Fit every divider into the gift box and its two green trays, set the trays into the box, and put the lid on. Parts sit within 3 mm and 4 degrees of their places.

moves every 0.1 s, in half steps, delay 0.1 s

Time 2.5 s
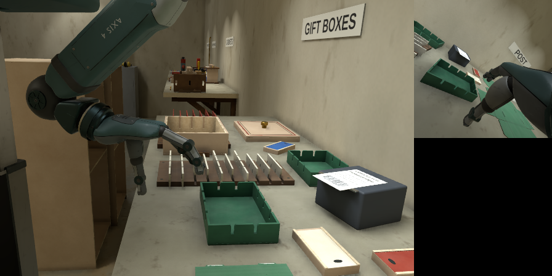C514 R485549380547588493585452478096t515488623i521606624m504606625e496453374

hold
R500494500
R500480500e500480500
R500464500e500464500
R500458500e500458500
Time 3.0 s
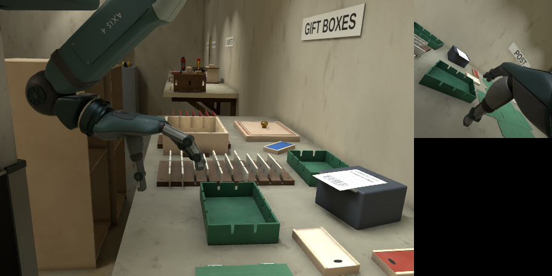C514 R485546381547588493585452478096t515488623i521606624m504606625e496452374

R500464500e500464500
R500476500e500476500
hold
hold
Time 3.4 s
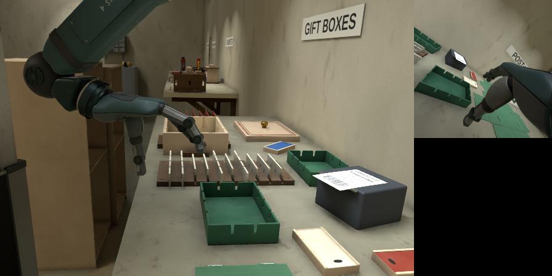C514 R485540381547588493585453478096t515488623i521606624m504606625e496444374

hold
hold
R506500471501510504500t500505501i500495501m500494500
R514500441501522509500t500512501i500488501m500488500
R515498412503532510500i500486501m500488500
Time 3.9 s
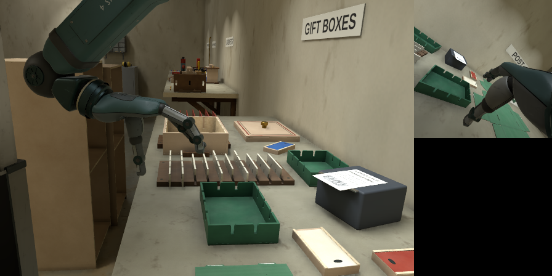C514 R486540379546588492585453476096t515489623i521604625m504605625e496443372

R511498396504536512500t500513500i500489500m500488500
R502498387505538514500t500512500i500489500m500488500
R494498386505536514500t500513500i500489500m500488500
R483498384505536514500t500513500i500489500m500488500
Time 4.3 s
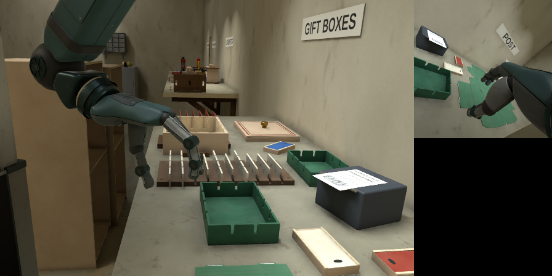C514 R488540358536592485580462455069t515505624i521588626m504589625e491431352

R475498384507536513500t500511500i500489500m500488500
R467498386507536510500t500510500i500488500m500488500
R459498389507534510500t500509500i500487500m500488500
R449498392508534511500t500509500i500487500m500488500
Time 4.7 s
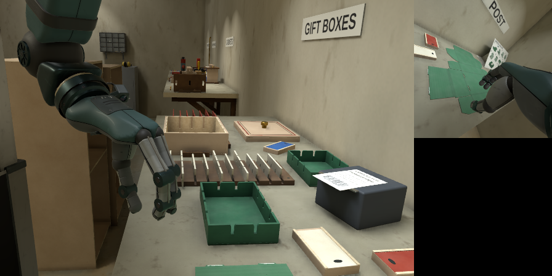C514 R483540335523596482569471434040t515519624i521574626m504574625e478420334

R441498395508534511500t500510500i500493500m500489500
R434498399509532509500t500510500i500493500m500494500
R430498403509532509500t500502499i500496499m500499499
R421498409509532506500t501511497i500489497m500495498
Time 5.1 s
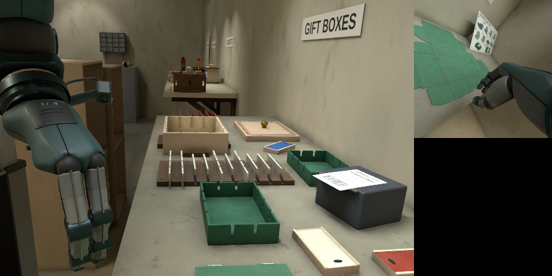C514 R471540314513598484553480418017t515530625i521562626m504561626e462411321

R417498412509532506500t500503499i500496499m500498499
R410498420509530506500t501514496i499492497m500495498
R406498425509530506500t502520492i499488495m500493498
R402500430511530505500t500498501i500503501m500501501
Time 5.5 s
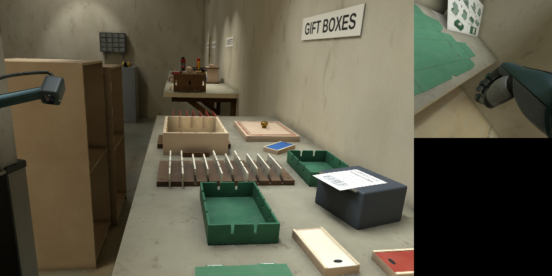C514 R455540296505599489533488407004t516537623i521554624m504558624e444404313

R400500437511528505500t500496502i500503501m500502501
R397498444510526503500t500491503i500507502m500505502
R400498451510526503500
R413500465507522503500
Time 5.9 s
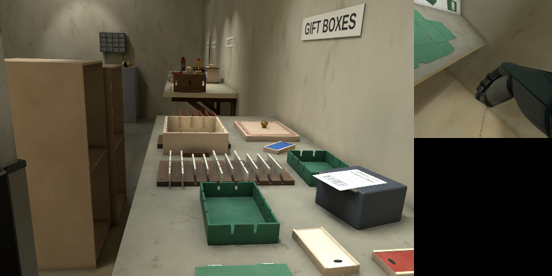C514 R435540283501600496514496401004t516538623i521556624m504558624e427401310

R432500475504516502500
R461498487
R485498496501502502500
hold
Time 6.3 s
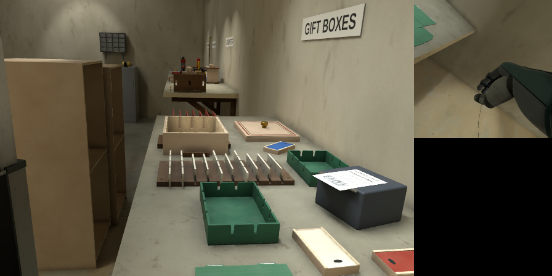C514 R421540277500600500502500400010t515534624i521559625m504559625e417399309

hold
hold
B500500503
B500500508
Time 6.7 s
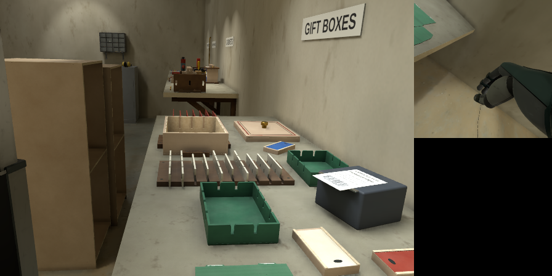C514 R421540278500600500502500400010t515534624i521559625m504559625e416399309

B500500516
B500500522
B500500528
B500500534
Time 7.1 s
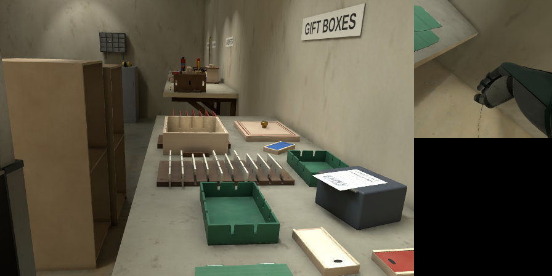C514 R426540279500600500507500400010t515534624i521559625m504559625e420399310

R503500500 B500500540
B500500546
B500500551
B500500556
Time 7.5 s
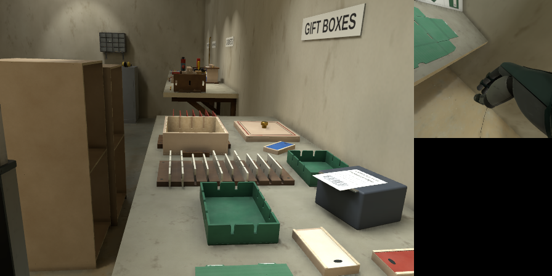C514 R440540283500600500519500402010t515534624i521559625m504559625e429399313

B500500561
B500500566
B500500570
B500500574
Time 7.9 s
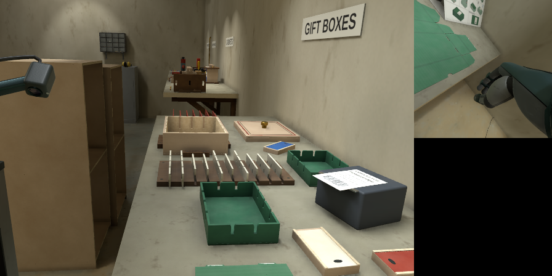C514 R460540292500600500536500407010t515534624i521559625m504559625e443399319

B500500577
B500500580
R501500502 B500500583
B500500585
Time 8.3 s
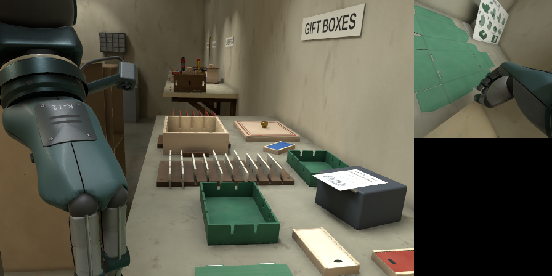C514 R481540308500600500556500417010t515534624i521559625m504559625e458399330

B500500587
B500500589
B500500590
B500500590
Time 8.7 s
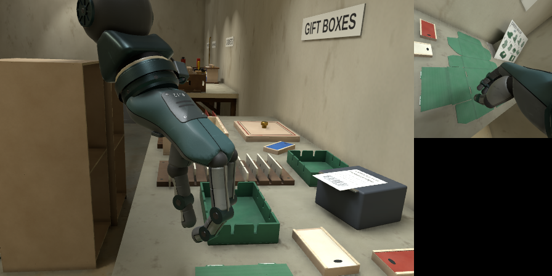C514 R500540331500600500575500434010t515534624i521559625m504559625e473399347

B500500589
B500500589
B500500588
B500500587
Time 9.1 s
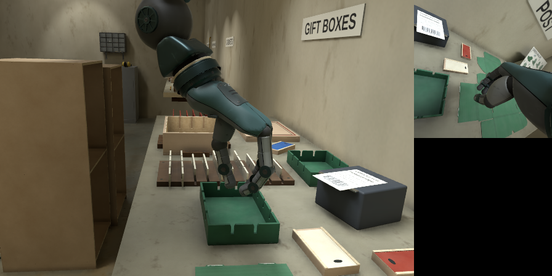C514 R513540359500600500590500455010t515534624i521559625m504559625e482399367

B500500584
B500500582
B500500579
B500500576
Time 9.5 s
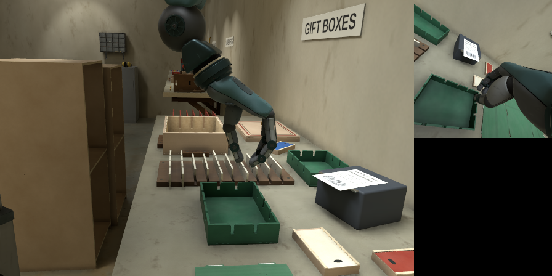C514 R519540387500600500598500478010t515534624i521559625m504559625e487399388

B500500573
R500500500 B500500568
B500500564
B500500559
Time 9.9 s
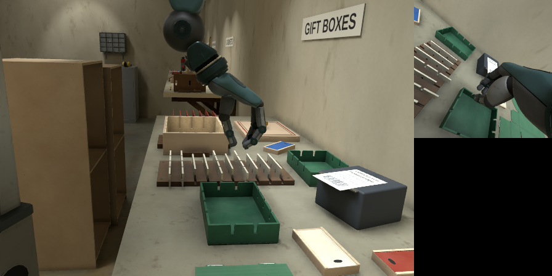C514 R518540411500600500600500499010t515534624i521559625m504559625e486399406

B500500554
R500500500 B500500549
B500500543
B500500537
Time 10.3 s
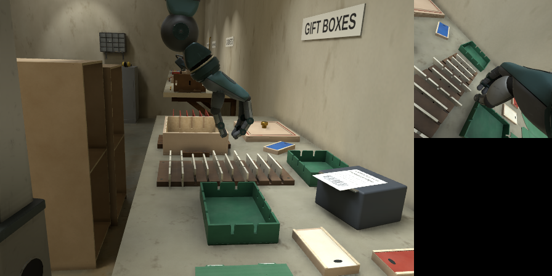C514 R514540429500600500599500514010t515534624i521559625m504559625e483399419

B500500531
R500500500 B500500526
B500500519
B500500512
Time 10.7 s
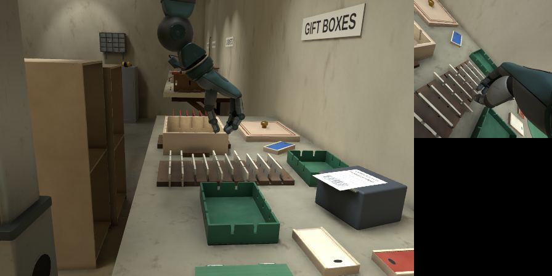C514 R510540439500600500597500523010t515534624i521559625m504559625e481399427

R502500499 B500500506
B502500502
B508500500
B515500499
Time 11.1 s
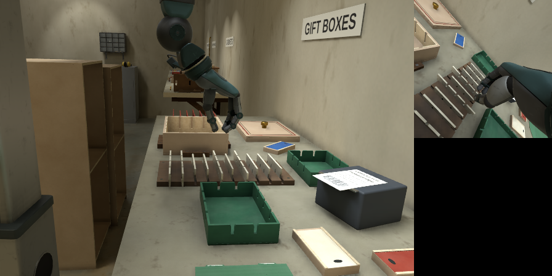C514 R510540440500600500597500524010t515534624i521559625m504559625e480399429

B522500500
B529500500
B537500500
B543500499
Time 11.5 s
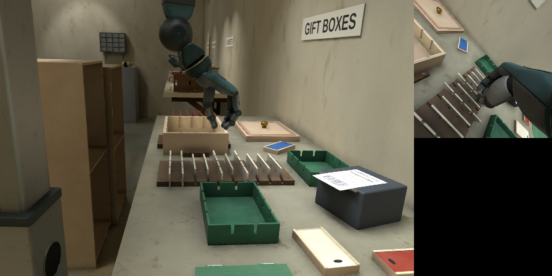C514 R510540450500600500597500524010t515534624i521559625m504559625e480399438

B549500500
B554500500
B559500500
B563500500
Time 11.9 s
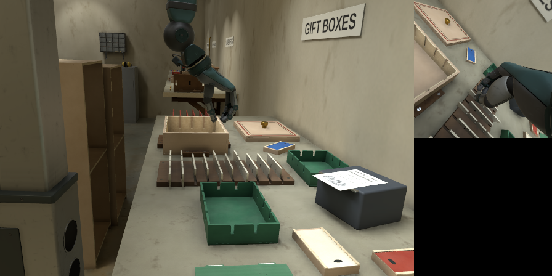C514 R510540471500600500597500524010t515534624i521559625m504559625e480399457

B567500500
B571500500
B573500500
B575500500
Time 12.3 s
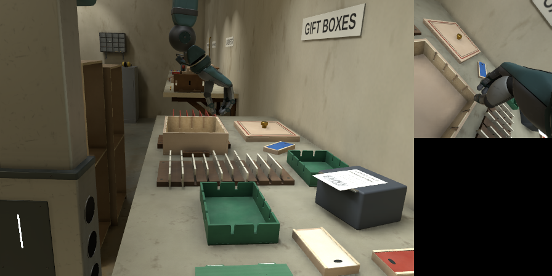C514 R510540500500600500597500524010t515534624i521559625m504559625e480399485

B576500500
B576500499
B575500500
B575500500
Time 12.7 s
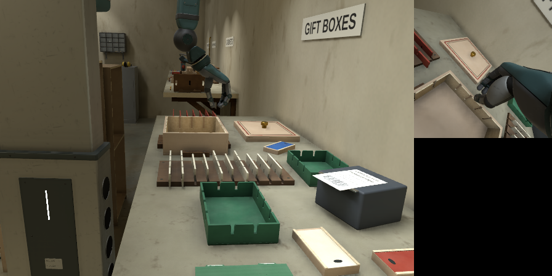C514 R511540531500600500597500524010t515534624i521559625m504559625e480399516

B573500500
B570500499
B566500500
B563500500
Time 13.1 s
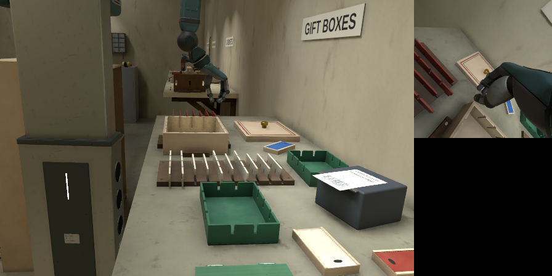C514 R511540561500600500597500524010t515534624i521559625m504559625e481399547

B559500500
B554500500
B548500500
B542500500
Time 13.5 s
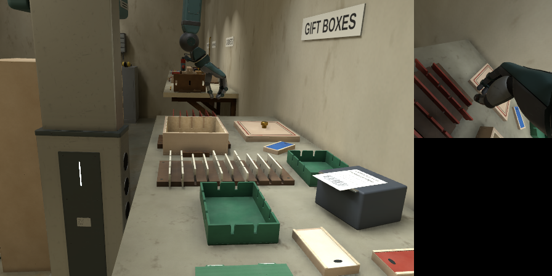C514 R511540585500600500597500524010t515534624i521559625m504559625e481399571

B535500500
B528500500
B522500500
B515500500
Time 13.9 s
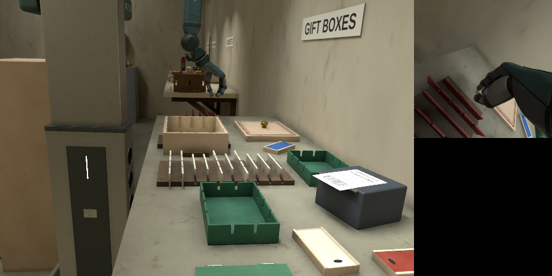C514 R511540599500600500597500524010t515534624i521559625m504559625e481399587

B507500500
hold
hold
R491508491506506491500
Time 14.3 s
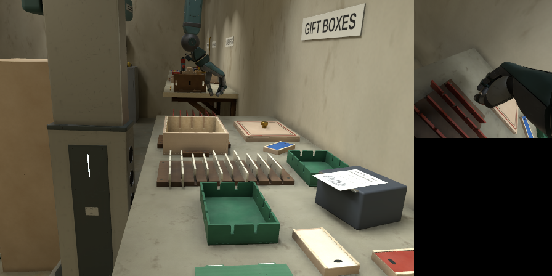C514 R511540602500600500597500524010t515534624i521559625m504559625e481399591

R482518489510510480500
R474526484514512475500
R475526483516514474500
R477534482516512474500
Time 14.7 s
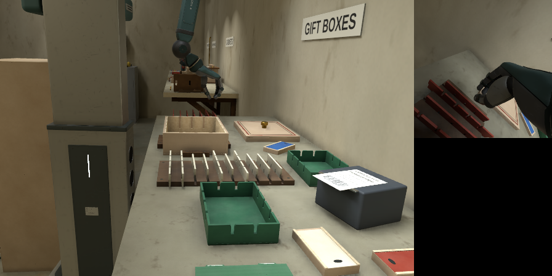C514 R508544599514599507597485517010t515534624i521559625m504559625e483407590

R479540485514510478500
R485542489509506486500
R492534496504504492500
R498520497
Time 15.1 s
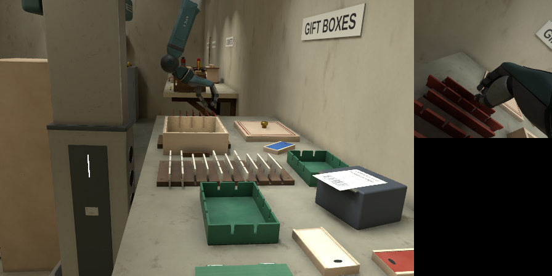C514 R505552597527595514595471509010t515534624i521559625m504559625e485423588

hold
R500500500500500500500
hold
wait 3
R498518504
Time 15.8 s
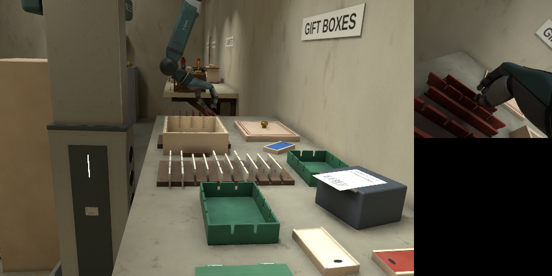C514 R505553597528595514595471508010t515534624i521559625m504559625e485426588

R497536507
R496540505501500502500
R498532504
R498526501
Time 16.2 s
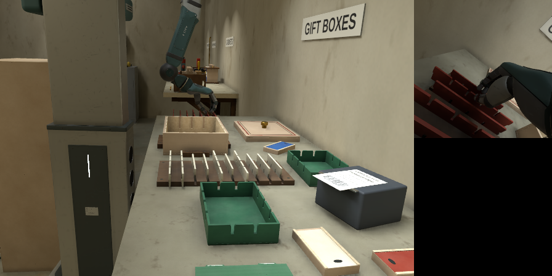C514 R504559598527595515595471508010t515534624i521559625m504559625e485432589

R500524500
R500514500
hold
Rt500500501
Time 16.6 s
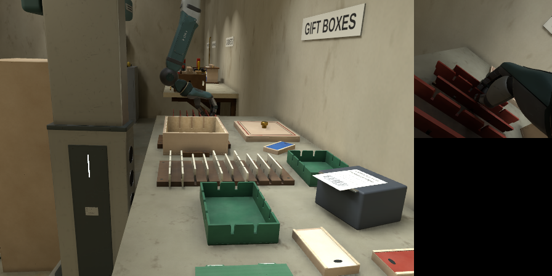C514 R504563598527595515595471508010t515535624i521559625m504559625e485436589

Rt500503501i500495500m500496500
hold
Rt500505500i500495500m500495500
R500500500t500506500i500494500m500495500
Rt500501500i500497500m500495500
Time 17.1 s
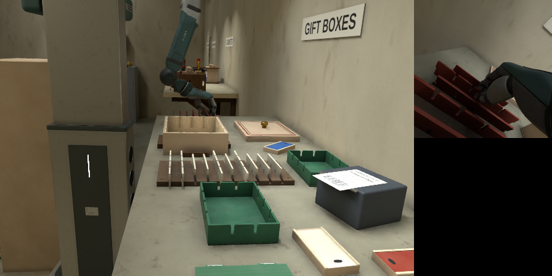C514 R504563598527595515595471508003t515537625i521555626m504555625e485436589

Rt500505498i500496498m500499499
Rt501512495i499493496m500498498
Rt502520492i499490495m500497497
Ri499489495m500495497
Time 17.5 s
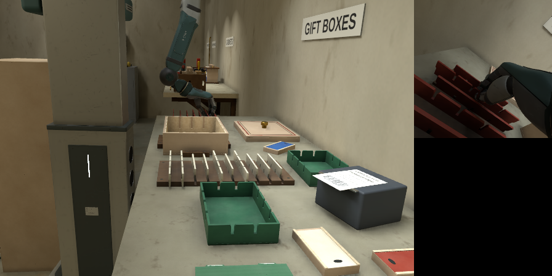C514 R504563598527595515595471508000t515538625i521554625m504554625e485436589

Ri499488495
Rm501494497
R501500502
Ri500488495
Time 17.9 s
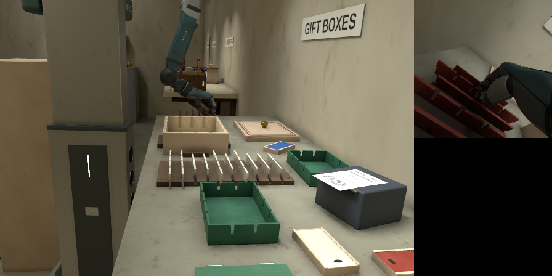C514 R504563598527595515595471508000t515540624i520554625m504554625e485436589

hold
hold
R500476500
R500454500
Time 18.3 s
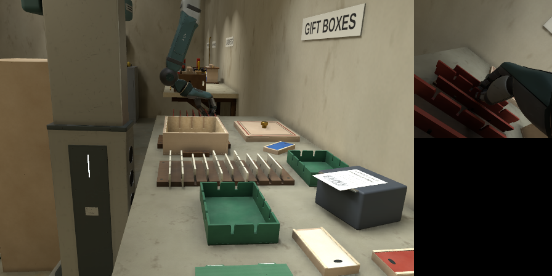C514 R504563598527595515595471509000t515540624i521554625m504554625e484436589

R501436502
R500430500
R500432500
R500444500
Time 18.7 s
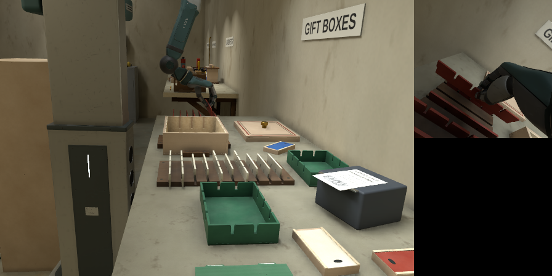C514 R504550598527595515595471508000t515540624i521554625m504554625e485425589

R500468500
hold
hold
R501500502
hold
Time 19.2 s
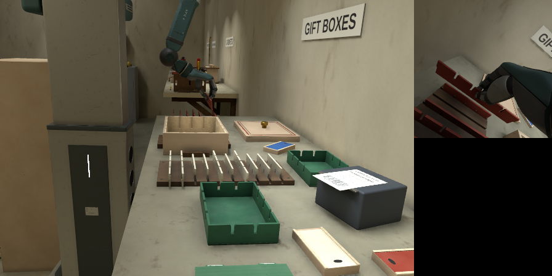C514 R504544598527595515595471508000t515540624i521554625m504554625e485417589

hold
B498500500
B490500502
B478500504
R499498496502500499500 B466500506
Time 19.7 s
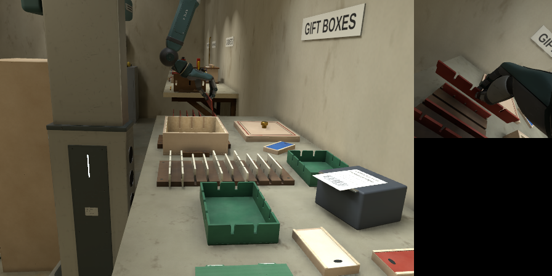C514 R505544597527595515595471509000t515540624i521554625m504554625e485417588

R498498494 B455500508
B446499510
R500500500 B439499512
B435499511
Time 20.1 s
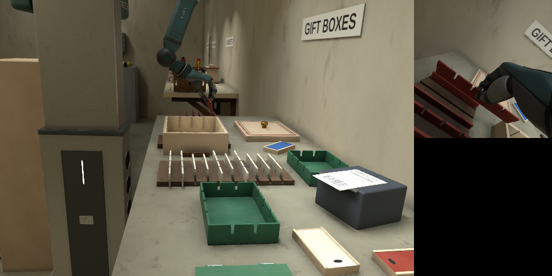C514 R503544582527595516595471510000t515540624i521554625m504554625e484417572

B432499511
B431499512
B432499511
B437499510
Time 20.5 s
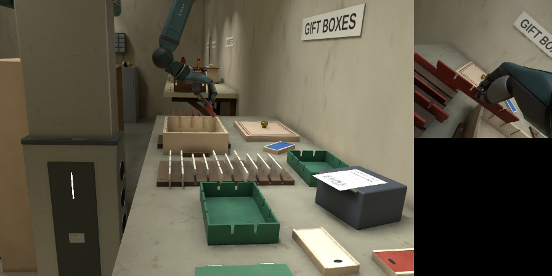C514 R503544558527595517595471514000t515540624i521554625m504554625e484417547

B443500509
B451500508
B460500507
B471500507
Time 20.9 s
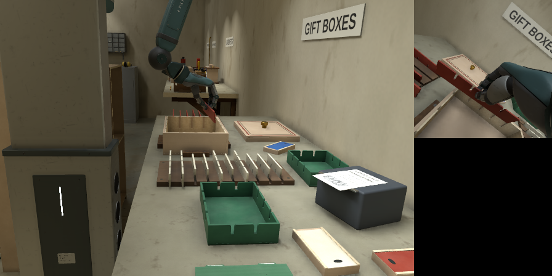C514 R503544536526595518594471516000t515540624i521554625m504554625e484417525

B483500503
hold
hold
hold
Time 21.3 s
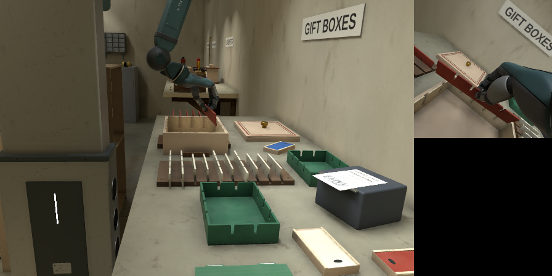C514 R503544528526595518594471517000t515540624i521554625m504554625e485417518

hold
hold
R501500477498506511500
R501500457495514521500
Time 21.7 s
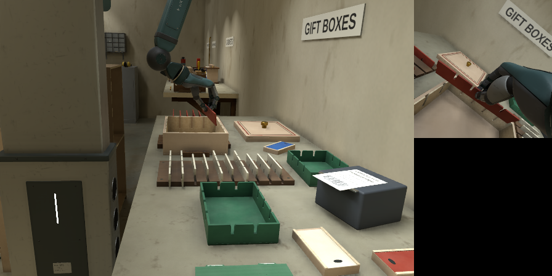C514 R503544529526595518594471517000t515540624i521554625m504554625e485417518

R500502453495514521500
R500504463496510515500
R499504481499506508500
hold
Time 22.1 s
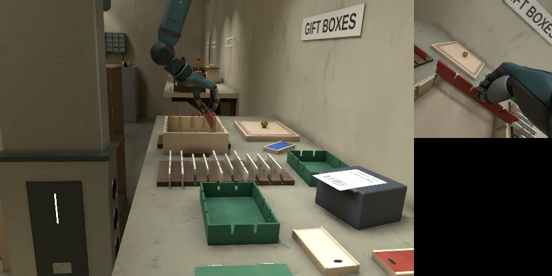C514 R503545521515598514598483510000t515540624i521554625m504554625e486412512

R499500498
hold
hold
hold
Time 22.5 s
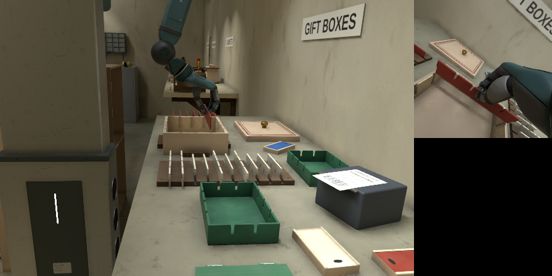C514 R502545520514598514598485509000t515540624i521554625m504554625e486412511

hold
R501510502
R501520502
R500524500498500501500
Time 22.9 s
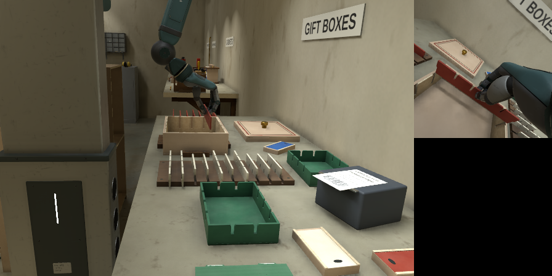C514 R503546520514598513598485509000t515540624i521554625m504554625e486412511

R500524500
R497522500
R497520500500500500500
R503514500
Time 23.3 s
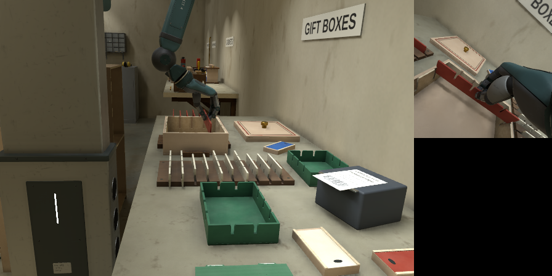C514 R502551520513598513599485509000t515540624i521554625m504554625e486417511

R507508503
R503504500
R496502498
R496502498
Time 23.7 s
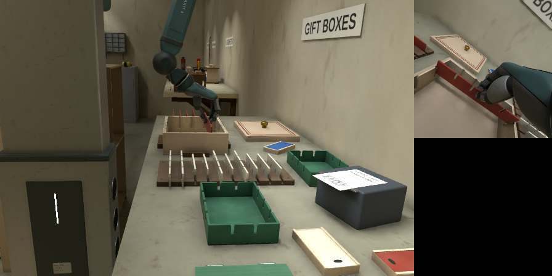C514 R503553520513598513598485509000t515540624i521553625m504554625e487419511

R501504502
R503506500
R500506500
R500504500
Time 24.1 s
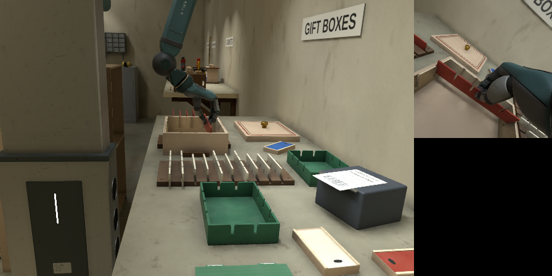C514 R503554520513598513599485509000t515540624i521553625m504554625e487420511

hold
hold
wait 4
R500508500
R500516500
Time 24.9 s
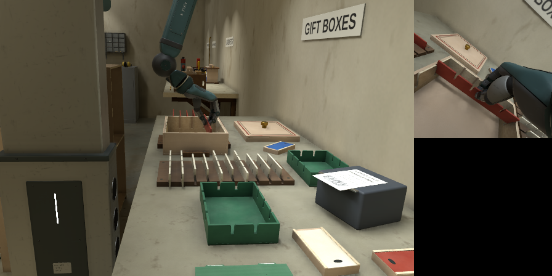C514 R503554520513598513599485509000t515540624i521553625m504554625e487421511

R500520500
R498518501
R498512501
hold
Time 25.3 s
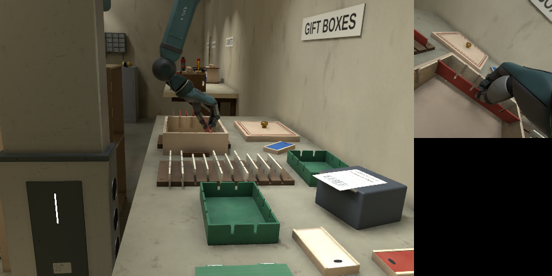C514 R503558520513598513599485509000t515540624i521553625m504554625e487424511

hold
R500500497500502500500
R500502497
R501502502500500500500
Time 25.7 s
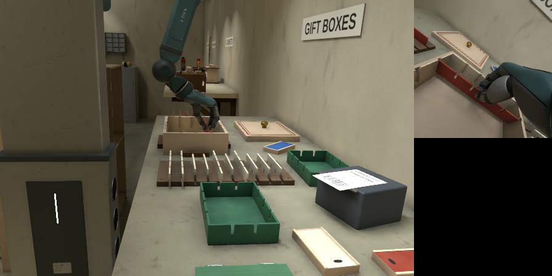C514 R503558520513598513599485509000t515540624i521553625m504554625e487425511

R500504503
R500506500
R499506498
hold
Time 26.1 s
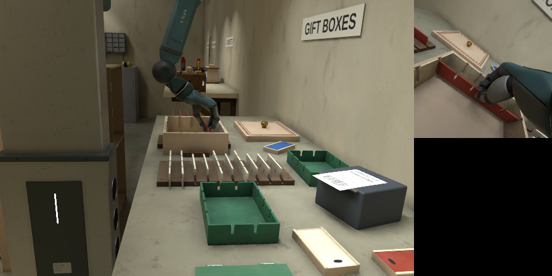C514 R503559520513598513599485509000t515540624i521553625m504554625e487426511

hold
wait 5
R500506500
R500514500
R499518498
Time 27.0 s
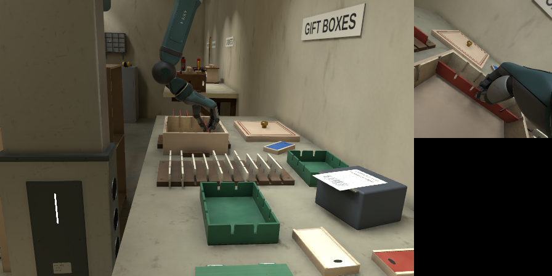C514 R503560520513598513599485509000t515540624i521553625m504554625e487427511

R499516498
R500508500
Rt502513496i500491497m500496498
Rt501504499i500497499m500499499
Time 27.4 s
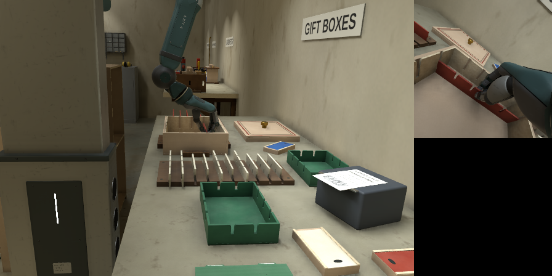C514 R503563520513598513599485509000t516540624i521553625m504554625e487430511

Rt500499500i500501500m500501500
R500502500t500497500i500503500m500503500
Ri499503500m500503500
hold
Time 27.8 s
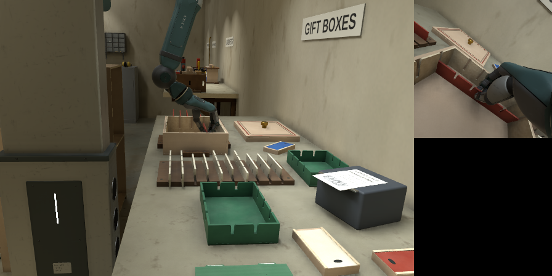C514 R503563520513598513599485509003t516538625i521555625m504555625e487430511

Ri500502500
Rt500499500
R500496500t500498500i501502500m500502501
R500480500
R500462500i500501500
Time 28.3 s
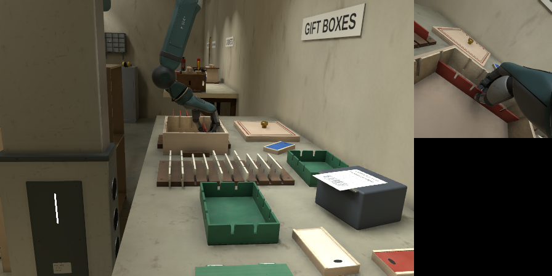C514 R503563520513598513599485509007t516536624i521558625m504558625e487430511

R500448500
R500440500
R500444500
R500456500
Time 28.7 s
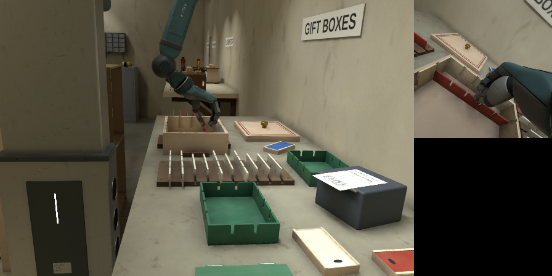C514 R503553520513598513599485509010t515534624i521559625m504559626e487420511

R500476500
hold
hold
hold
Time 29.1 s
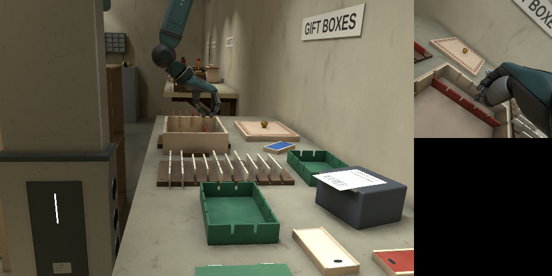C514 R503547520513598513599485509010t515534624i521559625m504559626e486414511

B503500500
B511500500
B523500500
B536500499
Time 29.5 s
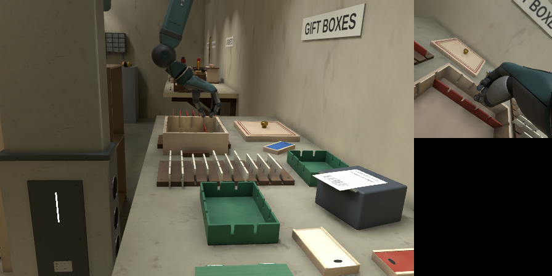C514 R502547522513598514599485509010t515534624i521559625m504559626e486414513

R499500506 B547500499
B555500499
B561500499
B566500499
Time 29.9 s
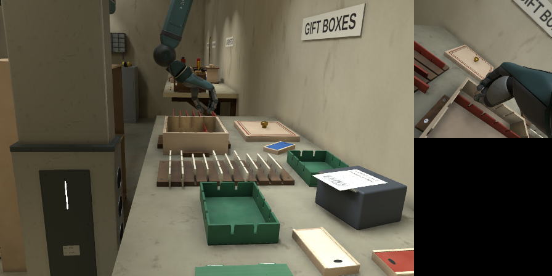C514 R501547543513598513599485509010t515534624i521559625m504559626e484414531

B568500499
B567500500
B564500500
B558500500
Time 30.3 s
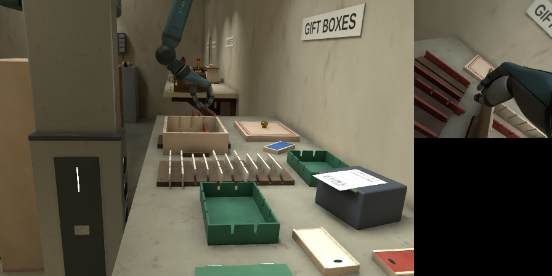C514 R498547571513598513599485509010t515534624i521559625m504559626e482414558

B550500500
B540500500
B529500500
B516500499
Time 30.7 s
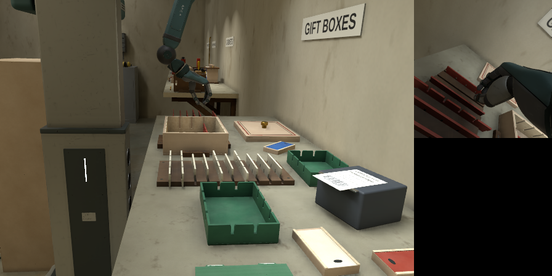C514 R497547590513598513599485509010t515534624i521559625m504559626e480414579

hold
hold
hold
hold
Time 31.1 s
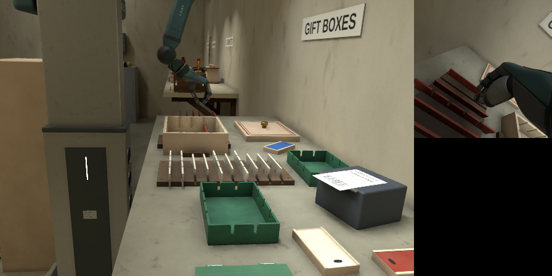C514 R497547592513598513599485508010t515534624i521559625m504559626e480414583

hold
R481504511506498491500
R465510520511498482500
R462524523513498481500
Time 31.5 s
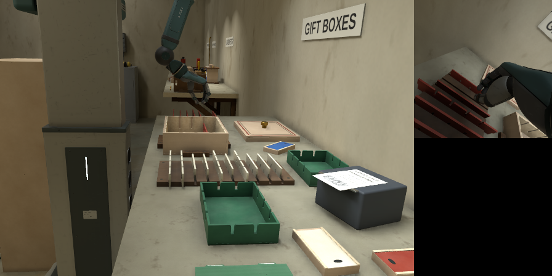C514 R494548594517597516598481509010t515534624i521559625m504559626e480415584

R470538520510498483500
R481540511507498490500
R491532504
R498518501
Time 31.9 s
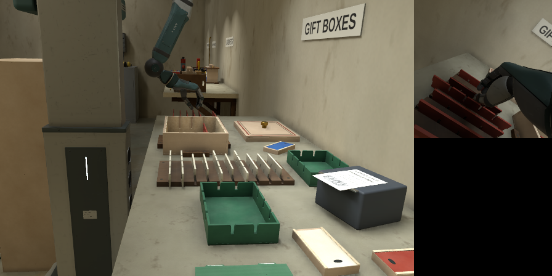C514 R489555597526594522595471508010t515534624i521559625m504559626e479430588

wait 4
R499500498
hold
hold
hold
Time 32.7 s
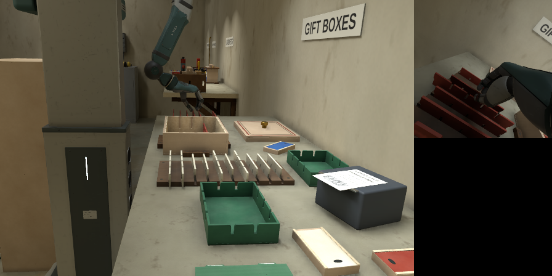C514 R489556597526594522595471508010t515534624i521559625m504559626e479433588

R502516499499500498500
R502532496
R500536497
R500528500
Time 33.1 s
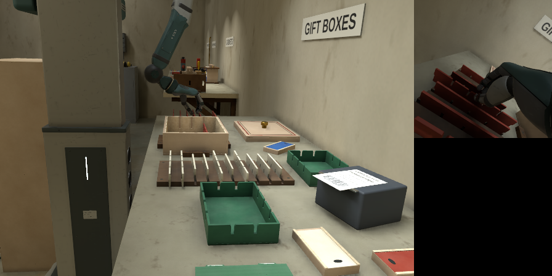C514 R489560597527594522595471508010t515534624i521559625m504559626e479436588

R500516500
R500506500
hold
Rt500505500i500495500m500494500
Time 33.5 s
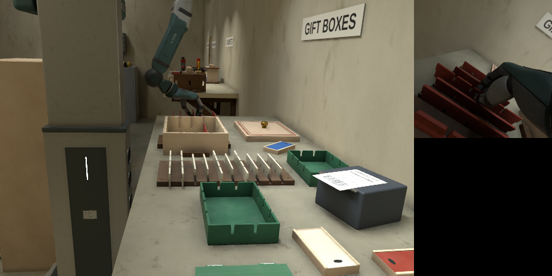C514 R490563597527594522595471508010t515535624i521559625m504559626e478440588

hold
Rt500505500i500495500m500494500
Rt500501500i500494500m500495500
Rt500507497i500496498m500498498
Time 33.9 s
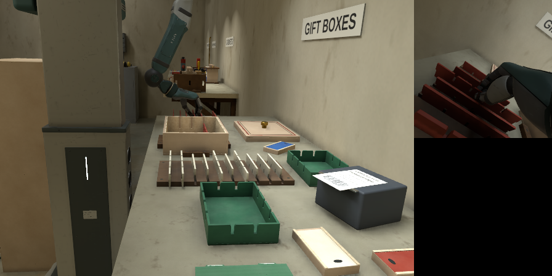C514 R489563597527594522595471508002t516538625i521555626m504554626e478440588

Rt501514495i499492496m500496497
Rt502520492i499490494m500495496
Rt502518493
hold
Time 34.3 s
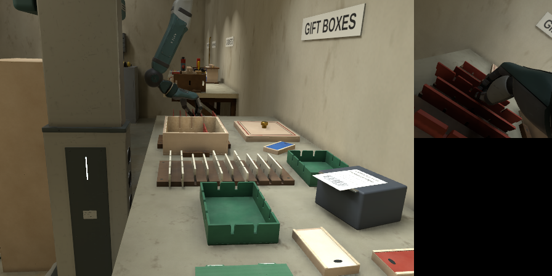C514 R489563597527594522595471508000t516540624i521554625m504553625e478440588

Rm501494497
hold
R502496499
R502478499
R500456500
R501436502
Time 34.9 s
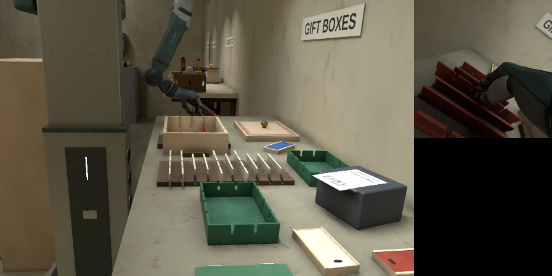C514 R489562596527594522595471508000t516540624i521554625m505553625e478438588

R500430500
R500434500
R500446500
R500468500
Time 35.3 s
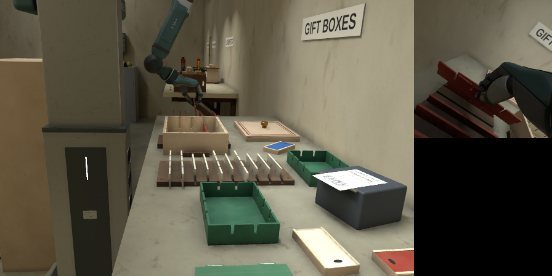C514 R489548596527594522595471508000t516540624i521554625m505553625e479425588

R498488501
hold
R501500502
B499500499
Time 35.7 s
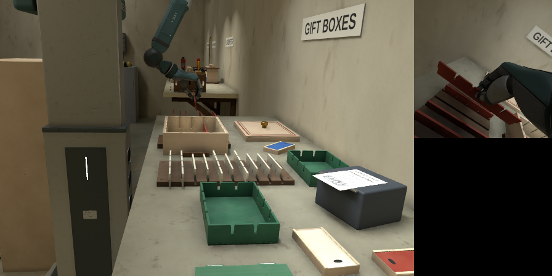C514 R489544597527594522595471508000t516540624i521554625m505553625e479421588

B494500499
B484500500
B472500500
B460500500
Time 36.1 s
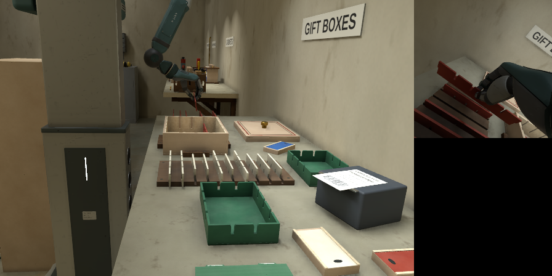C514 R490544594527594521595471508000t516540624i521554625m505553625e480421585

B450500500
B443500501
B437500500
B433500500
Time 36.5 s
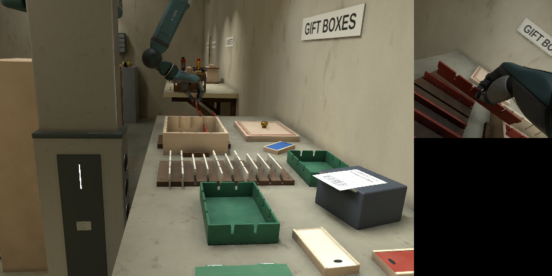C514 R491544575527594522595471508000t516540624i521554625m505553625e481421566

B430500500
B431500500
B435500500
B440500500
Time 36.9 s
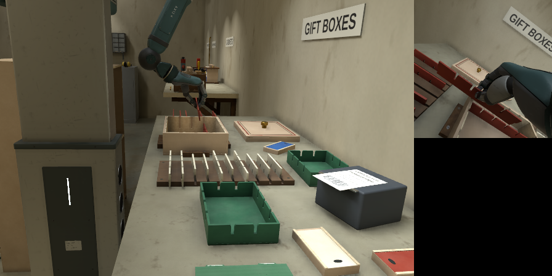C514 R494544546527594522595471508000t516540624i521554625m505553625e484421538

B447500500
B455500500
B466500500
B477500500
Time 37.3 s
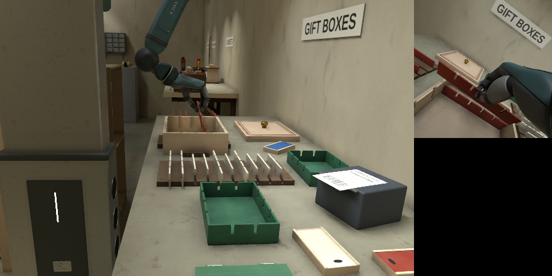C514 R496544523527594522595471508000t516540624i521554625m505553625e485421515

B489500500
hold
hold
hold
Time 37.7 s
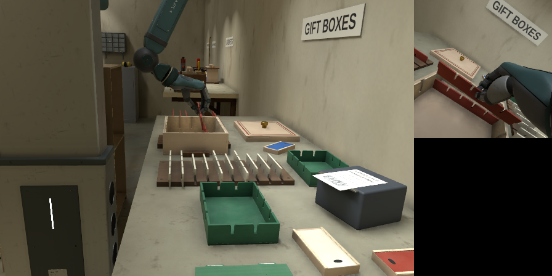C514 R496544517527594522595471508000t516540624i521554625m505553625e486421509

hold
R488498501495498511500
R480500507492496520500
R479502508492496520500
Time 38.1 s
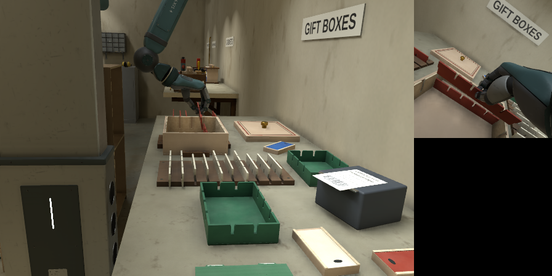C514 R495544518524595521596473509000t516540624i521554625m505553625e486420509

R484504505495498516500
hold
R498502501
hold
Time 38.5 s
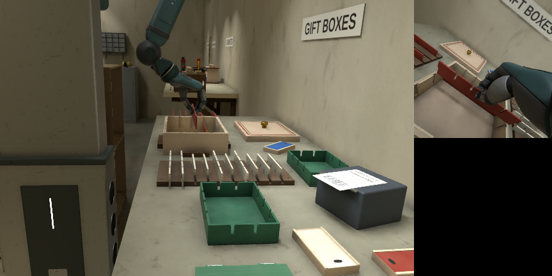C514 R492545518513598518598485512000t516540624i521554625m505553625e485415511

R500500503500500500500
hold
hold
hold
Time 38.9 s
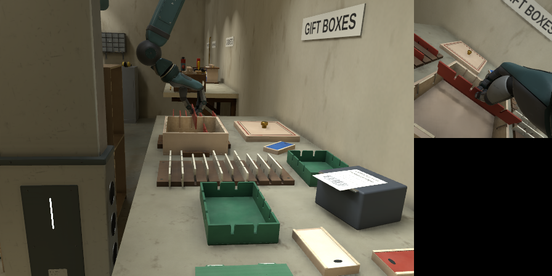C514 R491545519513598518598485512000t516540624i521554625m505553625e485415511

R500508500
R500518503501500502500
R498524504
R497524502
R497524500
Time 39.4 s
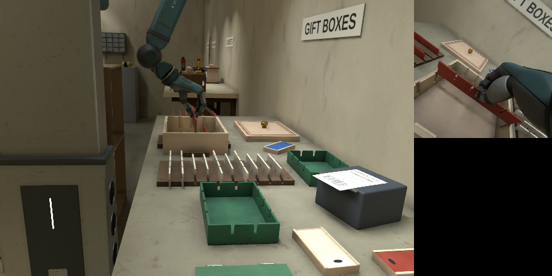C514 R491548519512598518598485512000t516540624i521554625m505553625e485418512

R499522498
R503514500
R506506501
R502502499
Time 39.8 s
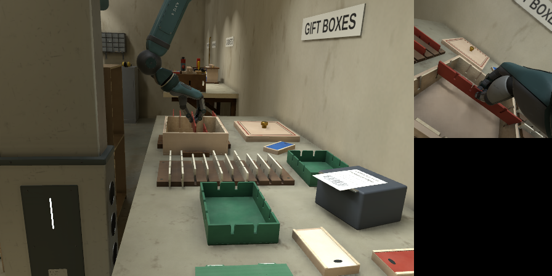C514 R491552519512598518598485512000t516540624i521554625m505553625e485422512

R496502498
R496502498
R501504502
R503506500
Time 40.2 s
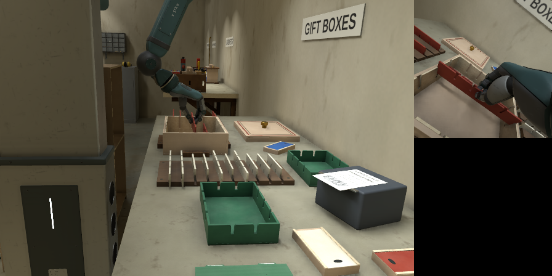C514 R491553519512598518598485512000t516540624i521554625m505553625e485423512

R500506500
R500504500
hold
hold
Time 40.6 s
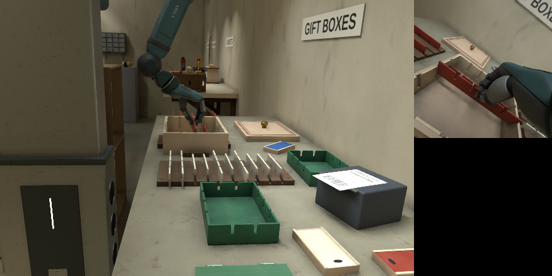C514 R491554519512598518598485512000t516540624i521554625m505553625e485424512

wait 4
R500508500
R500518500
R499522498498500501500
R502518499
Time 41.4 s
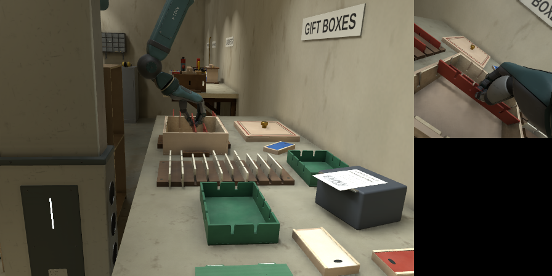C514 R491556519512598518598485512000t516540624i521554625m505553625e485426512

R500512497
hold
R500500500
R501500504500498500500
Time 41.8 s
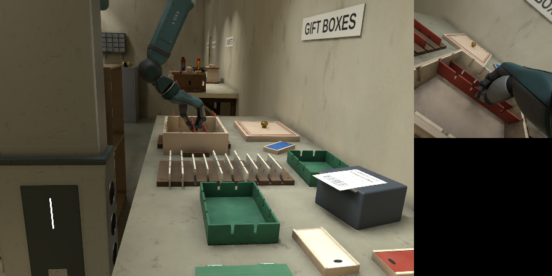C514 R491559519512598518598486512000t516540624i521554625m505553625e485428511

R501502502
R500502497500500500500
R500504497
R500506500
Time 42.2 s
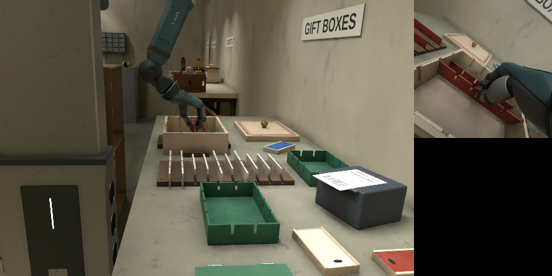C514 R491559519512598517598486512000t516540624i521554625m505553625e485428511

R498506501
hold
hold
R500500500
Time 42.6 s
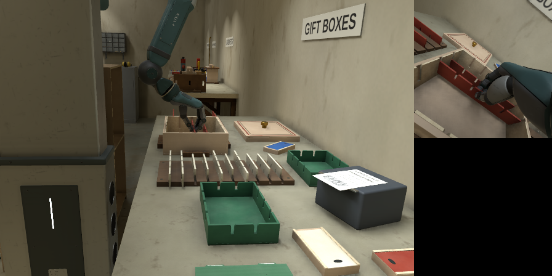C514 R491560519512598518598486512000t516540624i521554625m505553625e485429511

hold
R500506500
R500512500
R500516500
R500516500
hold
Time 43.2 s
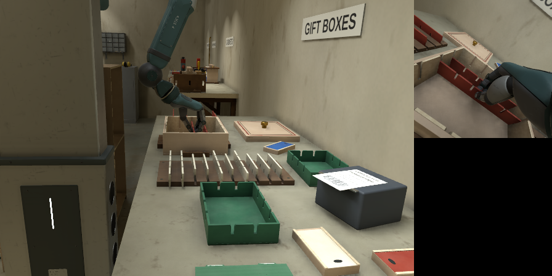C514 R491562519512598518598486512000t516540624i521554625m505553625e485431511

Rt501513495i499492497m500496498
R500500500t500504498i500497499m500498499
Rt500499500i500501500m500501500
Rt500497500i500503500m500503500
hold
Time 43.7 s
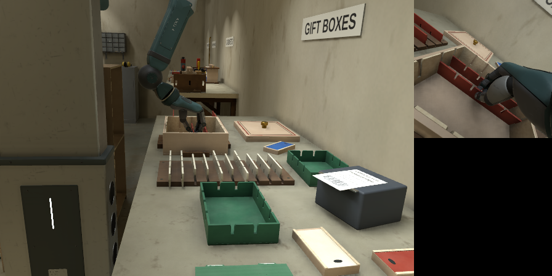C514 R491563519512598518598486512001t516538624i521554625m504554625e485433511

hold
R500498500t500499500i500501500m500503500
R500482500t500498500i500501500
R500462500i500502500
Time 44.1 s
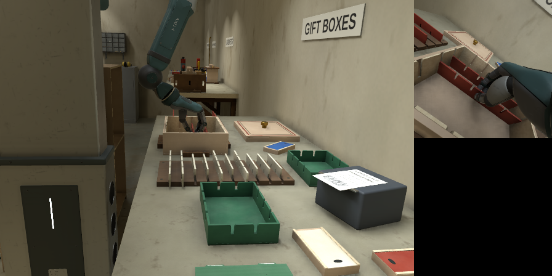C514 R491563519512598518598486512006t516536624i521557625m504557625e485433511

R500446500
R500440500
R500446500
R500456500
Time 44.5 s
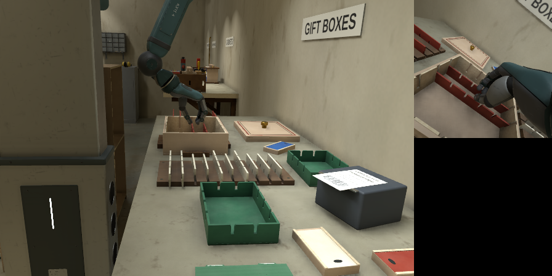C514 R491552519512598518598486512009t515535624i521559625m504559625e485423511

R500474500
hold
hold
hold
B503500500
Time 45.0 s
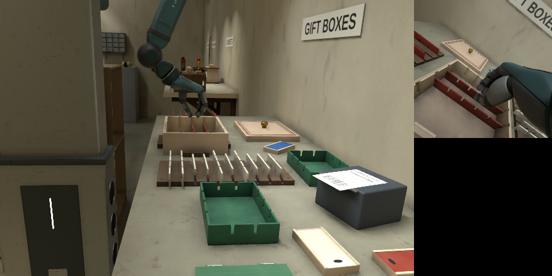C514 R491547519512598518598486512009t515535624i521559625m504559625e485417511

B510500500
B521500500
B533500500
B544500500
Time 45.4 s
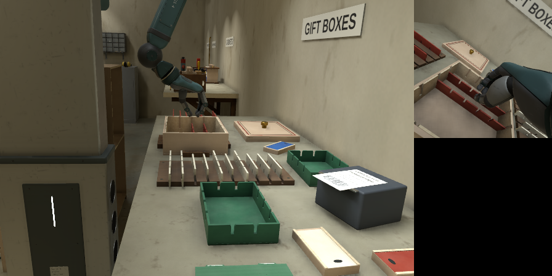C514 R491547522512598518598486512009t515535624i521559625m504559625e485417515

B553500500
B560500500
B565500500
B568500500
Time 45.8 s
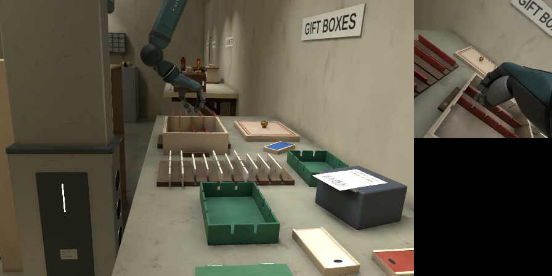C514 R489547544512598518598486512009t515535624i521559625m504559625e483417536

B569500500
B569500500
B566500500
B562500500
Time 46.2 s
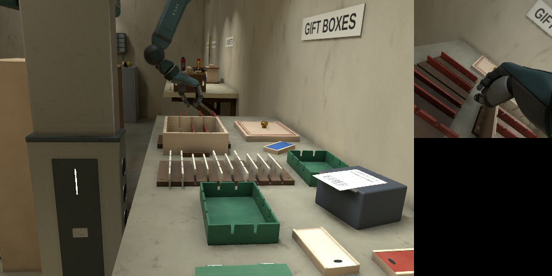C514 R487547572512598518598486512009t515535624i521559625m504559625e481417564

B555500500
B546500500
B536500500
B525500500
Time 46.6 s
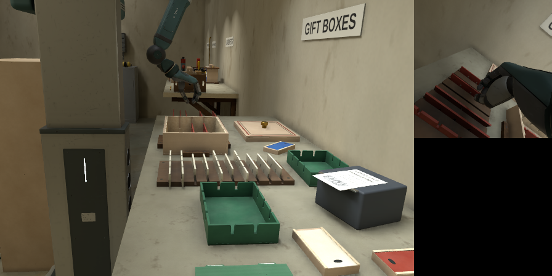C514 R485547596512598517598486512009t515535624i521559625m504559625e479417588

B514500500
hold
hold
hold
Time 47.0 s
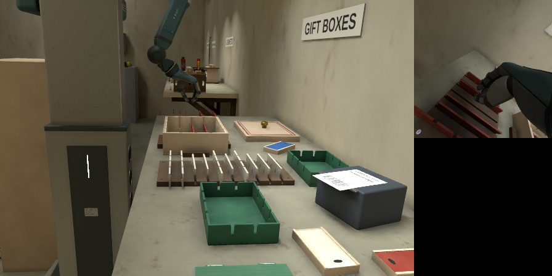C514 R485547603512598517598486512009t515535624i521559625m504559625e478417595

hold
hold
R479500491501500494500
R455500478505502489500
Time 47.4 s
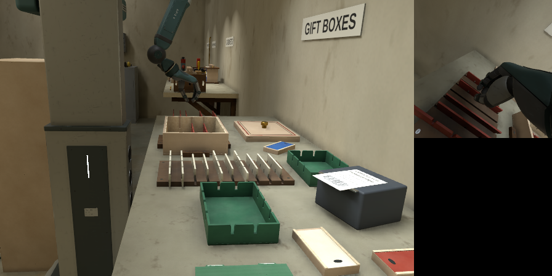C514 R485547603512598518598486512009t515535624i521559625m504559625e478417595

R434504471505504484500
R429508470507504483500
R437524474504502485500
R453538480503502488500
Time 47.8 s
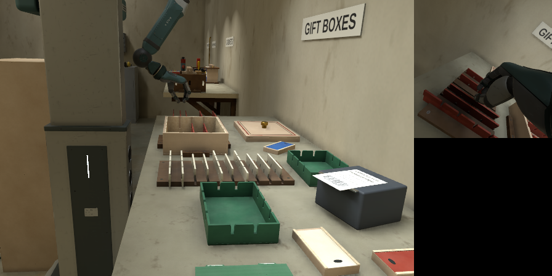C514 R473548598522595521597476510009t515535624i521559625m504559625e479429593

R475542489
R489534495
R498520501
R500508500
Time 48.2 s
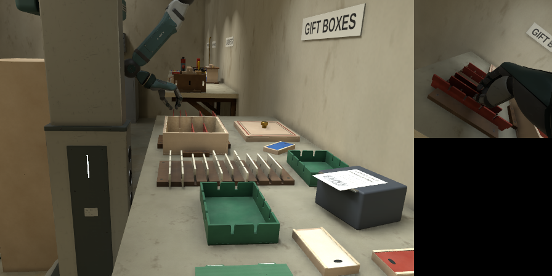C514 R467555595527594522595471508009t515535624i521559625m504559625e477444592

hold
hold
hold
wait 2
R500514500
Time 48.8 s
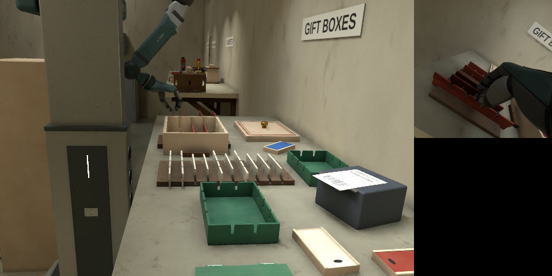C514 R467556595527594522595471509009t515535624i521559625m504559625e477444592

R500530497
R500534497
R499528498
R500518500
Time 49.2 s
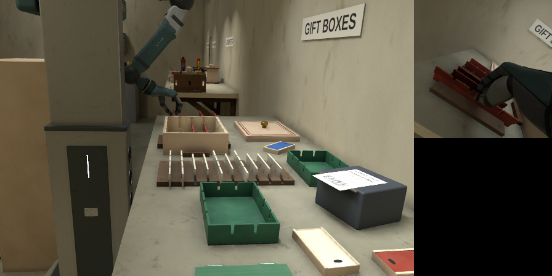C514 R467562595527594522595471508009t515535624i521559625m504559625e476448591

R500506500
hold
Rt500504500i500496500m500496500
R500500500
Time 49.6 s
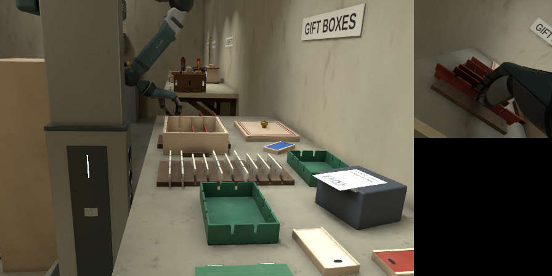C514 R467563595527594522595471508009t515535624i521559625m504559625e475450591

Rm500495500
Rt500503500i500496500m500495500
Rt500499500i499500500m500498500
Rt500506498i499497499m500499499
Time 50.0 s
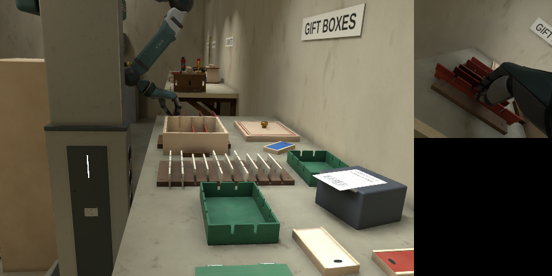C514 R467563595527594522595471508002t515538624i521555625m504554626e475450591

Rt501513496i499493497m500498498
Rt502518493i500490495m500496497
Rt502516494m500495497
Ri499489496m500494497
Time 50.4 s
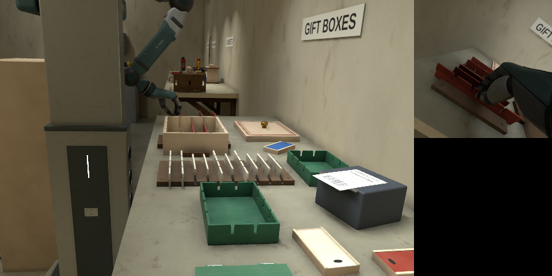C514 R467563595527594522595471508000t516540623i521554625m504554625e475450591

Rt501515494
hold
hold
R500478500
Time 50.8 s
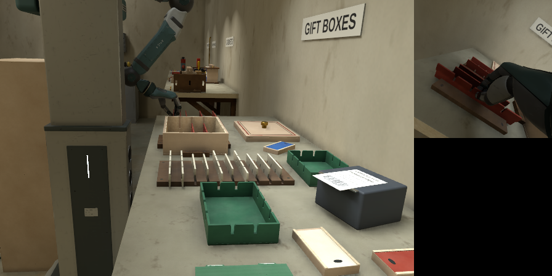C514 R467563595527594522595471508000t515540623i520554625m504554625e475450591

R500454500
R502436499
R502430499
R500434500
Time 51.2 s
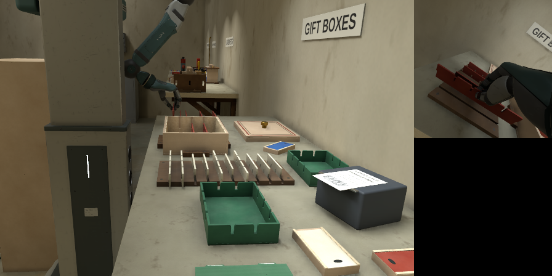C514 R467553595527594521595471508000t515540623i520554625m504554625e477443592

R500446500
R500468500
hold
hold
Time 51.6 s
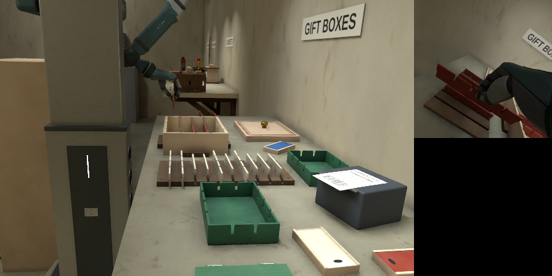C514 R467544595527594521595471508000t515540623i520554625m504554625e479433592

hold
B497500500
B490500500
B479500500
B467500500
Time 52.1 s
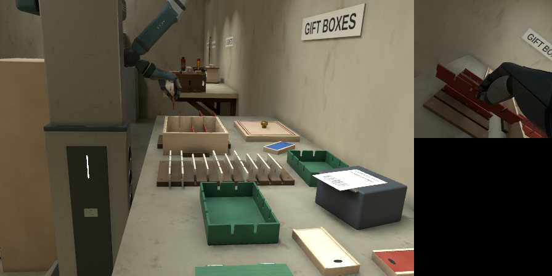C514 R467544594527594521595471508000t515540623i520554625m504554625e479433591

B456500500
B447500500
B440500500
B434500500
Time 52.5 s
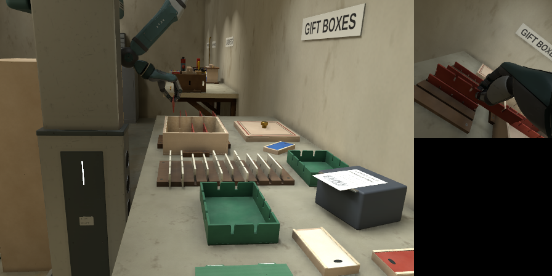C514 R469544577527594521595471508000t515540623i520554625m504554625e480433574

B431500500
B430500500
B432500500
B435500500
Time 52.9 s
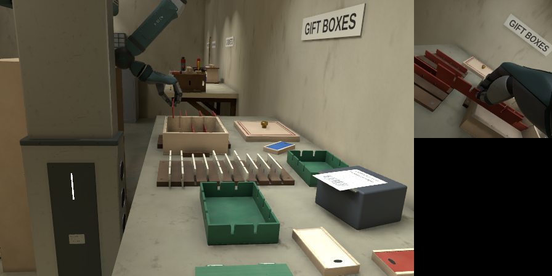C514 R471544548527594522595471508000t515540623i520554625m504554625e482433546

B440500500
B446500500
B455500500
B465500500
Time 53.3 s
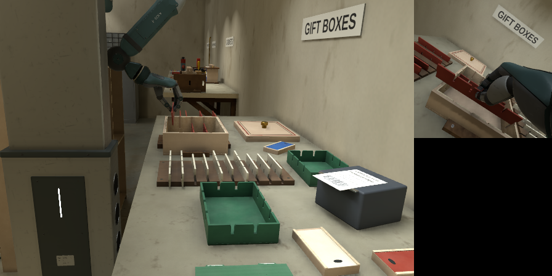C514 R473544523527594522595471508000t515540623i520554625m504554625e484433521

B477500500
B489500500
hold
hold
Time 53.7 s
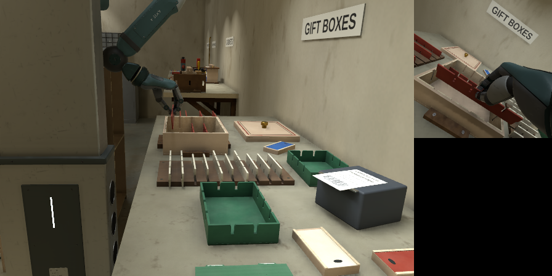C514 R474544512527594522595471508000t515540623i520554625m504554625e485433510

hold
R500500497500500500500
hold
hold
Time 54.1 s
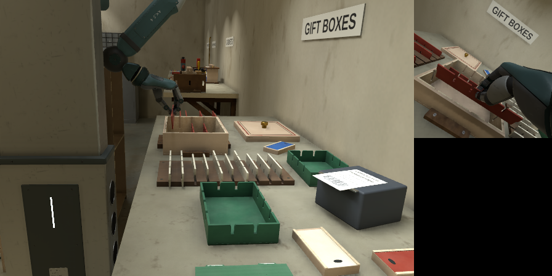C514 R474544512527594521595471508000t515540623i520554625m504554625e485433510

hold
R516500515502498506500
R532500527503498510500
R533500528504498512500
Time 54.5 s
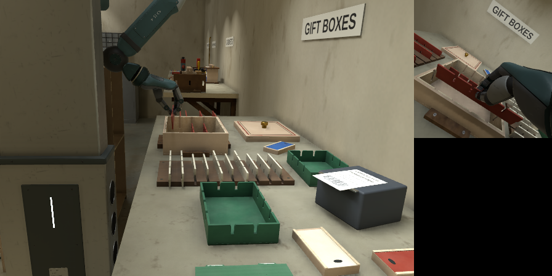C514 R475544513526594522596472509000t515540623i520554625m504554625e485432511

R524502522501498509500
R512502513
R504500505500500503500
hold
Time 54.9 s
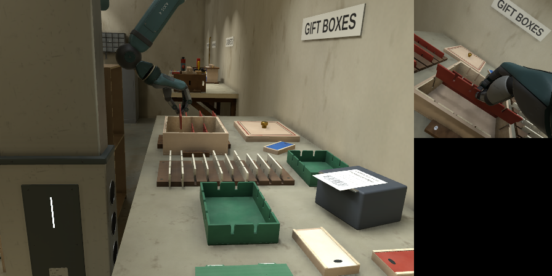C514 R480545518520595523597478510000t515540623i520554625m504554625e485425514

Rt500515494i500489495
hold
hold
hold
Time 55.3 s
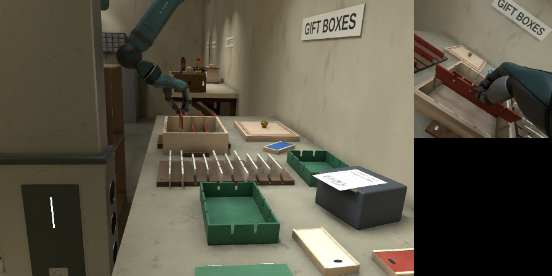C514 R480545518519595523597479509000t515540624i521553625m504554625e485424514

R499510498
R499520498
R499526498
R500524500
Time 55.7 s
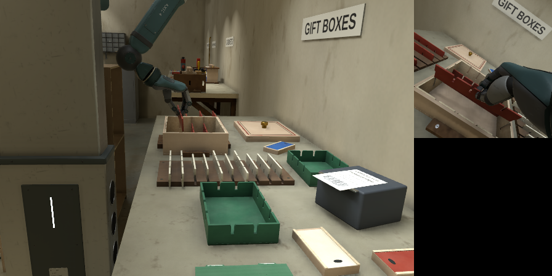C514 R480547518519595523597479509000t515540624i521553625m504554625e485427514

R497522500
R497520500
R501516502
R507508503
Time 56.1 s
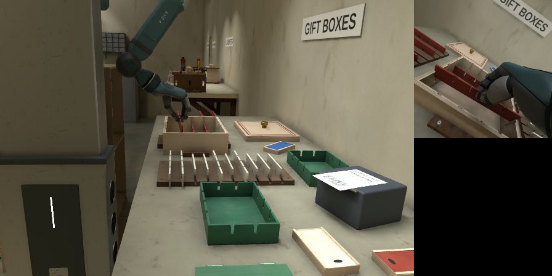C514 R479552518519595523597479509000t515540624i521553625m504554625e484432514

R503504500
R499506498
hold
R503508500
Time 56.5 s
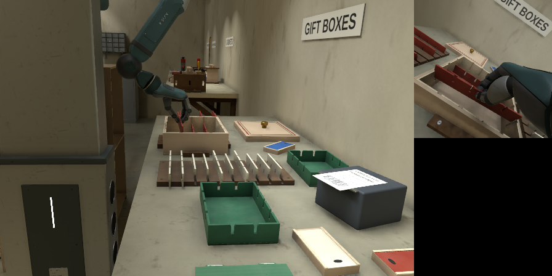C514 R480552518519595523597478509000t515540623i521553625m504554625e484432513

R503510500
R500512500
hold
Rt502515494i499490496m501494497
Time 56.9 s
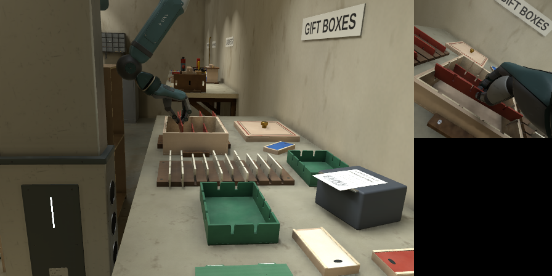C514 R480553518519595523597478509000t515540623i521553625m504554625e484433513

hold
hold
R503506500
hold
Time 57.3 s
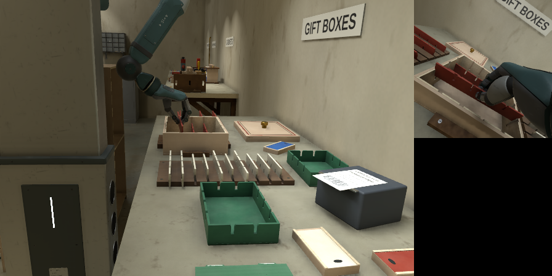C514 R480553518519595523597478509000t515540623i521554625m505554625e484433513

hold
R501490502
R501476502
R500468500
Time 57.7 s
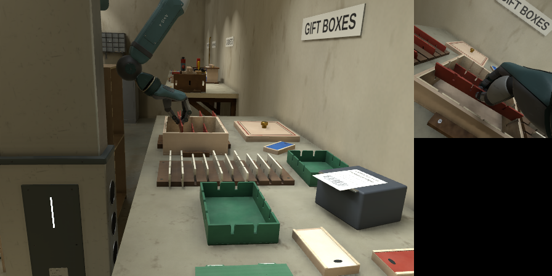C514 R480553518519595523597479509000t515540623i521554625m505554625e484433513

R500468500
R500480500
hold
hold
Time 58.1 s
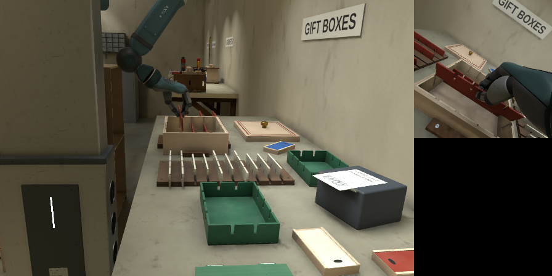C514 R480547518519595523597479509000t515540623i521554625m505554625e485427514

hold
hold
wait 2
R502506499502504506500
R502514499502506513500
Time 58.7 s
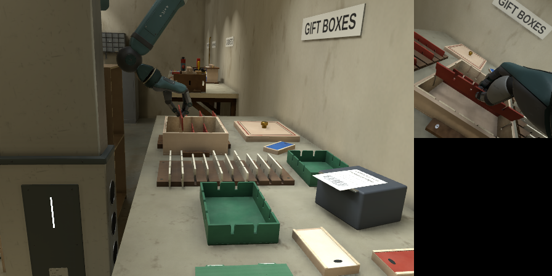C514 R480547518518596523597479509000t515540623i521554625m505554625e485427514

R500520500501504512500
R499522498
R497522500
R497522500t503514495m500493497
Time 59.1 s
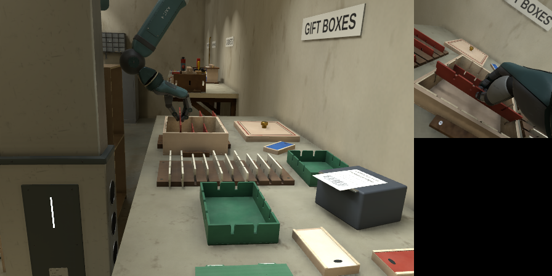C514 R480551518513596524599485506000t515540623i521554625m505554625e485427513

R504514499500502500500
R506508498
R502502499500500500500
R494502502
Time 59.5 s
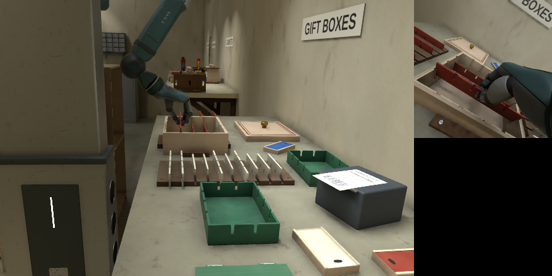C514 R480554518513596524599485506000t516540624i521554625m505554625e485430513

R496502501
R502504499
R503506498
R503506500
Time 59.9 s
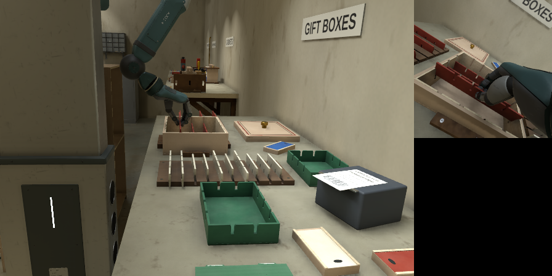C514 R480555518513596524599485506000t516540624i521554625m505554625e485431513

R500504500
hold
hold
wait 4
R500508500498500501500
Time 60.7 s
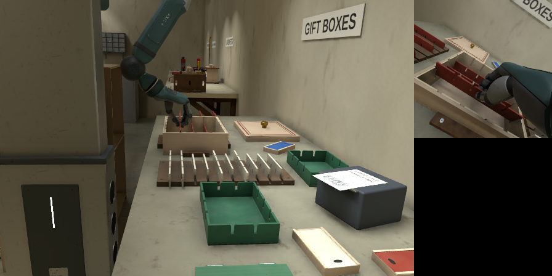C514 R480556518513596524599485506000t516540624i521554625m505554625e485432513

R500514500498498504500
R501518502496498505500
R501516502496498505500
R502510499
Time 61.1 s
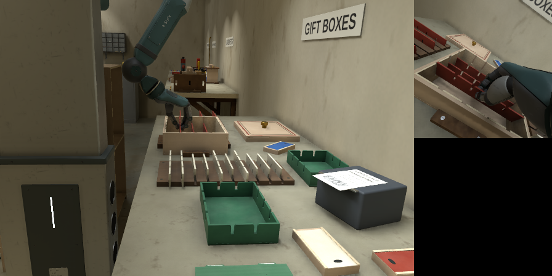C514 R480559518511597522599488507000t516540624i521554625m505554625e485433513

R500504497
R500502500
R498500504500498500500
R498500501
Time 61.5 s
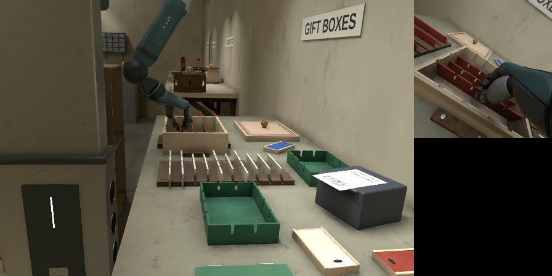C514 R480560518510597521599488508000t516540624i521554625m505554625e484433513

R500502497500500500500
R500506497
R500508500
hold
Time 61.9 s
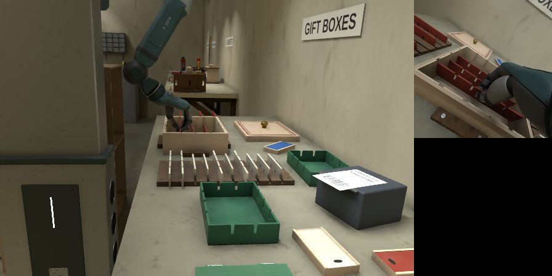C514 R480560518510597521599489508000t516540624i521554625m505554625e484434513

hold
hold
R500506500
R500512500
R500516500
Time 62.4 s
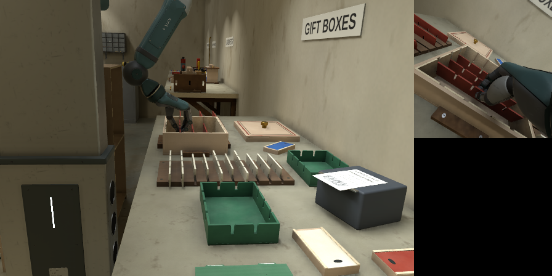C514 R480561518510597521599488508000t516540624i521554625m505554625e484435513

R500516500
hold
Rt502511496i499493497m500495497
Rt501504499i500497499m500498499
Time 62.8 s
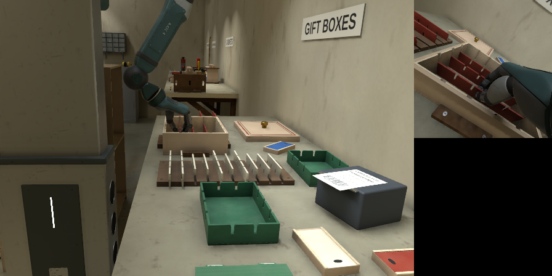C514 R480564518510597521599488508000t516540624i521554625m505554625e484437513

Rt500499500i500501500m500501500
Rt500497500i500502500m500503500
Rt500498500i500502500m500502500
hold
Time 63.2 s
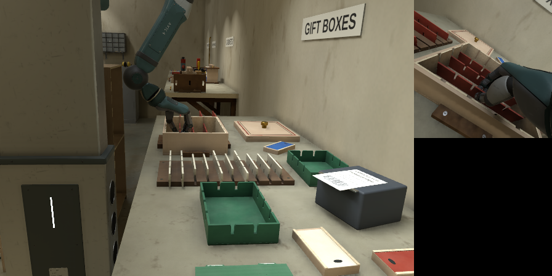C514 R480564518510597521599488508003t515537624i521556625m505556625e484437513

R500498500t500499500i500501500m500501500
R500480500i500502500m500503500
R500460500t500498500
R500444500i500502500
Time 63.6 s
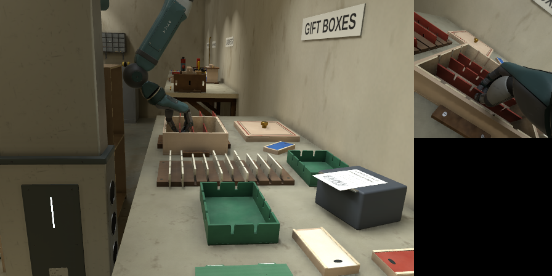C514 R480562518510597521599489508006t515536624i521557625m505558625e484436513

R500438500
R500442500
R500454500
R500474500
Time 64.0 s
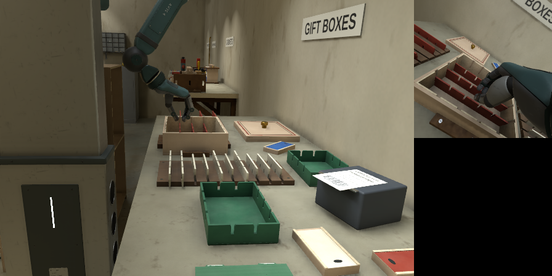C514 R480550518510597521599488508009t515535624i521559625m505559625e485425513

hold
hold
hold
B504500500
B514500500
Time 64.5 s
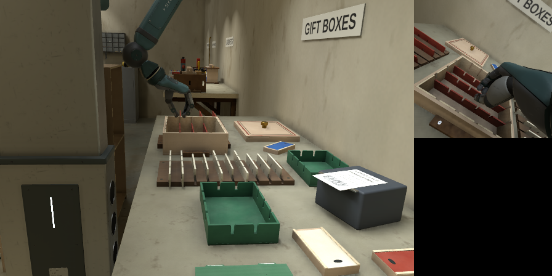C514 R480547518510597521599489508009t515535624i521559625m505559625e485421513

B530500500
B544500500
B555500500
B559500500
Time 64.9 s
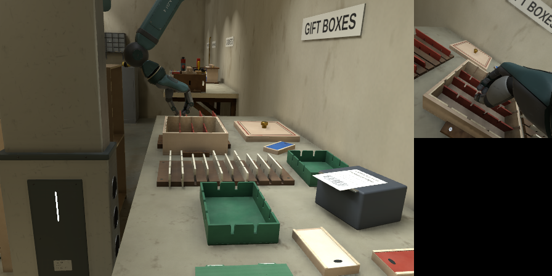C514 R479547528510597522599488508009t515535624i521559625m505559625e484421524

B559500500
B554500500
B545500500
B531500500
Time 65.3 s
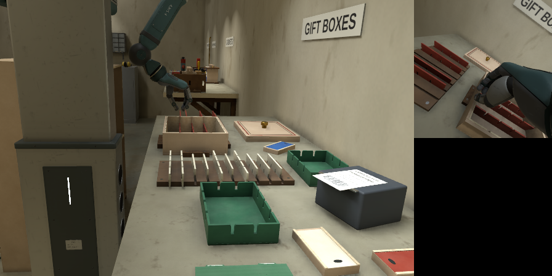C514 R477548553510597521599488508009t515535624i521559625m505559625e482421548

B515500500
hold
hold
hold
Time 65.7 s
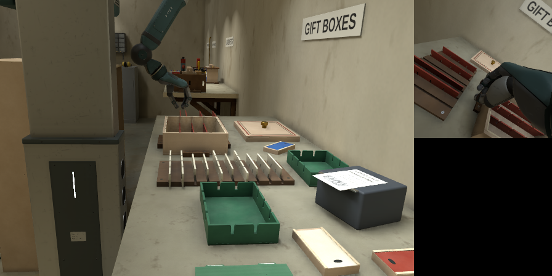C514 R476548561510597521599488508009t515535624i521559625m505559625e481421556

hold
hold
hold
hold
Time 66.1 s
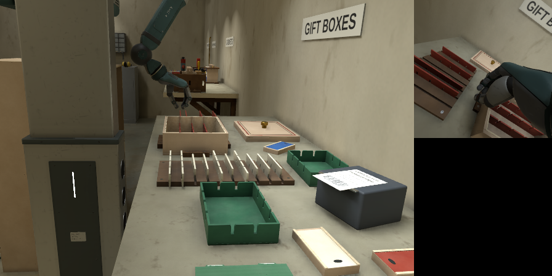C514 R476548561510597521599488508009t515535624i521559625m505559625e481421556

hold
hold
R523500518501500502500
R549500534504500502500
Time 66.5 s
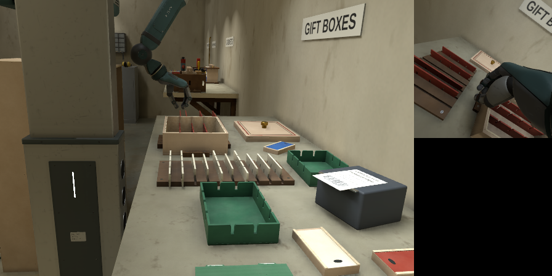C514 R476548561510597521599488508009t515535624i521559625m505559625e481421556

R569500551505498504500
R579500564506498505500
R583498571508498504500
R582498572508500504500
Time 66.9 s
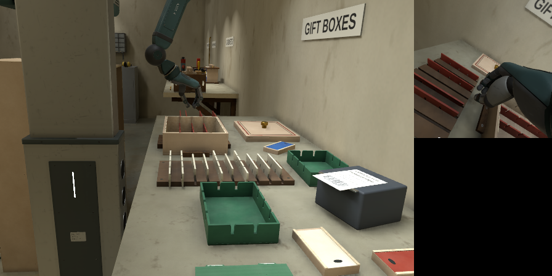C514 R489548571507597525599491509009t515535624i521559625m505559625e479415560

R581498575508500504500
R577502575506498505500
R564518567505498504500
R548536552504500502500
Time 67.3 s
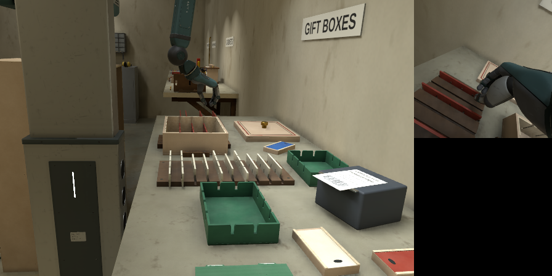C514 R506548586503595530599494509009t515535624i521559625m505559625e477412565

R527544530503500500500
R511540512
R501524502
hold
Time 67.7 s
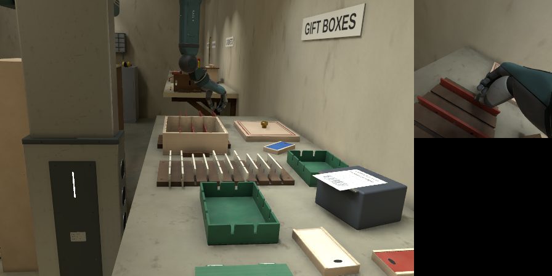C514 R513556594502595531599495509009t515535624i521559625m505559625e476421568

hold
hold
hold
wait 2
R502516499
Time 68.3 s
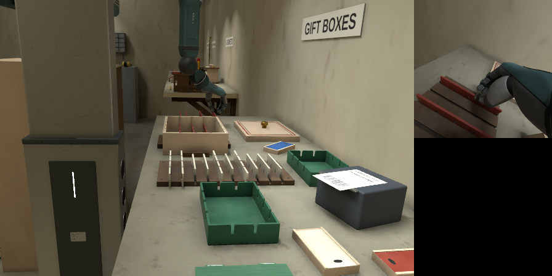C514 R513557594502595532599495509009t515535624i521559625m505559625e477422568

R502532499
R502536499
R500528500
R500516500
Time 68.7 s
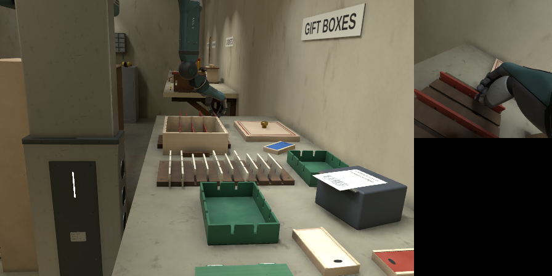C514 R513562593502595531599495509009t515535624i521559625m505559625e477427568

hold
hold
Rt500503500i500496500m500496500
hold
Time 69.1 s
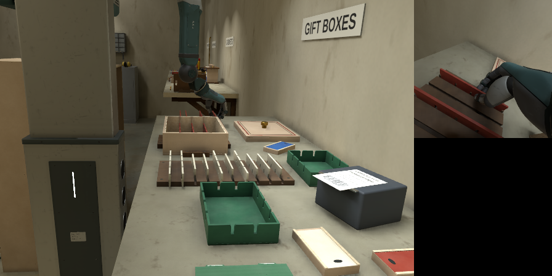C514 R513564593502595532599495509009t515535624i521559625m505559625e477429568

Rm500495500
Rt500503500i500496500m500495500
Ri500496500m500495500
Rt500498500i500496500m499500500
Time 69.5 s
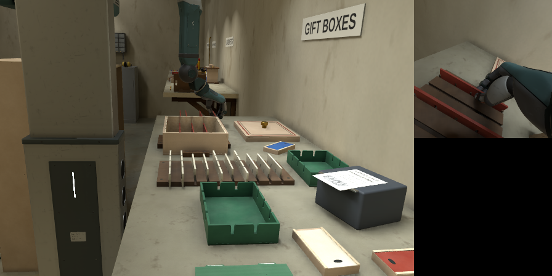C514 R513564593502595532599494509002t515537624i521555625m505554626e477429568

Rt500503499i500498499m500499499
Rt501511496i500495497m500497498
Rt502519493i499492496m500494497
Ri499491496m500494497
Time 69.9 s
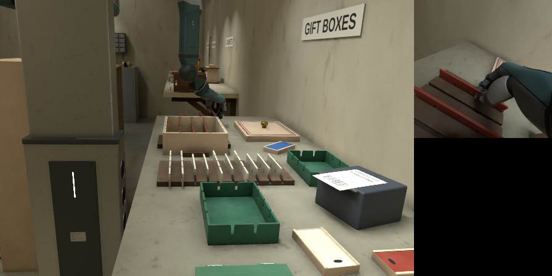C514 R513564593502595532599495509000t515538624i521553625m504553625e477429568

Ri499490496
hold
hold
R500478500
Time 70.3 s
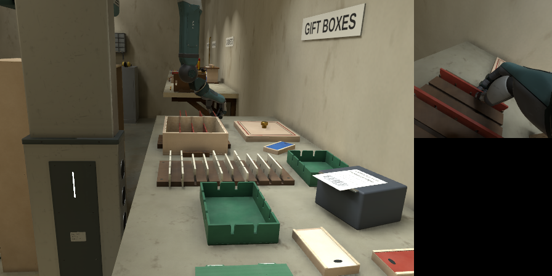C514 R513564593502595532599494509000t515539623i521553625m504553625e477429568

R500454500
R500432500
R499426498
R500432500
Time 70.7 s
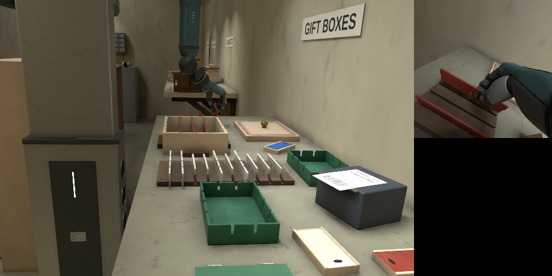C514 R513554593503595532599494509000t515539623i521553625m504553625e477421568

R498444501
R500468503
R500488503
hold
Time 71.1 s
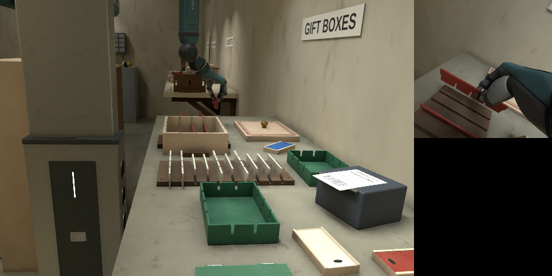C514 R513544593503595532599494509000t515539623i521553625m504553625e476409567

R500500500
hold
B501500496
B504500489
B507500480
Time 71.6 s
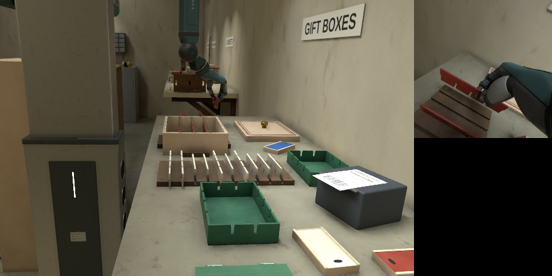C514 R513544593503595532599494509000t515539623i521553625m504553625e476409567

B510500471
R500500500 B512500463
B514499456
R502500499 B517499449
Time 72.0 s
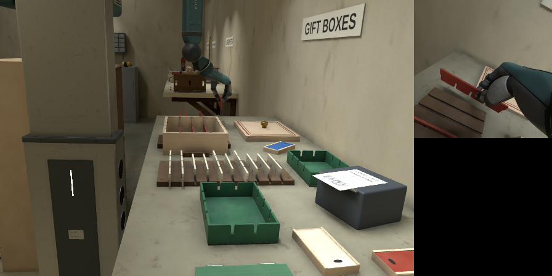C514 R518544588505595531600494501000t515539623i521553625m504553625e479409565

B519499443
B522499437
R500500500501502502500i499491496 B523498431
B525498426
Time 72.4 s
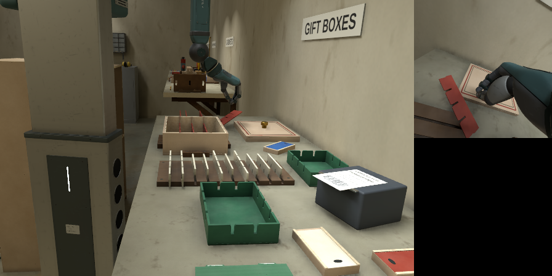C514 R529544576510595530599494485000t515543622i521552624m504549623e486409559

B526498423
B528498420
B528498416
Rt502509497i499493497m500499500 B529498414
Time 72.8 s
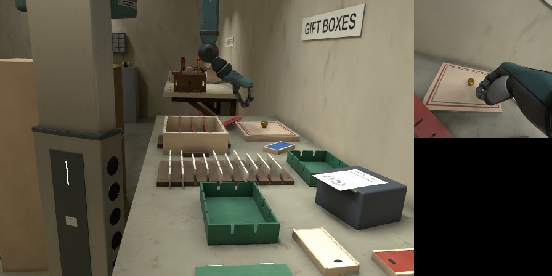C514 R539544557516595528593495463000t515543622i521552624m504549623e494409550

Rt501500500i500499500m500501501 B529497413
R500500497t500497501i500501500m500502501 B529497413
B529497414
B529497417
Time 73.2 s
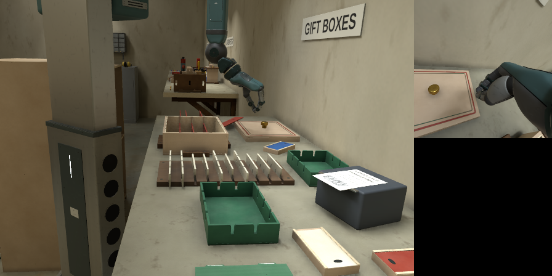C514 R546544532523595522580495440000t515542623i521553625m504550624e500409537

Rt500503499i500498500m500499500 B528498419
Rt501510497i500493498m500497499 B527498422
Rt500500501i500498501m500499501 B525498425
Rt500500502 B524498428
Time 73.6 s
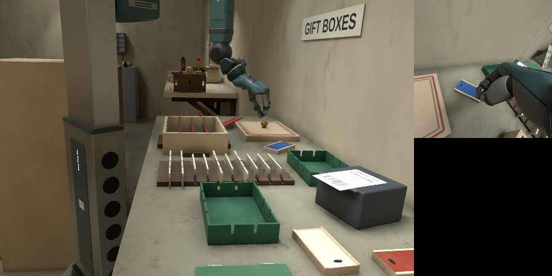C514 R547544510527595517564495423000t515542623i521552625m504550624e504409525

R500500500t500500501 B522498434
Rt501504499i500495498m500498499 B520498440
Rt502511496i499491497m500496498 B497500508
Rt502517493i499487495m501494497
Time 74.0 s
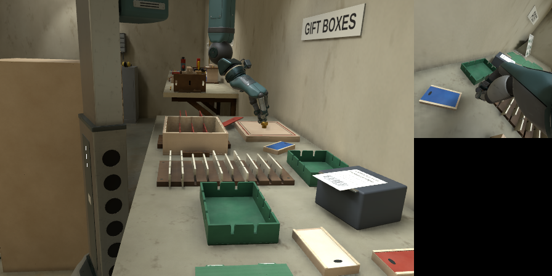C514 R543544491530595511547495412000t515541624i521552626m504550625e504409514

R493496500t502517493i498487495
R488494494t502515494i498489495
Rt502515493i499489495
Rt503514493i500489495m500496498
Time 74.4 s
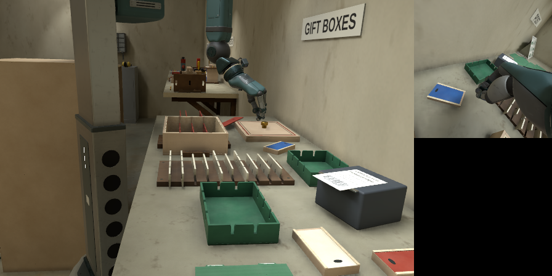C514 R543543496530595513552495415000t514543624i520550626m505549625e504409518

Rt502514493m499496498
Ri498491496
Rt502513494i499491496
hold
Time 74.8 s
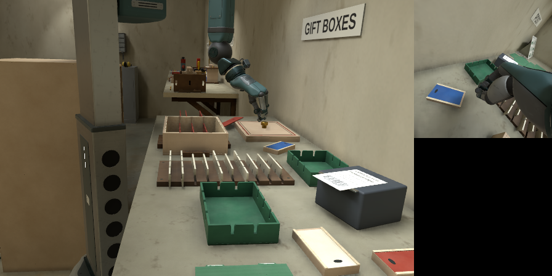C514 R544544496529595513552495415000t514544622i522550625m503548625e504409517

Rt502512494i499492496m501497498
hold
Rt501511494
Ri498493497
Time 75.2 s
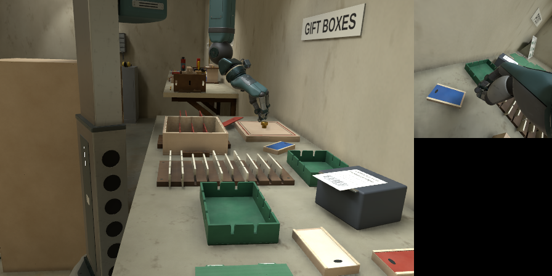C514 R544544496529595513552495415000t514545622i524549625m504548624e504409517

hold
Rt501510495m500497499
R498490501t500505497i498498499m500500499
R500482500t499495500i499505501m499507501
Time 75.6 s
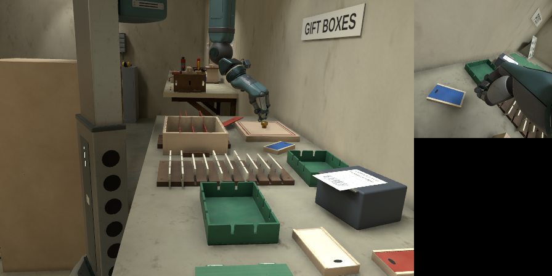C514 R544544496529595513552495415000t514545621i524549624m504549624e504409517

R500486500t499487502i501513502m499511501
R500494500t499487502i501513502m499511502
Ri500509501m500506501
Rt500497501i499503500m501502500
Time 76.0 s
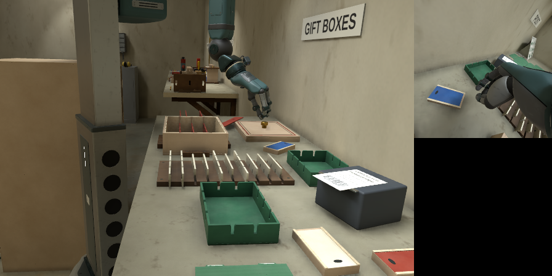C514 R544542496529595513552495415009t513535622i524559626m503558625e504407518

Rt501500501i498499500m501500500
hold
Rt501501501i499498500
Rt501501501i499499499
hold
Rt501501500i500499499
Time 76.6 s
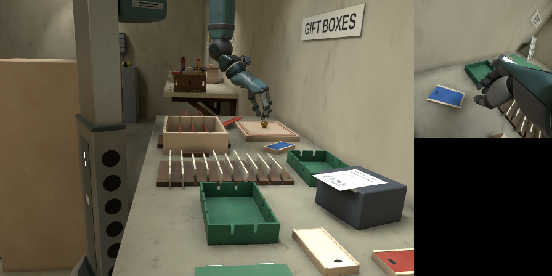C514 R544542496529595513552495415013t514533624i522560626m503560626e504407518

R502500503t501495500i500505500m500505500
R512500523504494505500t501495500m501505500
R525500551507486513500
R535502579509478519500
R539502598509472523500
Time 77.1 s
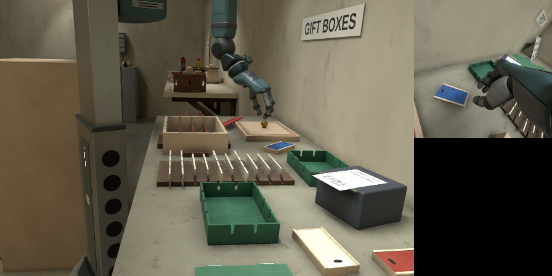C514 R547542501525595516556499417021t515529624i522565626m504565626e505405521

R540502607510470525500
R535502610512470526500
R528504610510472527500
R524502611509472526500
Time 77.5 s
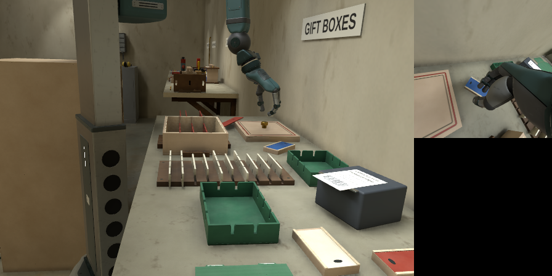C514 R553543522504597526571516431022t515528624i522565626m504565626e512402534

R519502612506470525500
R515502613506470525500
R508504613504470526500
R503504614504470526500
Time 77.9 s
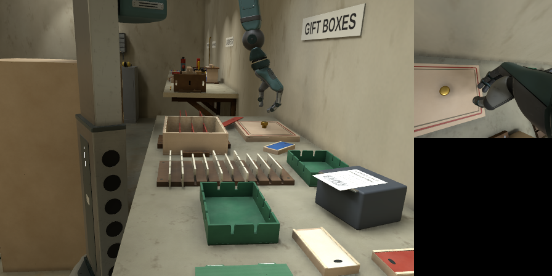C514 R556543544480594529579533448022t515528624i522565626m504565626e516401548

R499504612503470528500
R494504608503472528500
R489504607502472526500
R483506606500470527500
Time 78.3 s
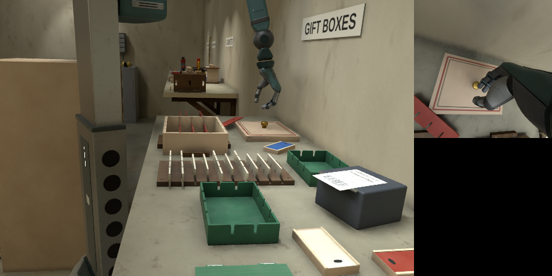C514 R555544567456587524580550466022t515528624i522565626m504565626e519403563

R476506604499470526500
R474506600497470527500
R470510596496472525500
R469518587496474522500
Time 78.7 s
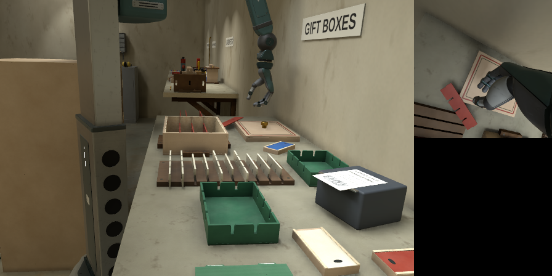C514 R550545588437576512575564483022t515528624i522565626m504565626e520408578

R476538559497482517500
R487554529498490511500
R494556509
R500548500500498500500
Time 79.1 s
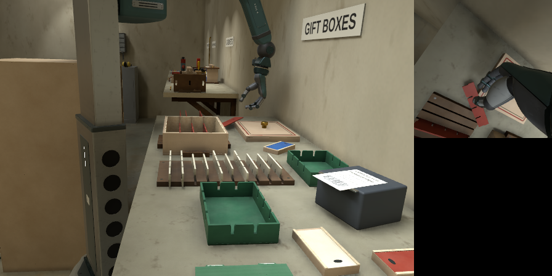C514 R545551601426568501567573491022t515528624i522565626m504565626e519419589

R500530497
hold
hold
hold
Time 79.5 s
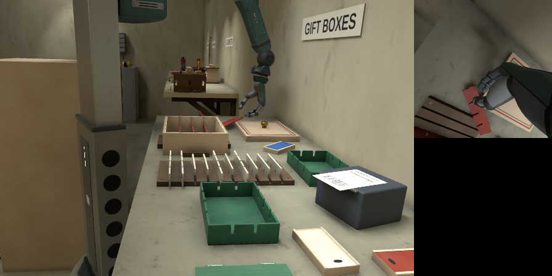C514 R544558602426567500567574492022t515528624i522565626m504565626e519425589

hold
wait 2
R501514502500498500500
R501528502500496500500
R500534500500496500500
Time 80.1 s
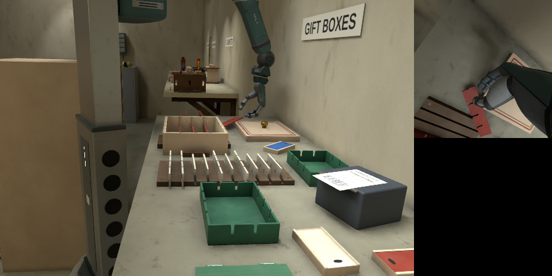C514 R545560602426567500567574492022t515528624i522565626m504565626e519426589

R500530500500496500500
R494522499
R488512501
R484506502
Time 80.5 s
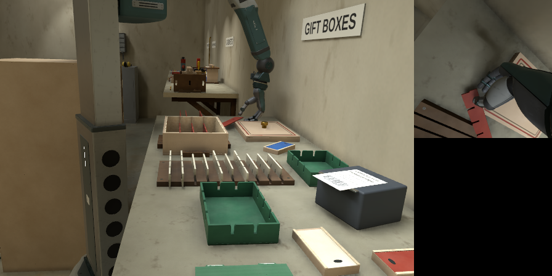C514 R544565601426567498567574494022t515528624i522565626m504565626e519433589

R482502503500498500500
R481502501
R481502501500498500500
hold
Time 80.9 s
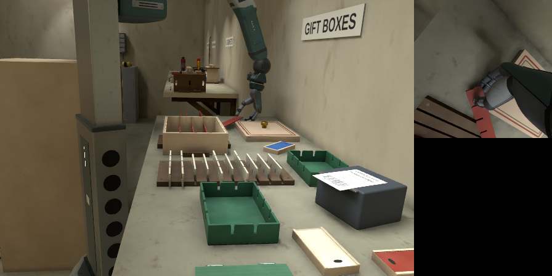C514 R540566602426567498567574495022t515528624i522565626m504565626e519432590

hold
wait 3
Rt500505500i499494499m500494499
hold
Rt500505500i500494500m500494500
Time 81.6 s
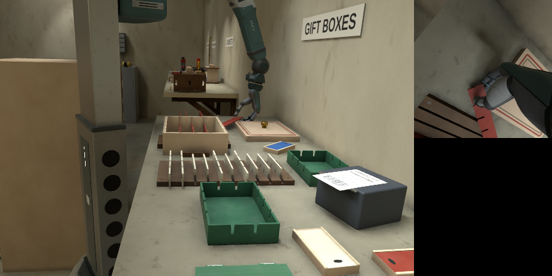C514 R539566602426567497567574495020t515529624i521564626m504564626e519431590

Rt500504500i500496500m500495500
Rt500504500i500496500m500495500
Rt500504500i500495500m500495500
Rt500504500i500495500m500495500
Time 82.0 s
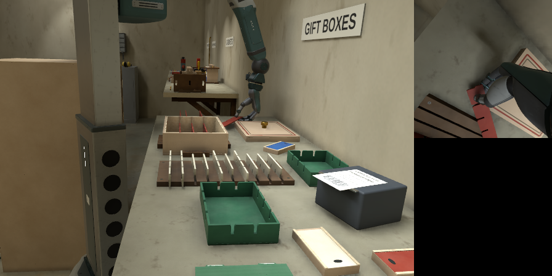C514 R539566602426567497567574495007t515535624i521557625m504557625e519431590

Rt500504500i500495500m500495500
Rt500502499i500498499m500500499
Rt500506498i500497498m500500499
Rt501510496i499495497m500499498
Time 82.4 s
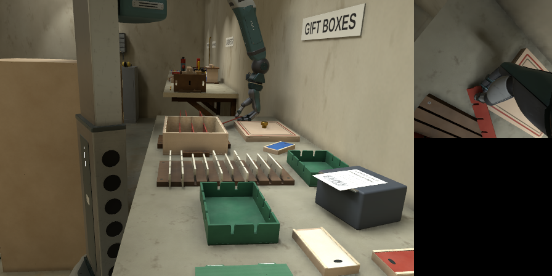C514 R539566602426567497567574495002t515536625i521554626m504552625e519431590

Ri499494498
Rt500509497i499493498m500497499
hold
hold
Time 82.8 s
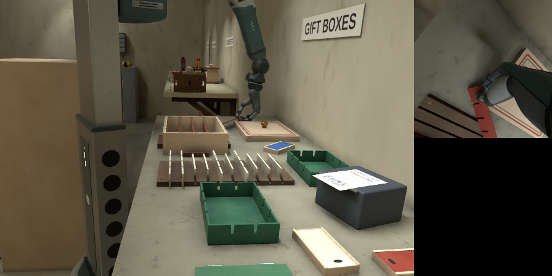C514 R539566602426567497567574495000t516539624i521555625m504553625e519431590

Ri500493497
hold
R500494500t501513495i500490496m500497498
R500482500t501515495i499489496m500496498
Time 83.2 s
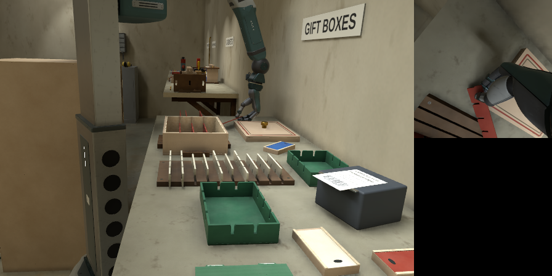C514 R539566602426567497567574495000t516538624i521554625m504552625e519431590

R500474500
R500472500
R500472500
R500474500t501515494
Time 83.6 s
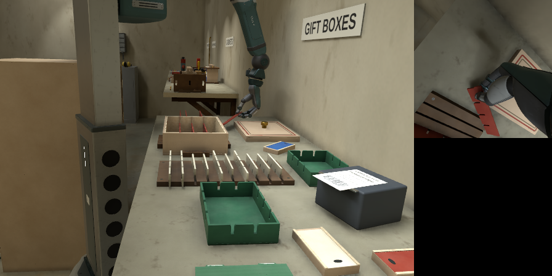C514 R539561602426567497567574495000t515539624i521553625m504553625e519426590

R500472500
R499472498
R500466500500498500500
R500460500502498499500
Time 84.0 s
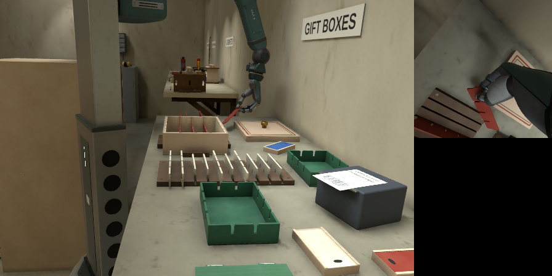C514 R539555602426567497567574495000t515539624i521553625m504553625e519421590

R498460501503494493500
R498472501506486488500
R498484501507480483500
R498490501507480483500
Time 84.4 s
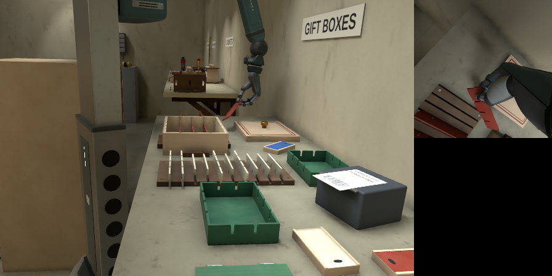C514 R539549602431572494572569502000t515539624i521553625m504553625e518412590

R496494501506480481500
R497496502506480481500
R496496501506480481500
R497494500505480479500
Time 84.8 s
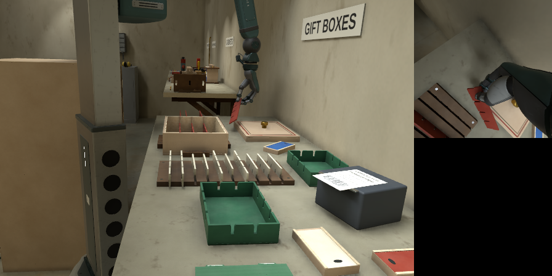C514 R539548602443581489580558516000t515539624i521553625m504553625e517406591

R497494500505480479500
R498494501503480480500
R496496501503480480500
R496496501502480479500
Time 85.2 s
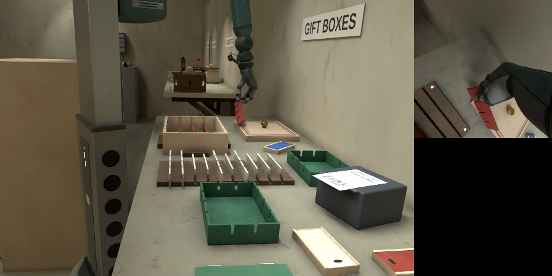C514 R539547602457589484584546530000t515539624i521553625m504553625e516402592

R497494502502480479500
R497494502502480479500
R496496501500480480500
R496498501500480480500
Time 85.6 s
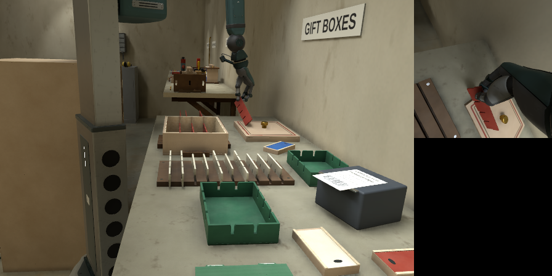C514 R539546602474595480585532543000t515539624i521553625m504553625e515400592

R496496501499482478500
R494496499499482478500
R494496499499482478500
R496498501498482477500
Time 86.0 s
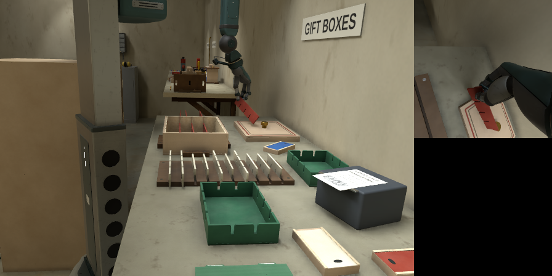C514 R539545602492597477582519554000t515539624i521553625m504553625e514400593

R496498501498482477500
R494498499496482478500
R497498500496482478500
R497498500495482476500
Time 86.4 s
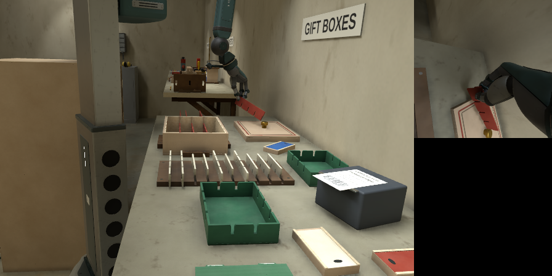C514 R539545602511596475577508564000t515539624i521553625m504553625e515402594

R496498501495484476500
R494498499495484476500
R494498499495486476500
R497498500495486479500
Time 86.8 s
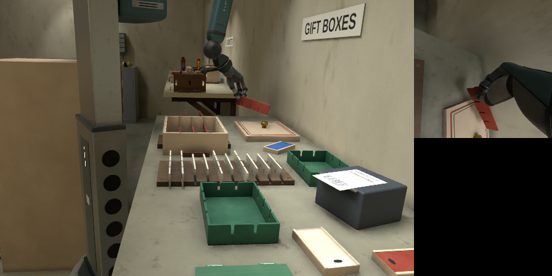C514 R539544602530592474569498573000t515539624i521553625m504553625e515406596

R497498500495490484500
hold
hold
hold
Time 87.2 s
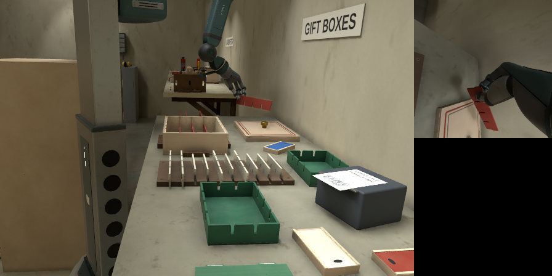C514 R539543602540588474564493577000t515539624i521553625m504553625e516410597

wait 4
R491508529500492497500
R481516558501482494500
R468522582501476494500
R461526590502474496500
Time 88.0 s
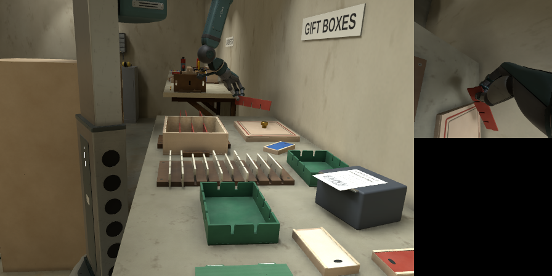C514 R537545608543587477559492580000t515539624i520553625m504553625e514413601

R462532580502476496500
R469536562502480496500
R478546538502488499500
R489554518
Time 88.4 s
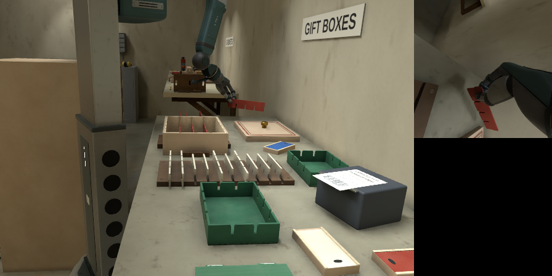C514 R530551624549586485545490589000t515539624i520553625m504553625e509420613

R496552505
R498542501
R498526501
hold
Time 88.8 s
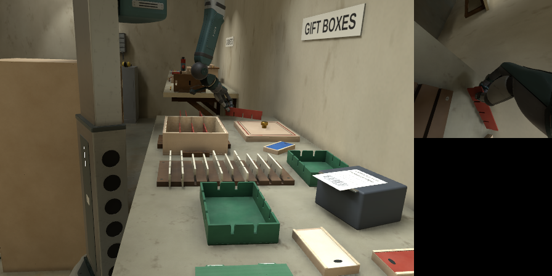C514 R529562626549586487543489589000t515539624i520553625m504553625e508431615

R500500500
hold
hold
hold
hold
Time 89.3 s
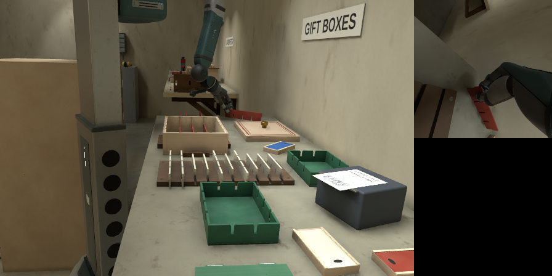C514 R529563626549586487543489589000t515539624i520553625m504553625e508432615

R500506500
R500510500
R500512500
R500510500
R500508500
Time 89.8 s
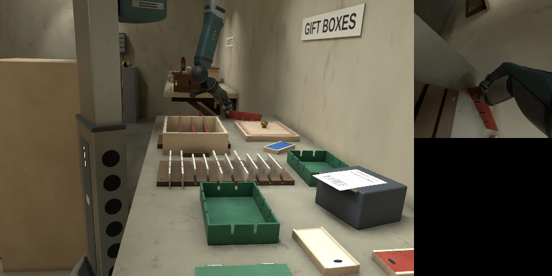C514 R529565626549586487543489589000t515539624i520553625m504553625e507433615

R500506500
hold
hold
hold
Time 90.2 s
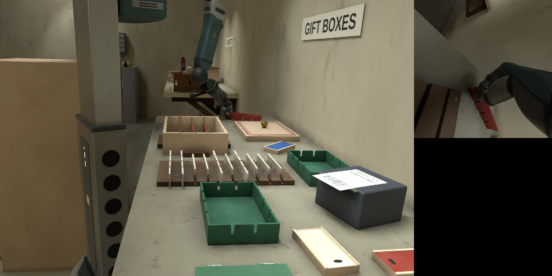C514 R529566626549586487543489589000t515539624i520553625m504553625e507435615

Rt501508497i500495498m500498499
Rt500499500i500499500m500499500
Rt500498500i500502500m500502500
Rt500496500i500504500m500504500
Rt500495500i500508500m500509500
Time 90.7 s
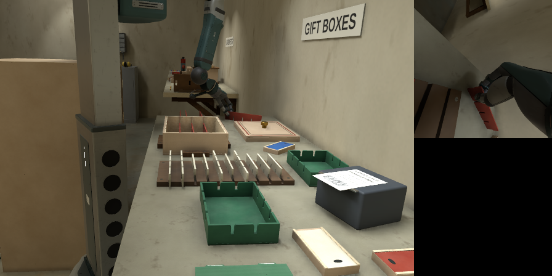C514 R529566626549586487543489589003t515536624i521554625m504554625e507435615

Rt500494500m500507500
Rt500498500
hold
R500494500
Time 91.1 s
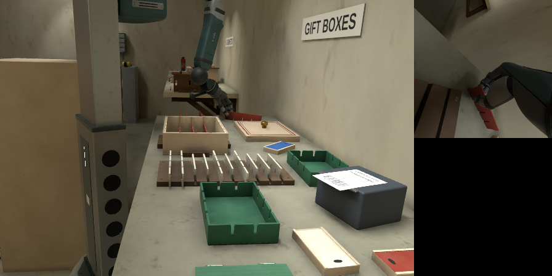C514 R529566626549586487543489589015t514532624i521561625m504561625e507435615

R500484500
R500476500
R502474499
R502474499t501501500i500498500
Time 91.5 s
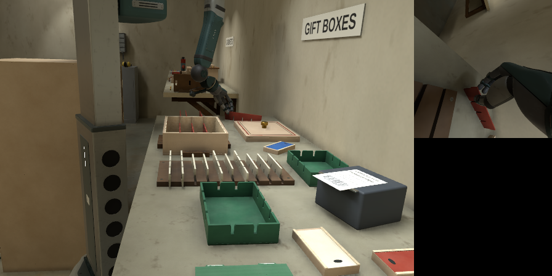C514 R529563626549586487543489589014t515532624i521562625m504562625e507432615

R500474500t501507498i500495498m500498499
R500466500t501502500i500498499m500499500
R500452500t501507498i500496498m500498499
R500448500t501511497i500493498m500496499
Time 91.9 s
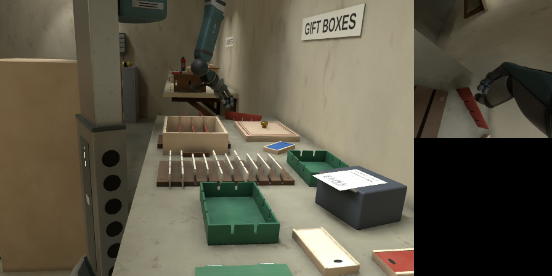C514 R529556626549586487543489589008t516536623i521558624m504560625e508426615

R500452500t501512496i500492498
R500468497t501509497m500497499
R502484499t499493503i500505502m500502502
Rt499491503
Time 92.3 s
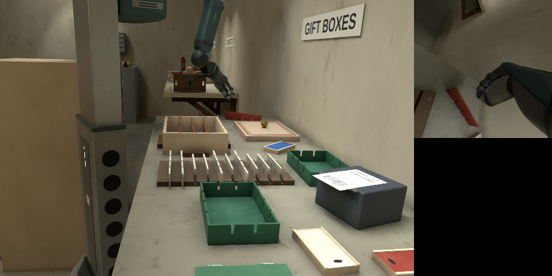C514 R529547626549586487543489589000t516544621i521554623m504557623e507417615

R500500500
hold
hold
hold
hold
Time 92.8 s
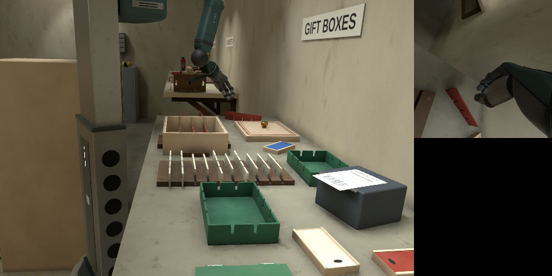C514 R529547626549586487543489589009t515535624i521559625m504559626e507416615

B498500507
B495500519
B492500534
B490500548
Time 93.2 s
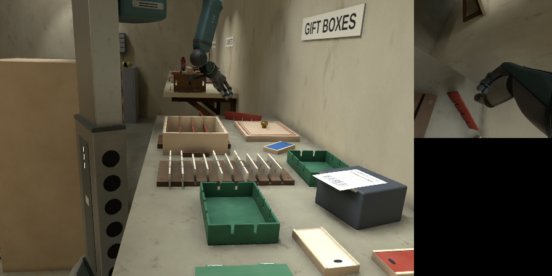C514 R526547629549586488540489591009t515535624i521559625m504559626e506416616

R498500501 B488499559
R498500501 B486499568
B484499573
B483499577
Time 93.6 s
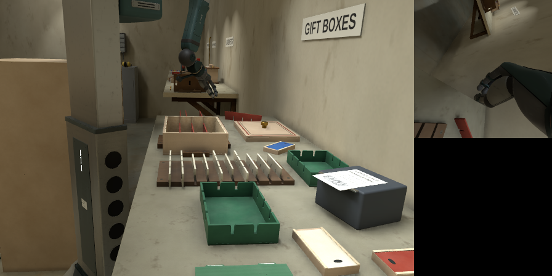C514 R508548643550586497524489597009t515535624i521559625m504559626e491416626

B483499578
R500500500 B483499577
B484499572
B486499565
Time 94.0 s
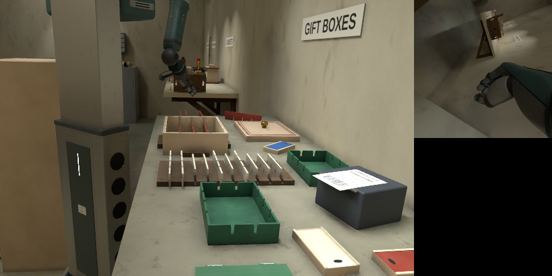C514 R482547655550586508502489599009t515535624i521559625m504559626e470416635

B488499555
B490499543
B493500530
R503500500 B497500515
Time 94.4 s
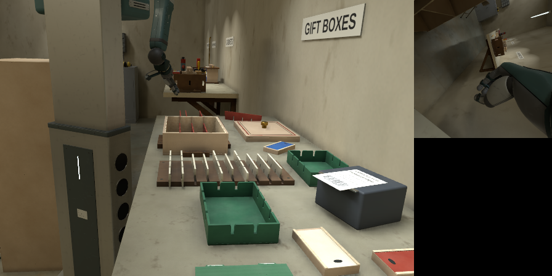C514 R463547659548586516487489599009t515535624i521559625m504559626e453416638

R503500500
hold
hold
hold
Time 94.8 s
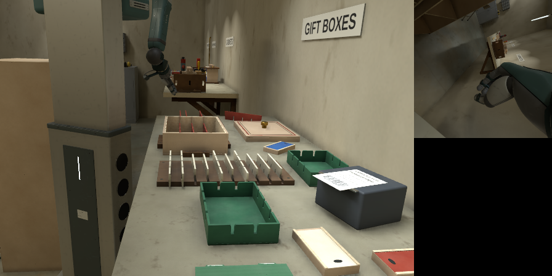C514 R461547660548586516486489598009t515535624i521559625m504559626e450416638

R504500499
R528500497500506500500
R555500494498514501500
R582500487498520501500
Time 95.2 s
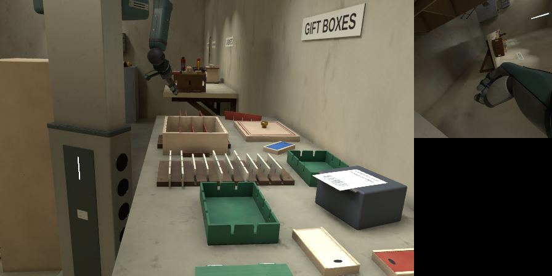C514 R465547659549586515489489599009t515535624i521559625m504559626e451416638

R598500481497524500500
R604498476497524500500
R608498471497526500500
R606498465499526498500
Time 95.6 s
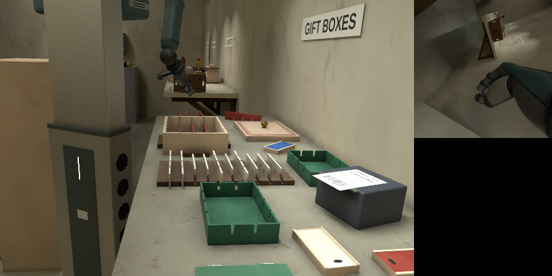C514 R485547655550587505505491599009t515535624i521559625m504559626e463415631

R603500458497524500500
R600500454497524500500
R598500448498524501500
R597500442498524501500
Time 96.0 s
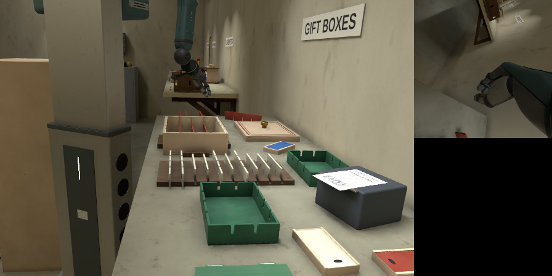C514 R506547647550587495522492597009t515535624i521559625m504559626e475414622

R594498439498524501500
R591498434497524500500
R588500431497522500500
R584504429497522500500
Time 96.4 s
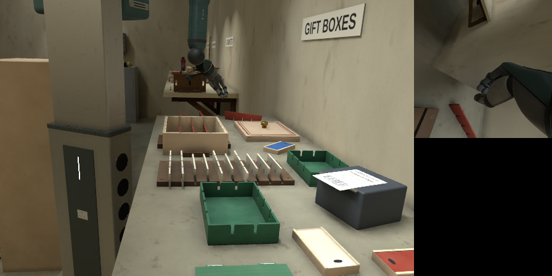C514 R524547634547587486539494592009t515535624i521559625m504559626e485413611

R576510430500522500500
R558528443500516500500
R539546459498510501500
R520550476
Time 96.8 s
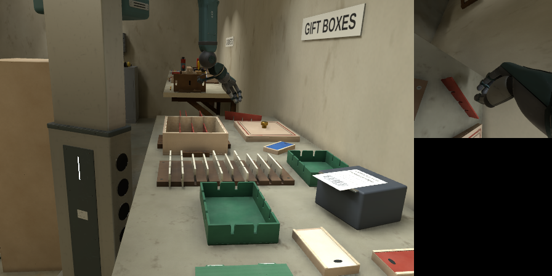C514 R538551621545587479551495586009t515535624i521559625m504559626e492416601

R506542491499502498500
R500524497
R500508500
hold
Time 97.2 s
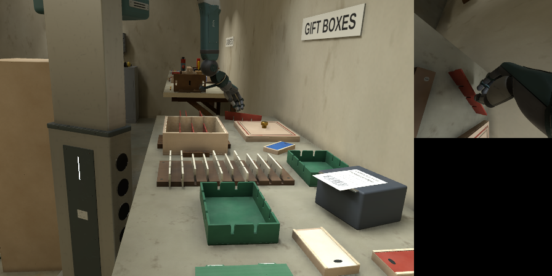C514 R540559619544587478552495585009t515535624i521559625m504559626e494425599

hold
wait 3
R501514502
R501530502
R501534502
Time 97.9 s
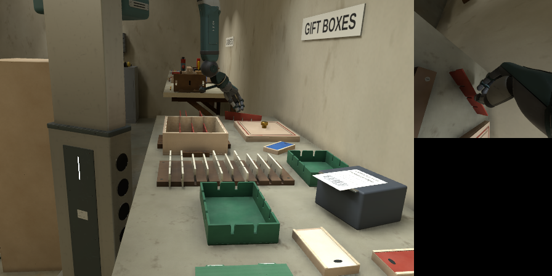C514 R540561619544587478552495585009t515535624i521559625m504559626e494426599

R498528501
R498516501
hold
hold
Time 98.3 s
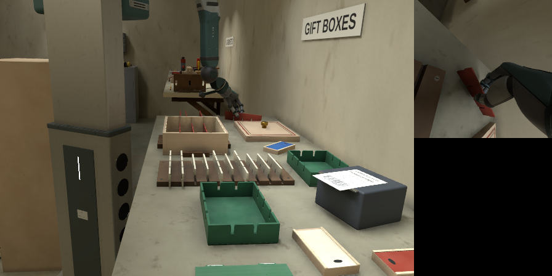C514 R540565619544587478552495585009t515535624i521559625m504559626e494432599

Rt500504500i500496500m500494499
R500500500
Rt500504500i500496500m500495500
Ri500495500m500495500
Rt500499500m500501500
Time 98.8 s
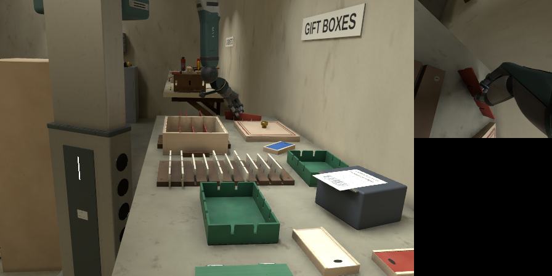C514 R540565619544587478552495586002t515538624i521555625m504554625e493432599

Rt501506498i500497499m500499499
Rt502514495i500494497m501497498
Rt502520492i499491495m501494497
Rt502517493
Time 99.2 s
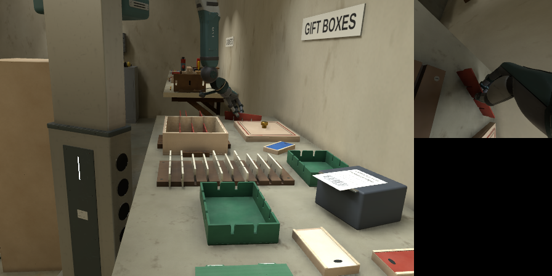C514 R540565619544587478552495585000t515538624i521553625m504554625e493432599

Ri499490495m500493497
Rt502516494
hold
hold
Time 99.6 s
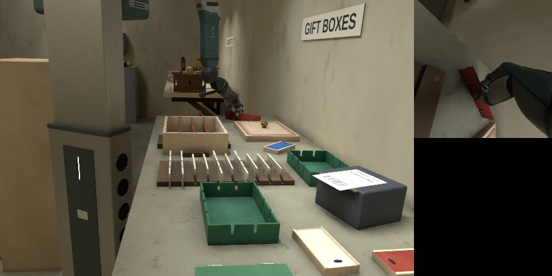C514 R540565619544587478552495586000t515540623i521554625m504553625e493432599

R500476500
R500450500
R501428502
R500420500
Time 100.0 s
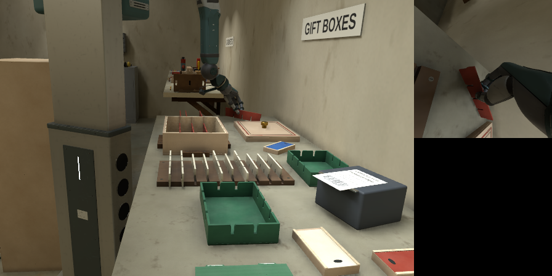C514 R540561619545587478552495586000t515540623i521554625m504553625e494427599

R500424500
R500438500
R500464500
hold
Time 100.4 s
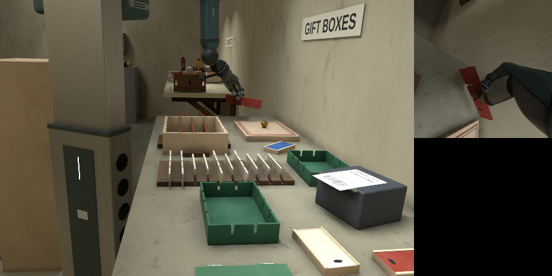C514 R540546619545587478552495586000t515540623i521554625m504553625e493412598

hold
hold
hold
B499500501
B495500508
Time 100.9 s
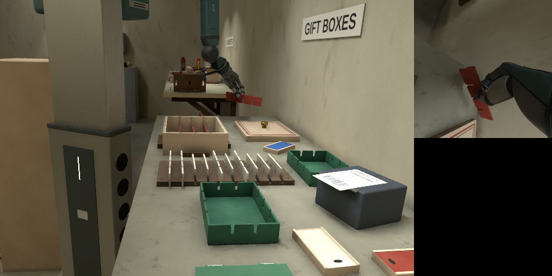C514 R540544619544587478552495586000t515540623i521554625m504553625e493411598

B486500521
B475499537
B464498551
R496496498502500499500 B456498562
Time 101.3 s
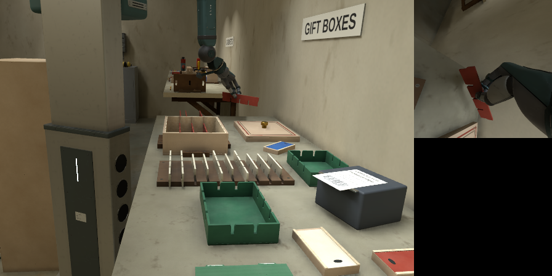C514 R534544622545587480547495588000t515540623i521554625m504553625e488411598

R497498500 B451497569
B448496575
B447496576
B448496572
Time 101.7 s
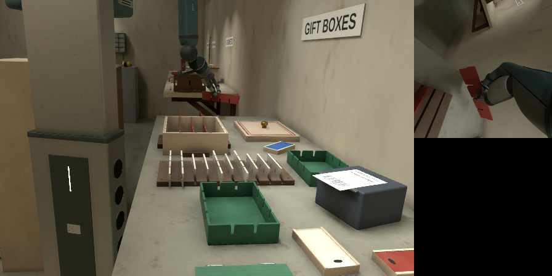C514 R510544625549587490529495596000t515540623i521554625m504553625e470411593

Rt501515494i499490496m500493496 B452497566
B458497559
B466498548
B475499535
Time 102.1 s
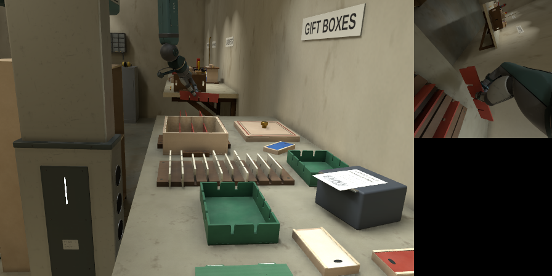C514 R486544623550587500509494599000t515540623i521554625m504553625e453411584

R501502502 B485499518
B493499506
R504502502 B493500501
R501500502 B486500500
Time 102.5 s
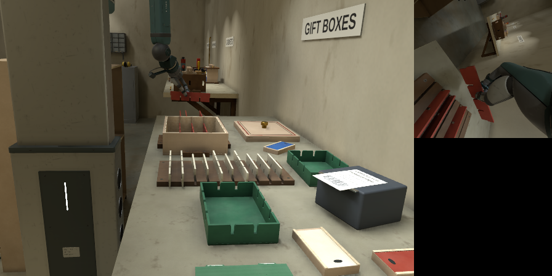C514 R478544621549587504503494600000t515540623i520554625m503553625e448411580

B476500501
B467500500
B458500499
B451500499
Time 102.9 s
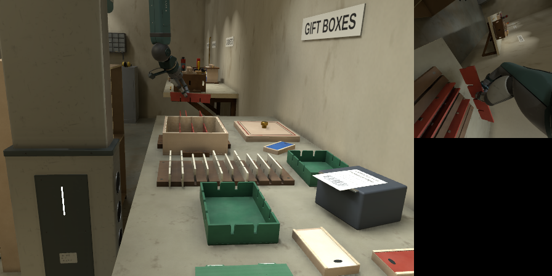C514 R479544613550587503503495600000t515540623i520554625m503553625e449411571

B444500499
B439500499
B434500499
B431500500
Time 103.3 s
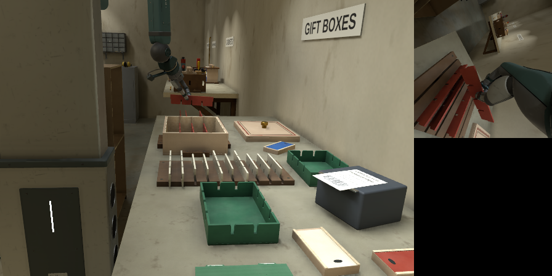C514 R481544591550587503503495600000t515540623i520554625m503553625e451411549

B428500500
B427500500
B426500500
B427500500
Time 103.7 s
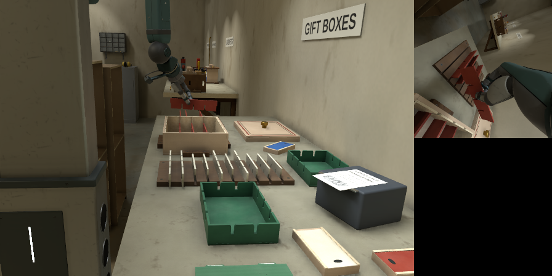C514 R484544561549587503503495600000t515540623i520554625m503553625e454411520

Rt500515495i500489496 B429500500
B432500500
B436500500
B441500500
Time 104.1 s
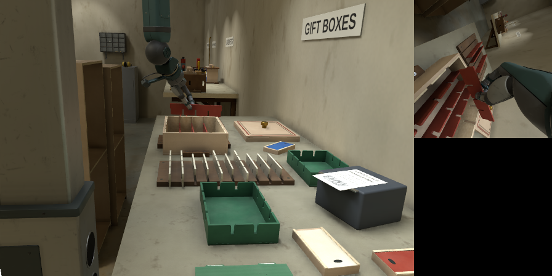C514 R487544531549587504503494600000t515540624i521554625m503553625e457411490

B447500500
B454500501
B462500501
B470500500
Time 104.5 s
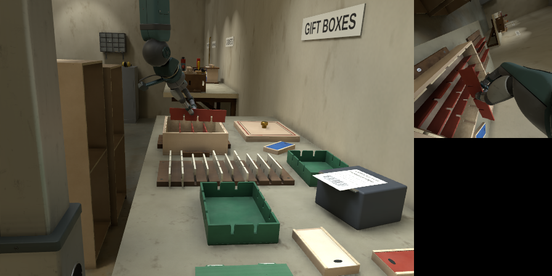C514 R489544509549587504503494600000t515539624i521553625m503553625e459411468

B479500500
R501502502498500501500 B488500500
hold
hold
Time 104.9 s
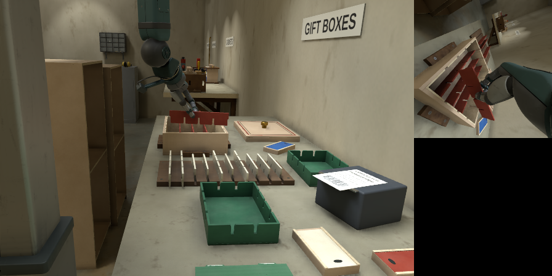C514 R490544499549587503503495600000t515539624i521553625m503553625e460411458

hold
hold
hold
R498500524500496500500 B500500500
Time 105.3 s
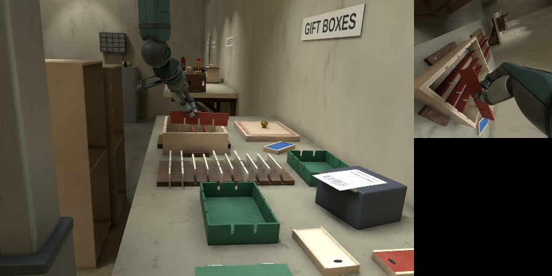C514 R490544499549587503503495600000t515539624i521553625m503553625e460411458

R494500554499492498500
R492500577499488498500
R487500588500486497500
R482498595500486497500
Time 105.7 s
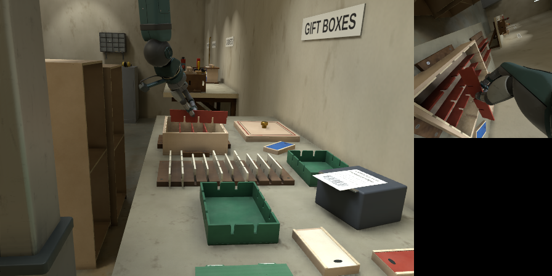C514 R490544508550587505498496600000t515539624i521553625m503553625e457412460

R480498596500486497500
R477500588500486497500
R478502575500488497500
R483508552499492498500
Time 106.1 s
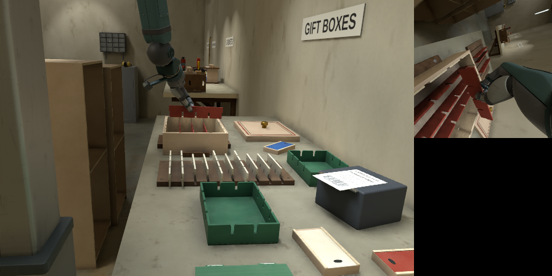C514 R487544528551586510488496599000t515539624i522553625m503553624e451417464

R488510531500494500500
R492510513
hold
hold
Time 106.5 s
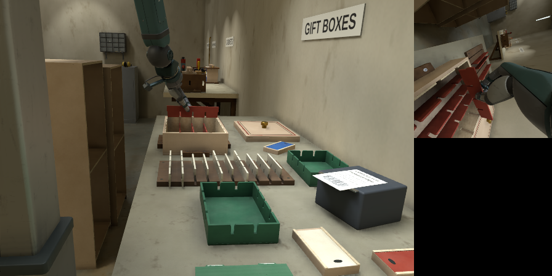C514 R484546536551585511484497599000t515539624i522553625m503553624e449421465

hold
Rt501517493m501494497
hold
hold
R500508503498500501500
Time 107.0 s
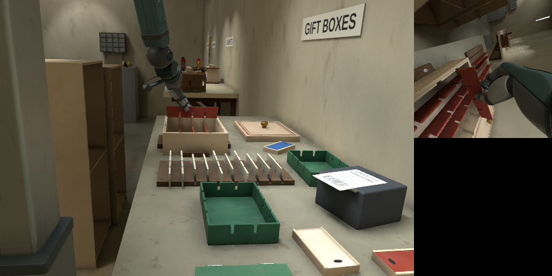C514 R484546536551585511484497599000t515539624i522553625m504553625e449421465

R502518506498502504500
R501524504
R501524502
R500524497
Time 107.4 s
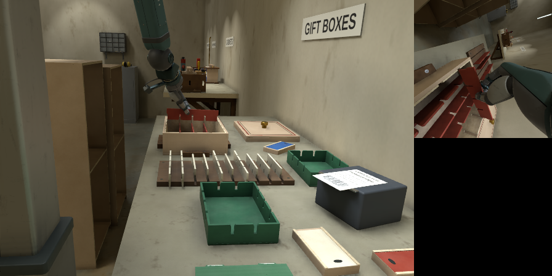C514 R484549536550586510485497599000t515539624i522553625m504553625e449425465

R500522497
R500516503
R500506507
R500502503
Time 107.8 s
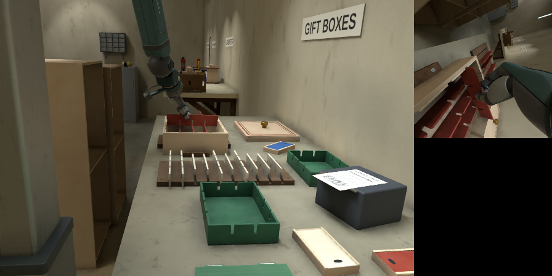C514 R484554536550586510485497599000t515539624i522553625m504553625e449429465

R498504494
R499504496
R501504502
R501506502
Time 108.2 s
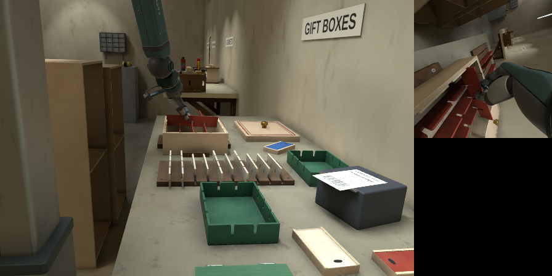C514 R484554536550586510485497599000t515539624i522553625m504553625e449430465

R500506500
hold
hold
hold
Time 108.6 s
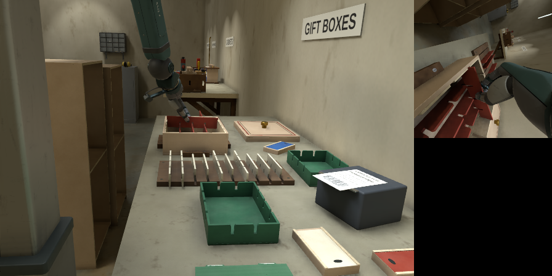C514 R484555536550586510485497599000t515539624i522553625m504553625e449431465

hold
R500500500
hold
Rt502516493
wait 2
R500508500502498499500
R499514498502498496500
R499518498502498496500
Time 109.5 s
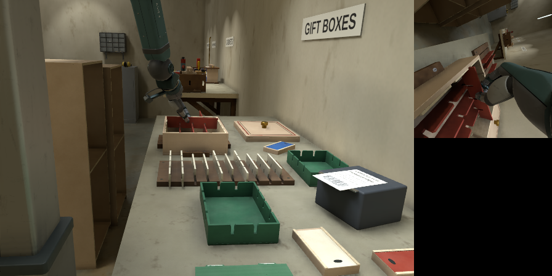C514 R484556536550586511484497599000t515539624i522553625m504553624e449432465

R499518498
R502512499502500499500
R503504500502500499500
R498502501
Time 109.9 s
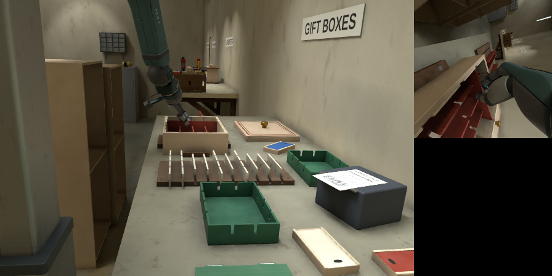C514 R484559536551585512483496599000t515539624i522553625m504553624e448435465

R496502501
R499502498
R502502499
R502504499
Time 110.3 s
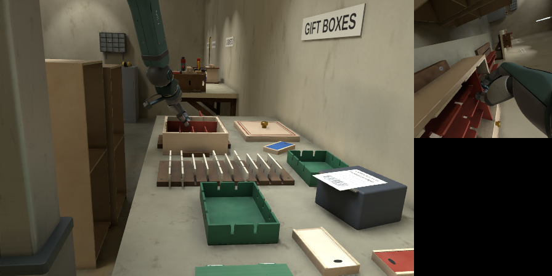C514 R484560536552585513483496598000t515539624i522553625m504553624e448436465

R500506500
hold
hold
hold
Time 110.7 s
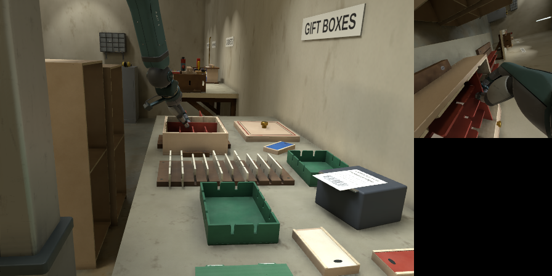C514 R484561536552585512483496598000t515539624i522553625m504553624e448437464

R500508500
R500514500i498489495
R499518498
R500514500
R500508500
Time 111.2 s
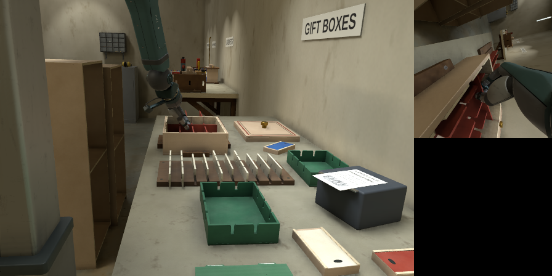C514 R484563536552585512483496598000t515539624i520553625m504553624e448440464

Rt502513496i500492497m501496498
Rt501504499i500497499m500499500
Rt500499500i500501500m500501500
Rt500498500i500503500m499503500
hold
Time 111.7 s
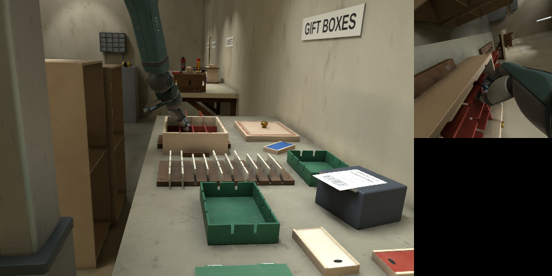C514 R484564536552585513483496598001t515538624i520554625m504553625e448441464

hold
R500498500t500499500i500501500m500501500
R498482501i500501500
R498460501
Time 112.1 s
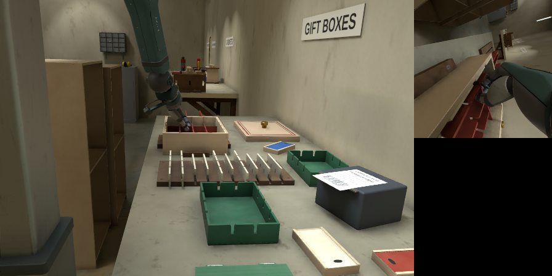C514 R484564536552585512483496598004t515536624i520556625m503556625e448441464

R500442500i500502500m500502500
R502436499t500499500i501502500m501503500
R502442499
R500454500i501501501
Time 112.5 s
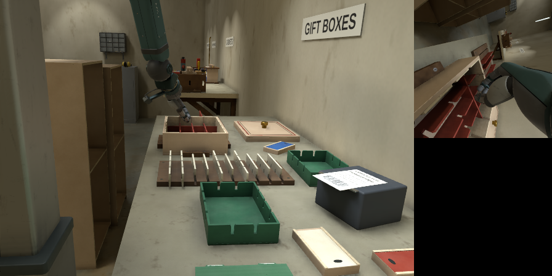C514 R484554536552585513483496598007t515536624i520558625m504558625e449430465

R500474500m500501501
hold
hold
hold
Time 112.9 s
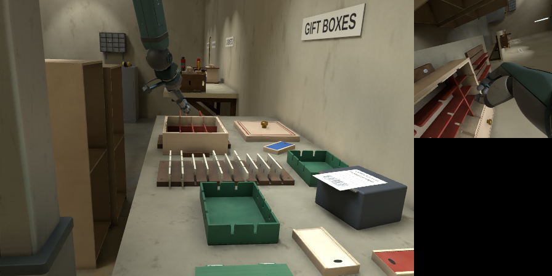C514 R484547536552585513483496598009t515535624i521559626m504560625e449423465

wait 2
B501500500
B505500500
B512500500
B521500500
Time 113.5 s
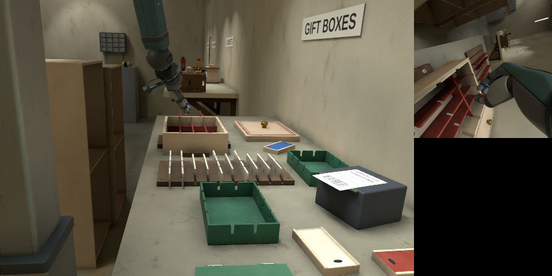C514 R484547537552585513483496598009t515535624i521559626m504560626e449423466

B530500500
B538500500
B544500500
R501500502 B550500500
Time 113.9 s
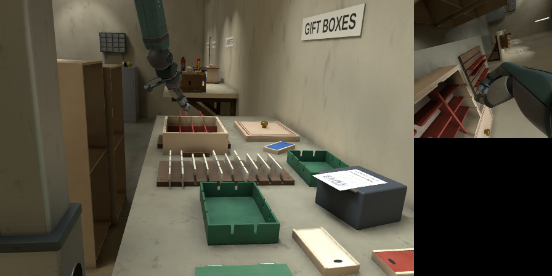C514 R483547550552585513483496598009t515535624i521559626m504560626e448423477

B556500500
B562500500
B566500500
B570500500
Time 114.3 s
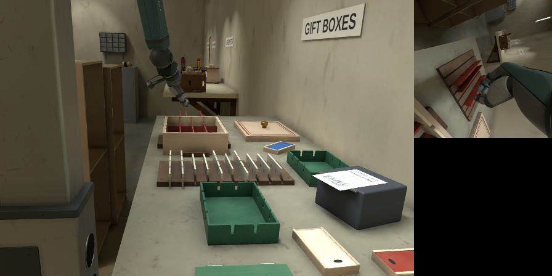C514 R480547574552585513483496598009t515535624i521559626m504560626e445423500

B573500500
B574500500
B575500500
B574500500
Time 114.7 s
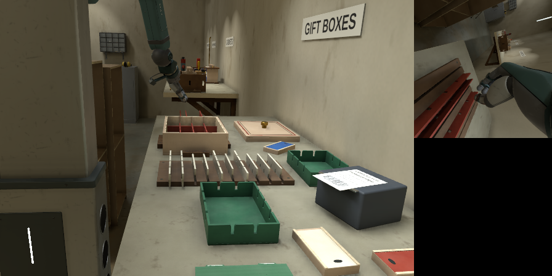C514 R478547605552585512483496598009t515535624i521559626m504560626e443423530

B573500500
B571500500
B569500499
B565500499
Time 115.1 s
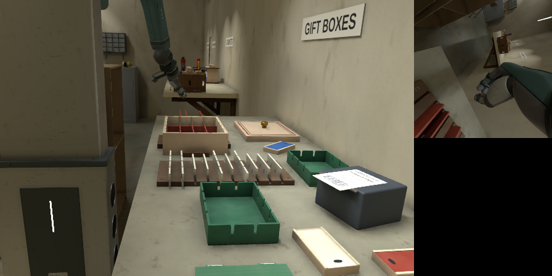C514 R475547635552585512483496598009t515535624i521559626m504560626e440423560

B560500500
B554500500
B548500500
B541500500
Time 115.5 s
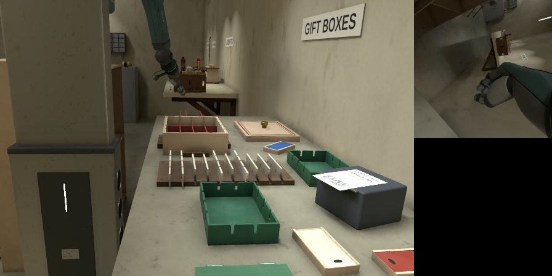C514 R473547659552585512483496599009t515535624i521559626m504560626e437423585

B534500500
B526500500
B518500500
B510500500
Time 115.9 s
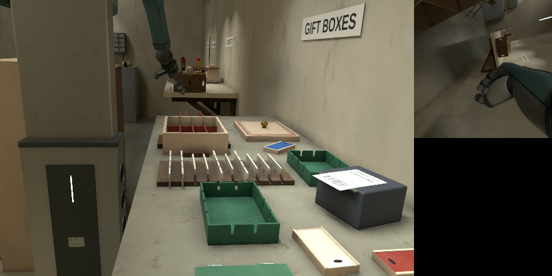C514 R471548672552585512483496599009t515535624i521559626m504560626e436423600

hold
hold
hold
hold
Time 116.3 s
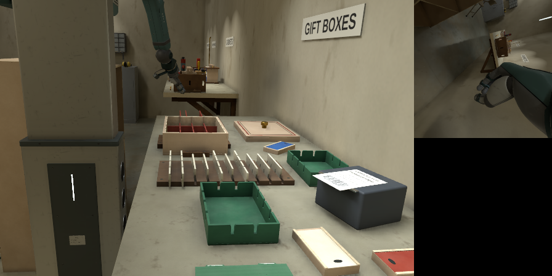C514 R471547673552585512483496599009t515535624i521559626m504560626e436423603

hold
R516500478503512508500
R533498457506524515500
R542498442509530519500
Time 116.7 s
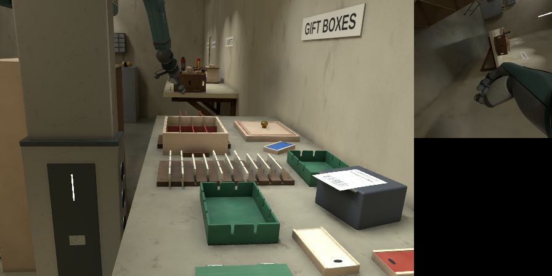C514 R473547671549586511489494599009t515535624i521559626m504560626e436423602

R541498441510532520500
R540500439508532521500
R540498439510532520500
R539500437510532520500
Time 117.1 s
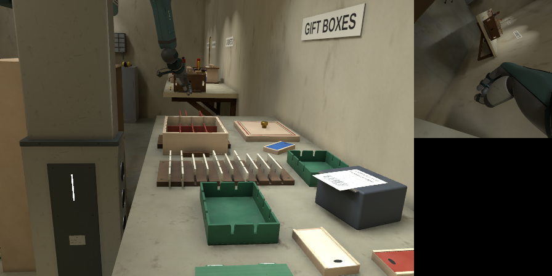C514 R481547658538592507513487598009t515535624i521559626m504560626e443419599

R536500437510532520500
R535498435511532519500
R533498437511532519500
R530500436511532519500
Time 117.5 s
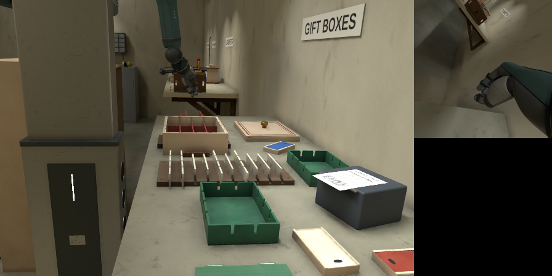C514 R487547645527596507538483591009t515535624i521559626m504560626e450416594

R527500436512532516500
R526500434512532516500
R525500435513534518500
R523500436513534518500
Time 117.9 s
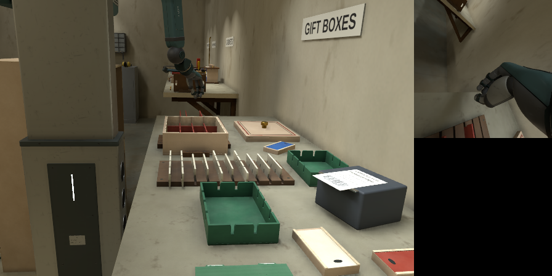C514 R492547632516598510560482578009t515535624i521559626m504560626e456414589

R520500436512532516500
R519500434513532515500
R516500434513532515500
R515500435513534515500
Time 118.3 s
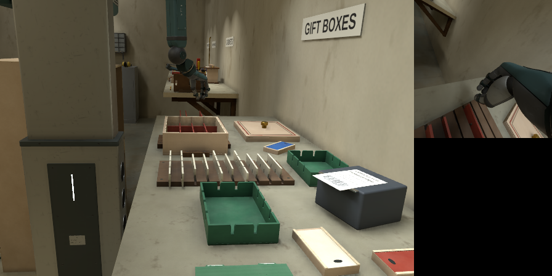C514 R495547620508598517579483560009t515535624i521559626m504560626e462413583

R513502436515534514500
R511502437515532514500
R507502435515532514500
R506500436515534514500
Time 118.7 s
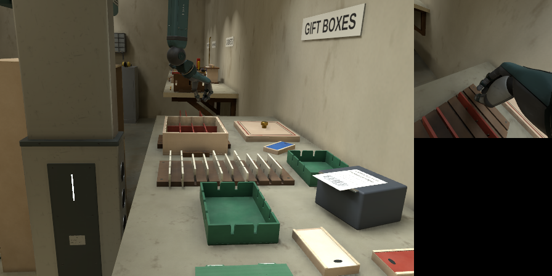C514 R497547607503596527592487538009t515535624i521559626m504560626e467413577

R504504438515532514500
R502520442514530512500
R502538449513528511500
R501546467509518506500
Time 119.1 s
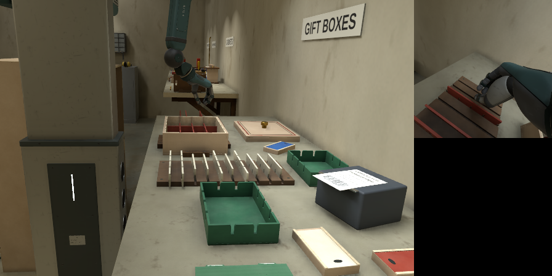C514 R498550595501593537599493515009t515535624i521559626m504560626e472415571

R501542484504508502500
R501526494
hold
hold
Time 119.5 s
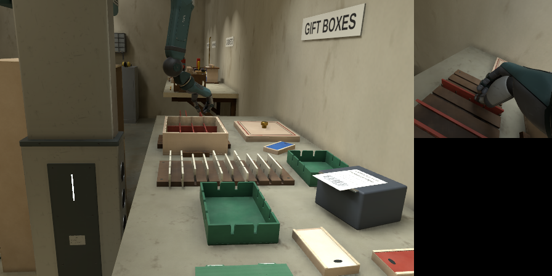C514 R498557592501592540600495509009t515535624i521559626m504560626e474423569

hold
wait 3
R499516498
R497532500
R498536501
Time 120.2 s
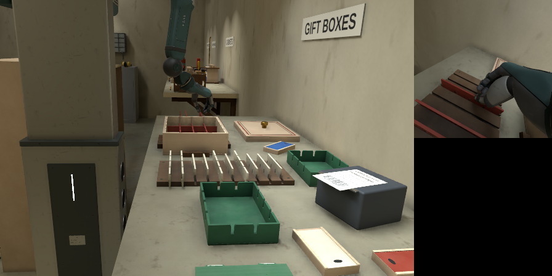C514 R498558592501592539599495509009t515535624i521559626m504560626e474424569

R500528500
R500516500
R499506498
hold
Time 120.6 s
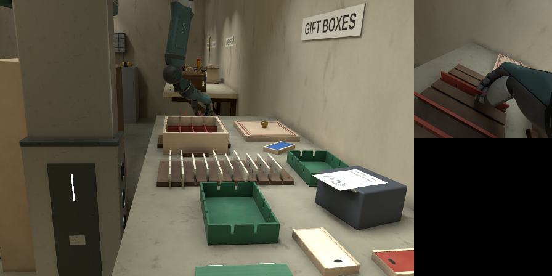C514 R498564592501592539599495509009t515535624i521559626m504560626e474430569

Rt500504501i500494500m500495500
hold
Rt500505500i500493499m500494499
Rt500506499i500495499m500494499
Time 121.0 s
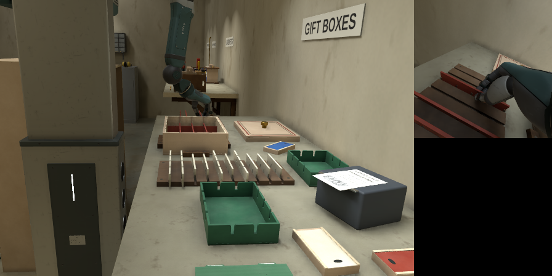C514 R498564592501592539599495509003t515537625i521555626m504555626e474430569

Rt501508497i500495498m500498499
Rt502515494i499491496m500497498
Rt503520492i499487495m500496497
hold
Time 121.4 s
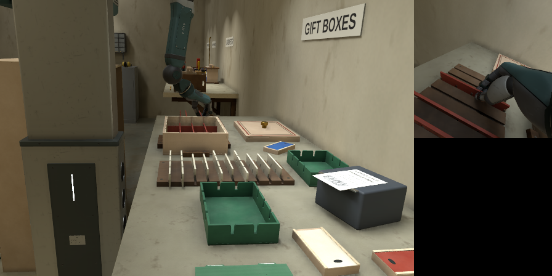C514 R498564592501592539599495509000t515539624i521553626m504554625e474430569

Rt502518493i499487494m501495497
Ri498487494
hold
R500496500
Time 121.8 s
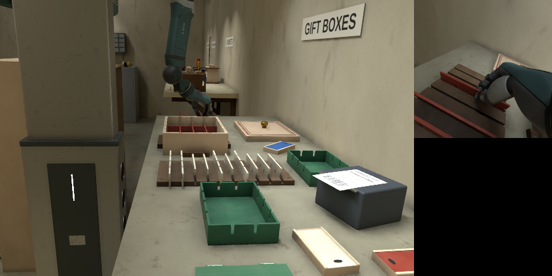C514 R498564592501592539599495509000t515539624i521553625m505554624e474430569

R500478500
R500456500
R500436500
R498426501
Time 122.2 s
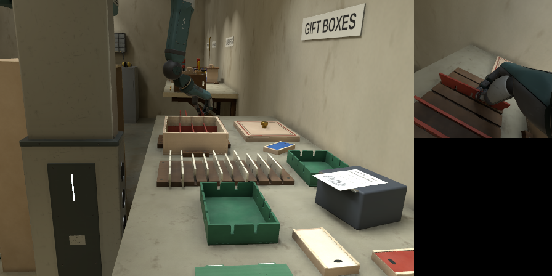C514 R498558592501592539599495509000t515540624i521553625m505554624e474426569

R498430501
R500444503
R498468501
R498488501
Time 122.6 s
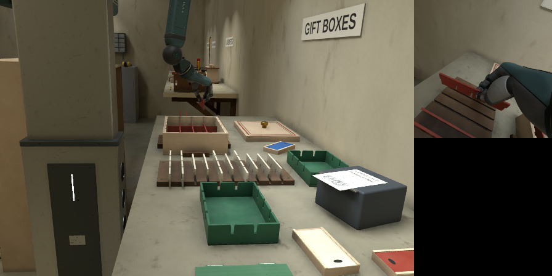C514 R498545592502592539599495509000t514540624i521553625m505554624e473412568

hold
R501500502
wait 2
B501500498
B503500492
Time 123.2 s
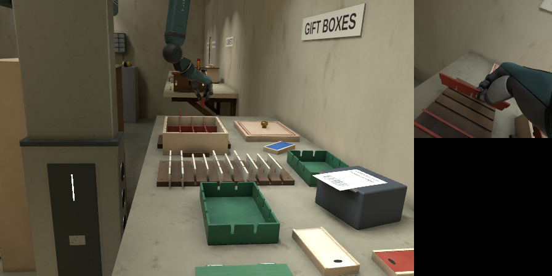C514 R498544592501592539599495509000t514540624i521553625m505554624e473410568

B506500482
B510500472
R500500500 B514500463
B518499454
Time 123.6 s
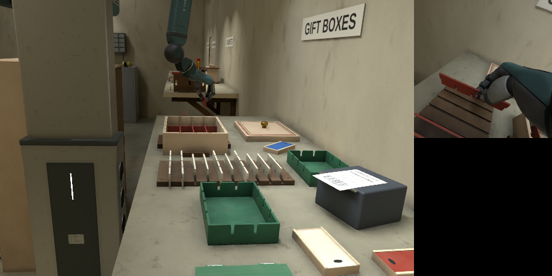C514 R501544590503592539600495504000t514540624i521553625m505554624e475410567

R502500499 B520499446
B523499439
B525498434
B527498427
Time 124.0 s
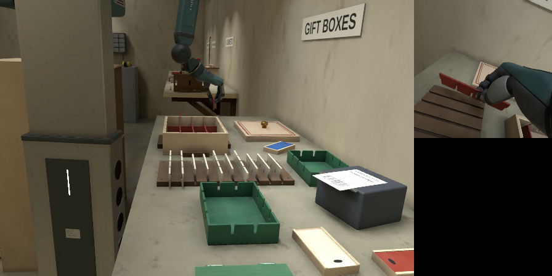C514 R512544582509592538599495489000t514540624i521553625m505554624e483410564

B529498423
B531498420
B532497416
B532497414
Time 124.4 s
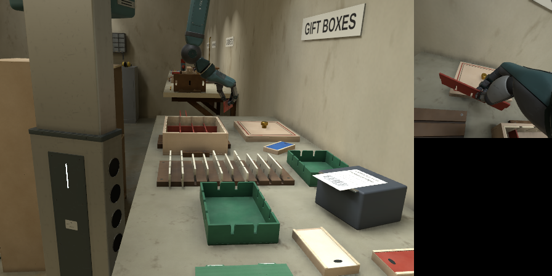C514 R525544569517592535595495468000t514540624i521553625m505554624e493410557

Rt503518493m500496499 B532497416
R500500497 B531497418
B531497419
B530497422
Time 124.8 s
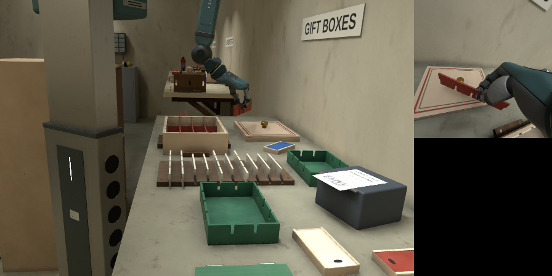C514 R536544549525592530584495445000t514540624i521553625m505554625e502410546

R500500500 B528498426
B526498431
B524498436
B522498442
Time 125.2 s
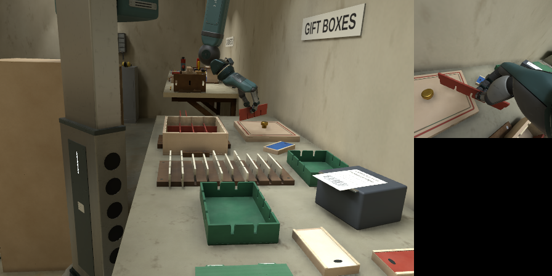C514 R542544531531592524570495428000t514540624i521553625m505554625e508410535

R500500500 B519499451
R500500500 B516499460
Rm500495497 B512499467
R498500501 B508499475
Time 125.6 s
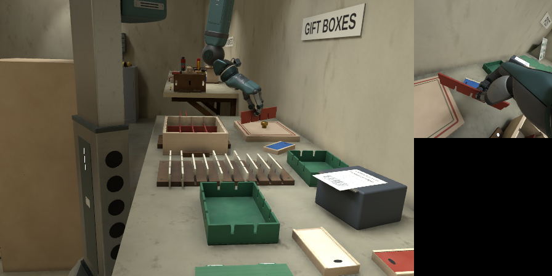C514 R544544519534592519558495419000t514540624i521553625m505554625e510410528

B505499485
hold
hold
hold
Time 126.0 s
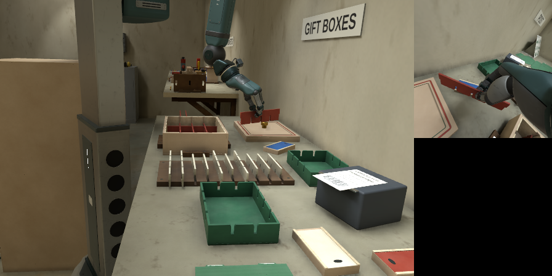C514 R544544515535592517554495416000t514540624i521553625m504554625e511410525

R500498500
hold
R501500502
hold
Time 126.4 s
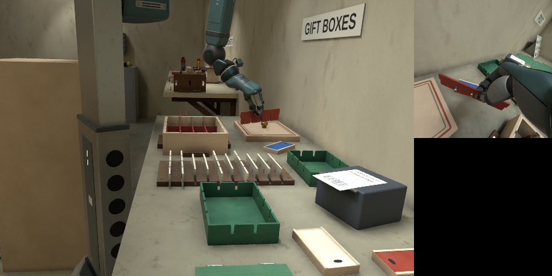C514 R544544515535592517554495416000t514540624i521553625m504554625e511410525

R500500500
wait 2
R472500486500508500500 B500500500
R443500469502516499500
R415500458503522500500
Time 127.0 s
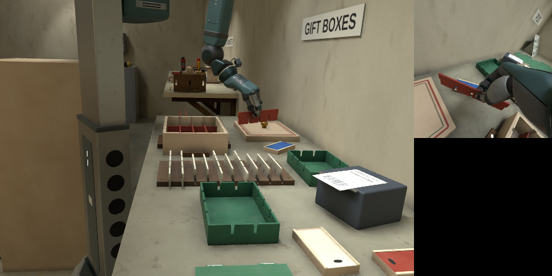C514 R540544513536592516551495414000t514540624i521553625m504554625e510410524

R399500457503526500500
R389500459503528500500
R385500465503530500500
R383500471503530500500
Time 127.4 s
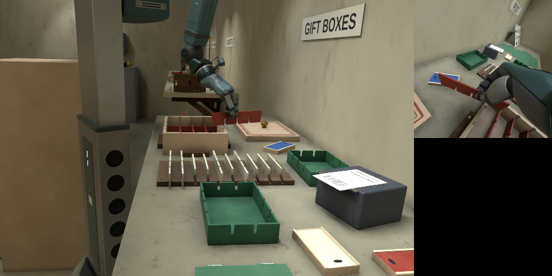C514 R520544504539592511534497406000t514540624i521553625m504554625e502412513

R383500479502532499500
R389500487502530499500
R401502493501528502500
R426506497501520502500
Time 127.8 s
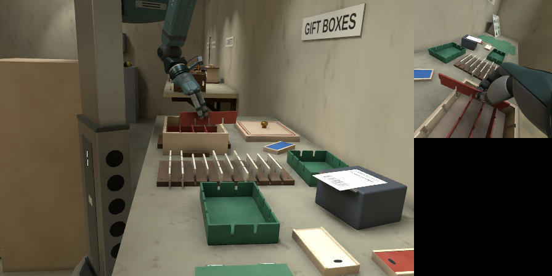C514 R497544501541591504513498401000t514540624i521553625m504554625e489415501

R451510501500514500500
R476508500
hold
R499500498501500502500
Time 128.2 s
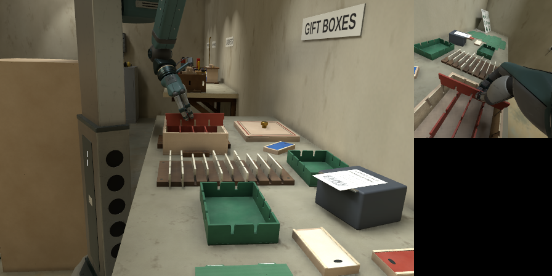C514 R488545501541591500504498400000t514540624i521553625m504554625e482420495

hold
R500500500
hold
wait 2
R500510500498502497500
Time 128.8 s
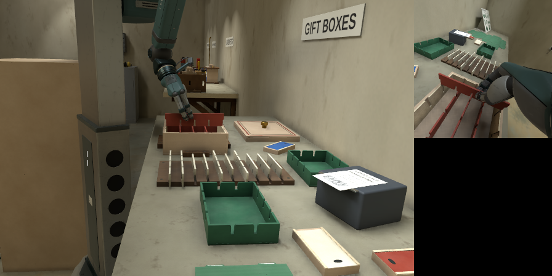C514 R488545500540591501505499400000t514540624i521553625m504554625e482419495

R498520501498504494500
R498526501
R500526503
R500524503
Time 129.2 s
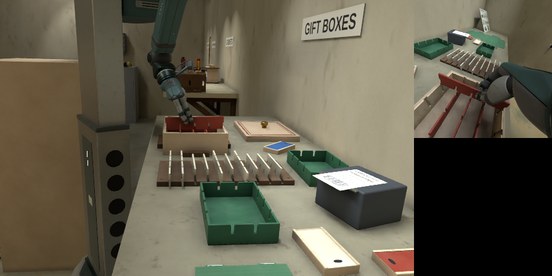C514 R488549500543590499503498400000t514540624i521553625m504554625e482424495

R498522501
R499516496
R500508493
R500502497
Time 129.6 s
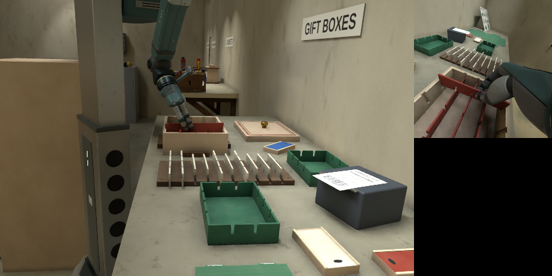C514 R488553501543590499503498400000t514540624i521553625m504554625e482429495

R501502504
R501502504
R499502498
R499506498
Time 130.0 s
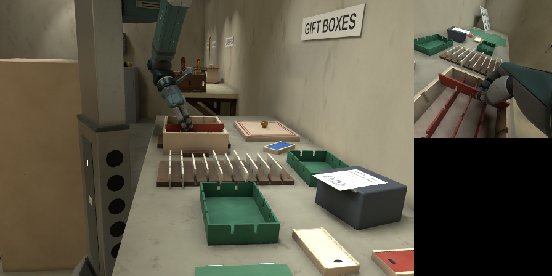C514 R488554501543590499503498400000t514540624i521553625m504554625e482429495

R500508500
hold
hold
hold
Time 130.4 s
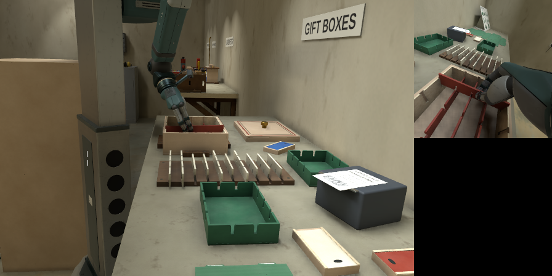C514 R488555500543590499503498400000t514540624i521553625m504554625e482430495

hold
hold
R500500500
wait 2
R500508500
R500514500501498502500
R502518499
R502516499501498502500
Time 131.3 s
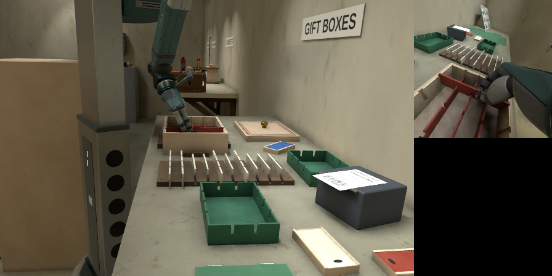C514 R488557500542591500503498400000t514540624i521553625m504554625e482432495

R497510500501500502500
R497504500
R502502499
R504500499500498500500
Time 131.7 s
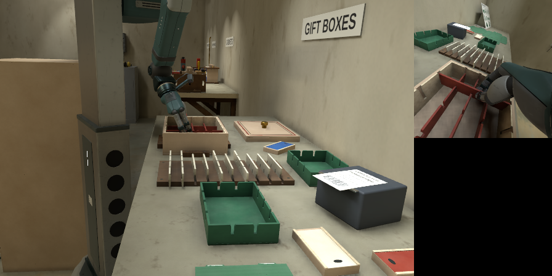C514 R488559500541591500503499400000t515540624i521553625m504554625e481433495

R503500500
R498502501500500500500
R497506500
R500508500
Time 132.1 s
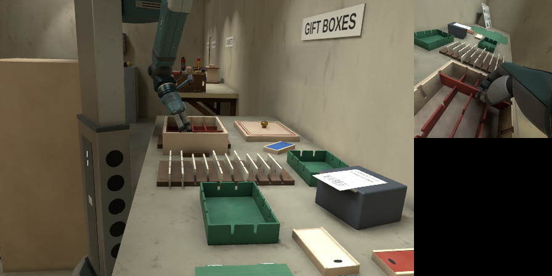C514 R488559500541591501504499400000t514540624i521553625m504554625e482433495

hold
hold
hold
R500506500
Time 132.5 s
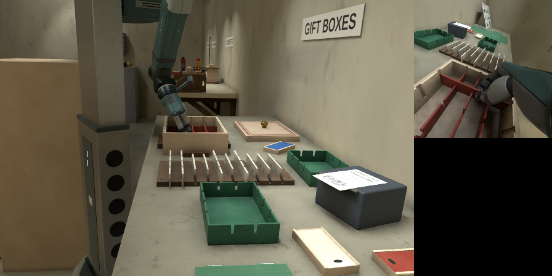C514 R488560500541591501504499400000t514540624i521553625m504554625e482434495

R500512500
R500516500
R500516500
R500510500
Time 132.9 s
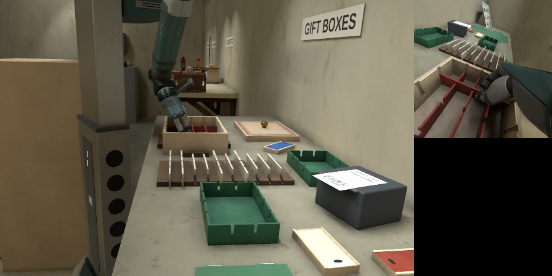C514 R488563500541591501504499400000t514540624i521553625m504554625e481436496

Rt503514495i500490496m500497499
Rt501505499i500497499m500499500
Rt500499500i500501500m500501500
Rt500497500i500503500m500503500
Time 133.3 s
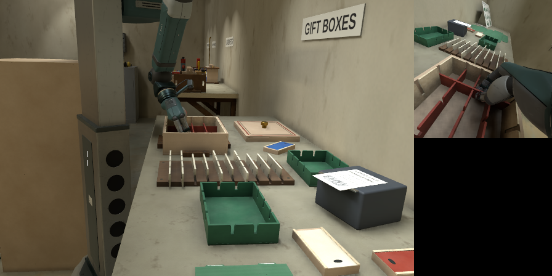C514 R488564500541591501504499400000t515539624i521553626m504555625e481437496

Rt500497500i499503500m500503500
hold
Rt500499500
hold
R500496500t500499500i500501500m500501500
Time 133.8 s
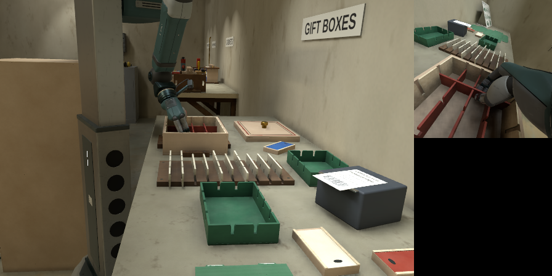C514 R488564500541591501504499400007t514536624i520557626m504558625e481437496

R500480500
R500462500
R500446500m500501500
R500440500i501502500
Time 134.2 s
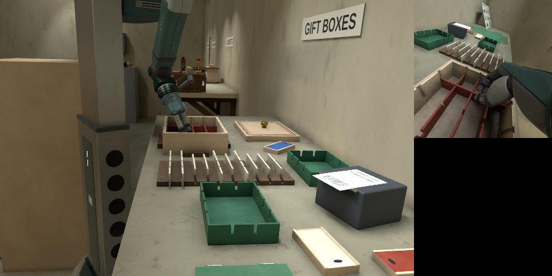C514 R488558500541591501504499400008t514535625i520557626m504559625e482434495

R500444500
R501454502
R501474502t501499500
hold
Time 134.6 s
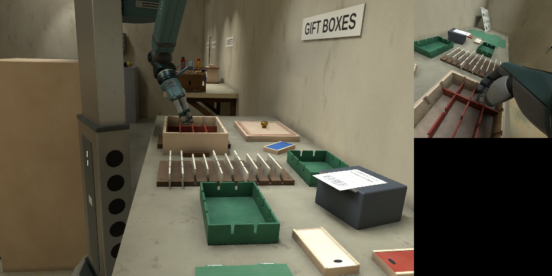C514 R488548500541591501504499400009t514535624i521559626m504559625e482423495

hold
hold
R500500500 B499500503
B496500510
B493500522
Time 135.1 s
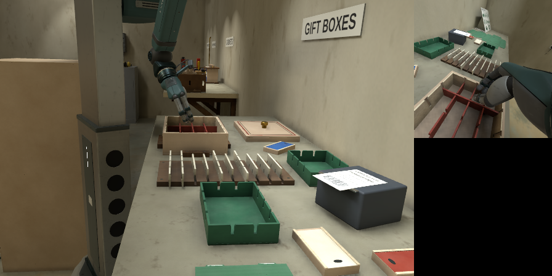C514 R488547500541591501504499400010t515534624i521559626m504559625e482422495

B489500534
R500500500 B485499545
B481499555
B478499563
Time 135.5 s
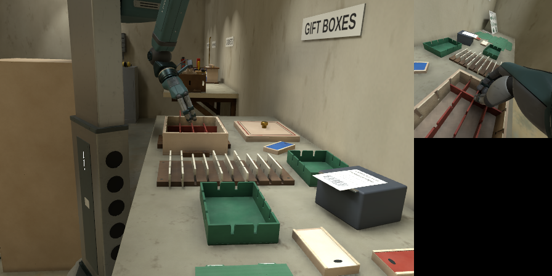C514 R490547505541591505515499401010t515534624i521559626m504559625e484422498

B475499570
R500500500 B474498576
B473498580
R501500502 B472498581
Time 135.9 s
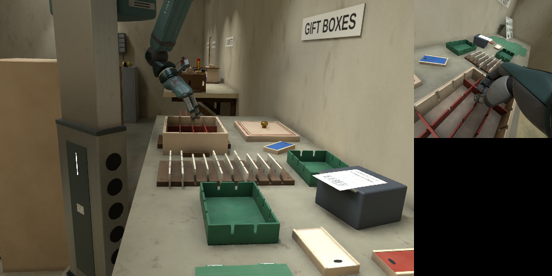C514 R492547513539591514535499406010t515534624i521559626m504559625e488422504

B472498580
B473498580
B474498577
B475498571
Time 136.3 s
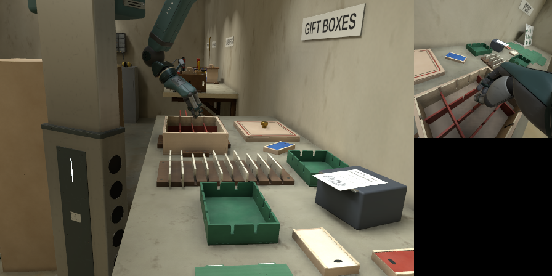C514 R493547522535591523556499417010t515534624i521559626m504559625e490422513

R500500500 B478498564
B481499556
B484499547
B487499537
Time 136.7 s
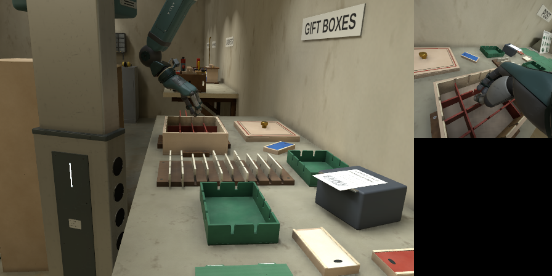C514 R491547529530591528570499428010t515534624i521559626m504559625e491422520

R500500500 B491499526
B496499513
R500500500
hold
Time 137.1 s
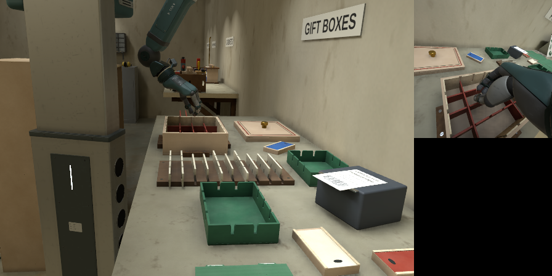C514 R491547531528591530574499433010t515534624i521559626m504559625e490422523

hold
hold
R500500503500498500500 B500500500
R504500526498490501500
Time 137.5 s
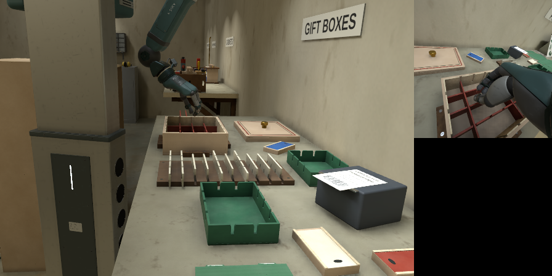C514 R491547531528591530574499433010t515534624i521559626m504559625e490422523

R510500552497480500500
R512500575497470500500
R509500587497466500500
R505498592497464500500
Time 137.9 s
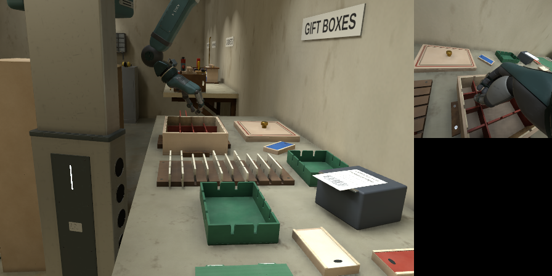C514 R492547542523592532584498446010t515534624i521559626m504559625e492421532

R502498595497464500500
R496500597497464500500
R490500596497464500500
R483500596497464500500
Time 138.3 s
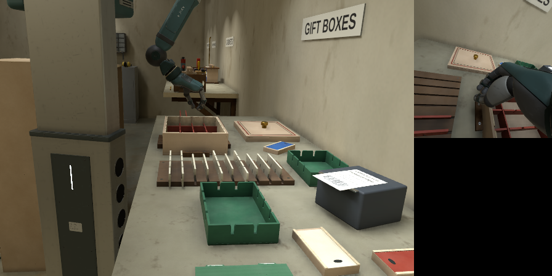C514 R492548562515593534595497469010t515534624i521559626m504559625e492420551

R478498595497464500500
R472500594496464498500
R469504590496464498500
R469520577499470498500
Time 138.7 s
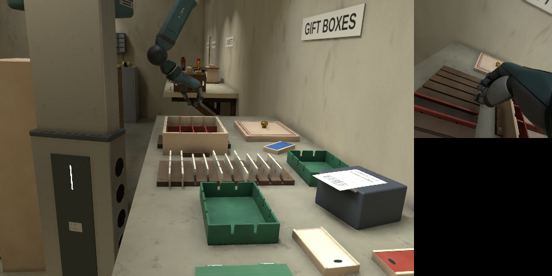C514 R487548581507594534600495494010t515534624i521559626m504559625e488419570

R473536559499478498500
R483544535500486500500
R492538516
R498522504
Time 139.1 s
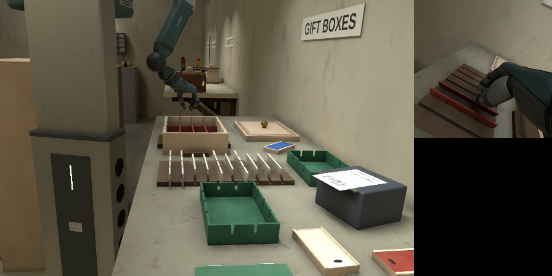C514 R483555591502594534599494509010t515534624i521559626m504559625e483425582

hold
hold
R500500500
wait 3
R497516500
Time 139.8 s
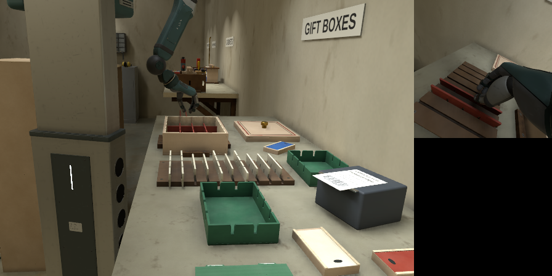C514 R483557591502594534599495509010t515534624i521559626m504559625e483428583

R494532499
R494536499
R497528500
R497516500
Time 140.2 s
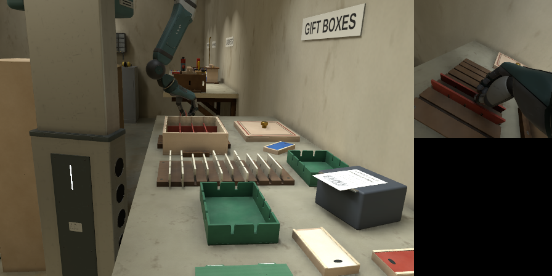C514 R482562591502594534599495509010t515534624i521559626m504559625e482433583

R500506500
hold
Rt500505500i500494500m500496500
hold
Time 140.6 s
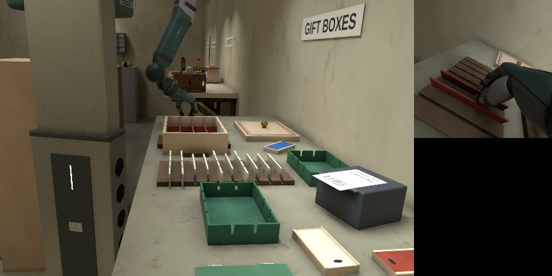C514 R482564591502594534599495509010t515534624i521559626m504559625e482435583

Rt500505500i500493499m500495500
Rt500505500i500496499m500495500
Rt500503499i500496499m500499500
Rt501510496i499492497m500498498
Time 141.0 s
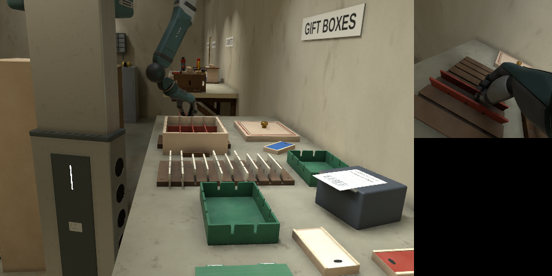C514 R482564591502594534599495509002t515538625i521555626m504555626e482435583

Rt502516493i499488495m500496497
Rt502518493i498487495m500494497
hold
hold
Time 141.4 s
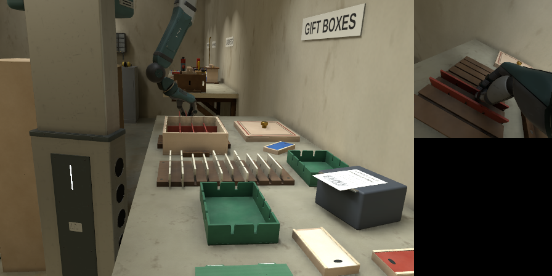C514 R482564591502594534599495509000t515540624i521554626m504555625e482435583

R497478500i500487494
R497454500
R500434500
R501426502
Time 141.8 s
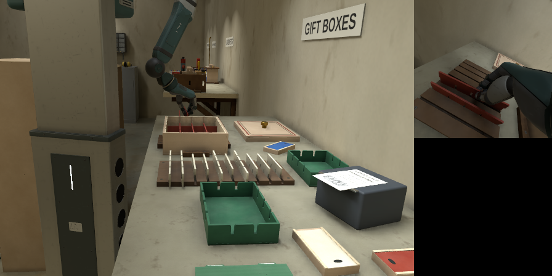C514 R481558591502594534599495509000t515540624i522553625m504554625e483431583

R501430502
R500444500
R500468500
hold
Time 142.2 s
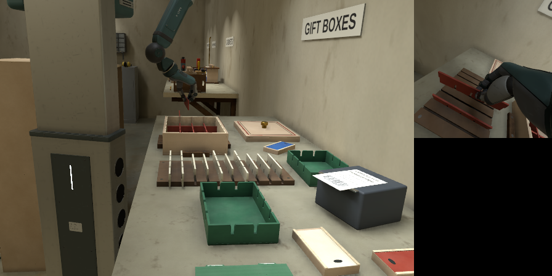C514 R482544591502594534599495509000t515540624i522553625m504554625e483417583

hold
hold
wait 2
B502500495
B506500486
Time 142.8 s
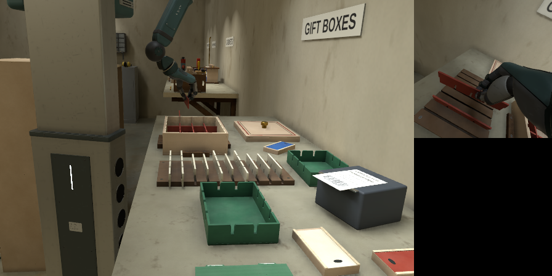C514 R482544591502594534599495509000t515540624i522553625m504554625e482416583

B511500474
R501500502 B515500463
B518499454
B522499445
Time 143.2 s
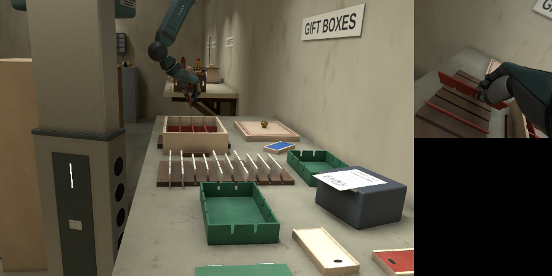C514 R486544589504594534600495502000t515540624i522553625m504554625e487416581

B525499438
B528498432
B530498425
R502500499 B532498421
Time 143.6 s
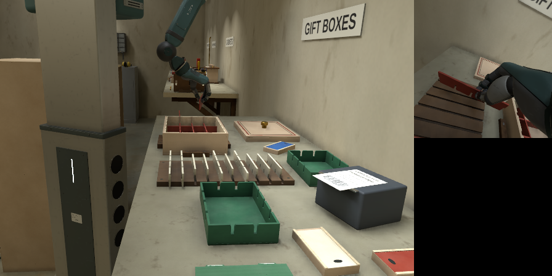C514 R499544584510594533599495484000t515540624i522553625m504554625e498416576

B534497419
B534497416
B534497417
B533497420
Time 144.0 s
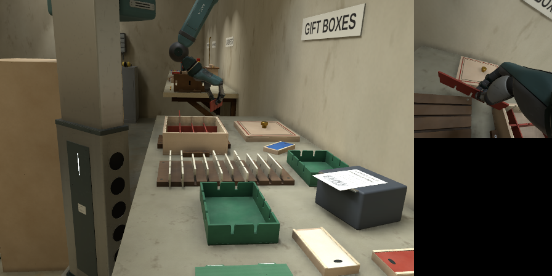C514 R513544573518594529592494462000t515540624i522553625m504554625e510416566

B532497422
B530498426
B528498432
B525498439
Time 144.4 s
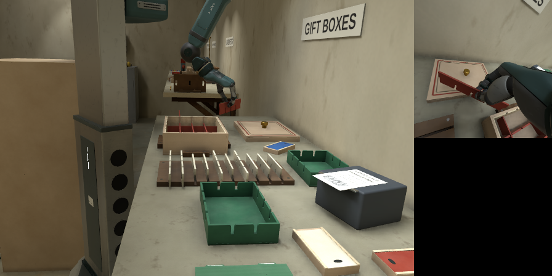C514 R525544560524594524581495442000t515540624i522553625m504554625e520416553

B521498446
B518499456
Ri498488495m501494497 B514499465
R498500501 B510499475
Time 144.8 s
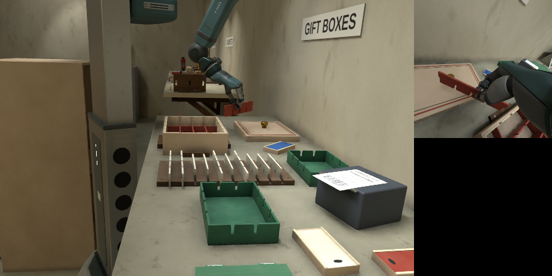C514 R531544549528594520571495429000t515540624i522553625m504554625e525416544

B505499485
R498498501
hold
hold
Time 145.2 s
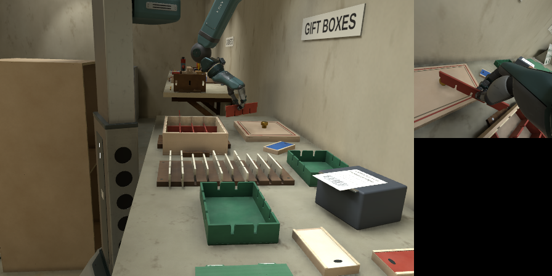C514 R532544546528594519567495426000t515540624i521553625m505554625e526416541

hold
hold
R485500479500508500500 B500500500
R468500456500518500500
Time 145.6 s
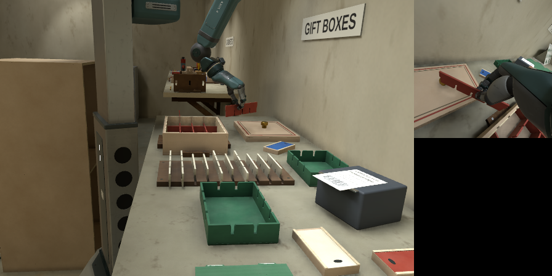C514 R532544546529594519567495426000t515540624i521553625m505554625e526416541

R451500439501526502500
R440500430501532502500
R431500429501534502500
R425500431500534500500
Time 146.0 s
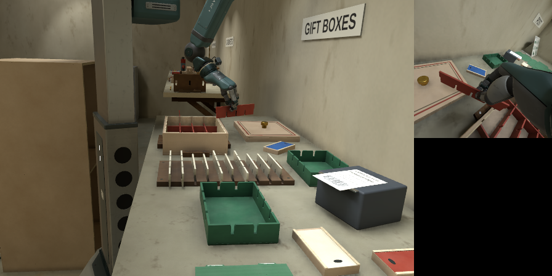C514 R523544535531594515554496416000t515540624i521553625m505554625e520417529

R423500435500536500500
R419500440501536502500
R415500448501536502500
R416500455501534502500
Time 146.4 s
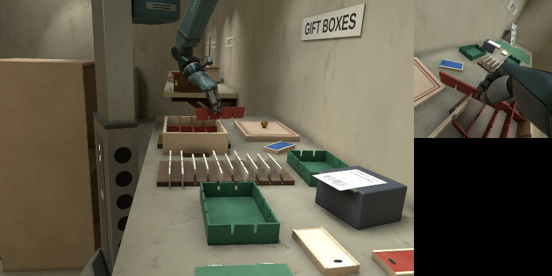C514 R508544522534594508531497405000t515540624i521553625m505554625e506419513

R419500463501532502500
R426500470500530500500
R446504480500522500500
R465508489500514500500
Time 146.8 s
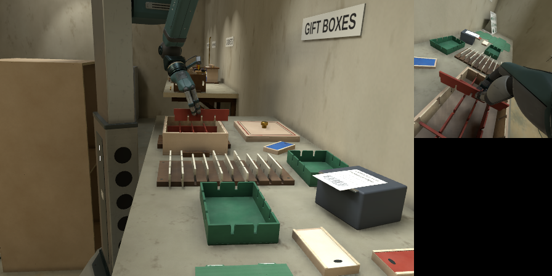C514 R492544514534594501508498400000t515540624i521553625m505554625e490421501

R481508494
hold
hold
R500500500500500500500
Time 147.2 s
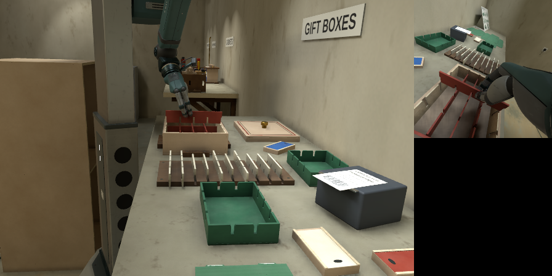C514 R487545512534594498502498400000t515540624i521553625m505554625e485423499

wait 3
R503508500500498503500
R503518500500496503500
R501524502
R500524503
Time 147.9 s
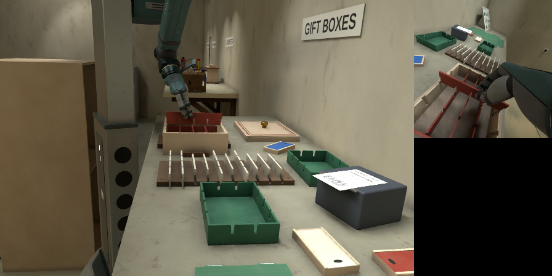C514 R487547512533594499503497400000t515540624i521553625m505554625e485424499

R500524503
R501522502
R503514498
R503508493
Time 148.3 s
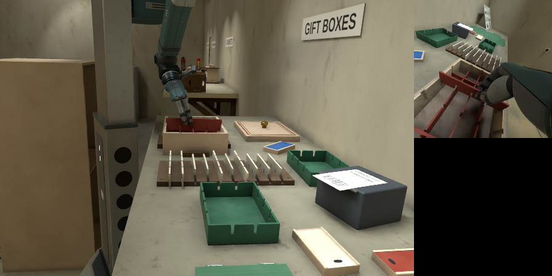C514 R487552513533594499504498400000t515540624i521553625m505554625e485429499

R499504498
R496504505
R498502504
R502502499
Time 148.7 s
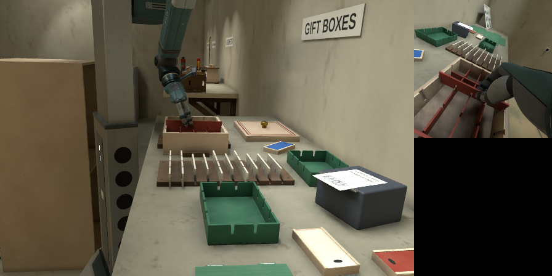C514 R487553512533594499504497400000t515540624i521553625m505554625e485430499

R500504497
R500508500t503517493i499488495
hold
hold
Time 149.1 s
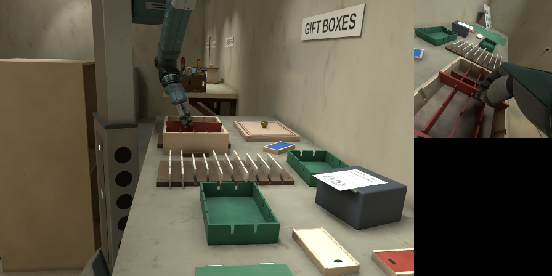C514 R487554512533594499504498400000t515540624i521553625m505554625e485431499

hold
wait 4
R500508500
R500514500499500498500
R500518500
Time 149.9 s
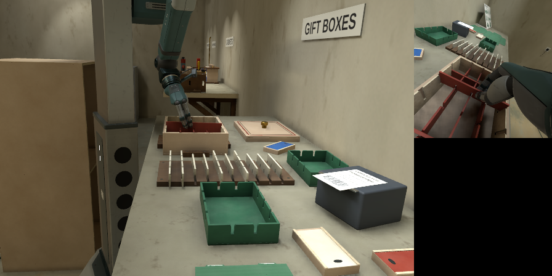C514 R487555512533594499504497400000t515540624i521553625m505554625e485432499

R501516502499502498500
R503510500
hold
R499502498
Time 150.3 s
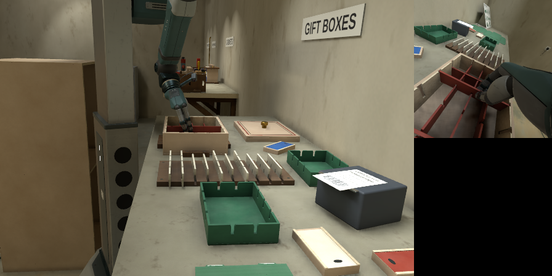C514 R487558512534594498503497400000t515540624i521553625m505554625e485436500

R497502500
hold
R503502500
R503506500
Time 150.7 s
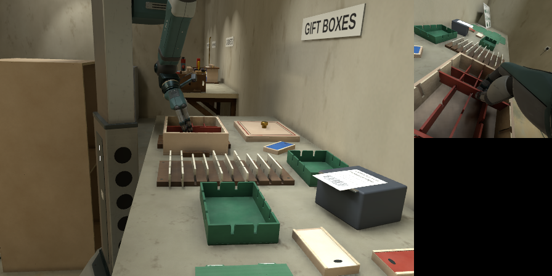C514 R487559512534594498503497400000t515540624i521553625m505554625e485436500

R500508500
hold
hold
hold
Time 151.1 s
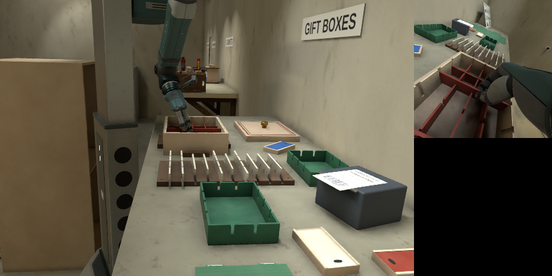C514 R487560512534594498503497400000t515540624i521553625m505554625e485437500

R500506500
R500514500
R500518500
R500516500
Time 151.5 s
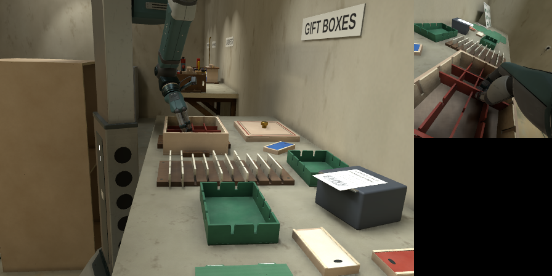C514 R487562512534594498503497400000t515540624i521553625m505554625e485438500

hold
Rt503513495i500491497m500495497
Rt501504499i500497499m500498499
Rt500499500i500501500m500501500
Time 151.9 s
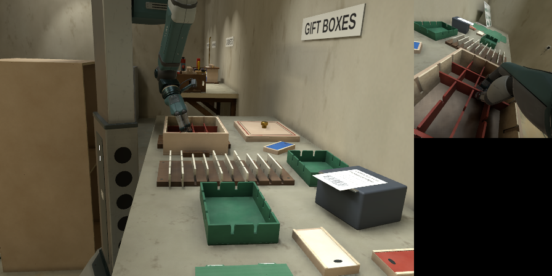C514 R487563512534594498503497400000t515540624i521553626m504554625e485440500

Rt500497500i499503500m500503500
Ri499503500m500503500
hold
Rt500499500i500503500
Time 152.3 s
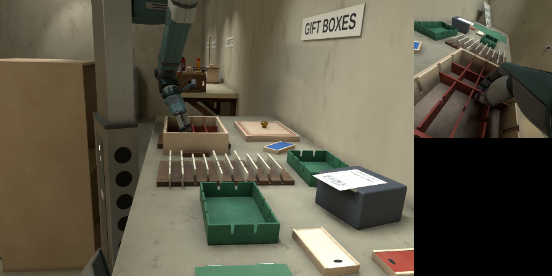C514 R487563512534594498503497400005t515537624i520556626m504557625e485440500

Rt500499500
R500498500t500498500m500501500
R500482500i501501500
R500462500m500501500
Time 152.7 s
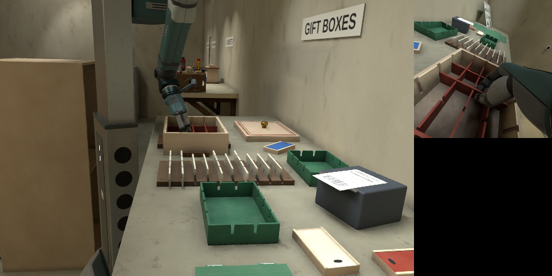C514 R487563512534594498503497400008t515535624i520559626m504558625e485440500

R500446500
R501440502
R501444502
R500456500
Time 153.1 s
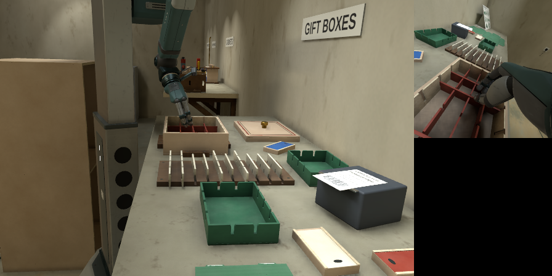C514 R487552512534594498503497400009t515535624i521559626m504559625e485431499

R500476500
hold
hold
hold
hold
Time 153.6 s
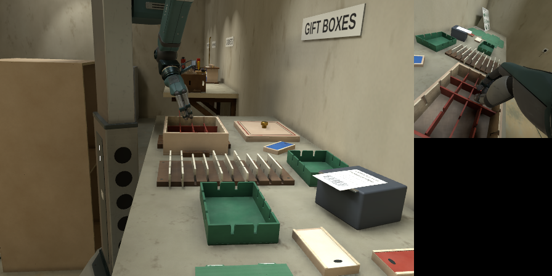C514 R487547512534594498503497400009t515535624i521559626m504559625e485425499

R500498500 B500500501
B496500506
B490500517
B483500530
R497500500 B476499542
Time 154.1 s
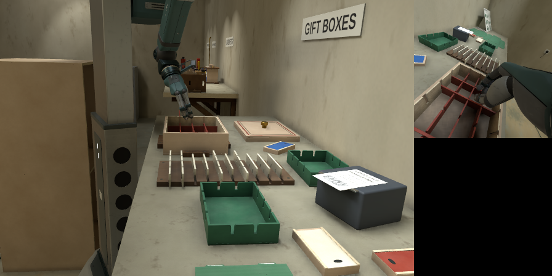C514 R487547513534594499506497400009t515535624i521559626m504559625e485425499

R500500500 B469499552
B464498561
R500500500 B460498569
R500500500500500500500 B456497575
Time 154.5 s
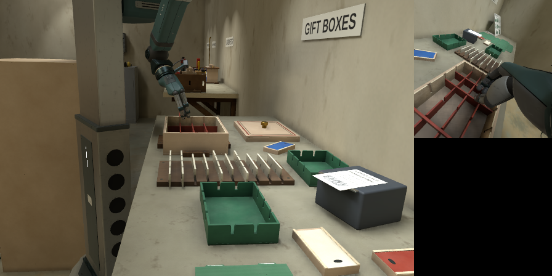C514 R484547515534594504522497402009t515535624i521559626m504559625e485425501

B454497578
R500500500 B453496581
B453496581
B454497578
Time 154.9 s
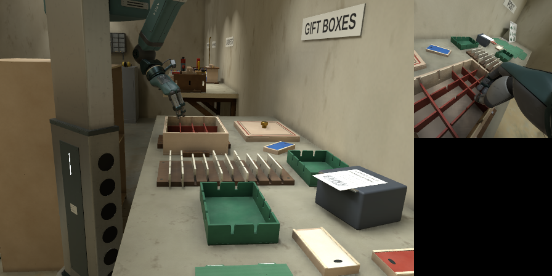C514 R479547517532594512544497410009t515535624i521559626m504559625e483425504

B456497572
B460497568
B465498561
B470498550
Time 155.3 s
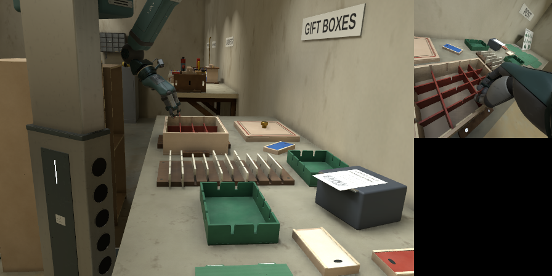C514 R474547518529594519562497421009t515535624i521559626m504559625e481425506

B476499540
B483499528
R502500499 B491499516
hold
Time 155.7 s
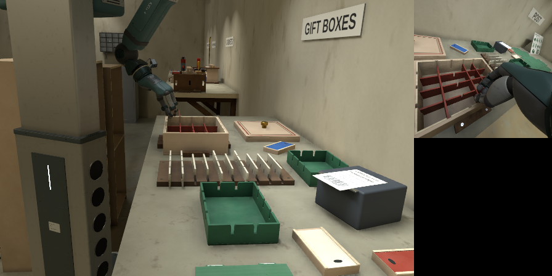C514 R471547517527594522569497428009t515535624i521559626m504559625e479425506

hold
hold
hold
hold
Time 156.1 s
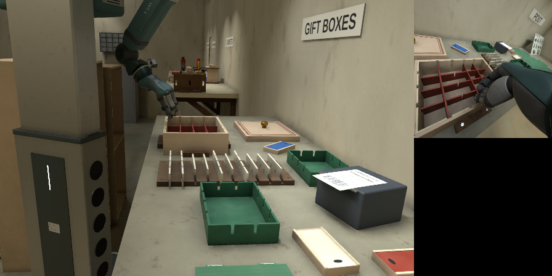C514 R472547517527594521570497428009t515535624i521559626m504559625e479425506

R514500527500488500500 B500500500
R528500556500476500500
R538500583500468497500
R538500596500464497500
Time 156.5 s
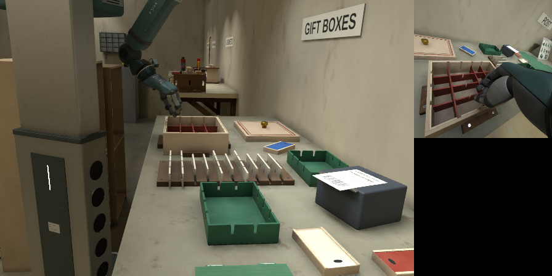C514 R475547525524594524577496436009t515535624i521559626m504559625e481424513

R533500607502460499500
R528500613502460499500
R519498618502460499500
R510498619502460499500
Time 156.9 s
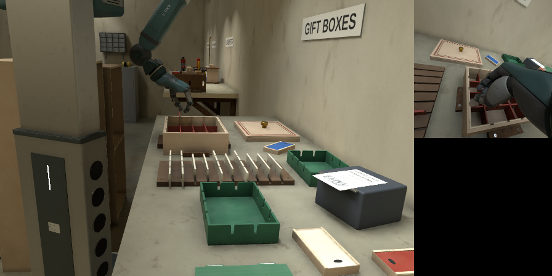C514 R482547546518594530592496460009t515535624i521559626m504559625e485422536

R500500619502462499500
R491500617502462499500
R484500618502462499500
R477502615502464499500
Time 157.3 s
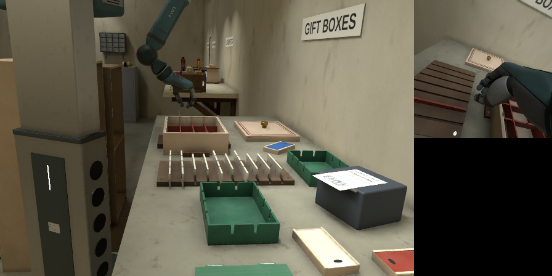C514 R481547570509593535599495487009t515535624i521559626m504559625e483420560

R473518599502468499500
R473534579502476499500
R482544547503486500500
R491542521
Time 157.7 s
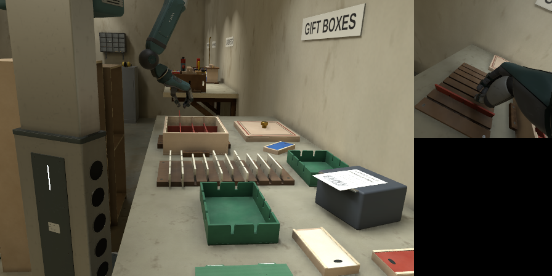C514 R476552589502593537600495508009t515535624i521559626m504559625e476422579

R496526505500498500500
hold
R500500500
hold
hold
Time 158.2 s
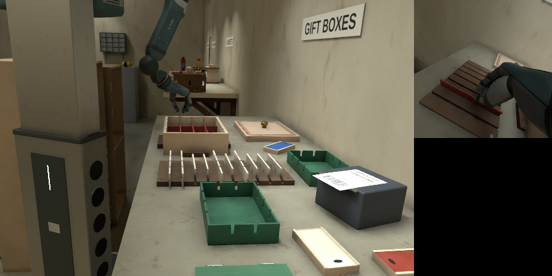C514 R475557590502593537599495509009t515535624i521559626m504559625e474428581

hold
R500500500
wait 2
R497516500
R494532499
R494536499
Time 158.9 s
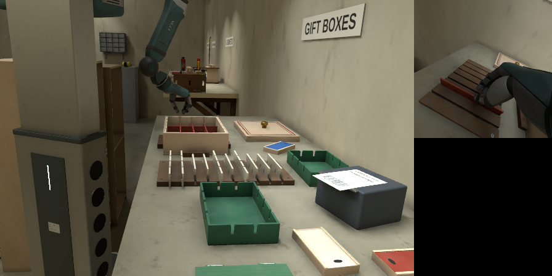C514 R475559590502593537599495509009t515535624i521559626m504559625e474429581

R497530500
R499518498
R500506500
hold
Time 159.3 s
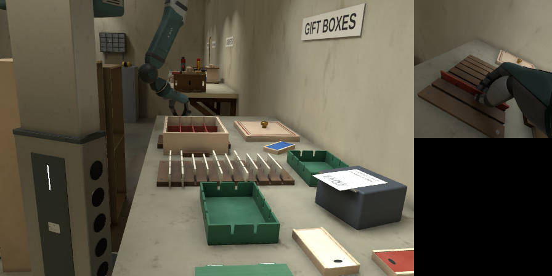C514 R475564590502593537599495509009t515535624i521559626m504559625e473435581

Rt500504500i500494499m500496500
hold
Rt500504500i500495500m500496500
Rt500504500i500496500m500495500
Rt500499500i500501500
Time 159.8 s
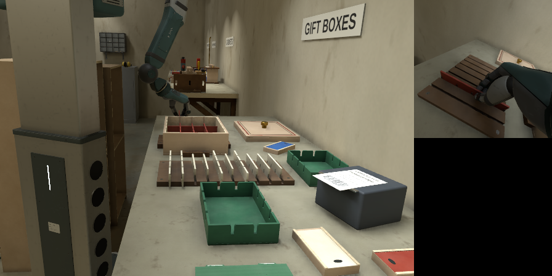C514 R475564590501593537599495509003t515537624i521554625m504555625e473435581

Rt500503499i499497499m500500499
Rt501510496i499494497m500498498
Rt502517494i499489496m500496497
Rt502518493i499489495m500495497
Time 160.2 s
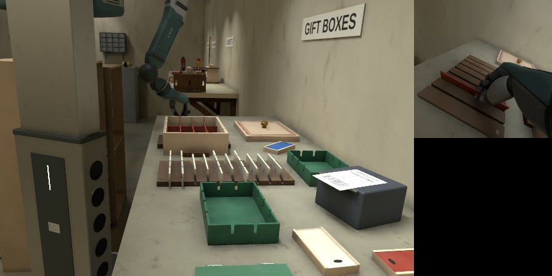C514 R475564590501593537599495509001t515538624i521553625m504554625e473435581

hold
hold
R500478500
R500454500
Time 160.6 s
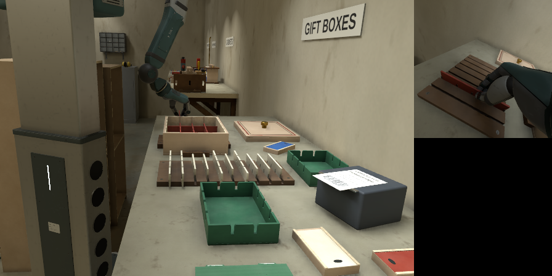C514 R475564590502593537599495509000t515540624i520553625m504554624e473435581

R500432500
R498426501
R498430501
R498444501
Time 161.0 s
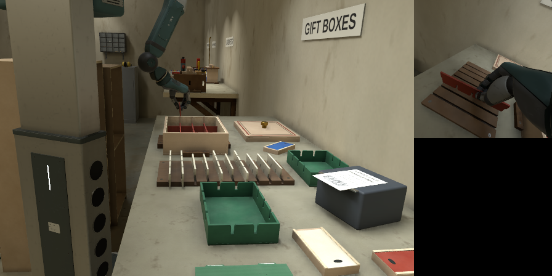C514 R475552590502593537599495509000t515540624i520553625m504554624e474423581

R500468500
hold
hold
R500500503
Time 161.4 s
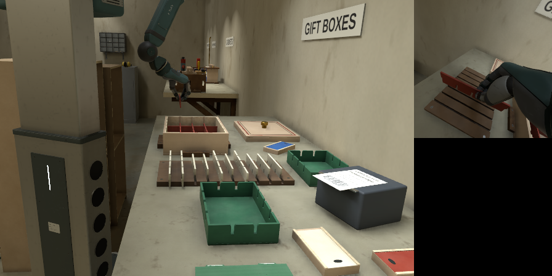C514 R475544590502593537599495509000t515540624i520553625m504554624e474416581

hold
hold
B503500496
B512500486
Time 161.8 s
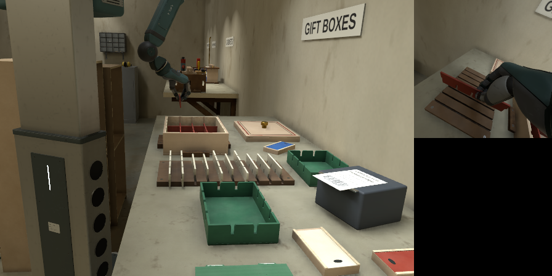C514 R475544590501593537599495509000t515540624i520553625m504554624e474416581

B524499471
R502502503500502500500 B537499456
B548498444
R504502502 B556497434
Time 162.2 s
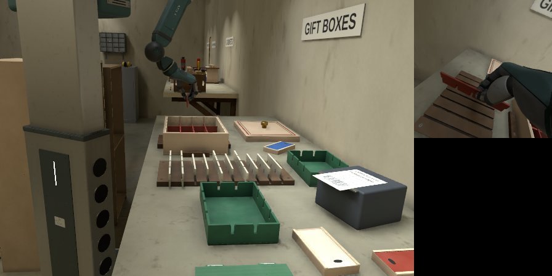C514 R485544593505593537600495499000t515540624i520553625m504554624e481416583

B560496426
Rt501516494i500488495m500495498 B562496425
R502500499 B561496428
B557496432
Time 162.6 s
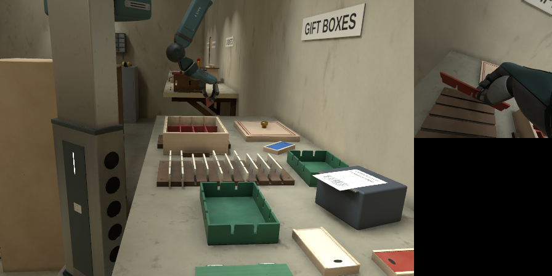C514 R509544595513593535597495478000t515540624i521553625m504554625e502416586

B550497440
B541498453
B529499467
R497498500 B515499481
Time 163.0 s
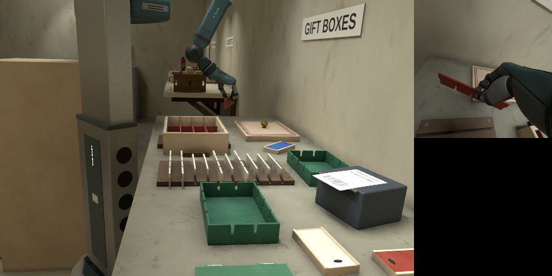C514 R528544593518593532593495462000t515539624i522553625m504554625e521416585

hold
R494498499
R497500500500500500500
hold
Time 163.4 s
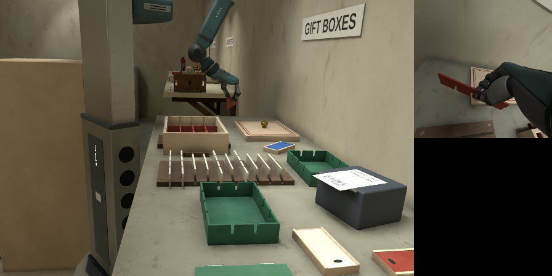C514 R529544592519593532592495461000t515539624i522553625m504554625e524416585

hold
hold
hold
hold
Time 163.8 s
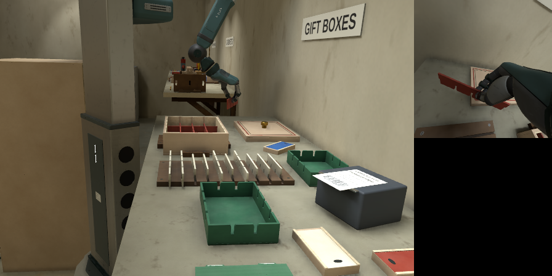C514 R529544592519593532592495461000t515539624i522553625m504554625e524416585

hold
R497500472500510500500
R491500440501520502500
R484500413501530502500
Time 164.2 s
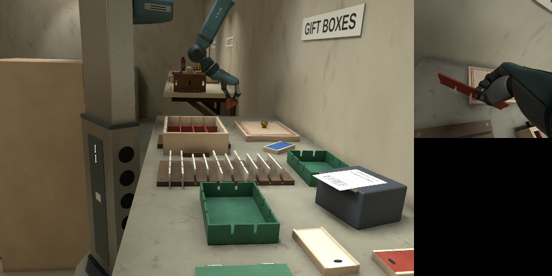C514 R529544589520593531590495457000t515539624i522553625m504554625e524416583

R479500399503536500500
R471500395503538500500
R465500397501538502500
R457500400501538502500
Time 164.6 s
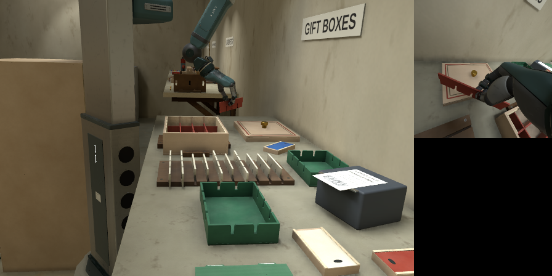C514 R524544569527592527576497436000t515539624i522553625m504554625e522417564

R451500402500538500500
R446500408502538499500
R441500412503540500500
R436500418503538500500
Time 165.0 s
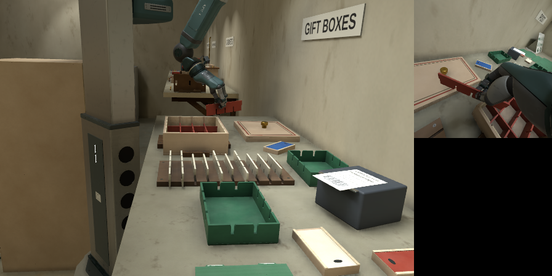C514 R514544549534592521556498417000t515539624i522553625m504554625e515419543

R431500422501538502500
R427500430500538500500
R423500435502538499500
R423500442502538499500
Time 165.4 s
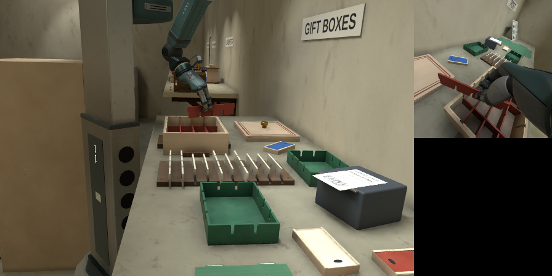C514 R500544534538592512531500405000t515539624i522553625m504554625e503421525

R428502451503534500500
R443506465501526502500
R462508478500516500500
R480506490500508500500
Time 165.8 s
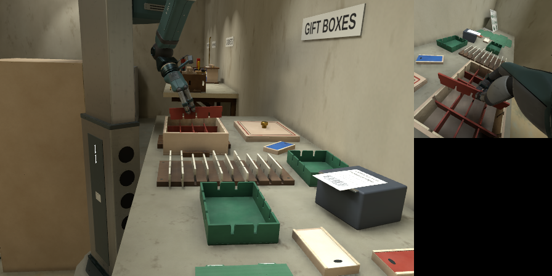C514 R488545525540591505510501400000t515539624i522553625m504554625e488423512

hold
hold
hold
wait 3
R486496508500510493500
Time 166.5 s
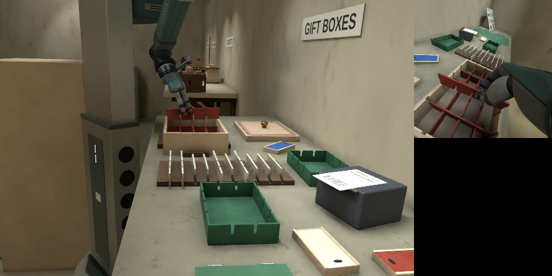C514 R486545524540592504508501400000t515539624i522553625m504554625e485424510

R475492516502516489500
R476498515501514492500
R489508505499506496500t503516494m501494497
R498514501
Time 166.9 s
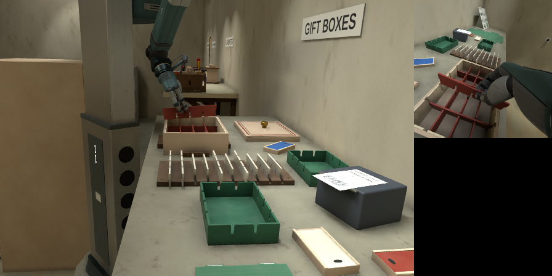C514 R482545526545589501499502400000t515539624i522553625m504554625e483428509

R500516500
R498516501
R500514500
R502496499
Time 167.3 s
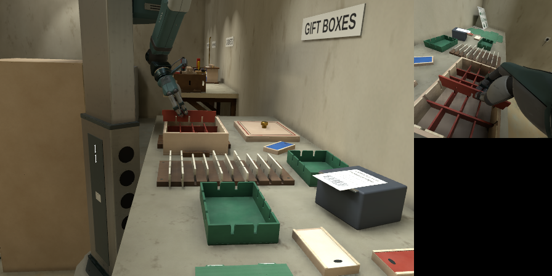C514 R482548526546589500499501400000t515539624i522553625m504554624e483432509

R504478499
R514478492500498500500
R524490485500496500500
R521496488500496500500
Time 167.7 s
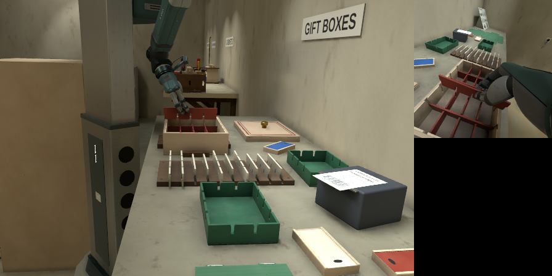C514 R484545525546589501500501400000t516539624i522553625m504554624e484428509

hold
R502500499
hold
hold
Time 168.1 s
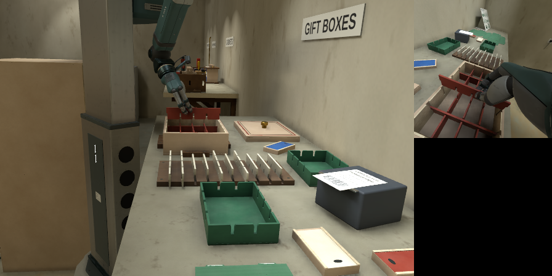C514 R486545524546589502502501400000t516539624i522553625m504554624e485426510

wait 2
R500510500498498501500
R500520500497496502500
R501526502
R501526502
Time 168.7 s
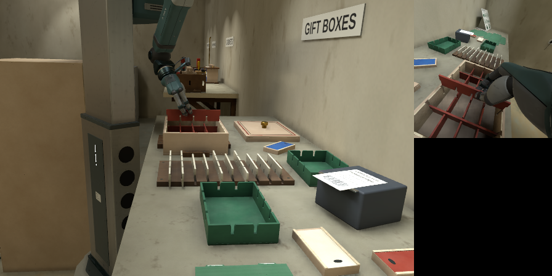C514 R486547524545589501503500400000t516539624i522553625m504554624e485428510

R500524503
R500522503
R500516497
R503508493
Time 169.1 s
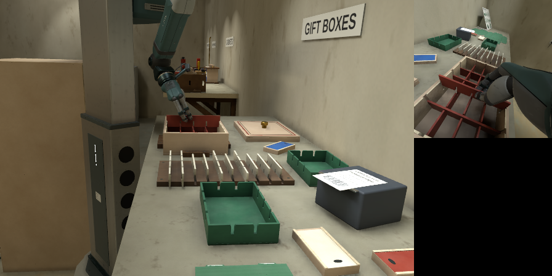C514 R486552524545589502503500400000t516539624i522553625m504554624e485433511

R500502497
R498502504
R498504504
R502504499
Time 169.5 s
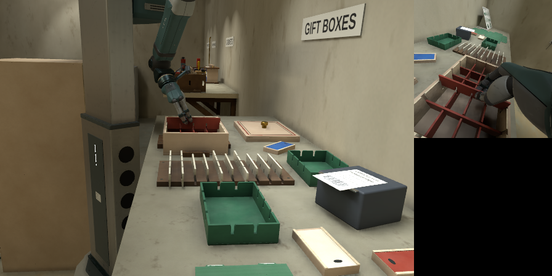C514 R486553524545589501503500400000t516539624i522553625m504554624e485434511

R500506497
R500506500
hold
R500502500
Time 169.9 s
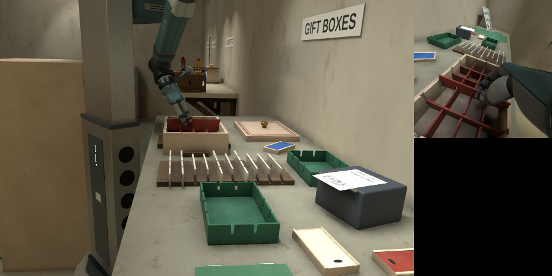C514 R486555524545589501503500400000t516539624i522553625m504554624e485435511

hold
hold
Ri498487495
hold
hold
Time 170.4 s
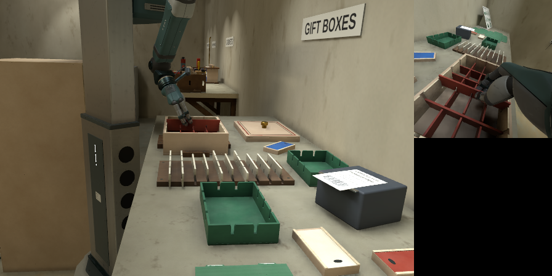C514 R486555524545589501503500400000t516539624i522552625m504554624e485435511

R500508500
R500516500
R500518500
R501516502
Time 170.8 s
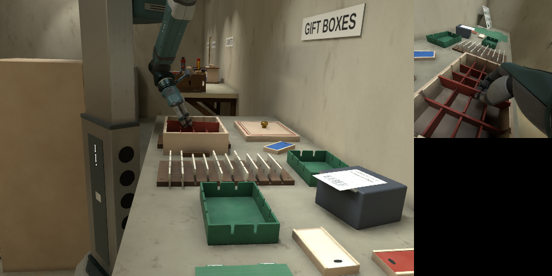C514 R486557524545589501503500400000t515539624i522552625m504554624e485437511

R501512502
hold
R499502498
R497500500500502500500
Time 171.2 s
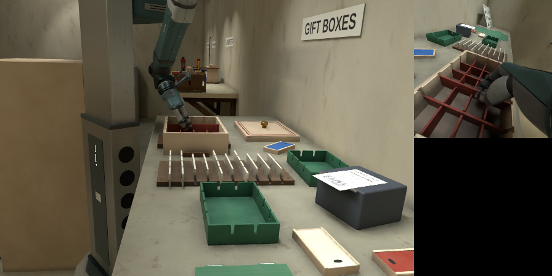C514 R486559524545589501503500400000t515539624i522552625m504554624e485439511

R498502501
R501502502500500500500
R501504502
R500506500
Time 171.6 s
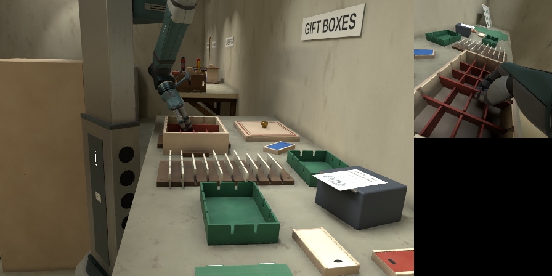C514 R486559524545589501503500400000t516539624i522552625m504554624e484440511

R500506500
hold
hold
hold
R500506500
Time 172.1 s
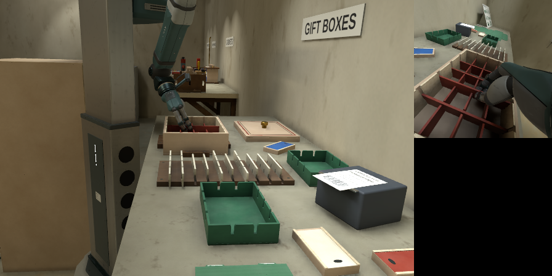C514 R486560524545589501503500400000t516539624i522552625m504554624e484441511

R500514500
R500518500
R500514500
R500508500i498487494m500496499
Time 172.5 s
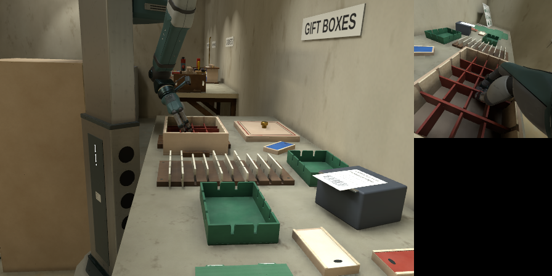C514 R486563524545589501503500400000t516539624i522552625m504554624e484443512

R500504500t501513496i498490496m500497499
Rt500504499i499497499m500499500
Rt500499500i500501500m500501500
Rt500497500i501503500m500503500
hold
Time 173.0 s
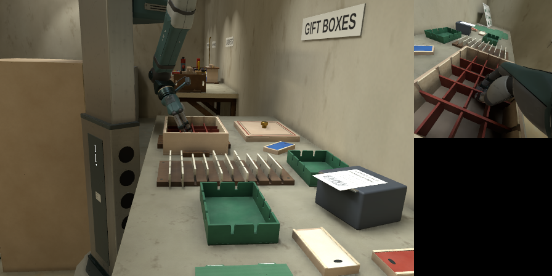C514 R486564524545589501503500400002t515537624i522553625m504555625e484443512

Ri500502500
Rm500502500
Rt500501500
R500496500t500500499i500501500m500503500
R500480500
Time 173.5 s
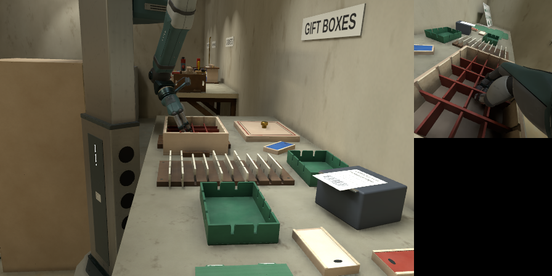C514 R486564524545589501503500400005t515536624i522556625m505557624e484444512

R500462500
R500446500t500499500i500503500
R500440500t500499501i499503500
R500444500
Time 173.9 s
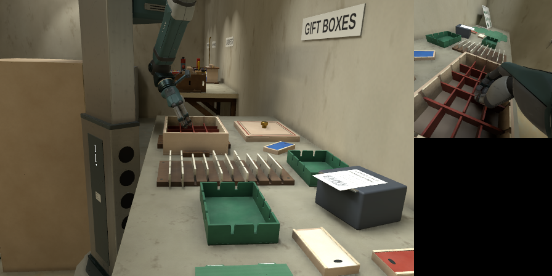C514 R486555524545589501503500400008t515535623i522557625m504559625e485437511

R501454502m500500501
R501474502
hold
hold
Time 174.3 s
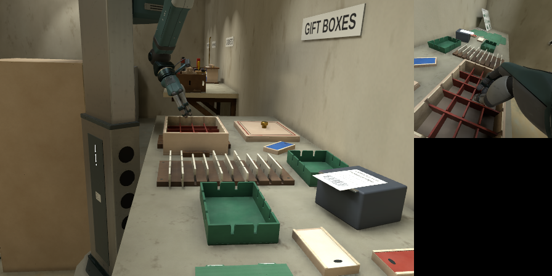C514 R486547524545589501503500400010t515535624i521559625m504559625e485429510

hold
hold
R500498500
hold
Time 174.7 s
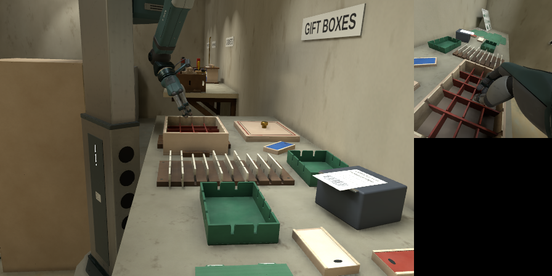C514 R486548524545589501503500400010t515535624i521559625m504559626e485429510

R500500500
hold
B499500503
B495500510
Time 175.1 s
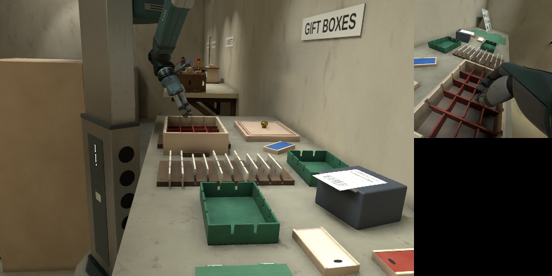C514 R486547524545589501503500400010t515535624i521559625m504559626e485429510

B489500522
B484500532
B479499539
R500500500 B474499548
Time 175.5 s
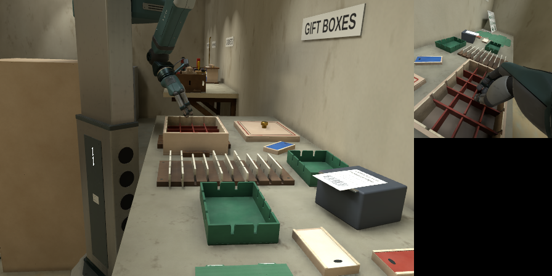C514 R486547526545589505511500401010t515535624i521559625m504559626e486429512

B470499555
B468499561
R500500500 B466499569
B464498574
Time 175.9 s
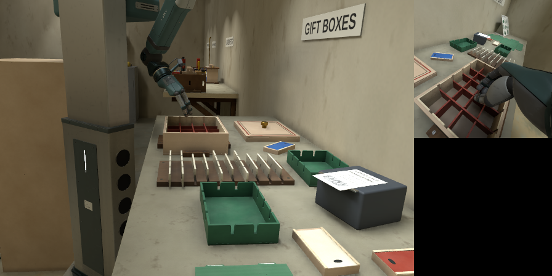C514 R485547528543589513530500405010t515535624i521559625m504559626e488429514

B463498577
B463498576
B464498575
B466498572
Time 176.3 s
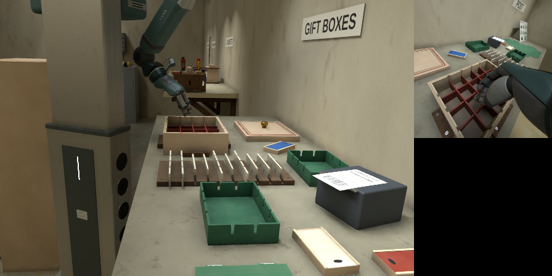C514 R483547531539589523551500414010t515535624i521559625m504559626e489429518

B468499567
B472499560
B476499553
B480500544
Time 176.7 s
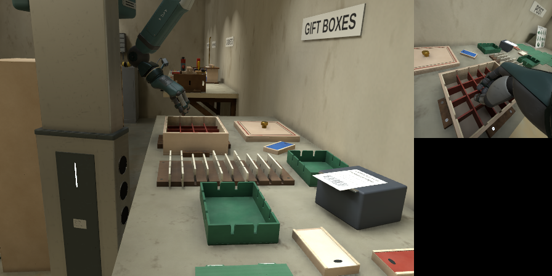C514 R481547533534589530567500425010t515535624i521559625m504559626e490429521

B485500532
B490500522
B496500512
R500500500 B495500505
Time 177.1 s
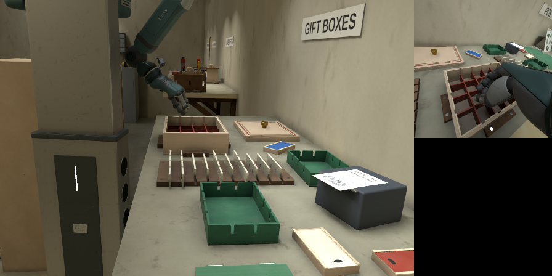C514 R480547533531589533572500431010t515535624i521559625m504559626e489429523

B488500503
B476500502
B466500499
B456501497
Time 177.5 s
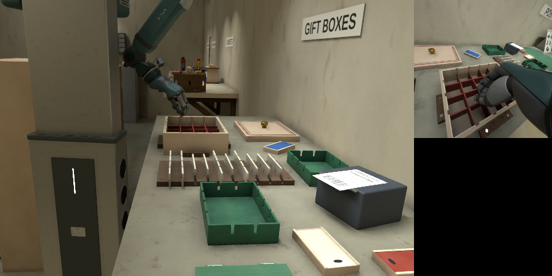C514 R480548528531589533573500432010t515535624i521559625m504559626e489429519

B448501497
B441501499
B436500500
B431500500
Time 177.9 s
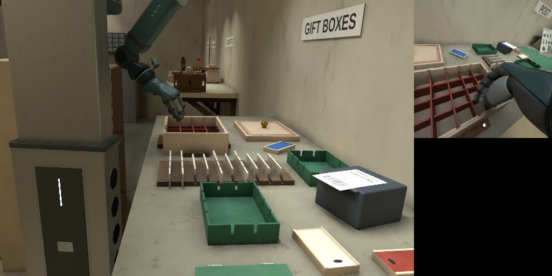C514 R478548505531589532573500431010t515535624i521559625m504559626e488429497

B429500500
B428500500
B430500500
B432500500
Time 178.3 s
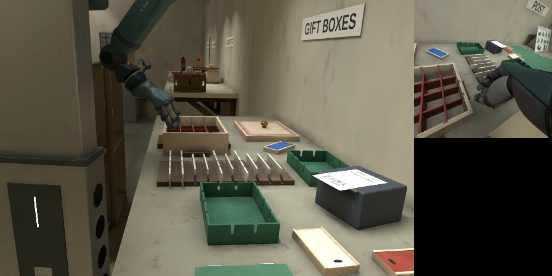C514 R476548475531589533573500431010t515535624i521559625m504559626e485429469

B436500500
B442500500
B449500500
B457500500
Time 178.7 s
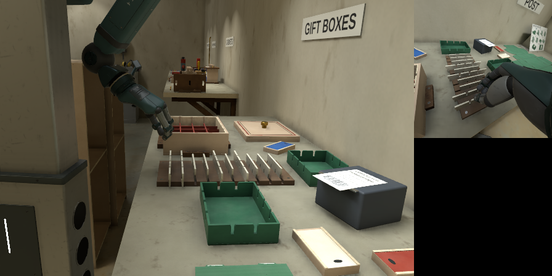C514 R474547449531589533573500431010t515535624i521559625m504559626e484429442

B466500500
B477500500
B488500500
B496500498
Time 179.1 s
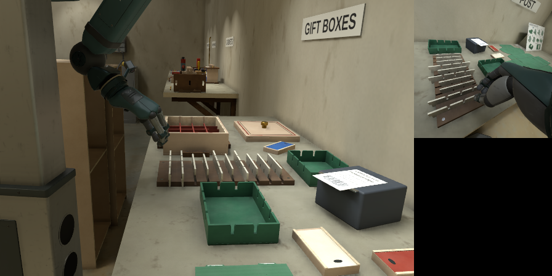C514 R473547436531589533573500431010t515535624i521559625m504559626e482429427

B500500492
B501500481
B500500468
B500500456
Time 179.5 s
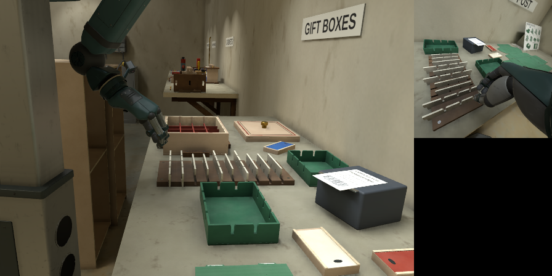C514 R473548434532589531570500428010t515535624i521559625m504559626e482429424

B500500447
B500500438
R500500500 B500500431
B500500425
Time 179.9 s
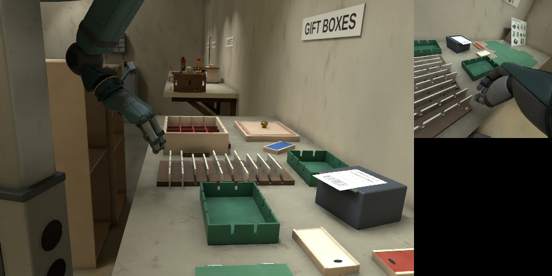C514 R473548422537589526557500418010t515535624i521559625m504559626e480429412

B500500421
B500500419
B500500418
B499500418
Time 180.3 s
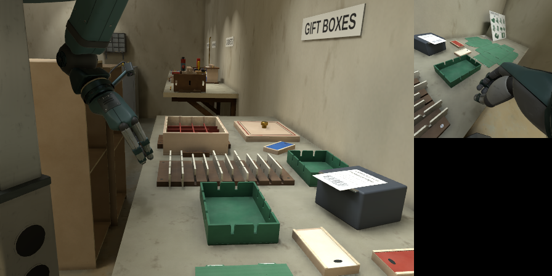C514 R469548405542589517537500407010t515535624i521559625m504559626e474429393

B499500420
B500500424
B500500431
B500500438
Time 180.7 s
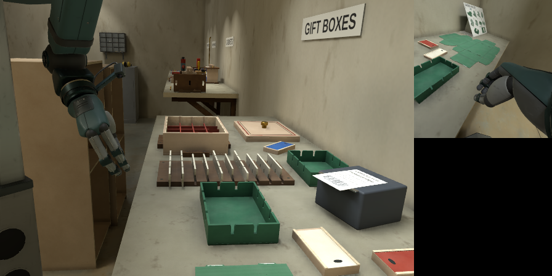C514 R462548389544589507515500401010t515535624i521559625m504559626e464429377

B500500446
B500500455
B500500466
B500500477
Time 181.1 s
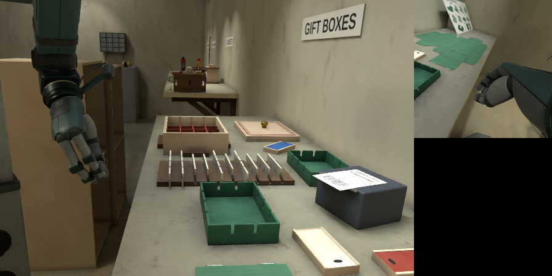C514 R455548380545589500500500400010t515535624i521559625m504559626e454429367

B500500489
hold
hold
R526502506497486502500 B500500500
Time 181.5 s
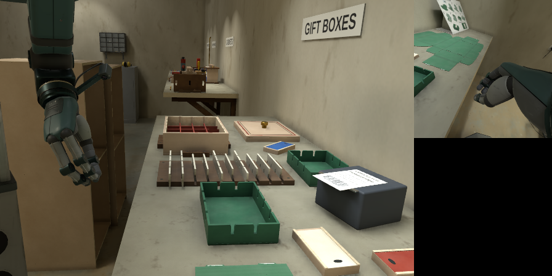C514 R453548378545589499497500400010t515535624i521559625m504559626e452429365

R553504511494472505500
R569506517492464506500
R572506522493464507500
R573506526492462506500
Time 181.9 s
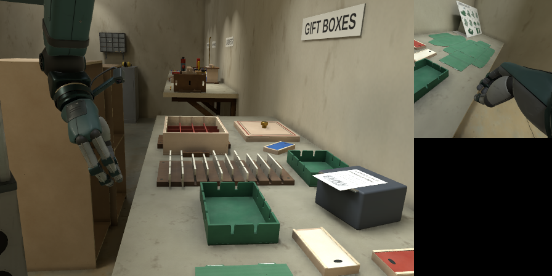C514 R464549381541591503517496401010t515535624i521559625m504559626e460428370

R572506532490462507500
R571506537489462505500
R574506540491464504500
R572506544491464504500
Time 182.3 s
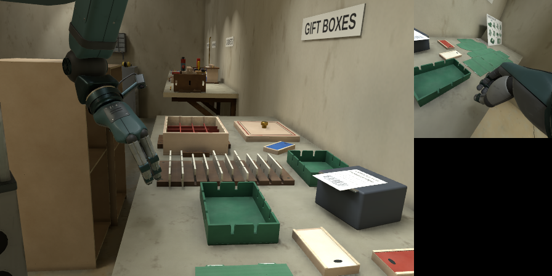C514 R478550387536593507543490410010t515535624i521559625m504559626e472426380

R570506548490462503500
R567506555490462503500
R567506558490462503500
R564506565490462503500
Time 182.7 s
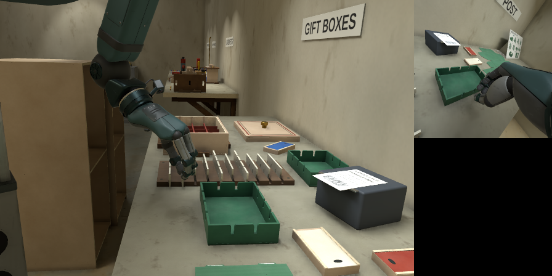C514 R492552397531595509565486425010t515535624i521559625m504559626e482425393

R562506569488464501500
R559506571488464501500
R557506575488464501500
R554506582488462501500
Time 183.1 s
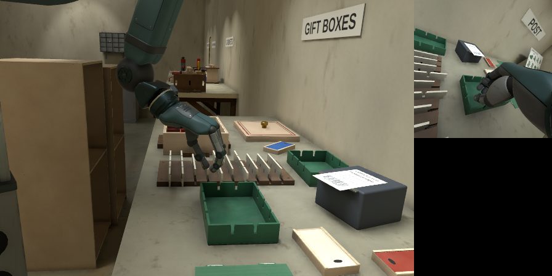C514 R505553411527596508582481447010t515535624i521559625m504559626e490424408

R549506585488462501500
R546506588489464498500
R543506593489464498500
R538506596489464498500
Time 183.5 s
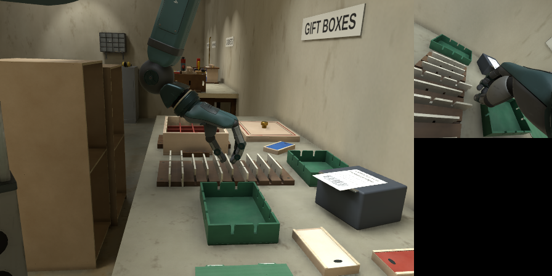C514 R515554428525597506593478472010t515535624i521559625m504559626e494424424

R534506599489464498500
R528506596490466497500
R523506590490468497500
R514512567493476497500
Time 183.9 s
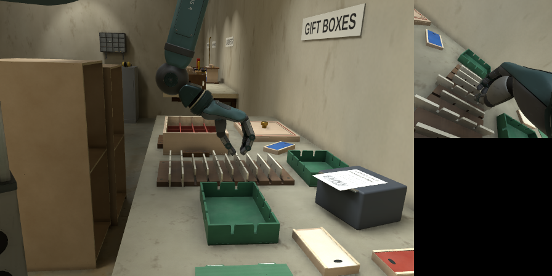C514 R522556447525597505597475498010t515535624i521559625m504559626e495425440

R509514543496486498500
R502510520499494498500
hold
hold
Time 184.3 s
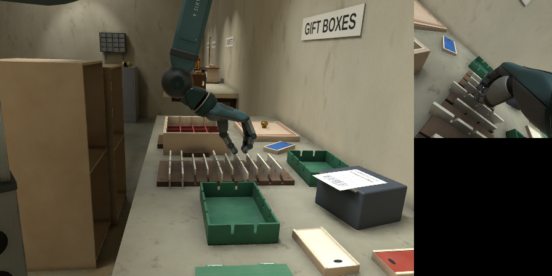C514 R523558455526597504596474508010t515535624i521559625m504559626e495427448

R498500501500500500500
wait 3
R500516500
R499532498
R499536498
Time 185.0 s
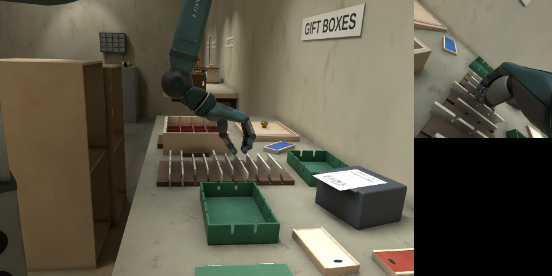C514 R523559455526597504596474508010t515535624i521559625m504559626e495428448

R498528501
R500516500
hold
Rt500499500
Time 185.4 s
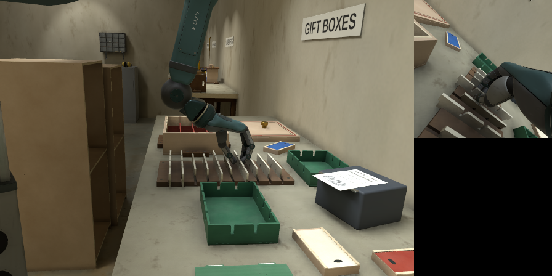C514 R523565455526597504596474508009t515535624i521559625m504559626e494434448

Rt500504500i500495500m500495500
hold
Rt500504500i500495500m500494500
Ri500494500m500495500
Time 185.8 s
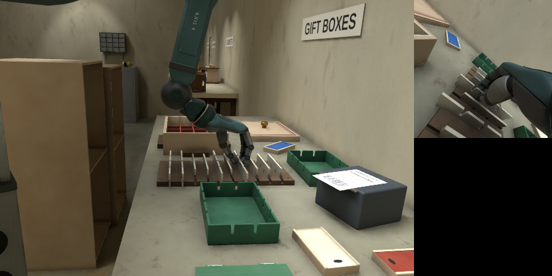C514 R523565455526597504596474508003t515538624i522555626m504555626e494434448

Rt500506498i499496498m500498498
Rt501513495i499492496m500497497
Rt502519492i499490494m500495496
Rt502517493
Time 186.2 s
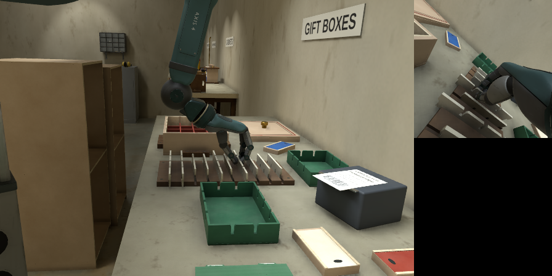C514 R523565455526597504596474508000t515539624i521554625m504554625e494434448

Ri499489495m500493497
hold
hold
R500478500
R503456500
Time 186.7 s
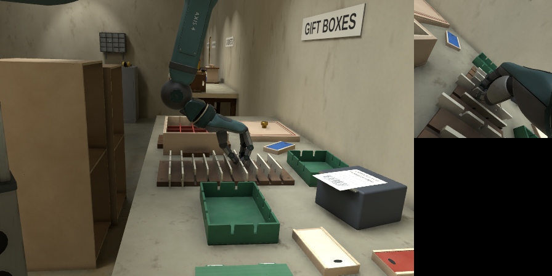C514 R523565455526597504596474508000t515540624i522554625m504554625e494434448

R517444503
R535448504500500503500
R565468507499500506500
R590488509500500507500
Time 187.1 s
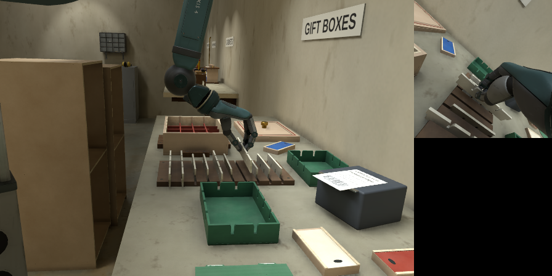C514 R526555455525597504596475508000t515540624i522554625m504554625e495424448

R604496511500502507500
R606498510500502507500
R603498509500500507500
R603498509500500507500
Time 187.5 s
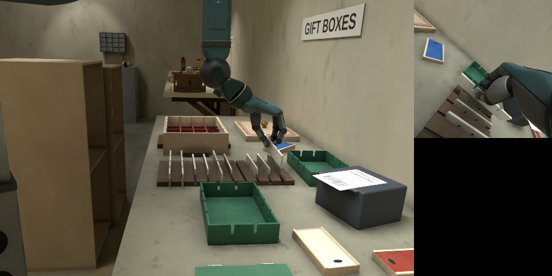C514 R546554457520598504598480508000t515540624i522554625m504554625e495421448

R605496508500500507500
R602496508499502506500
R594498506501502504500
R580500504501502504500
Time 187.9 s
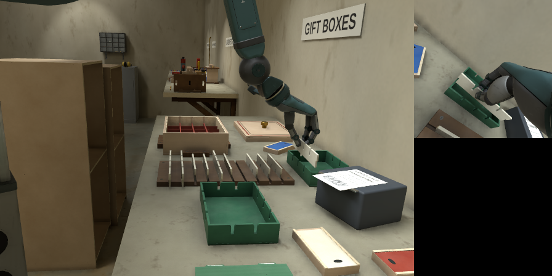C514 R568553459515599504599485507000t515540624i522554625m504554625e495426448

R557502503500500503500
R537504503
R518504501500500500500
hold
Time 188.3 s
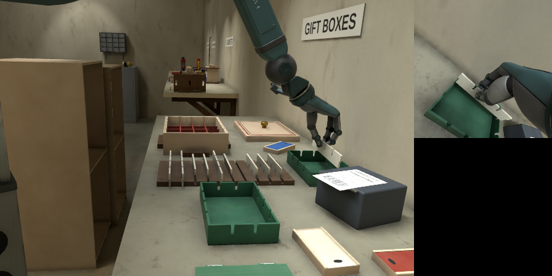C514 R580554460512599504599488507000t515540624i522554625m504554625e494434447

hold
hold
hold
hold
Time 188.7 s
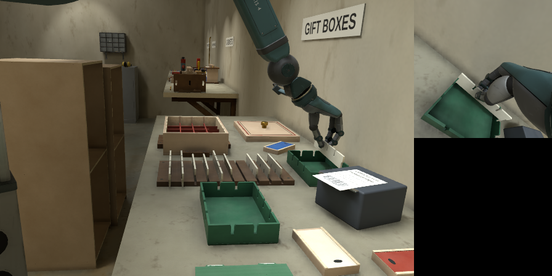C514 R581554460512599504599488506000t515540624i522554625m504554625e494435447

hold
R500510500499498496500
R500520500499498491500
R500524500498498494500
R500520500
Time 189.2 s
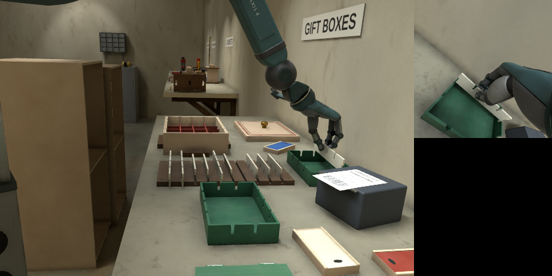C514 R581557460515599503599484507000t515540624i522554625m504554625e494437447

R500520500
R500520500
R500512497
R501504494
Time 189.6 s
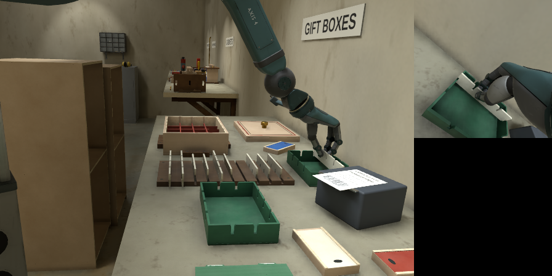C514 R581561460515599503598484508000t515540624i522554625m504554625e493442447

hold
R499502498
R500508500
R498514501
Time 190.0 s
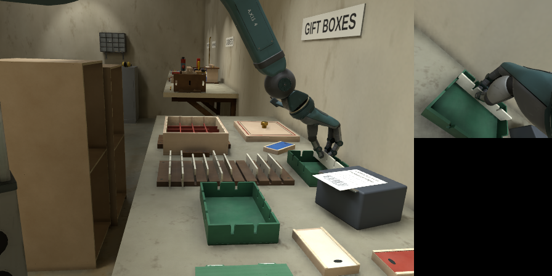C514 R581561459516599503598484508000t516540624i522554625m504554625e493443447

R498512501
hold
hold
hold
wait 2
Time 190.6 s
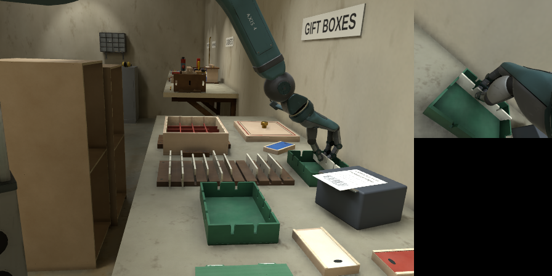C514 R581563459516599503598484508000t516540624i522554625m504554625e492446447

hold
R500508500
R500516500
Rt501516494
R500504500499498498500
hold
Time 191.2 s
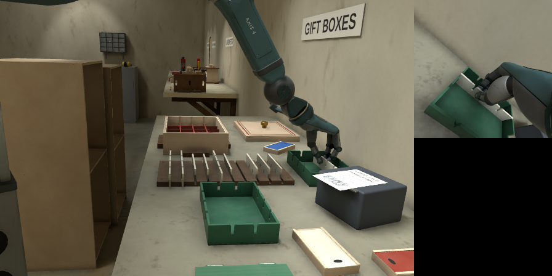C514 R581565459515599503598484508000t515540624i522554625m504554625e491448447

hold
Rt500512496i499491497m501495498
Rt500504499i499497499m500498499
Rt500499500i500501500m500501500
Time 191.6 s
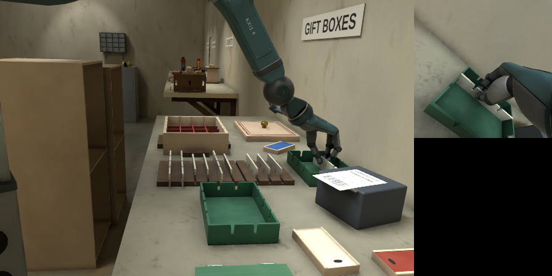C514 R581565459516599502598484509000t515540624i522554625m504554625e491448447

Rt500497500i500503500m500503500
hold
hold
R500496500i500502500m500503500
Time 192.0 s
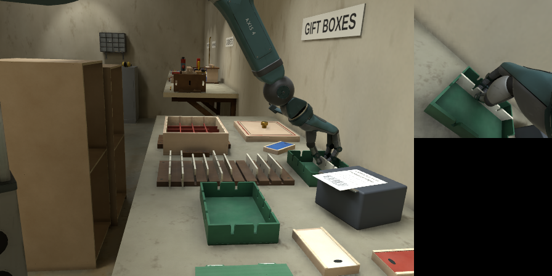C514 R581566459516599502598484509004t515537624i522556625m504556625e491448447

R500476500t500499500
R496456501t500498500i500502500
R474452499
R443464497
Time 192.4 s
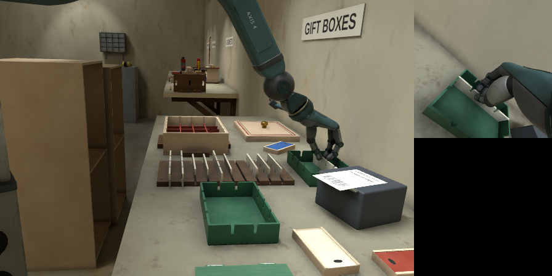C514 R581561459516599502598484509008t515536624i522558625m504559625e493443447

R415480495500500497500
R401492493
R394500493500500497500
R394502493500500497500
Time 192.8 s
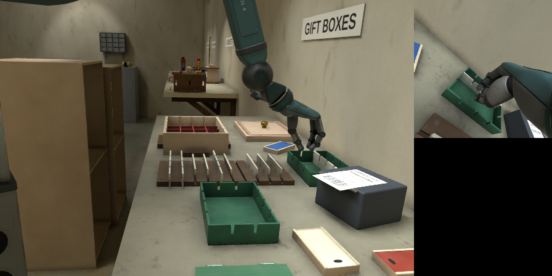C514 R566556458518598503598482509009t515535624i522559625m504559625e495428448

R391502493500500497500
R393502491502500496500
R393502491502500496500
R394502490500500497500
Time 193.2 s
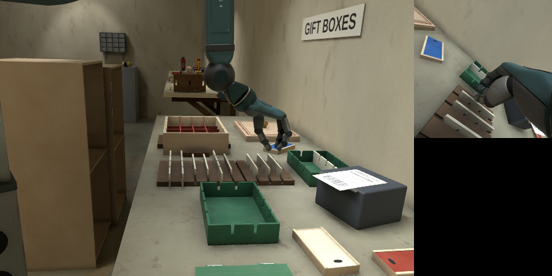C514 R543556457521598503597479509009t515535624i522559625m504559625e495423448

R394502490500500497500
R396502489499500496500
R404502490
R417504491500500497500
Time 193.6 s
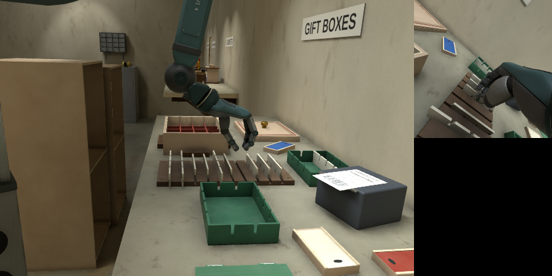C514 R522556455524597504597476509009t515535624i522559625m504559625e495424448

R442510495
R465514496
R484510499500500500500
hold
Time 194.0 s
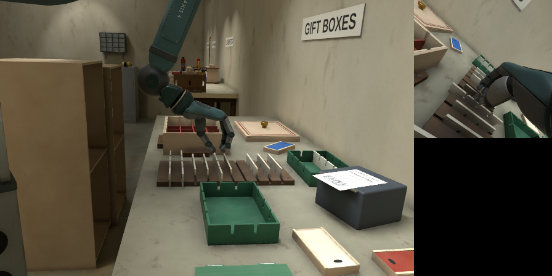C514 R509557454525597504596474509009t515535624i522559625m504559625e495430448

R500502500
hold
hold
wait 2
R500514500
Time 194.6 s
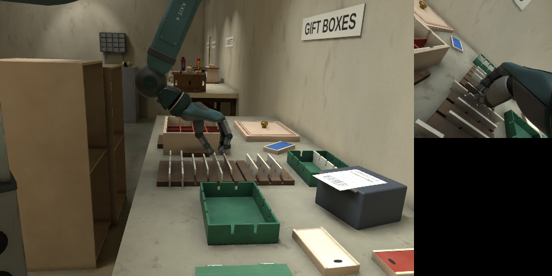C514 R508558453525597504596474509009t515535624i522559625m504559625e495430448

R500530500
R500534500
R500528500
R500516500
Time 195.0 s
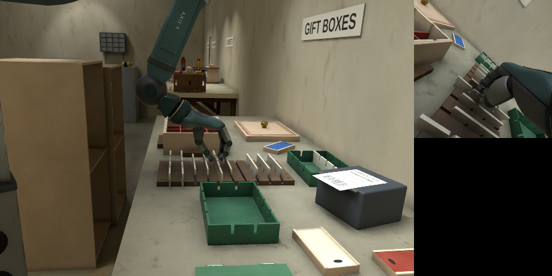C514 R508563453525597504596474509009t515535624i522559625m504559625e494435448

R500506500
Rt500499501
Rt500503501i499496500m500495500
Rt500504500
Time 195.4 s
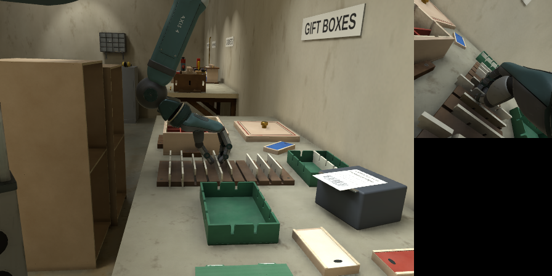C514 R508565454525597504596474509009t515535624i522559625m504559625e494437448

Rt500505500i500495500m500495500
Rt500505500i500495500m500495500
Rt500500499i500495500m500499500
Rt501506497i500496498m500498498
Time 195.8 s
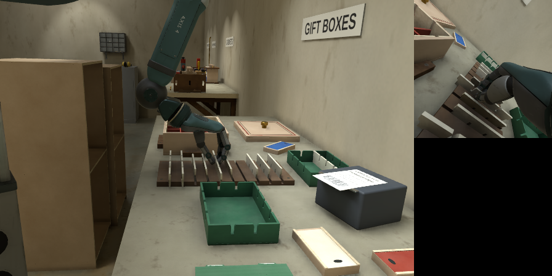C514 R508565454525597504596474509001t515538625i521554626m504554626e494437448

Rt501514494i499493496m500496497
Rt502520492i499491495m500494497
hold
R500488500t502517494i499490496
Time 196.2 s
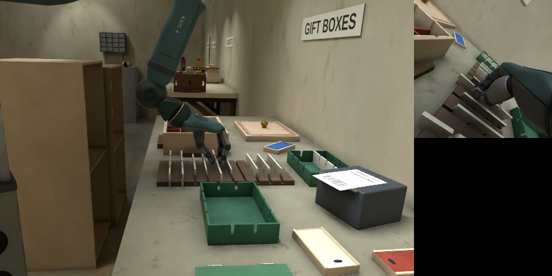C514 R508565453525597504596474509000t515540623i521553625m504554625e494437448

R500464500m501494497
R511446502
R530442503501500502500
R559456507501500504500
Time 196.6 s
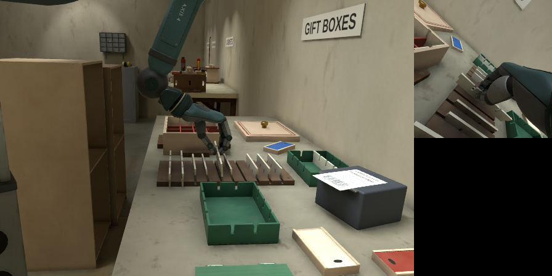C514 R509557454525597504596474509000t515540624i520554625m504554625e494431448

R587478508499500506500
R606494510500502507500
R611500511500502507500
R611498511500502507500
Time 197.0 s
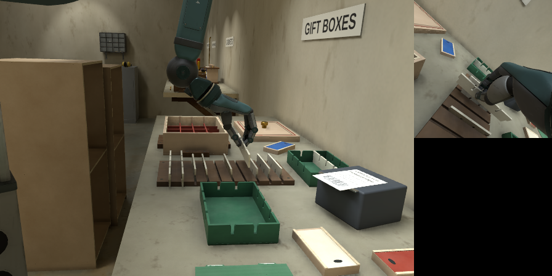C514 R528553456521598504597479508000t515540624i520554625m504554625e495420448

R611498511499502506500
R613498509499502506500
R612500508500502507500
R606498507500502507500
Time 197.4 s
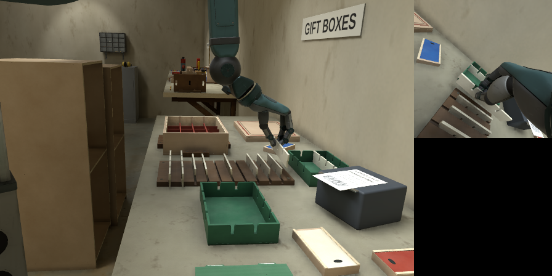C514 R551553458516599504598483507000t515540624i520554625m504554625e495420448

R596498507
R578500505500500503500
R554504503500500503500
R530506500
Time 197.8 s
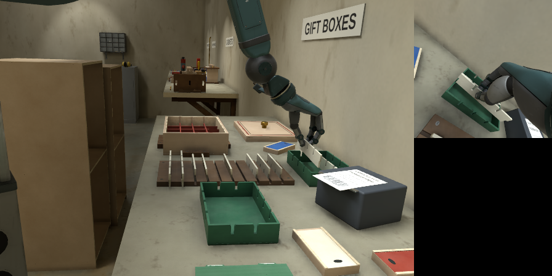C514 R569553459512599504599487506000t515540624i520554625m504554625e495425447

R513504501
hold
hold
hold
hold
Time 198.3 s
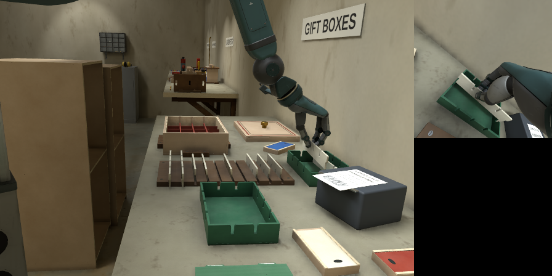C514 R572554459512599504599488506000t515540624i520554625m504554625e495428447

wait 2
R498510501498496497500
R497520502494494495500
R497526502495494496500
R500524500
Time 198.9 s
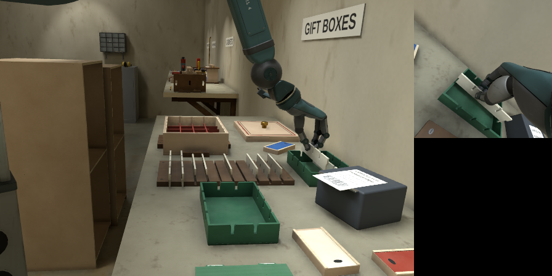C514 R572557459514599502599486509000t515540624i520554625m504554625e495430448

R500522500
R499520498
R500512497
R501506494
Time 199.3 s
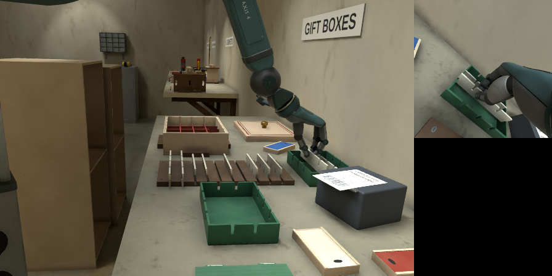C514 R572561459514599502598486510000t515540624i520554625m504554625e494435448

hold
R500502497
R500504500
R498506501
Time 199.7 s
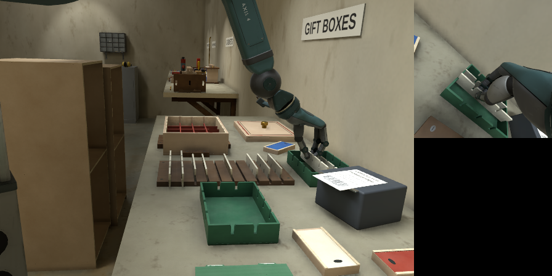C514 R572562459514599501598485510000t515540624i520554625m504554625e494436447

hold
Rt501516494i500489495
R500500500
hold
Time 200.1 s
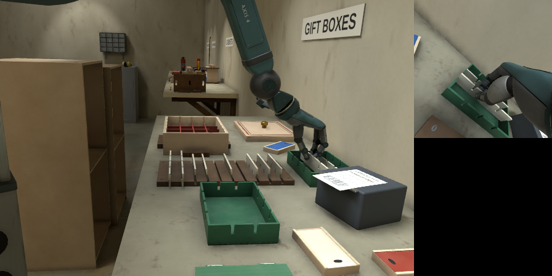C514 R572562459514599501598485510000t515540624i521554625m504554625e494437447

hold
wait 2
R500506500
R500510500
R500514500
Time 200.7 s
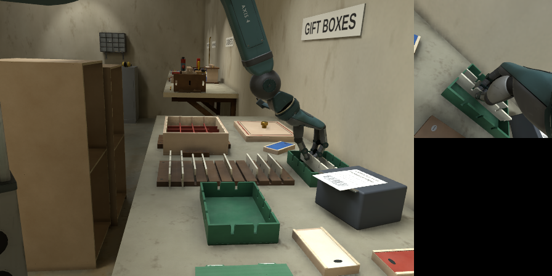C514 R572563459514599501598485510000t515540624i521554625m504554625e494438447

R502512499500500503500
hold
R500502500
hold
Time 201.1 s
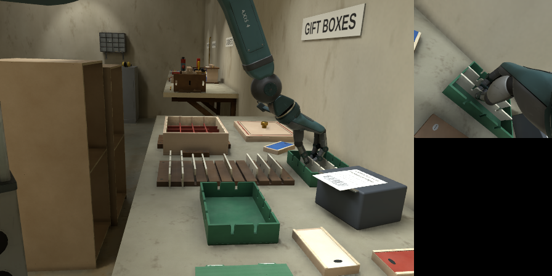C514 R572565459513599501599487510000t515540624i521554625m504554625e493440447

hold
Rt500508497i499495498m500497498
Rt500499500i500499500m500499500
Rt500498500i500502500m500502500
Rt500497500i500503500m500503500
hold
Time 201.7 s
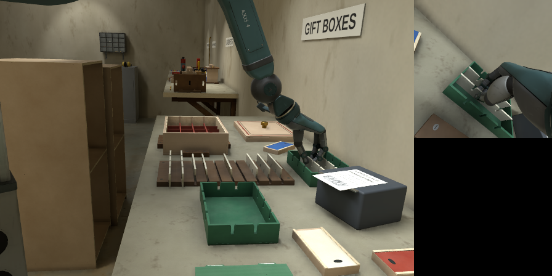C514 R572565459513599501599487510002t515538624i521555625m504554625e493440447

Rt500499500
R500486500m500502500
R500462500t500499500i500501500
R500434497
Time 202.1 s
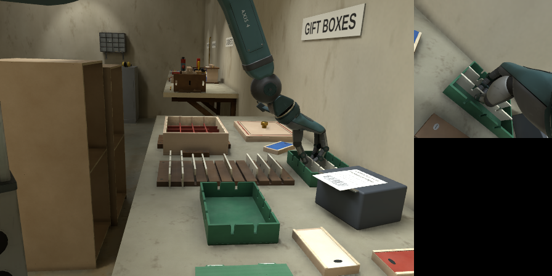C514 R572565459513599501599487510006t515536624i521557625m504557625e493439447

R499414496500502500500
R495420476504508505500t500493500i500507500m500507500
R491446443507520513500
R485474417510528517500
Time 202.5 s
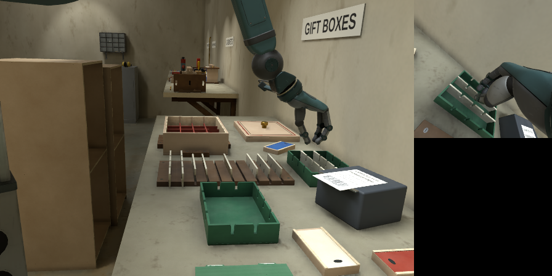C514 R571549457513599502599487507010t515534624i521559625m504560625e495423446

R482492407511532519500
R477500408511532519500
R474500410511532519500
R471498410513532518500
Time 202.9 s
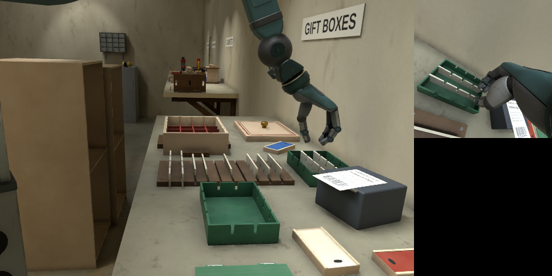C514 R567546439501600509599500486021t515529624i521565625m504565625e495417437

R469500409512534516500
R465500411512534516500
R463500415512532516500
R463500418512532516500
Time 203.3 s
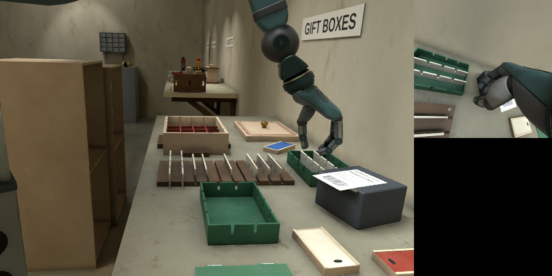C514 R560546422493598518592514463021t515529624i521565625m504565625e494414426

R461502419512534516500
R459502419512534516500
R455500421511534515500
R453500425511534515500
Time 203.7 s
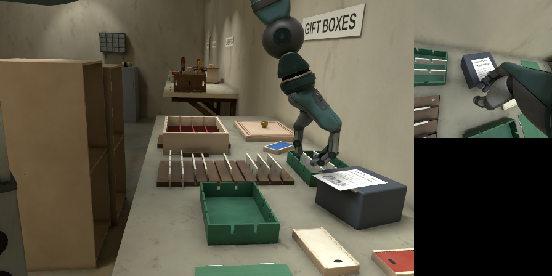C514 R552546406487595529578528444021t515529624i521565625m504565625e491413416

R451500429511534515500
R451500432511534515500
R449500433511534515500
R446502436511534515500
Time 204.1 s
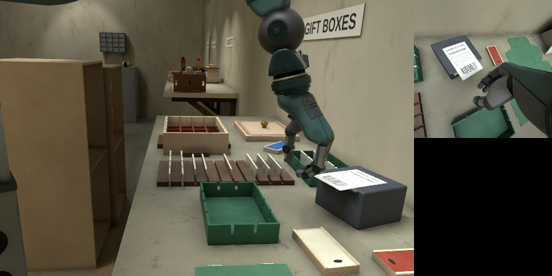C514 R542546392487591540559540430021t515529624i521565625m504565625e488411406

R445502438511534515500
R443500442511534515500
R442500443511534515500
R441502446511534515500
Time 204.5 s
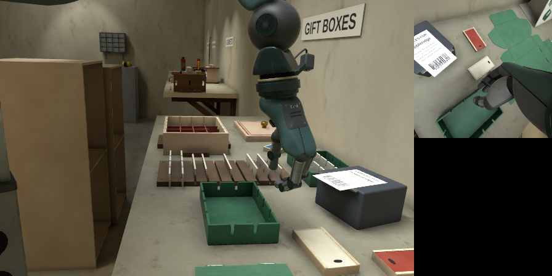C514 R531546380489586550535551421021t515529624i521565625m504565625e483411397

R441504449511534515500
R451518459508528511500
R467542475506518508500
R483556487504508505500
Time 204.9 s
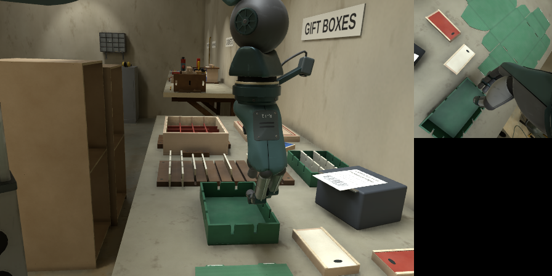C514 R519547370494581559511559420021t515529624i521565625m504565625e478413389

R495552496
R500536500
hold
R498504501
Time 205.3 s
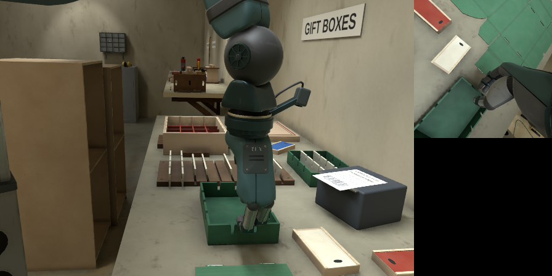C514 R517557368494580560507560421021t515529624i521565625m504565625e478423387

hold
R500500500
hold
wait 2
R500514500500502500500
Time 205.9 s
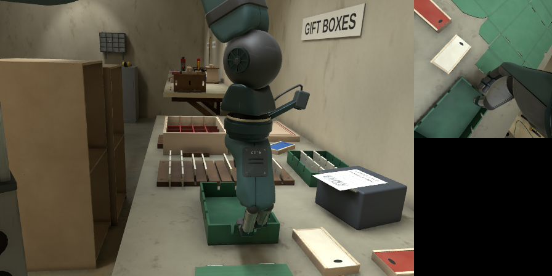C514 R517558368494580560507560421021t515529624i521565625m504565625e478423387

R503528500
R503534500
R503532500
R500530500
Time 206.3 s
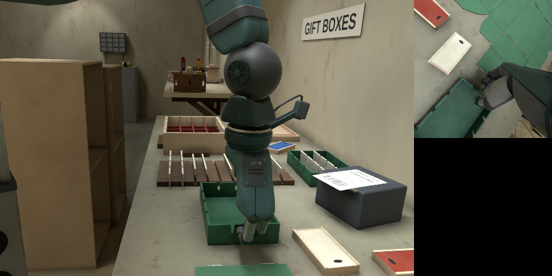C514 R518562368495580560506560421021t515529624i521565625m504565625e478428388

R500526500499500498500
R500516500
hold
hold
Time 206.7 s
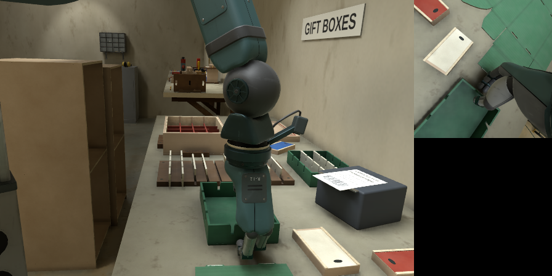C514 R518568368495580560507560420021t515529624i521565625m504565625e478433388

Rt500504500i500496500m500496500
hold
Rt500504500m500496500
Rt500503500i500496500m500495500
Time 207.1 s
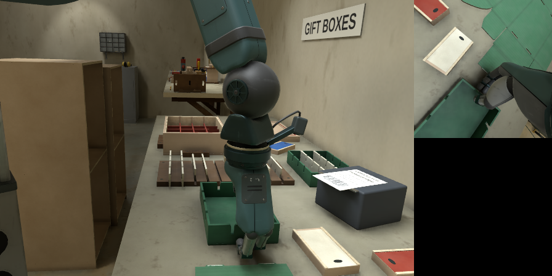C514 R518568368495580560507560420015t515532624i521561625m504562625e478433388

Rt500503500i500496500
Rt500503500i500496500m500495500
Rt500498500i500496500m501500500
Rt500501500i500499500m500499500
Rt501506498i500498499m500499499
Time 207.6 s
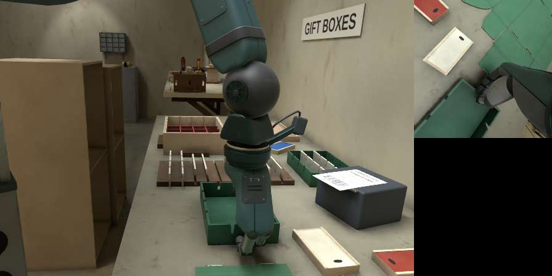C514 R518568368495580560507560420010t515532624i521557625m504558625e478433388

Rt501511497i500497498m500497498
Rt501509498m500497499
Ri499496499
Rm500496499
R498500501
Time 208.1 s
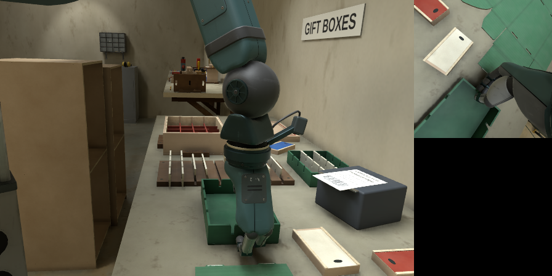C514 R518568368495580560507560420006t515536624i521557625m504558625e478433388

hold
R498496501
R500474500
R497452500500502500500
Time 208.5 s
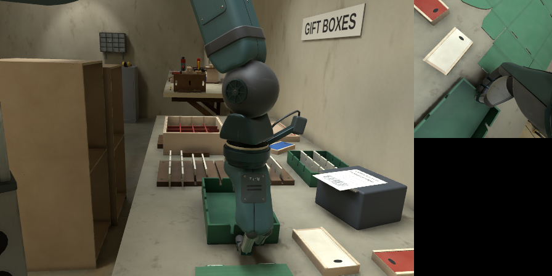C514 R518567368495580560507560420006t515536624i520556625m504557625e478432388

R482450503500510500500
R463462507501522502500t500507498i500495499m500496499
R447480512501532502500
R439492515500536500500
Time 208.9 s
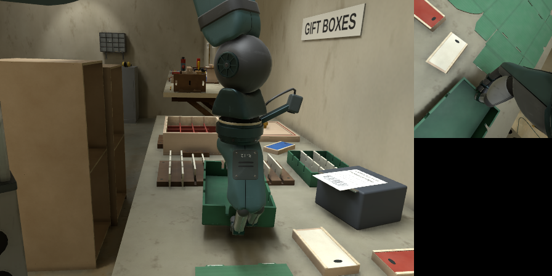C514 R514559369500580560501560420005t515536624i520556625m504557625e477421387

R436498517500538500500
R437500519501538502500
R438502520501538502500
R442506519501536502500
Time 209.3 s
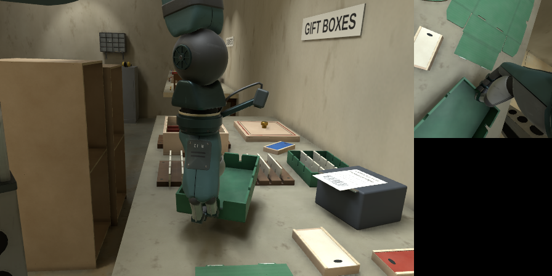C514 R502558372516580558479560423004t515537624i521556625m504556625e474415384

R462520513501524502500
R484532505
R496524501
R500510500
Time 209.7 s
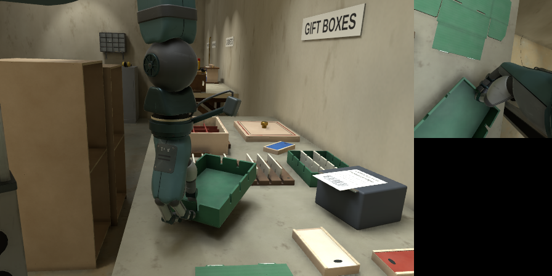C514 R494562375526580554466560428004t515537624i521556625m504556625e473416382

hold
hold
R500498500
Rt499506498i500495498m501498499
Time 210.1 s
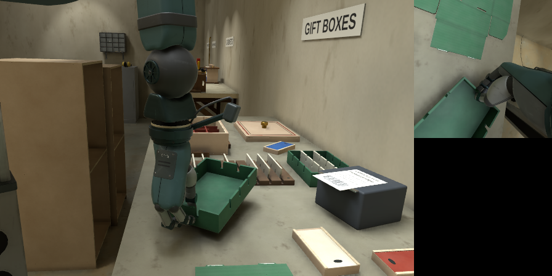C514 R494563375526580554466560428004t515537624i521556625m504555625e473417382

hold
hold
R502506499500494500500
R502512496500490500500
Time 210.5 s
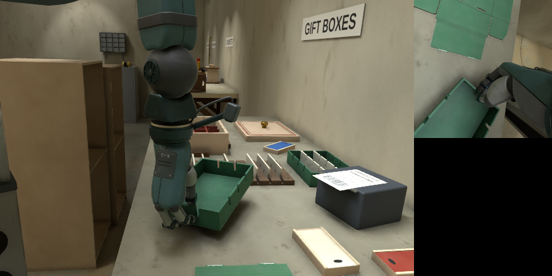C514 R494563375526580554466560428004t514537624i521555625m505556625e473417382

R502516496500492500500
R500514497
R500512500
R498510501
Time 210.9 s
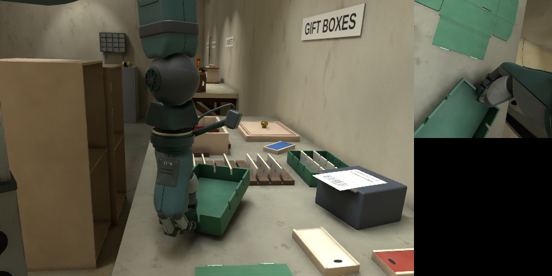C514 R495566374523580556470560426004t514536624i521555625m505556625e473420382

R498508501
hold
hold
hold
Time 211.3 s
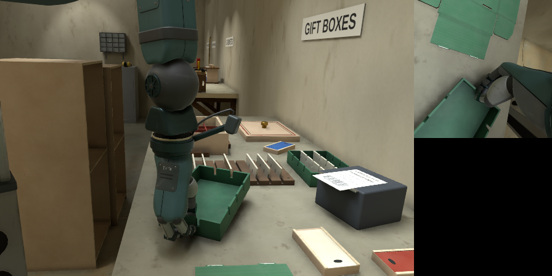C514 R494567374523580556470560426004t514536624i521555625m505556625e473422381

Rt500503499i500498499m500499499
Rt500499500i500499500m500499500
Rt500498500i500502500m500502500
Rt500497500i500504500m500505500
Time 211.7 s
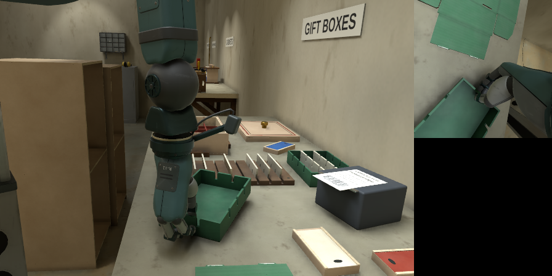C514 R494567374523580556470560426007t515534624i521556625m505556625e473422381

Rt500495500i500509500m500509500
Rt500495500i500509500
Ri500506500
Rt501499500i500502500
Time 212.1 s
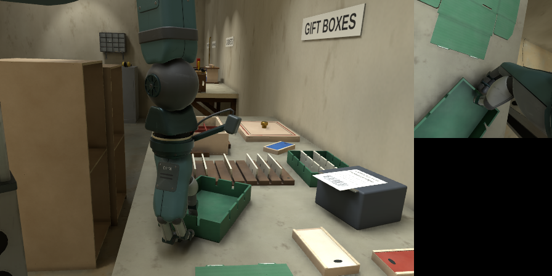C514 R494567374523580556470560426021t514529624i521564625m505564625e473422381

R500488500t501501500
R500466500
R501450502499498498500t500506500i500496500m499495500
R503446508499494498500
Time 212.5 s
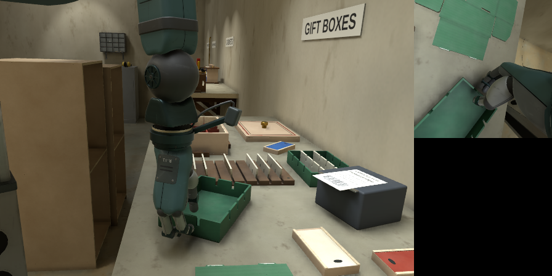C514 R494563374523580555470560426021t515529624i521565625m505565625e473419382

R507458520496486495500i500496500
R513478538493476493500t500501500i500499500m501500500
R515494551490468490500t500505498i500497499m500499499
R514500554489466488500t500501500i500499500m500499500
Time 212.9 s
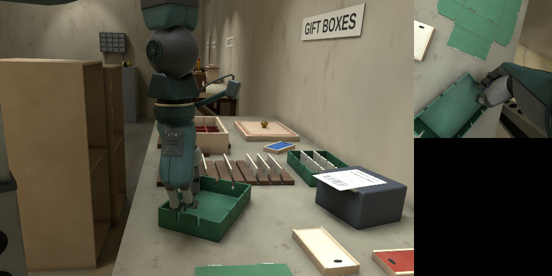C514 R496556380519581555482558421012t515534624i521561625m504561625e474410385

R513500552489466488500t500504499i500498500m500498500
R512498553489466488500t501506498i500497499m500498499
R511498556489466488500t500498500i500501500m500501500
R510500555487466489500t500496501i500501500m500501500
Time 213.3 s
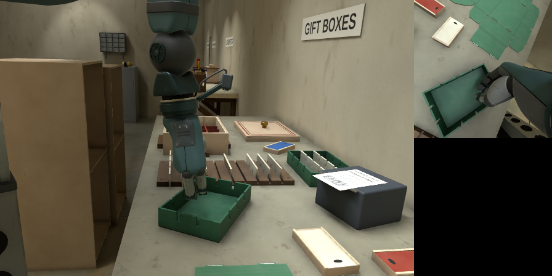C514 R498556390513584552507552415004t516539623i521558624m504558624e479409391

R507500554486466488500i500501501m500501501
R506500555486466488500
R504500556487466489500
R504500556487466489500
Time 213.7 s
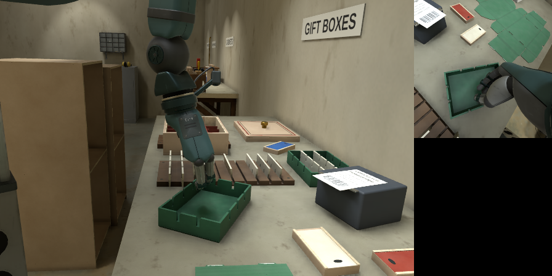C514 R499556401508588547533542415010t515534624i521559625m504560625e484410398

R501498556486466488500
R500498554486466488500
R497500554486468488500
R497500554486468488500
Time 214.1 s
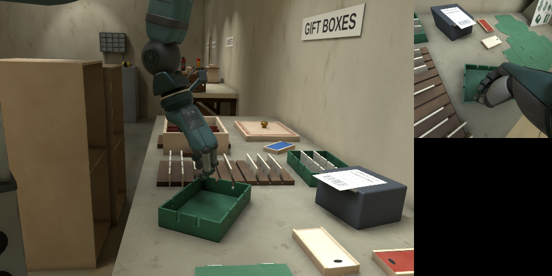C514 R499556412505592539556530423010t515534624i521559625m504560625e488412406

R494500554486468488500
R492500553486468488500
R492500553486468488500
R490500551486468488500
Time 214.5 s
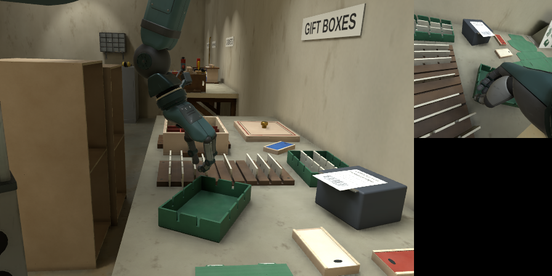C514 R498556422505595531575517436010t515534624i521559625m504560625e491416415

R489500550485468486500
R488500551485468486500
R485500551485468486500
R484500549487468485500
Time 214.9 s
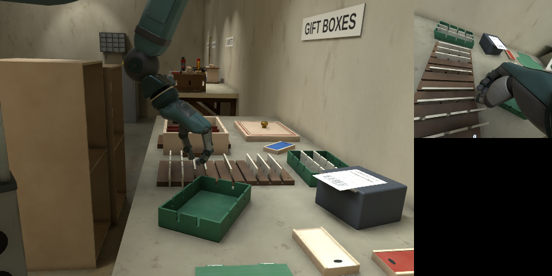C514 R495556431507597522589504455010t515534624i521559625m504560625e494421424

R482500547487468485500
R481500546485468483500
R478500545485468483500
R478502545485470483500
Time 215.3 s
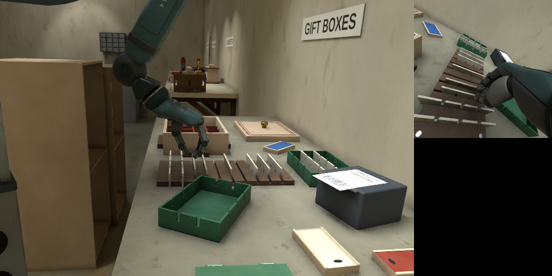C514 R492556440514598513597489476010t515534624i521559625m504560625e495427433

R477502544485470483500
R476500542485470483500
R478504538487472485500
R483512527491480487500
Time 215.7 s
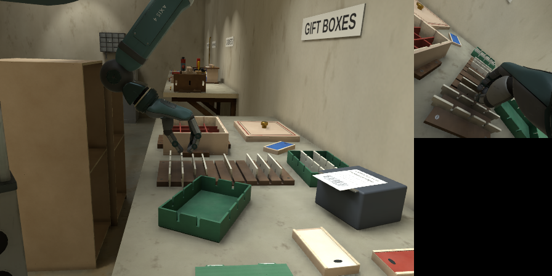C514 R488556449523597507597477500010t515534624i521559625m504560625e494435444

R490514517494488492500
hold
hold
hold
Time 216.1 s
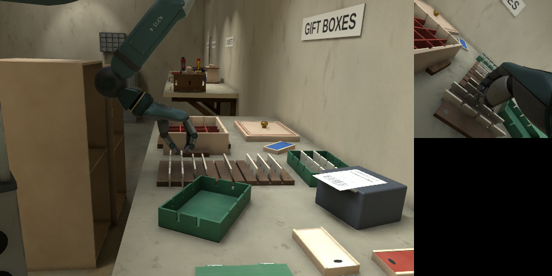C514 R486558452528596505596472508010t515534624i521559625m504560625e493441448

R498500501
hold
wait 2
R500516500
R499532498
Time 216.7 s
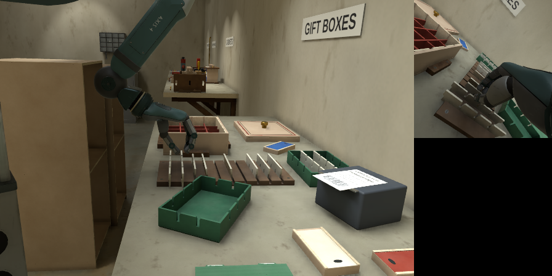C514 R486558452527596505596472508010t515534624i521559625m504560625e493441449

R497536500
R500528500
R500516500
R500506500
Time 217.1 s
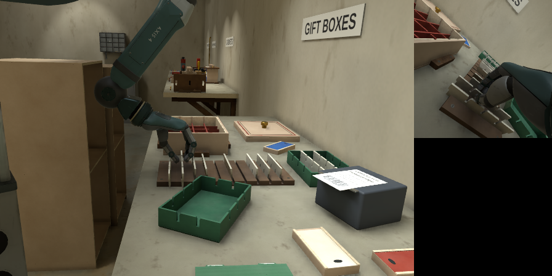C514 R486564452527596505596472508010t515534624i521559625m504560625e492447448

hold
Rt499503501i500496500m500495500
hold
Rt500504500i500495500m500495500
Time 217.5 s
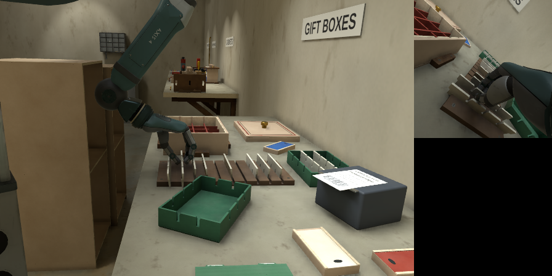C514 R486565452527596505596472508006t515537624i521557625m504557625e492447448

Rt500506500i500495500m500495500
Rt500501500i500495500m500499500
Rt501507497i500496498m500498498
Rt502514494i499493496m500496497
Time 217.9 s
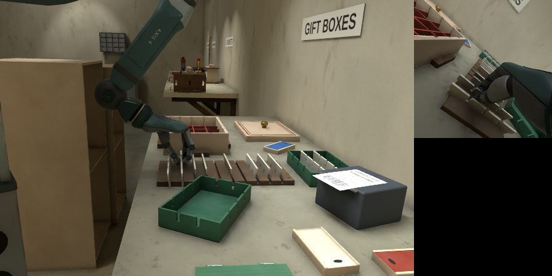C514 R486565452527596505596472508002t515538625i521554626m504554626e491448448

Rt502520492i499490495m501494497
hold
hold
R500478500t502517493i499489495m500494497
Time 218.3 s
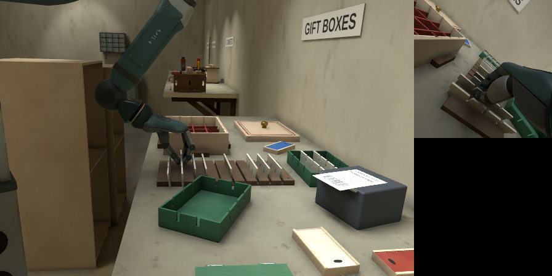C514 R485565452527596505596472508000t515540624i521554625m505554625e491448448

R502456499
R510442490498504501500
R521444478498508504500
R540464453499516506500
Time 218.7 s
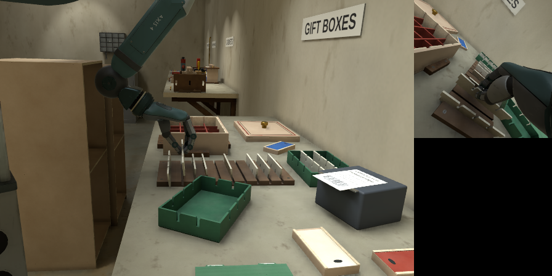C514 R487556450527596504596473507000t515540624i521554625m504554625e493441448

R557486432500524507500
R562498415499528508500
R557498409499528508500
R550500405499528508500
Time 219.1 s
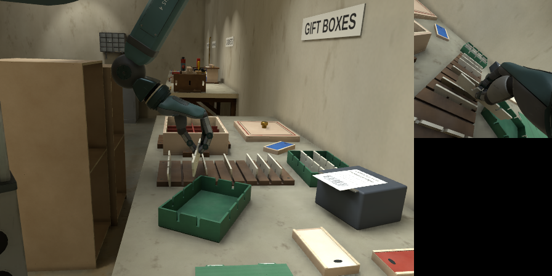C514 R498553436522598500597478491000t515540624i521554625m504554625e495429435

R543500402500526507500
R538498399500526507500
R532498398500526507500
R522498405500522507500
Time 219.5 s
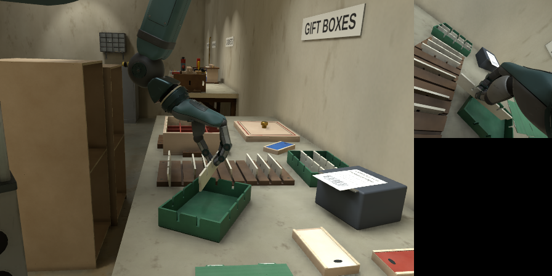C514 R506553416516599497595483472000t515540624i521554625m504554625e493421418

R515500418500518507500
R510504439501514504500
R505508459500510503500
R502506479
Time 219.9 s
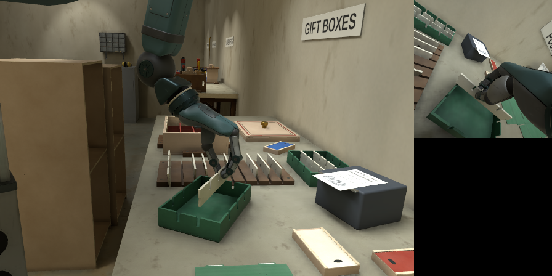C514 R509554401512599496591488460000t515540624i521554625m504554625e489418407

R499502491
hold
hold
hold
hold
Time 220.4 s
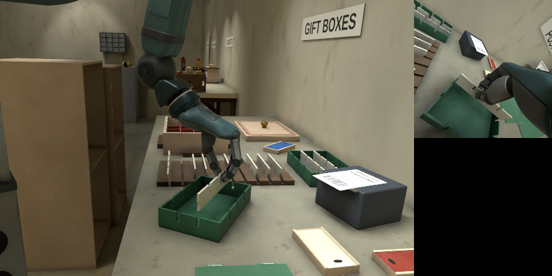C514 R509554399511599495591488460000t515540624i521554625m504554625e488418405

hold
R501510502498500497500
R501520502497500492500
R500524503
R501522502
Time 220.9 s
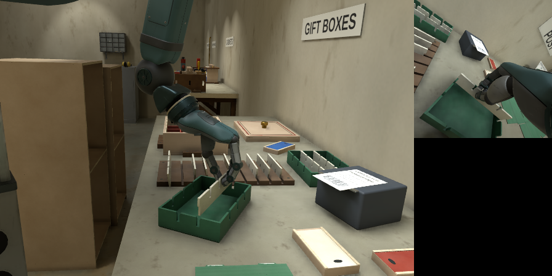C514 R510557399514599494590484460000t515540624i521554625m504554625e488421405

R500522500
R498522501
R498514497
R498504494
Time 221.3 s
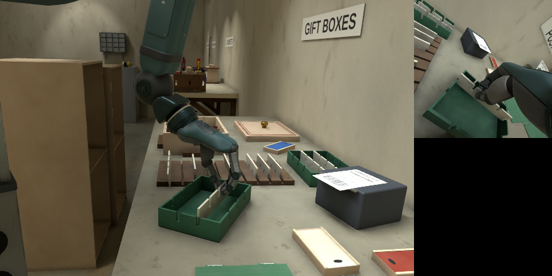C514 R510561400515599494590484460000t515540624i521554625m504554625e488426405

hold
R499502498
R500506500
R501506502
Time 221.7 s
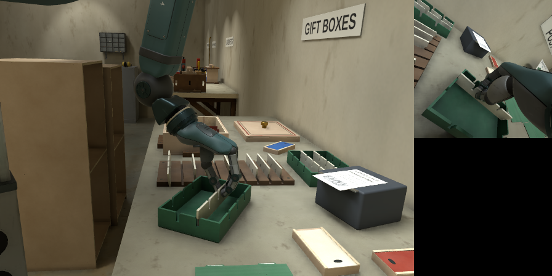C514 R509562399515599494590484460000t515540624i521554625m504554625e488427404

R501504502
hold
hold
hold
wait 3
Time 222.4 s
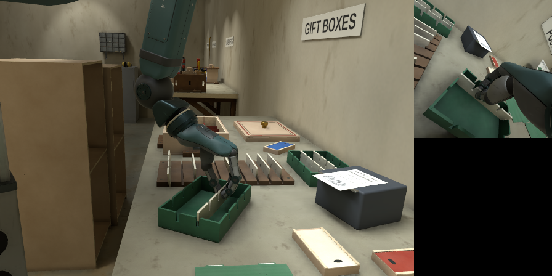C514 R509563399515599494590484460000t515540624i521554625m504554625e488428404

R500510500t501516494
R500520500
R500516500
hold
hold
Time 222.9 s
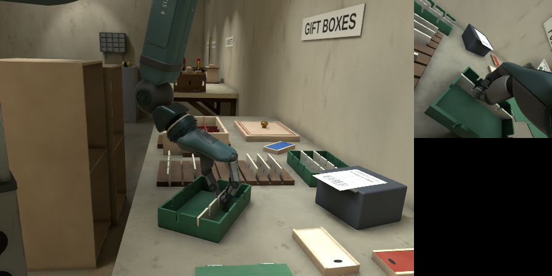C514 R510565399515599494590484460000t515540624i521554625m504554625e488431405

Rt501512496i499492497m500495498
Rt500504499i500497499m500498499
Rt500499500i500501500m500501500
Rt500497500i500503500m500503500
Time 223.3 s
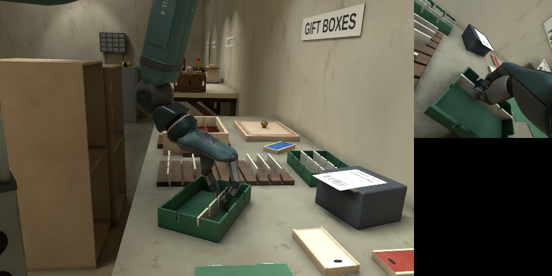C514 R510565399515599494590484460000t515539624i521554625m504554625e488431405

Ri500503500m500503500
hold
R500496500t500498500m500502500
R500478500i500501500m500502500
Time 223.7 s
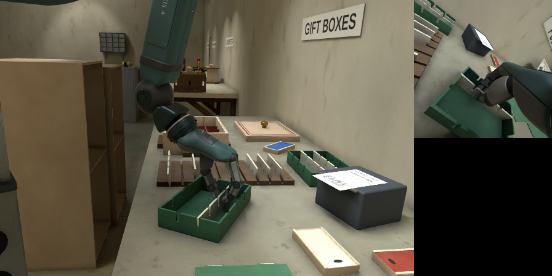C514 R510565399515599494590484460006t515537624i521557625m504557625e488431405

R498458504i500502500
R493454527501494502500
R488462555501488502500t500499500
R479478580502482503500
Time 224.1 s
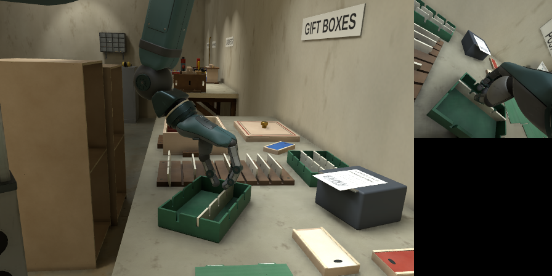C514 R509558403514599495591485462009t515535624i521559625m504559625e489424406

R472492594502478503500
R463500599502476506500
R457502598502476506500
R450500595504476505500
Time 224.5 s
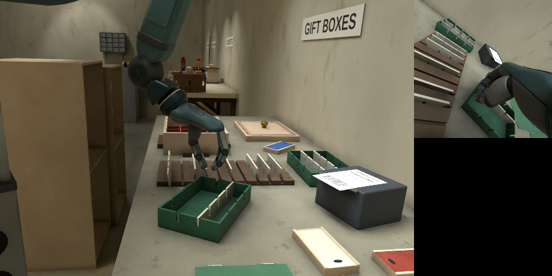C514 R502556421512599498597488477010t515534624i521559625m504559625e493422418

R445500594504474505500
R439500589502474506500
R434502583502474506500
R436500571502476503500
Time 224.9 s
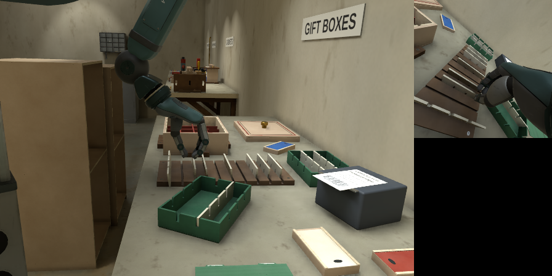C514 R490556440508600501600492494010t515534624i521559625m504559625e495425434

R442500559502478503500
R456506542502484503500
R473512524502490503500
R487512512501496502500
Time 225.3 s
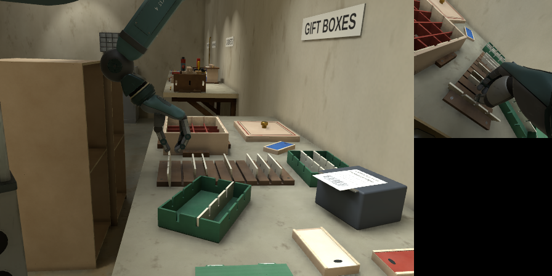C514 R479557450506600502600494508010t515534624i521559625m504559625e495430447

hold
hold
hold
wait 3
R499514498
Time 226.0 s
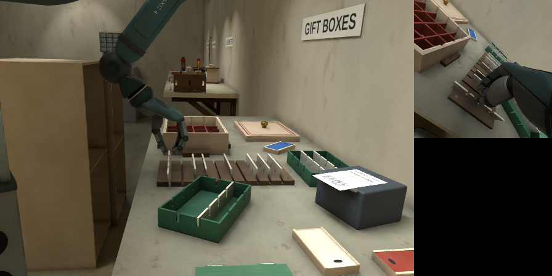C514 R478558451505600503599495509010t515534624i521559625m504559625e494432449

R496530498
R496534498
R499528498
R500516500
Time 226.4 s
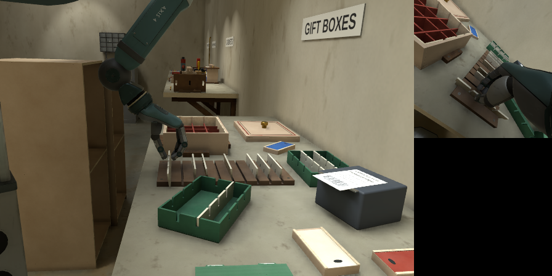C514 R478563451505600503599495509010t515534624i521559625m504559625e494437449

hold
R500500500
Rt501505500i500496500m500495500
hold
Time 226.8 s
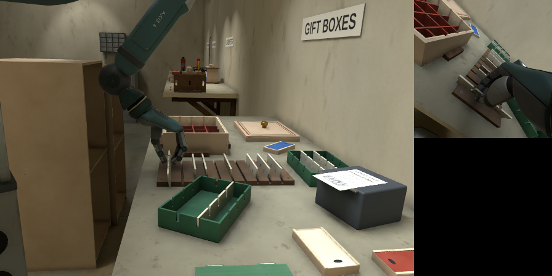C514 R478565451505600503599495509010t515534624i521559625m504559625e493439449

Rt500505500i500496500m500495500
Rt500505500i500496500m500495500
Rt500499500i500496500m500500499
Rt500502499i500499500m500498499
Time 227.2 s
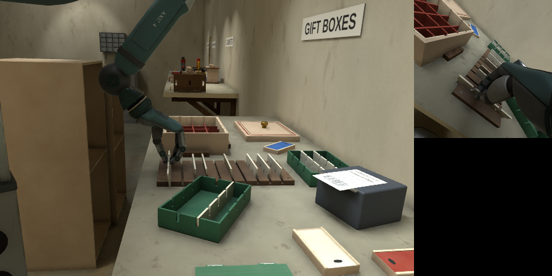C514 R478564451505600503599495509001t515538625i521555626m504554626e493438449

Rt501509497i500496498m500497498
Rt502517494i499492496m501494498
Rt502520492i499489495m501493497
hold
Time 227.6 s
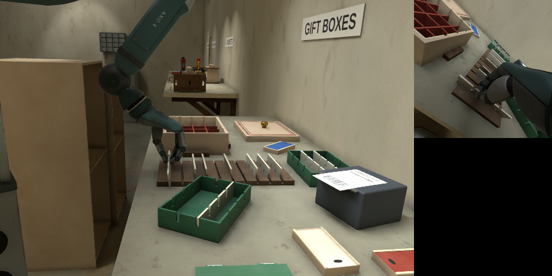C514 R478565451505600503599495509000t515540624i521554625m504554625e493438449

Rt502518493
Rt502517493
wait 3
R499500498
hold
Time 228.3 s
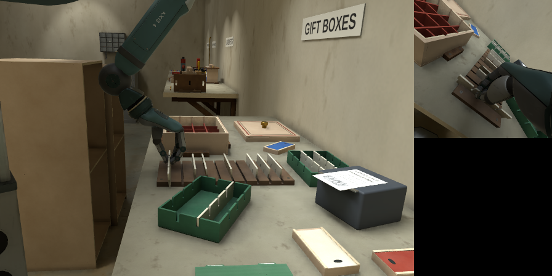C514 R478565451505600503599495509000t515540624i521554625m505554625e493439449

hold
hold
R500476500
R502452496
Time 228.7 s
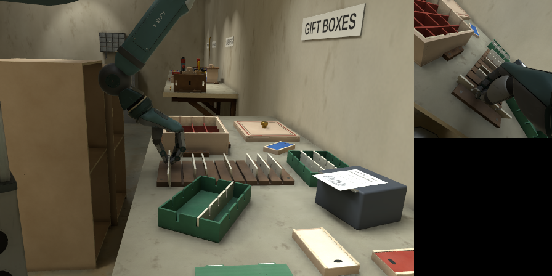C514 R478564451505600503599495509000t515540624i521554625m505554625e493439449

R515444484498506501500
R533450467500514503500
R551470441500524503500
R563488420500530503500
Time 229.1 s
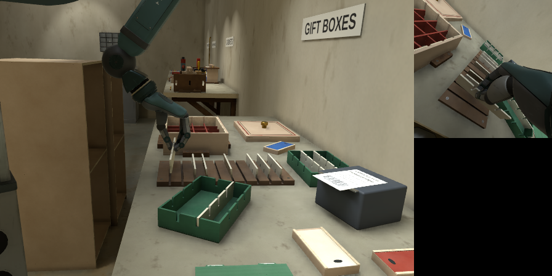C514 R482554446504600502600496502000t515540624i521554625m505554625e495427444

R564498404500532503500
R558498399500532503500
R547498394500532503500
R540500392500530503500
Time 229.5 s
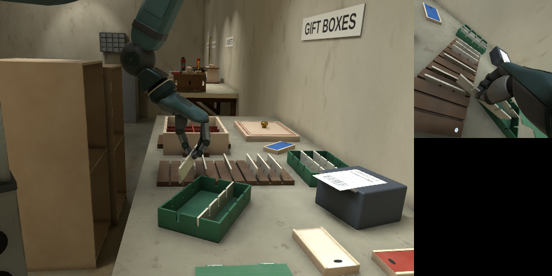C514 R495553427502600501598498479000t515540624i521554625m505554625e494419426

R531500396500528503500
R521500406500524503500
R512502427498518501500
R506506451498510501500
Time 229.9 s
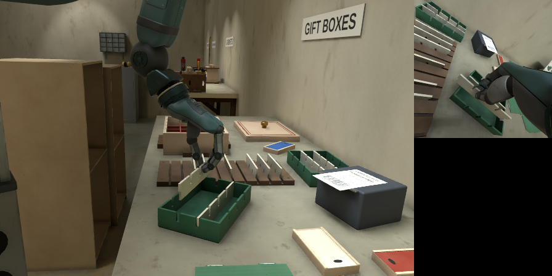C514 R501553407501600501592500461000t515540624i521554625m505554625e489414409

R501506474
R500502490500502500500
hold
hold
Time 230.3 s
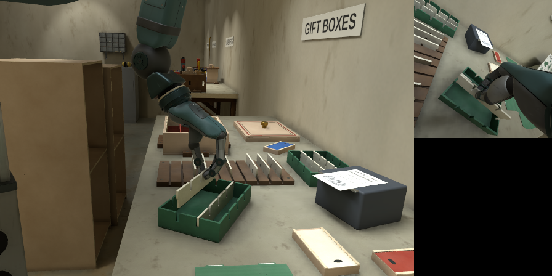C514 R501554403500600501591500458000t515540624i521554625m505554625e487414405

hold
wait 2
R500508503497498500500
R500518503496496498500
R500522503
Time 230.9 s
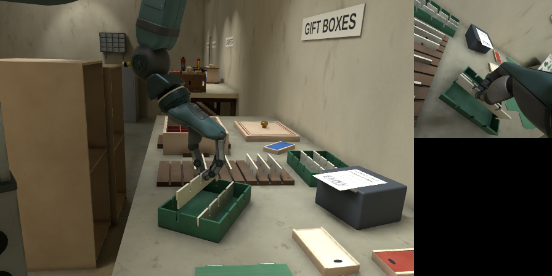C514 R501555403501600500591500459000t515540624i521554625m505554625e487415404

R500522503
R500522500
R500520500
R498512497
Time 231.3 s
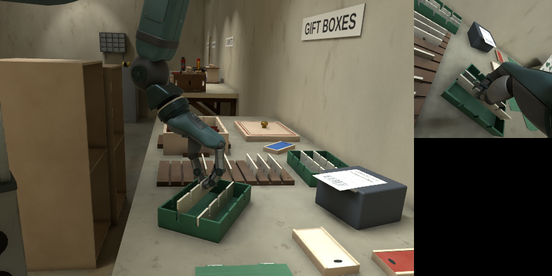C514 R501560403501600499591499460000t515540624i521554625m505554625e488420405

R496504495500502500500
hold
R499502498
R500504500
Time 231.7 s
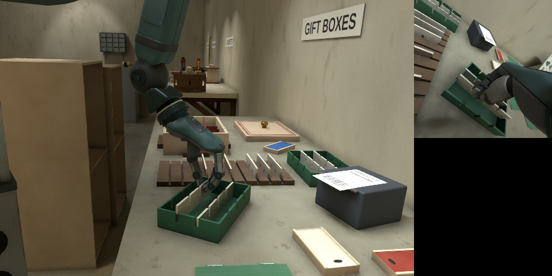C514 R501561402501600500591499459000t515540624i521554625m505554625e488422404

R501506502
hold
hold
hold
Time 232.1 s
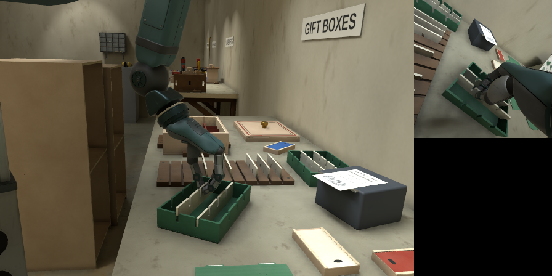C514 R501562402501600500591499459000t515540624i521554625m505554625e488423404

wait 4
R500506500
R500510500
R499514498t501516494m500492496
R499512498499498498500
R500508500
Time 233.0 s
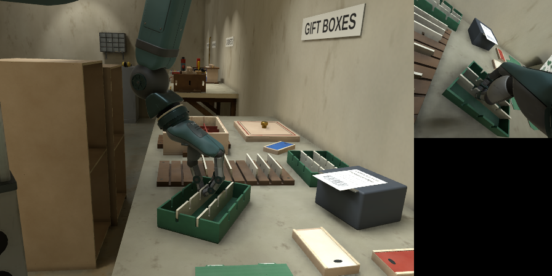C514 R501564402501600500591499459000t515540624i521554625m504554625e488425404

R500502500500500500500
hold
hold
Rt501513496i499492497m500494498
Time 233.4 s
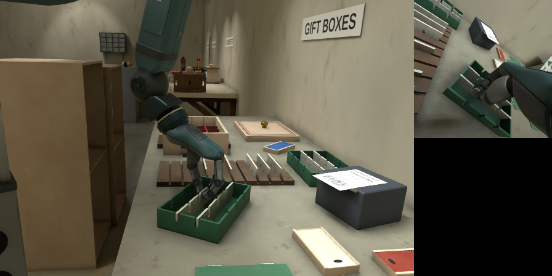C514 R501565402501600499591498459000t515540624i521554625m504554625e488426404

Rt500504499i500497499m500498499
Rt500499500i500501500m500501500
Rt500497500i500503500m500503500
Ri500503500m500503500
hold
Rt500499500m500502500
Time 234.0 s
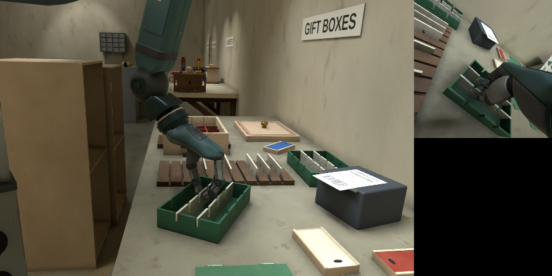C514 R501565402501600499591498459004t515537624i521557625m504557626e488426404

Rt500499500
R500496500t500499500
R500478500t500499500i500501500
R502458499t500494500i500506500m500505500
R510452493504500509500t500493500i500507500m500506500
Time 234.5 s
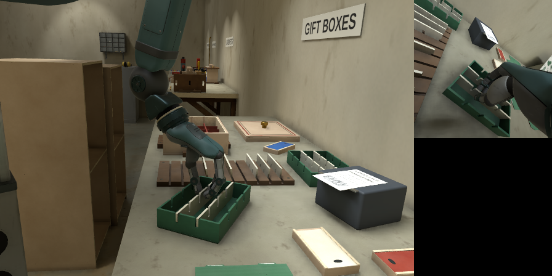C514 R501563402501600499591498459007t515536624i521558625m504558626e488424404

R519460486507500520500
R529476479511500529500
R534492475513500532500
R536498474515500534500
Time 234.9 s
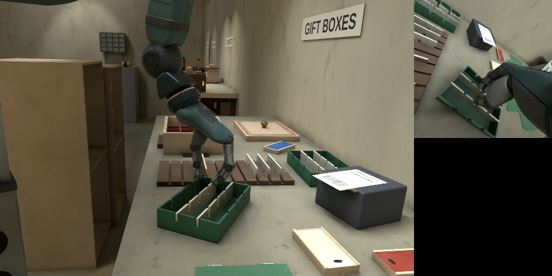C514 R504555400490599504591511460020t515529624i521564625m504564626e487412404

R534500473515502534500
R534500473515502534500
R534502473515500534500
R534502473516500533500
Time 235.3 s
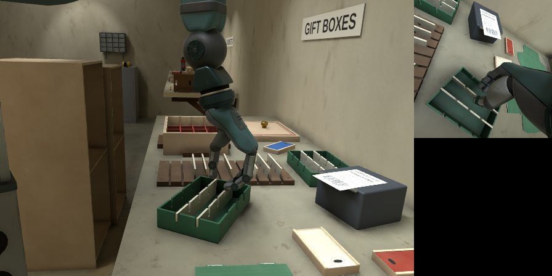C514 R510555395467593514585536461021t515529624i521565625m504564626e486409403

R532504472515500531500
R522514479512500523500
R513520488509500516500
R505516496
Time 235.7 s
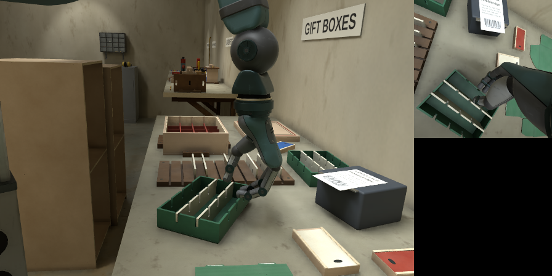C514 R516556390448582523575557466021t515529624i521565625m504564626e486416401

R502506499501500502500
hold
hold
hold
hold
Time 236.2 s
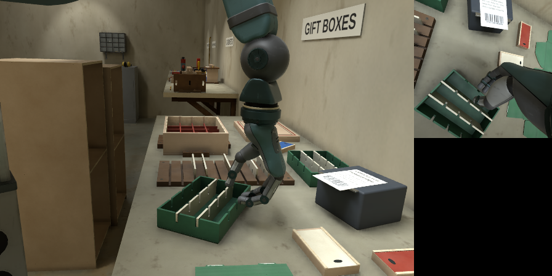C514 R516558389445580525573560467021t515529624i521565625m504564626e486420401

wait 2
R500516500
R500530500
R500536500
R500532500
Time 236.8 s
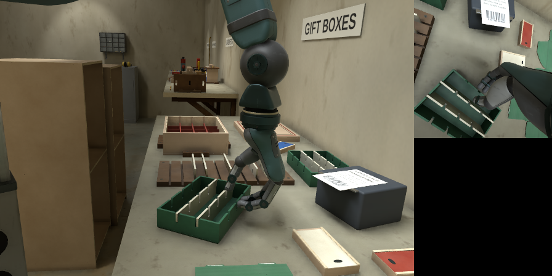C514 R516561389445580525573560467021t515529624i521565625m504564626e486423401

R500530500
R500526500
R500516500
hold
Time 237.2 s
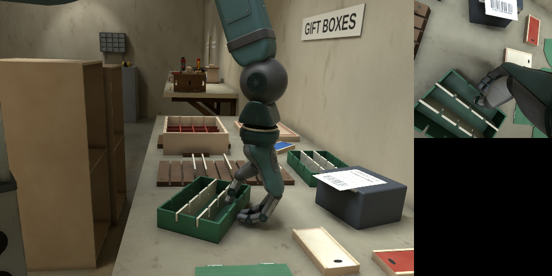C514 R516567389445580525573560467021t515529624i521565625m504564626e486429401

hold
Rt500506500i500496500m500494500
hold
Rt500506500i500495500m500494500
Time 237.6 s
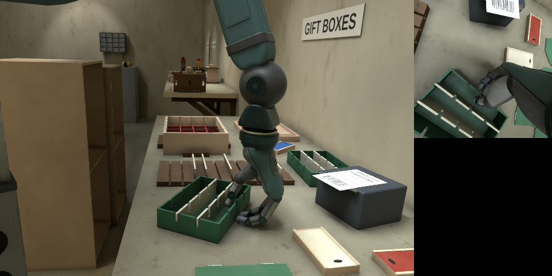C514 R516568389445580525573560467016t515531625i521563625m504562626e486430401

Rt500505500i500495500m500494499
Rt501500500i500495500m500499499
Ri500495500
Rt501503499i500499500m501498499
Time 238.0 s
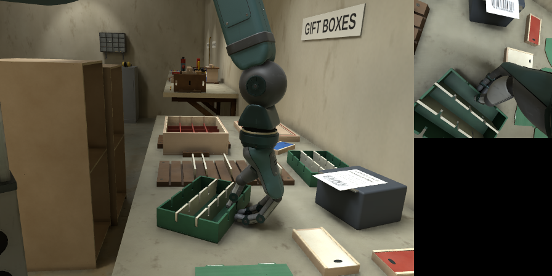C514 R516568389445580525573560467009t515534625i521558626m504558625e486430401

Rt500508498i500498499m501497500
Rt501512497i500496498m500496499
hold
Rt501509497m500496498
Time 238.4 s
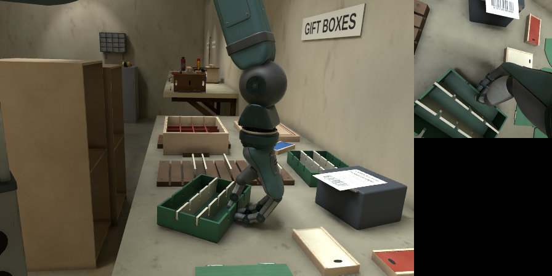C514 R517568389445580525573560467006t515536624i521556625m504557626e486430401

Rt501507498
Ri499496498m500496498
R498500501t500503499i499497499
hold
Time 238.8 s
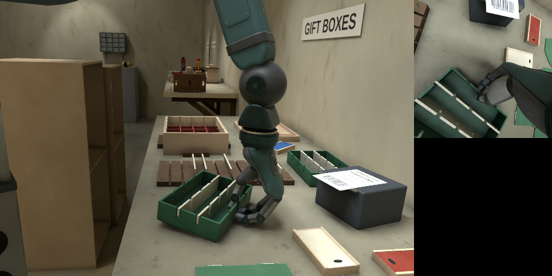C514 R517568389445580525573560467004t515538624i521556625m504557625e486430401

R500496500500502500500
R502476499500506500500i500498499m501497499
R502456499500510500500
R504462499501520502500t501506498
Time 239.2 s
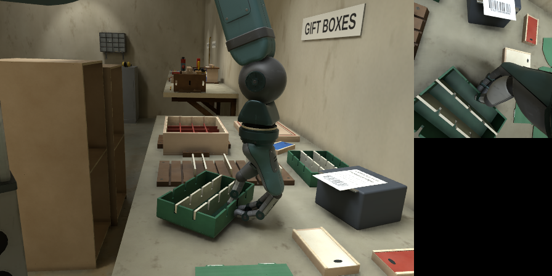C514 R517565389446580526572560465005t515536624i521557625m504556625e486428401

R506482498501532502500
R506496498501540502500t501507498i500497499
R506498498500540500500
R506500498500540500500t500507498i500496499
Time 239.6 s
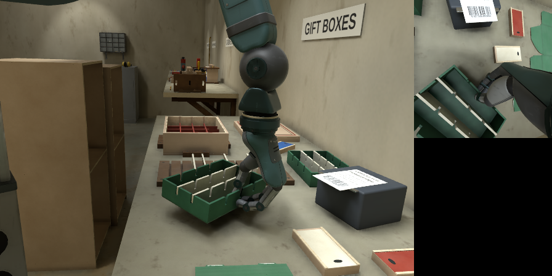C514 R518561389453580538562560450004t515537624i521556625m505556625e486424400

R507500500500540500500m500497498
R507500500500540500500
R507498500500540500500
R504498499501540502500
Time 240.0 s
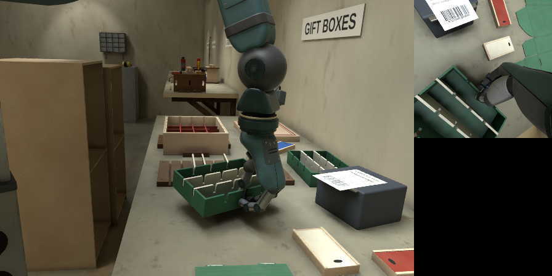C514 R520561389466580550545560434004t515537624i521556625m504556624e486423399

R504498499501540502500
R504500499500540500500
R506500501500540500500
R506500501500538500500
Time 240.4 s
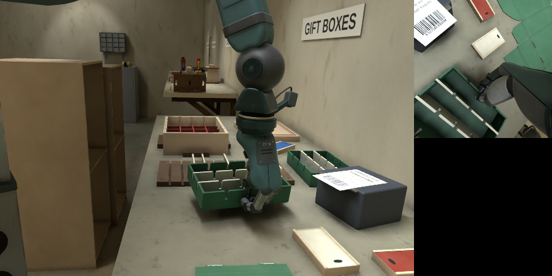C514 R522561390482580557524560424004t515537624i521556625m504556624e485423399

R507498500500538500500
R506498501500540500500
R507498503500540500500
R505500504500540500500
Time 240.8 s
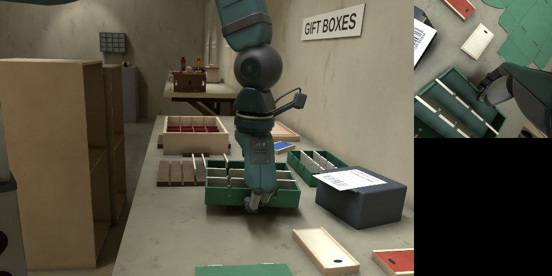C514 R524561390499580560502560420004t515537624i521556625m504556624e486423399

R505500504500538500500
R504506502500532500500
R504510502500522500500
R501510502500512500500
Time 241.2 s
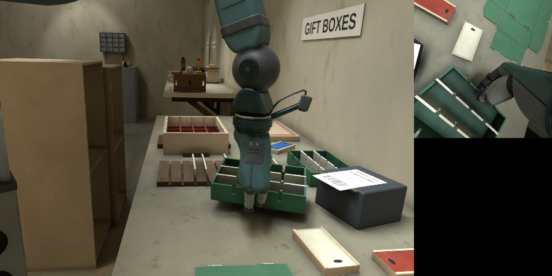C514 R525562390514580558482560422004t515538624i521556625m504556624e486422400

hold
hold
Rt499506499
hold
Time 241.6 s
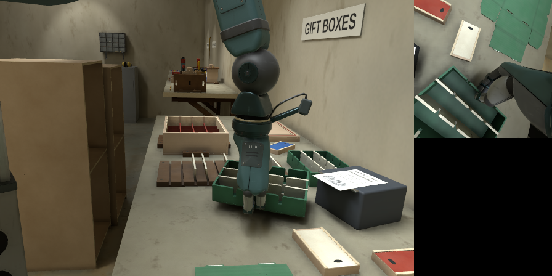C514 R526563391516580558479560423004t515538624i521556625m504556624e486424401

hold
hold
R500490497500492500500
R500482497500486500500
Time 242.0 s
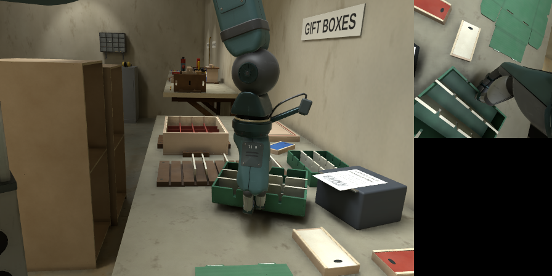C514 R525563391516580558480560423004t514537625i521556625m504556624e486424400

R500480497
R500484500
R500496500
R500508500
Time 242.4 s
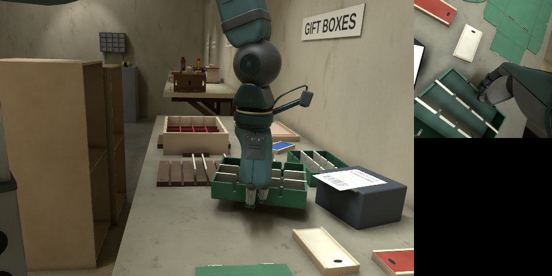C514 R525560390513580559484560422004t514537625i521556625m504556624e486421400

R500514500
R500516500
R500516500
R500514500
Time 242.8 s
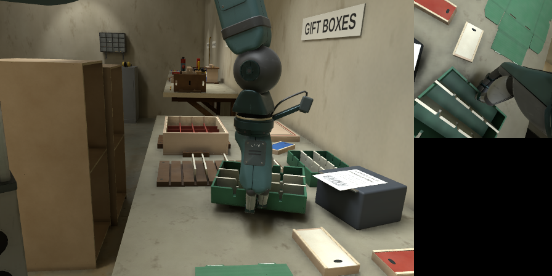C514 R526563390512580559484560422004t514537625i521556625m504556624e486423400

R500514500
R500514500
R498514501
R498514501
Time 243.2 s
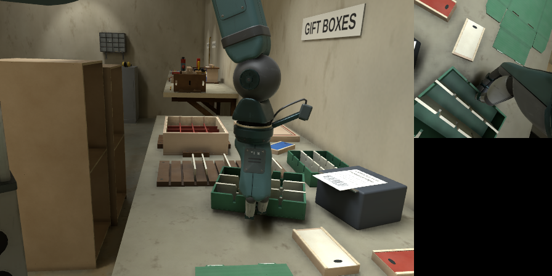C514 R526566390512580559484560422004t514537625i521556625m504556624e486426400

hold
hold
R499500498
hold
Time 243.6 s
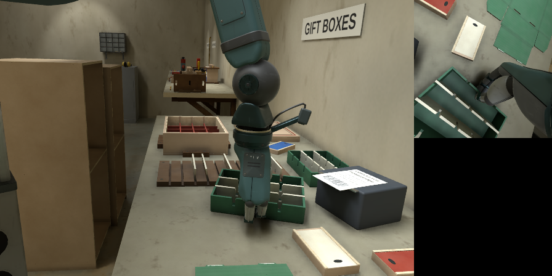C514 R525567390512580559484560422004t514537625i521556625m504556624e486428400

R500500500t501505498i500498499m500498500
Rt500502500i500499500m500499500
Rt500499500i500501500m500501500
Rt500497500i500504500m500504500
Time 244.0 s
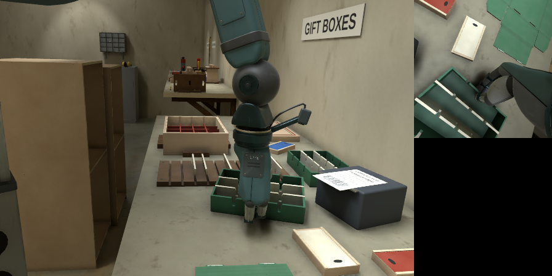C514 R525567390512580559484560422005t514536625i521556625m504555624e486428400

Rt500496499i500506500m500506500
Rt500493499i500509500m500509500
Rt501494500i500506501m500505501
Rt501497500i500503501m500503501
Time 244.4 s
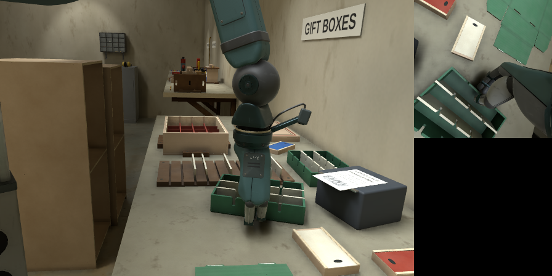C514 R525567390512580559484560422018t514530624i521563625m504563624e486428400

R500496500
R500476500
R500456500500498500500t500506500i500494500m500496500
R501446504499496498500
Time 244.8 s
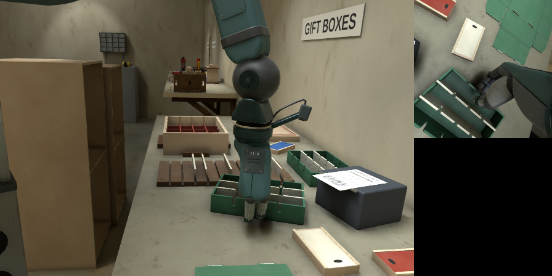C514 R526564390513580559484560422021t515529624i521565626m504564625e486427400

R501450512498490497500t500503500i500497500m500498500
R503468525496480495500t500504499i500497499m500499500
R504488539494470492500t500499500i500499500
R506498545492464489500t500503499i500497499m500499500
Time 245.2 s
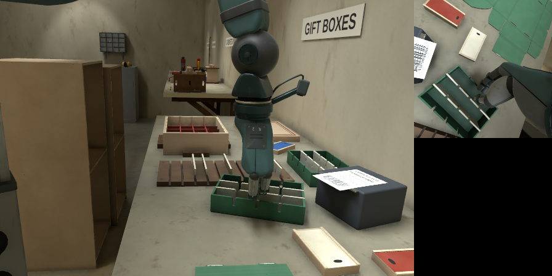C514 R526556394509581558494559419011t515534624i521559625m504561625e486416402

R504500546492462489500t501506498i500495498m500498499
R503498545492464489500t501507498m500498499
R501498546492464489500
R501500546491464487500
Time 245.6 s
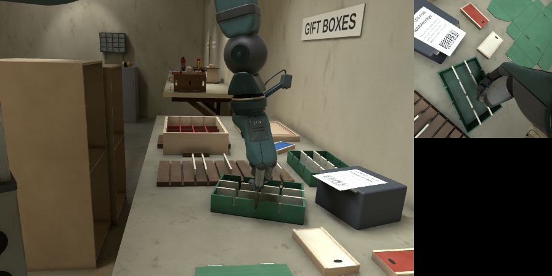C514 R526556403501583555521554418002t516540622i521554623m504559624e488414407

R498500546491464487500
R498500546490464490500
R498498546490464490500
R498498546489464488500t499494502i500505502m500500501
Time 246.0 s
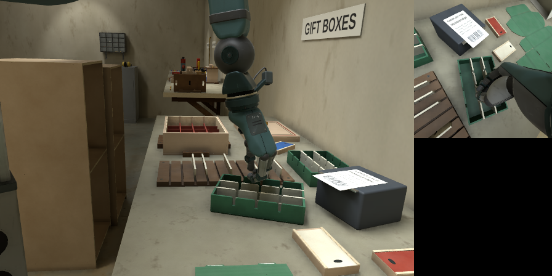C514 R526556412494587548546545424001t516541622i521554623m504559624e490412413

R497498547489464488500
R496500545489466488500
R494500546489466488500
R493500545489464488500
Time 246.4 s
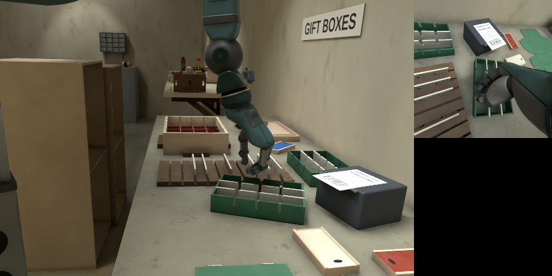C514 R525556420490592539568535435009t515535624i521559625m504559625e492412419

R493498545487464489500
R493498545488466487500
R491500546488466487500
R488500545486466488500
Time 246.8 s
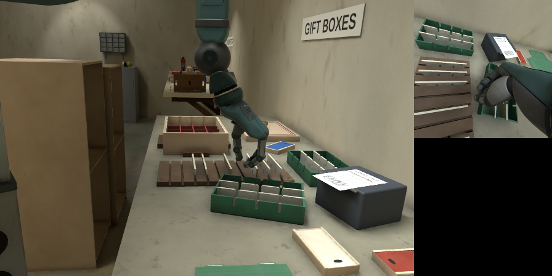C514 R523556429490596528585523452009t515535624i521559625m504559625e493412425

R487500544486466488500
R487500544486466488500
R487500544486466488500
R486500542486466488500
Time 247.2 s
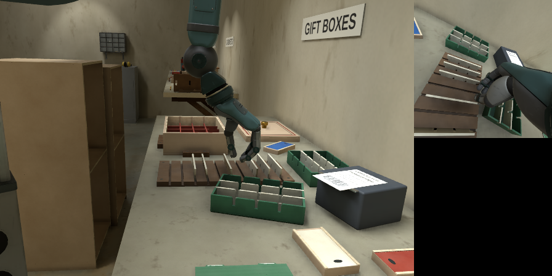C514 R521556437493599516596511473009t515535624i521559625m504559625e494413432

R484500543485466486500
R483500542485468486500
R482502540485468486500
R486506535489474488500
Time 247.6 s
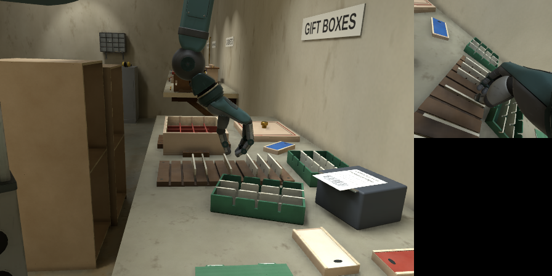C514 R518556445501600504600500497009t515535624i521559625m504559625e495415439

R489512525491482491500
R495510514496490495500
hold
R500500500500500500500
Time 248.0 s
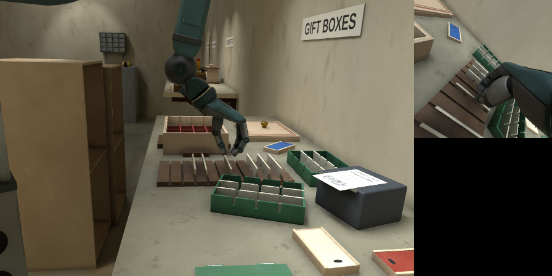C514 R516557449506600499599494508009t515535624i521559625m504559625e495419444

R500500500
hold
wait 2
R496516501
R493530500
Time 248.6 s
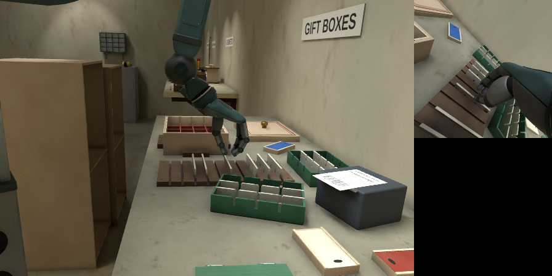C514 R517558449506600499599494508009t515535624i521559625m504559625e495419444

R494536499
R499530498
hold
R500506500
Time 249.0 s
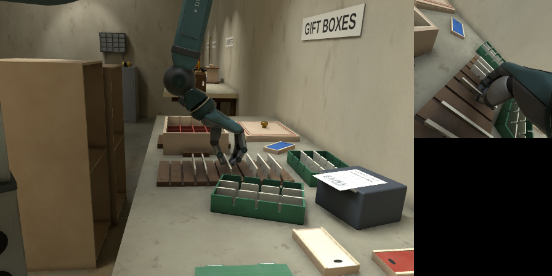C514 R516564449506600499600495508009t515535624i521559625m504559625e495425444

R500500500
Rt500504500i500495500m500495500
hold
Rt500504500i500495500m500495500
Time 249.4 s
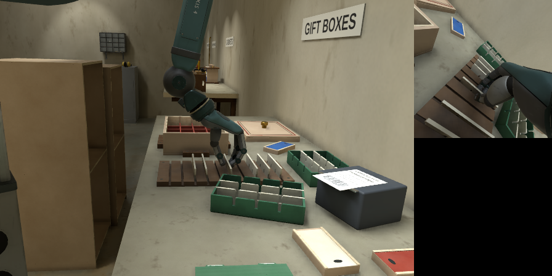C514 R515565449506600499600494508005t515536624i521557626m504557625e495426444

Rt500504500i500496500m499500500
Rt500501499i500498499m500499499
Rt501505498i499496498m500498498
Rt501508497i499493497m501496498
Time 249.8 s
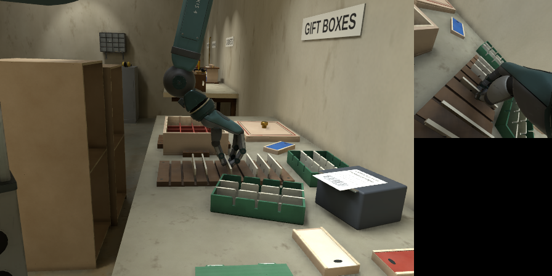C514 R516565449506600499600494508002t515538624i522555626m504556625e495426444

Rt501509497
hold
R500486500
R500464500
R500440500
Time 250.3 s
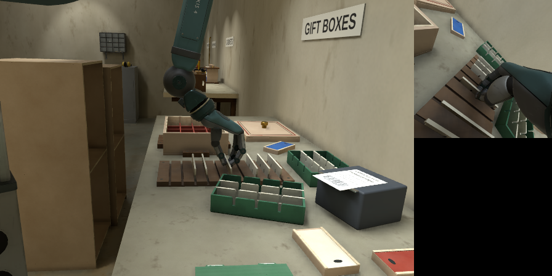C514 R516564449506600499600494508000t515539624i521554625m505555625e495425444

R500422500
R507418490498502501500
R524430472500506503500
R541454448500514503500
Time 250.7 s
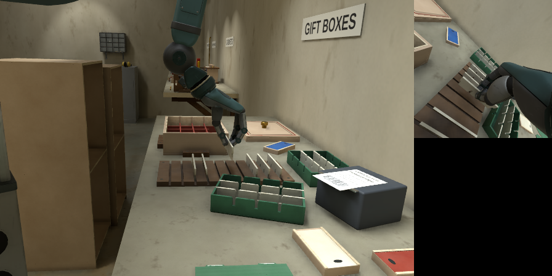C514 R516549448506600498600495508000t515539624i521554625m505555625e494410443

R555480426500518503500
R560494412500520503500
R558500406500520503500
R552500401500520503500
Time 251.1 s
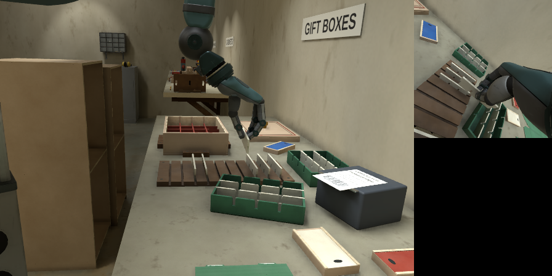C514 R526543435503600498600497496000t515539624i521554625m505555625e492403434

R546500397500520503500
R540500399500520503500
R534500401500518503500
R524512421500514503500
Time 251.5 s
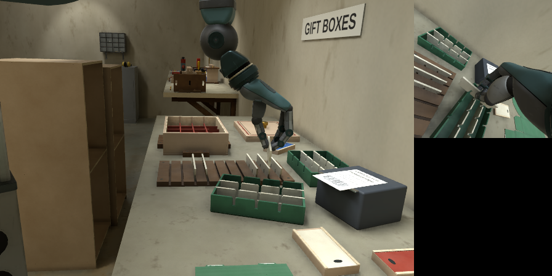C514 R536543415500600497598499482000t515539624i521554625m505555625e491404421

R514536451498508501500
R504550478
R501548492
R500534497
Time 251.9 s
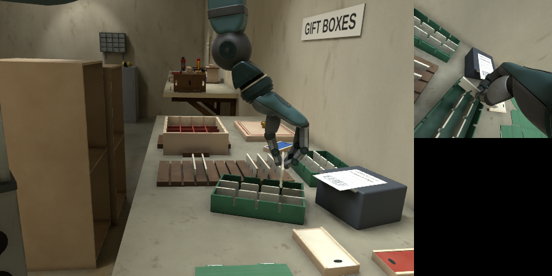C514 R539550403499600497597500475000t515539624i521554625m505555625e491411415

R499516498
hold
hold
hold
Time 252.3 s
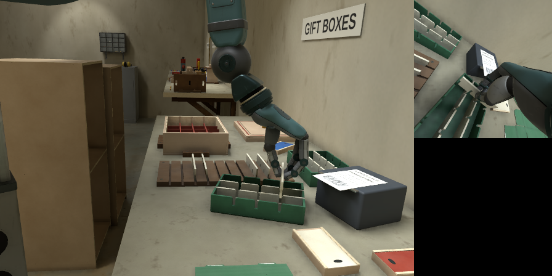C514 R539554403499600497597500475000t515539624i521554625m505555625e491416414

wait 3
R500510500500502497500
R500520500502504496500
R499524498
R500522500
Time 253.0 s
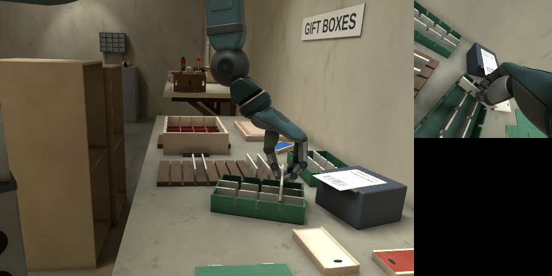C514 R539556403500600497597499474000t515539624i521554625m505555625e491418414

R500522500
R500520500
R501512502
R501504504
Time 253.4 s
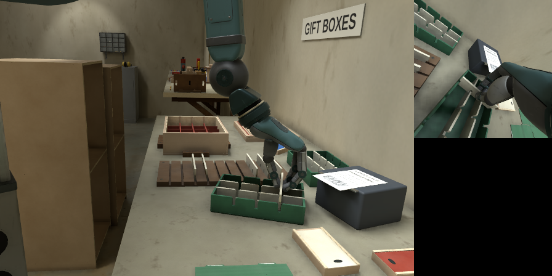C514 R540560403501600497596499474000t515539624i521554625m505555625e492422414

R501500504499498498500
R500502503
R498504501500500500500
R500506500
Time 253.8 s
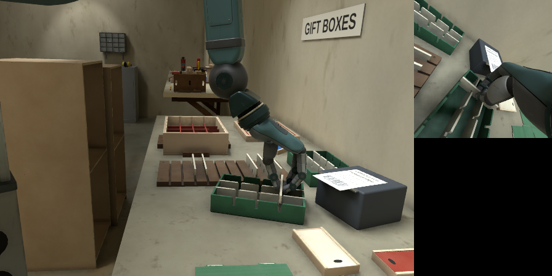C514 R540561403501600497597498474000t515539624i521554625m505555625e492423414

hold
hold
hold
hold
hold
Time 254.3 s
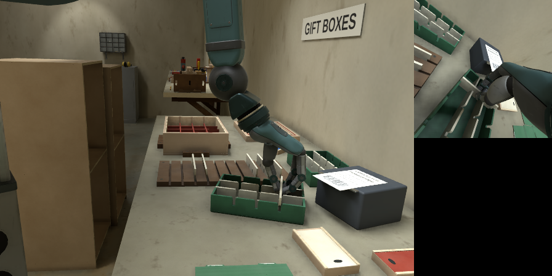C514 R540562403501600497597498474000t515539624i521554625m505555625e492424414

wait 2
R500504500
R500510500
R500514500
R499514498
hold
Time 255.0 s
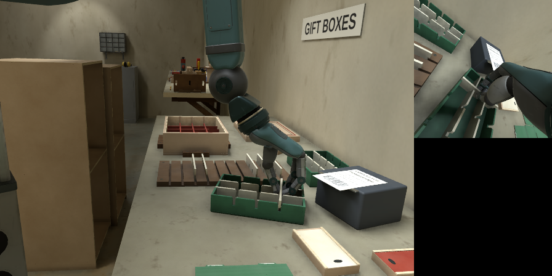C514 R540564403501600497597498474000t515539624i521554625m505555625e492426414

R500502500
hold
hold
Rt500506498i500495498m500498499
Rt500502500i500498500m500499500
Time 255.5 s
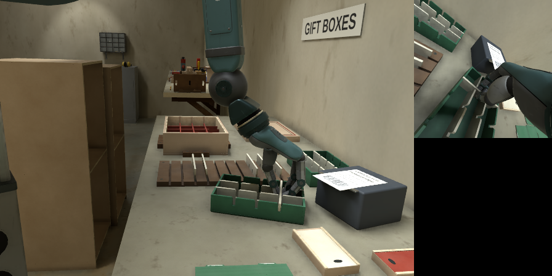C514 R540565403501600497597498474000t515539624i521554625m505555625e492427414

Rt500499500i500501500m500501500
Rt500498500i500503500m500503500
hold
hold
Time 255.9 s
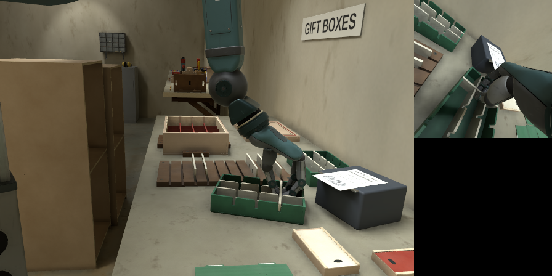C514 R540565403501600497597498474004t515538624i521556626m505557625e492426414

R500496500t500499500i500503500m500502500
R500474500t500498500
R496452505
R480454534500494500500t500498500
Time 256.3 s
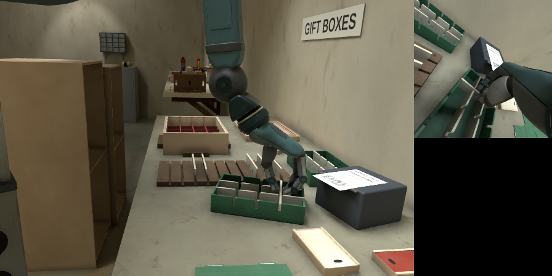C514 R540561403501600497597498474008t515536624i521559625m505559625e492425414

R462472567500488500500
R449488589499484498500
R439496596500482497500
R432500597502482499500
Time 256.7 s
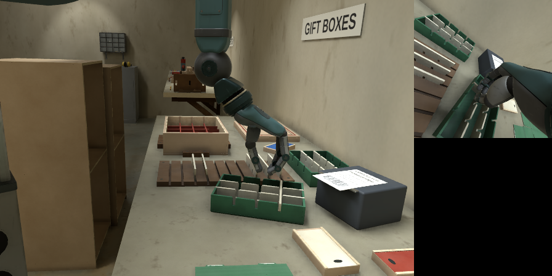C514 R531556417503600497598497483010t515535624i521559625m505559625e493416420

R426500593502480499500
R421502589500480500500
R415502584500480500500
R418502574502482499500
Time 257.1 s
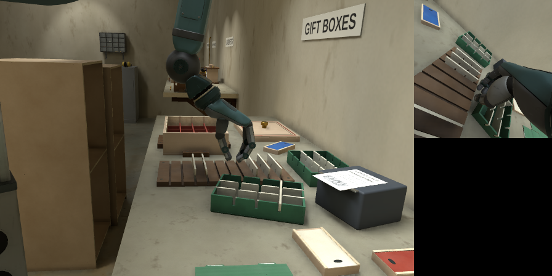C514 R516556435504600497600496497010t515535624i521559625m505559625e495416432

R424502562500484497500
R444506546502486499500
R464512529500492500500
R483510515500496500500
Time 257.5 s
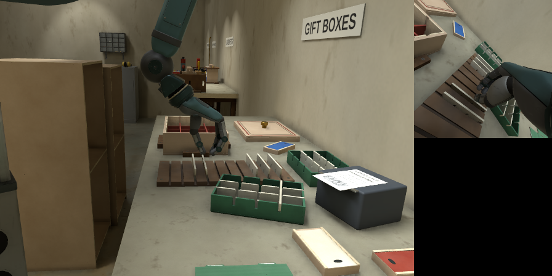C514 R502557447505600498600495507010t515535624i521559625m505559625e495420442

hold
hold
hold
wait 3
R500514500
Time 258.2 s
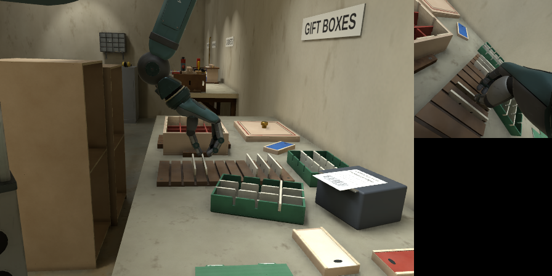C514 R501558448505600498600495509010t515535624i521559625m505559625e495422444

R500530500
R500534500
R500528500
R500516500
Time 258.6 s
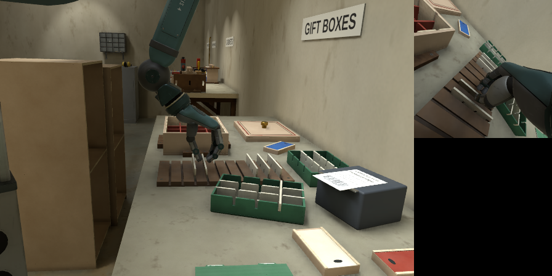C514 R501562448505600498600495508010t515535624i521559625m505559625e495427444

hold
hold
R500500500t500504500i500495500m499496500
hold
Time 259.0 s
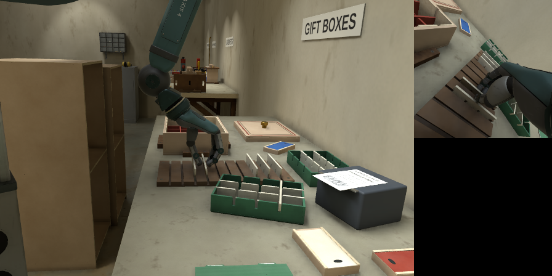C514 R501565448505600498600495508010t515535624i521559626m505559625e495429444

Ri500494500m500495500
Rt500503500i500494499m500495500
Rt500499500i500498499m500499500
Rt501503499i499497498
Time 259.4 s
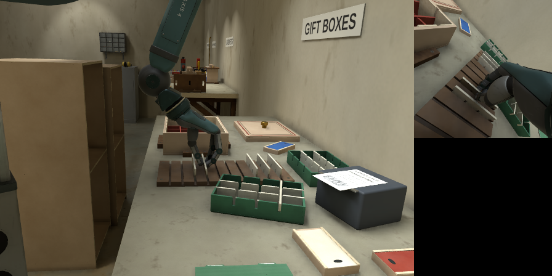C514 R501565448505600498600495508002t515538624i522554626m504554626e495429444

Rt501508497i499495498m500499498
Rt501510497i499493498m500497498
hold
hold
hold
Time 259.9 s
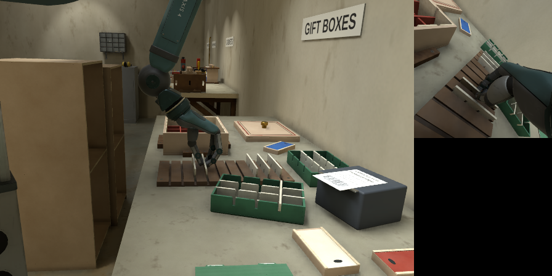C514 R501565448505600498600495508000t515539624i521554626m504554625e495429444

R500478500
R500454497
R515444487500504500500
R533452471500510500500
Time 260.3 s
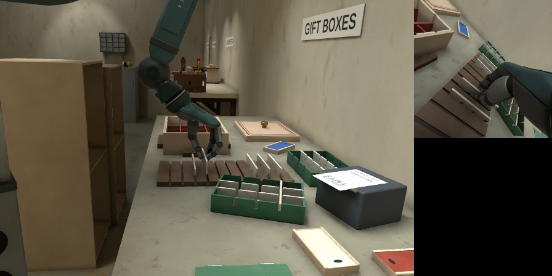C514 R501559447505600498600495508000t515539624i521553626m504554625e495424444

R554470448500516503500
R566488430498518504500
R569498418498520504500
R567498412500522503500
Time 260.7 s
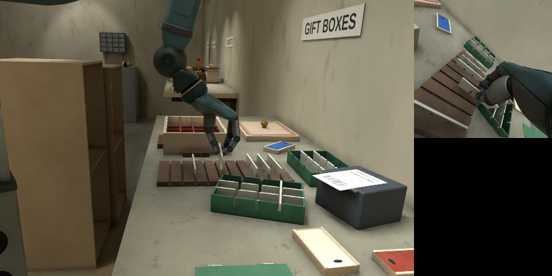C514 R512554436503600497600497497000t515539624i521553626m504554625e495415435

R561498407500522503500
R554498404500520503500
R546498410500518503500
R537498419500516503500
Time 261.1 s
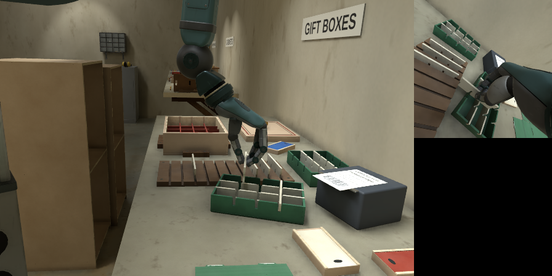C514 R524553417500600497598499482000t515539624i521553626m504554625e493413422

R525502440498510501500
R515504459498506501500
R506504478500504500500
R501502492
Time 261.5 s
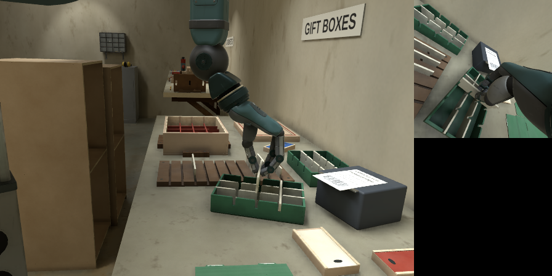C514 R529554406499600497597500475000t515539624i521553626m504554625e491413415

hold
hold
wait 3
R500510500499502496500
R500520500500502493500
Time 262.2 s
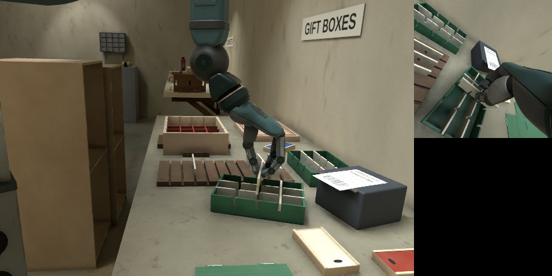C514 R529554406499600497597500475000t515539624i521553626m504554625e491414414

R500524500500502493500
R500520500
R500520500
R500520500
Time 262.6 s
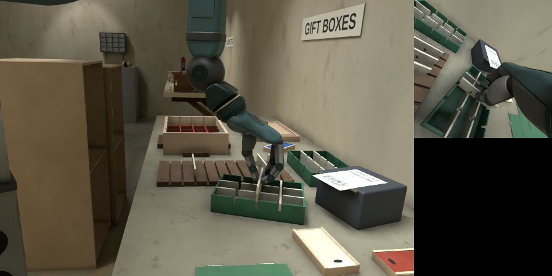C514 R529558406503600497596496473000t515539624i521553626m504554625e491419414

R500514503t500508497
R501504504
R501500504500498500500
R500502503
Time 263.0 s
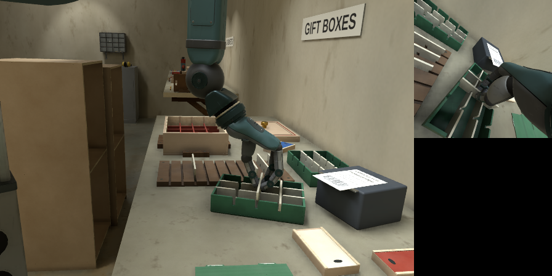C514 R530561406503600497596496474000t515539624i521553626m504554625e492422414

R500506500
R499508498
hold
hold
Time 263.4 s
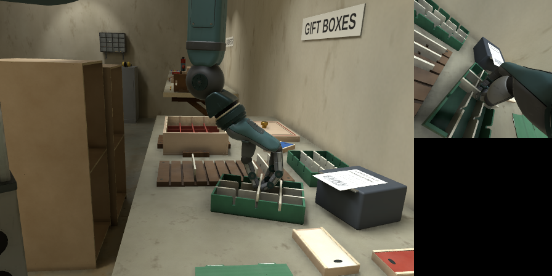C514 R529562406503600497597496474000t515539624i521553626m504554625e492422414

hold
hold
hold
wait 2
R500510500
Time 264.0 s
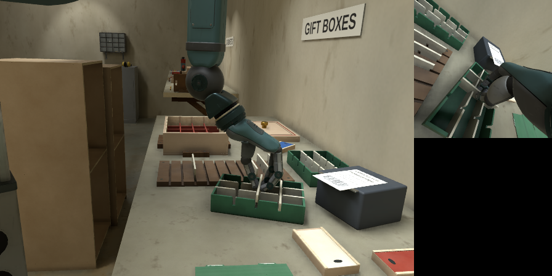C514 R529562406503600497597496474000t515539624i521553626m504554625e492423414

R500518500500500497500
R498516501
hold
R500500500
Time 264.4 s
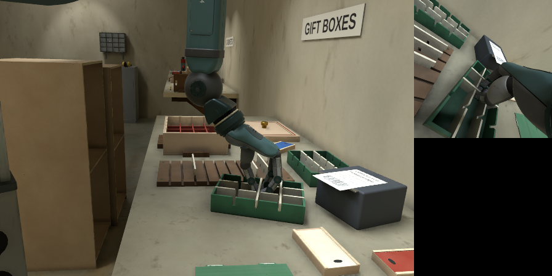C514 R529565406504600497596495474000t515539623i521553626m504554625e492425414

hold
R500500500500500500500
hold
Rt500504499i500497499m500499500
Rt499500500i500499500m500499500
Rt500498500i500502500m500502500
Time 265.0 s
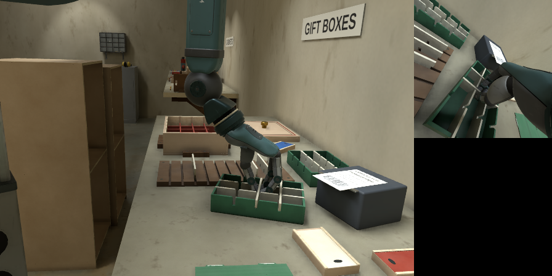C514 R529565406504600497596495474000t515539624i521553626m504555625e492425414

Rt500498500i500503500m500503500
hold
Rt500499500i500501500
R502488499i500503500m500502500
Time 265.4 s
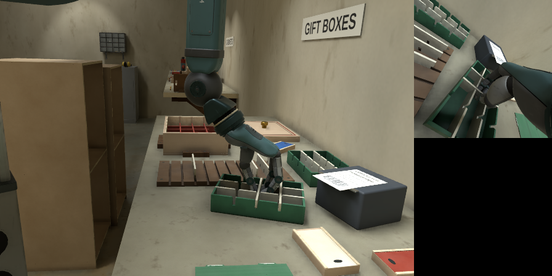C514 R529565406504600497596495474005t514537624i521556626m503557625e492425414

R502464499t501499501
R492454516500498500500t501499501
R476462545500492500500t501499500
R458478572500486500500m501500500
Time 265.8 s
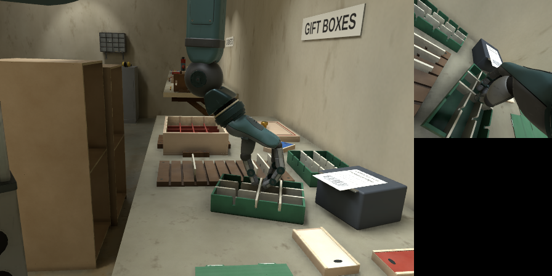C514 R529559407504600497597495474008t515535624i521559626m503559625e492420415

R448490585500482500500t500499500
R440498588500480500500
R433502588500480500500
R427502587500480500500
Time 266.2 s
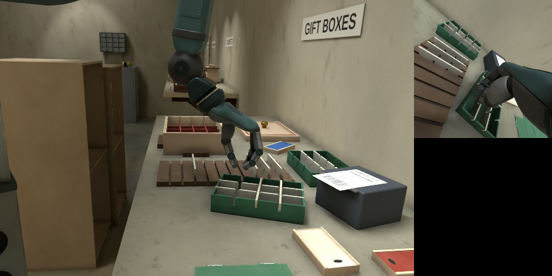C514 R519556423505600497599495486010t515535624i521559626m504559625e494417424

R424500582500480500500
R424500575501480502500
R427502563501482502500
R441504548500486500500
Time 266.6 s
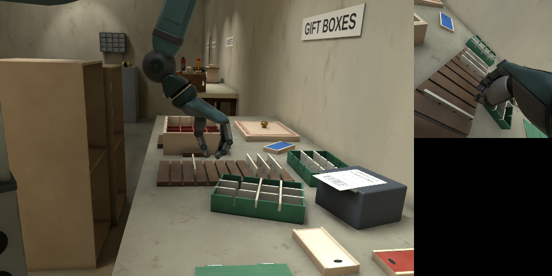C514 R503556440505600497600495500010t515534624i521559626m504559625e495419436

R459510532500490500500
R477512519500494500500
R491506509
hold
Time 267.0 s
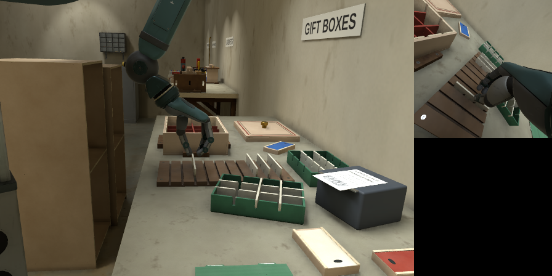C514 R494557447506600498599495508010t515534624i521559626m504559625e495424443

hold
hold
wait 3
R500516500
R500532500
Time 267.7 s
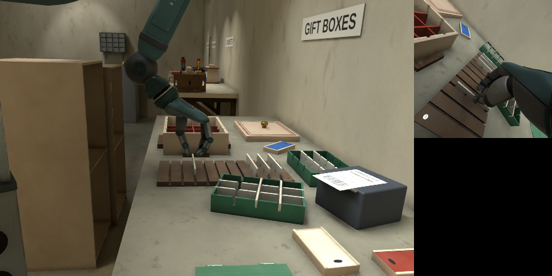C514 R494558447506600498599495509010t515534624i521559626m504559625e495424444

R500536500
R500528500
R500516500
hold
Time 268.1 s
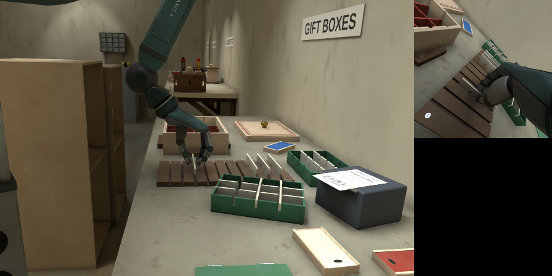C514 R494564447506600498599495509010t515534624i521559626m504559625e495430444

hold
Rt500505500i500494500m500495500
hold
Rt500505500i500493500m500495500
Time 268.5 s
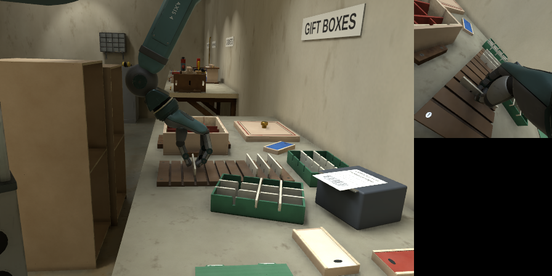C514 R494565447506600498599495509006t515536625i521557626m504557625e495431444

Rt500505500i500495499m500495500
Rt500504498m500499499
Rt501508497i499494497m500499499
Rt501512495i499493497m500498498
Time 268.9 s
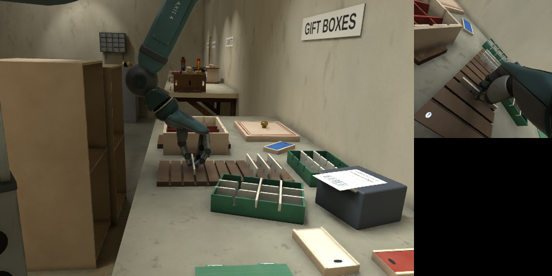C514 R494565447506600498599495509001t515538625i522553626m504554626e495431444

hold
Ri499492497m500497498
Rt501510497
hold
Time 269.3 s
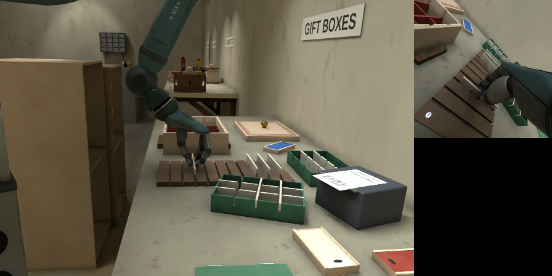C514 R494565447506600498599495509000t515539624i521553626m504554625e495431444

R500496500
R500474500
R503452498
R520446480500506500500
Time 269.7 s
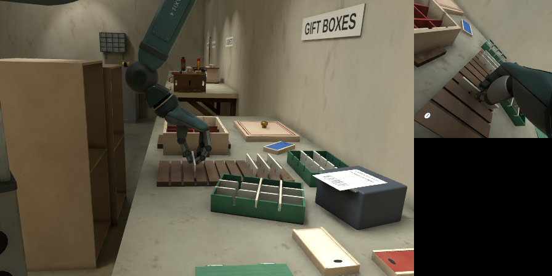C514 R494561447506600498599495509000t515539624i521553626m504554625e495429444

R539456459500514500500
R559474435500520503500
R571488417498524501500
R571496404498524501500
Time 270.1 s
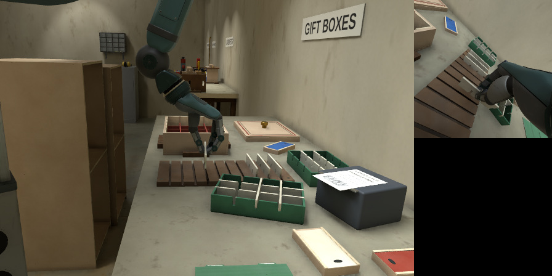C514 R503554437504600497600495498000t515539624i521553626m504554625e495418436

R562498398498524501500
R552498401498524501500
R542498408499520498500
R530502429499514498500
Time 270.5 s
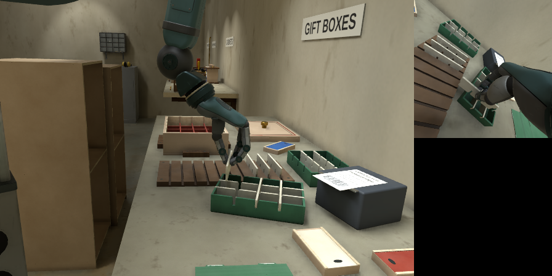C514 R515553418503600496598496481000t515539624i521553626m504554625e493414421

R516506451497510500500
R507504475
R501502492500502500500
hold
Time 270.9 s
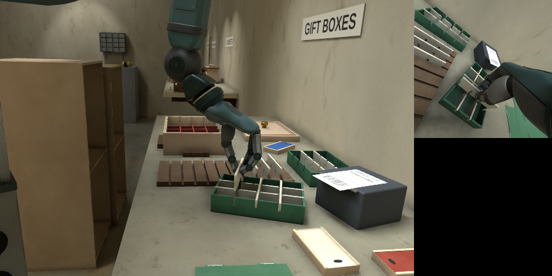C514 R519554409503600495597495475000t515539624i521553626m504554625e491414414

R499500498
hold
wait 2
R502510499
R502520499502502499500
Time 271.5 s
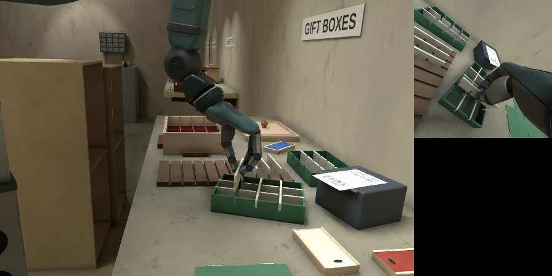C514 R519554409503600495597496475000t515539624i521553626m504554625e491414414

R502524499
R500522500
R500520500
R500520500
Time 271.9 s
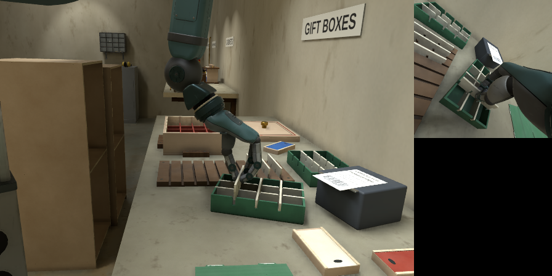C514 R519559409504600496596495474000t515539624i521553626m504554625e491419414

R501514502
R501506504
hold
R500502503
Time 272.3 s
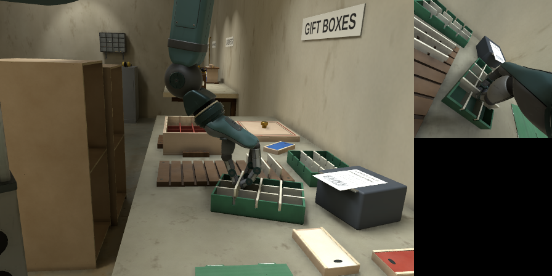C514 R519561409504600496597495474000t515539624i521553626m504554625e492422414

R500504500
R500506500
hold
hold
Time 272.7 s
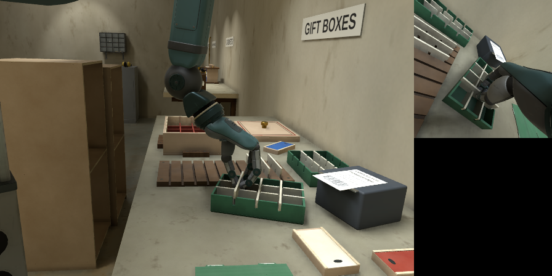C514 R519562409504600496597495474000t515539624i521553626m504554625e492423414

hold
hold
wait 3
R500510500
R499520498501502502500
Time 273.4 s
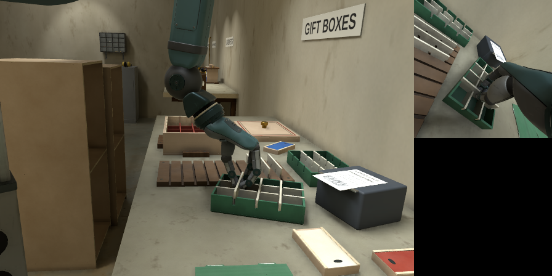C514 R519562409504600496597495474000t515539624i521553626m504554625e492423414

R499516498
R500506500m500498500
hold
hold
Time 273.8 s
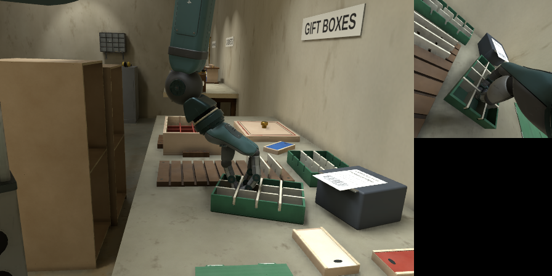C514 R519565409503600497596496473000t515539624i521553626m504555625e492425414

Rt501505498i500496498m500499499
Rt500499500i500499500m500500499
Rt500498500i500502500m500502500
Rt500496500i500504500m500504500
hold
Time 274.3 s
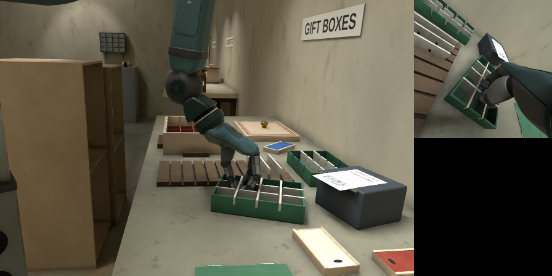C514 R519565409503600497596496473002t514537624i521554626m504555625e492425414

Rt500498500i500504500m500502500
hold
Rt501500500i500501500
R500488500t501494500i500506500m500506500
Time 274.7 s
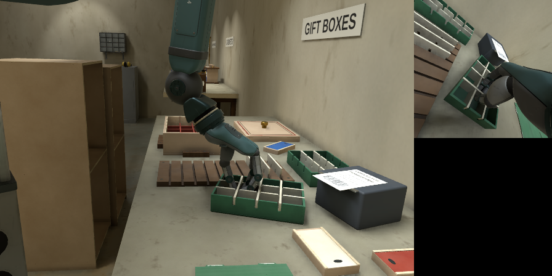C514 R519565409503600497596496474009t514535624i521559626m504558625e492425414

R500466500
R500446500
R500432500
R500434500m500501500
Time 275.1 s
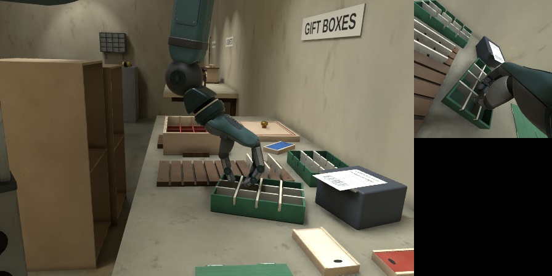C514 R519559409503600497596496473019t515529624i521564626m504564625e491419414

R500446500
R500466500500500500500
hold
hold
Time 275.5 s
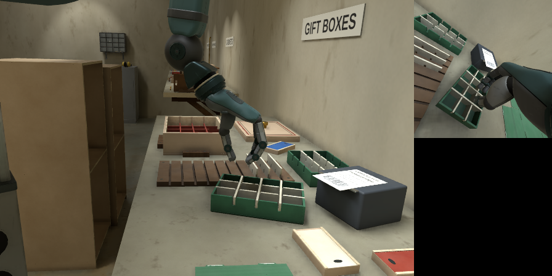C514 R519548409503600497596496473021t515529624i521564626m504565625e490408414

R500500500
hold
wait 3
B501500497
B505500487
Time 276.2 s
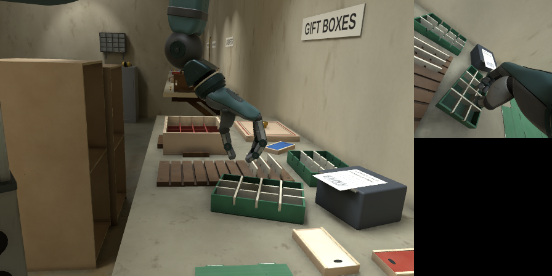C514 R519547409503600497596496473021t515529624i521564626m504565625e490407414

B512500473
B518499459
R503502500 B523499447
B528498437
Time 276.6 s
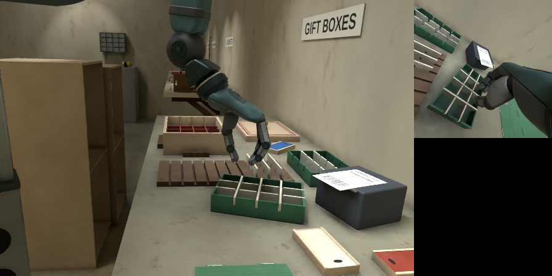C514 R521547403503600496594496467021t515529624i521564626m504565625e492408411

B531498429
R500500497 B533498424
B534498423
B534498423
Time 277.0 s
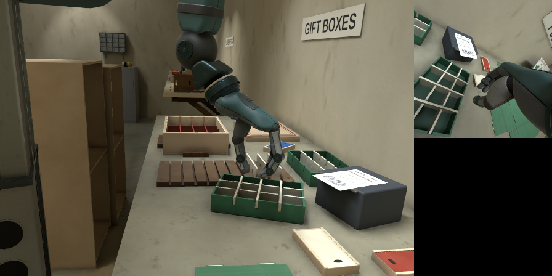C514 R523547386502600496586496449021t515529624i521564626m504565625e497408399

B532498426
B529498433
B525498442
R498500501 B520499453
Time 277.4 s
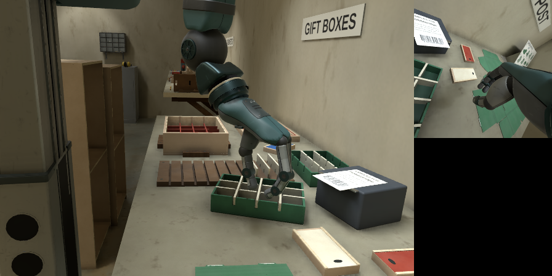C514 R523547367501600495573496432021t515529624i521564626m504565625e499408386

B515499466
R498498501 B509499480
R500498500
R501500502
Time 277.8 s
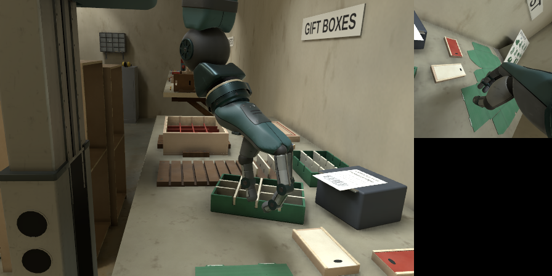C514 R521547358501600495565496424021t515529624i521564626m504565625e500408379

hold
hold
R500500500
hold
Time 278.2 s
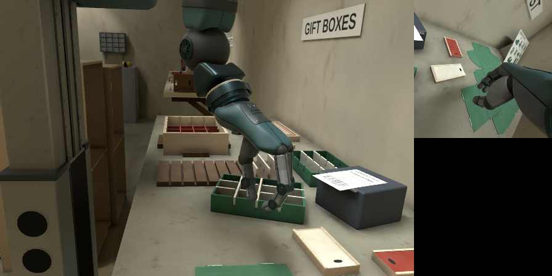C514 R521547358501600495565496425021t515529624i521564626m504565625e500408379

hold
hold
hold
R519496513499488506500 B500500500
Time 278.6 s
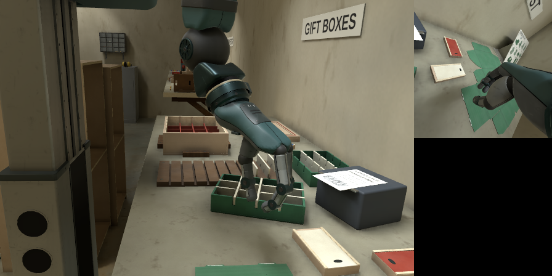C514 R521547358501600495565496425021t515529624i521564626m504565625e500408379

R539492526500476510500
R553492536501470514500
R558496542499466516500
R557500545499464516500
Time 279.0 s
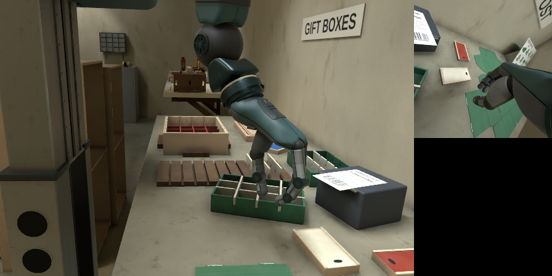C514 R527546363495600495575500434021t515529624i521564626m504565625e504405383

R557500548499464516500
R555500549499464516500
R555498552499464516500
R552500554499466516500
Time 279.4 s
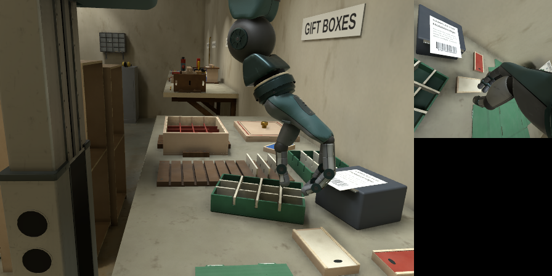C514 R538546372485599491589509455021t515529624i521564626m504565625e511403392

R551500557498466514500
R549500558498464514500
R548500559498464514500
R545500562498464514500
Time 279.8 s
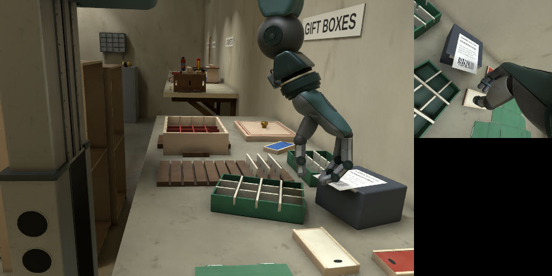C514 R548546382478596485596519479021t515529624i521564626m504565625e517403401

R543500563497464512500
R541500564497464512500
R540502565497464512500
R537502567497464512500
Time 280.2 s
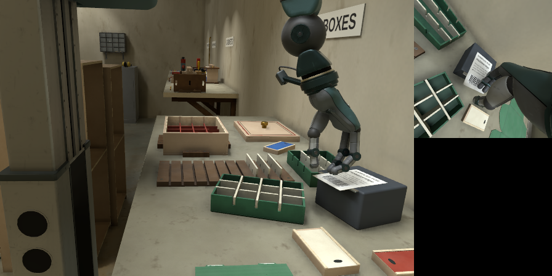C514 R557546394474594477596528504021t515529624i521564626m504565625e522403411

R534500567497464512500
R532500568497464512500
R530500569498464511500
R528500573498464511500
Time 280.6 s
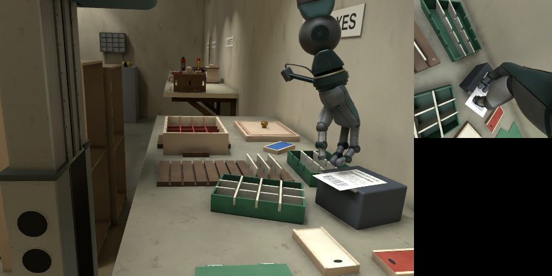C514 R564546407473591467589537528021t515529624i521564626m504565625e526404421

R527500572497464510500
R524500574497464510500
R521500574497464512500
R520500575497464512500
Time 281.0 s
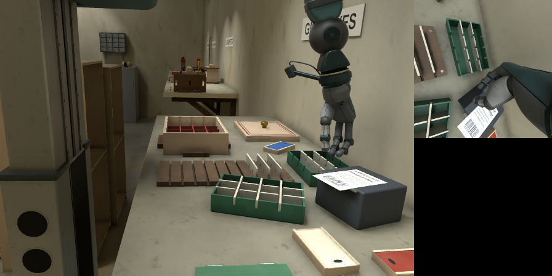C514 R570546422476588458575544549021t515529624i521564626m504565625e529405432

R517502574497464510500
R515502575497464510500
R512500575497462510500
R509500577497462510500
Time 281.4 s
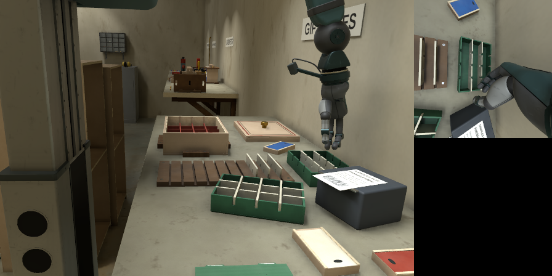C514 R574546436481585450556551565021t515529624i521564626m504565625e530408442

R506500577497464510500
R504500576497464510500
R504500576497464510500
R502500578495464511500
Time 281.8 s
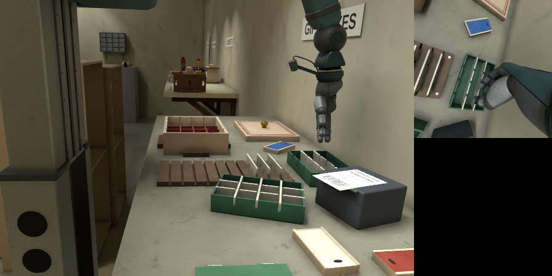C514 R576546452489582444533556576021t515529624i521564626m504565625e530410453

R499502577495462511500
R495504578497462510500
R494510574497466510500
R494530554497476507500
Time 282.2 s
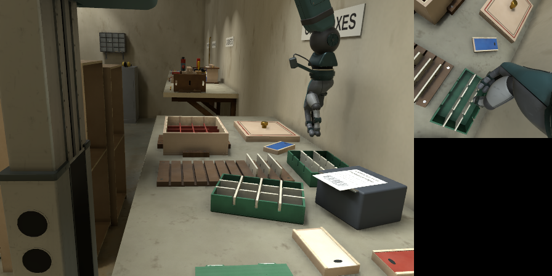C514 R576546468499580441507559580021t515529624i521564626m504565625e529414464

R497548530498486504500
R498554511
R500544503500498500500
R499526498
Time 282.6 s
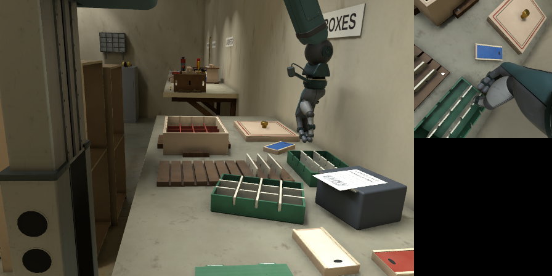C514 R575555476503580440495560580021t515529624i521564626m504565625e528424469

hold
hold
hold
hold
hold
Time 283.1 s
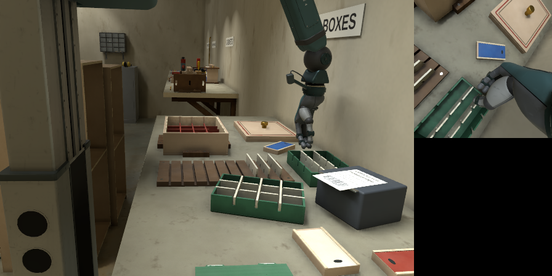C514 R575558476504580440495560580021t515529624i521564626m504565625e528428469

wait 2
R500514500
R500530497
R499536498
R499532498
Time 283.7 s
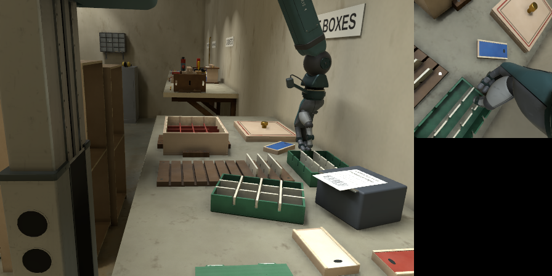C514 R575562475503580440495560580021t515529624i521564626m504565625e528431469

R500528500
R500526500
R500516500
hold
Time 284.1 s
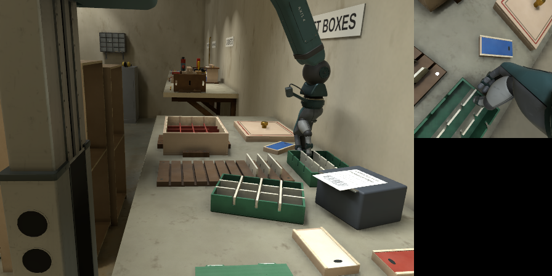C514 R575568475503580440495560580021t515529624i521564626m504565625e527437469

hold
Rt500505500i500494500m500495500
hold
Ri500493499m500495500
Rt500504500i500493499m500495500
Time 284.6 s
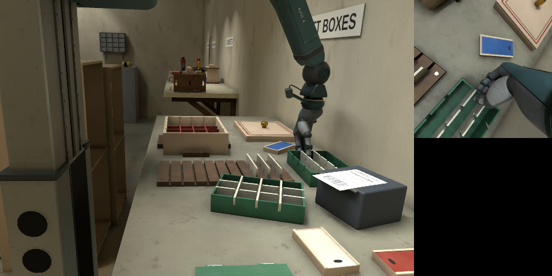C514 R575568475504580440495560580012t515533624i521560626m504561625e527438469

Rt500504500i500496500m500495500
Rt500499500i501500500m500495500
Rt500503499i500498499m500499499
Rt501508497i500495498m500499498
Rt501513496i499493498m500498498
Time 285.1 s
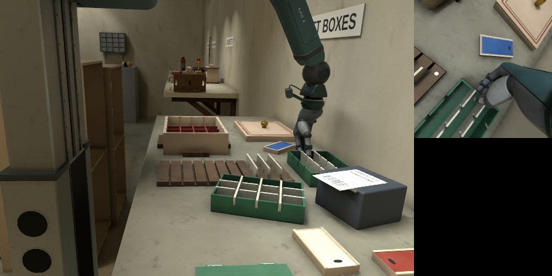C514 R575568475504580440495560580010t515532625i521557625m504557626e527438469

Rm500497499
hold
hold
Rt501507498i500493497m500497498
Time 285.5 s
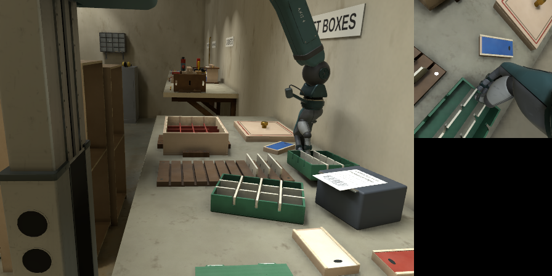C514 R575568475504580440495560580005t515537623i521556626m504557625e527438469

hold
hold
R501500502
hold
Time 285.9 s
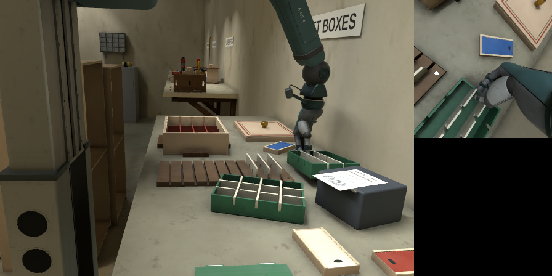C514 R575568475504580440495560580004t516536624i521555625m504556624e527438469

hold
hold
R500484500
R499468498
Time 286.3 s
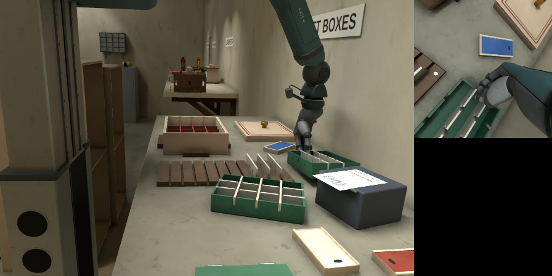C514 R575568476504580440495560580004t516536624i521555625m504556624e527438469

R502460499
R500458500
R500448500
R500440500
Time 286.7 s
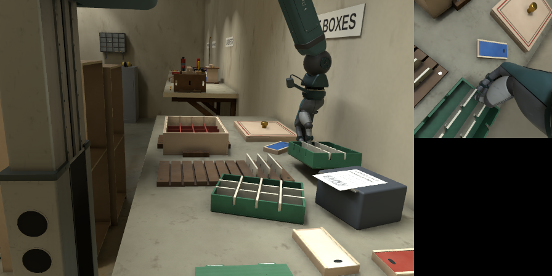C514 R575559475504580440495560580004t516536624i521555625m504556624e528430469

R500434500
R500434500
R500444500
R500460500
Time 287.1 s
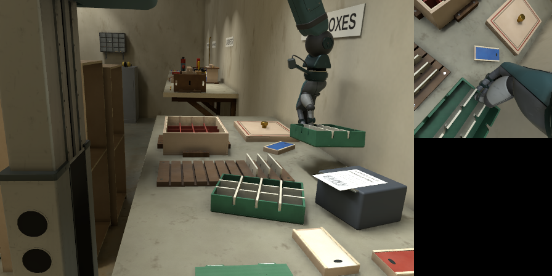C514 R575546475504580440495560580004t516536624i521555625m504556624e528417469

R500478500
hold
hold
hold
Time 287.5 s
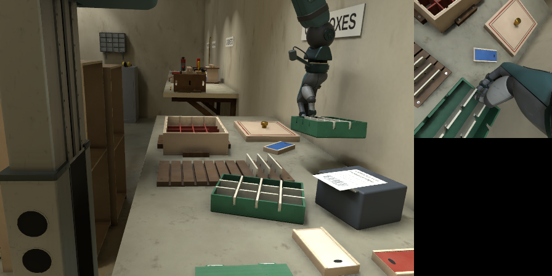C514 R575542475504580440495560580004t516536624i521555625m504556624e528412469

Rt500508498i499494498m501499500
hold
hold
R500500470500514500500
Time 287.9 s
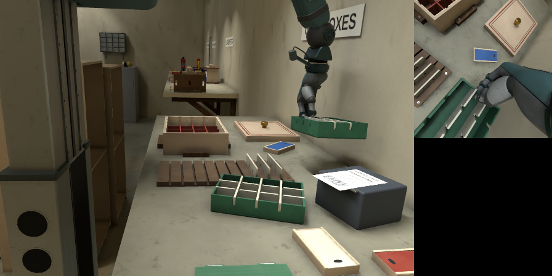C514 R575542475504580440495560580004t515537624i521555625m504557624e528413469

R503500439500528500500
R501500420500536500500
R501500416500538500500
R498500415500540500500
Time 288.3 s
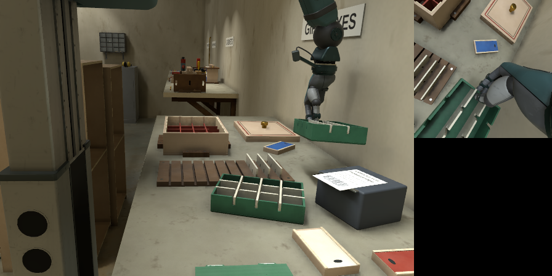C514 R575543463492580440511560579004t515537624i521555625m505557625e529412462

R493500416500540500500
R489498417500540500500
R487498418500540500500
R485500417500540500500
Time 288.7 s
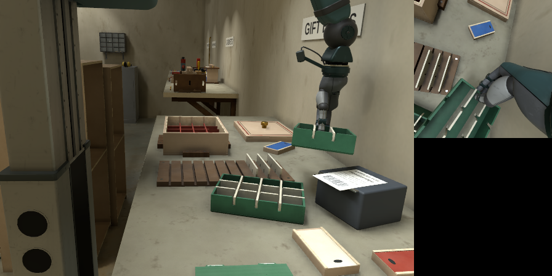C514 R573543446475580445533560573004t515537624i521555625m505557625e531410450

R483500419500540500500
R480500421500540500500
R478498422500538500500
R475500424500538500500
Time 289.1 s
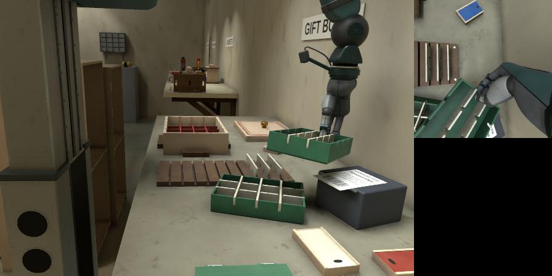C514 R569543429461580455553560560004t515537624i521555625m505557625e530409438

R472500424500540500500
R470500425498540501500
R467500427498540501500t502508498
R467500430500540500500
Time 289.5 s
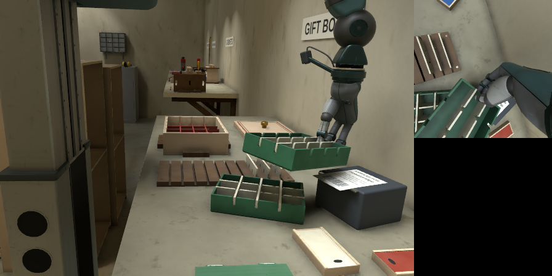C514 R562543414449580468568560543004t515537624i521555625m505557625e529407427

R462498431500540500500
R461498432500538500500
R459500436500538500500
R455500438500540500500
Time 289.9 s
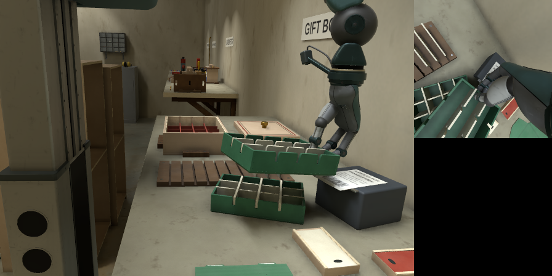C514 R554543400443580483577560522004t516537624i521555625m505557625e525406415

R455500438500540500500
R452500441501540502500
R451500442501540502500
R450500445500540500500
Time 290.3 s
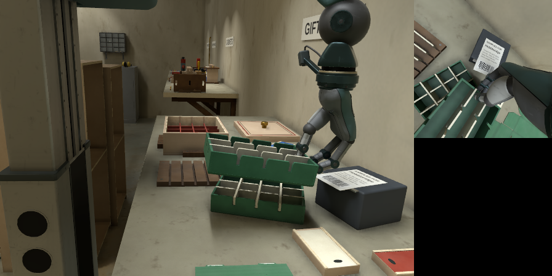C514 R544543388440580501580560499004t516537624i521555625m505557625e520404405

R450498448500538500500
R446498450500538500500
R443500452501540502500
R443500455501540502500
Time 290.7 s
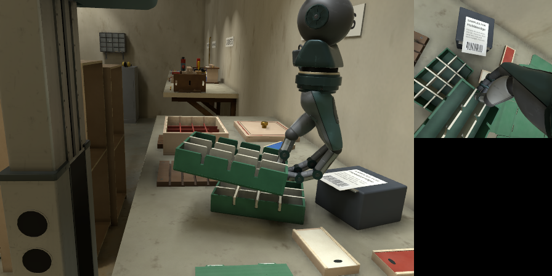C514 R533543378443580517577559476004t516537624i521555625m505557625e513403395

R441500456500540500500
R441500459500538500500
R440500462500540500500
R441500463501540502500
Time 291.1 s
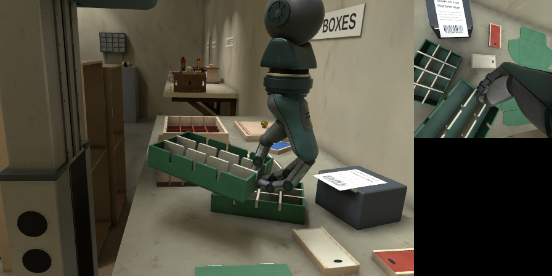C514 R521544370451580533567560455004t516537624i521555625m505557625e505402386

R439500467501538502500
R442508471500536500500
R447518474500534500500
R465536486501522502500
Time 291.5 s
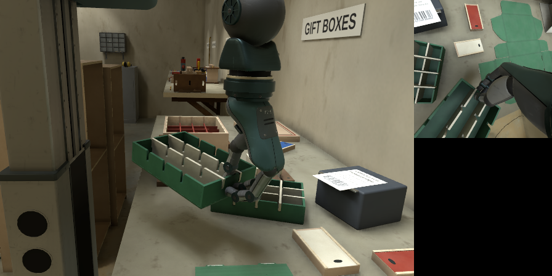C514 R509545364462580546552560439004t516537624i521555625m505557625e496401378

R485550493
R497558500500502500500
R500558500
R500552500
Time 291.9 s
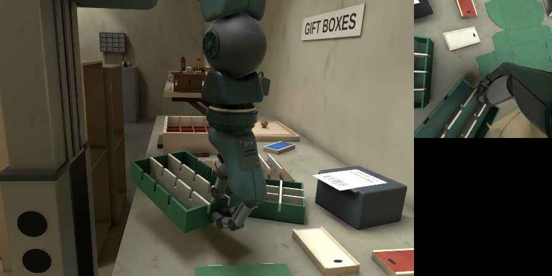C514 R506555362465580549547560435004t516537624i521555625m505557625e494410374

R500544500
R500526500
hold
hold
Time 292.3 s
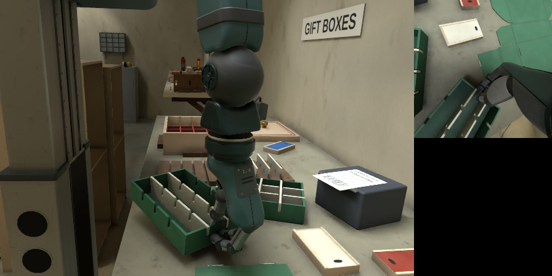C514 R506563362465580548547560435004t516537624i521555625m505557625e495419373

hold
R500498500501500502500
hold
hold
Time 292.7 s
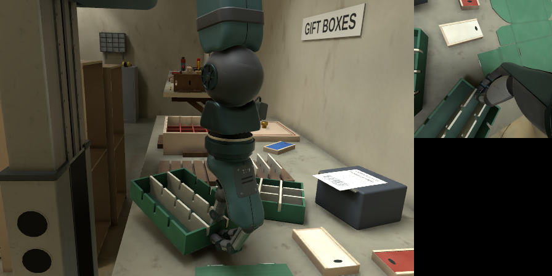C514 R506563362465580549547560435004t516537624i521555625m505557625e495419373

hold
R500506503501502502500
R500514503501504502500
R500516503501504502500
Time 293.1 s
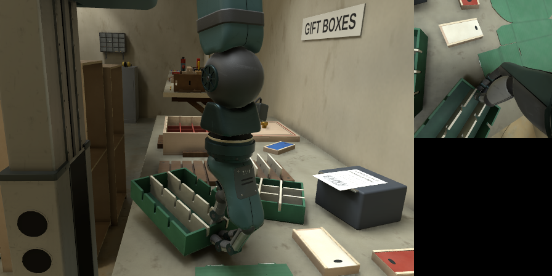C514 R506564363465580549546560435004t516537624i521555625m505557625e495419373

R500512500
R500512500
R500512500
hold
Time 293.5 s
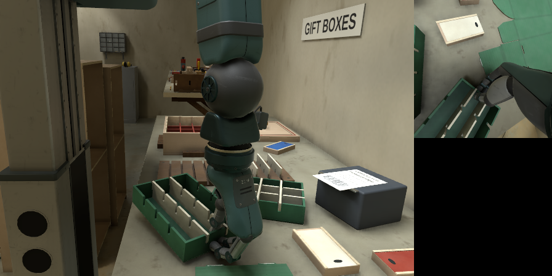C514 R506567363466580550545561434004t516537624i521555625m505557625e495422373

hold
hold
R500500500500500500500t500504499i500497499m500499500
Rt500501500i500499500m500499500
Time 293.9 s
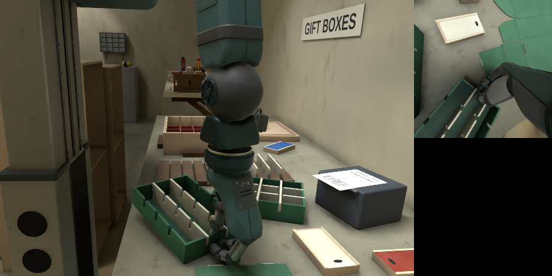C514 R506567363466580550545560434004t516537624i521555625m505557625e495423373

Rt500498500i500502500m500502500
Rt500497500i500504500m500505500
R500500500t500495499i500509500m500508500
Rt500495499i500510500
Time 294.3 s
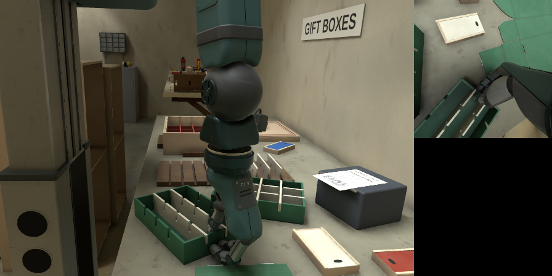C514 R506567363466580550545560434011t516532625i521558625m505560625e495423373

Ri500507500
Rt500499500i500502500
R500488500m499502501
R500466500
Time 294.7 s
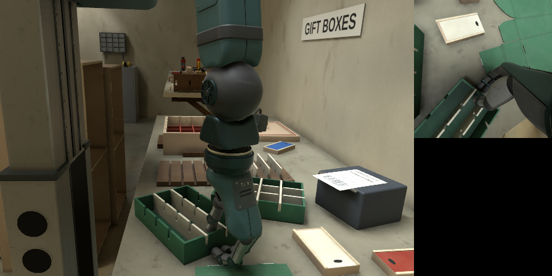C514 R506567363466580550545561434021t515528624i521565625m505564625e495423373

R501450502t500505500i500496500m500496500
R506446505499498498500m500495500
R525458521495490496500i500496500m500495500
R551478547490480493500t500501500i500499500m500499500
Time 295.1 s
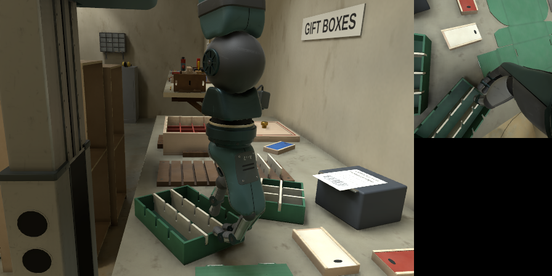C514 R507558363466581548546559434014t516533624i521562625m504561625e495414374

R569494568487472489500t500504499i500497499m500499499
R576498578485468486500t499500500i500499500m500499500
R573498583485468486500t500504499i500498500m500498500
R567498585487470485500t500506498i500496499m500497499
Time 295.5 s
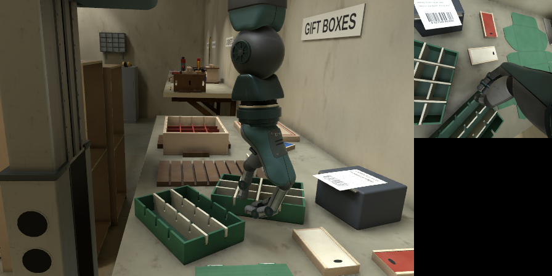C514 R521556376464587533564549440010t515535624i521560625m504560625e505410384

R563500590487470482500t500498500i500501500m500501500
R559500595487468482500t500500501i500499500m500499500
R553498600490468483500t500503500i500498500m500499500
R547498602490468483500t501508498i500495499m500497499
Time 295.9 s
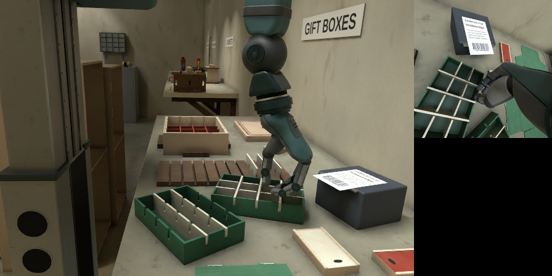C514 R534556394469594517581535453008t515536624i521559625m504558625e517409398

R542500605490468480500t500498501i500501501m500501501
R536500607492470479500i500503501m500502501
R531500608493470480500
R525500610495468479500
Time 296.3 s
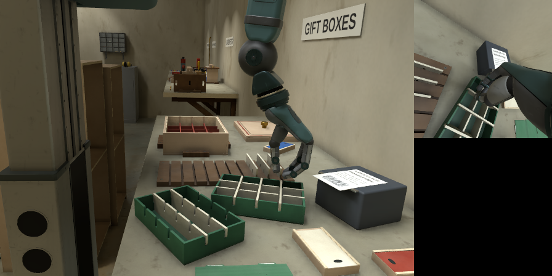C514 R542556414480598504594520471007t515536624i521558625m504559625e526410414

R518500610495468479500
R509500612498468480500t500499500
R506500607498470480500
R500502602499472481500
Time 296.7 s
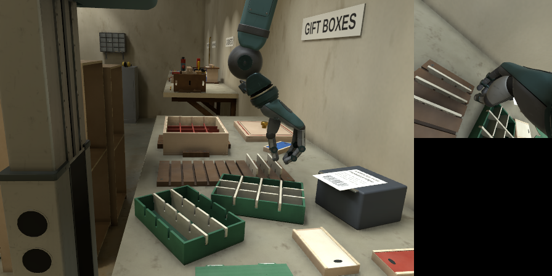C514 R546556436494600498600505493009t515535625i521559625m504559625e531413432

R498504583501478484500
R497508557502484489500
R497510534
R499506516500496497500
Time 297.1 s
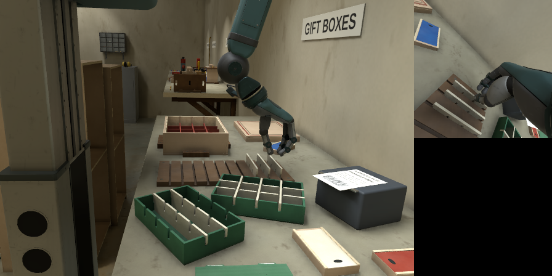C514 R546557451505600497600496507010t515534624i521559625m504559625e532418446

hold
hold
hold
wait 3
R499516498
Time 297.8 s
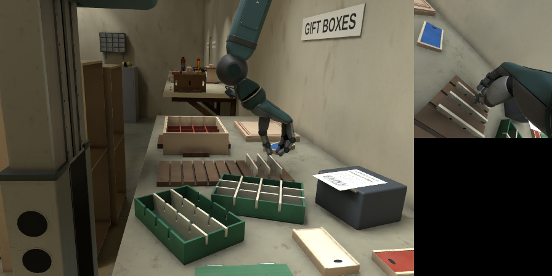C514 R546558452505600497600495509010t515534624i521559625m504559625e532420448

R499532498
R499536498
R502530499
R499518498
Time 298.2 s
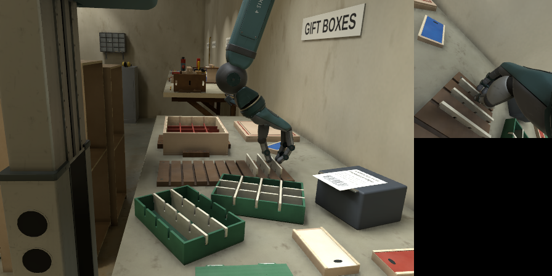C514 R546563452505600497600495508010t515534624i521559625m504559625e532425448

hold
hold
Rt500505500i500495500m500495500
hold
Rt500505500i500495500m500495500
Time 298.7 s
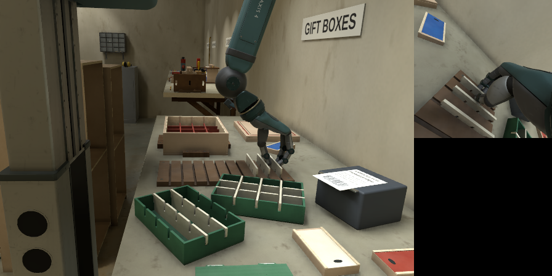C514 R546565451505600497600495508008t515535625i521558625m504558625e532427448

Rt500505500i500494500m500495500
Rt500504499i500498499m500499499
R500500500t501508497i499496497m500498498
Rt501511495i499494496m500497497
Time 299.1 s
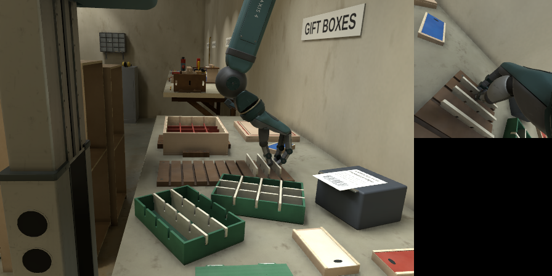C514 R546565452505600497600495508001t515538625i521554626m504554626e532427448

hold
Ri500493498m501496499
Rt501510497m501496499
hold
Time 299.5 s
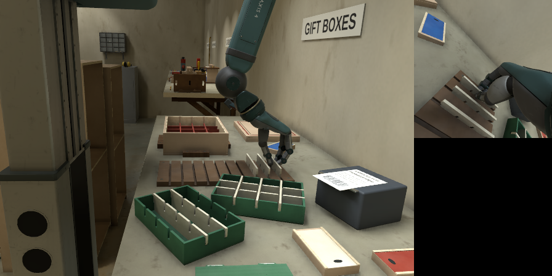C514 R546565452505600497600495508000t515540624i521554625m504555625e532427448

R500496500
R500476500
R500456497
R500448480500506500500
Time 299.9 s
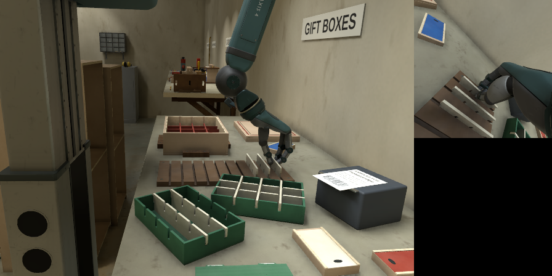C514 R546563452505600497600495508000t515539624i521554625m504554626e532425448

R496452456500514500500
R492470427500522500500
R488488405500528500500
R480498394500532500500
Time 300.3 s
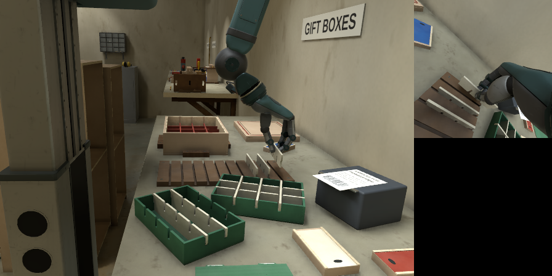C514 R545554443505600497600495500000t515539624i521554625m504554626e532416441

R474500393500534500500
R467500393500534500500
R461500395500534500500
R455500397500532500500
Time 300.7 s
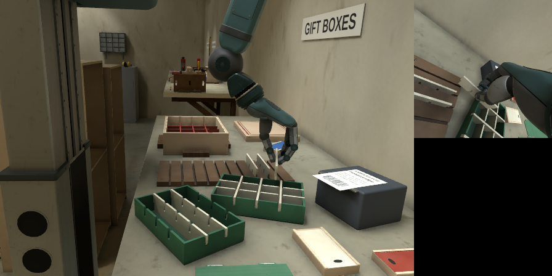C514 R540553422505600497597495476000t515539624i521554625m504554626e529416422

R449500399498532501500
R442498403501534502500
R437498407500534500500
R433498410500534500500
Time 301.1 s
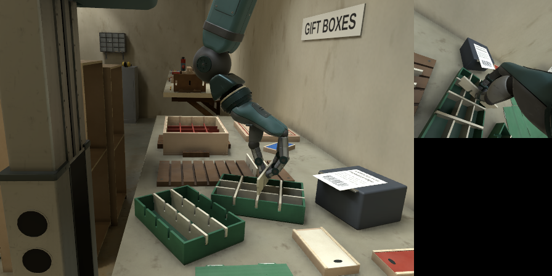C514 R530553402503600496589496454000t515539624i521554625m504554626e521417403

R426500415500534500500
R421498422500534500500
R417500427500534500500
R421498436500532500500
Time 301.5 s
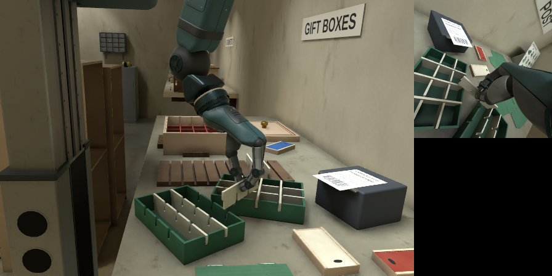C514 R516553385503600496575496433000t515540624i521554625m504554626e509417386

R428500446500528500500
R445502461500520500500
R461506477500514500500
R479506488
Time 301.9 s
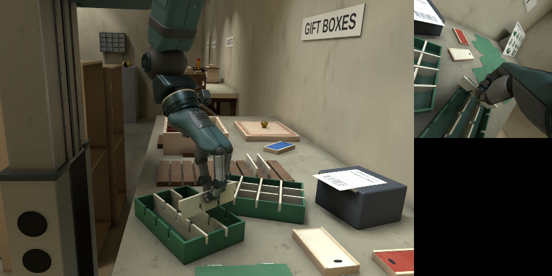C514 R502553374502600496560496420000t515540624i521554625m504554626e497418375

hold
hold
R500500500500500500500
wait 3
R500508497
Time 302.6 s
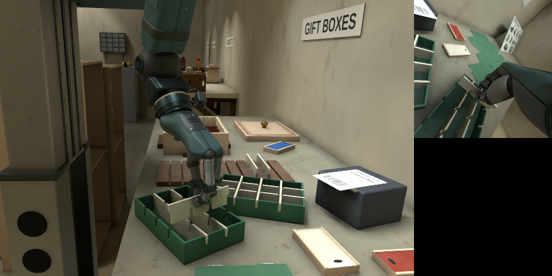C514 R499554373502600496557496418000t515540624i521554625m504554626e495419373

R500518497
R500522497
R502522499
R500520500
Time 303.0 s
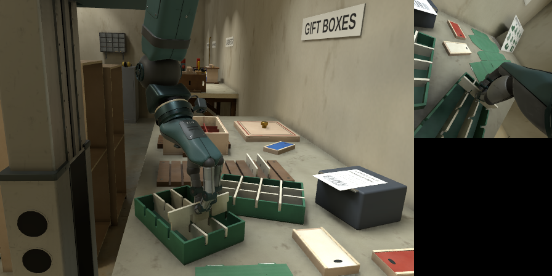C514 R499558372502600496557496418000t515540624i521554625m504554626e495422373

R500518500
R497512500
R495506496t502510497m500495498
hold
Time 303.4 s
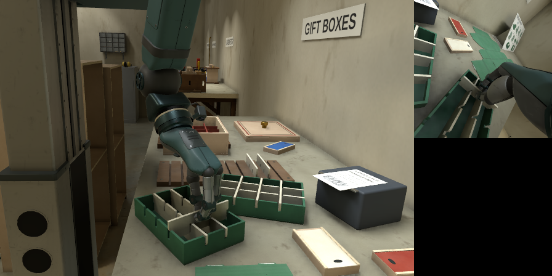C514 R499561372501600496557496418000t515540624i521554625m504554626e494425373

R499502498500500500500
R500506500
R501512502
hold
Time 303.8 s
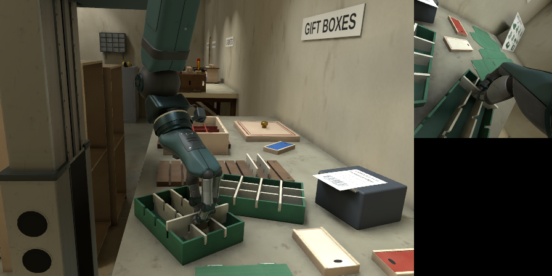C514 R499562372501600496557496418000t516539624i521554625m504554626e494426373

hold
hold
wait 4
R500510500501498502500
R500516500
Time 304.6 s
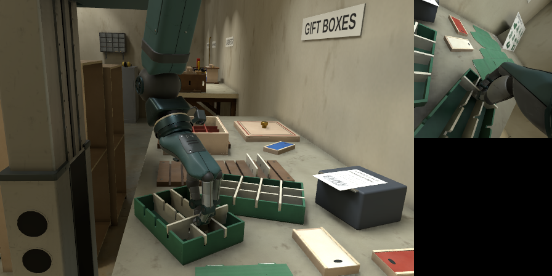C514 R499563372501600496557496418000t516539624i521554625m504554626e494427373

R500512500500498503500
R500504500
hold
R500500500500500500500
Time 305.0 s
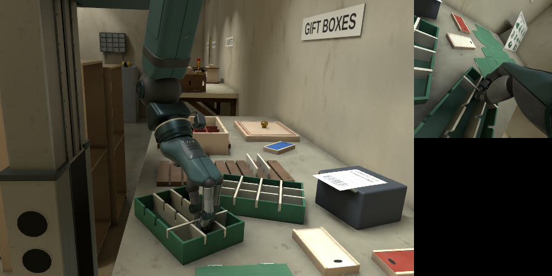C514 R499565372500600496558497419000t516539624i521554625m504554626e494429373

Rt500508497i499495498m500497498
Rt500503499i500498499m500499499
Rt500499500i500501500m500501500
Rt500497500i500503500m500503500
Rt500496500i500504500m500504500
Ri500503500
Rt500499500
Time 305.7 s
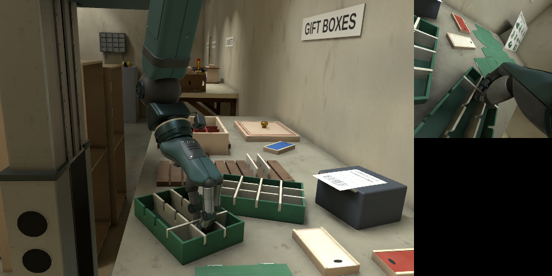C514 R499565372500600496558497419005t516536624i521557625m504556625e494429373

hold
R500496500t500499500i500501500m500501500
R500476500
R505454504500498500500
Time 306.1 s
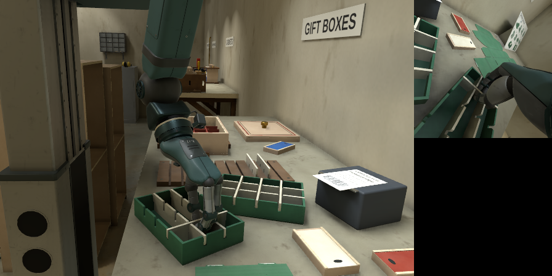C514 R499564372500600496558497419009t516535624i521559625m504559625e494429373

R528454522500488500500
R556468543500478500500
R575486562500470500500
R581496575500464500500
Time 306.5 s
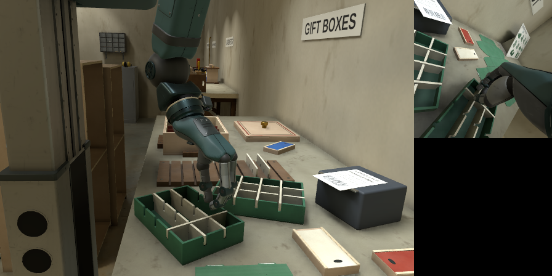C514 R506556378500600496567497425010t516534625i521559625m504559625e500421377

R578500584500462500500
R575500589499462498500
R568500594499464498500
R563500600502464499500
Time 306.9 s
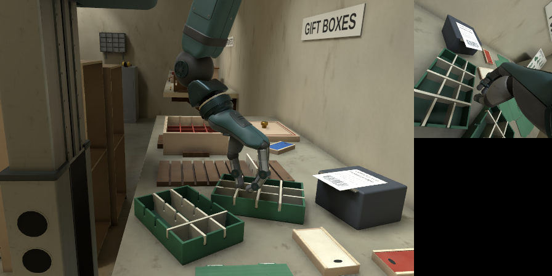C514 R522556394501600495584496446010t516534625i521559625m504559625e515420392

R555500603502464499500
R550500607500464500500
R543500610499464498500
R535498613499464498500
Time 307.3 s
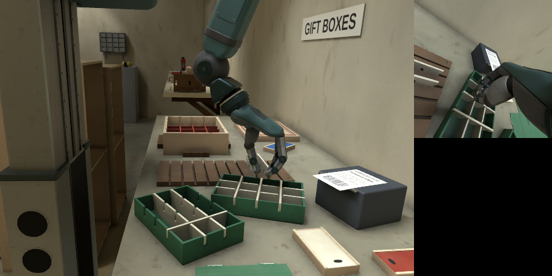C514 R533556415503600495595496469010t516534625i521559625m504559625e526420412

R526500614500464500500
R521500614500464500500
R513500607502468499500
R506500597502472499500
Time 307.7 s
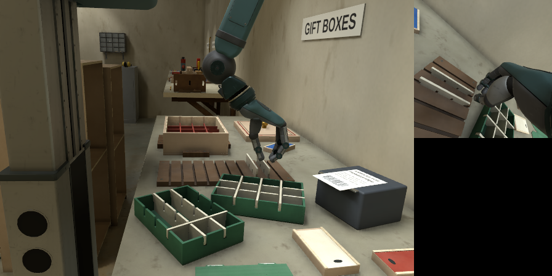C514 R538556438504600496600495495010t516534625i521559625m504559625e531420433

R500506572502478499500
R498512546500486500500
R499510523
hold
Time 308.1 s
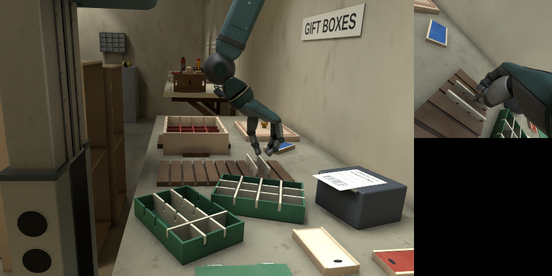C514 R539557450505600496600495508010t516534625i521559625m504559625e532421446

hold
hold
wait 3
R500516500
R500530500
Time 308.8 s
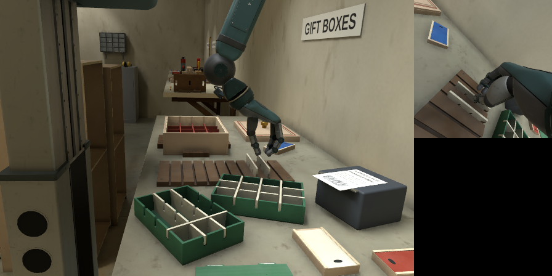C514 R539558451505600497600495508010t516534625i521559625m504559625e532421447

R499534498
R500528500
R500516500
R500506500
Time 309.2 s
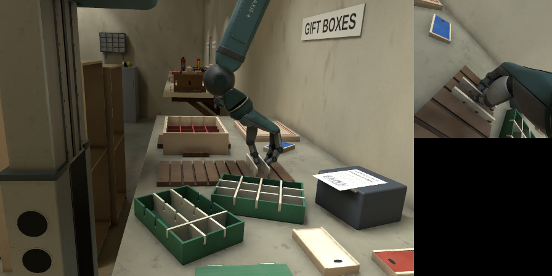C514 R539564451505600497600495508010t516534625i521559625m504559625e532427447

hold
Rt500506500i500495500m500495500
hold
Ri500494500m500495500
Rt500505500i500494500m500495500
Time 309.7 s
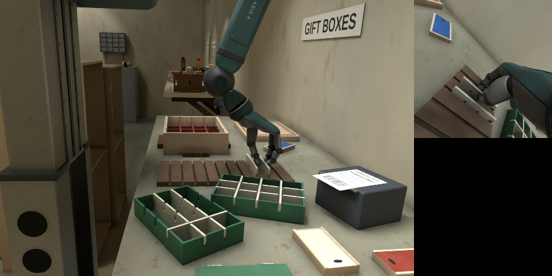C514 R539565451505600497600495508003t516538625i521556626m504556626e532428447

Rt500504499i499498499m500499499
Rt500508497i499496497m500498498
Rt501512495i499494496m500497497
Rt501511496
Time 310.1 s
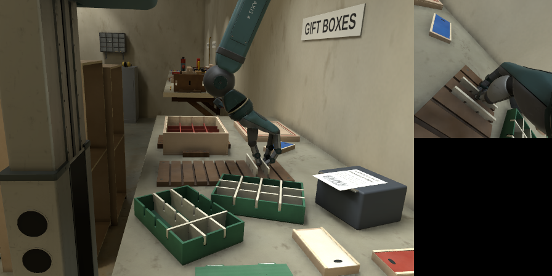C514 R539565451505600497600495508001t515539625i521554626m504555626e532428447

Ri500493498m500496499
hold
hold
R500476500
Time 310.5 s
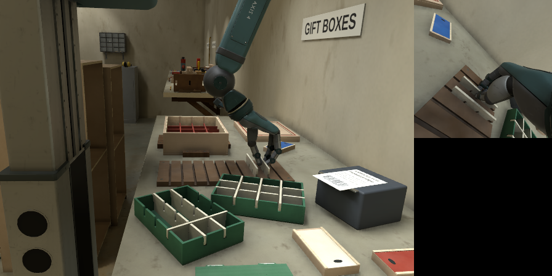C514 R539565451505600497600495508000t515540624i522554625m504555626e532428447

R499454496
R498446477500508500500
R493454453500516500500
R488470422500526500500
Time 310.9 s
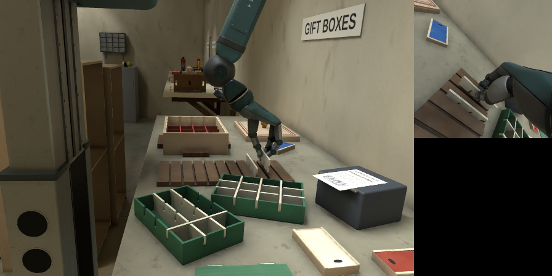C514 R538557449505600497600495507000t515540624i522554626m504554626e532421446

R480488401500532500500
R472498390500536500500
R465500390500538500500
R457500393500538500500
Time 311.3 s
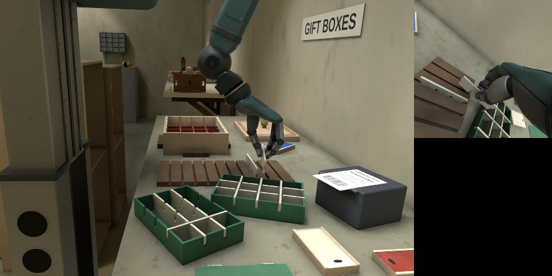C514 R535553431504600496599495485000t515540624i522554626m504554626e530418428

R449500396500538500500
R443500401500538500500i499493497m501495497
R438498404500538500500
R431498409500538500500
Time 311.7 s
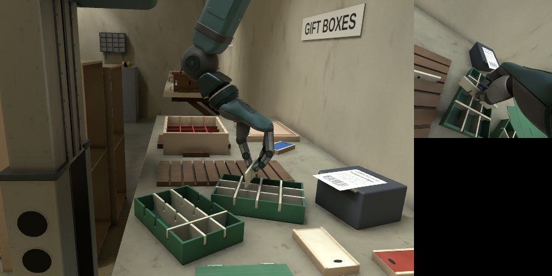C514 R525553410504600496591495459000t515540624i522554625m504554626e524419407

R426500415500538500500
R421500422500538500500
R418498428500538500500
R418498438500536500500
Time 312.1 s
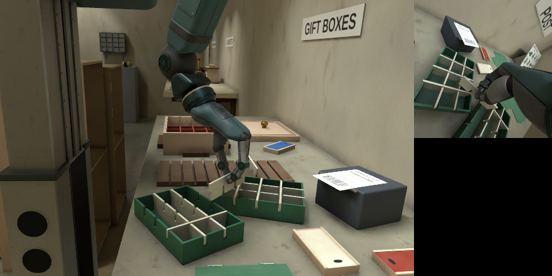C514 R510553393503600496576495436000t516539624i521554625m504554625e511421388

R422500448500534500500
R440504462500526500500
R459506478501516502500
R479506488m500496499
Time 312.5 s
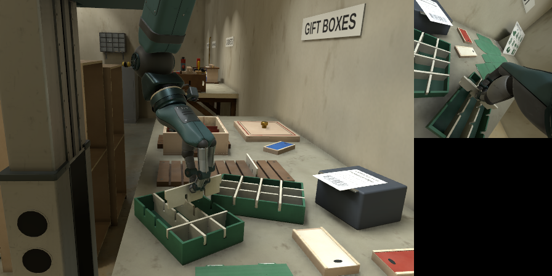C514 R496553383502600496559495420000t516539624i521554625m504554625e497422375

R491502494498502501500
hold
hold
hold
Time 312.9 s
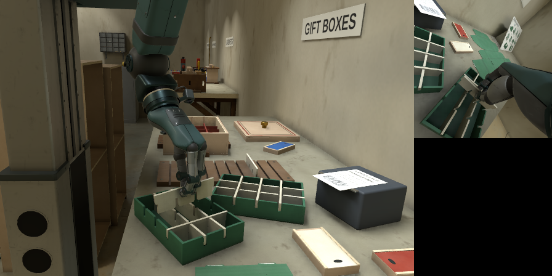C514 R493554381501600496557496418000t516539624i521554625m504554626e494423373

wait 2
R502510499
R502518499498498501500
R500522500
R500520500
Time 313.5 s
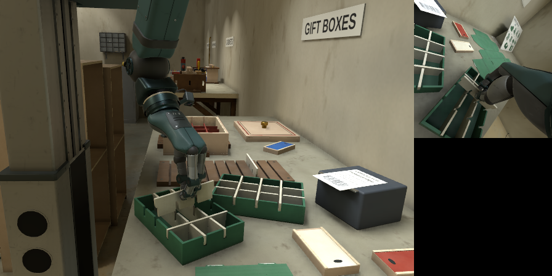C514 R493556381501600495557495418000t516539624i521554625m504554626e494425373

R500520500
R500518500
R499512498500502500500
R496504498
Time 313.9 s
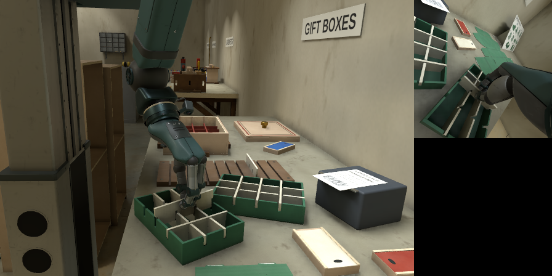C514 R493560381501600495558495418000t516539624i521554625m504554626e494429373

hold
R497502500
R500510500
R501514502
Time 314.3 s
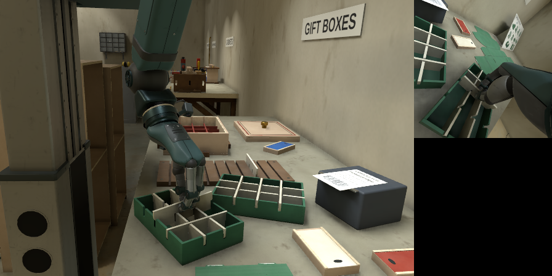C514 R492561381501600495557495418000t516539624i521554625m504554626e494430373

R501510502
hold
R500500500
hold
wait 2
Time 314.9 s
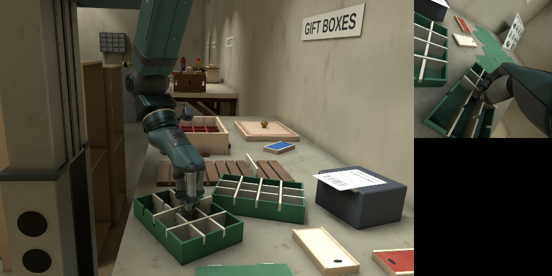C514 R492563381501600495557495418000t516539624i521554625m504554626e494432373

R500500500
hold
hold
R500508500498498501500i499494498m500495497
R501516502498496501500
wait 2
R500500500
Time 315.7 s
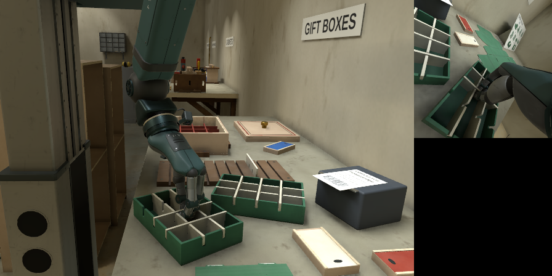C514 R493565381500600494558495419000t516540624i521554625m504554625e494434373

hold
Rt500508497i500495498m500497498
Rt500503499i500498499m500499499
Rt500499500i500501500m500501500
Rt500497500i500503500m500503500
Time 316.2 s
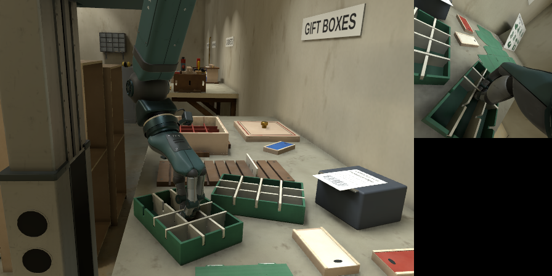C514 R493565381500600494558495419000t515539624i521554625m504554625e494434373

Rt500497500i500504500m500504500
Rm500503500
hold
Rt500499500
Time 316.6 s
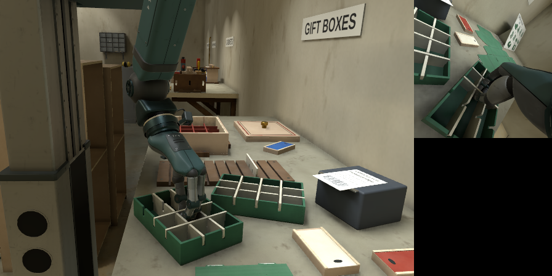C514 R493565381500600494558495419007t515536624i521558625m504558625e494434373

R500496500t500499500m500501500
R500476500t500499500
R504458502500498500500
R525458517500488500500
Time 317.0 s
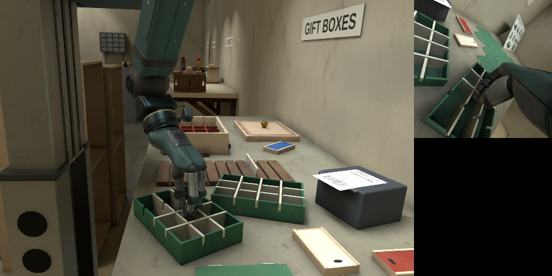C514 R493562381500600494558495419009t515535624i521559625m504559625e494432373

R549468534500478500500
R568482550500470500500
R573494560500466500500
R573500570500462500500
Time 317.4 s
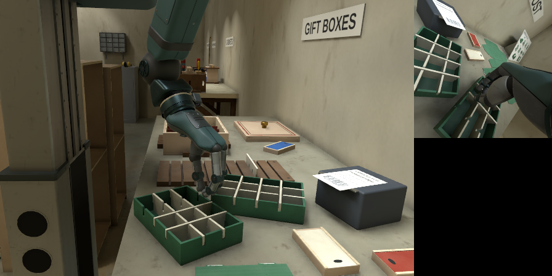C514 R503556388501600494571495430009t515535624i521559625m504559625e503425380

R571500577500462500500
R564500582500464500500
R561500587502464499500
R556500591502464499500
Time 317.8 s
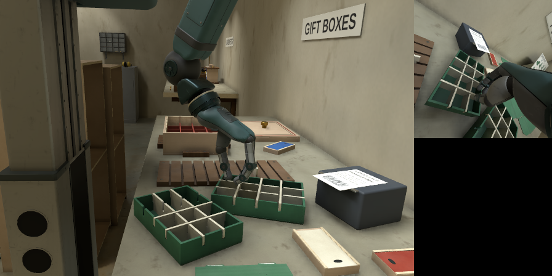C514 R517556404502600494587495451009t515535624i521559625m504559625e518424396

R549500595500464500500
R543500600500462500500
R537500602500462500500
R531500604502464499500
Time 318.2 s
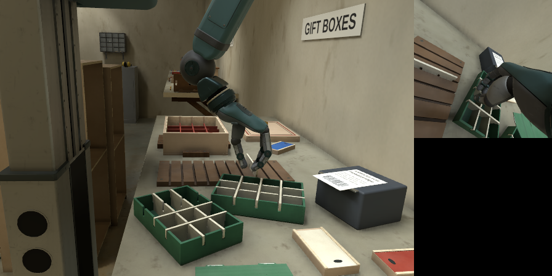C514 R526556423503600495597496476009t515535624i521559625m504559625e528423416

R525500606502464499500
R517500599502468499500
R509500587502472499500
R503506562500480500500
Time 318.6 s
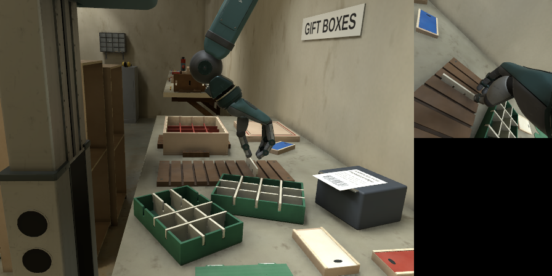C514 R531556443505600496600495500009t515535624i521559625m504559625e532422438

R499510540500486500500
R500508520
R501504509
hold
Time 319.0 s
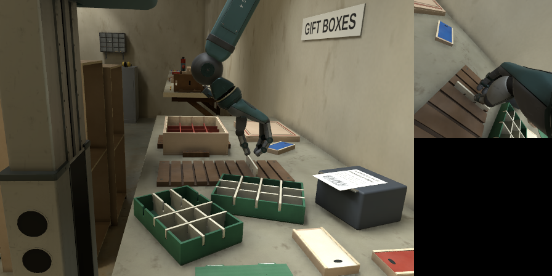C514 R531558450505600497600495508009t515535624i521559625m504559625e532424447

hold
hold
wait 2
R497516500
R496530498
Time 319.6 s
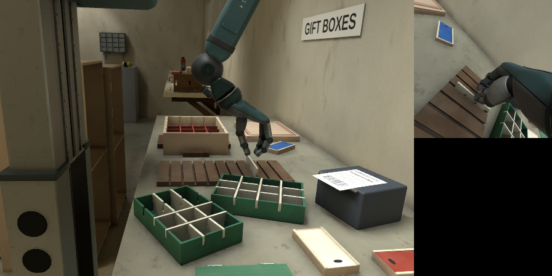C514 R532558450505600497600495508009t515535624i521559625m504559625e532424447

R497534500
R500528500
R500516500
hold
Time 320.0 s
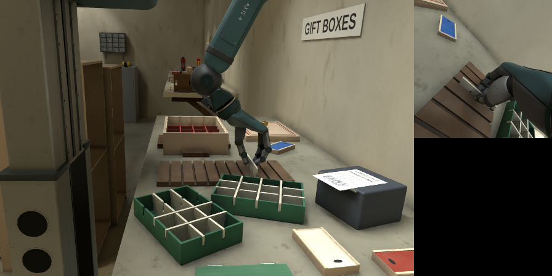C514 R531564450505600497600495508009t515535624i521559625m504559625e532430447

hold
Rt500505500i500495500m501495500
R500500500
Rt500505500i500494500m500495500
Rt500503500i500495500m500495500
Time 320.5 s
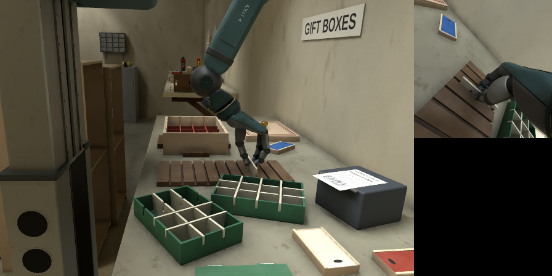C514 R531565450505600497600495508002t515538625i521555626m504555625e532431447

Rt500504499i500497499m500499500
Rt501508497i499495497m500499498
Rt501512496i499494497m500498498
Rt501511496i499494497m500497498
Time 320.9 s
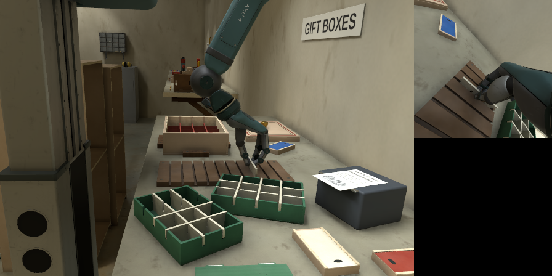C514 R531565450505600497600495508000t515539625i521554626m504555625e532431447

Ri499492497m500496498
hold
hold
R500476500
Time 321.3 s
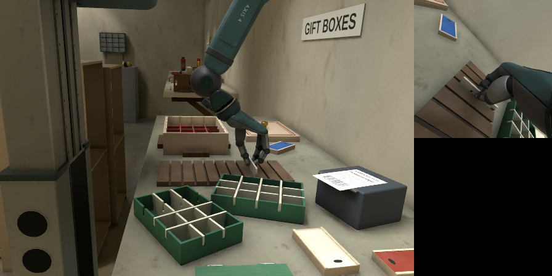C514 R531565450505600497600495508000t515540624i521554625m504555625e532431447

R499454496
R496446478500508500500
R493452456500516500500
R484470427500526500500
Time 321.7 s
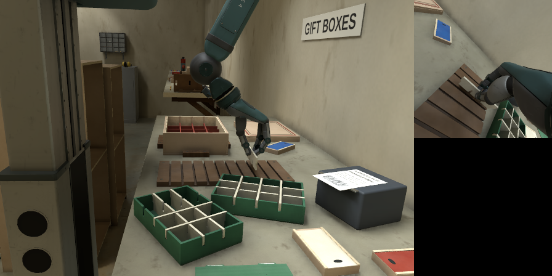C514 R531556448505600497600495505000t515540624i521554625m504554625e532424445

R477488408500534500500
R467498400501538502500
R461500402500538500500
R455500404500538500500
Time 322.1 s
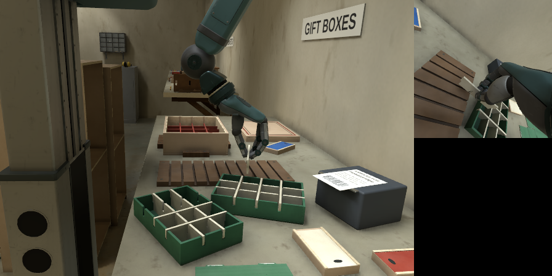C514 R525553430504600497598495481000t515540624i521554625m504554625e531421428

R451500409500538500500
R445500414500538500500
R439500419500538500500
R433498425500538500500
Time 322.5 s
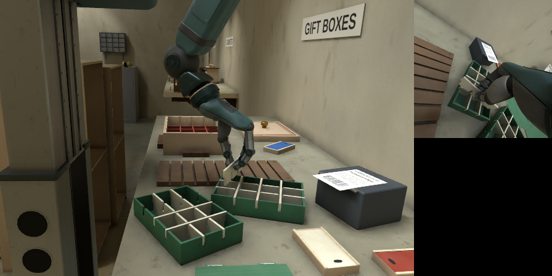C514 R515553412503600496589495455000t515540624i521554625m504554625e524423407

R432498430500536500500
R429500436500536500500
R426500442500536500500
R424498449501536502500
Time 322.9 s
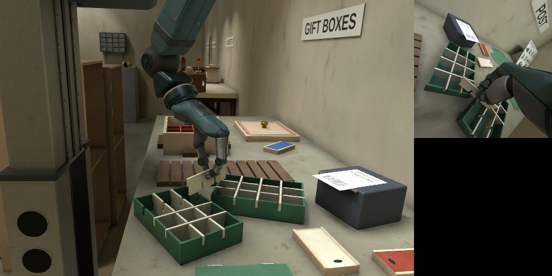C514 R501553398503600496574495433000t515540624i521554625m504554625e511426388

R427498457501534502500
R443504469500526500500
R462508481500518500500
R480506490
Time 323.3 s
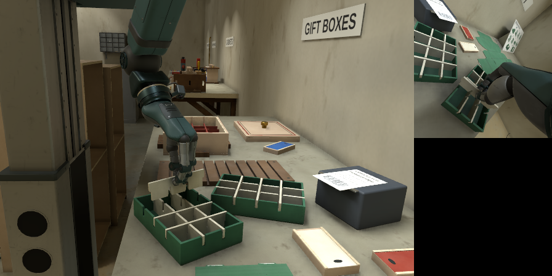C514 R488553391501600496558496419000t515540624i521554625m504554625e497428375

R492500496498502501500
hold
hold
hold
hold
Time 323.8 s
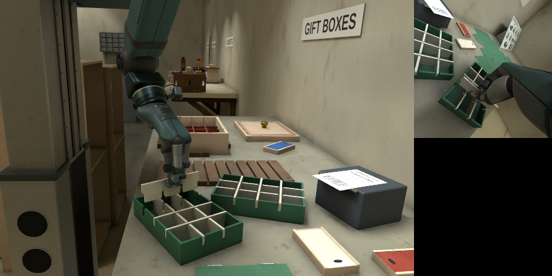C514 R486554390501600496556496418000t515540624i521554625m504554625e493429373

hold
R504510499503502500500t500510497m501496499
R504520499507502503500
R504524499
R501522502
R500522500500500500500
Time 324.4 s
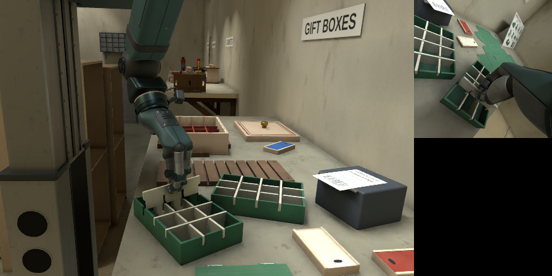C514 R487557390500600499556499417000t515539624i521554625m504554625e494430373

R500520500
R499514498500502500500
R496506498
R496500498
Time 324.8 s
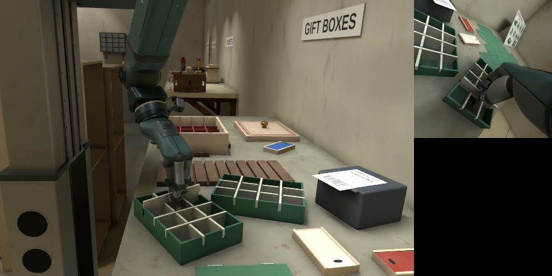C514 R487561390500600499556499417000t515539624i521554625m505554625e494434373

R497500500
R500504500
R502508499
R502508499
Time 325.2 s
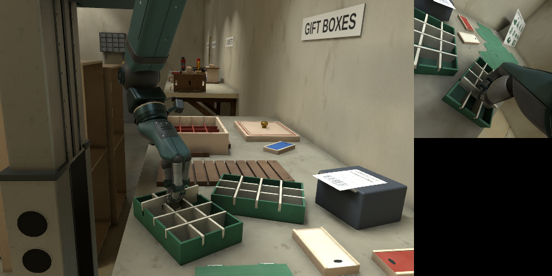C514 R486561390500600499555499417000t515539624i521554625m505554625e493434373

hold
hold
hold
hold
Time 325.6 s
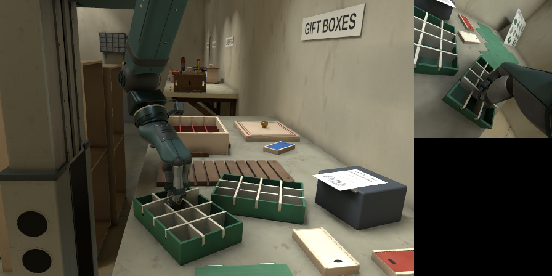C514 R486563390500600499555499417000t515539624i521554625m505554625e493435373

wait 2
R501508502500498500500
R501516502498498501500
R500514503
hold
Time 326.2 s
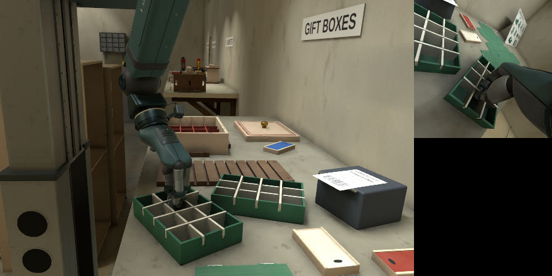C514 R486565390500600498556499417000t515539624i521554625m505554625e493437373

R500500500
hold
Rt501508497i500495498m500497498
Rt500503499i500498499m500499499
Rt500499500i500501500m500501500
Rt500497500i500503500m500503500
Rt500496500i500504500m500504500
hold
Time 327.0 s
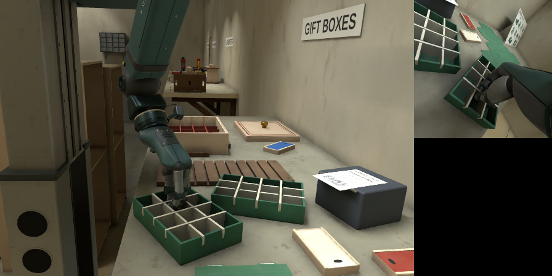C514 R486565390500600498556499417003t515538625i521555625m504556625e493437373

hold
hold
R500496500t501495500i500506500m500505500
R500478500t501483500i500517500m500517500
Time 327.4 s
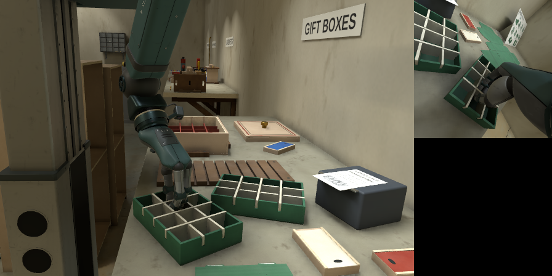C514 R486565390500600498556499417009t514535624i521559625m504559625e493437373

R500456500t500472500i500526500m500523500
R500440500t500464500i500535500m500535500
R500434500t500470499i500531499m500528501
R500440500m500522499
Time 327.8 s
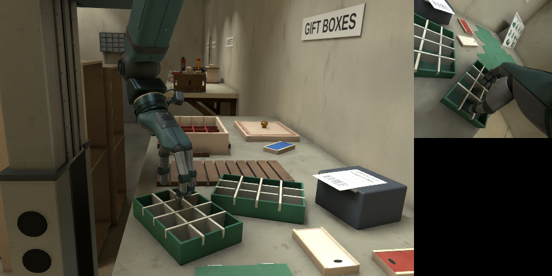C514 R486555390500600498556499417073t515503626i521591626m504590626e493430373

R501456502t500492498
R501476502t500497499
hold
hold
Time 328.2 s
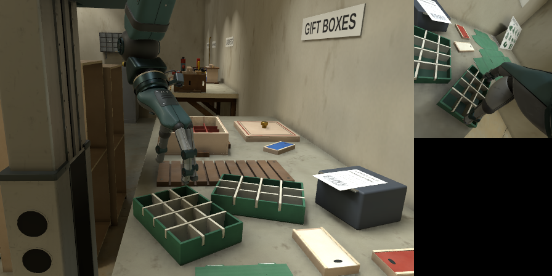C514 R486547390500600498556499417096t515490624i521605625m504605625e494420373

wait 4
B500500497
B500500488
B500500474
R499500498 B500500460
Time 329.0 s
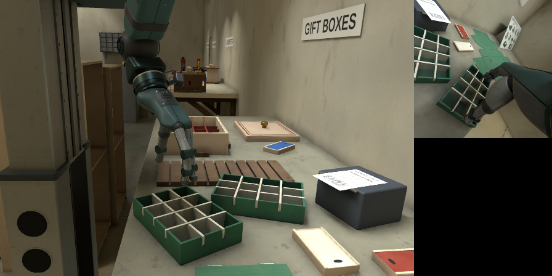C514 R486547389500600498555499417096t515490623i521605625m504605625e493420372

B500500447
B500500437
B500500430
B500500425
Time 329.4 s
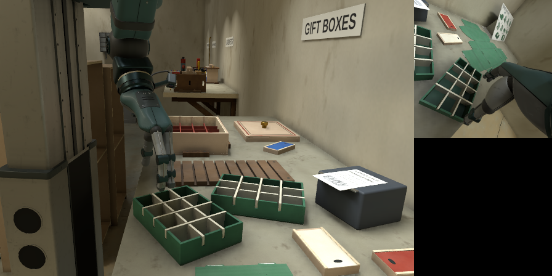C514 R478547382499600498543499410096t515490623i521605625m504605625e482420364

B500500422
B500500421
B500500424
B500500430
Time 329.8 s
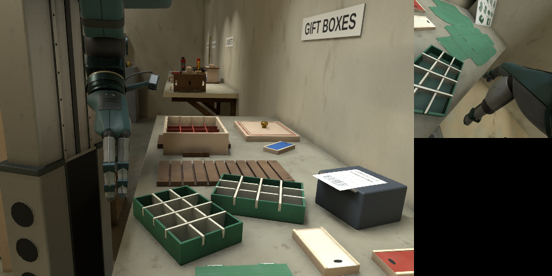C514 R463547373499600499522499402096t515490623i521605625m504605625e463420355

B500500438
B500500447
B500500459
B500500472
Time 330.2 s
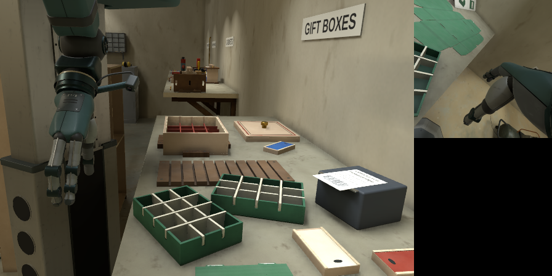C514 R450547369499600499503499400096t515490623i521605625m504605625e447420350

B500500486
R503500500 B497500496
B489500501
B478500502
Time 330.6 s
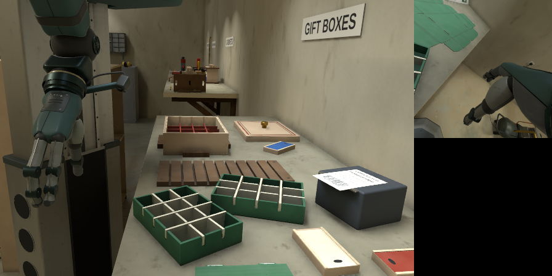C514 R446547368499600499498499400096t515490623i521605625m504605625e441420350

B466500501
B457500500
B448500500
B442500500
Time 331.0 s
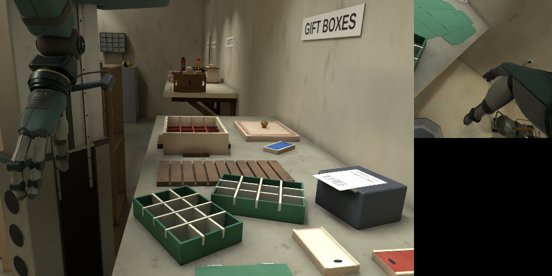C514 R435547375499600499498499400096t515490623i521605625m504605625e431420356

B436500501
B432500501
B429500501
B429500500
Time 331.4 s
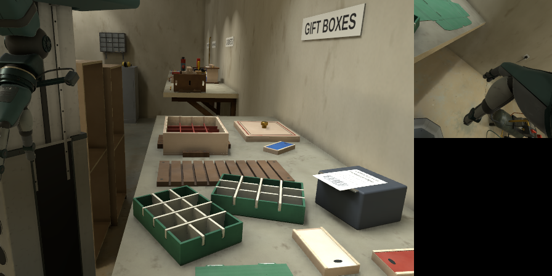C514 R413547388499600499498499400096t515490623i521605625m504605625e409420370

R500500500 B431500500
B434500500
B438500500
B444500500
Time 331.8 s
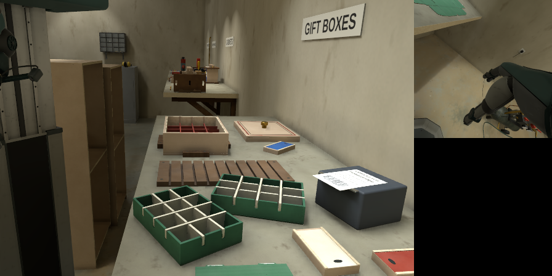C514 R388547403499600499499499400096t515490623i521605625m504605625e384420385

B452500500
B461500500
B471500500
B482500500
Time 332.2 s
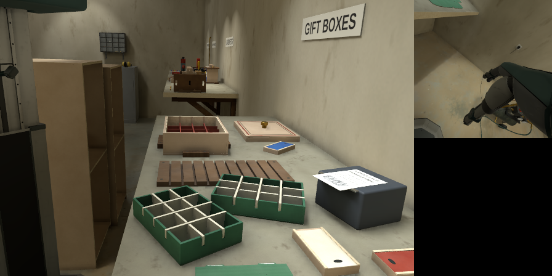C514 R370547414499600499498499400096t515490623i521605625m504605625e367420395

B492500500
hold
hold
hold
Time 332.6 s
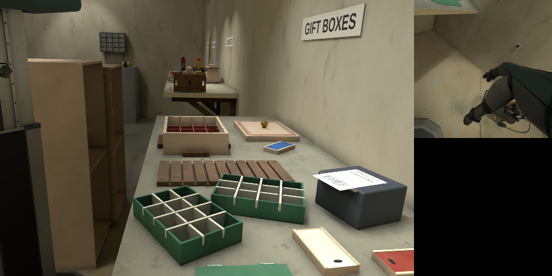C514 R366547416499600499499499400096t515490623i521605625m504605625e362420398

hold
R516502478500496497500
R537504456500490497500
R559504438501486494500
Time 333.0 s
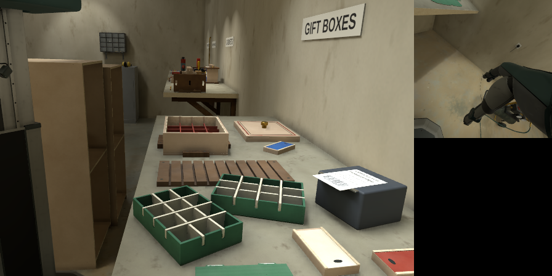C514 R367548415500600499499499400096t515490623i521605625m504605625e364420398

R571506434501484494500
R581506431501484494500
R586506435501484494500
R593504440503484493500
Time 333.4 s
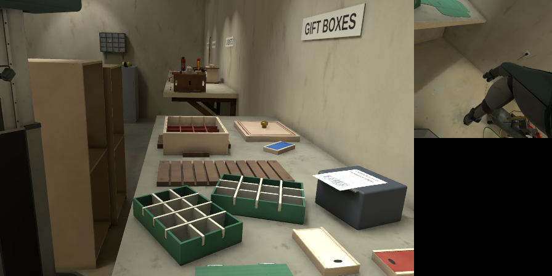C514 R381549401503600500510499401096t515490623i521605625m504605625e377414399

R597504447503484493500
R600504454501484494500
R602506460501484494500
R604506466503486493500
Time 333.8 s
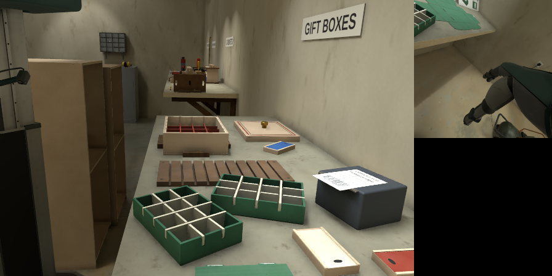C514 R400550390507600502522500402096t515490623i521605625m504605625e391410403

R608506471504486495500
R608504479504486495500
R610504485502486496500
R610506492501486494500
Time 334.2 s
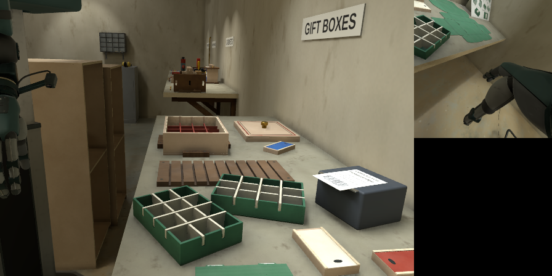C514 R422551383510599505532502405096t515490623i521605625m504605625e404411408

R611506496502486496500
R610504499502486496500
R610502505502488496500
R608504513504488495500
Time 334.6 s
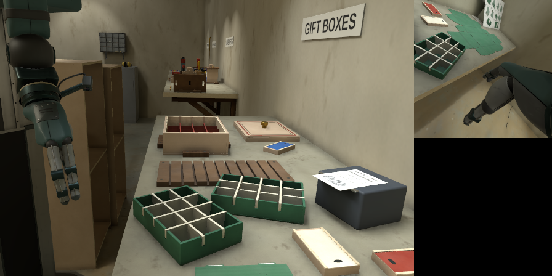C514 R445552382512599508542502409096t515490623i521605625m504605625e414413414

R609506517504488495500
R608504520502488496500
R606504524503488498500
R598504526503488498500
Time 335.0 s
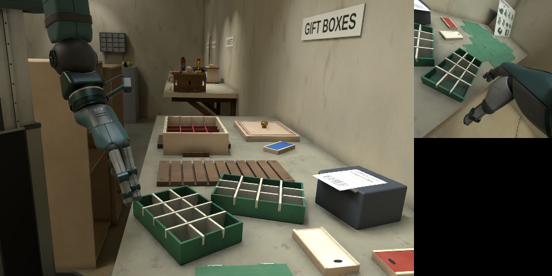C514 R467554385514598512549503413096t515490623i521605625m504605625e424418421

R583506526502490496500
R557514521
R531522512502498499500
R512518506
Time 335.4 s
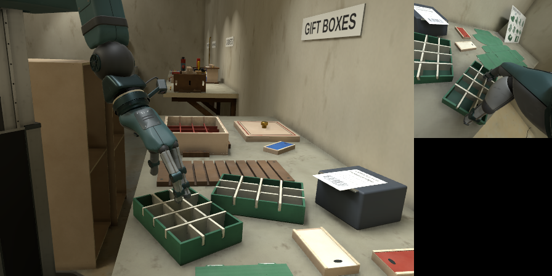C514 R484555389515598515555504417096t515490623i521605625m504605625e430423428

hold
hold
hold
hold
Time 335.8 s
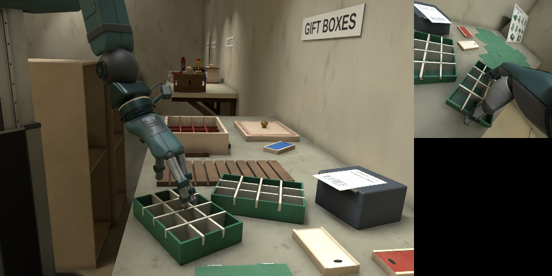C514 R486558390515598515556505417096t515490623i521605625m504605625e430426428

hold
hold
R502516499
R502532499497498500500
R502538499
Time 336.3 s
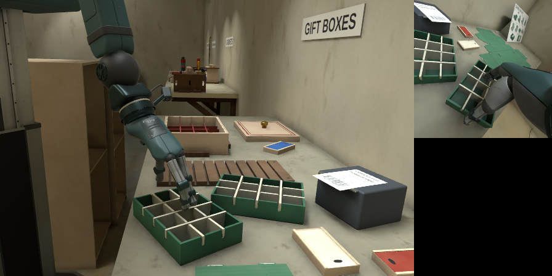C514 R486560390515598515556505417096t515490623i521605625m504605625e430427428

R502532499t500509501i500495501m500493500
R500520500t500513501i500488501m500487500
Rt500507500i500487500m500487500
Rt500502500i500500501m500501500
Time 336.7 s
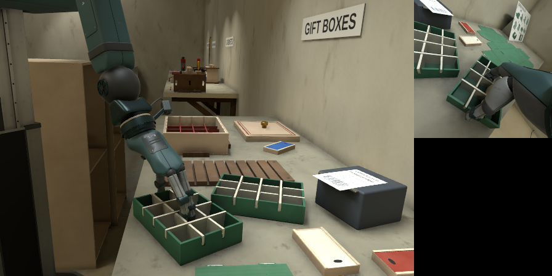C514 R486565390515598514556504418087t515496624i521598626m504598625e430434429

Rt500511502i500499501m500501500
Rt500521503i500492503m500497501
Rt501526502i500483502m500493501
hold
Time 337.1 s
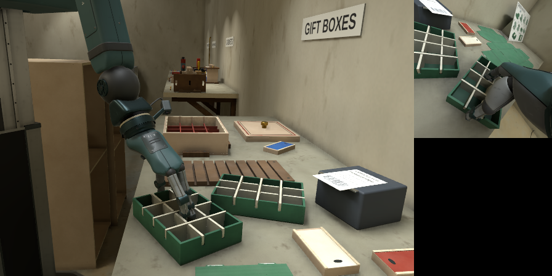C514 R486565390515598514556503417087t515496625i521599626m504598625e430434429

R500502500m500492500
Rt501525501i499487502
Ri499487502
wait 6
R499486498
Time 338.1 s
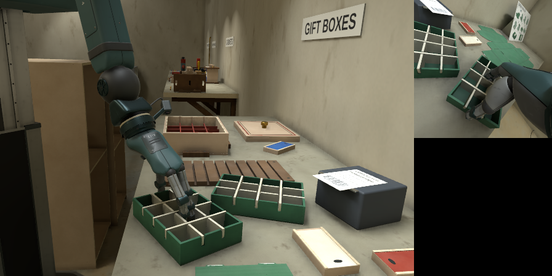C514 R486565390515598514556504418085t515497625i521598626m504598625e430434429

R499470498
R502452499
R500438500
R500422500
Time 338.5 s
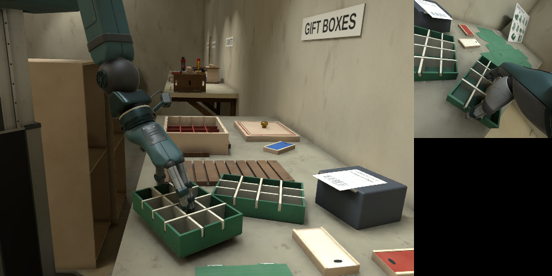C514 R486560390515598514556504417085t515497625i521598626m504598625e430428428

R500416500
R500424500
R500440500
R500466500
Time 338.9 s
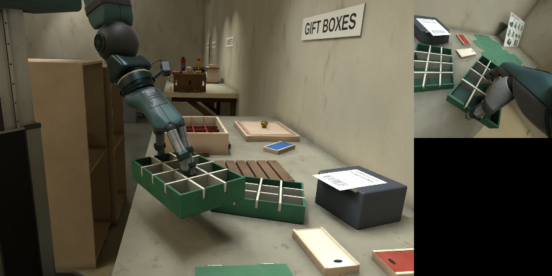C514 R486544390515598514556503417085t515497625i521598626m504598625e430413429

hold
hold
hold
hold
Rt500525501
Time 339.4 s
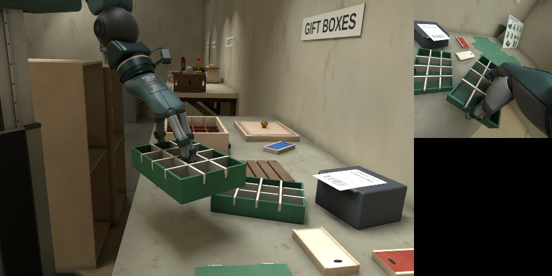C514 R486540390515598514556504417085t515497625i521598626m504598625e429409429

hold
hold
Rt501525501
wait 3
B499500500
B496500500
B493500500
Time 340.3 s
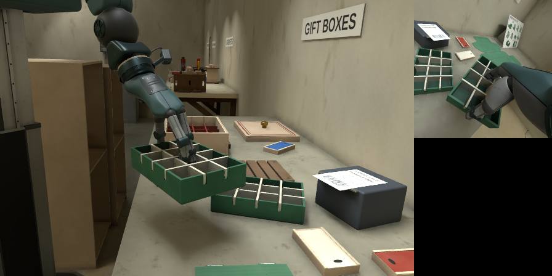C514 R486540390515598515556504417085t515497625i521598626m504598625e429409429

B492500500
B492500500
B494500500
hold
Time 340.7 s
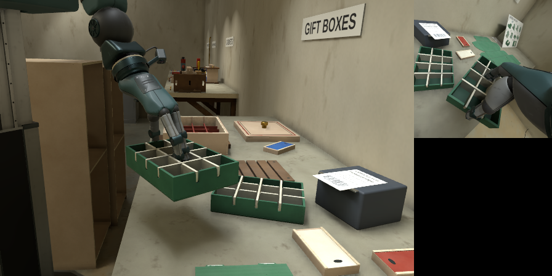C514 R483540392515598514556504417085t515497625i521598626m504598625e427409431

hold
hold
R500500500
hold
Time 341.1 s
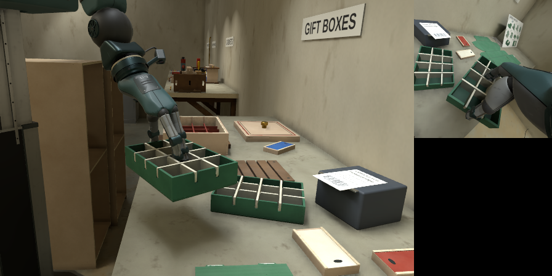C514 R483540392515598514556504417085t515497625i521598626m504598625e426409431

R504498509500498500500
R517498534500492500500
R531500564500486500500
R539500588500482500500
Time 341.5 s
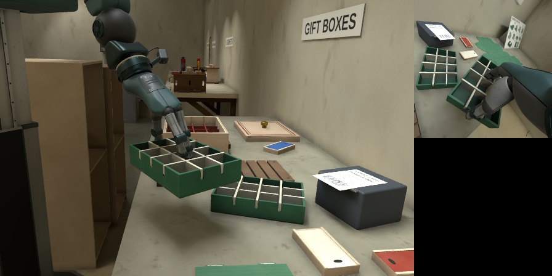C514 R485540396514598515559504420085t515497625i521598626m504598625e427409433

R543498600500480500500
R541498608499478498500
R537498612499476498500
R533498614500476500500
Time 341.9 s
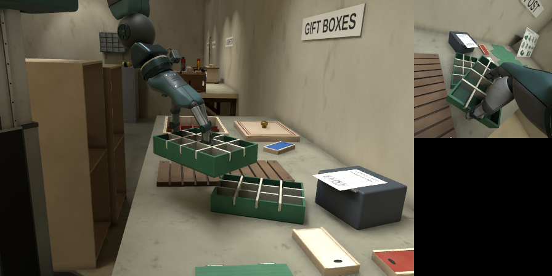C514 R494540417512598516571504429085t515497625i521598626m504598625e434407442

R530498617500476500500t502525501
R525498616500478500500
R519498618500478500500
R514498618500476500500t501525501
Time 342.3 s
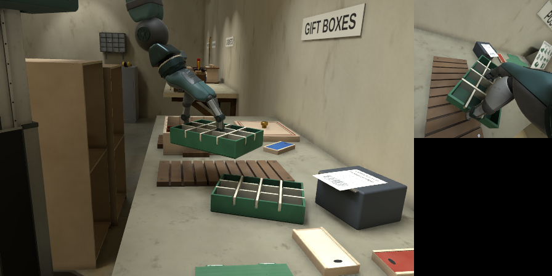C514 R499540440508598518581504442085t516497625i521598626m504598625e439406454

R508500620500476500500
R505500620500476500500
R500498619500476500500
R494498618500476500500
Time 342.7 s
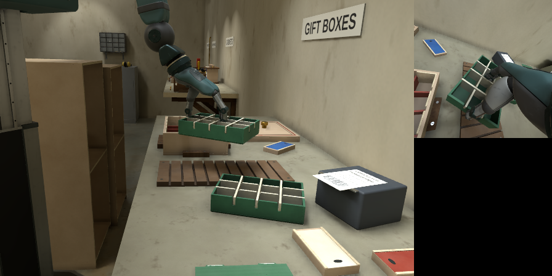C514 R501540465505598519590504457085t516497625i521598626m504598625e443405468

R487498618499476498500
R482498619499476498500
R477498618500476500500
R473500616500476500500t500525501
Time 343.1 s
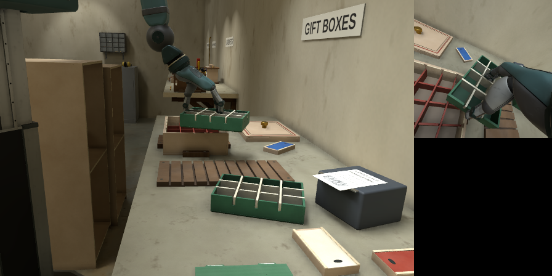C514 R498540489502598519596503473085t516497625i521598626m504598625e444403482

R467500615500476500500
R463498613500474500500
R457498611500474500500
R451498610502474499500
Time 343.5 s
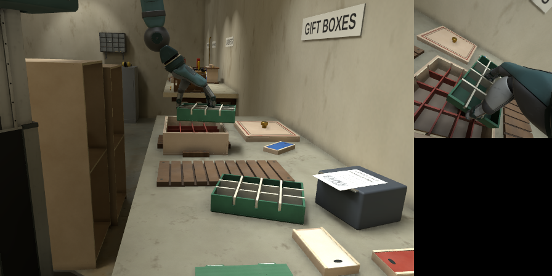C514 R491540512498598518600504491085t515498625i521598626m504598625e443402496

R450500601502476499500
R455506584500480500500
R465516560500486500500
R482530533500492500500
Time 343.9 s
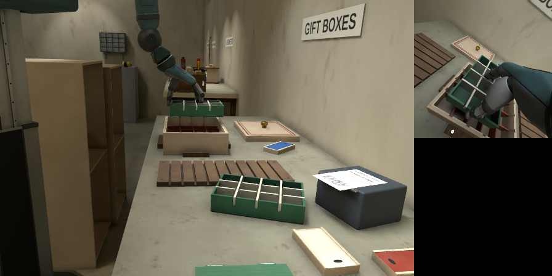C514 R481541531495598517600503507085t515498625i521598626m504598625e440402509

R494532512
hold
R498504501
Rt501525501
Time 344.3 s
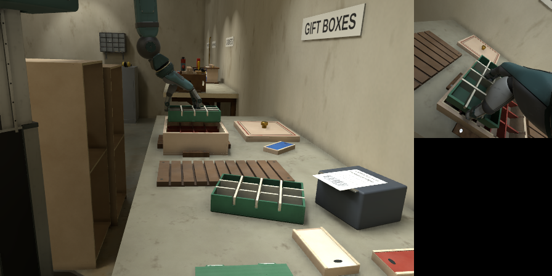C514 R480546533495598517599504510085t515498625i521598626m504598625e440407513

hold
hold
hold
hold
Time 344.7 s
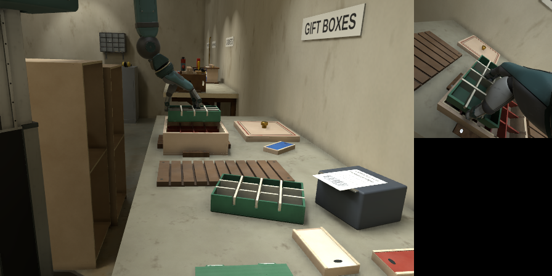C514 R480546533495598518599504510085t515498625i521598626m504598625e440407513

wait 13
R499506498
R499512498502502499500
R499510498
R499504498500500500500
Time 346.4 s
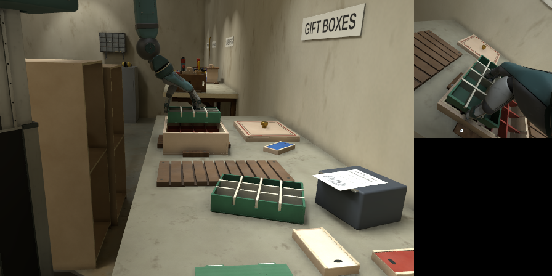C514 R480547533495598518600503509085t515498625i521598626m504598625e441408513

R499500498
R499502498
R499504498
R500504500
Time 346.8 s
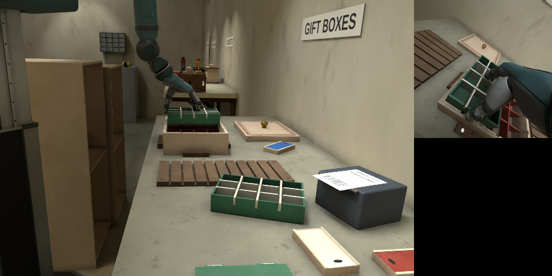C514 R479548533495598518600504509085t515498625i521598626m504598625e441409513

R500502500
hold
hold
hold
hold
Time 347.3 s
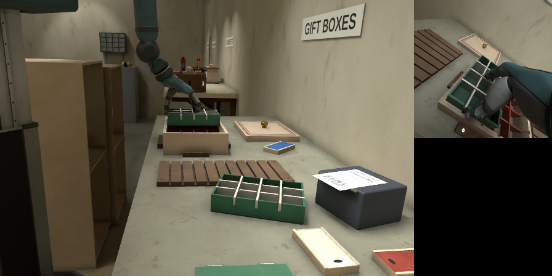C514 R479549533495598518600504509085t515498625i521598626m504598625e441410513

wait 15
R502504499
R502510499
R499514498
R499512498
R500512500
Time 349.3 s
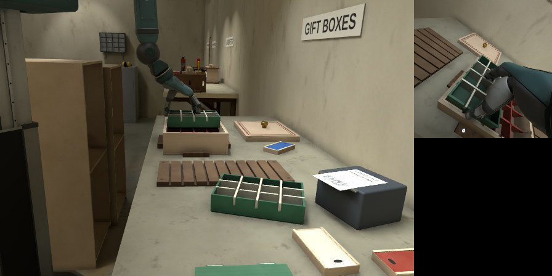C514 R479551533495598518600504509085t515498625i521598626m504598625e441412513

R500510500
R500508500
hold
hold
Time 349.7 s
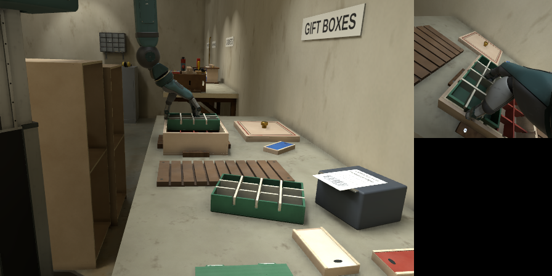C514 R479554533495598518600504509085t515497625i521598626m504598625e441414513

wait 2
Rt500514501i500493501m500496500
Rt500501500i500499500m500499500
Rt500498500i500502500m500502500
Rt500496500i500503499m500504500
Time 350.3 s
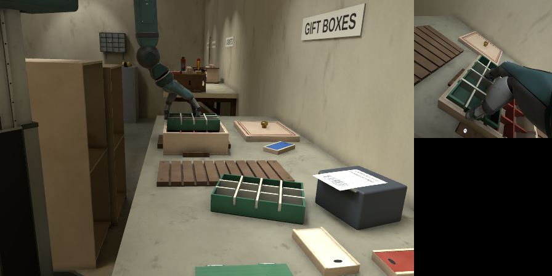C514 R480554533495598518600504509087t515497625i521599626m504598625e441414513

Rt500495499i500504499m500506500
Rt500495499i500504499m500505500
Rt500496499i500506498
hold
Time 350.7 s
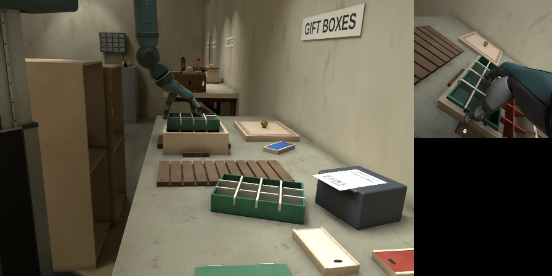C514 R480554533495598518600503509096t515491624i521602626m504604625e441414513

Rt501500500i500501500
Rt500501500i500499500
R499492498i500498501
R499480498
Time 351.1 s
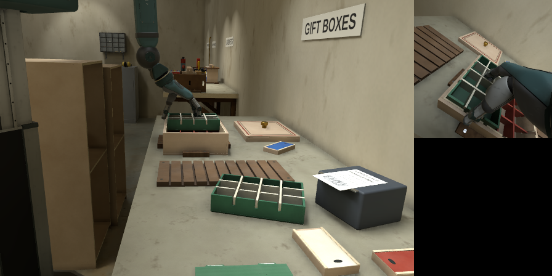C514 R480554533495598518600503509096t515489623i521605625m504605625e441414513

R500468500
R500462500
R500462500
R500464500
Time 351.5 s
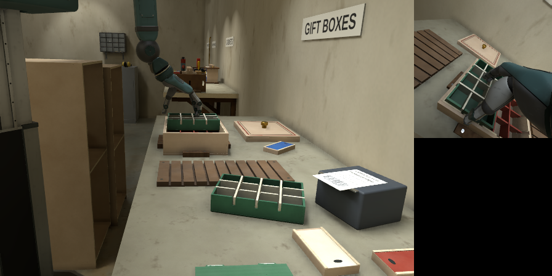C514 R480548533495598518600503509096t515489623i521604625m504605625e441409513

R498470501
hold
hold
hold
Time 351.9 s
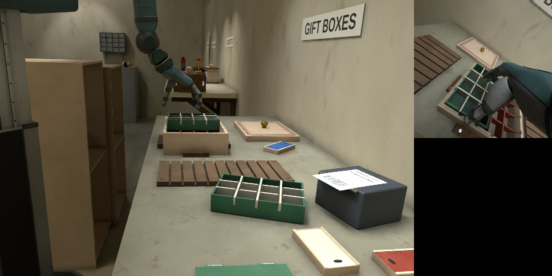C514 R480542533495598518600503509096t515489623i521604625m504605625e439403513

hold
B500500497
B501500488
B504500473
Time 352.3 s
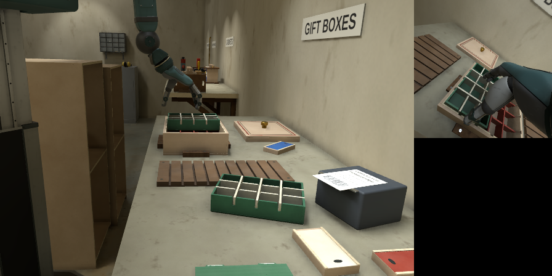C514 R480542533495598518600503509096t515489623i521604625m504605625e439403513

R502500496 B507500457
B509500443
R502500496 B510499433
R499498498 B511499427
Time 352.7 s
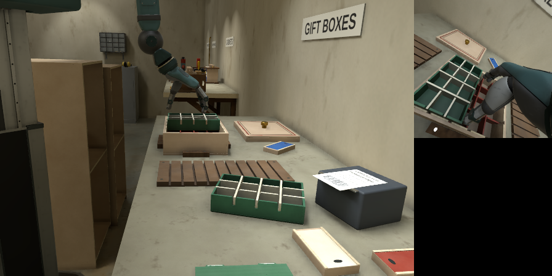C514 R486542513497598518600504496096t515489623i521604625m504605625e443403501

B511499425
B511499426
B510499430
B510499438
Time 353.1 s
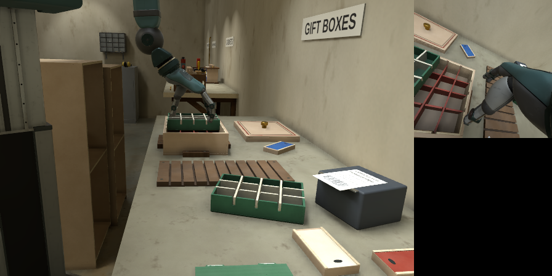C514 R491542480501598518597503474096t515489623i521604625m504605625e446403478

B508499448
B506500461
R498500501 B503500476
R500500503
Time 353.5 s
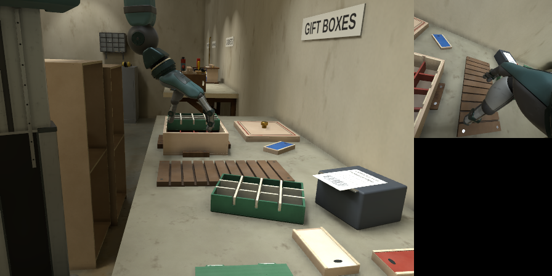C514 R491542459504598518592504461096t515489623i521604625m504605625e446403461

R500500503
hold
hold
hold
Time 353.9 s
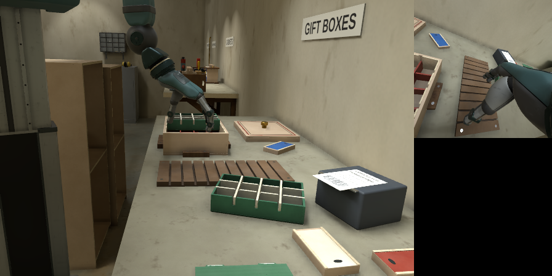C514 R490542458504598518592503460096t515489623i521604625m504605625e445403459

R516506481496498501500
R535510463491496501500
R549516442488494504500
R556518427486492505500
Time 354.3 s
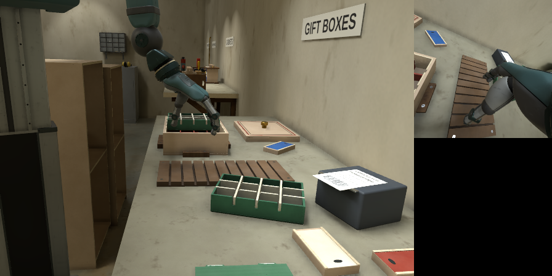C514 R495544453503599515593503462096t515489623i521604625m504605625e446405457

R556520420485492503500
R555518416485492503500
R551520414485492503500
R549520410485492503500
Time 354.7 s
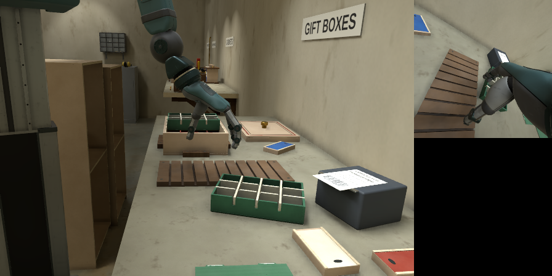C514 R507548437499600505595503468096t515489623i521604625m504605625e445413450

R544520407485492503500
R540518409486492505500
R533518417488494504500
R527518428490494503500
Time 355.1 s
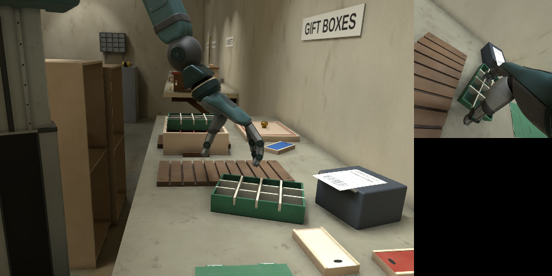C514 R516552418495600495596504473096t515489623i521604625m504605625e444424443

R516522451492496503500
R508524474
R502518489
R499506496499500498500
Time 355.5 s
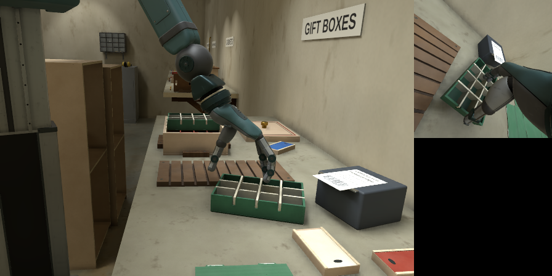C514 R519557409493599491597505475096t515489623i521604625m504605625e442434439

hold
hold
hold
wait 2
R500512503
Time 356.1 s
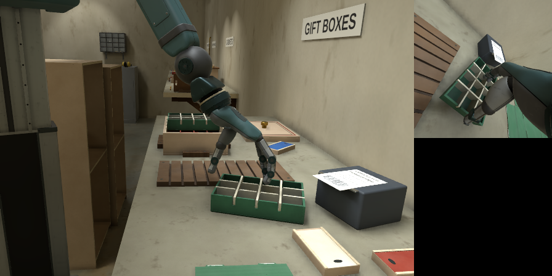C514 R519557409494599490597504475096t515489623i521604625m504605625e442435439

R500524503
R500530503
R498526501
R500522500
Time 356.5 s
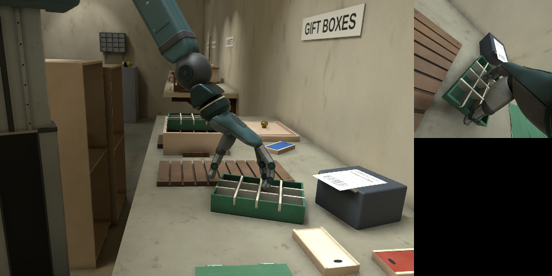C514 R518561409493599491597504475096t515489623i521604625m504605625e441439440

R500520500t500509501i500494501m500494500
R500512500i500487501m500488500
R500506500t500508501i500488500m500488500
Rt500501500i500502500m500499500
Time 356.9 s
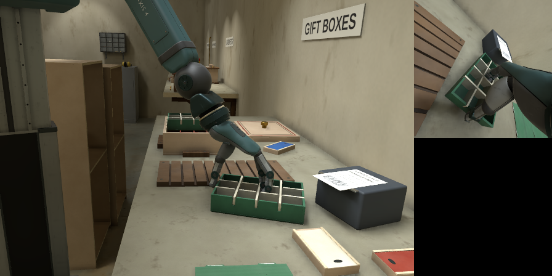C514 R518565409494599491597504475089t515495624i521599626m504599625e440444440

Rt500510502i500500501m500501500
Rt500519502i500494502m500499500
R500500500t501527501i500484502m500493500
Rt501527501i500483502m500491501
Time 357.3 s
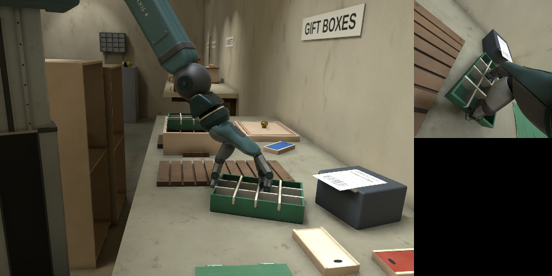C514 R518565409494599491597504475087t515497624i521599626m504599625e440444440

Rm500491500
hold
Rt501526500
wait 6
R500486500
R500470500
R502450499
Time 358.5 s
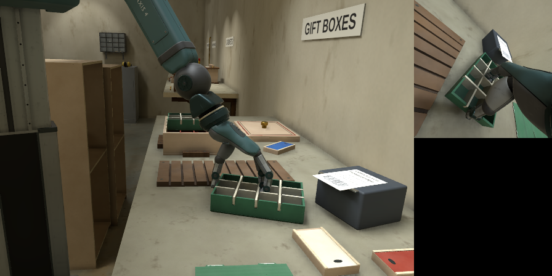C514 R518565409494599491597504475085t515498624i521598626m504598625e440443440

R500438500
R500422500
R500416500
R500424500
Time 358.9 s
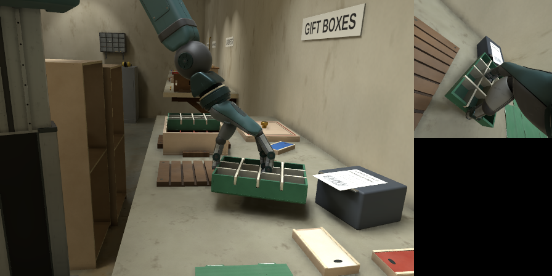C514 R518552409494599491597504475085t515498624i521598626m504598625e442430439

R499440498
R499466498
R500486500
hold
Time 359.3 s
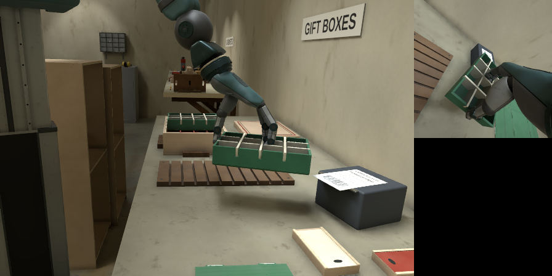C514 R518540409494599490597504475085t515498624i521598626m504598625e442417439

Rt502525500
hold
hold
hold
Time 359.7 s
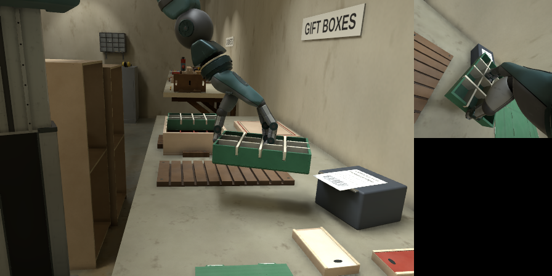C514 R518540409493599491597504475085t516498624i521598626m504598625e442417439

Rt501525501
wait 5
Rt500526500 B499500500
B497500500
B495500500
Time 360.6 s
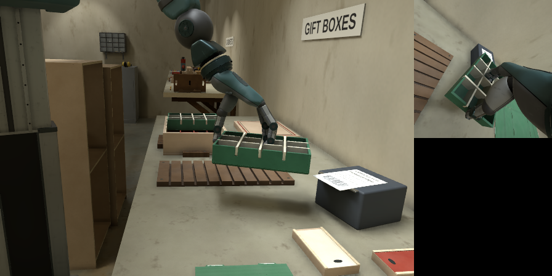C514 R518540409493599491597504475085t515498624i521598626m504598625e442417439

B494500500
B492500500
B491500500
B490500500
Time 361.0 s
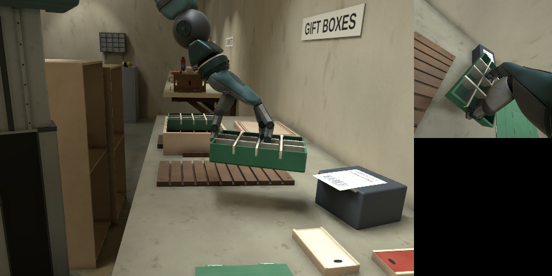C514 R517540412493599491597504475085t515498624i521598626m504598625e441417441

B490500500
B490500500
B490500500
Rt501525501 B489500500
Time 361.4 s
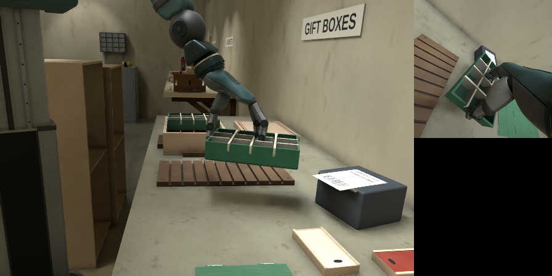C514 R515540415493599491597504475085t515498624i521598626m504598625e439417445

B489500500
B490500500
B492500500
B493500500
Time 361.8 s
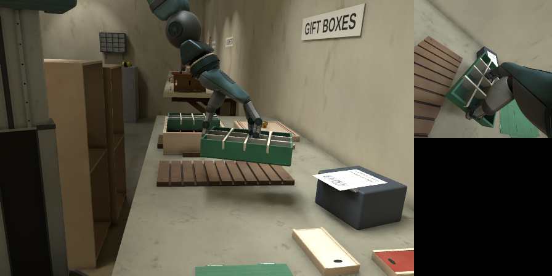C514 R512540419493599491597504475085t515498625i521598626m504598625e437417449

B494500500
B496500500
B498500500
hold
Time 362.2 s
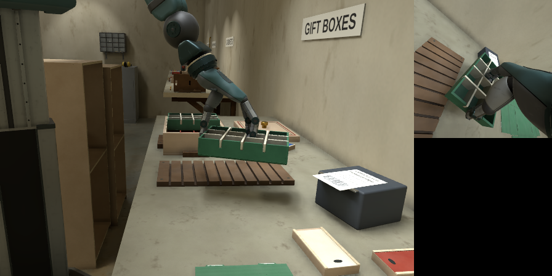C514 R511540421493599491597504475085t515498625i521598626m504598625e435417451

B499500500
hold
B497500500
B496500500
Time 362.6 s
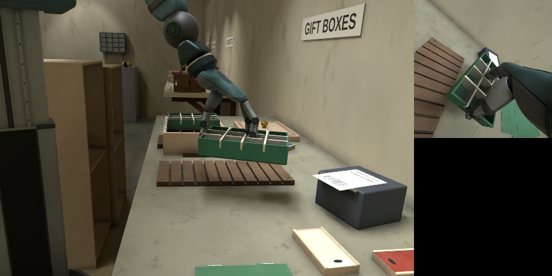C514 R511540421493599491597504475085t515498625i521598626m504598625e435417451

B495500500
B495500500
B494500500
B494500500
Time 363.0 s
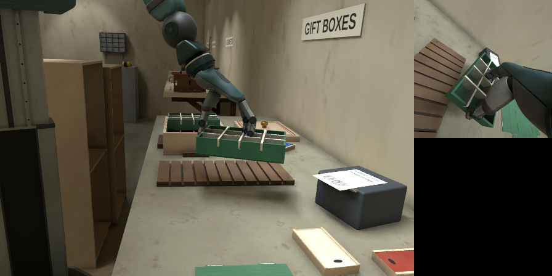C514 R510540423493599491597504475085t515498625i521598626m504598625e434417453

B493500500
B492500500
B491500500
B491500500
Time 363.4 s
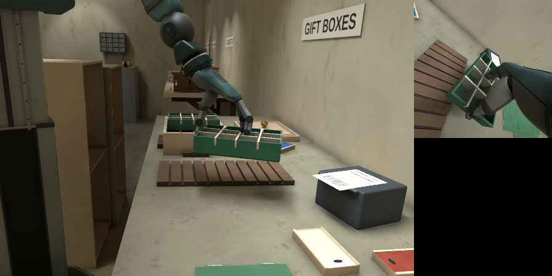C514 R509540426493599491597504475085t515498625i521598626m504598625e433417455

B490500500
Rt502525500 B489500500
B489500500
B489500501
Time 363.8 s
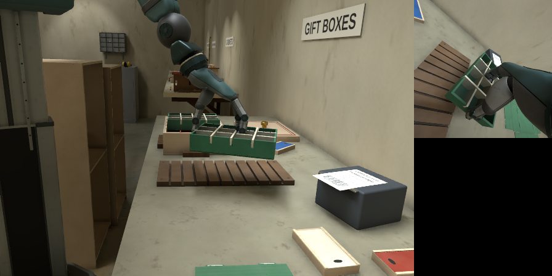C514 R507540429493599491597504475085t516498625i521598626m504598625e431417459

Ri499484502 B489500501
Rt501525501 B489500500
B489500500
B489500500
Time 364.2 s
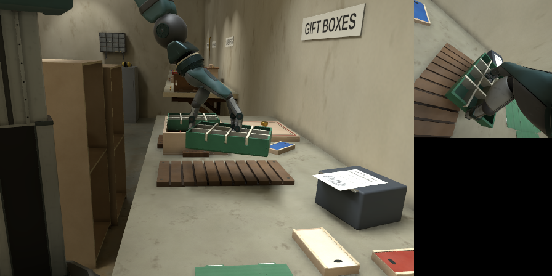C514 R504540433493599491597504475085t516498624i521598626m504598625e428417463

B489500500
Rt500525500 B489500500
B489500500
B489500500
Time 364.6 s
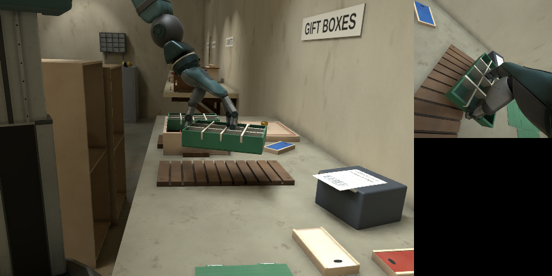C514 R502540437493599491597504475085t516498625i521598626m504598625e426417467

B490500500
B491500500
B492500500
B492500500
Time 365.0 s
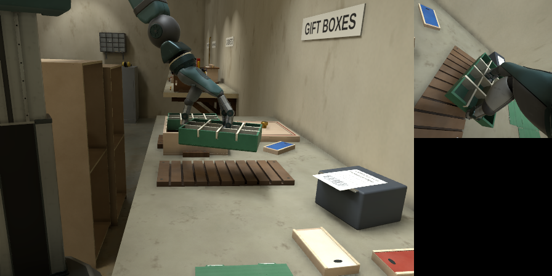C514 R500540441493599491597504475085t516498624i521598626m504598625e424417470

Rm500491501 B492500500
B493500500
B494500500
Rm500491500 B495500500
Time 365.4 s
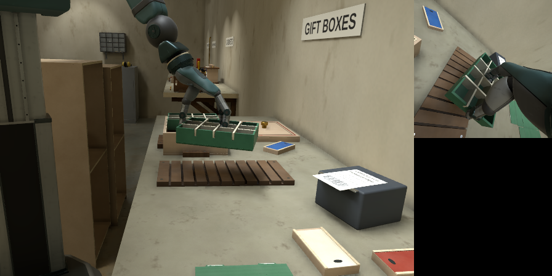C514 R498540444493599491597504475085t515498624i521598626m504598626e422417473

B496500500
B497500500
hold
Rt500525501
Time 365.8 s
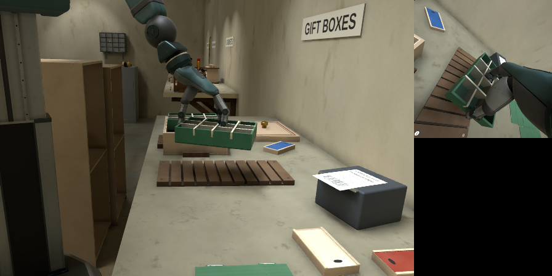C514 R498540445493599491597504475085t516498624i521598626m504598626e421417475

B499500500
B497500500
B494500500
B493500500
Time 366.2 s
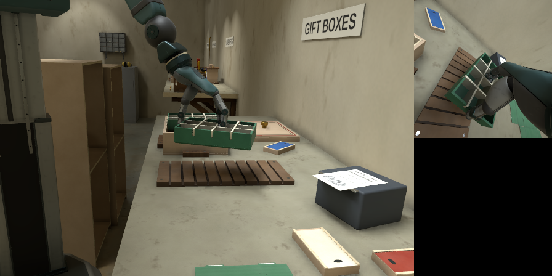C514 R497540445493599491597504475085t515498625i520598626m504598626e421417475

B494500500
hold
hold
hold
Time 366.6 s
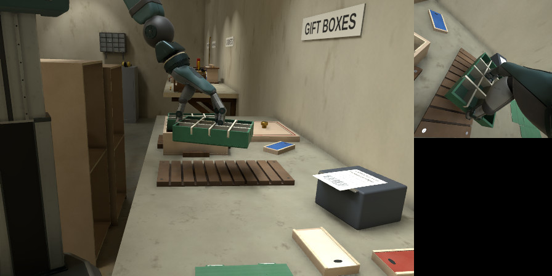C514 R496540447493599491597504475085t515498625i520598626m504598626e420417477

hold
hold
hold
hold
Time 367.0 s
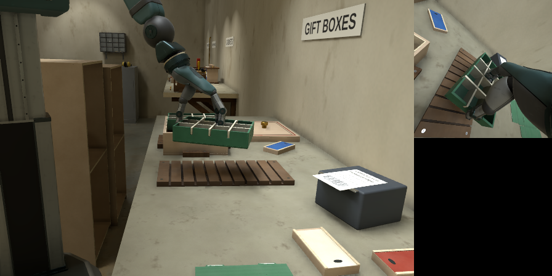C514 R496540447493599491597504475085t515498625i520598626m504598626e420417477

R498500524500496500500
R494500554500492500500
R491498580500488500500
R488498595500486500500
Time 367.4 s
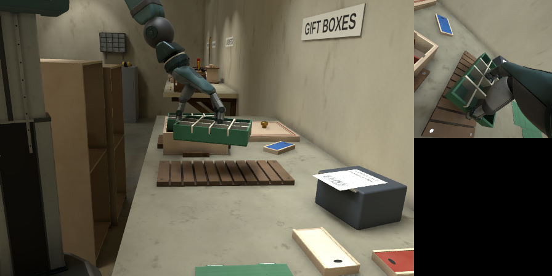C514 R496540454494599490598504479085t515498625i520598626m504598626e421416479

R484498601500484500500
R480500601500484500500
R477498601500484500500
R472498602502484499500
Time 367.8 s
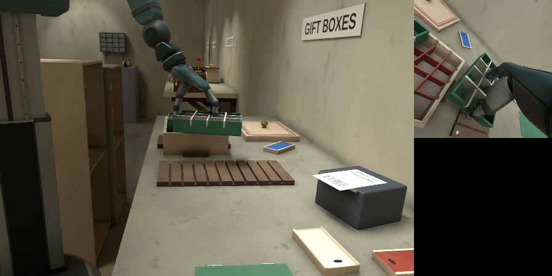C514 R492540474495599490599504490085t515498625i520598626m504598626e423410488

R470498601502484499500
R467500598500484500500i500484502
R467498588500484500500
R468500575500486500500
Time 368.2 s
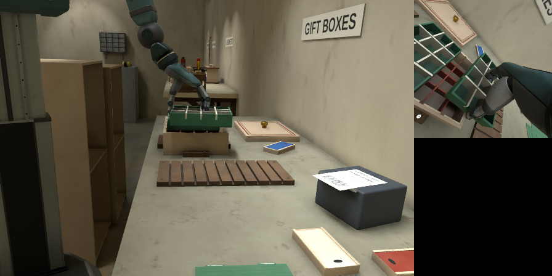C514 R486540494496599489600504502085t515498625i521598626m504598626e424406499

R476508552500490500500
R486516532
R495514514
hold
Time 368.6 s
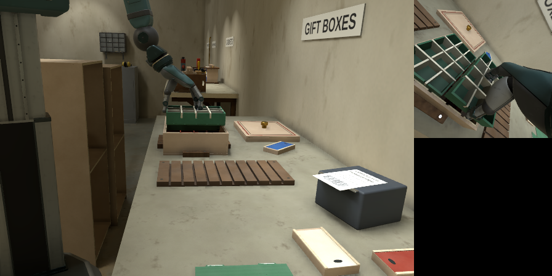C514 R482542504497599489600504508085t515498625i521598626m504598626e425405505

R500498500500500500500
R498498501
hold
hold
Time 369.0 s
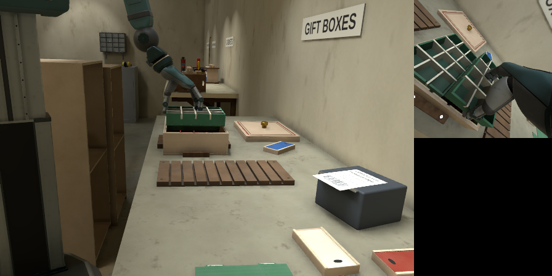C514 R482543504497599489600504508085t515498625i521598626m504598626e425406505

R500498500
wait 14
R500500500
R502506499
R500512497500500497500
R500516497t501525501
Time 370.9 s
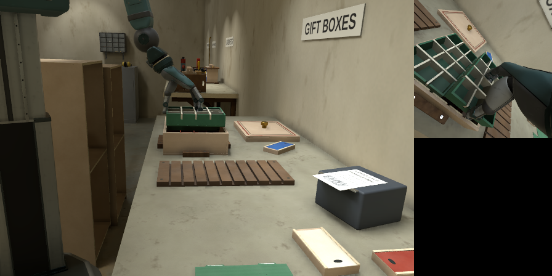C514 R482543504497599489600504508085t515498625i521598626m504598626e425406505

R502516499
R500516500
R500514500
R497508500
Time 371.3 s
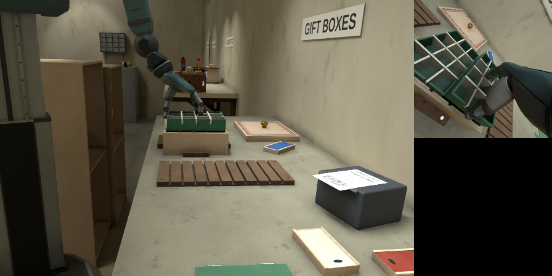C514 R482547504497599489600503508085t515498625i521598626m504598626e425410505

R497504500
R497502500
hold
R500502500
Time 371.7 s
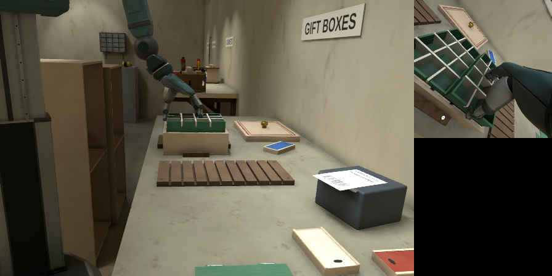C514 R482548504498599489600503508085t515498625i521598626m504598626e426411505

R500504500
R500504500
hold
hold
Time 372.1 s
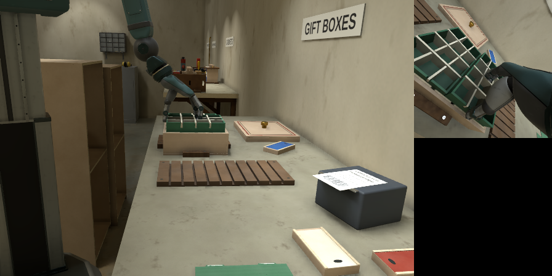C514 R482549504497599489600503508085t515498625i521598626m504598626e426412505

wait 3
Rt502525501
hold
hold
Rt501525500
hold
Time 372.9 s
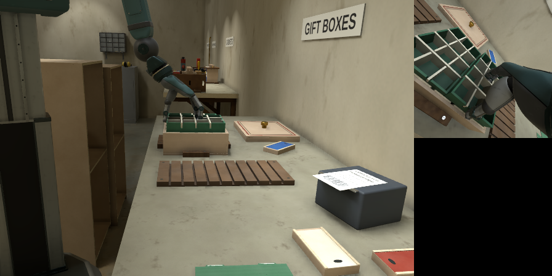C514 R482549504498599489600503508085t516498625i521598626m504598626e426412505

hold
Ri499483502
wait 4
Rt500525501
hold
hold
R500504500
R500510500
R500512500499498498500
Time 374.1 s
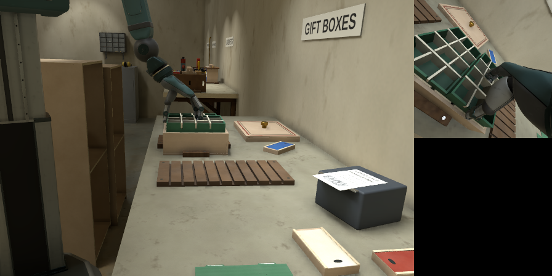C514 R482550504498599489600503508085t515498625i520598626m504598626e426413505

R499512498
R499512498
R500512500
R500508500
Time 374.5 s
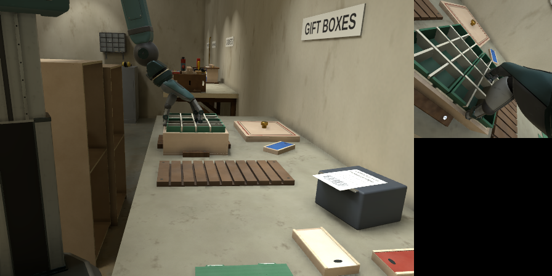C514 R482553503498599489600503509085t516498625i520598626m504598626e426416505

hold
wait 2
Rt500525500
Rt500514501i500491501m500495500
Rt500501500i500499500m500499500
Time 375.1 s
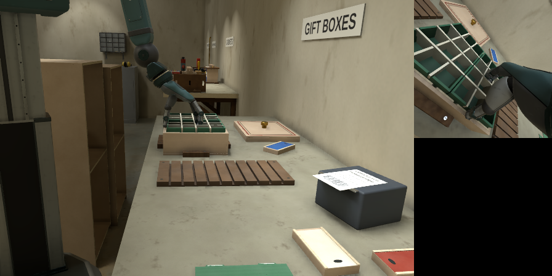C514 R482554503498599489600503509085t516498624i521598626m504598626e426417505

Rt500498500i500502500m500502500
Rt500496500m500504500
Rt500494500i500504500m500506500
Rt500494499i500506499m500506500
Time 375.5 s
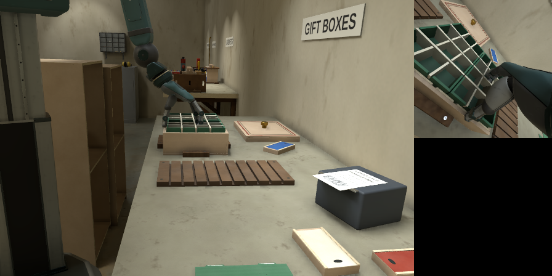C514 R482554503498599489600503509092t516494624i521601626m504601626e426417505

Ri500506498m500503500
Rt500499500
R500494500i501500500
R500480500i500498501
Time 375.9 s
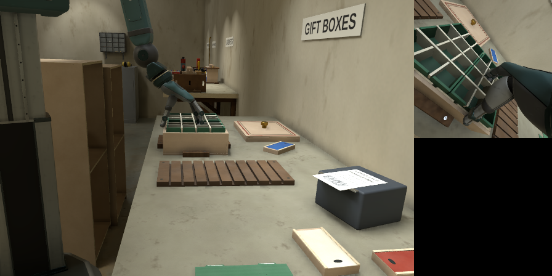C514 R482554503498599489600503509096t516489623i521607624m504605626e426417505

R500468500
R500460500
R499460498t499513501i500486501m500490500
R500462500t500515501i500489501m500489500
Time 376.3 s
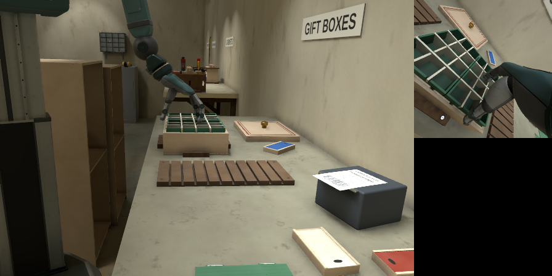C514 R482547504499599489600502509096t516490624i521604625m504605626e426411505

R500470500t500513500i500488500m500489499
Rt500510500i500490500m500489500
Rt500512500i500489500m500488500
Rt500512500i500489500m500488500
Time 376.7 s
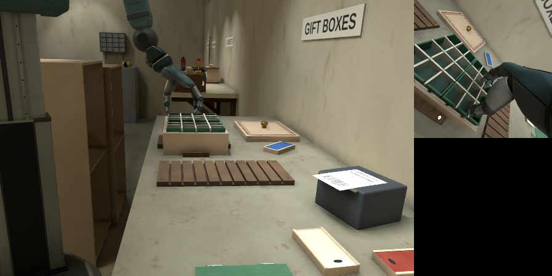C514 R482542504498599489600503509067t515507625i521587626m504589625e425406505

Rt500499500i500495500
Rt500505499i500497499m500498499
Rt499500500i500497500m500498500
Rt500503500i500497500m500496500
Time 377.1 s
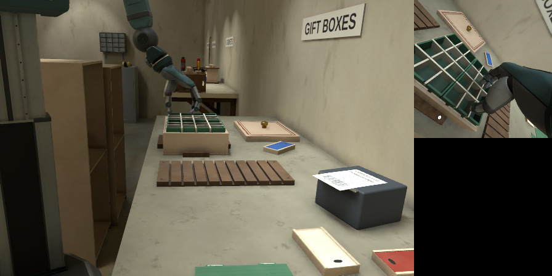C514 R482542504498599489600503509051t515514624i521579625m504580625e425406505

Rt500502500m500499500
Rt501513498i500492499m500496499
R504500499500500497500t500507500i500492500m500492500
R521502502500500493500t500511500i500488500m500489500
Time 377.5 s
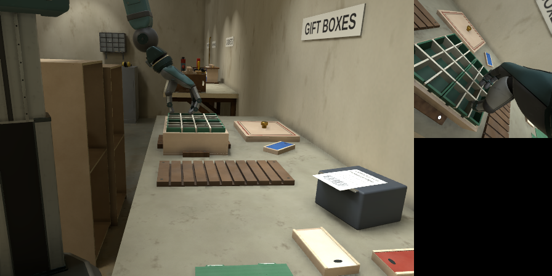C514 R482542504498599489600503509039t515521624i521573625m504577625e425406505

R534506503501500487500t500508501i500489501m500489501
R538512505502502489500t500509500i500495500m500489500
R534518503501500492500t500503500i500494500m500495500
R528520502t500503500m500495500
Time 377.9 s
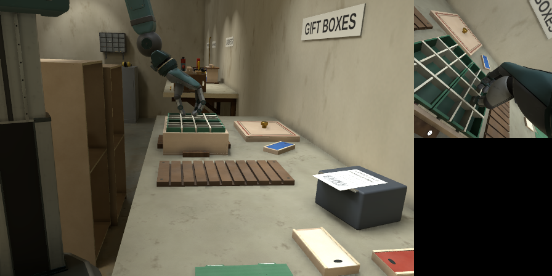C514 R489544504505599489600496508017t515531624i521563626m504563625e425410505

R521518502t500503500
R511510502t500502499i500497499m500499500
Rt500509498i500494498m500497499
Rt499501500i501500500m500499500
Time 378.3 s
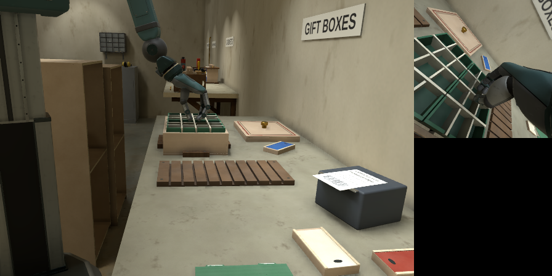C514 R493547504506599489599495509011t516533624i521558625m504560625e426415506

hold
Ri500503501
hold
hold
R500512497
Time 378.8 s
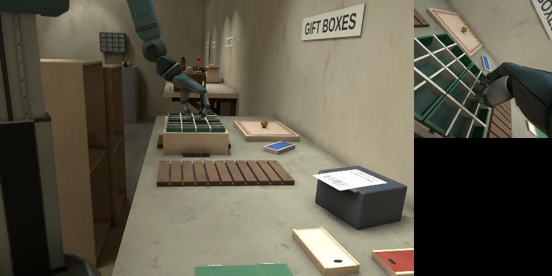C514 R493547504507599489599494509010t515534624i521559625m504559625e426415506

R500526497
R499532498
R500526500
R498516501
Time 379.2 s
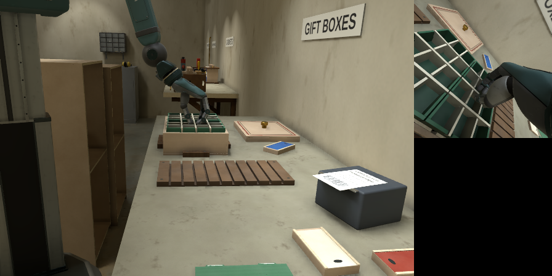C514 R493551504506599489599494509010t515534624i521559626m504559625e427419506

R500504500500500500500
hold
Rt500505500i500495500m500495500
hold
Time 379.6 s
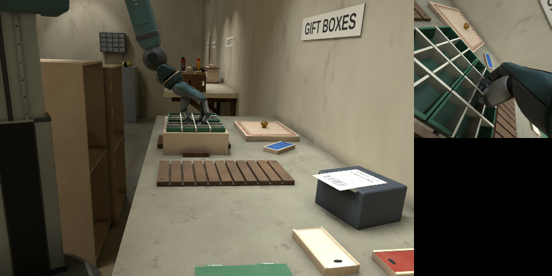C514 R493553504506599489599495509010t515534624i521559626m504559625e427421506

Rt500505500i500494500m500495500
Rt500505500i500497500m500494500
Rt501502499i500497499m500499499
Rt501506497i500495497m500498498
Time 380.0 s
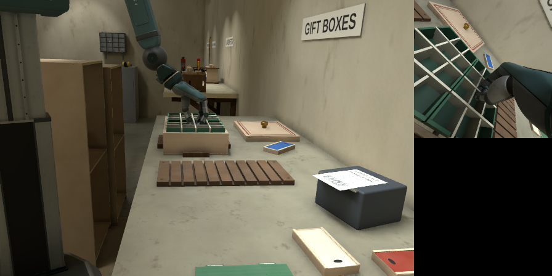C514 R493553504506599489599495509001t515538625i521554626m504554626e427421506

Rt501510496i499493497
Rm500497498
hold
hold
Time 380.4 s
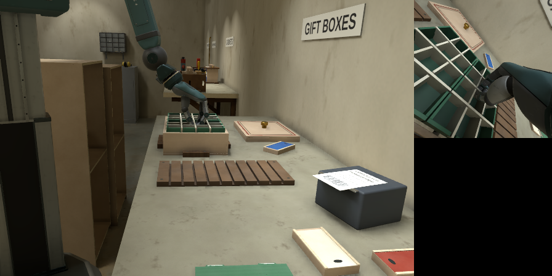C514 R493553504506599489599495509000t515539624i521554625m504554625e427421506

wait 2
Rt501505499i500497499m500499500
Rt501500500i500499500m500499500
Rt500498500i500502500m500502500
Rt500497500i500503500m500503500
hold
Rt500499500
Ri500502500m500501500
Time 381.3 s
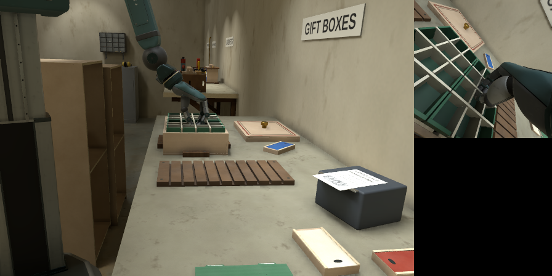C514 R493553504506599489599495509006t515536624i521557626m504557625e427421506

hold
R500492500
R500480500t500499500
R500468500t500488500i500511500m500512500
R500462500t500482500i500518500m500517500
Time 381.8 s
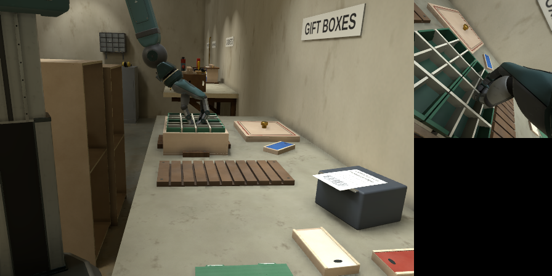C514 R493551504506599489599494509008t515535624i521559626m504558625e427419506

R500460500
R500464500m500509500
R500474500
hold
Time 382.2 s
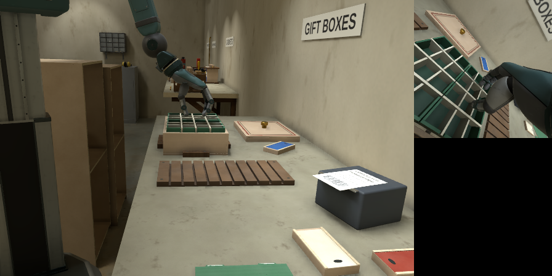C514 R493543504506599489599495509042t515519624i521576626m504575625e426412506

hold
R500500500
hold
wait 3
B502500503
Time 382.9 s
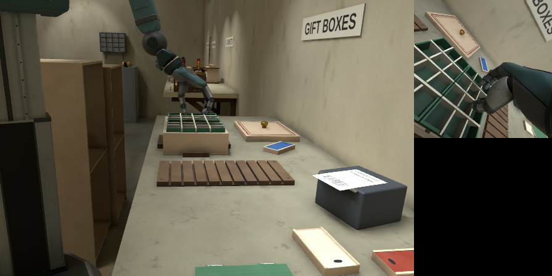C514 R493542504506599489599495509043t515518624i521576626m504576625e426410506

B508500510
B516500521
B526501534
R502500499 B534501545
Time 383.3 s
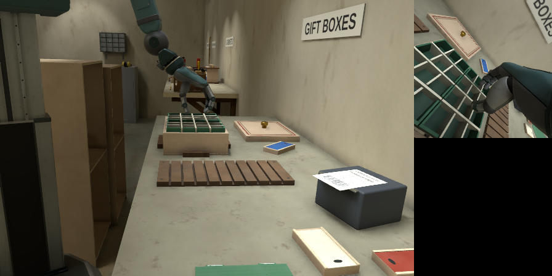C514 R495542506507599489599494511043t515518624i521576626m504576625e428410506

B542502554
B548503562
R501500502 B554503570
B558504574
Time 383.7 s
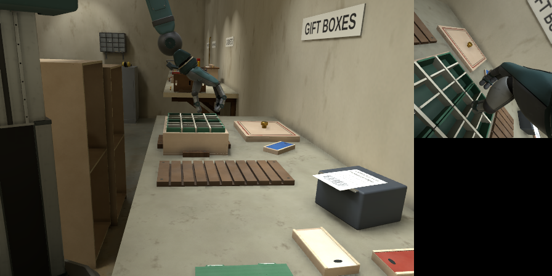C514 R505542517508599491596495526043t515518624i521576626m504576625e438410507

B561504579
R500502500 B563505582
B564505582
B563505581
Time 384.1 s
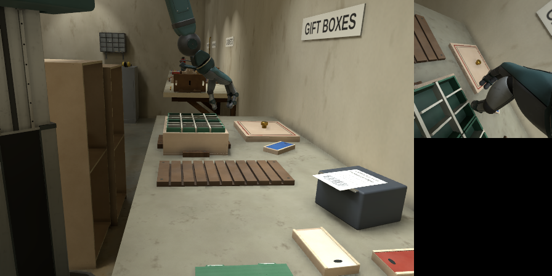C514 R517542536510599493588495547043t515518624i521576626m504576625e455410510

B560505576
B556504572
B552504566
B546503558
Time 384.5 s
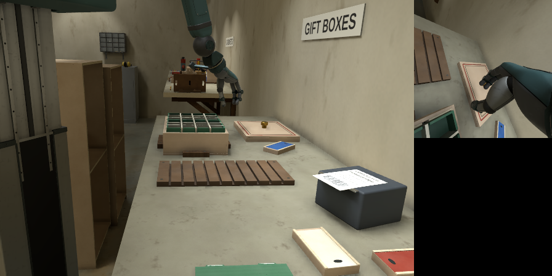C514 R524542557511599495575495566043t515518624i521576626m504576625e469410518

B540503550
B532502539
R499498498 B523501529
B514501516
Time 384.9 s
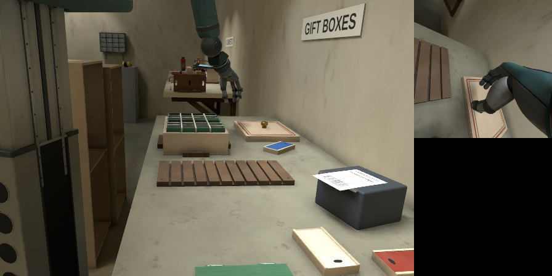C514 R527542572512599497564495577043t515518624i521576626m504576625e478410525

R499498498 B506501508
R499498498
hold
hold
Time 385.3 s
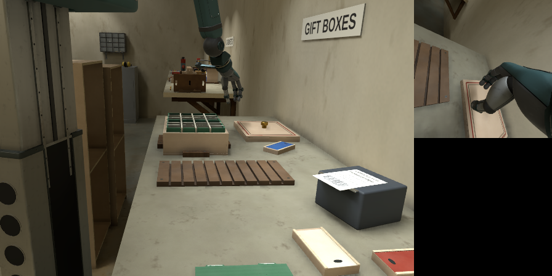C514 R528542574512599497562495578043t515518624i521576626m504576625e481410526

hold
hold
hold
hold
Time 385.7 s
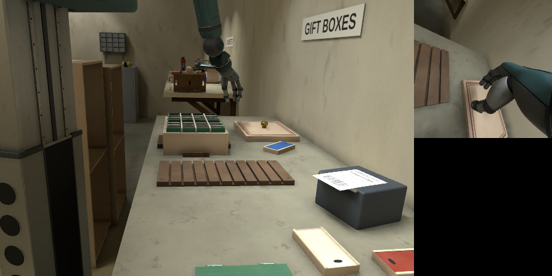C514 R528542574512599497562495579043t515518624i521576626m504576625e481410526

hold
R504500499 B500500500
R525508494501506502500
R549516486502514506500
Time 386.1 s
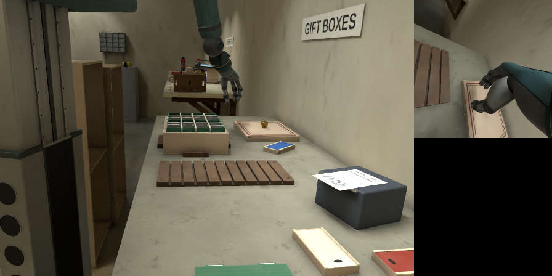C514 R528542574512599497562495579043t515518624i521576626m504576625e481410526

R571522478503522508500
R586524475504524509500
R591528469504526509500
R592530463504526509500
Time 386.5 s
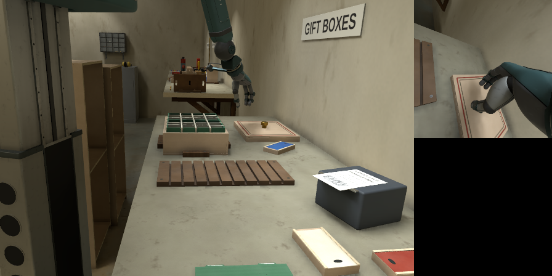C514 R541546571507600498572497570043t515518624i521576626m504576625e486418522

R583530465505524506500
R567532469504518505500
R542534479502512503500
R519532489
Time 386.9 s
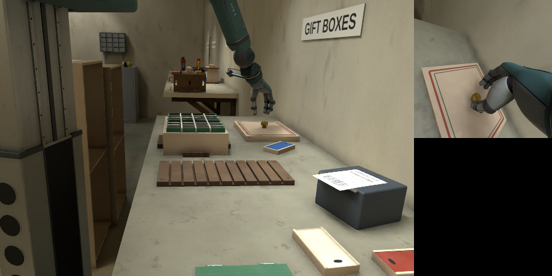C514 R557553564501600500583500557043t515518624i521576626m504576625e491430515

R506520495
hold
hold
hold
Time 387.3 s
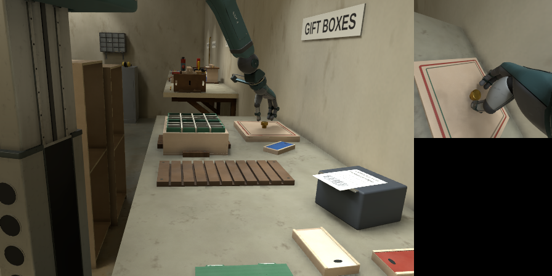C514 R560557563500600500584500554043t515518624i521576626m504576625e491436514

hold
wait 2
R500516500
R500532500
R497540500
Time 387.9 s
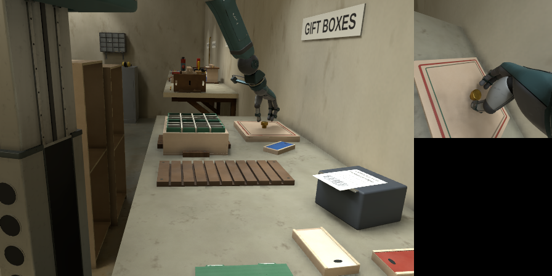C514 R560559563500600500584500555043t515518624i521576626m504576625e491438514

R500532500
R500518500
hold
hold
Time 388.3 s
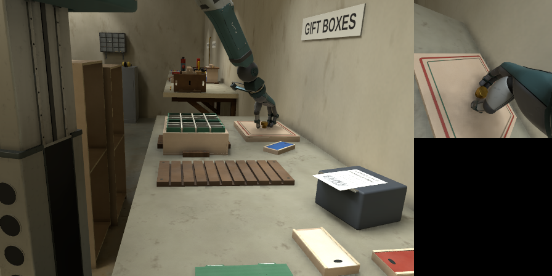C514 R560565563500600500584500555043t515518624i521576626m504576625e489445513

Rt501505501i501494500m500495500
hold
Rt500505500i500494500m500495500
Rt500506500i500494500m500495500
Rt500506500i500494500m500495500
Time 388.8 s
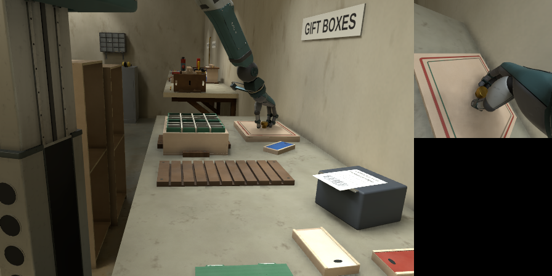C514 R560565563500600500584500555035t515521625i521571626m504572625e489445513

Rt500505500i500494500m500495500
Rt500506500i500493500m500495500
Rt500506500i500494500m500495500
Rt500506500i500499500m500495500
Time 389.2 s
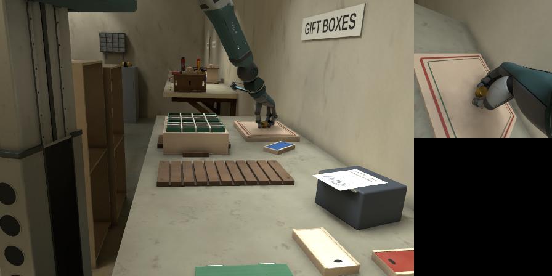C514 R560565563500600500584500555023t515527625i521565626m504566625e489445513

Rt500501499i500500499m500494500
Rt500506498i499494498m500499499
Rt501509497i499490497m500499498
Ri499491498
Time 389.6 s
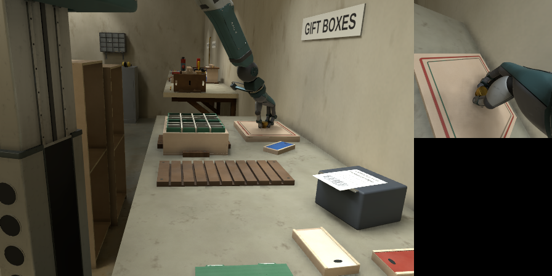C514 R560565563500600500584500555019t515529625i521563626m504562626e489445513

Ri500493498
Rm500498499
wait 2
R500486500
R500470500
R503446500
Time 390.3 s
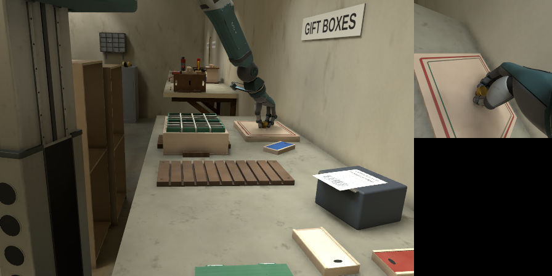C514 R559564563500600500584500554018t515530624i522562626m504563625e489444513

R502428499
R502414499
R500412500
R500426500
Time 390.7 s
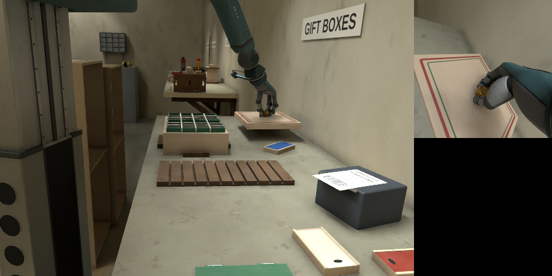C514 R560551563500600500584500555018t515530624i522562626m504563625e491430514

R499444498
R499470498
R500488500
R500498500
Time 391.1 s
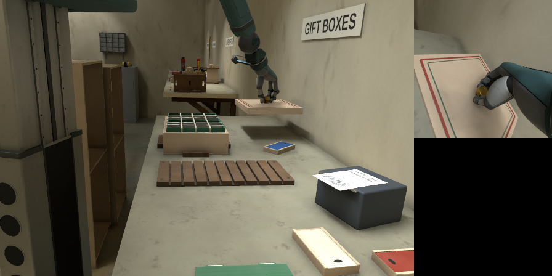C514 R560540563500600500584500555018t515530624i522562626m504563625e491418514

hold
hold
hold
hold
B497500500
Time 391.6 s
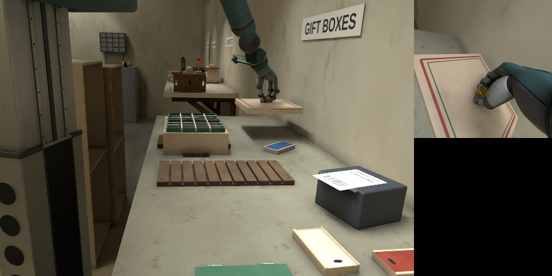C514 R560540563500600500584500555018t515530624i522562626m504563625e491418514

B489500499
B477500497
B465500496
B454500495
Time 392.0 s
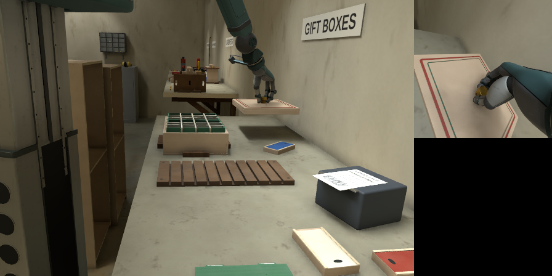C514 R555540563500600500584500554017t515530624i522561625m504563625e487418515

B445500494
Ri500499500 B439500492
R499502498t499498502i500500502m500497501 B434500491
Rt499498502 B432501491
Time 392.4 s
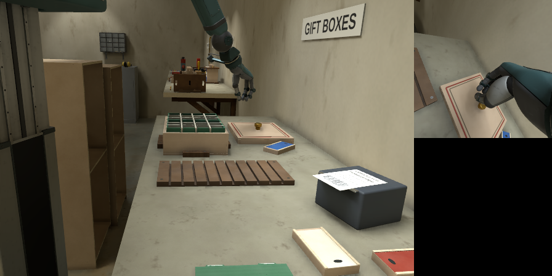C514 R534539566500600500585500552006t516538622i521556624m504561624e467418518

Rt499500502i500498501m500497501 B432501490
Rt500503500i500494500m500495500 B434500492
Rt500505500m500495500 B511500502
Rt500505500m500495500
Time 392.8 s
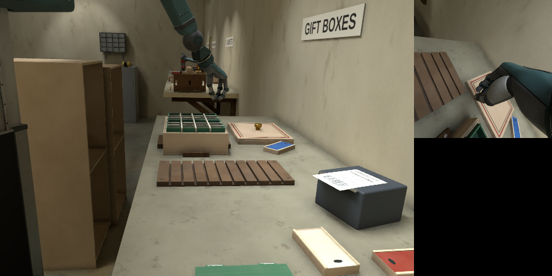C514 R509539569500600500586500550002t515537624i521553626m504556625e441418523

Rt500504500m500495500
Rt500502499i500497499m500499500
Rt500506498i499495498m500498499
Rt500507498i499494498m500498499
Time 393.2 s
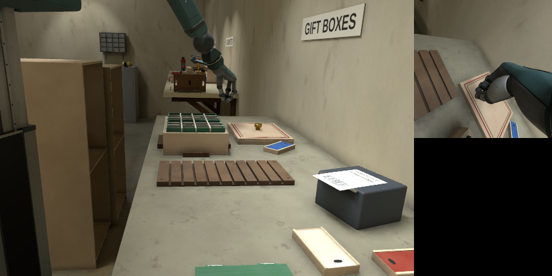C514 R525544567498600500586502550000t515540624i521551626m504552625e450424521

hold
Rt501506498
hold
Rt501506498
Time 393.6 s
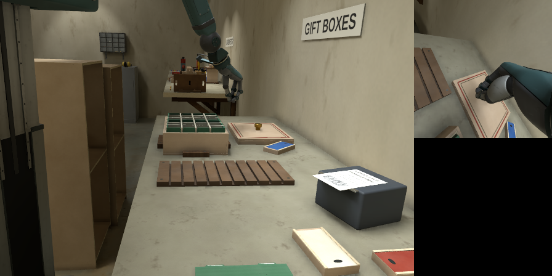C514 R524539564500600502586499552000t515542624i521551626m504550625e450414521

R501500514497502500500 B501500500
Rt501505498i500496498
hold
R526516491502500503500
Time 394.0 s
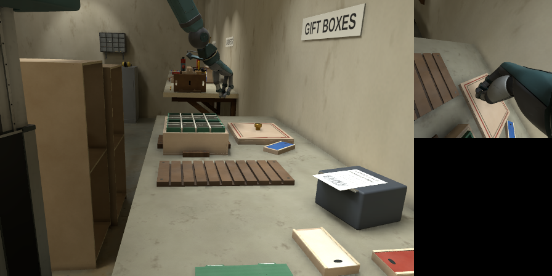C514 R520539567501600500586499551000t515542624i521551626m504550625e450418521

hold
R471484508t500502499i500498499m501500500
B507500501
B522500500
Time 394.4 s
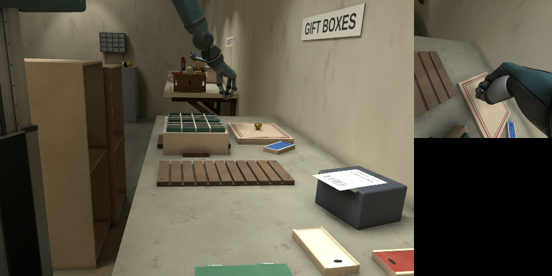C514 R519538567501600500586499551000t515541624i521551625m504550625e451417521

B539500500
B551500500
B557500501
B555500501
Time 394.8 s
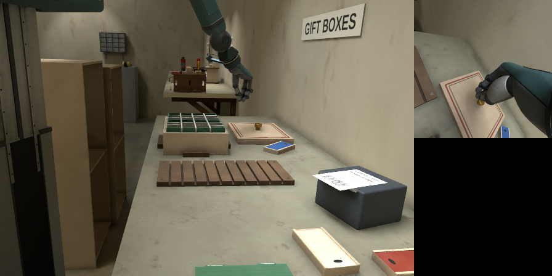C514 R538539562501600500586499551000t515541624i522551625m505550625e464417517

B547500501
B535500500
B520500500
hold
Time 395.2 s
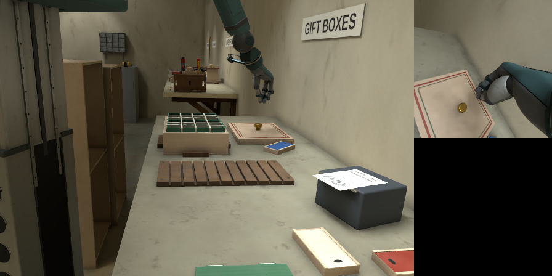C514 R556539557500600500586500551000t515541624i522551625m505550625e483417512

hold
Ri499497500
hold
Rt501504500i499496499
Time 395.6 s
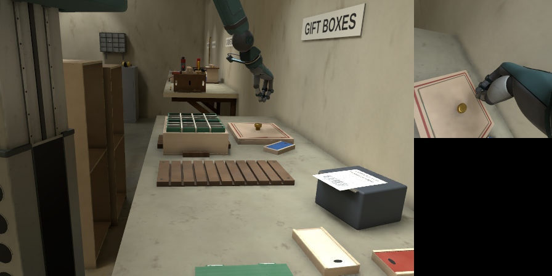C514 R555539558501600500586499551000t515541624i521552626m505550625e485417512

hold
Rt501504499
Rt501504499i500499499
Rt501503499
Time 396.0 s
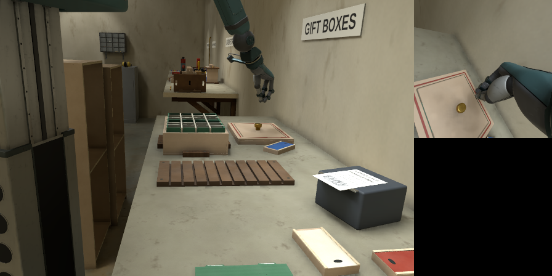C514 R555539557501600500586499551000t514541625i521550625m505550625e485417511

hold
hold
hold
Rt501504498
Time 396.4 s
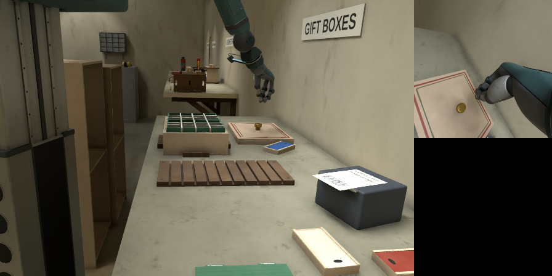C514 R555539557501600500586499551000t514540625i521549625m505550625e485417511

R499502498t501503498i501502500
R495514494500500500500t500496500i501509502m499507501
R491526487t500484500i501519502m499517501
R491532484t500477501i502526501m500521501
R491532484500502500500t501481500i500521500m500514500
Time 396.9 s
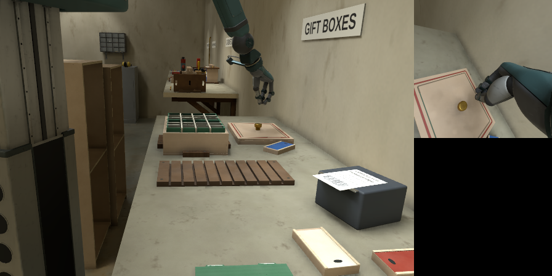C514 R554541556501600500586499551006t514535624i522555627m504557626e485419511

R492532489i500513498m500511499
R494532492i499505499
R496534495t500499500
R499532498m500502500
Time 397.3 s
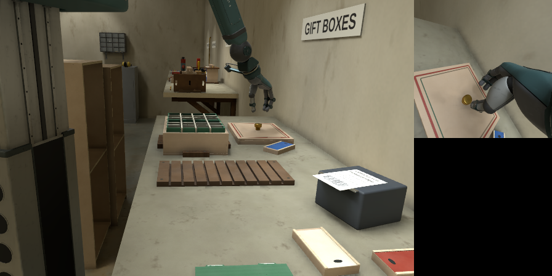C514 R553548554501600500587499550043t515517624i522576626m504574625e486423511

R499532498t500501500
R500526500
R500516500
hold
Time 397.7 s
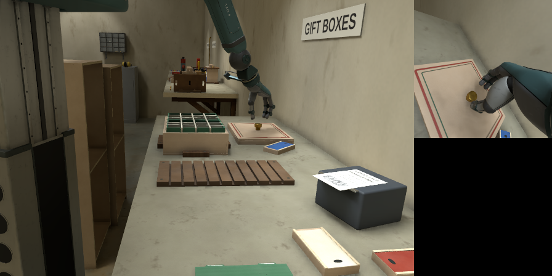C514 R553555553501600500587499550044t515517624i522576626m504576625e485430511

hold
hold
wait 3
R497516500
R496530501
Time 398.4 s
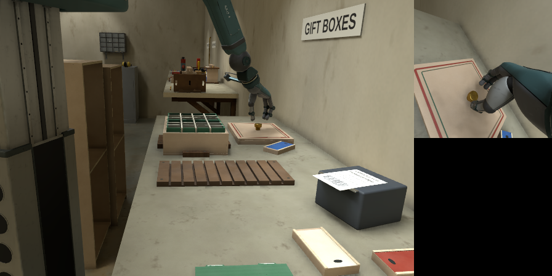C514 R553555553501600500587499550044t515517624i522576626m504576625e485431511

R494536502
R496530501
R497528500500500500500
R500522500
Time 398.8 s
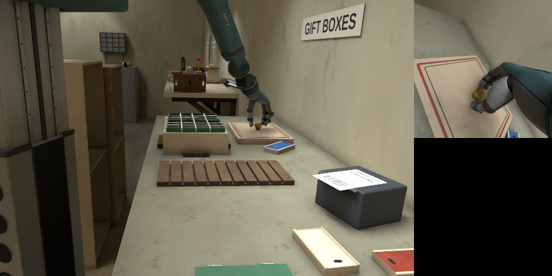C514 R552562554500600500587499550044t515517624i522576626m504576625e485437511

R499516498
hold
hold
Rt500505500i500494499m500496500
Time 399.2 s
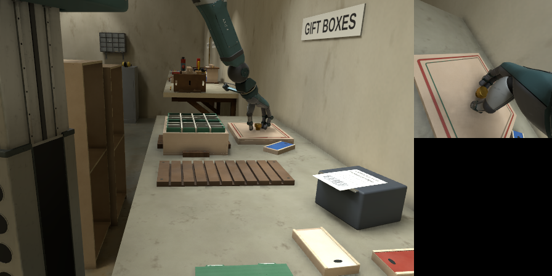C514 R552565554501600500587499550044t515518624i522577626m504576625e484441510

hold
Rm500496500
Rt500505500i500496500m500496500
Rt500505500m500496501
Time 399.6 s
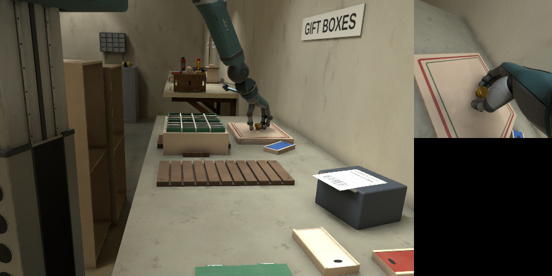C514 R552565554500600500587499550036t515520625i522571625m504572625e484440510

Rt500505500i500497501m500496501
Rt500506500i500496500m500495500
Rt500506500i500495500m500494500
Rt500506500i500494500m500494500
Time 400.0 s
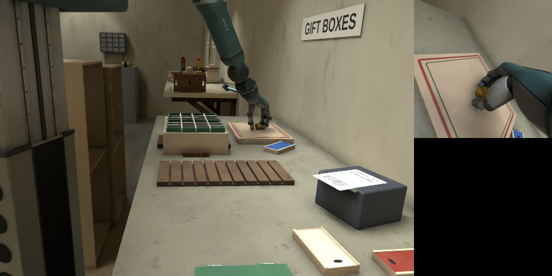C514 R552565554500600500587500550028t515524625i522567625m504566626e484440510

Rt500507500i500498500m500494500
Rt500507500i500501500m500500499
Rt500507499
Rt500508499
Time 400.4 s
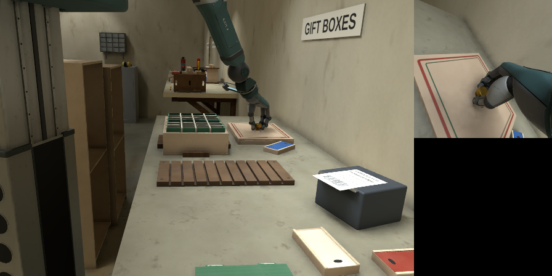C514 R552565554500600500587500550021t515528625i522565626m504564626e484440510

Rt500506499
Rt501506498i499496499m500497499
Rt501509497i499493498m500495498
Rt501513496i499491497m500494498
Ri500493498
R502502499t501512497
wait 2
R502486499
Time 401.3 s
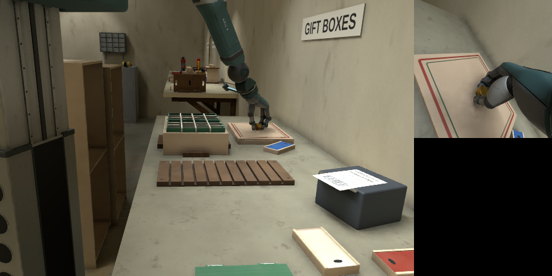C514 R551565554500600500587500550017t515531624i522564625m504563625e484441510

R502470499
R503446500
R502426499
R500412500
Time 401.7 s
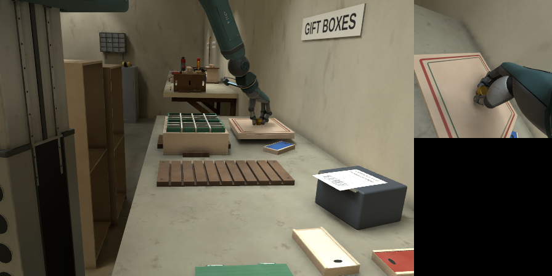C514 R552558554501600500587499550016t515532624i522564625m504563625e485434511

R499412498
R500424500
R500442500
R500468500
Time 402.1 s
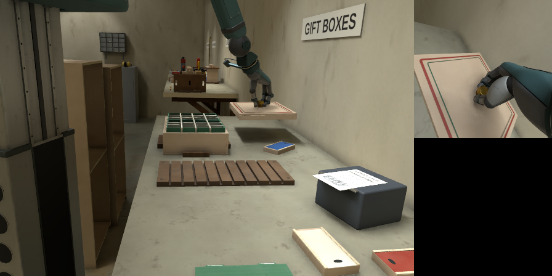C514 R552541554501600500587499550016t515532624i522564625m504563625e485417511

hold
hold
hold
hold
hold
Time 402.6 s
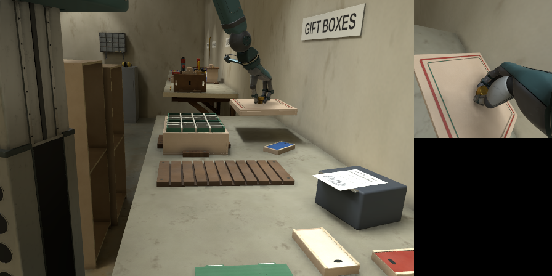C514 R552539554500600500587499550016t515532624i522564625m504563625e485414511

hold
R478498486
R454498474
R434498464
R427496461498498501500
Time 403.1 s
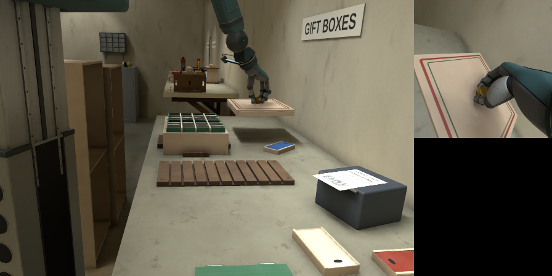C514 R548539551501600500587499550016t515532624i522564625m504563625e484411511

R422498458
R422500458498498501500
R421500456
R424498456
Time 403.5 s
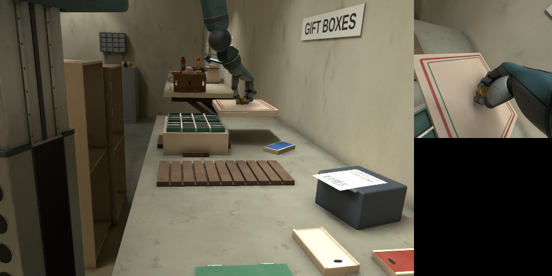C514 R532539543500600500586500551016t515532624i522564625m504563625e483403510

R424498456498498501500
R424498456
R423500455
R423500455
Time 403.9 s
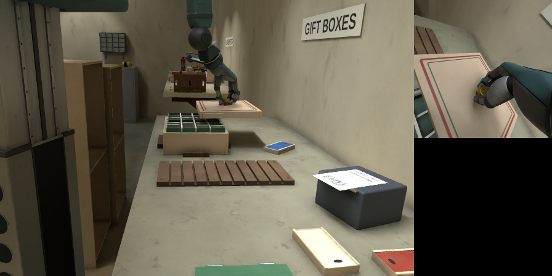C514 R516539534500600499585500552016t515532624i522564625m504563625e482399510

R424500456
R427500457498498501500
R433500459
R441500463
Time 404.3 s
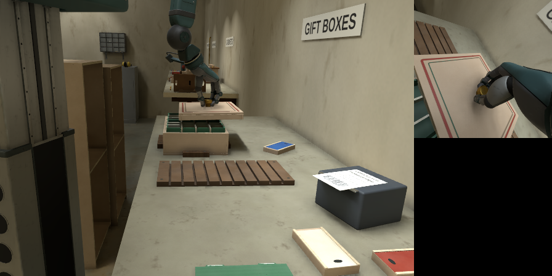C514 R500539525500600499585500552015t515533624i522564625m504562625e481398510

R457504474
R474510484
hold
R498502497498500501500
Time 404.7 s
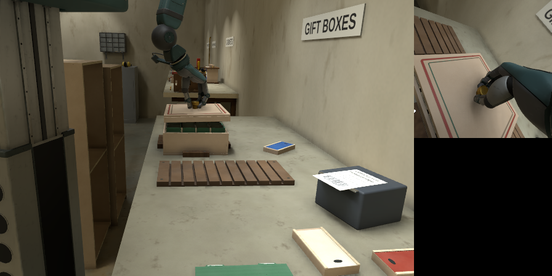C514 R491540519500600498585501553015t515533624i522564625m504562625e482401510

hold
hold
hold
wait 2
R498506501
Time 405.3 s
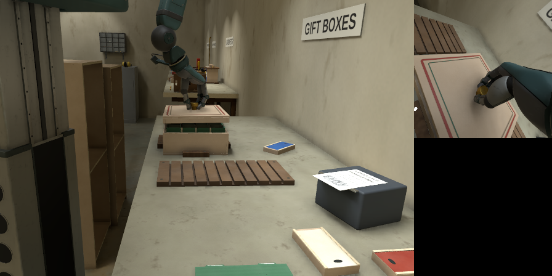C514 R491541519500600498585501553015t515533624i522564625m504562625e482401510

R498512501
R498516501
R500514500
R499514498t501510497i499493498
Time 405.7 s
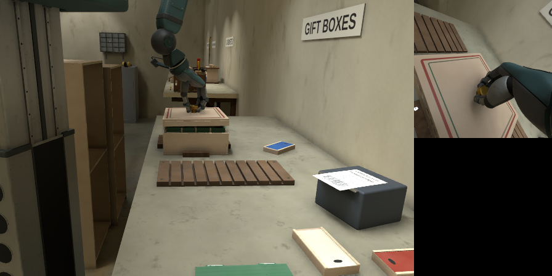C514 R490544519499600498585502553015t515533624i522564625m504562625e483403511

R499512498
R500512500
R500512500
hold
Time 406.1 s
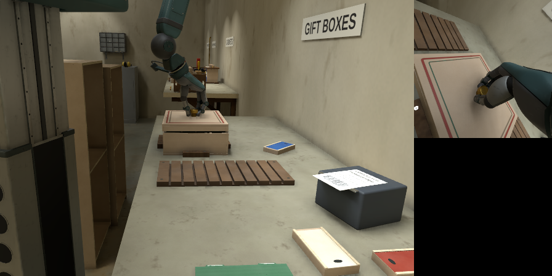C514 R490547519499600498585501553016t515533624i521564625m504563625e483407511

hold
hold
R502500496
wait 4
Rt500505499i500497499m500498499
Rt501500500i500499500m500499500
Rt500498500i500502500m500502500
Rt500496500i500504500m500505500
Rt500488500i500512500m500511500
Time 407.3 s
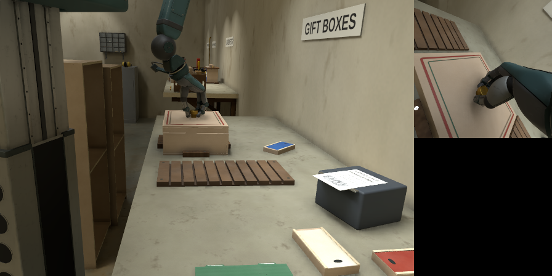C514 R490547519499600498585502553018t515531624i522565625m503564625e483408511

Rt500483499i499516500m501514499
Rt500488500i499516500m501514500
Rt500495500i499512500m501506500
Ri499507500m500500501
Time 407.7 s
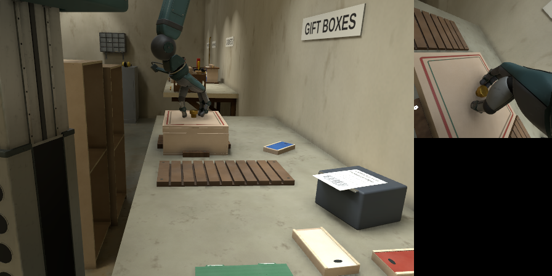C514 R490547519500600498585501553049t515516624i521581625m504579625e484408511

Rt501501500m500497500
R500490500i500499500m500497500
R499472498i501492501m500497500
R499456498i501491500m500499500
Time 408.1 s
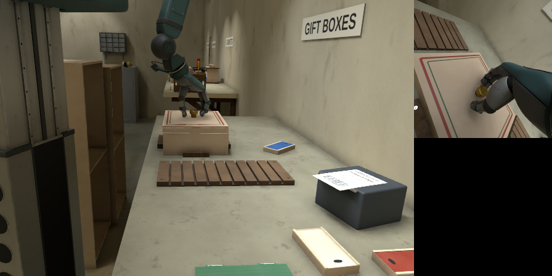C514 R490546519500600498585501553049t515517624i520585625m504577625e483407511

R498448497
R495444496i500497500
R492438496
R491442494
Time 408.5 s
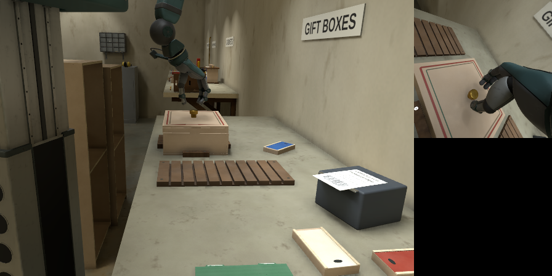C514 R490535518500600498585501553044t515517624i521577625m504576625e481396509

R494452495
R495470496
hold
R500498500
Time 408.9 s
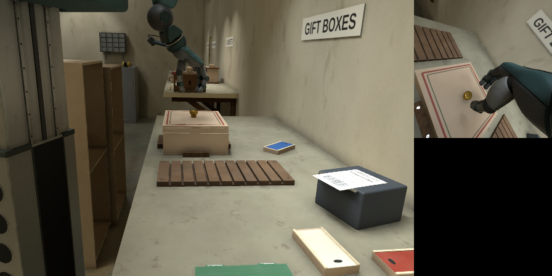C514 R488526518500600498585501553044t515517624i521576625m504576625e477386507

R500500500
hold
hold
hold
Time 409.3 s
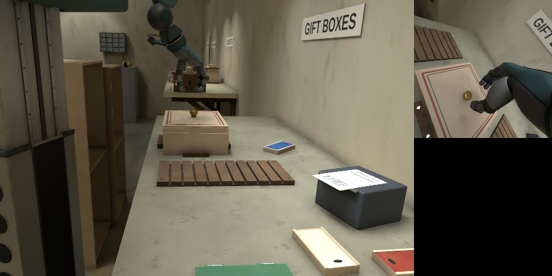C514 R488526518500600498585501553044t515517624i521576625m504576625e477386507

hold
hold
hold
hold
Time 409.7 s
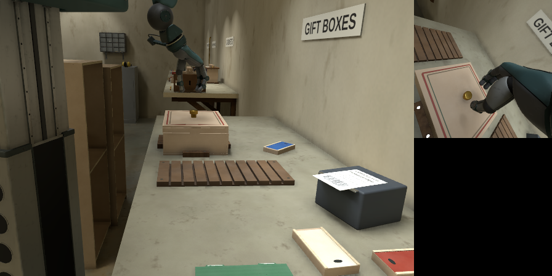C514 R488526518500600498585501553044t515517624i521576625m504576625e477386507

done
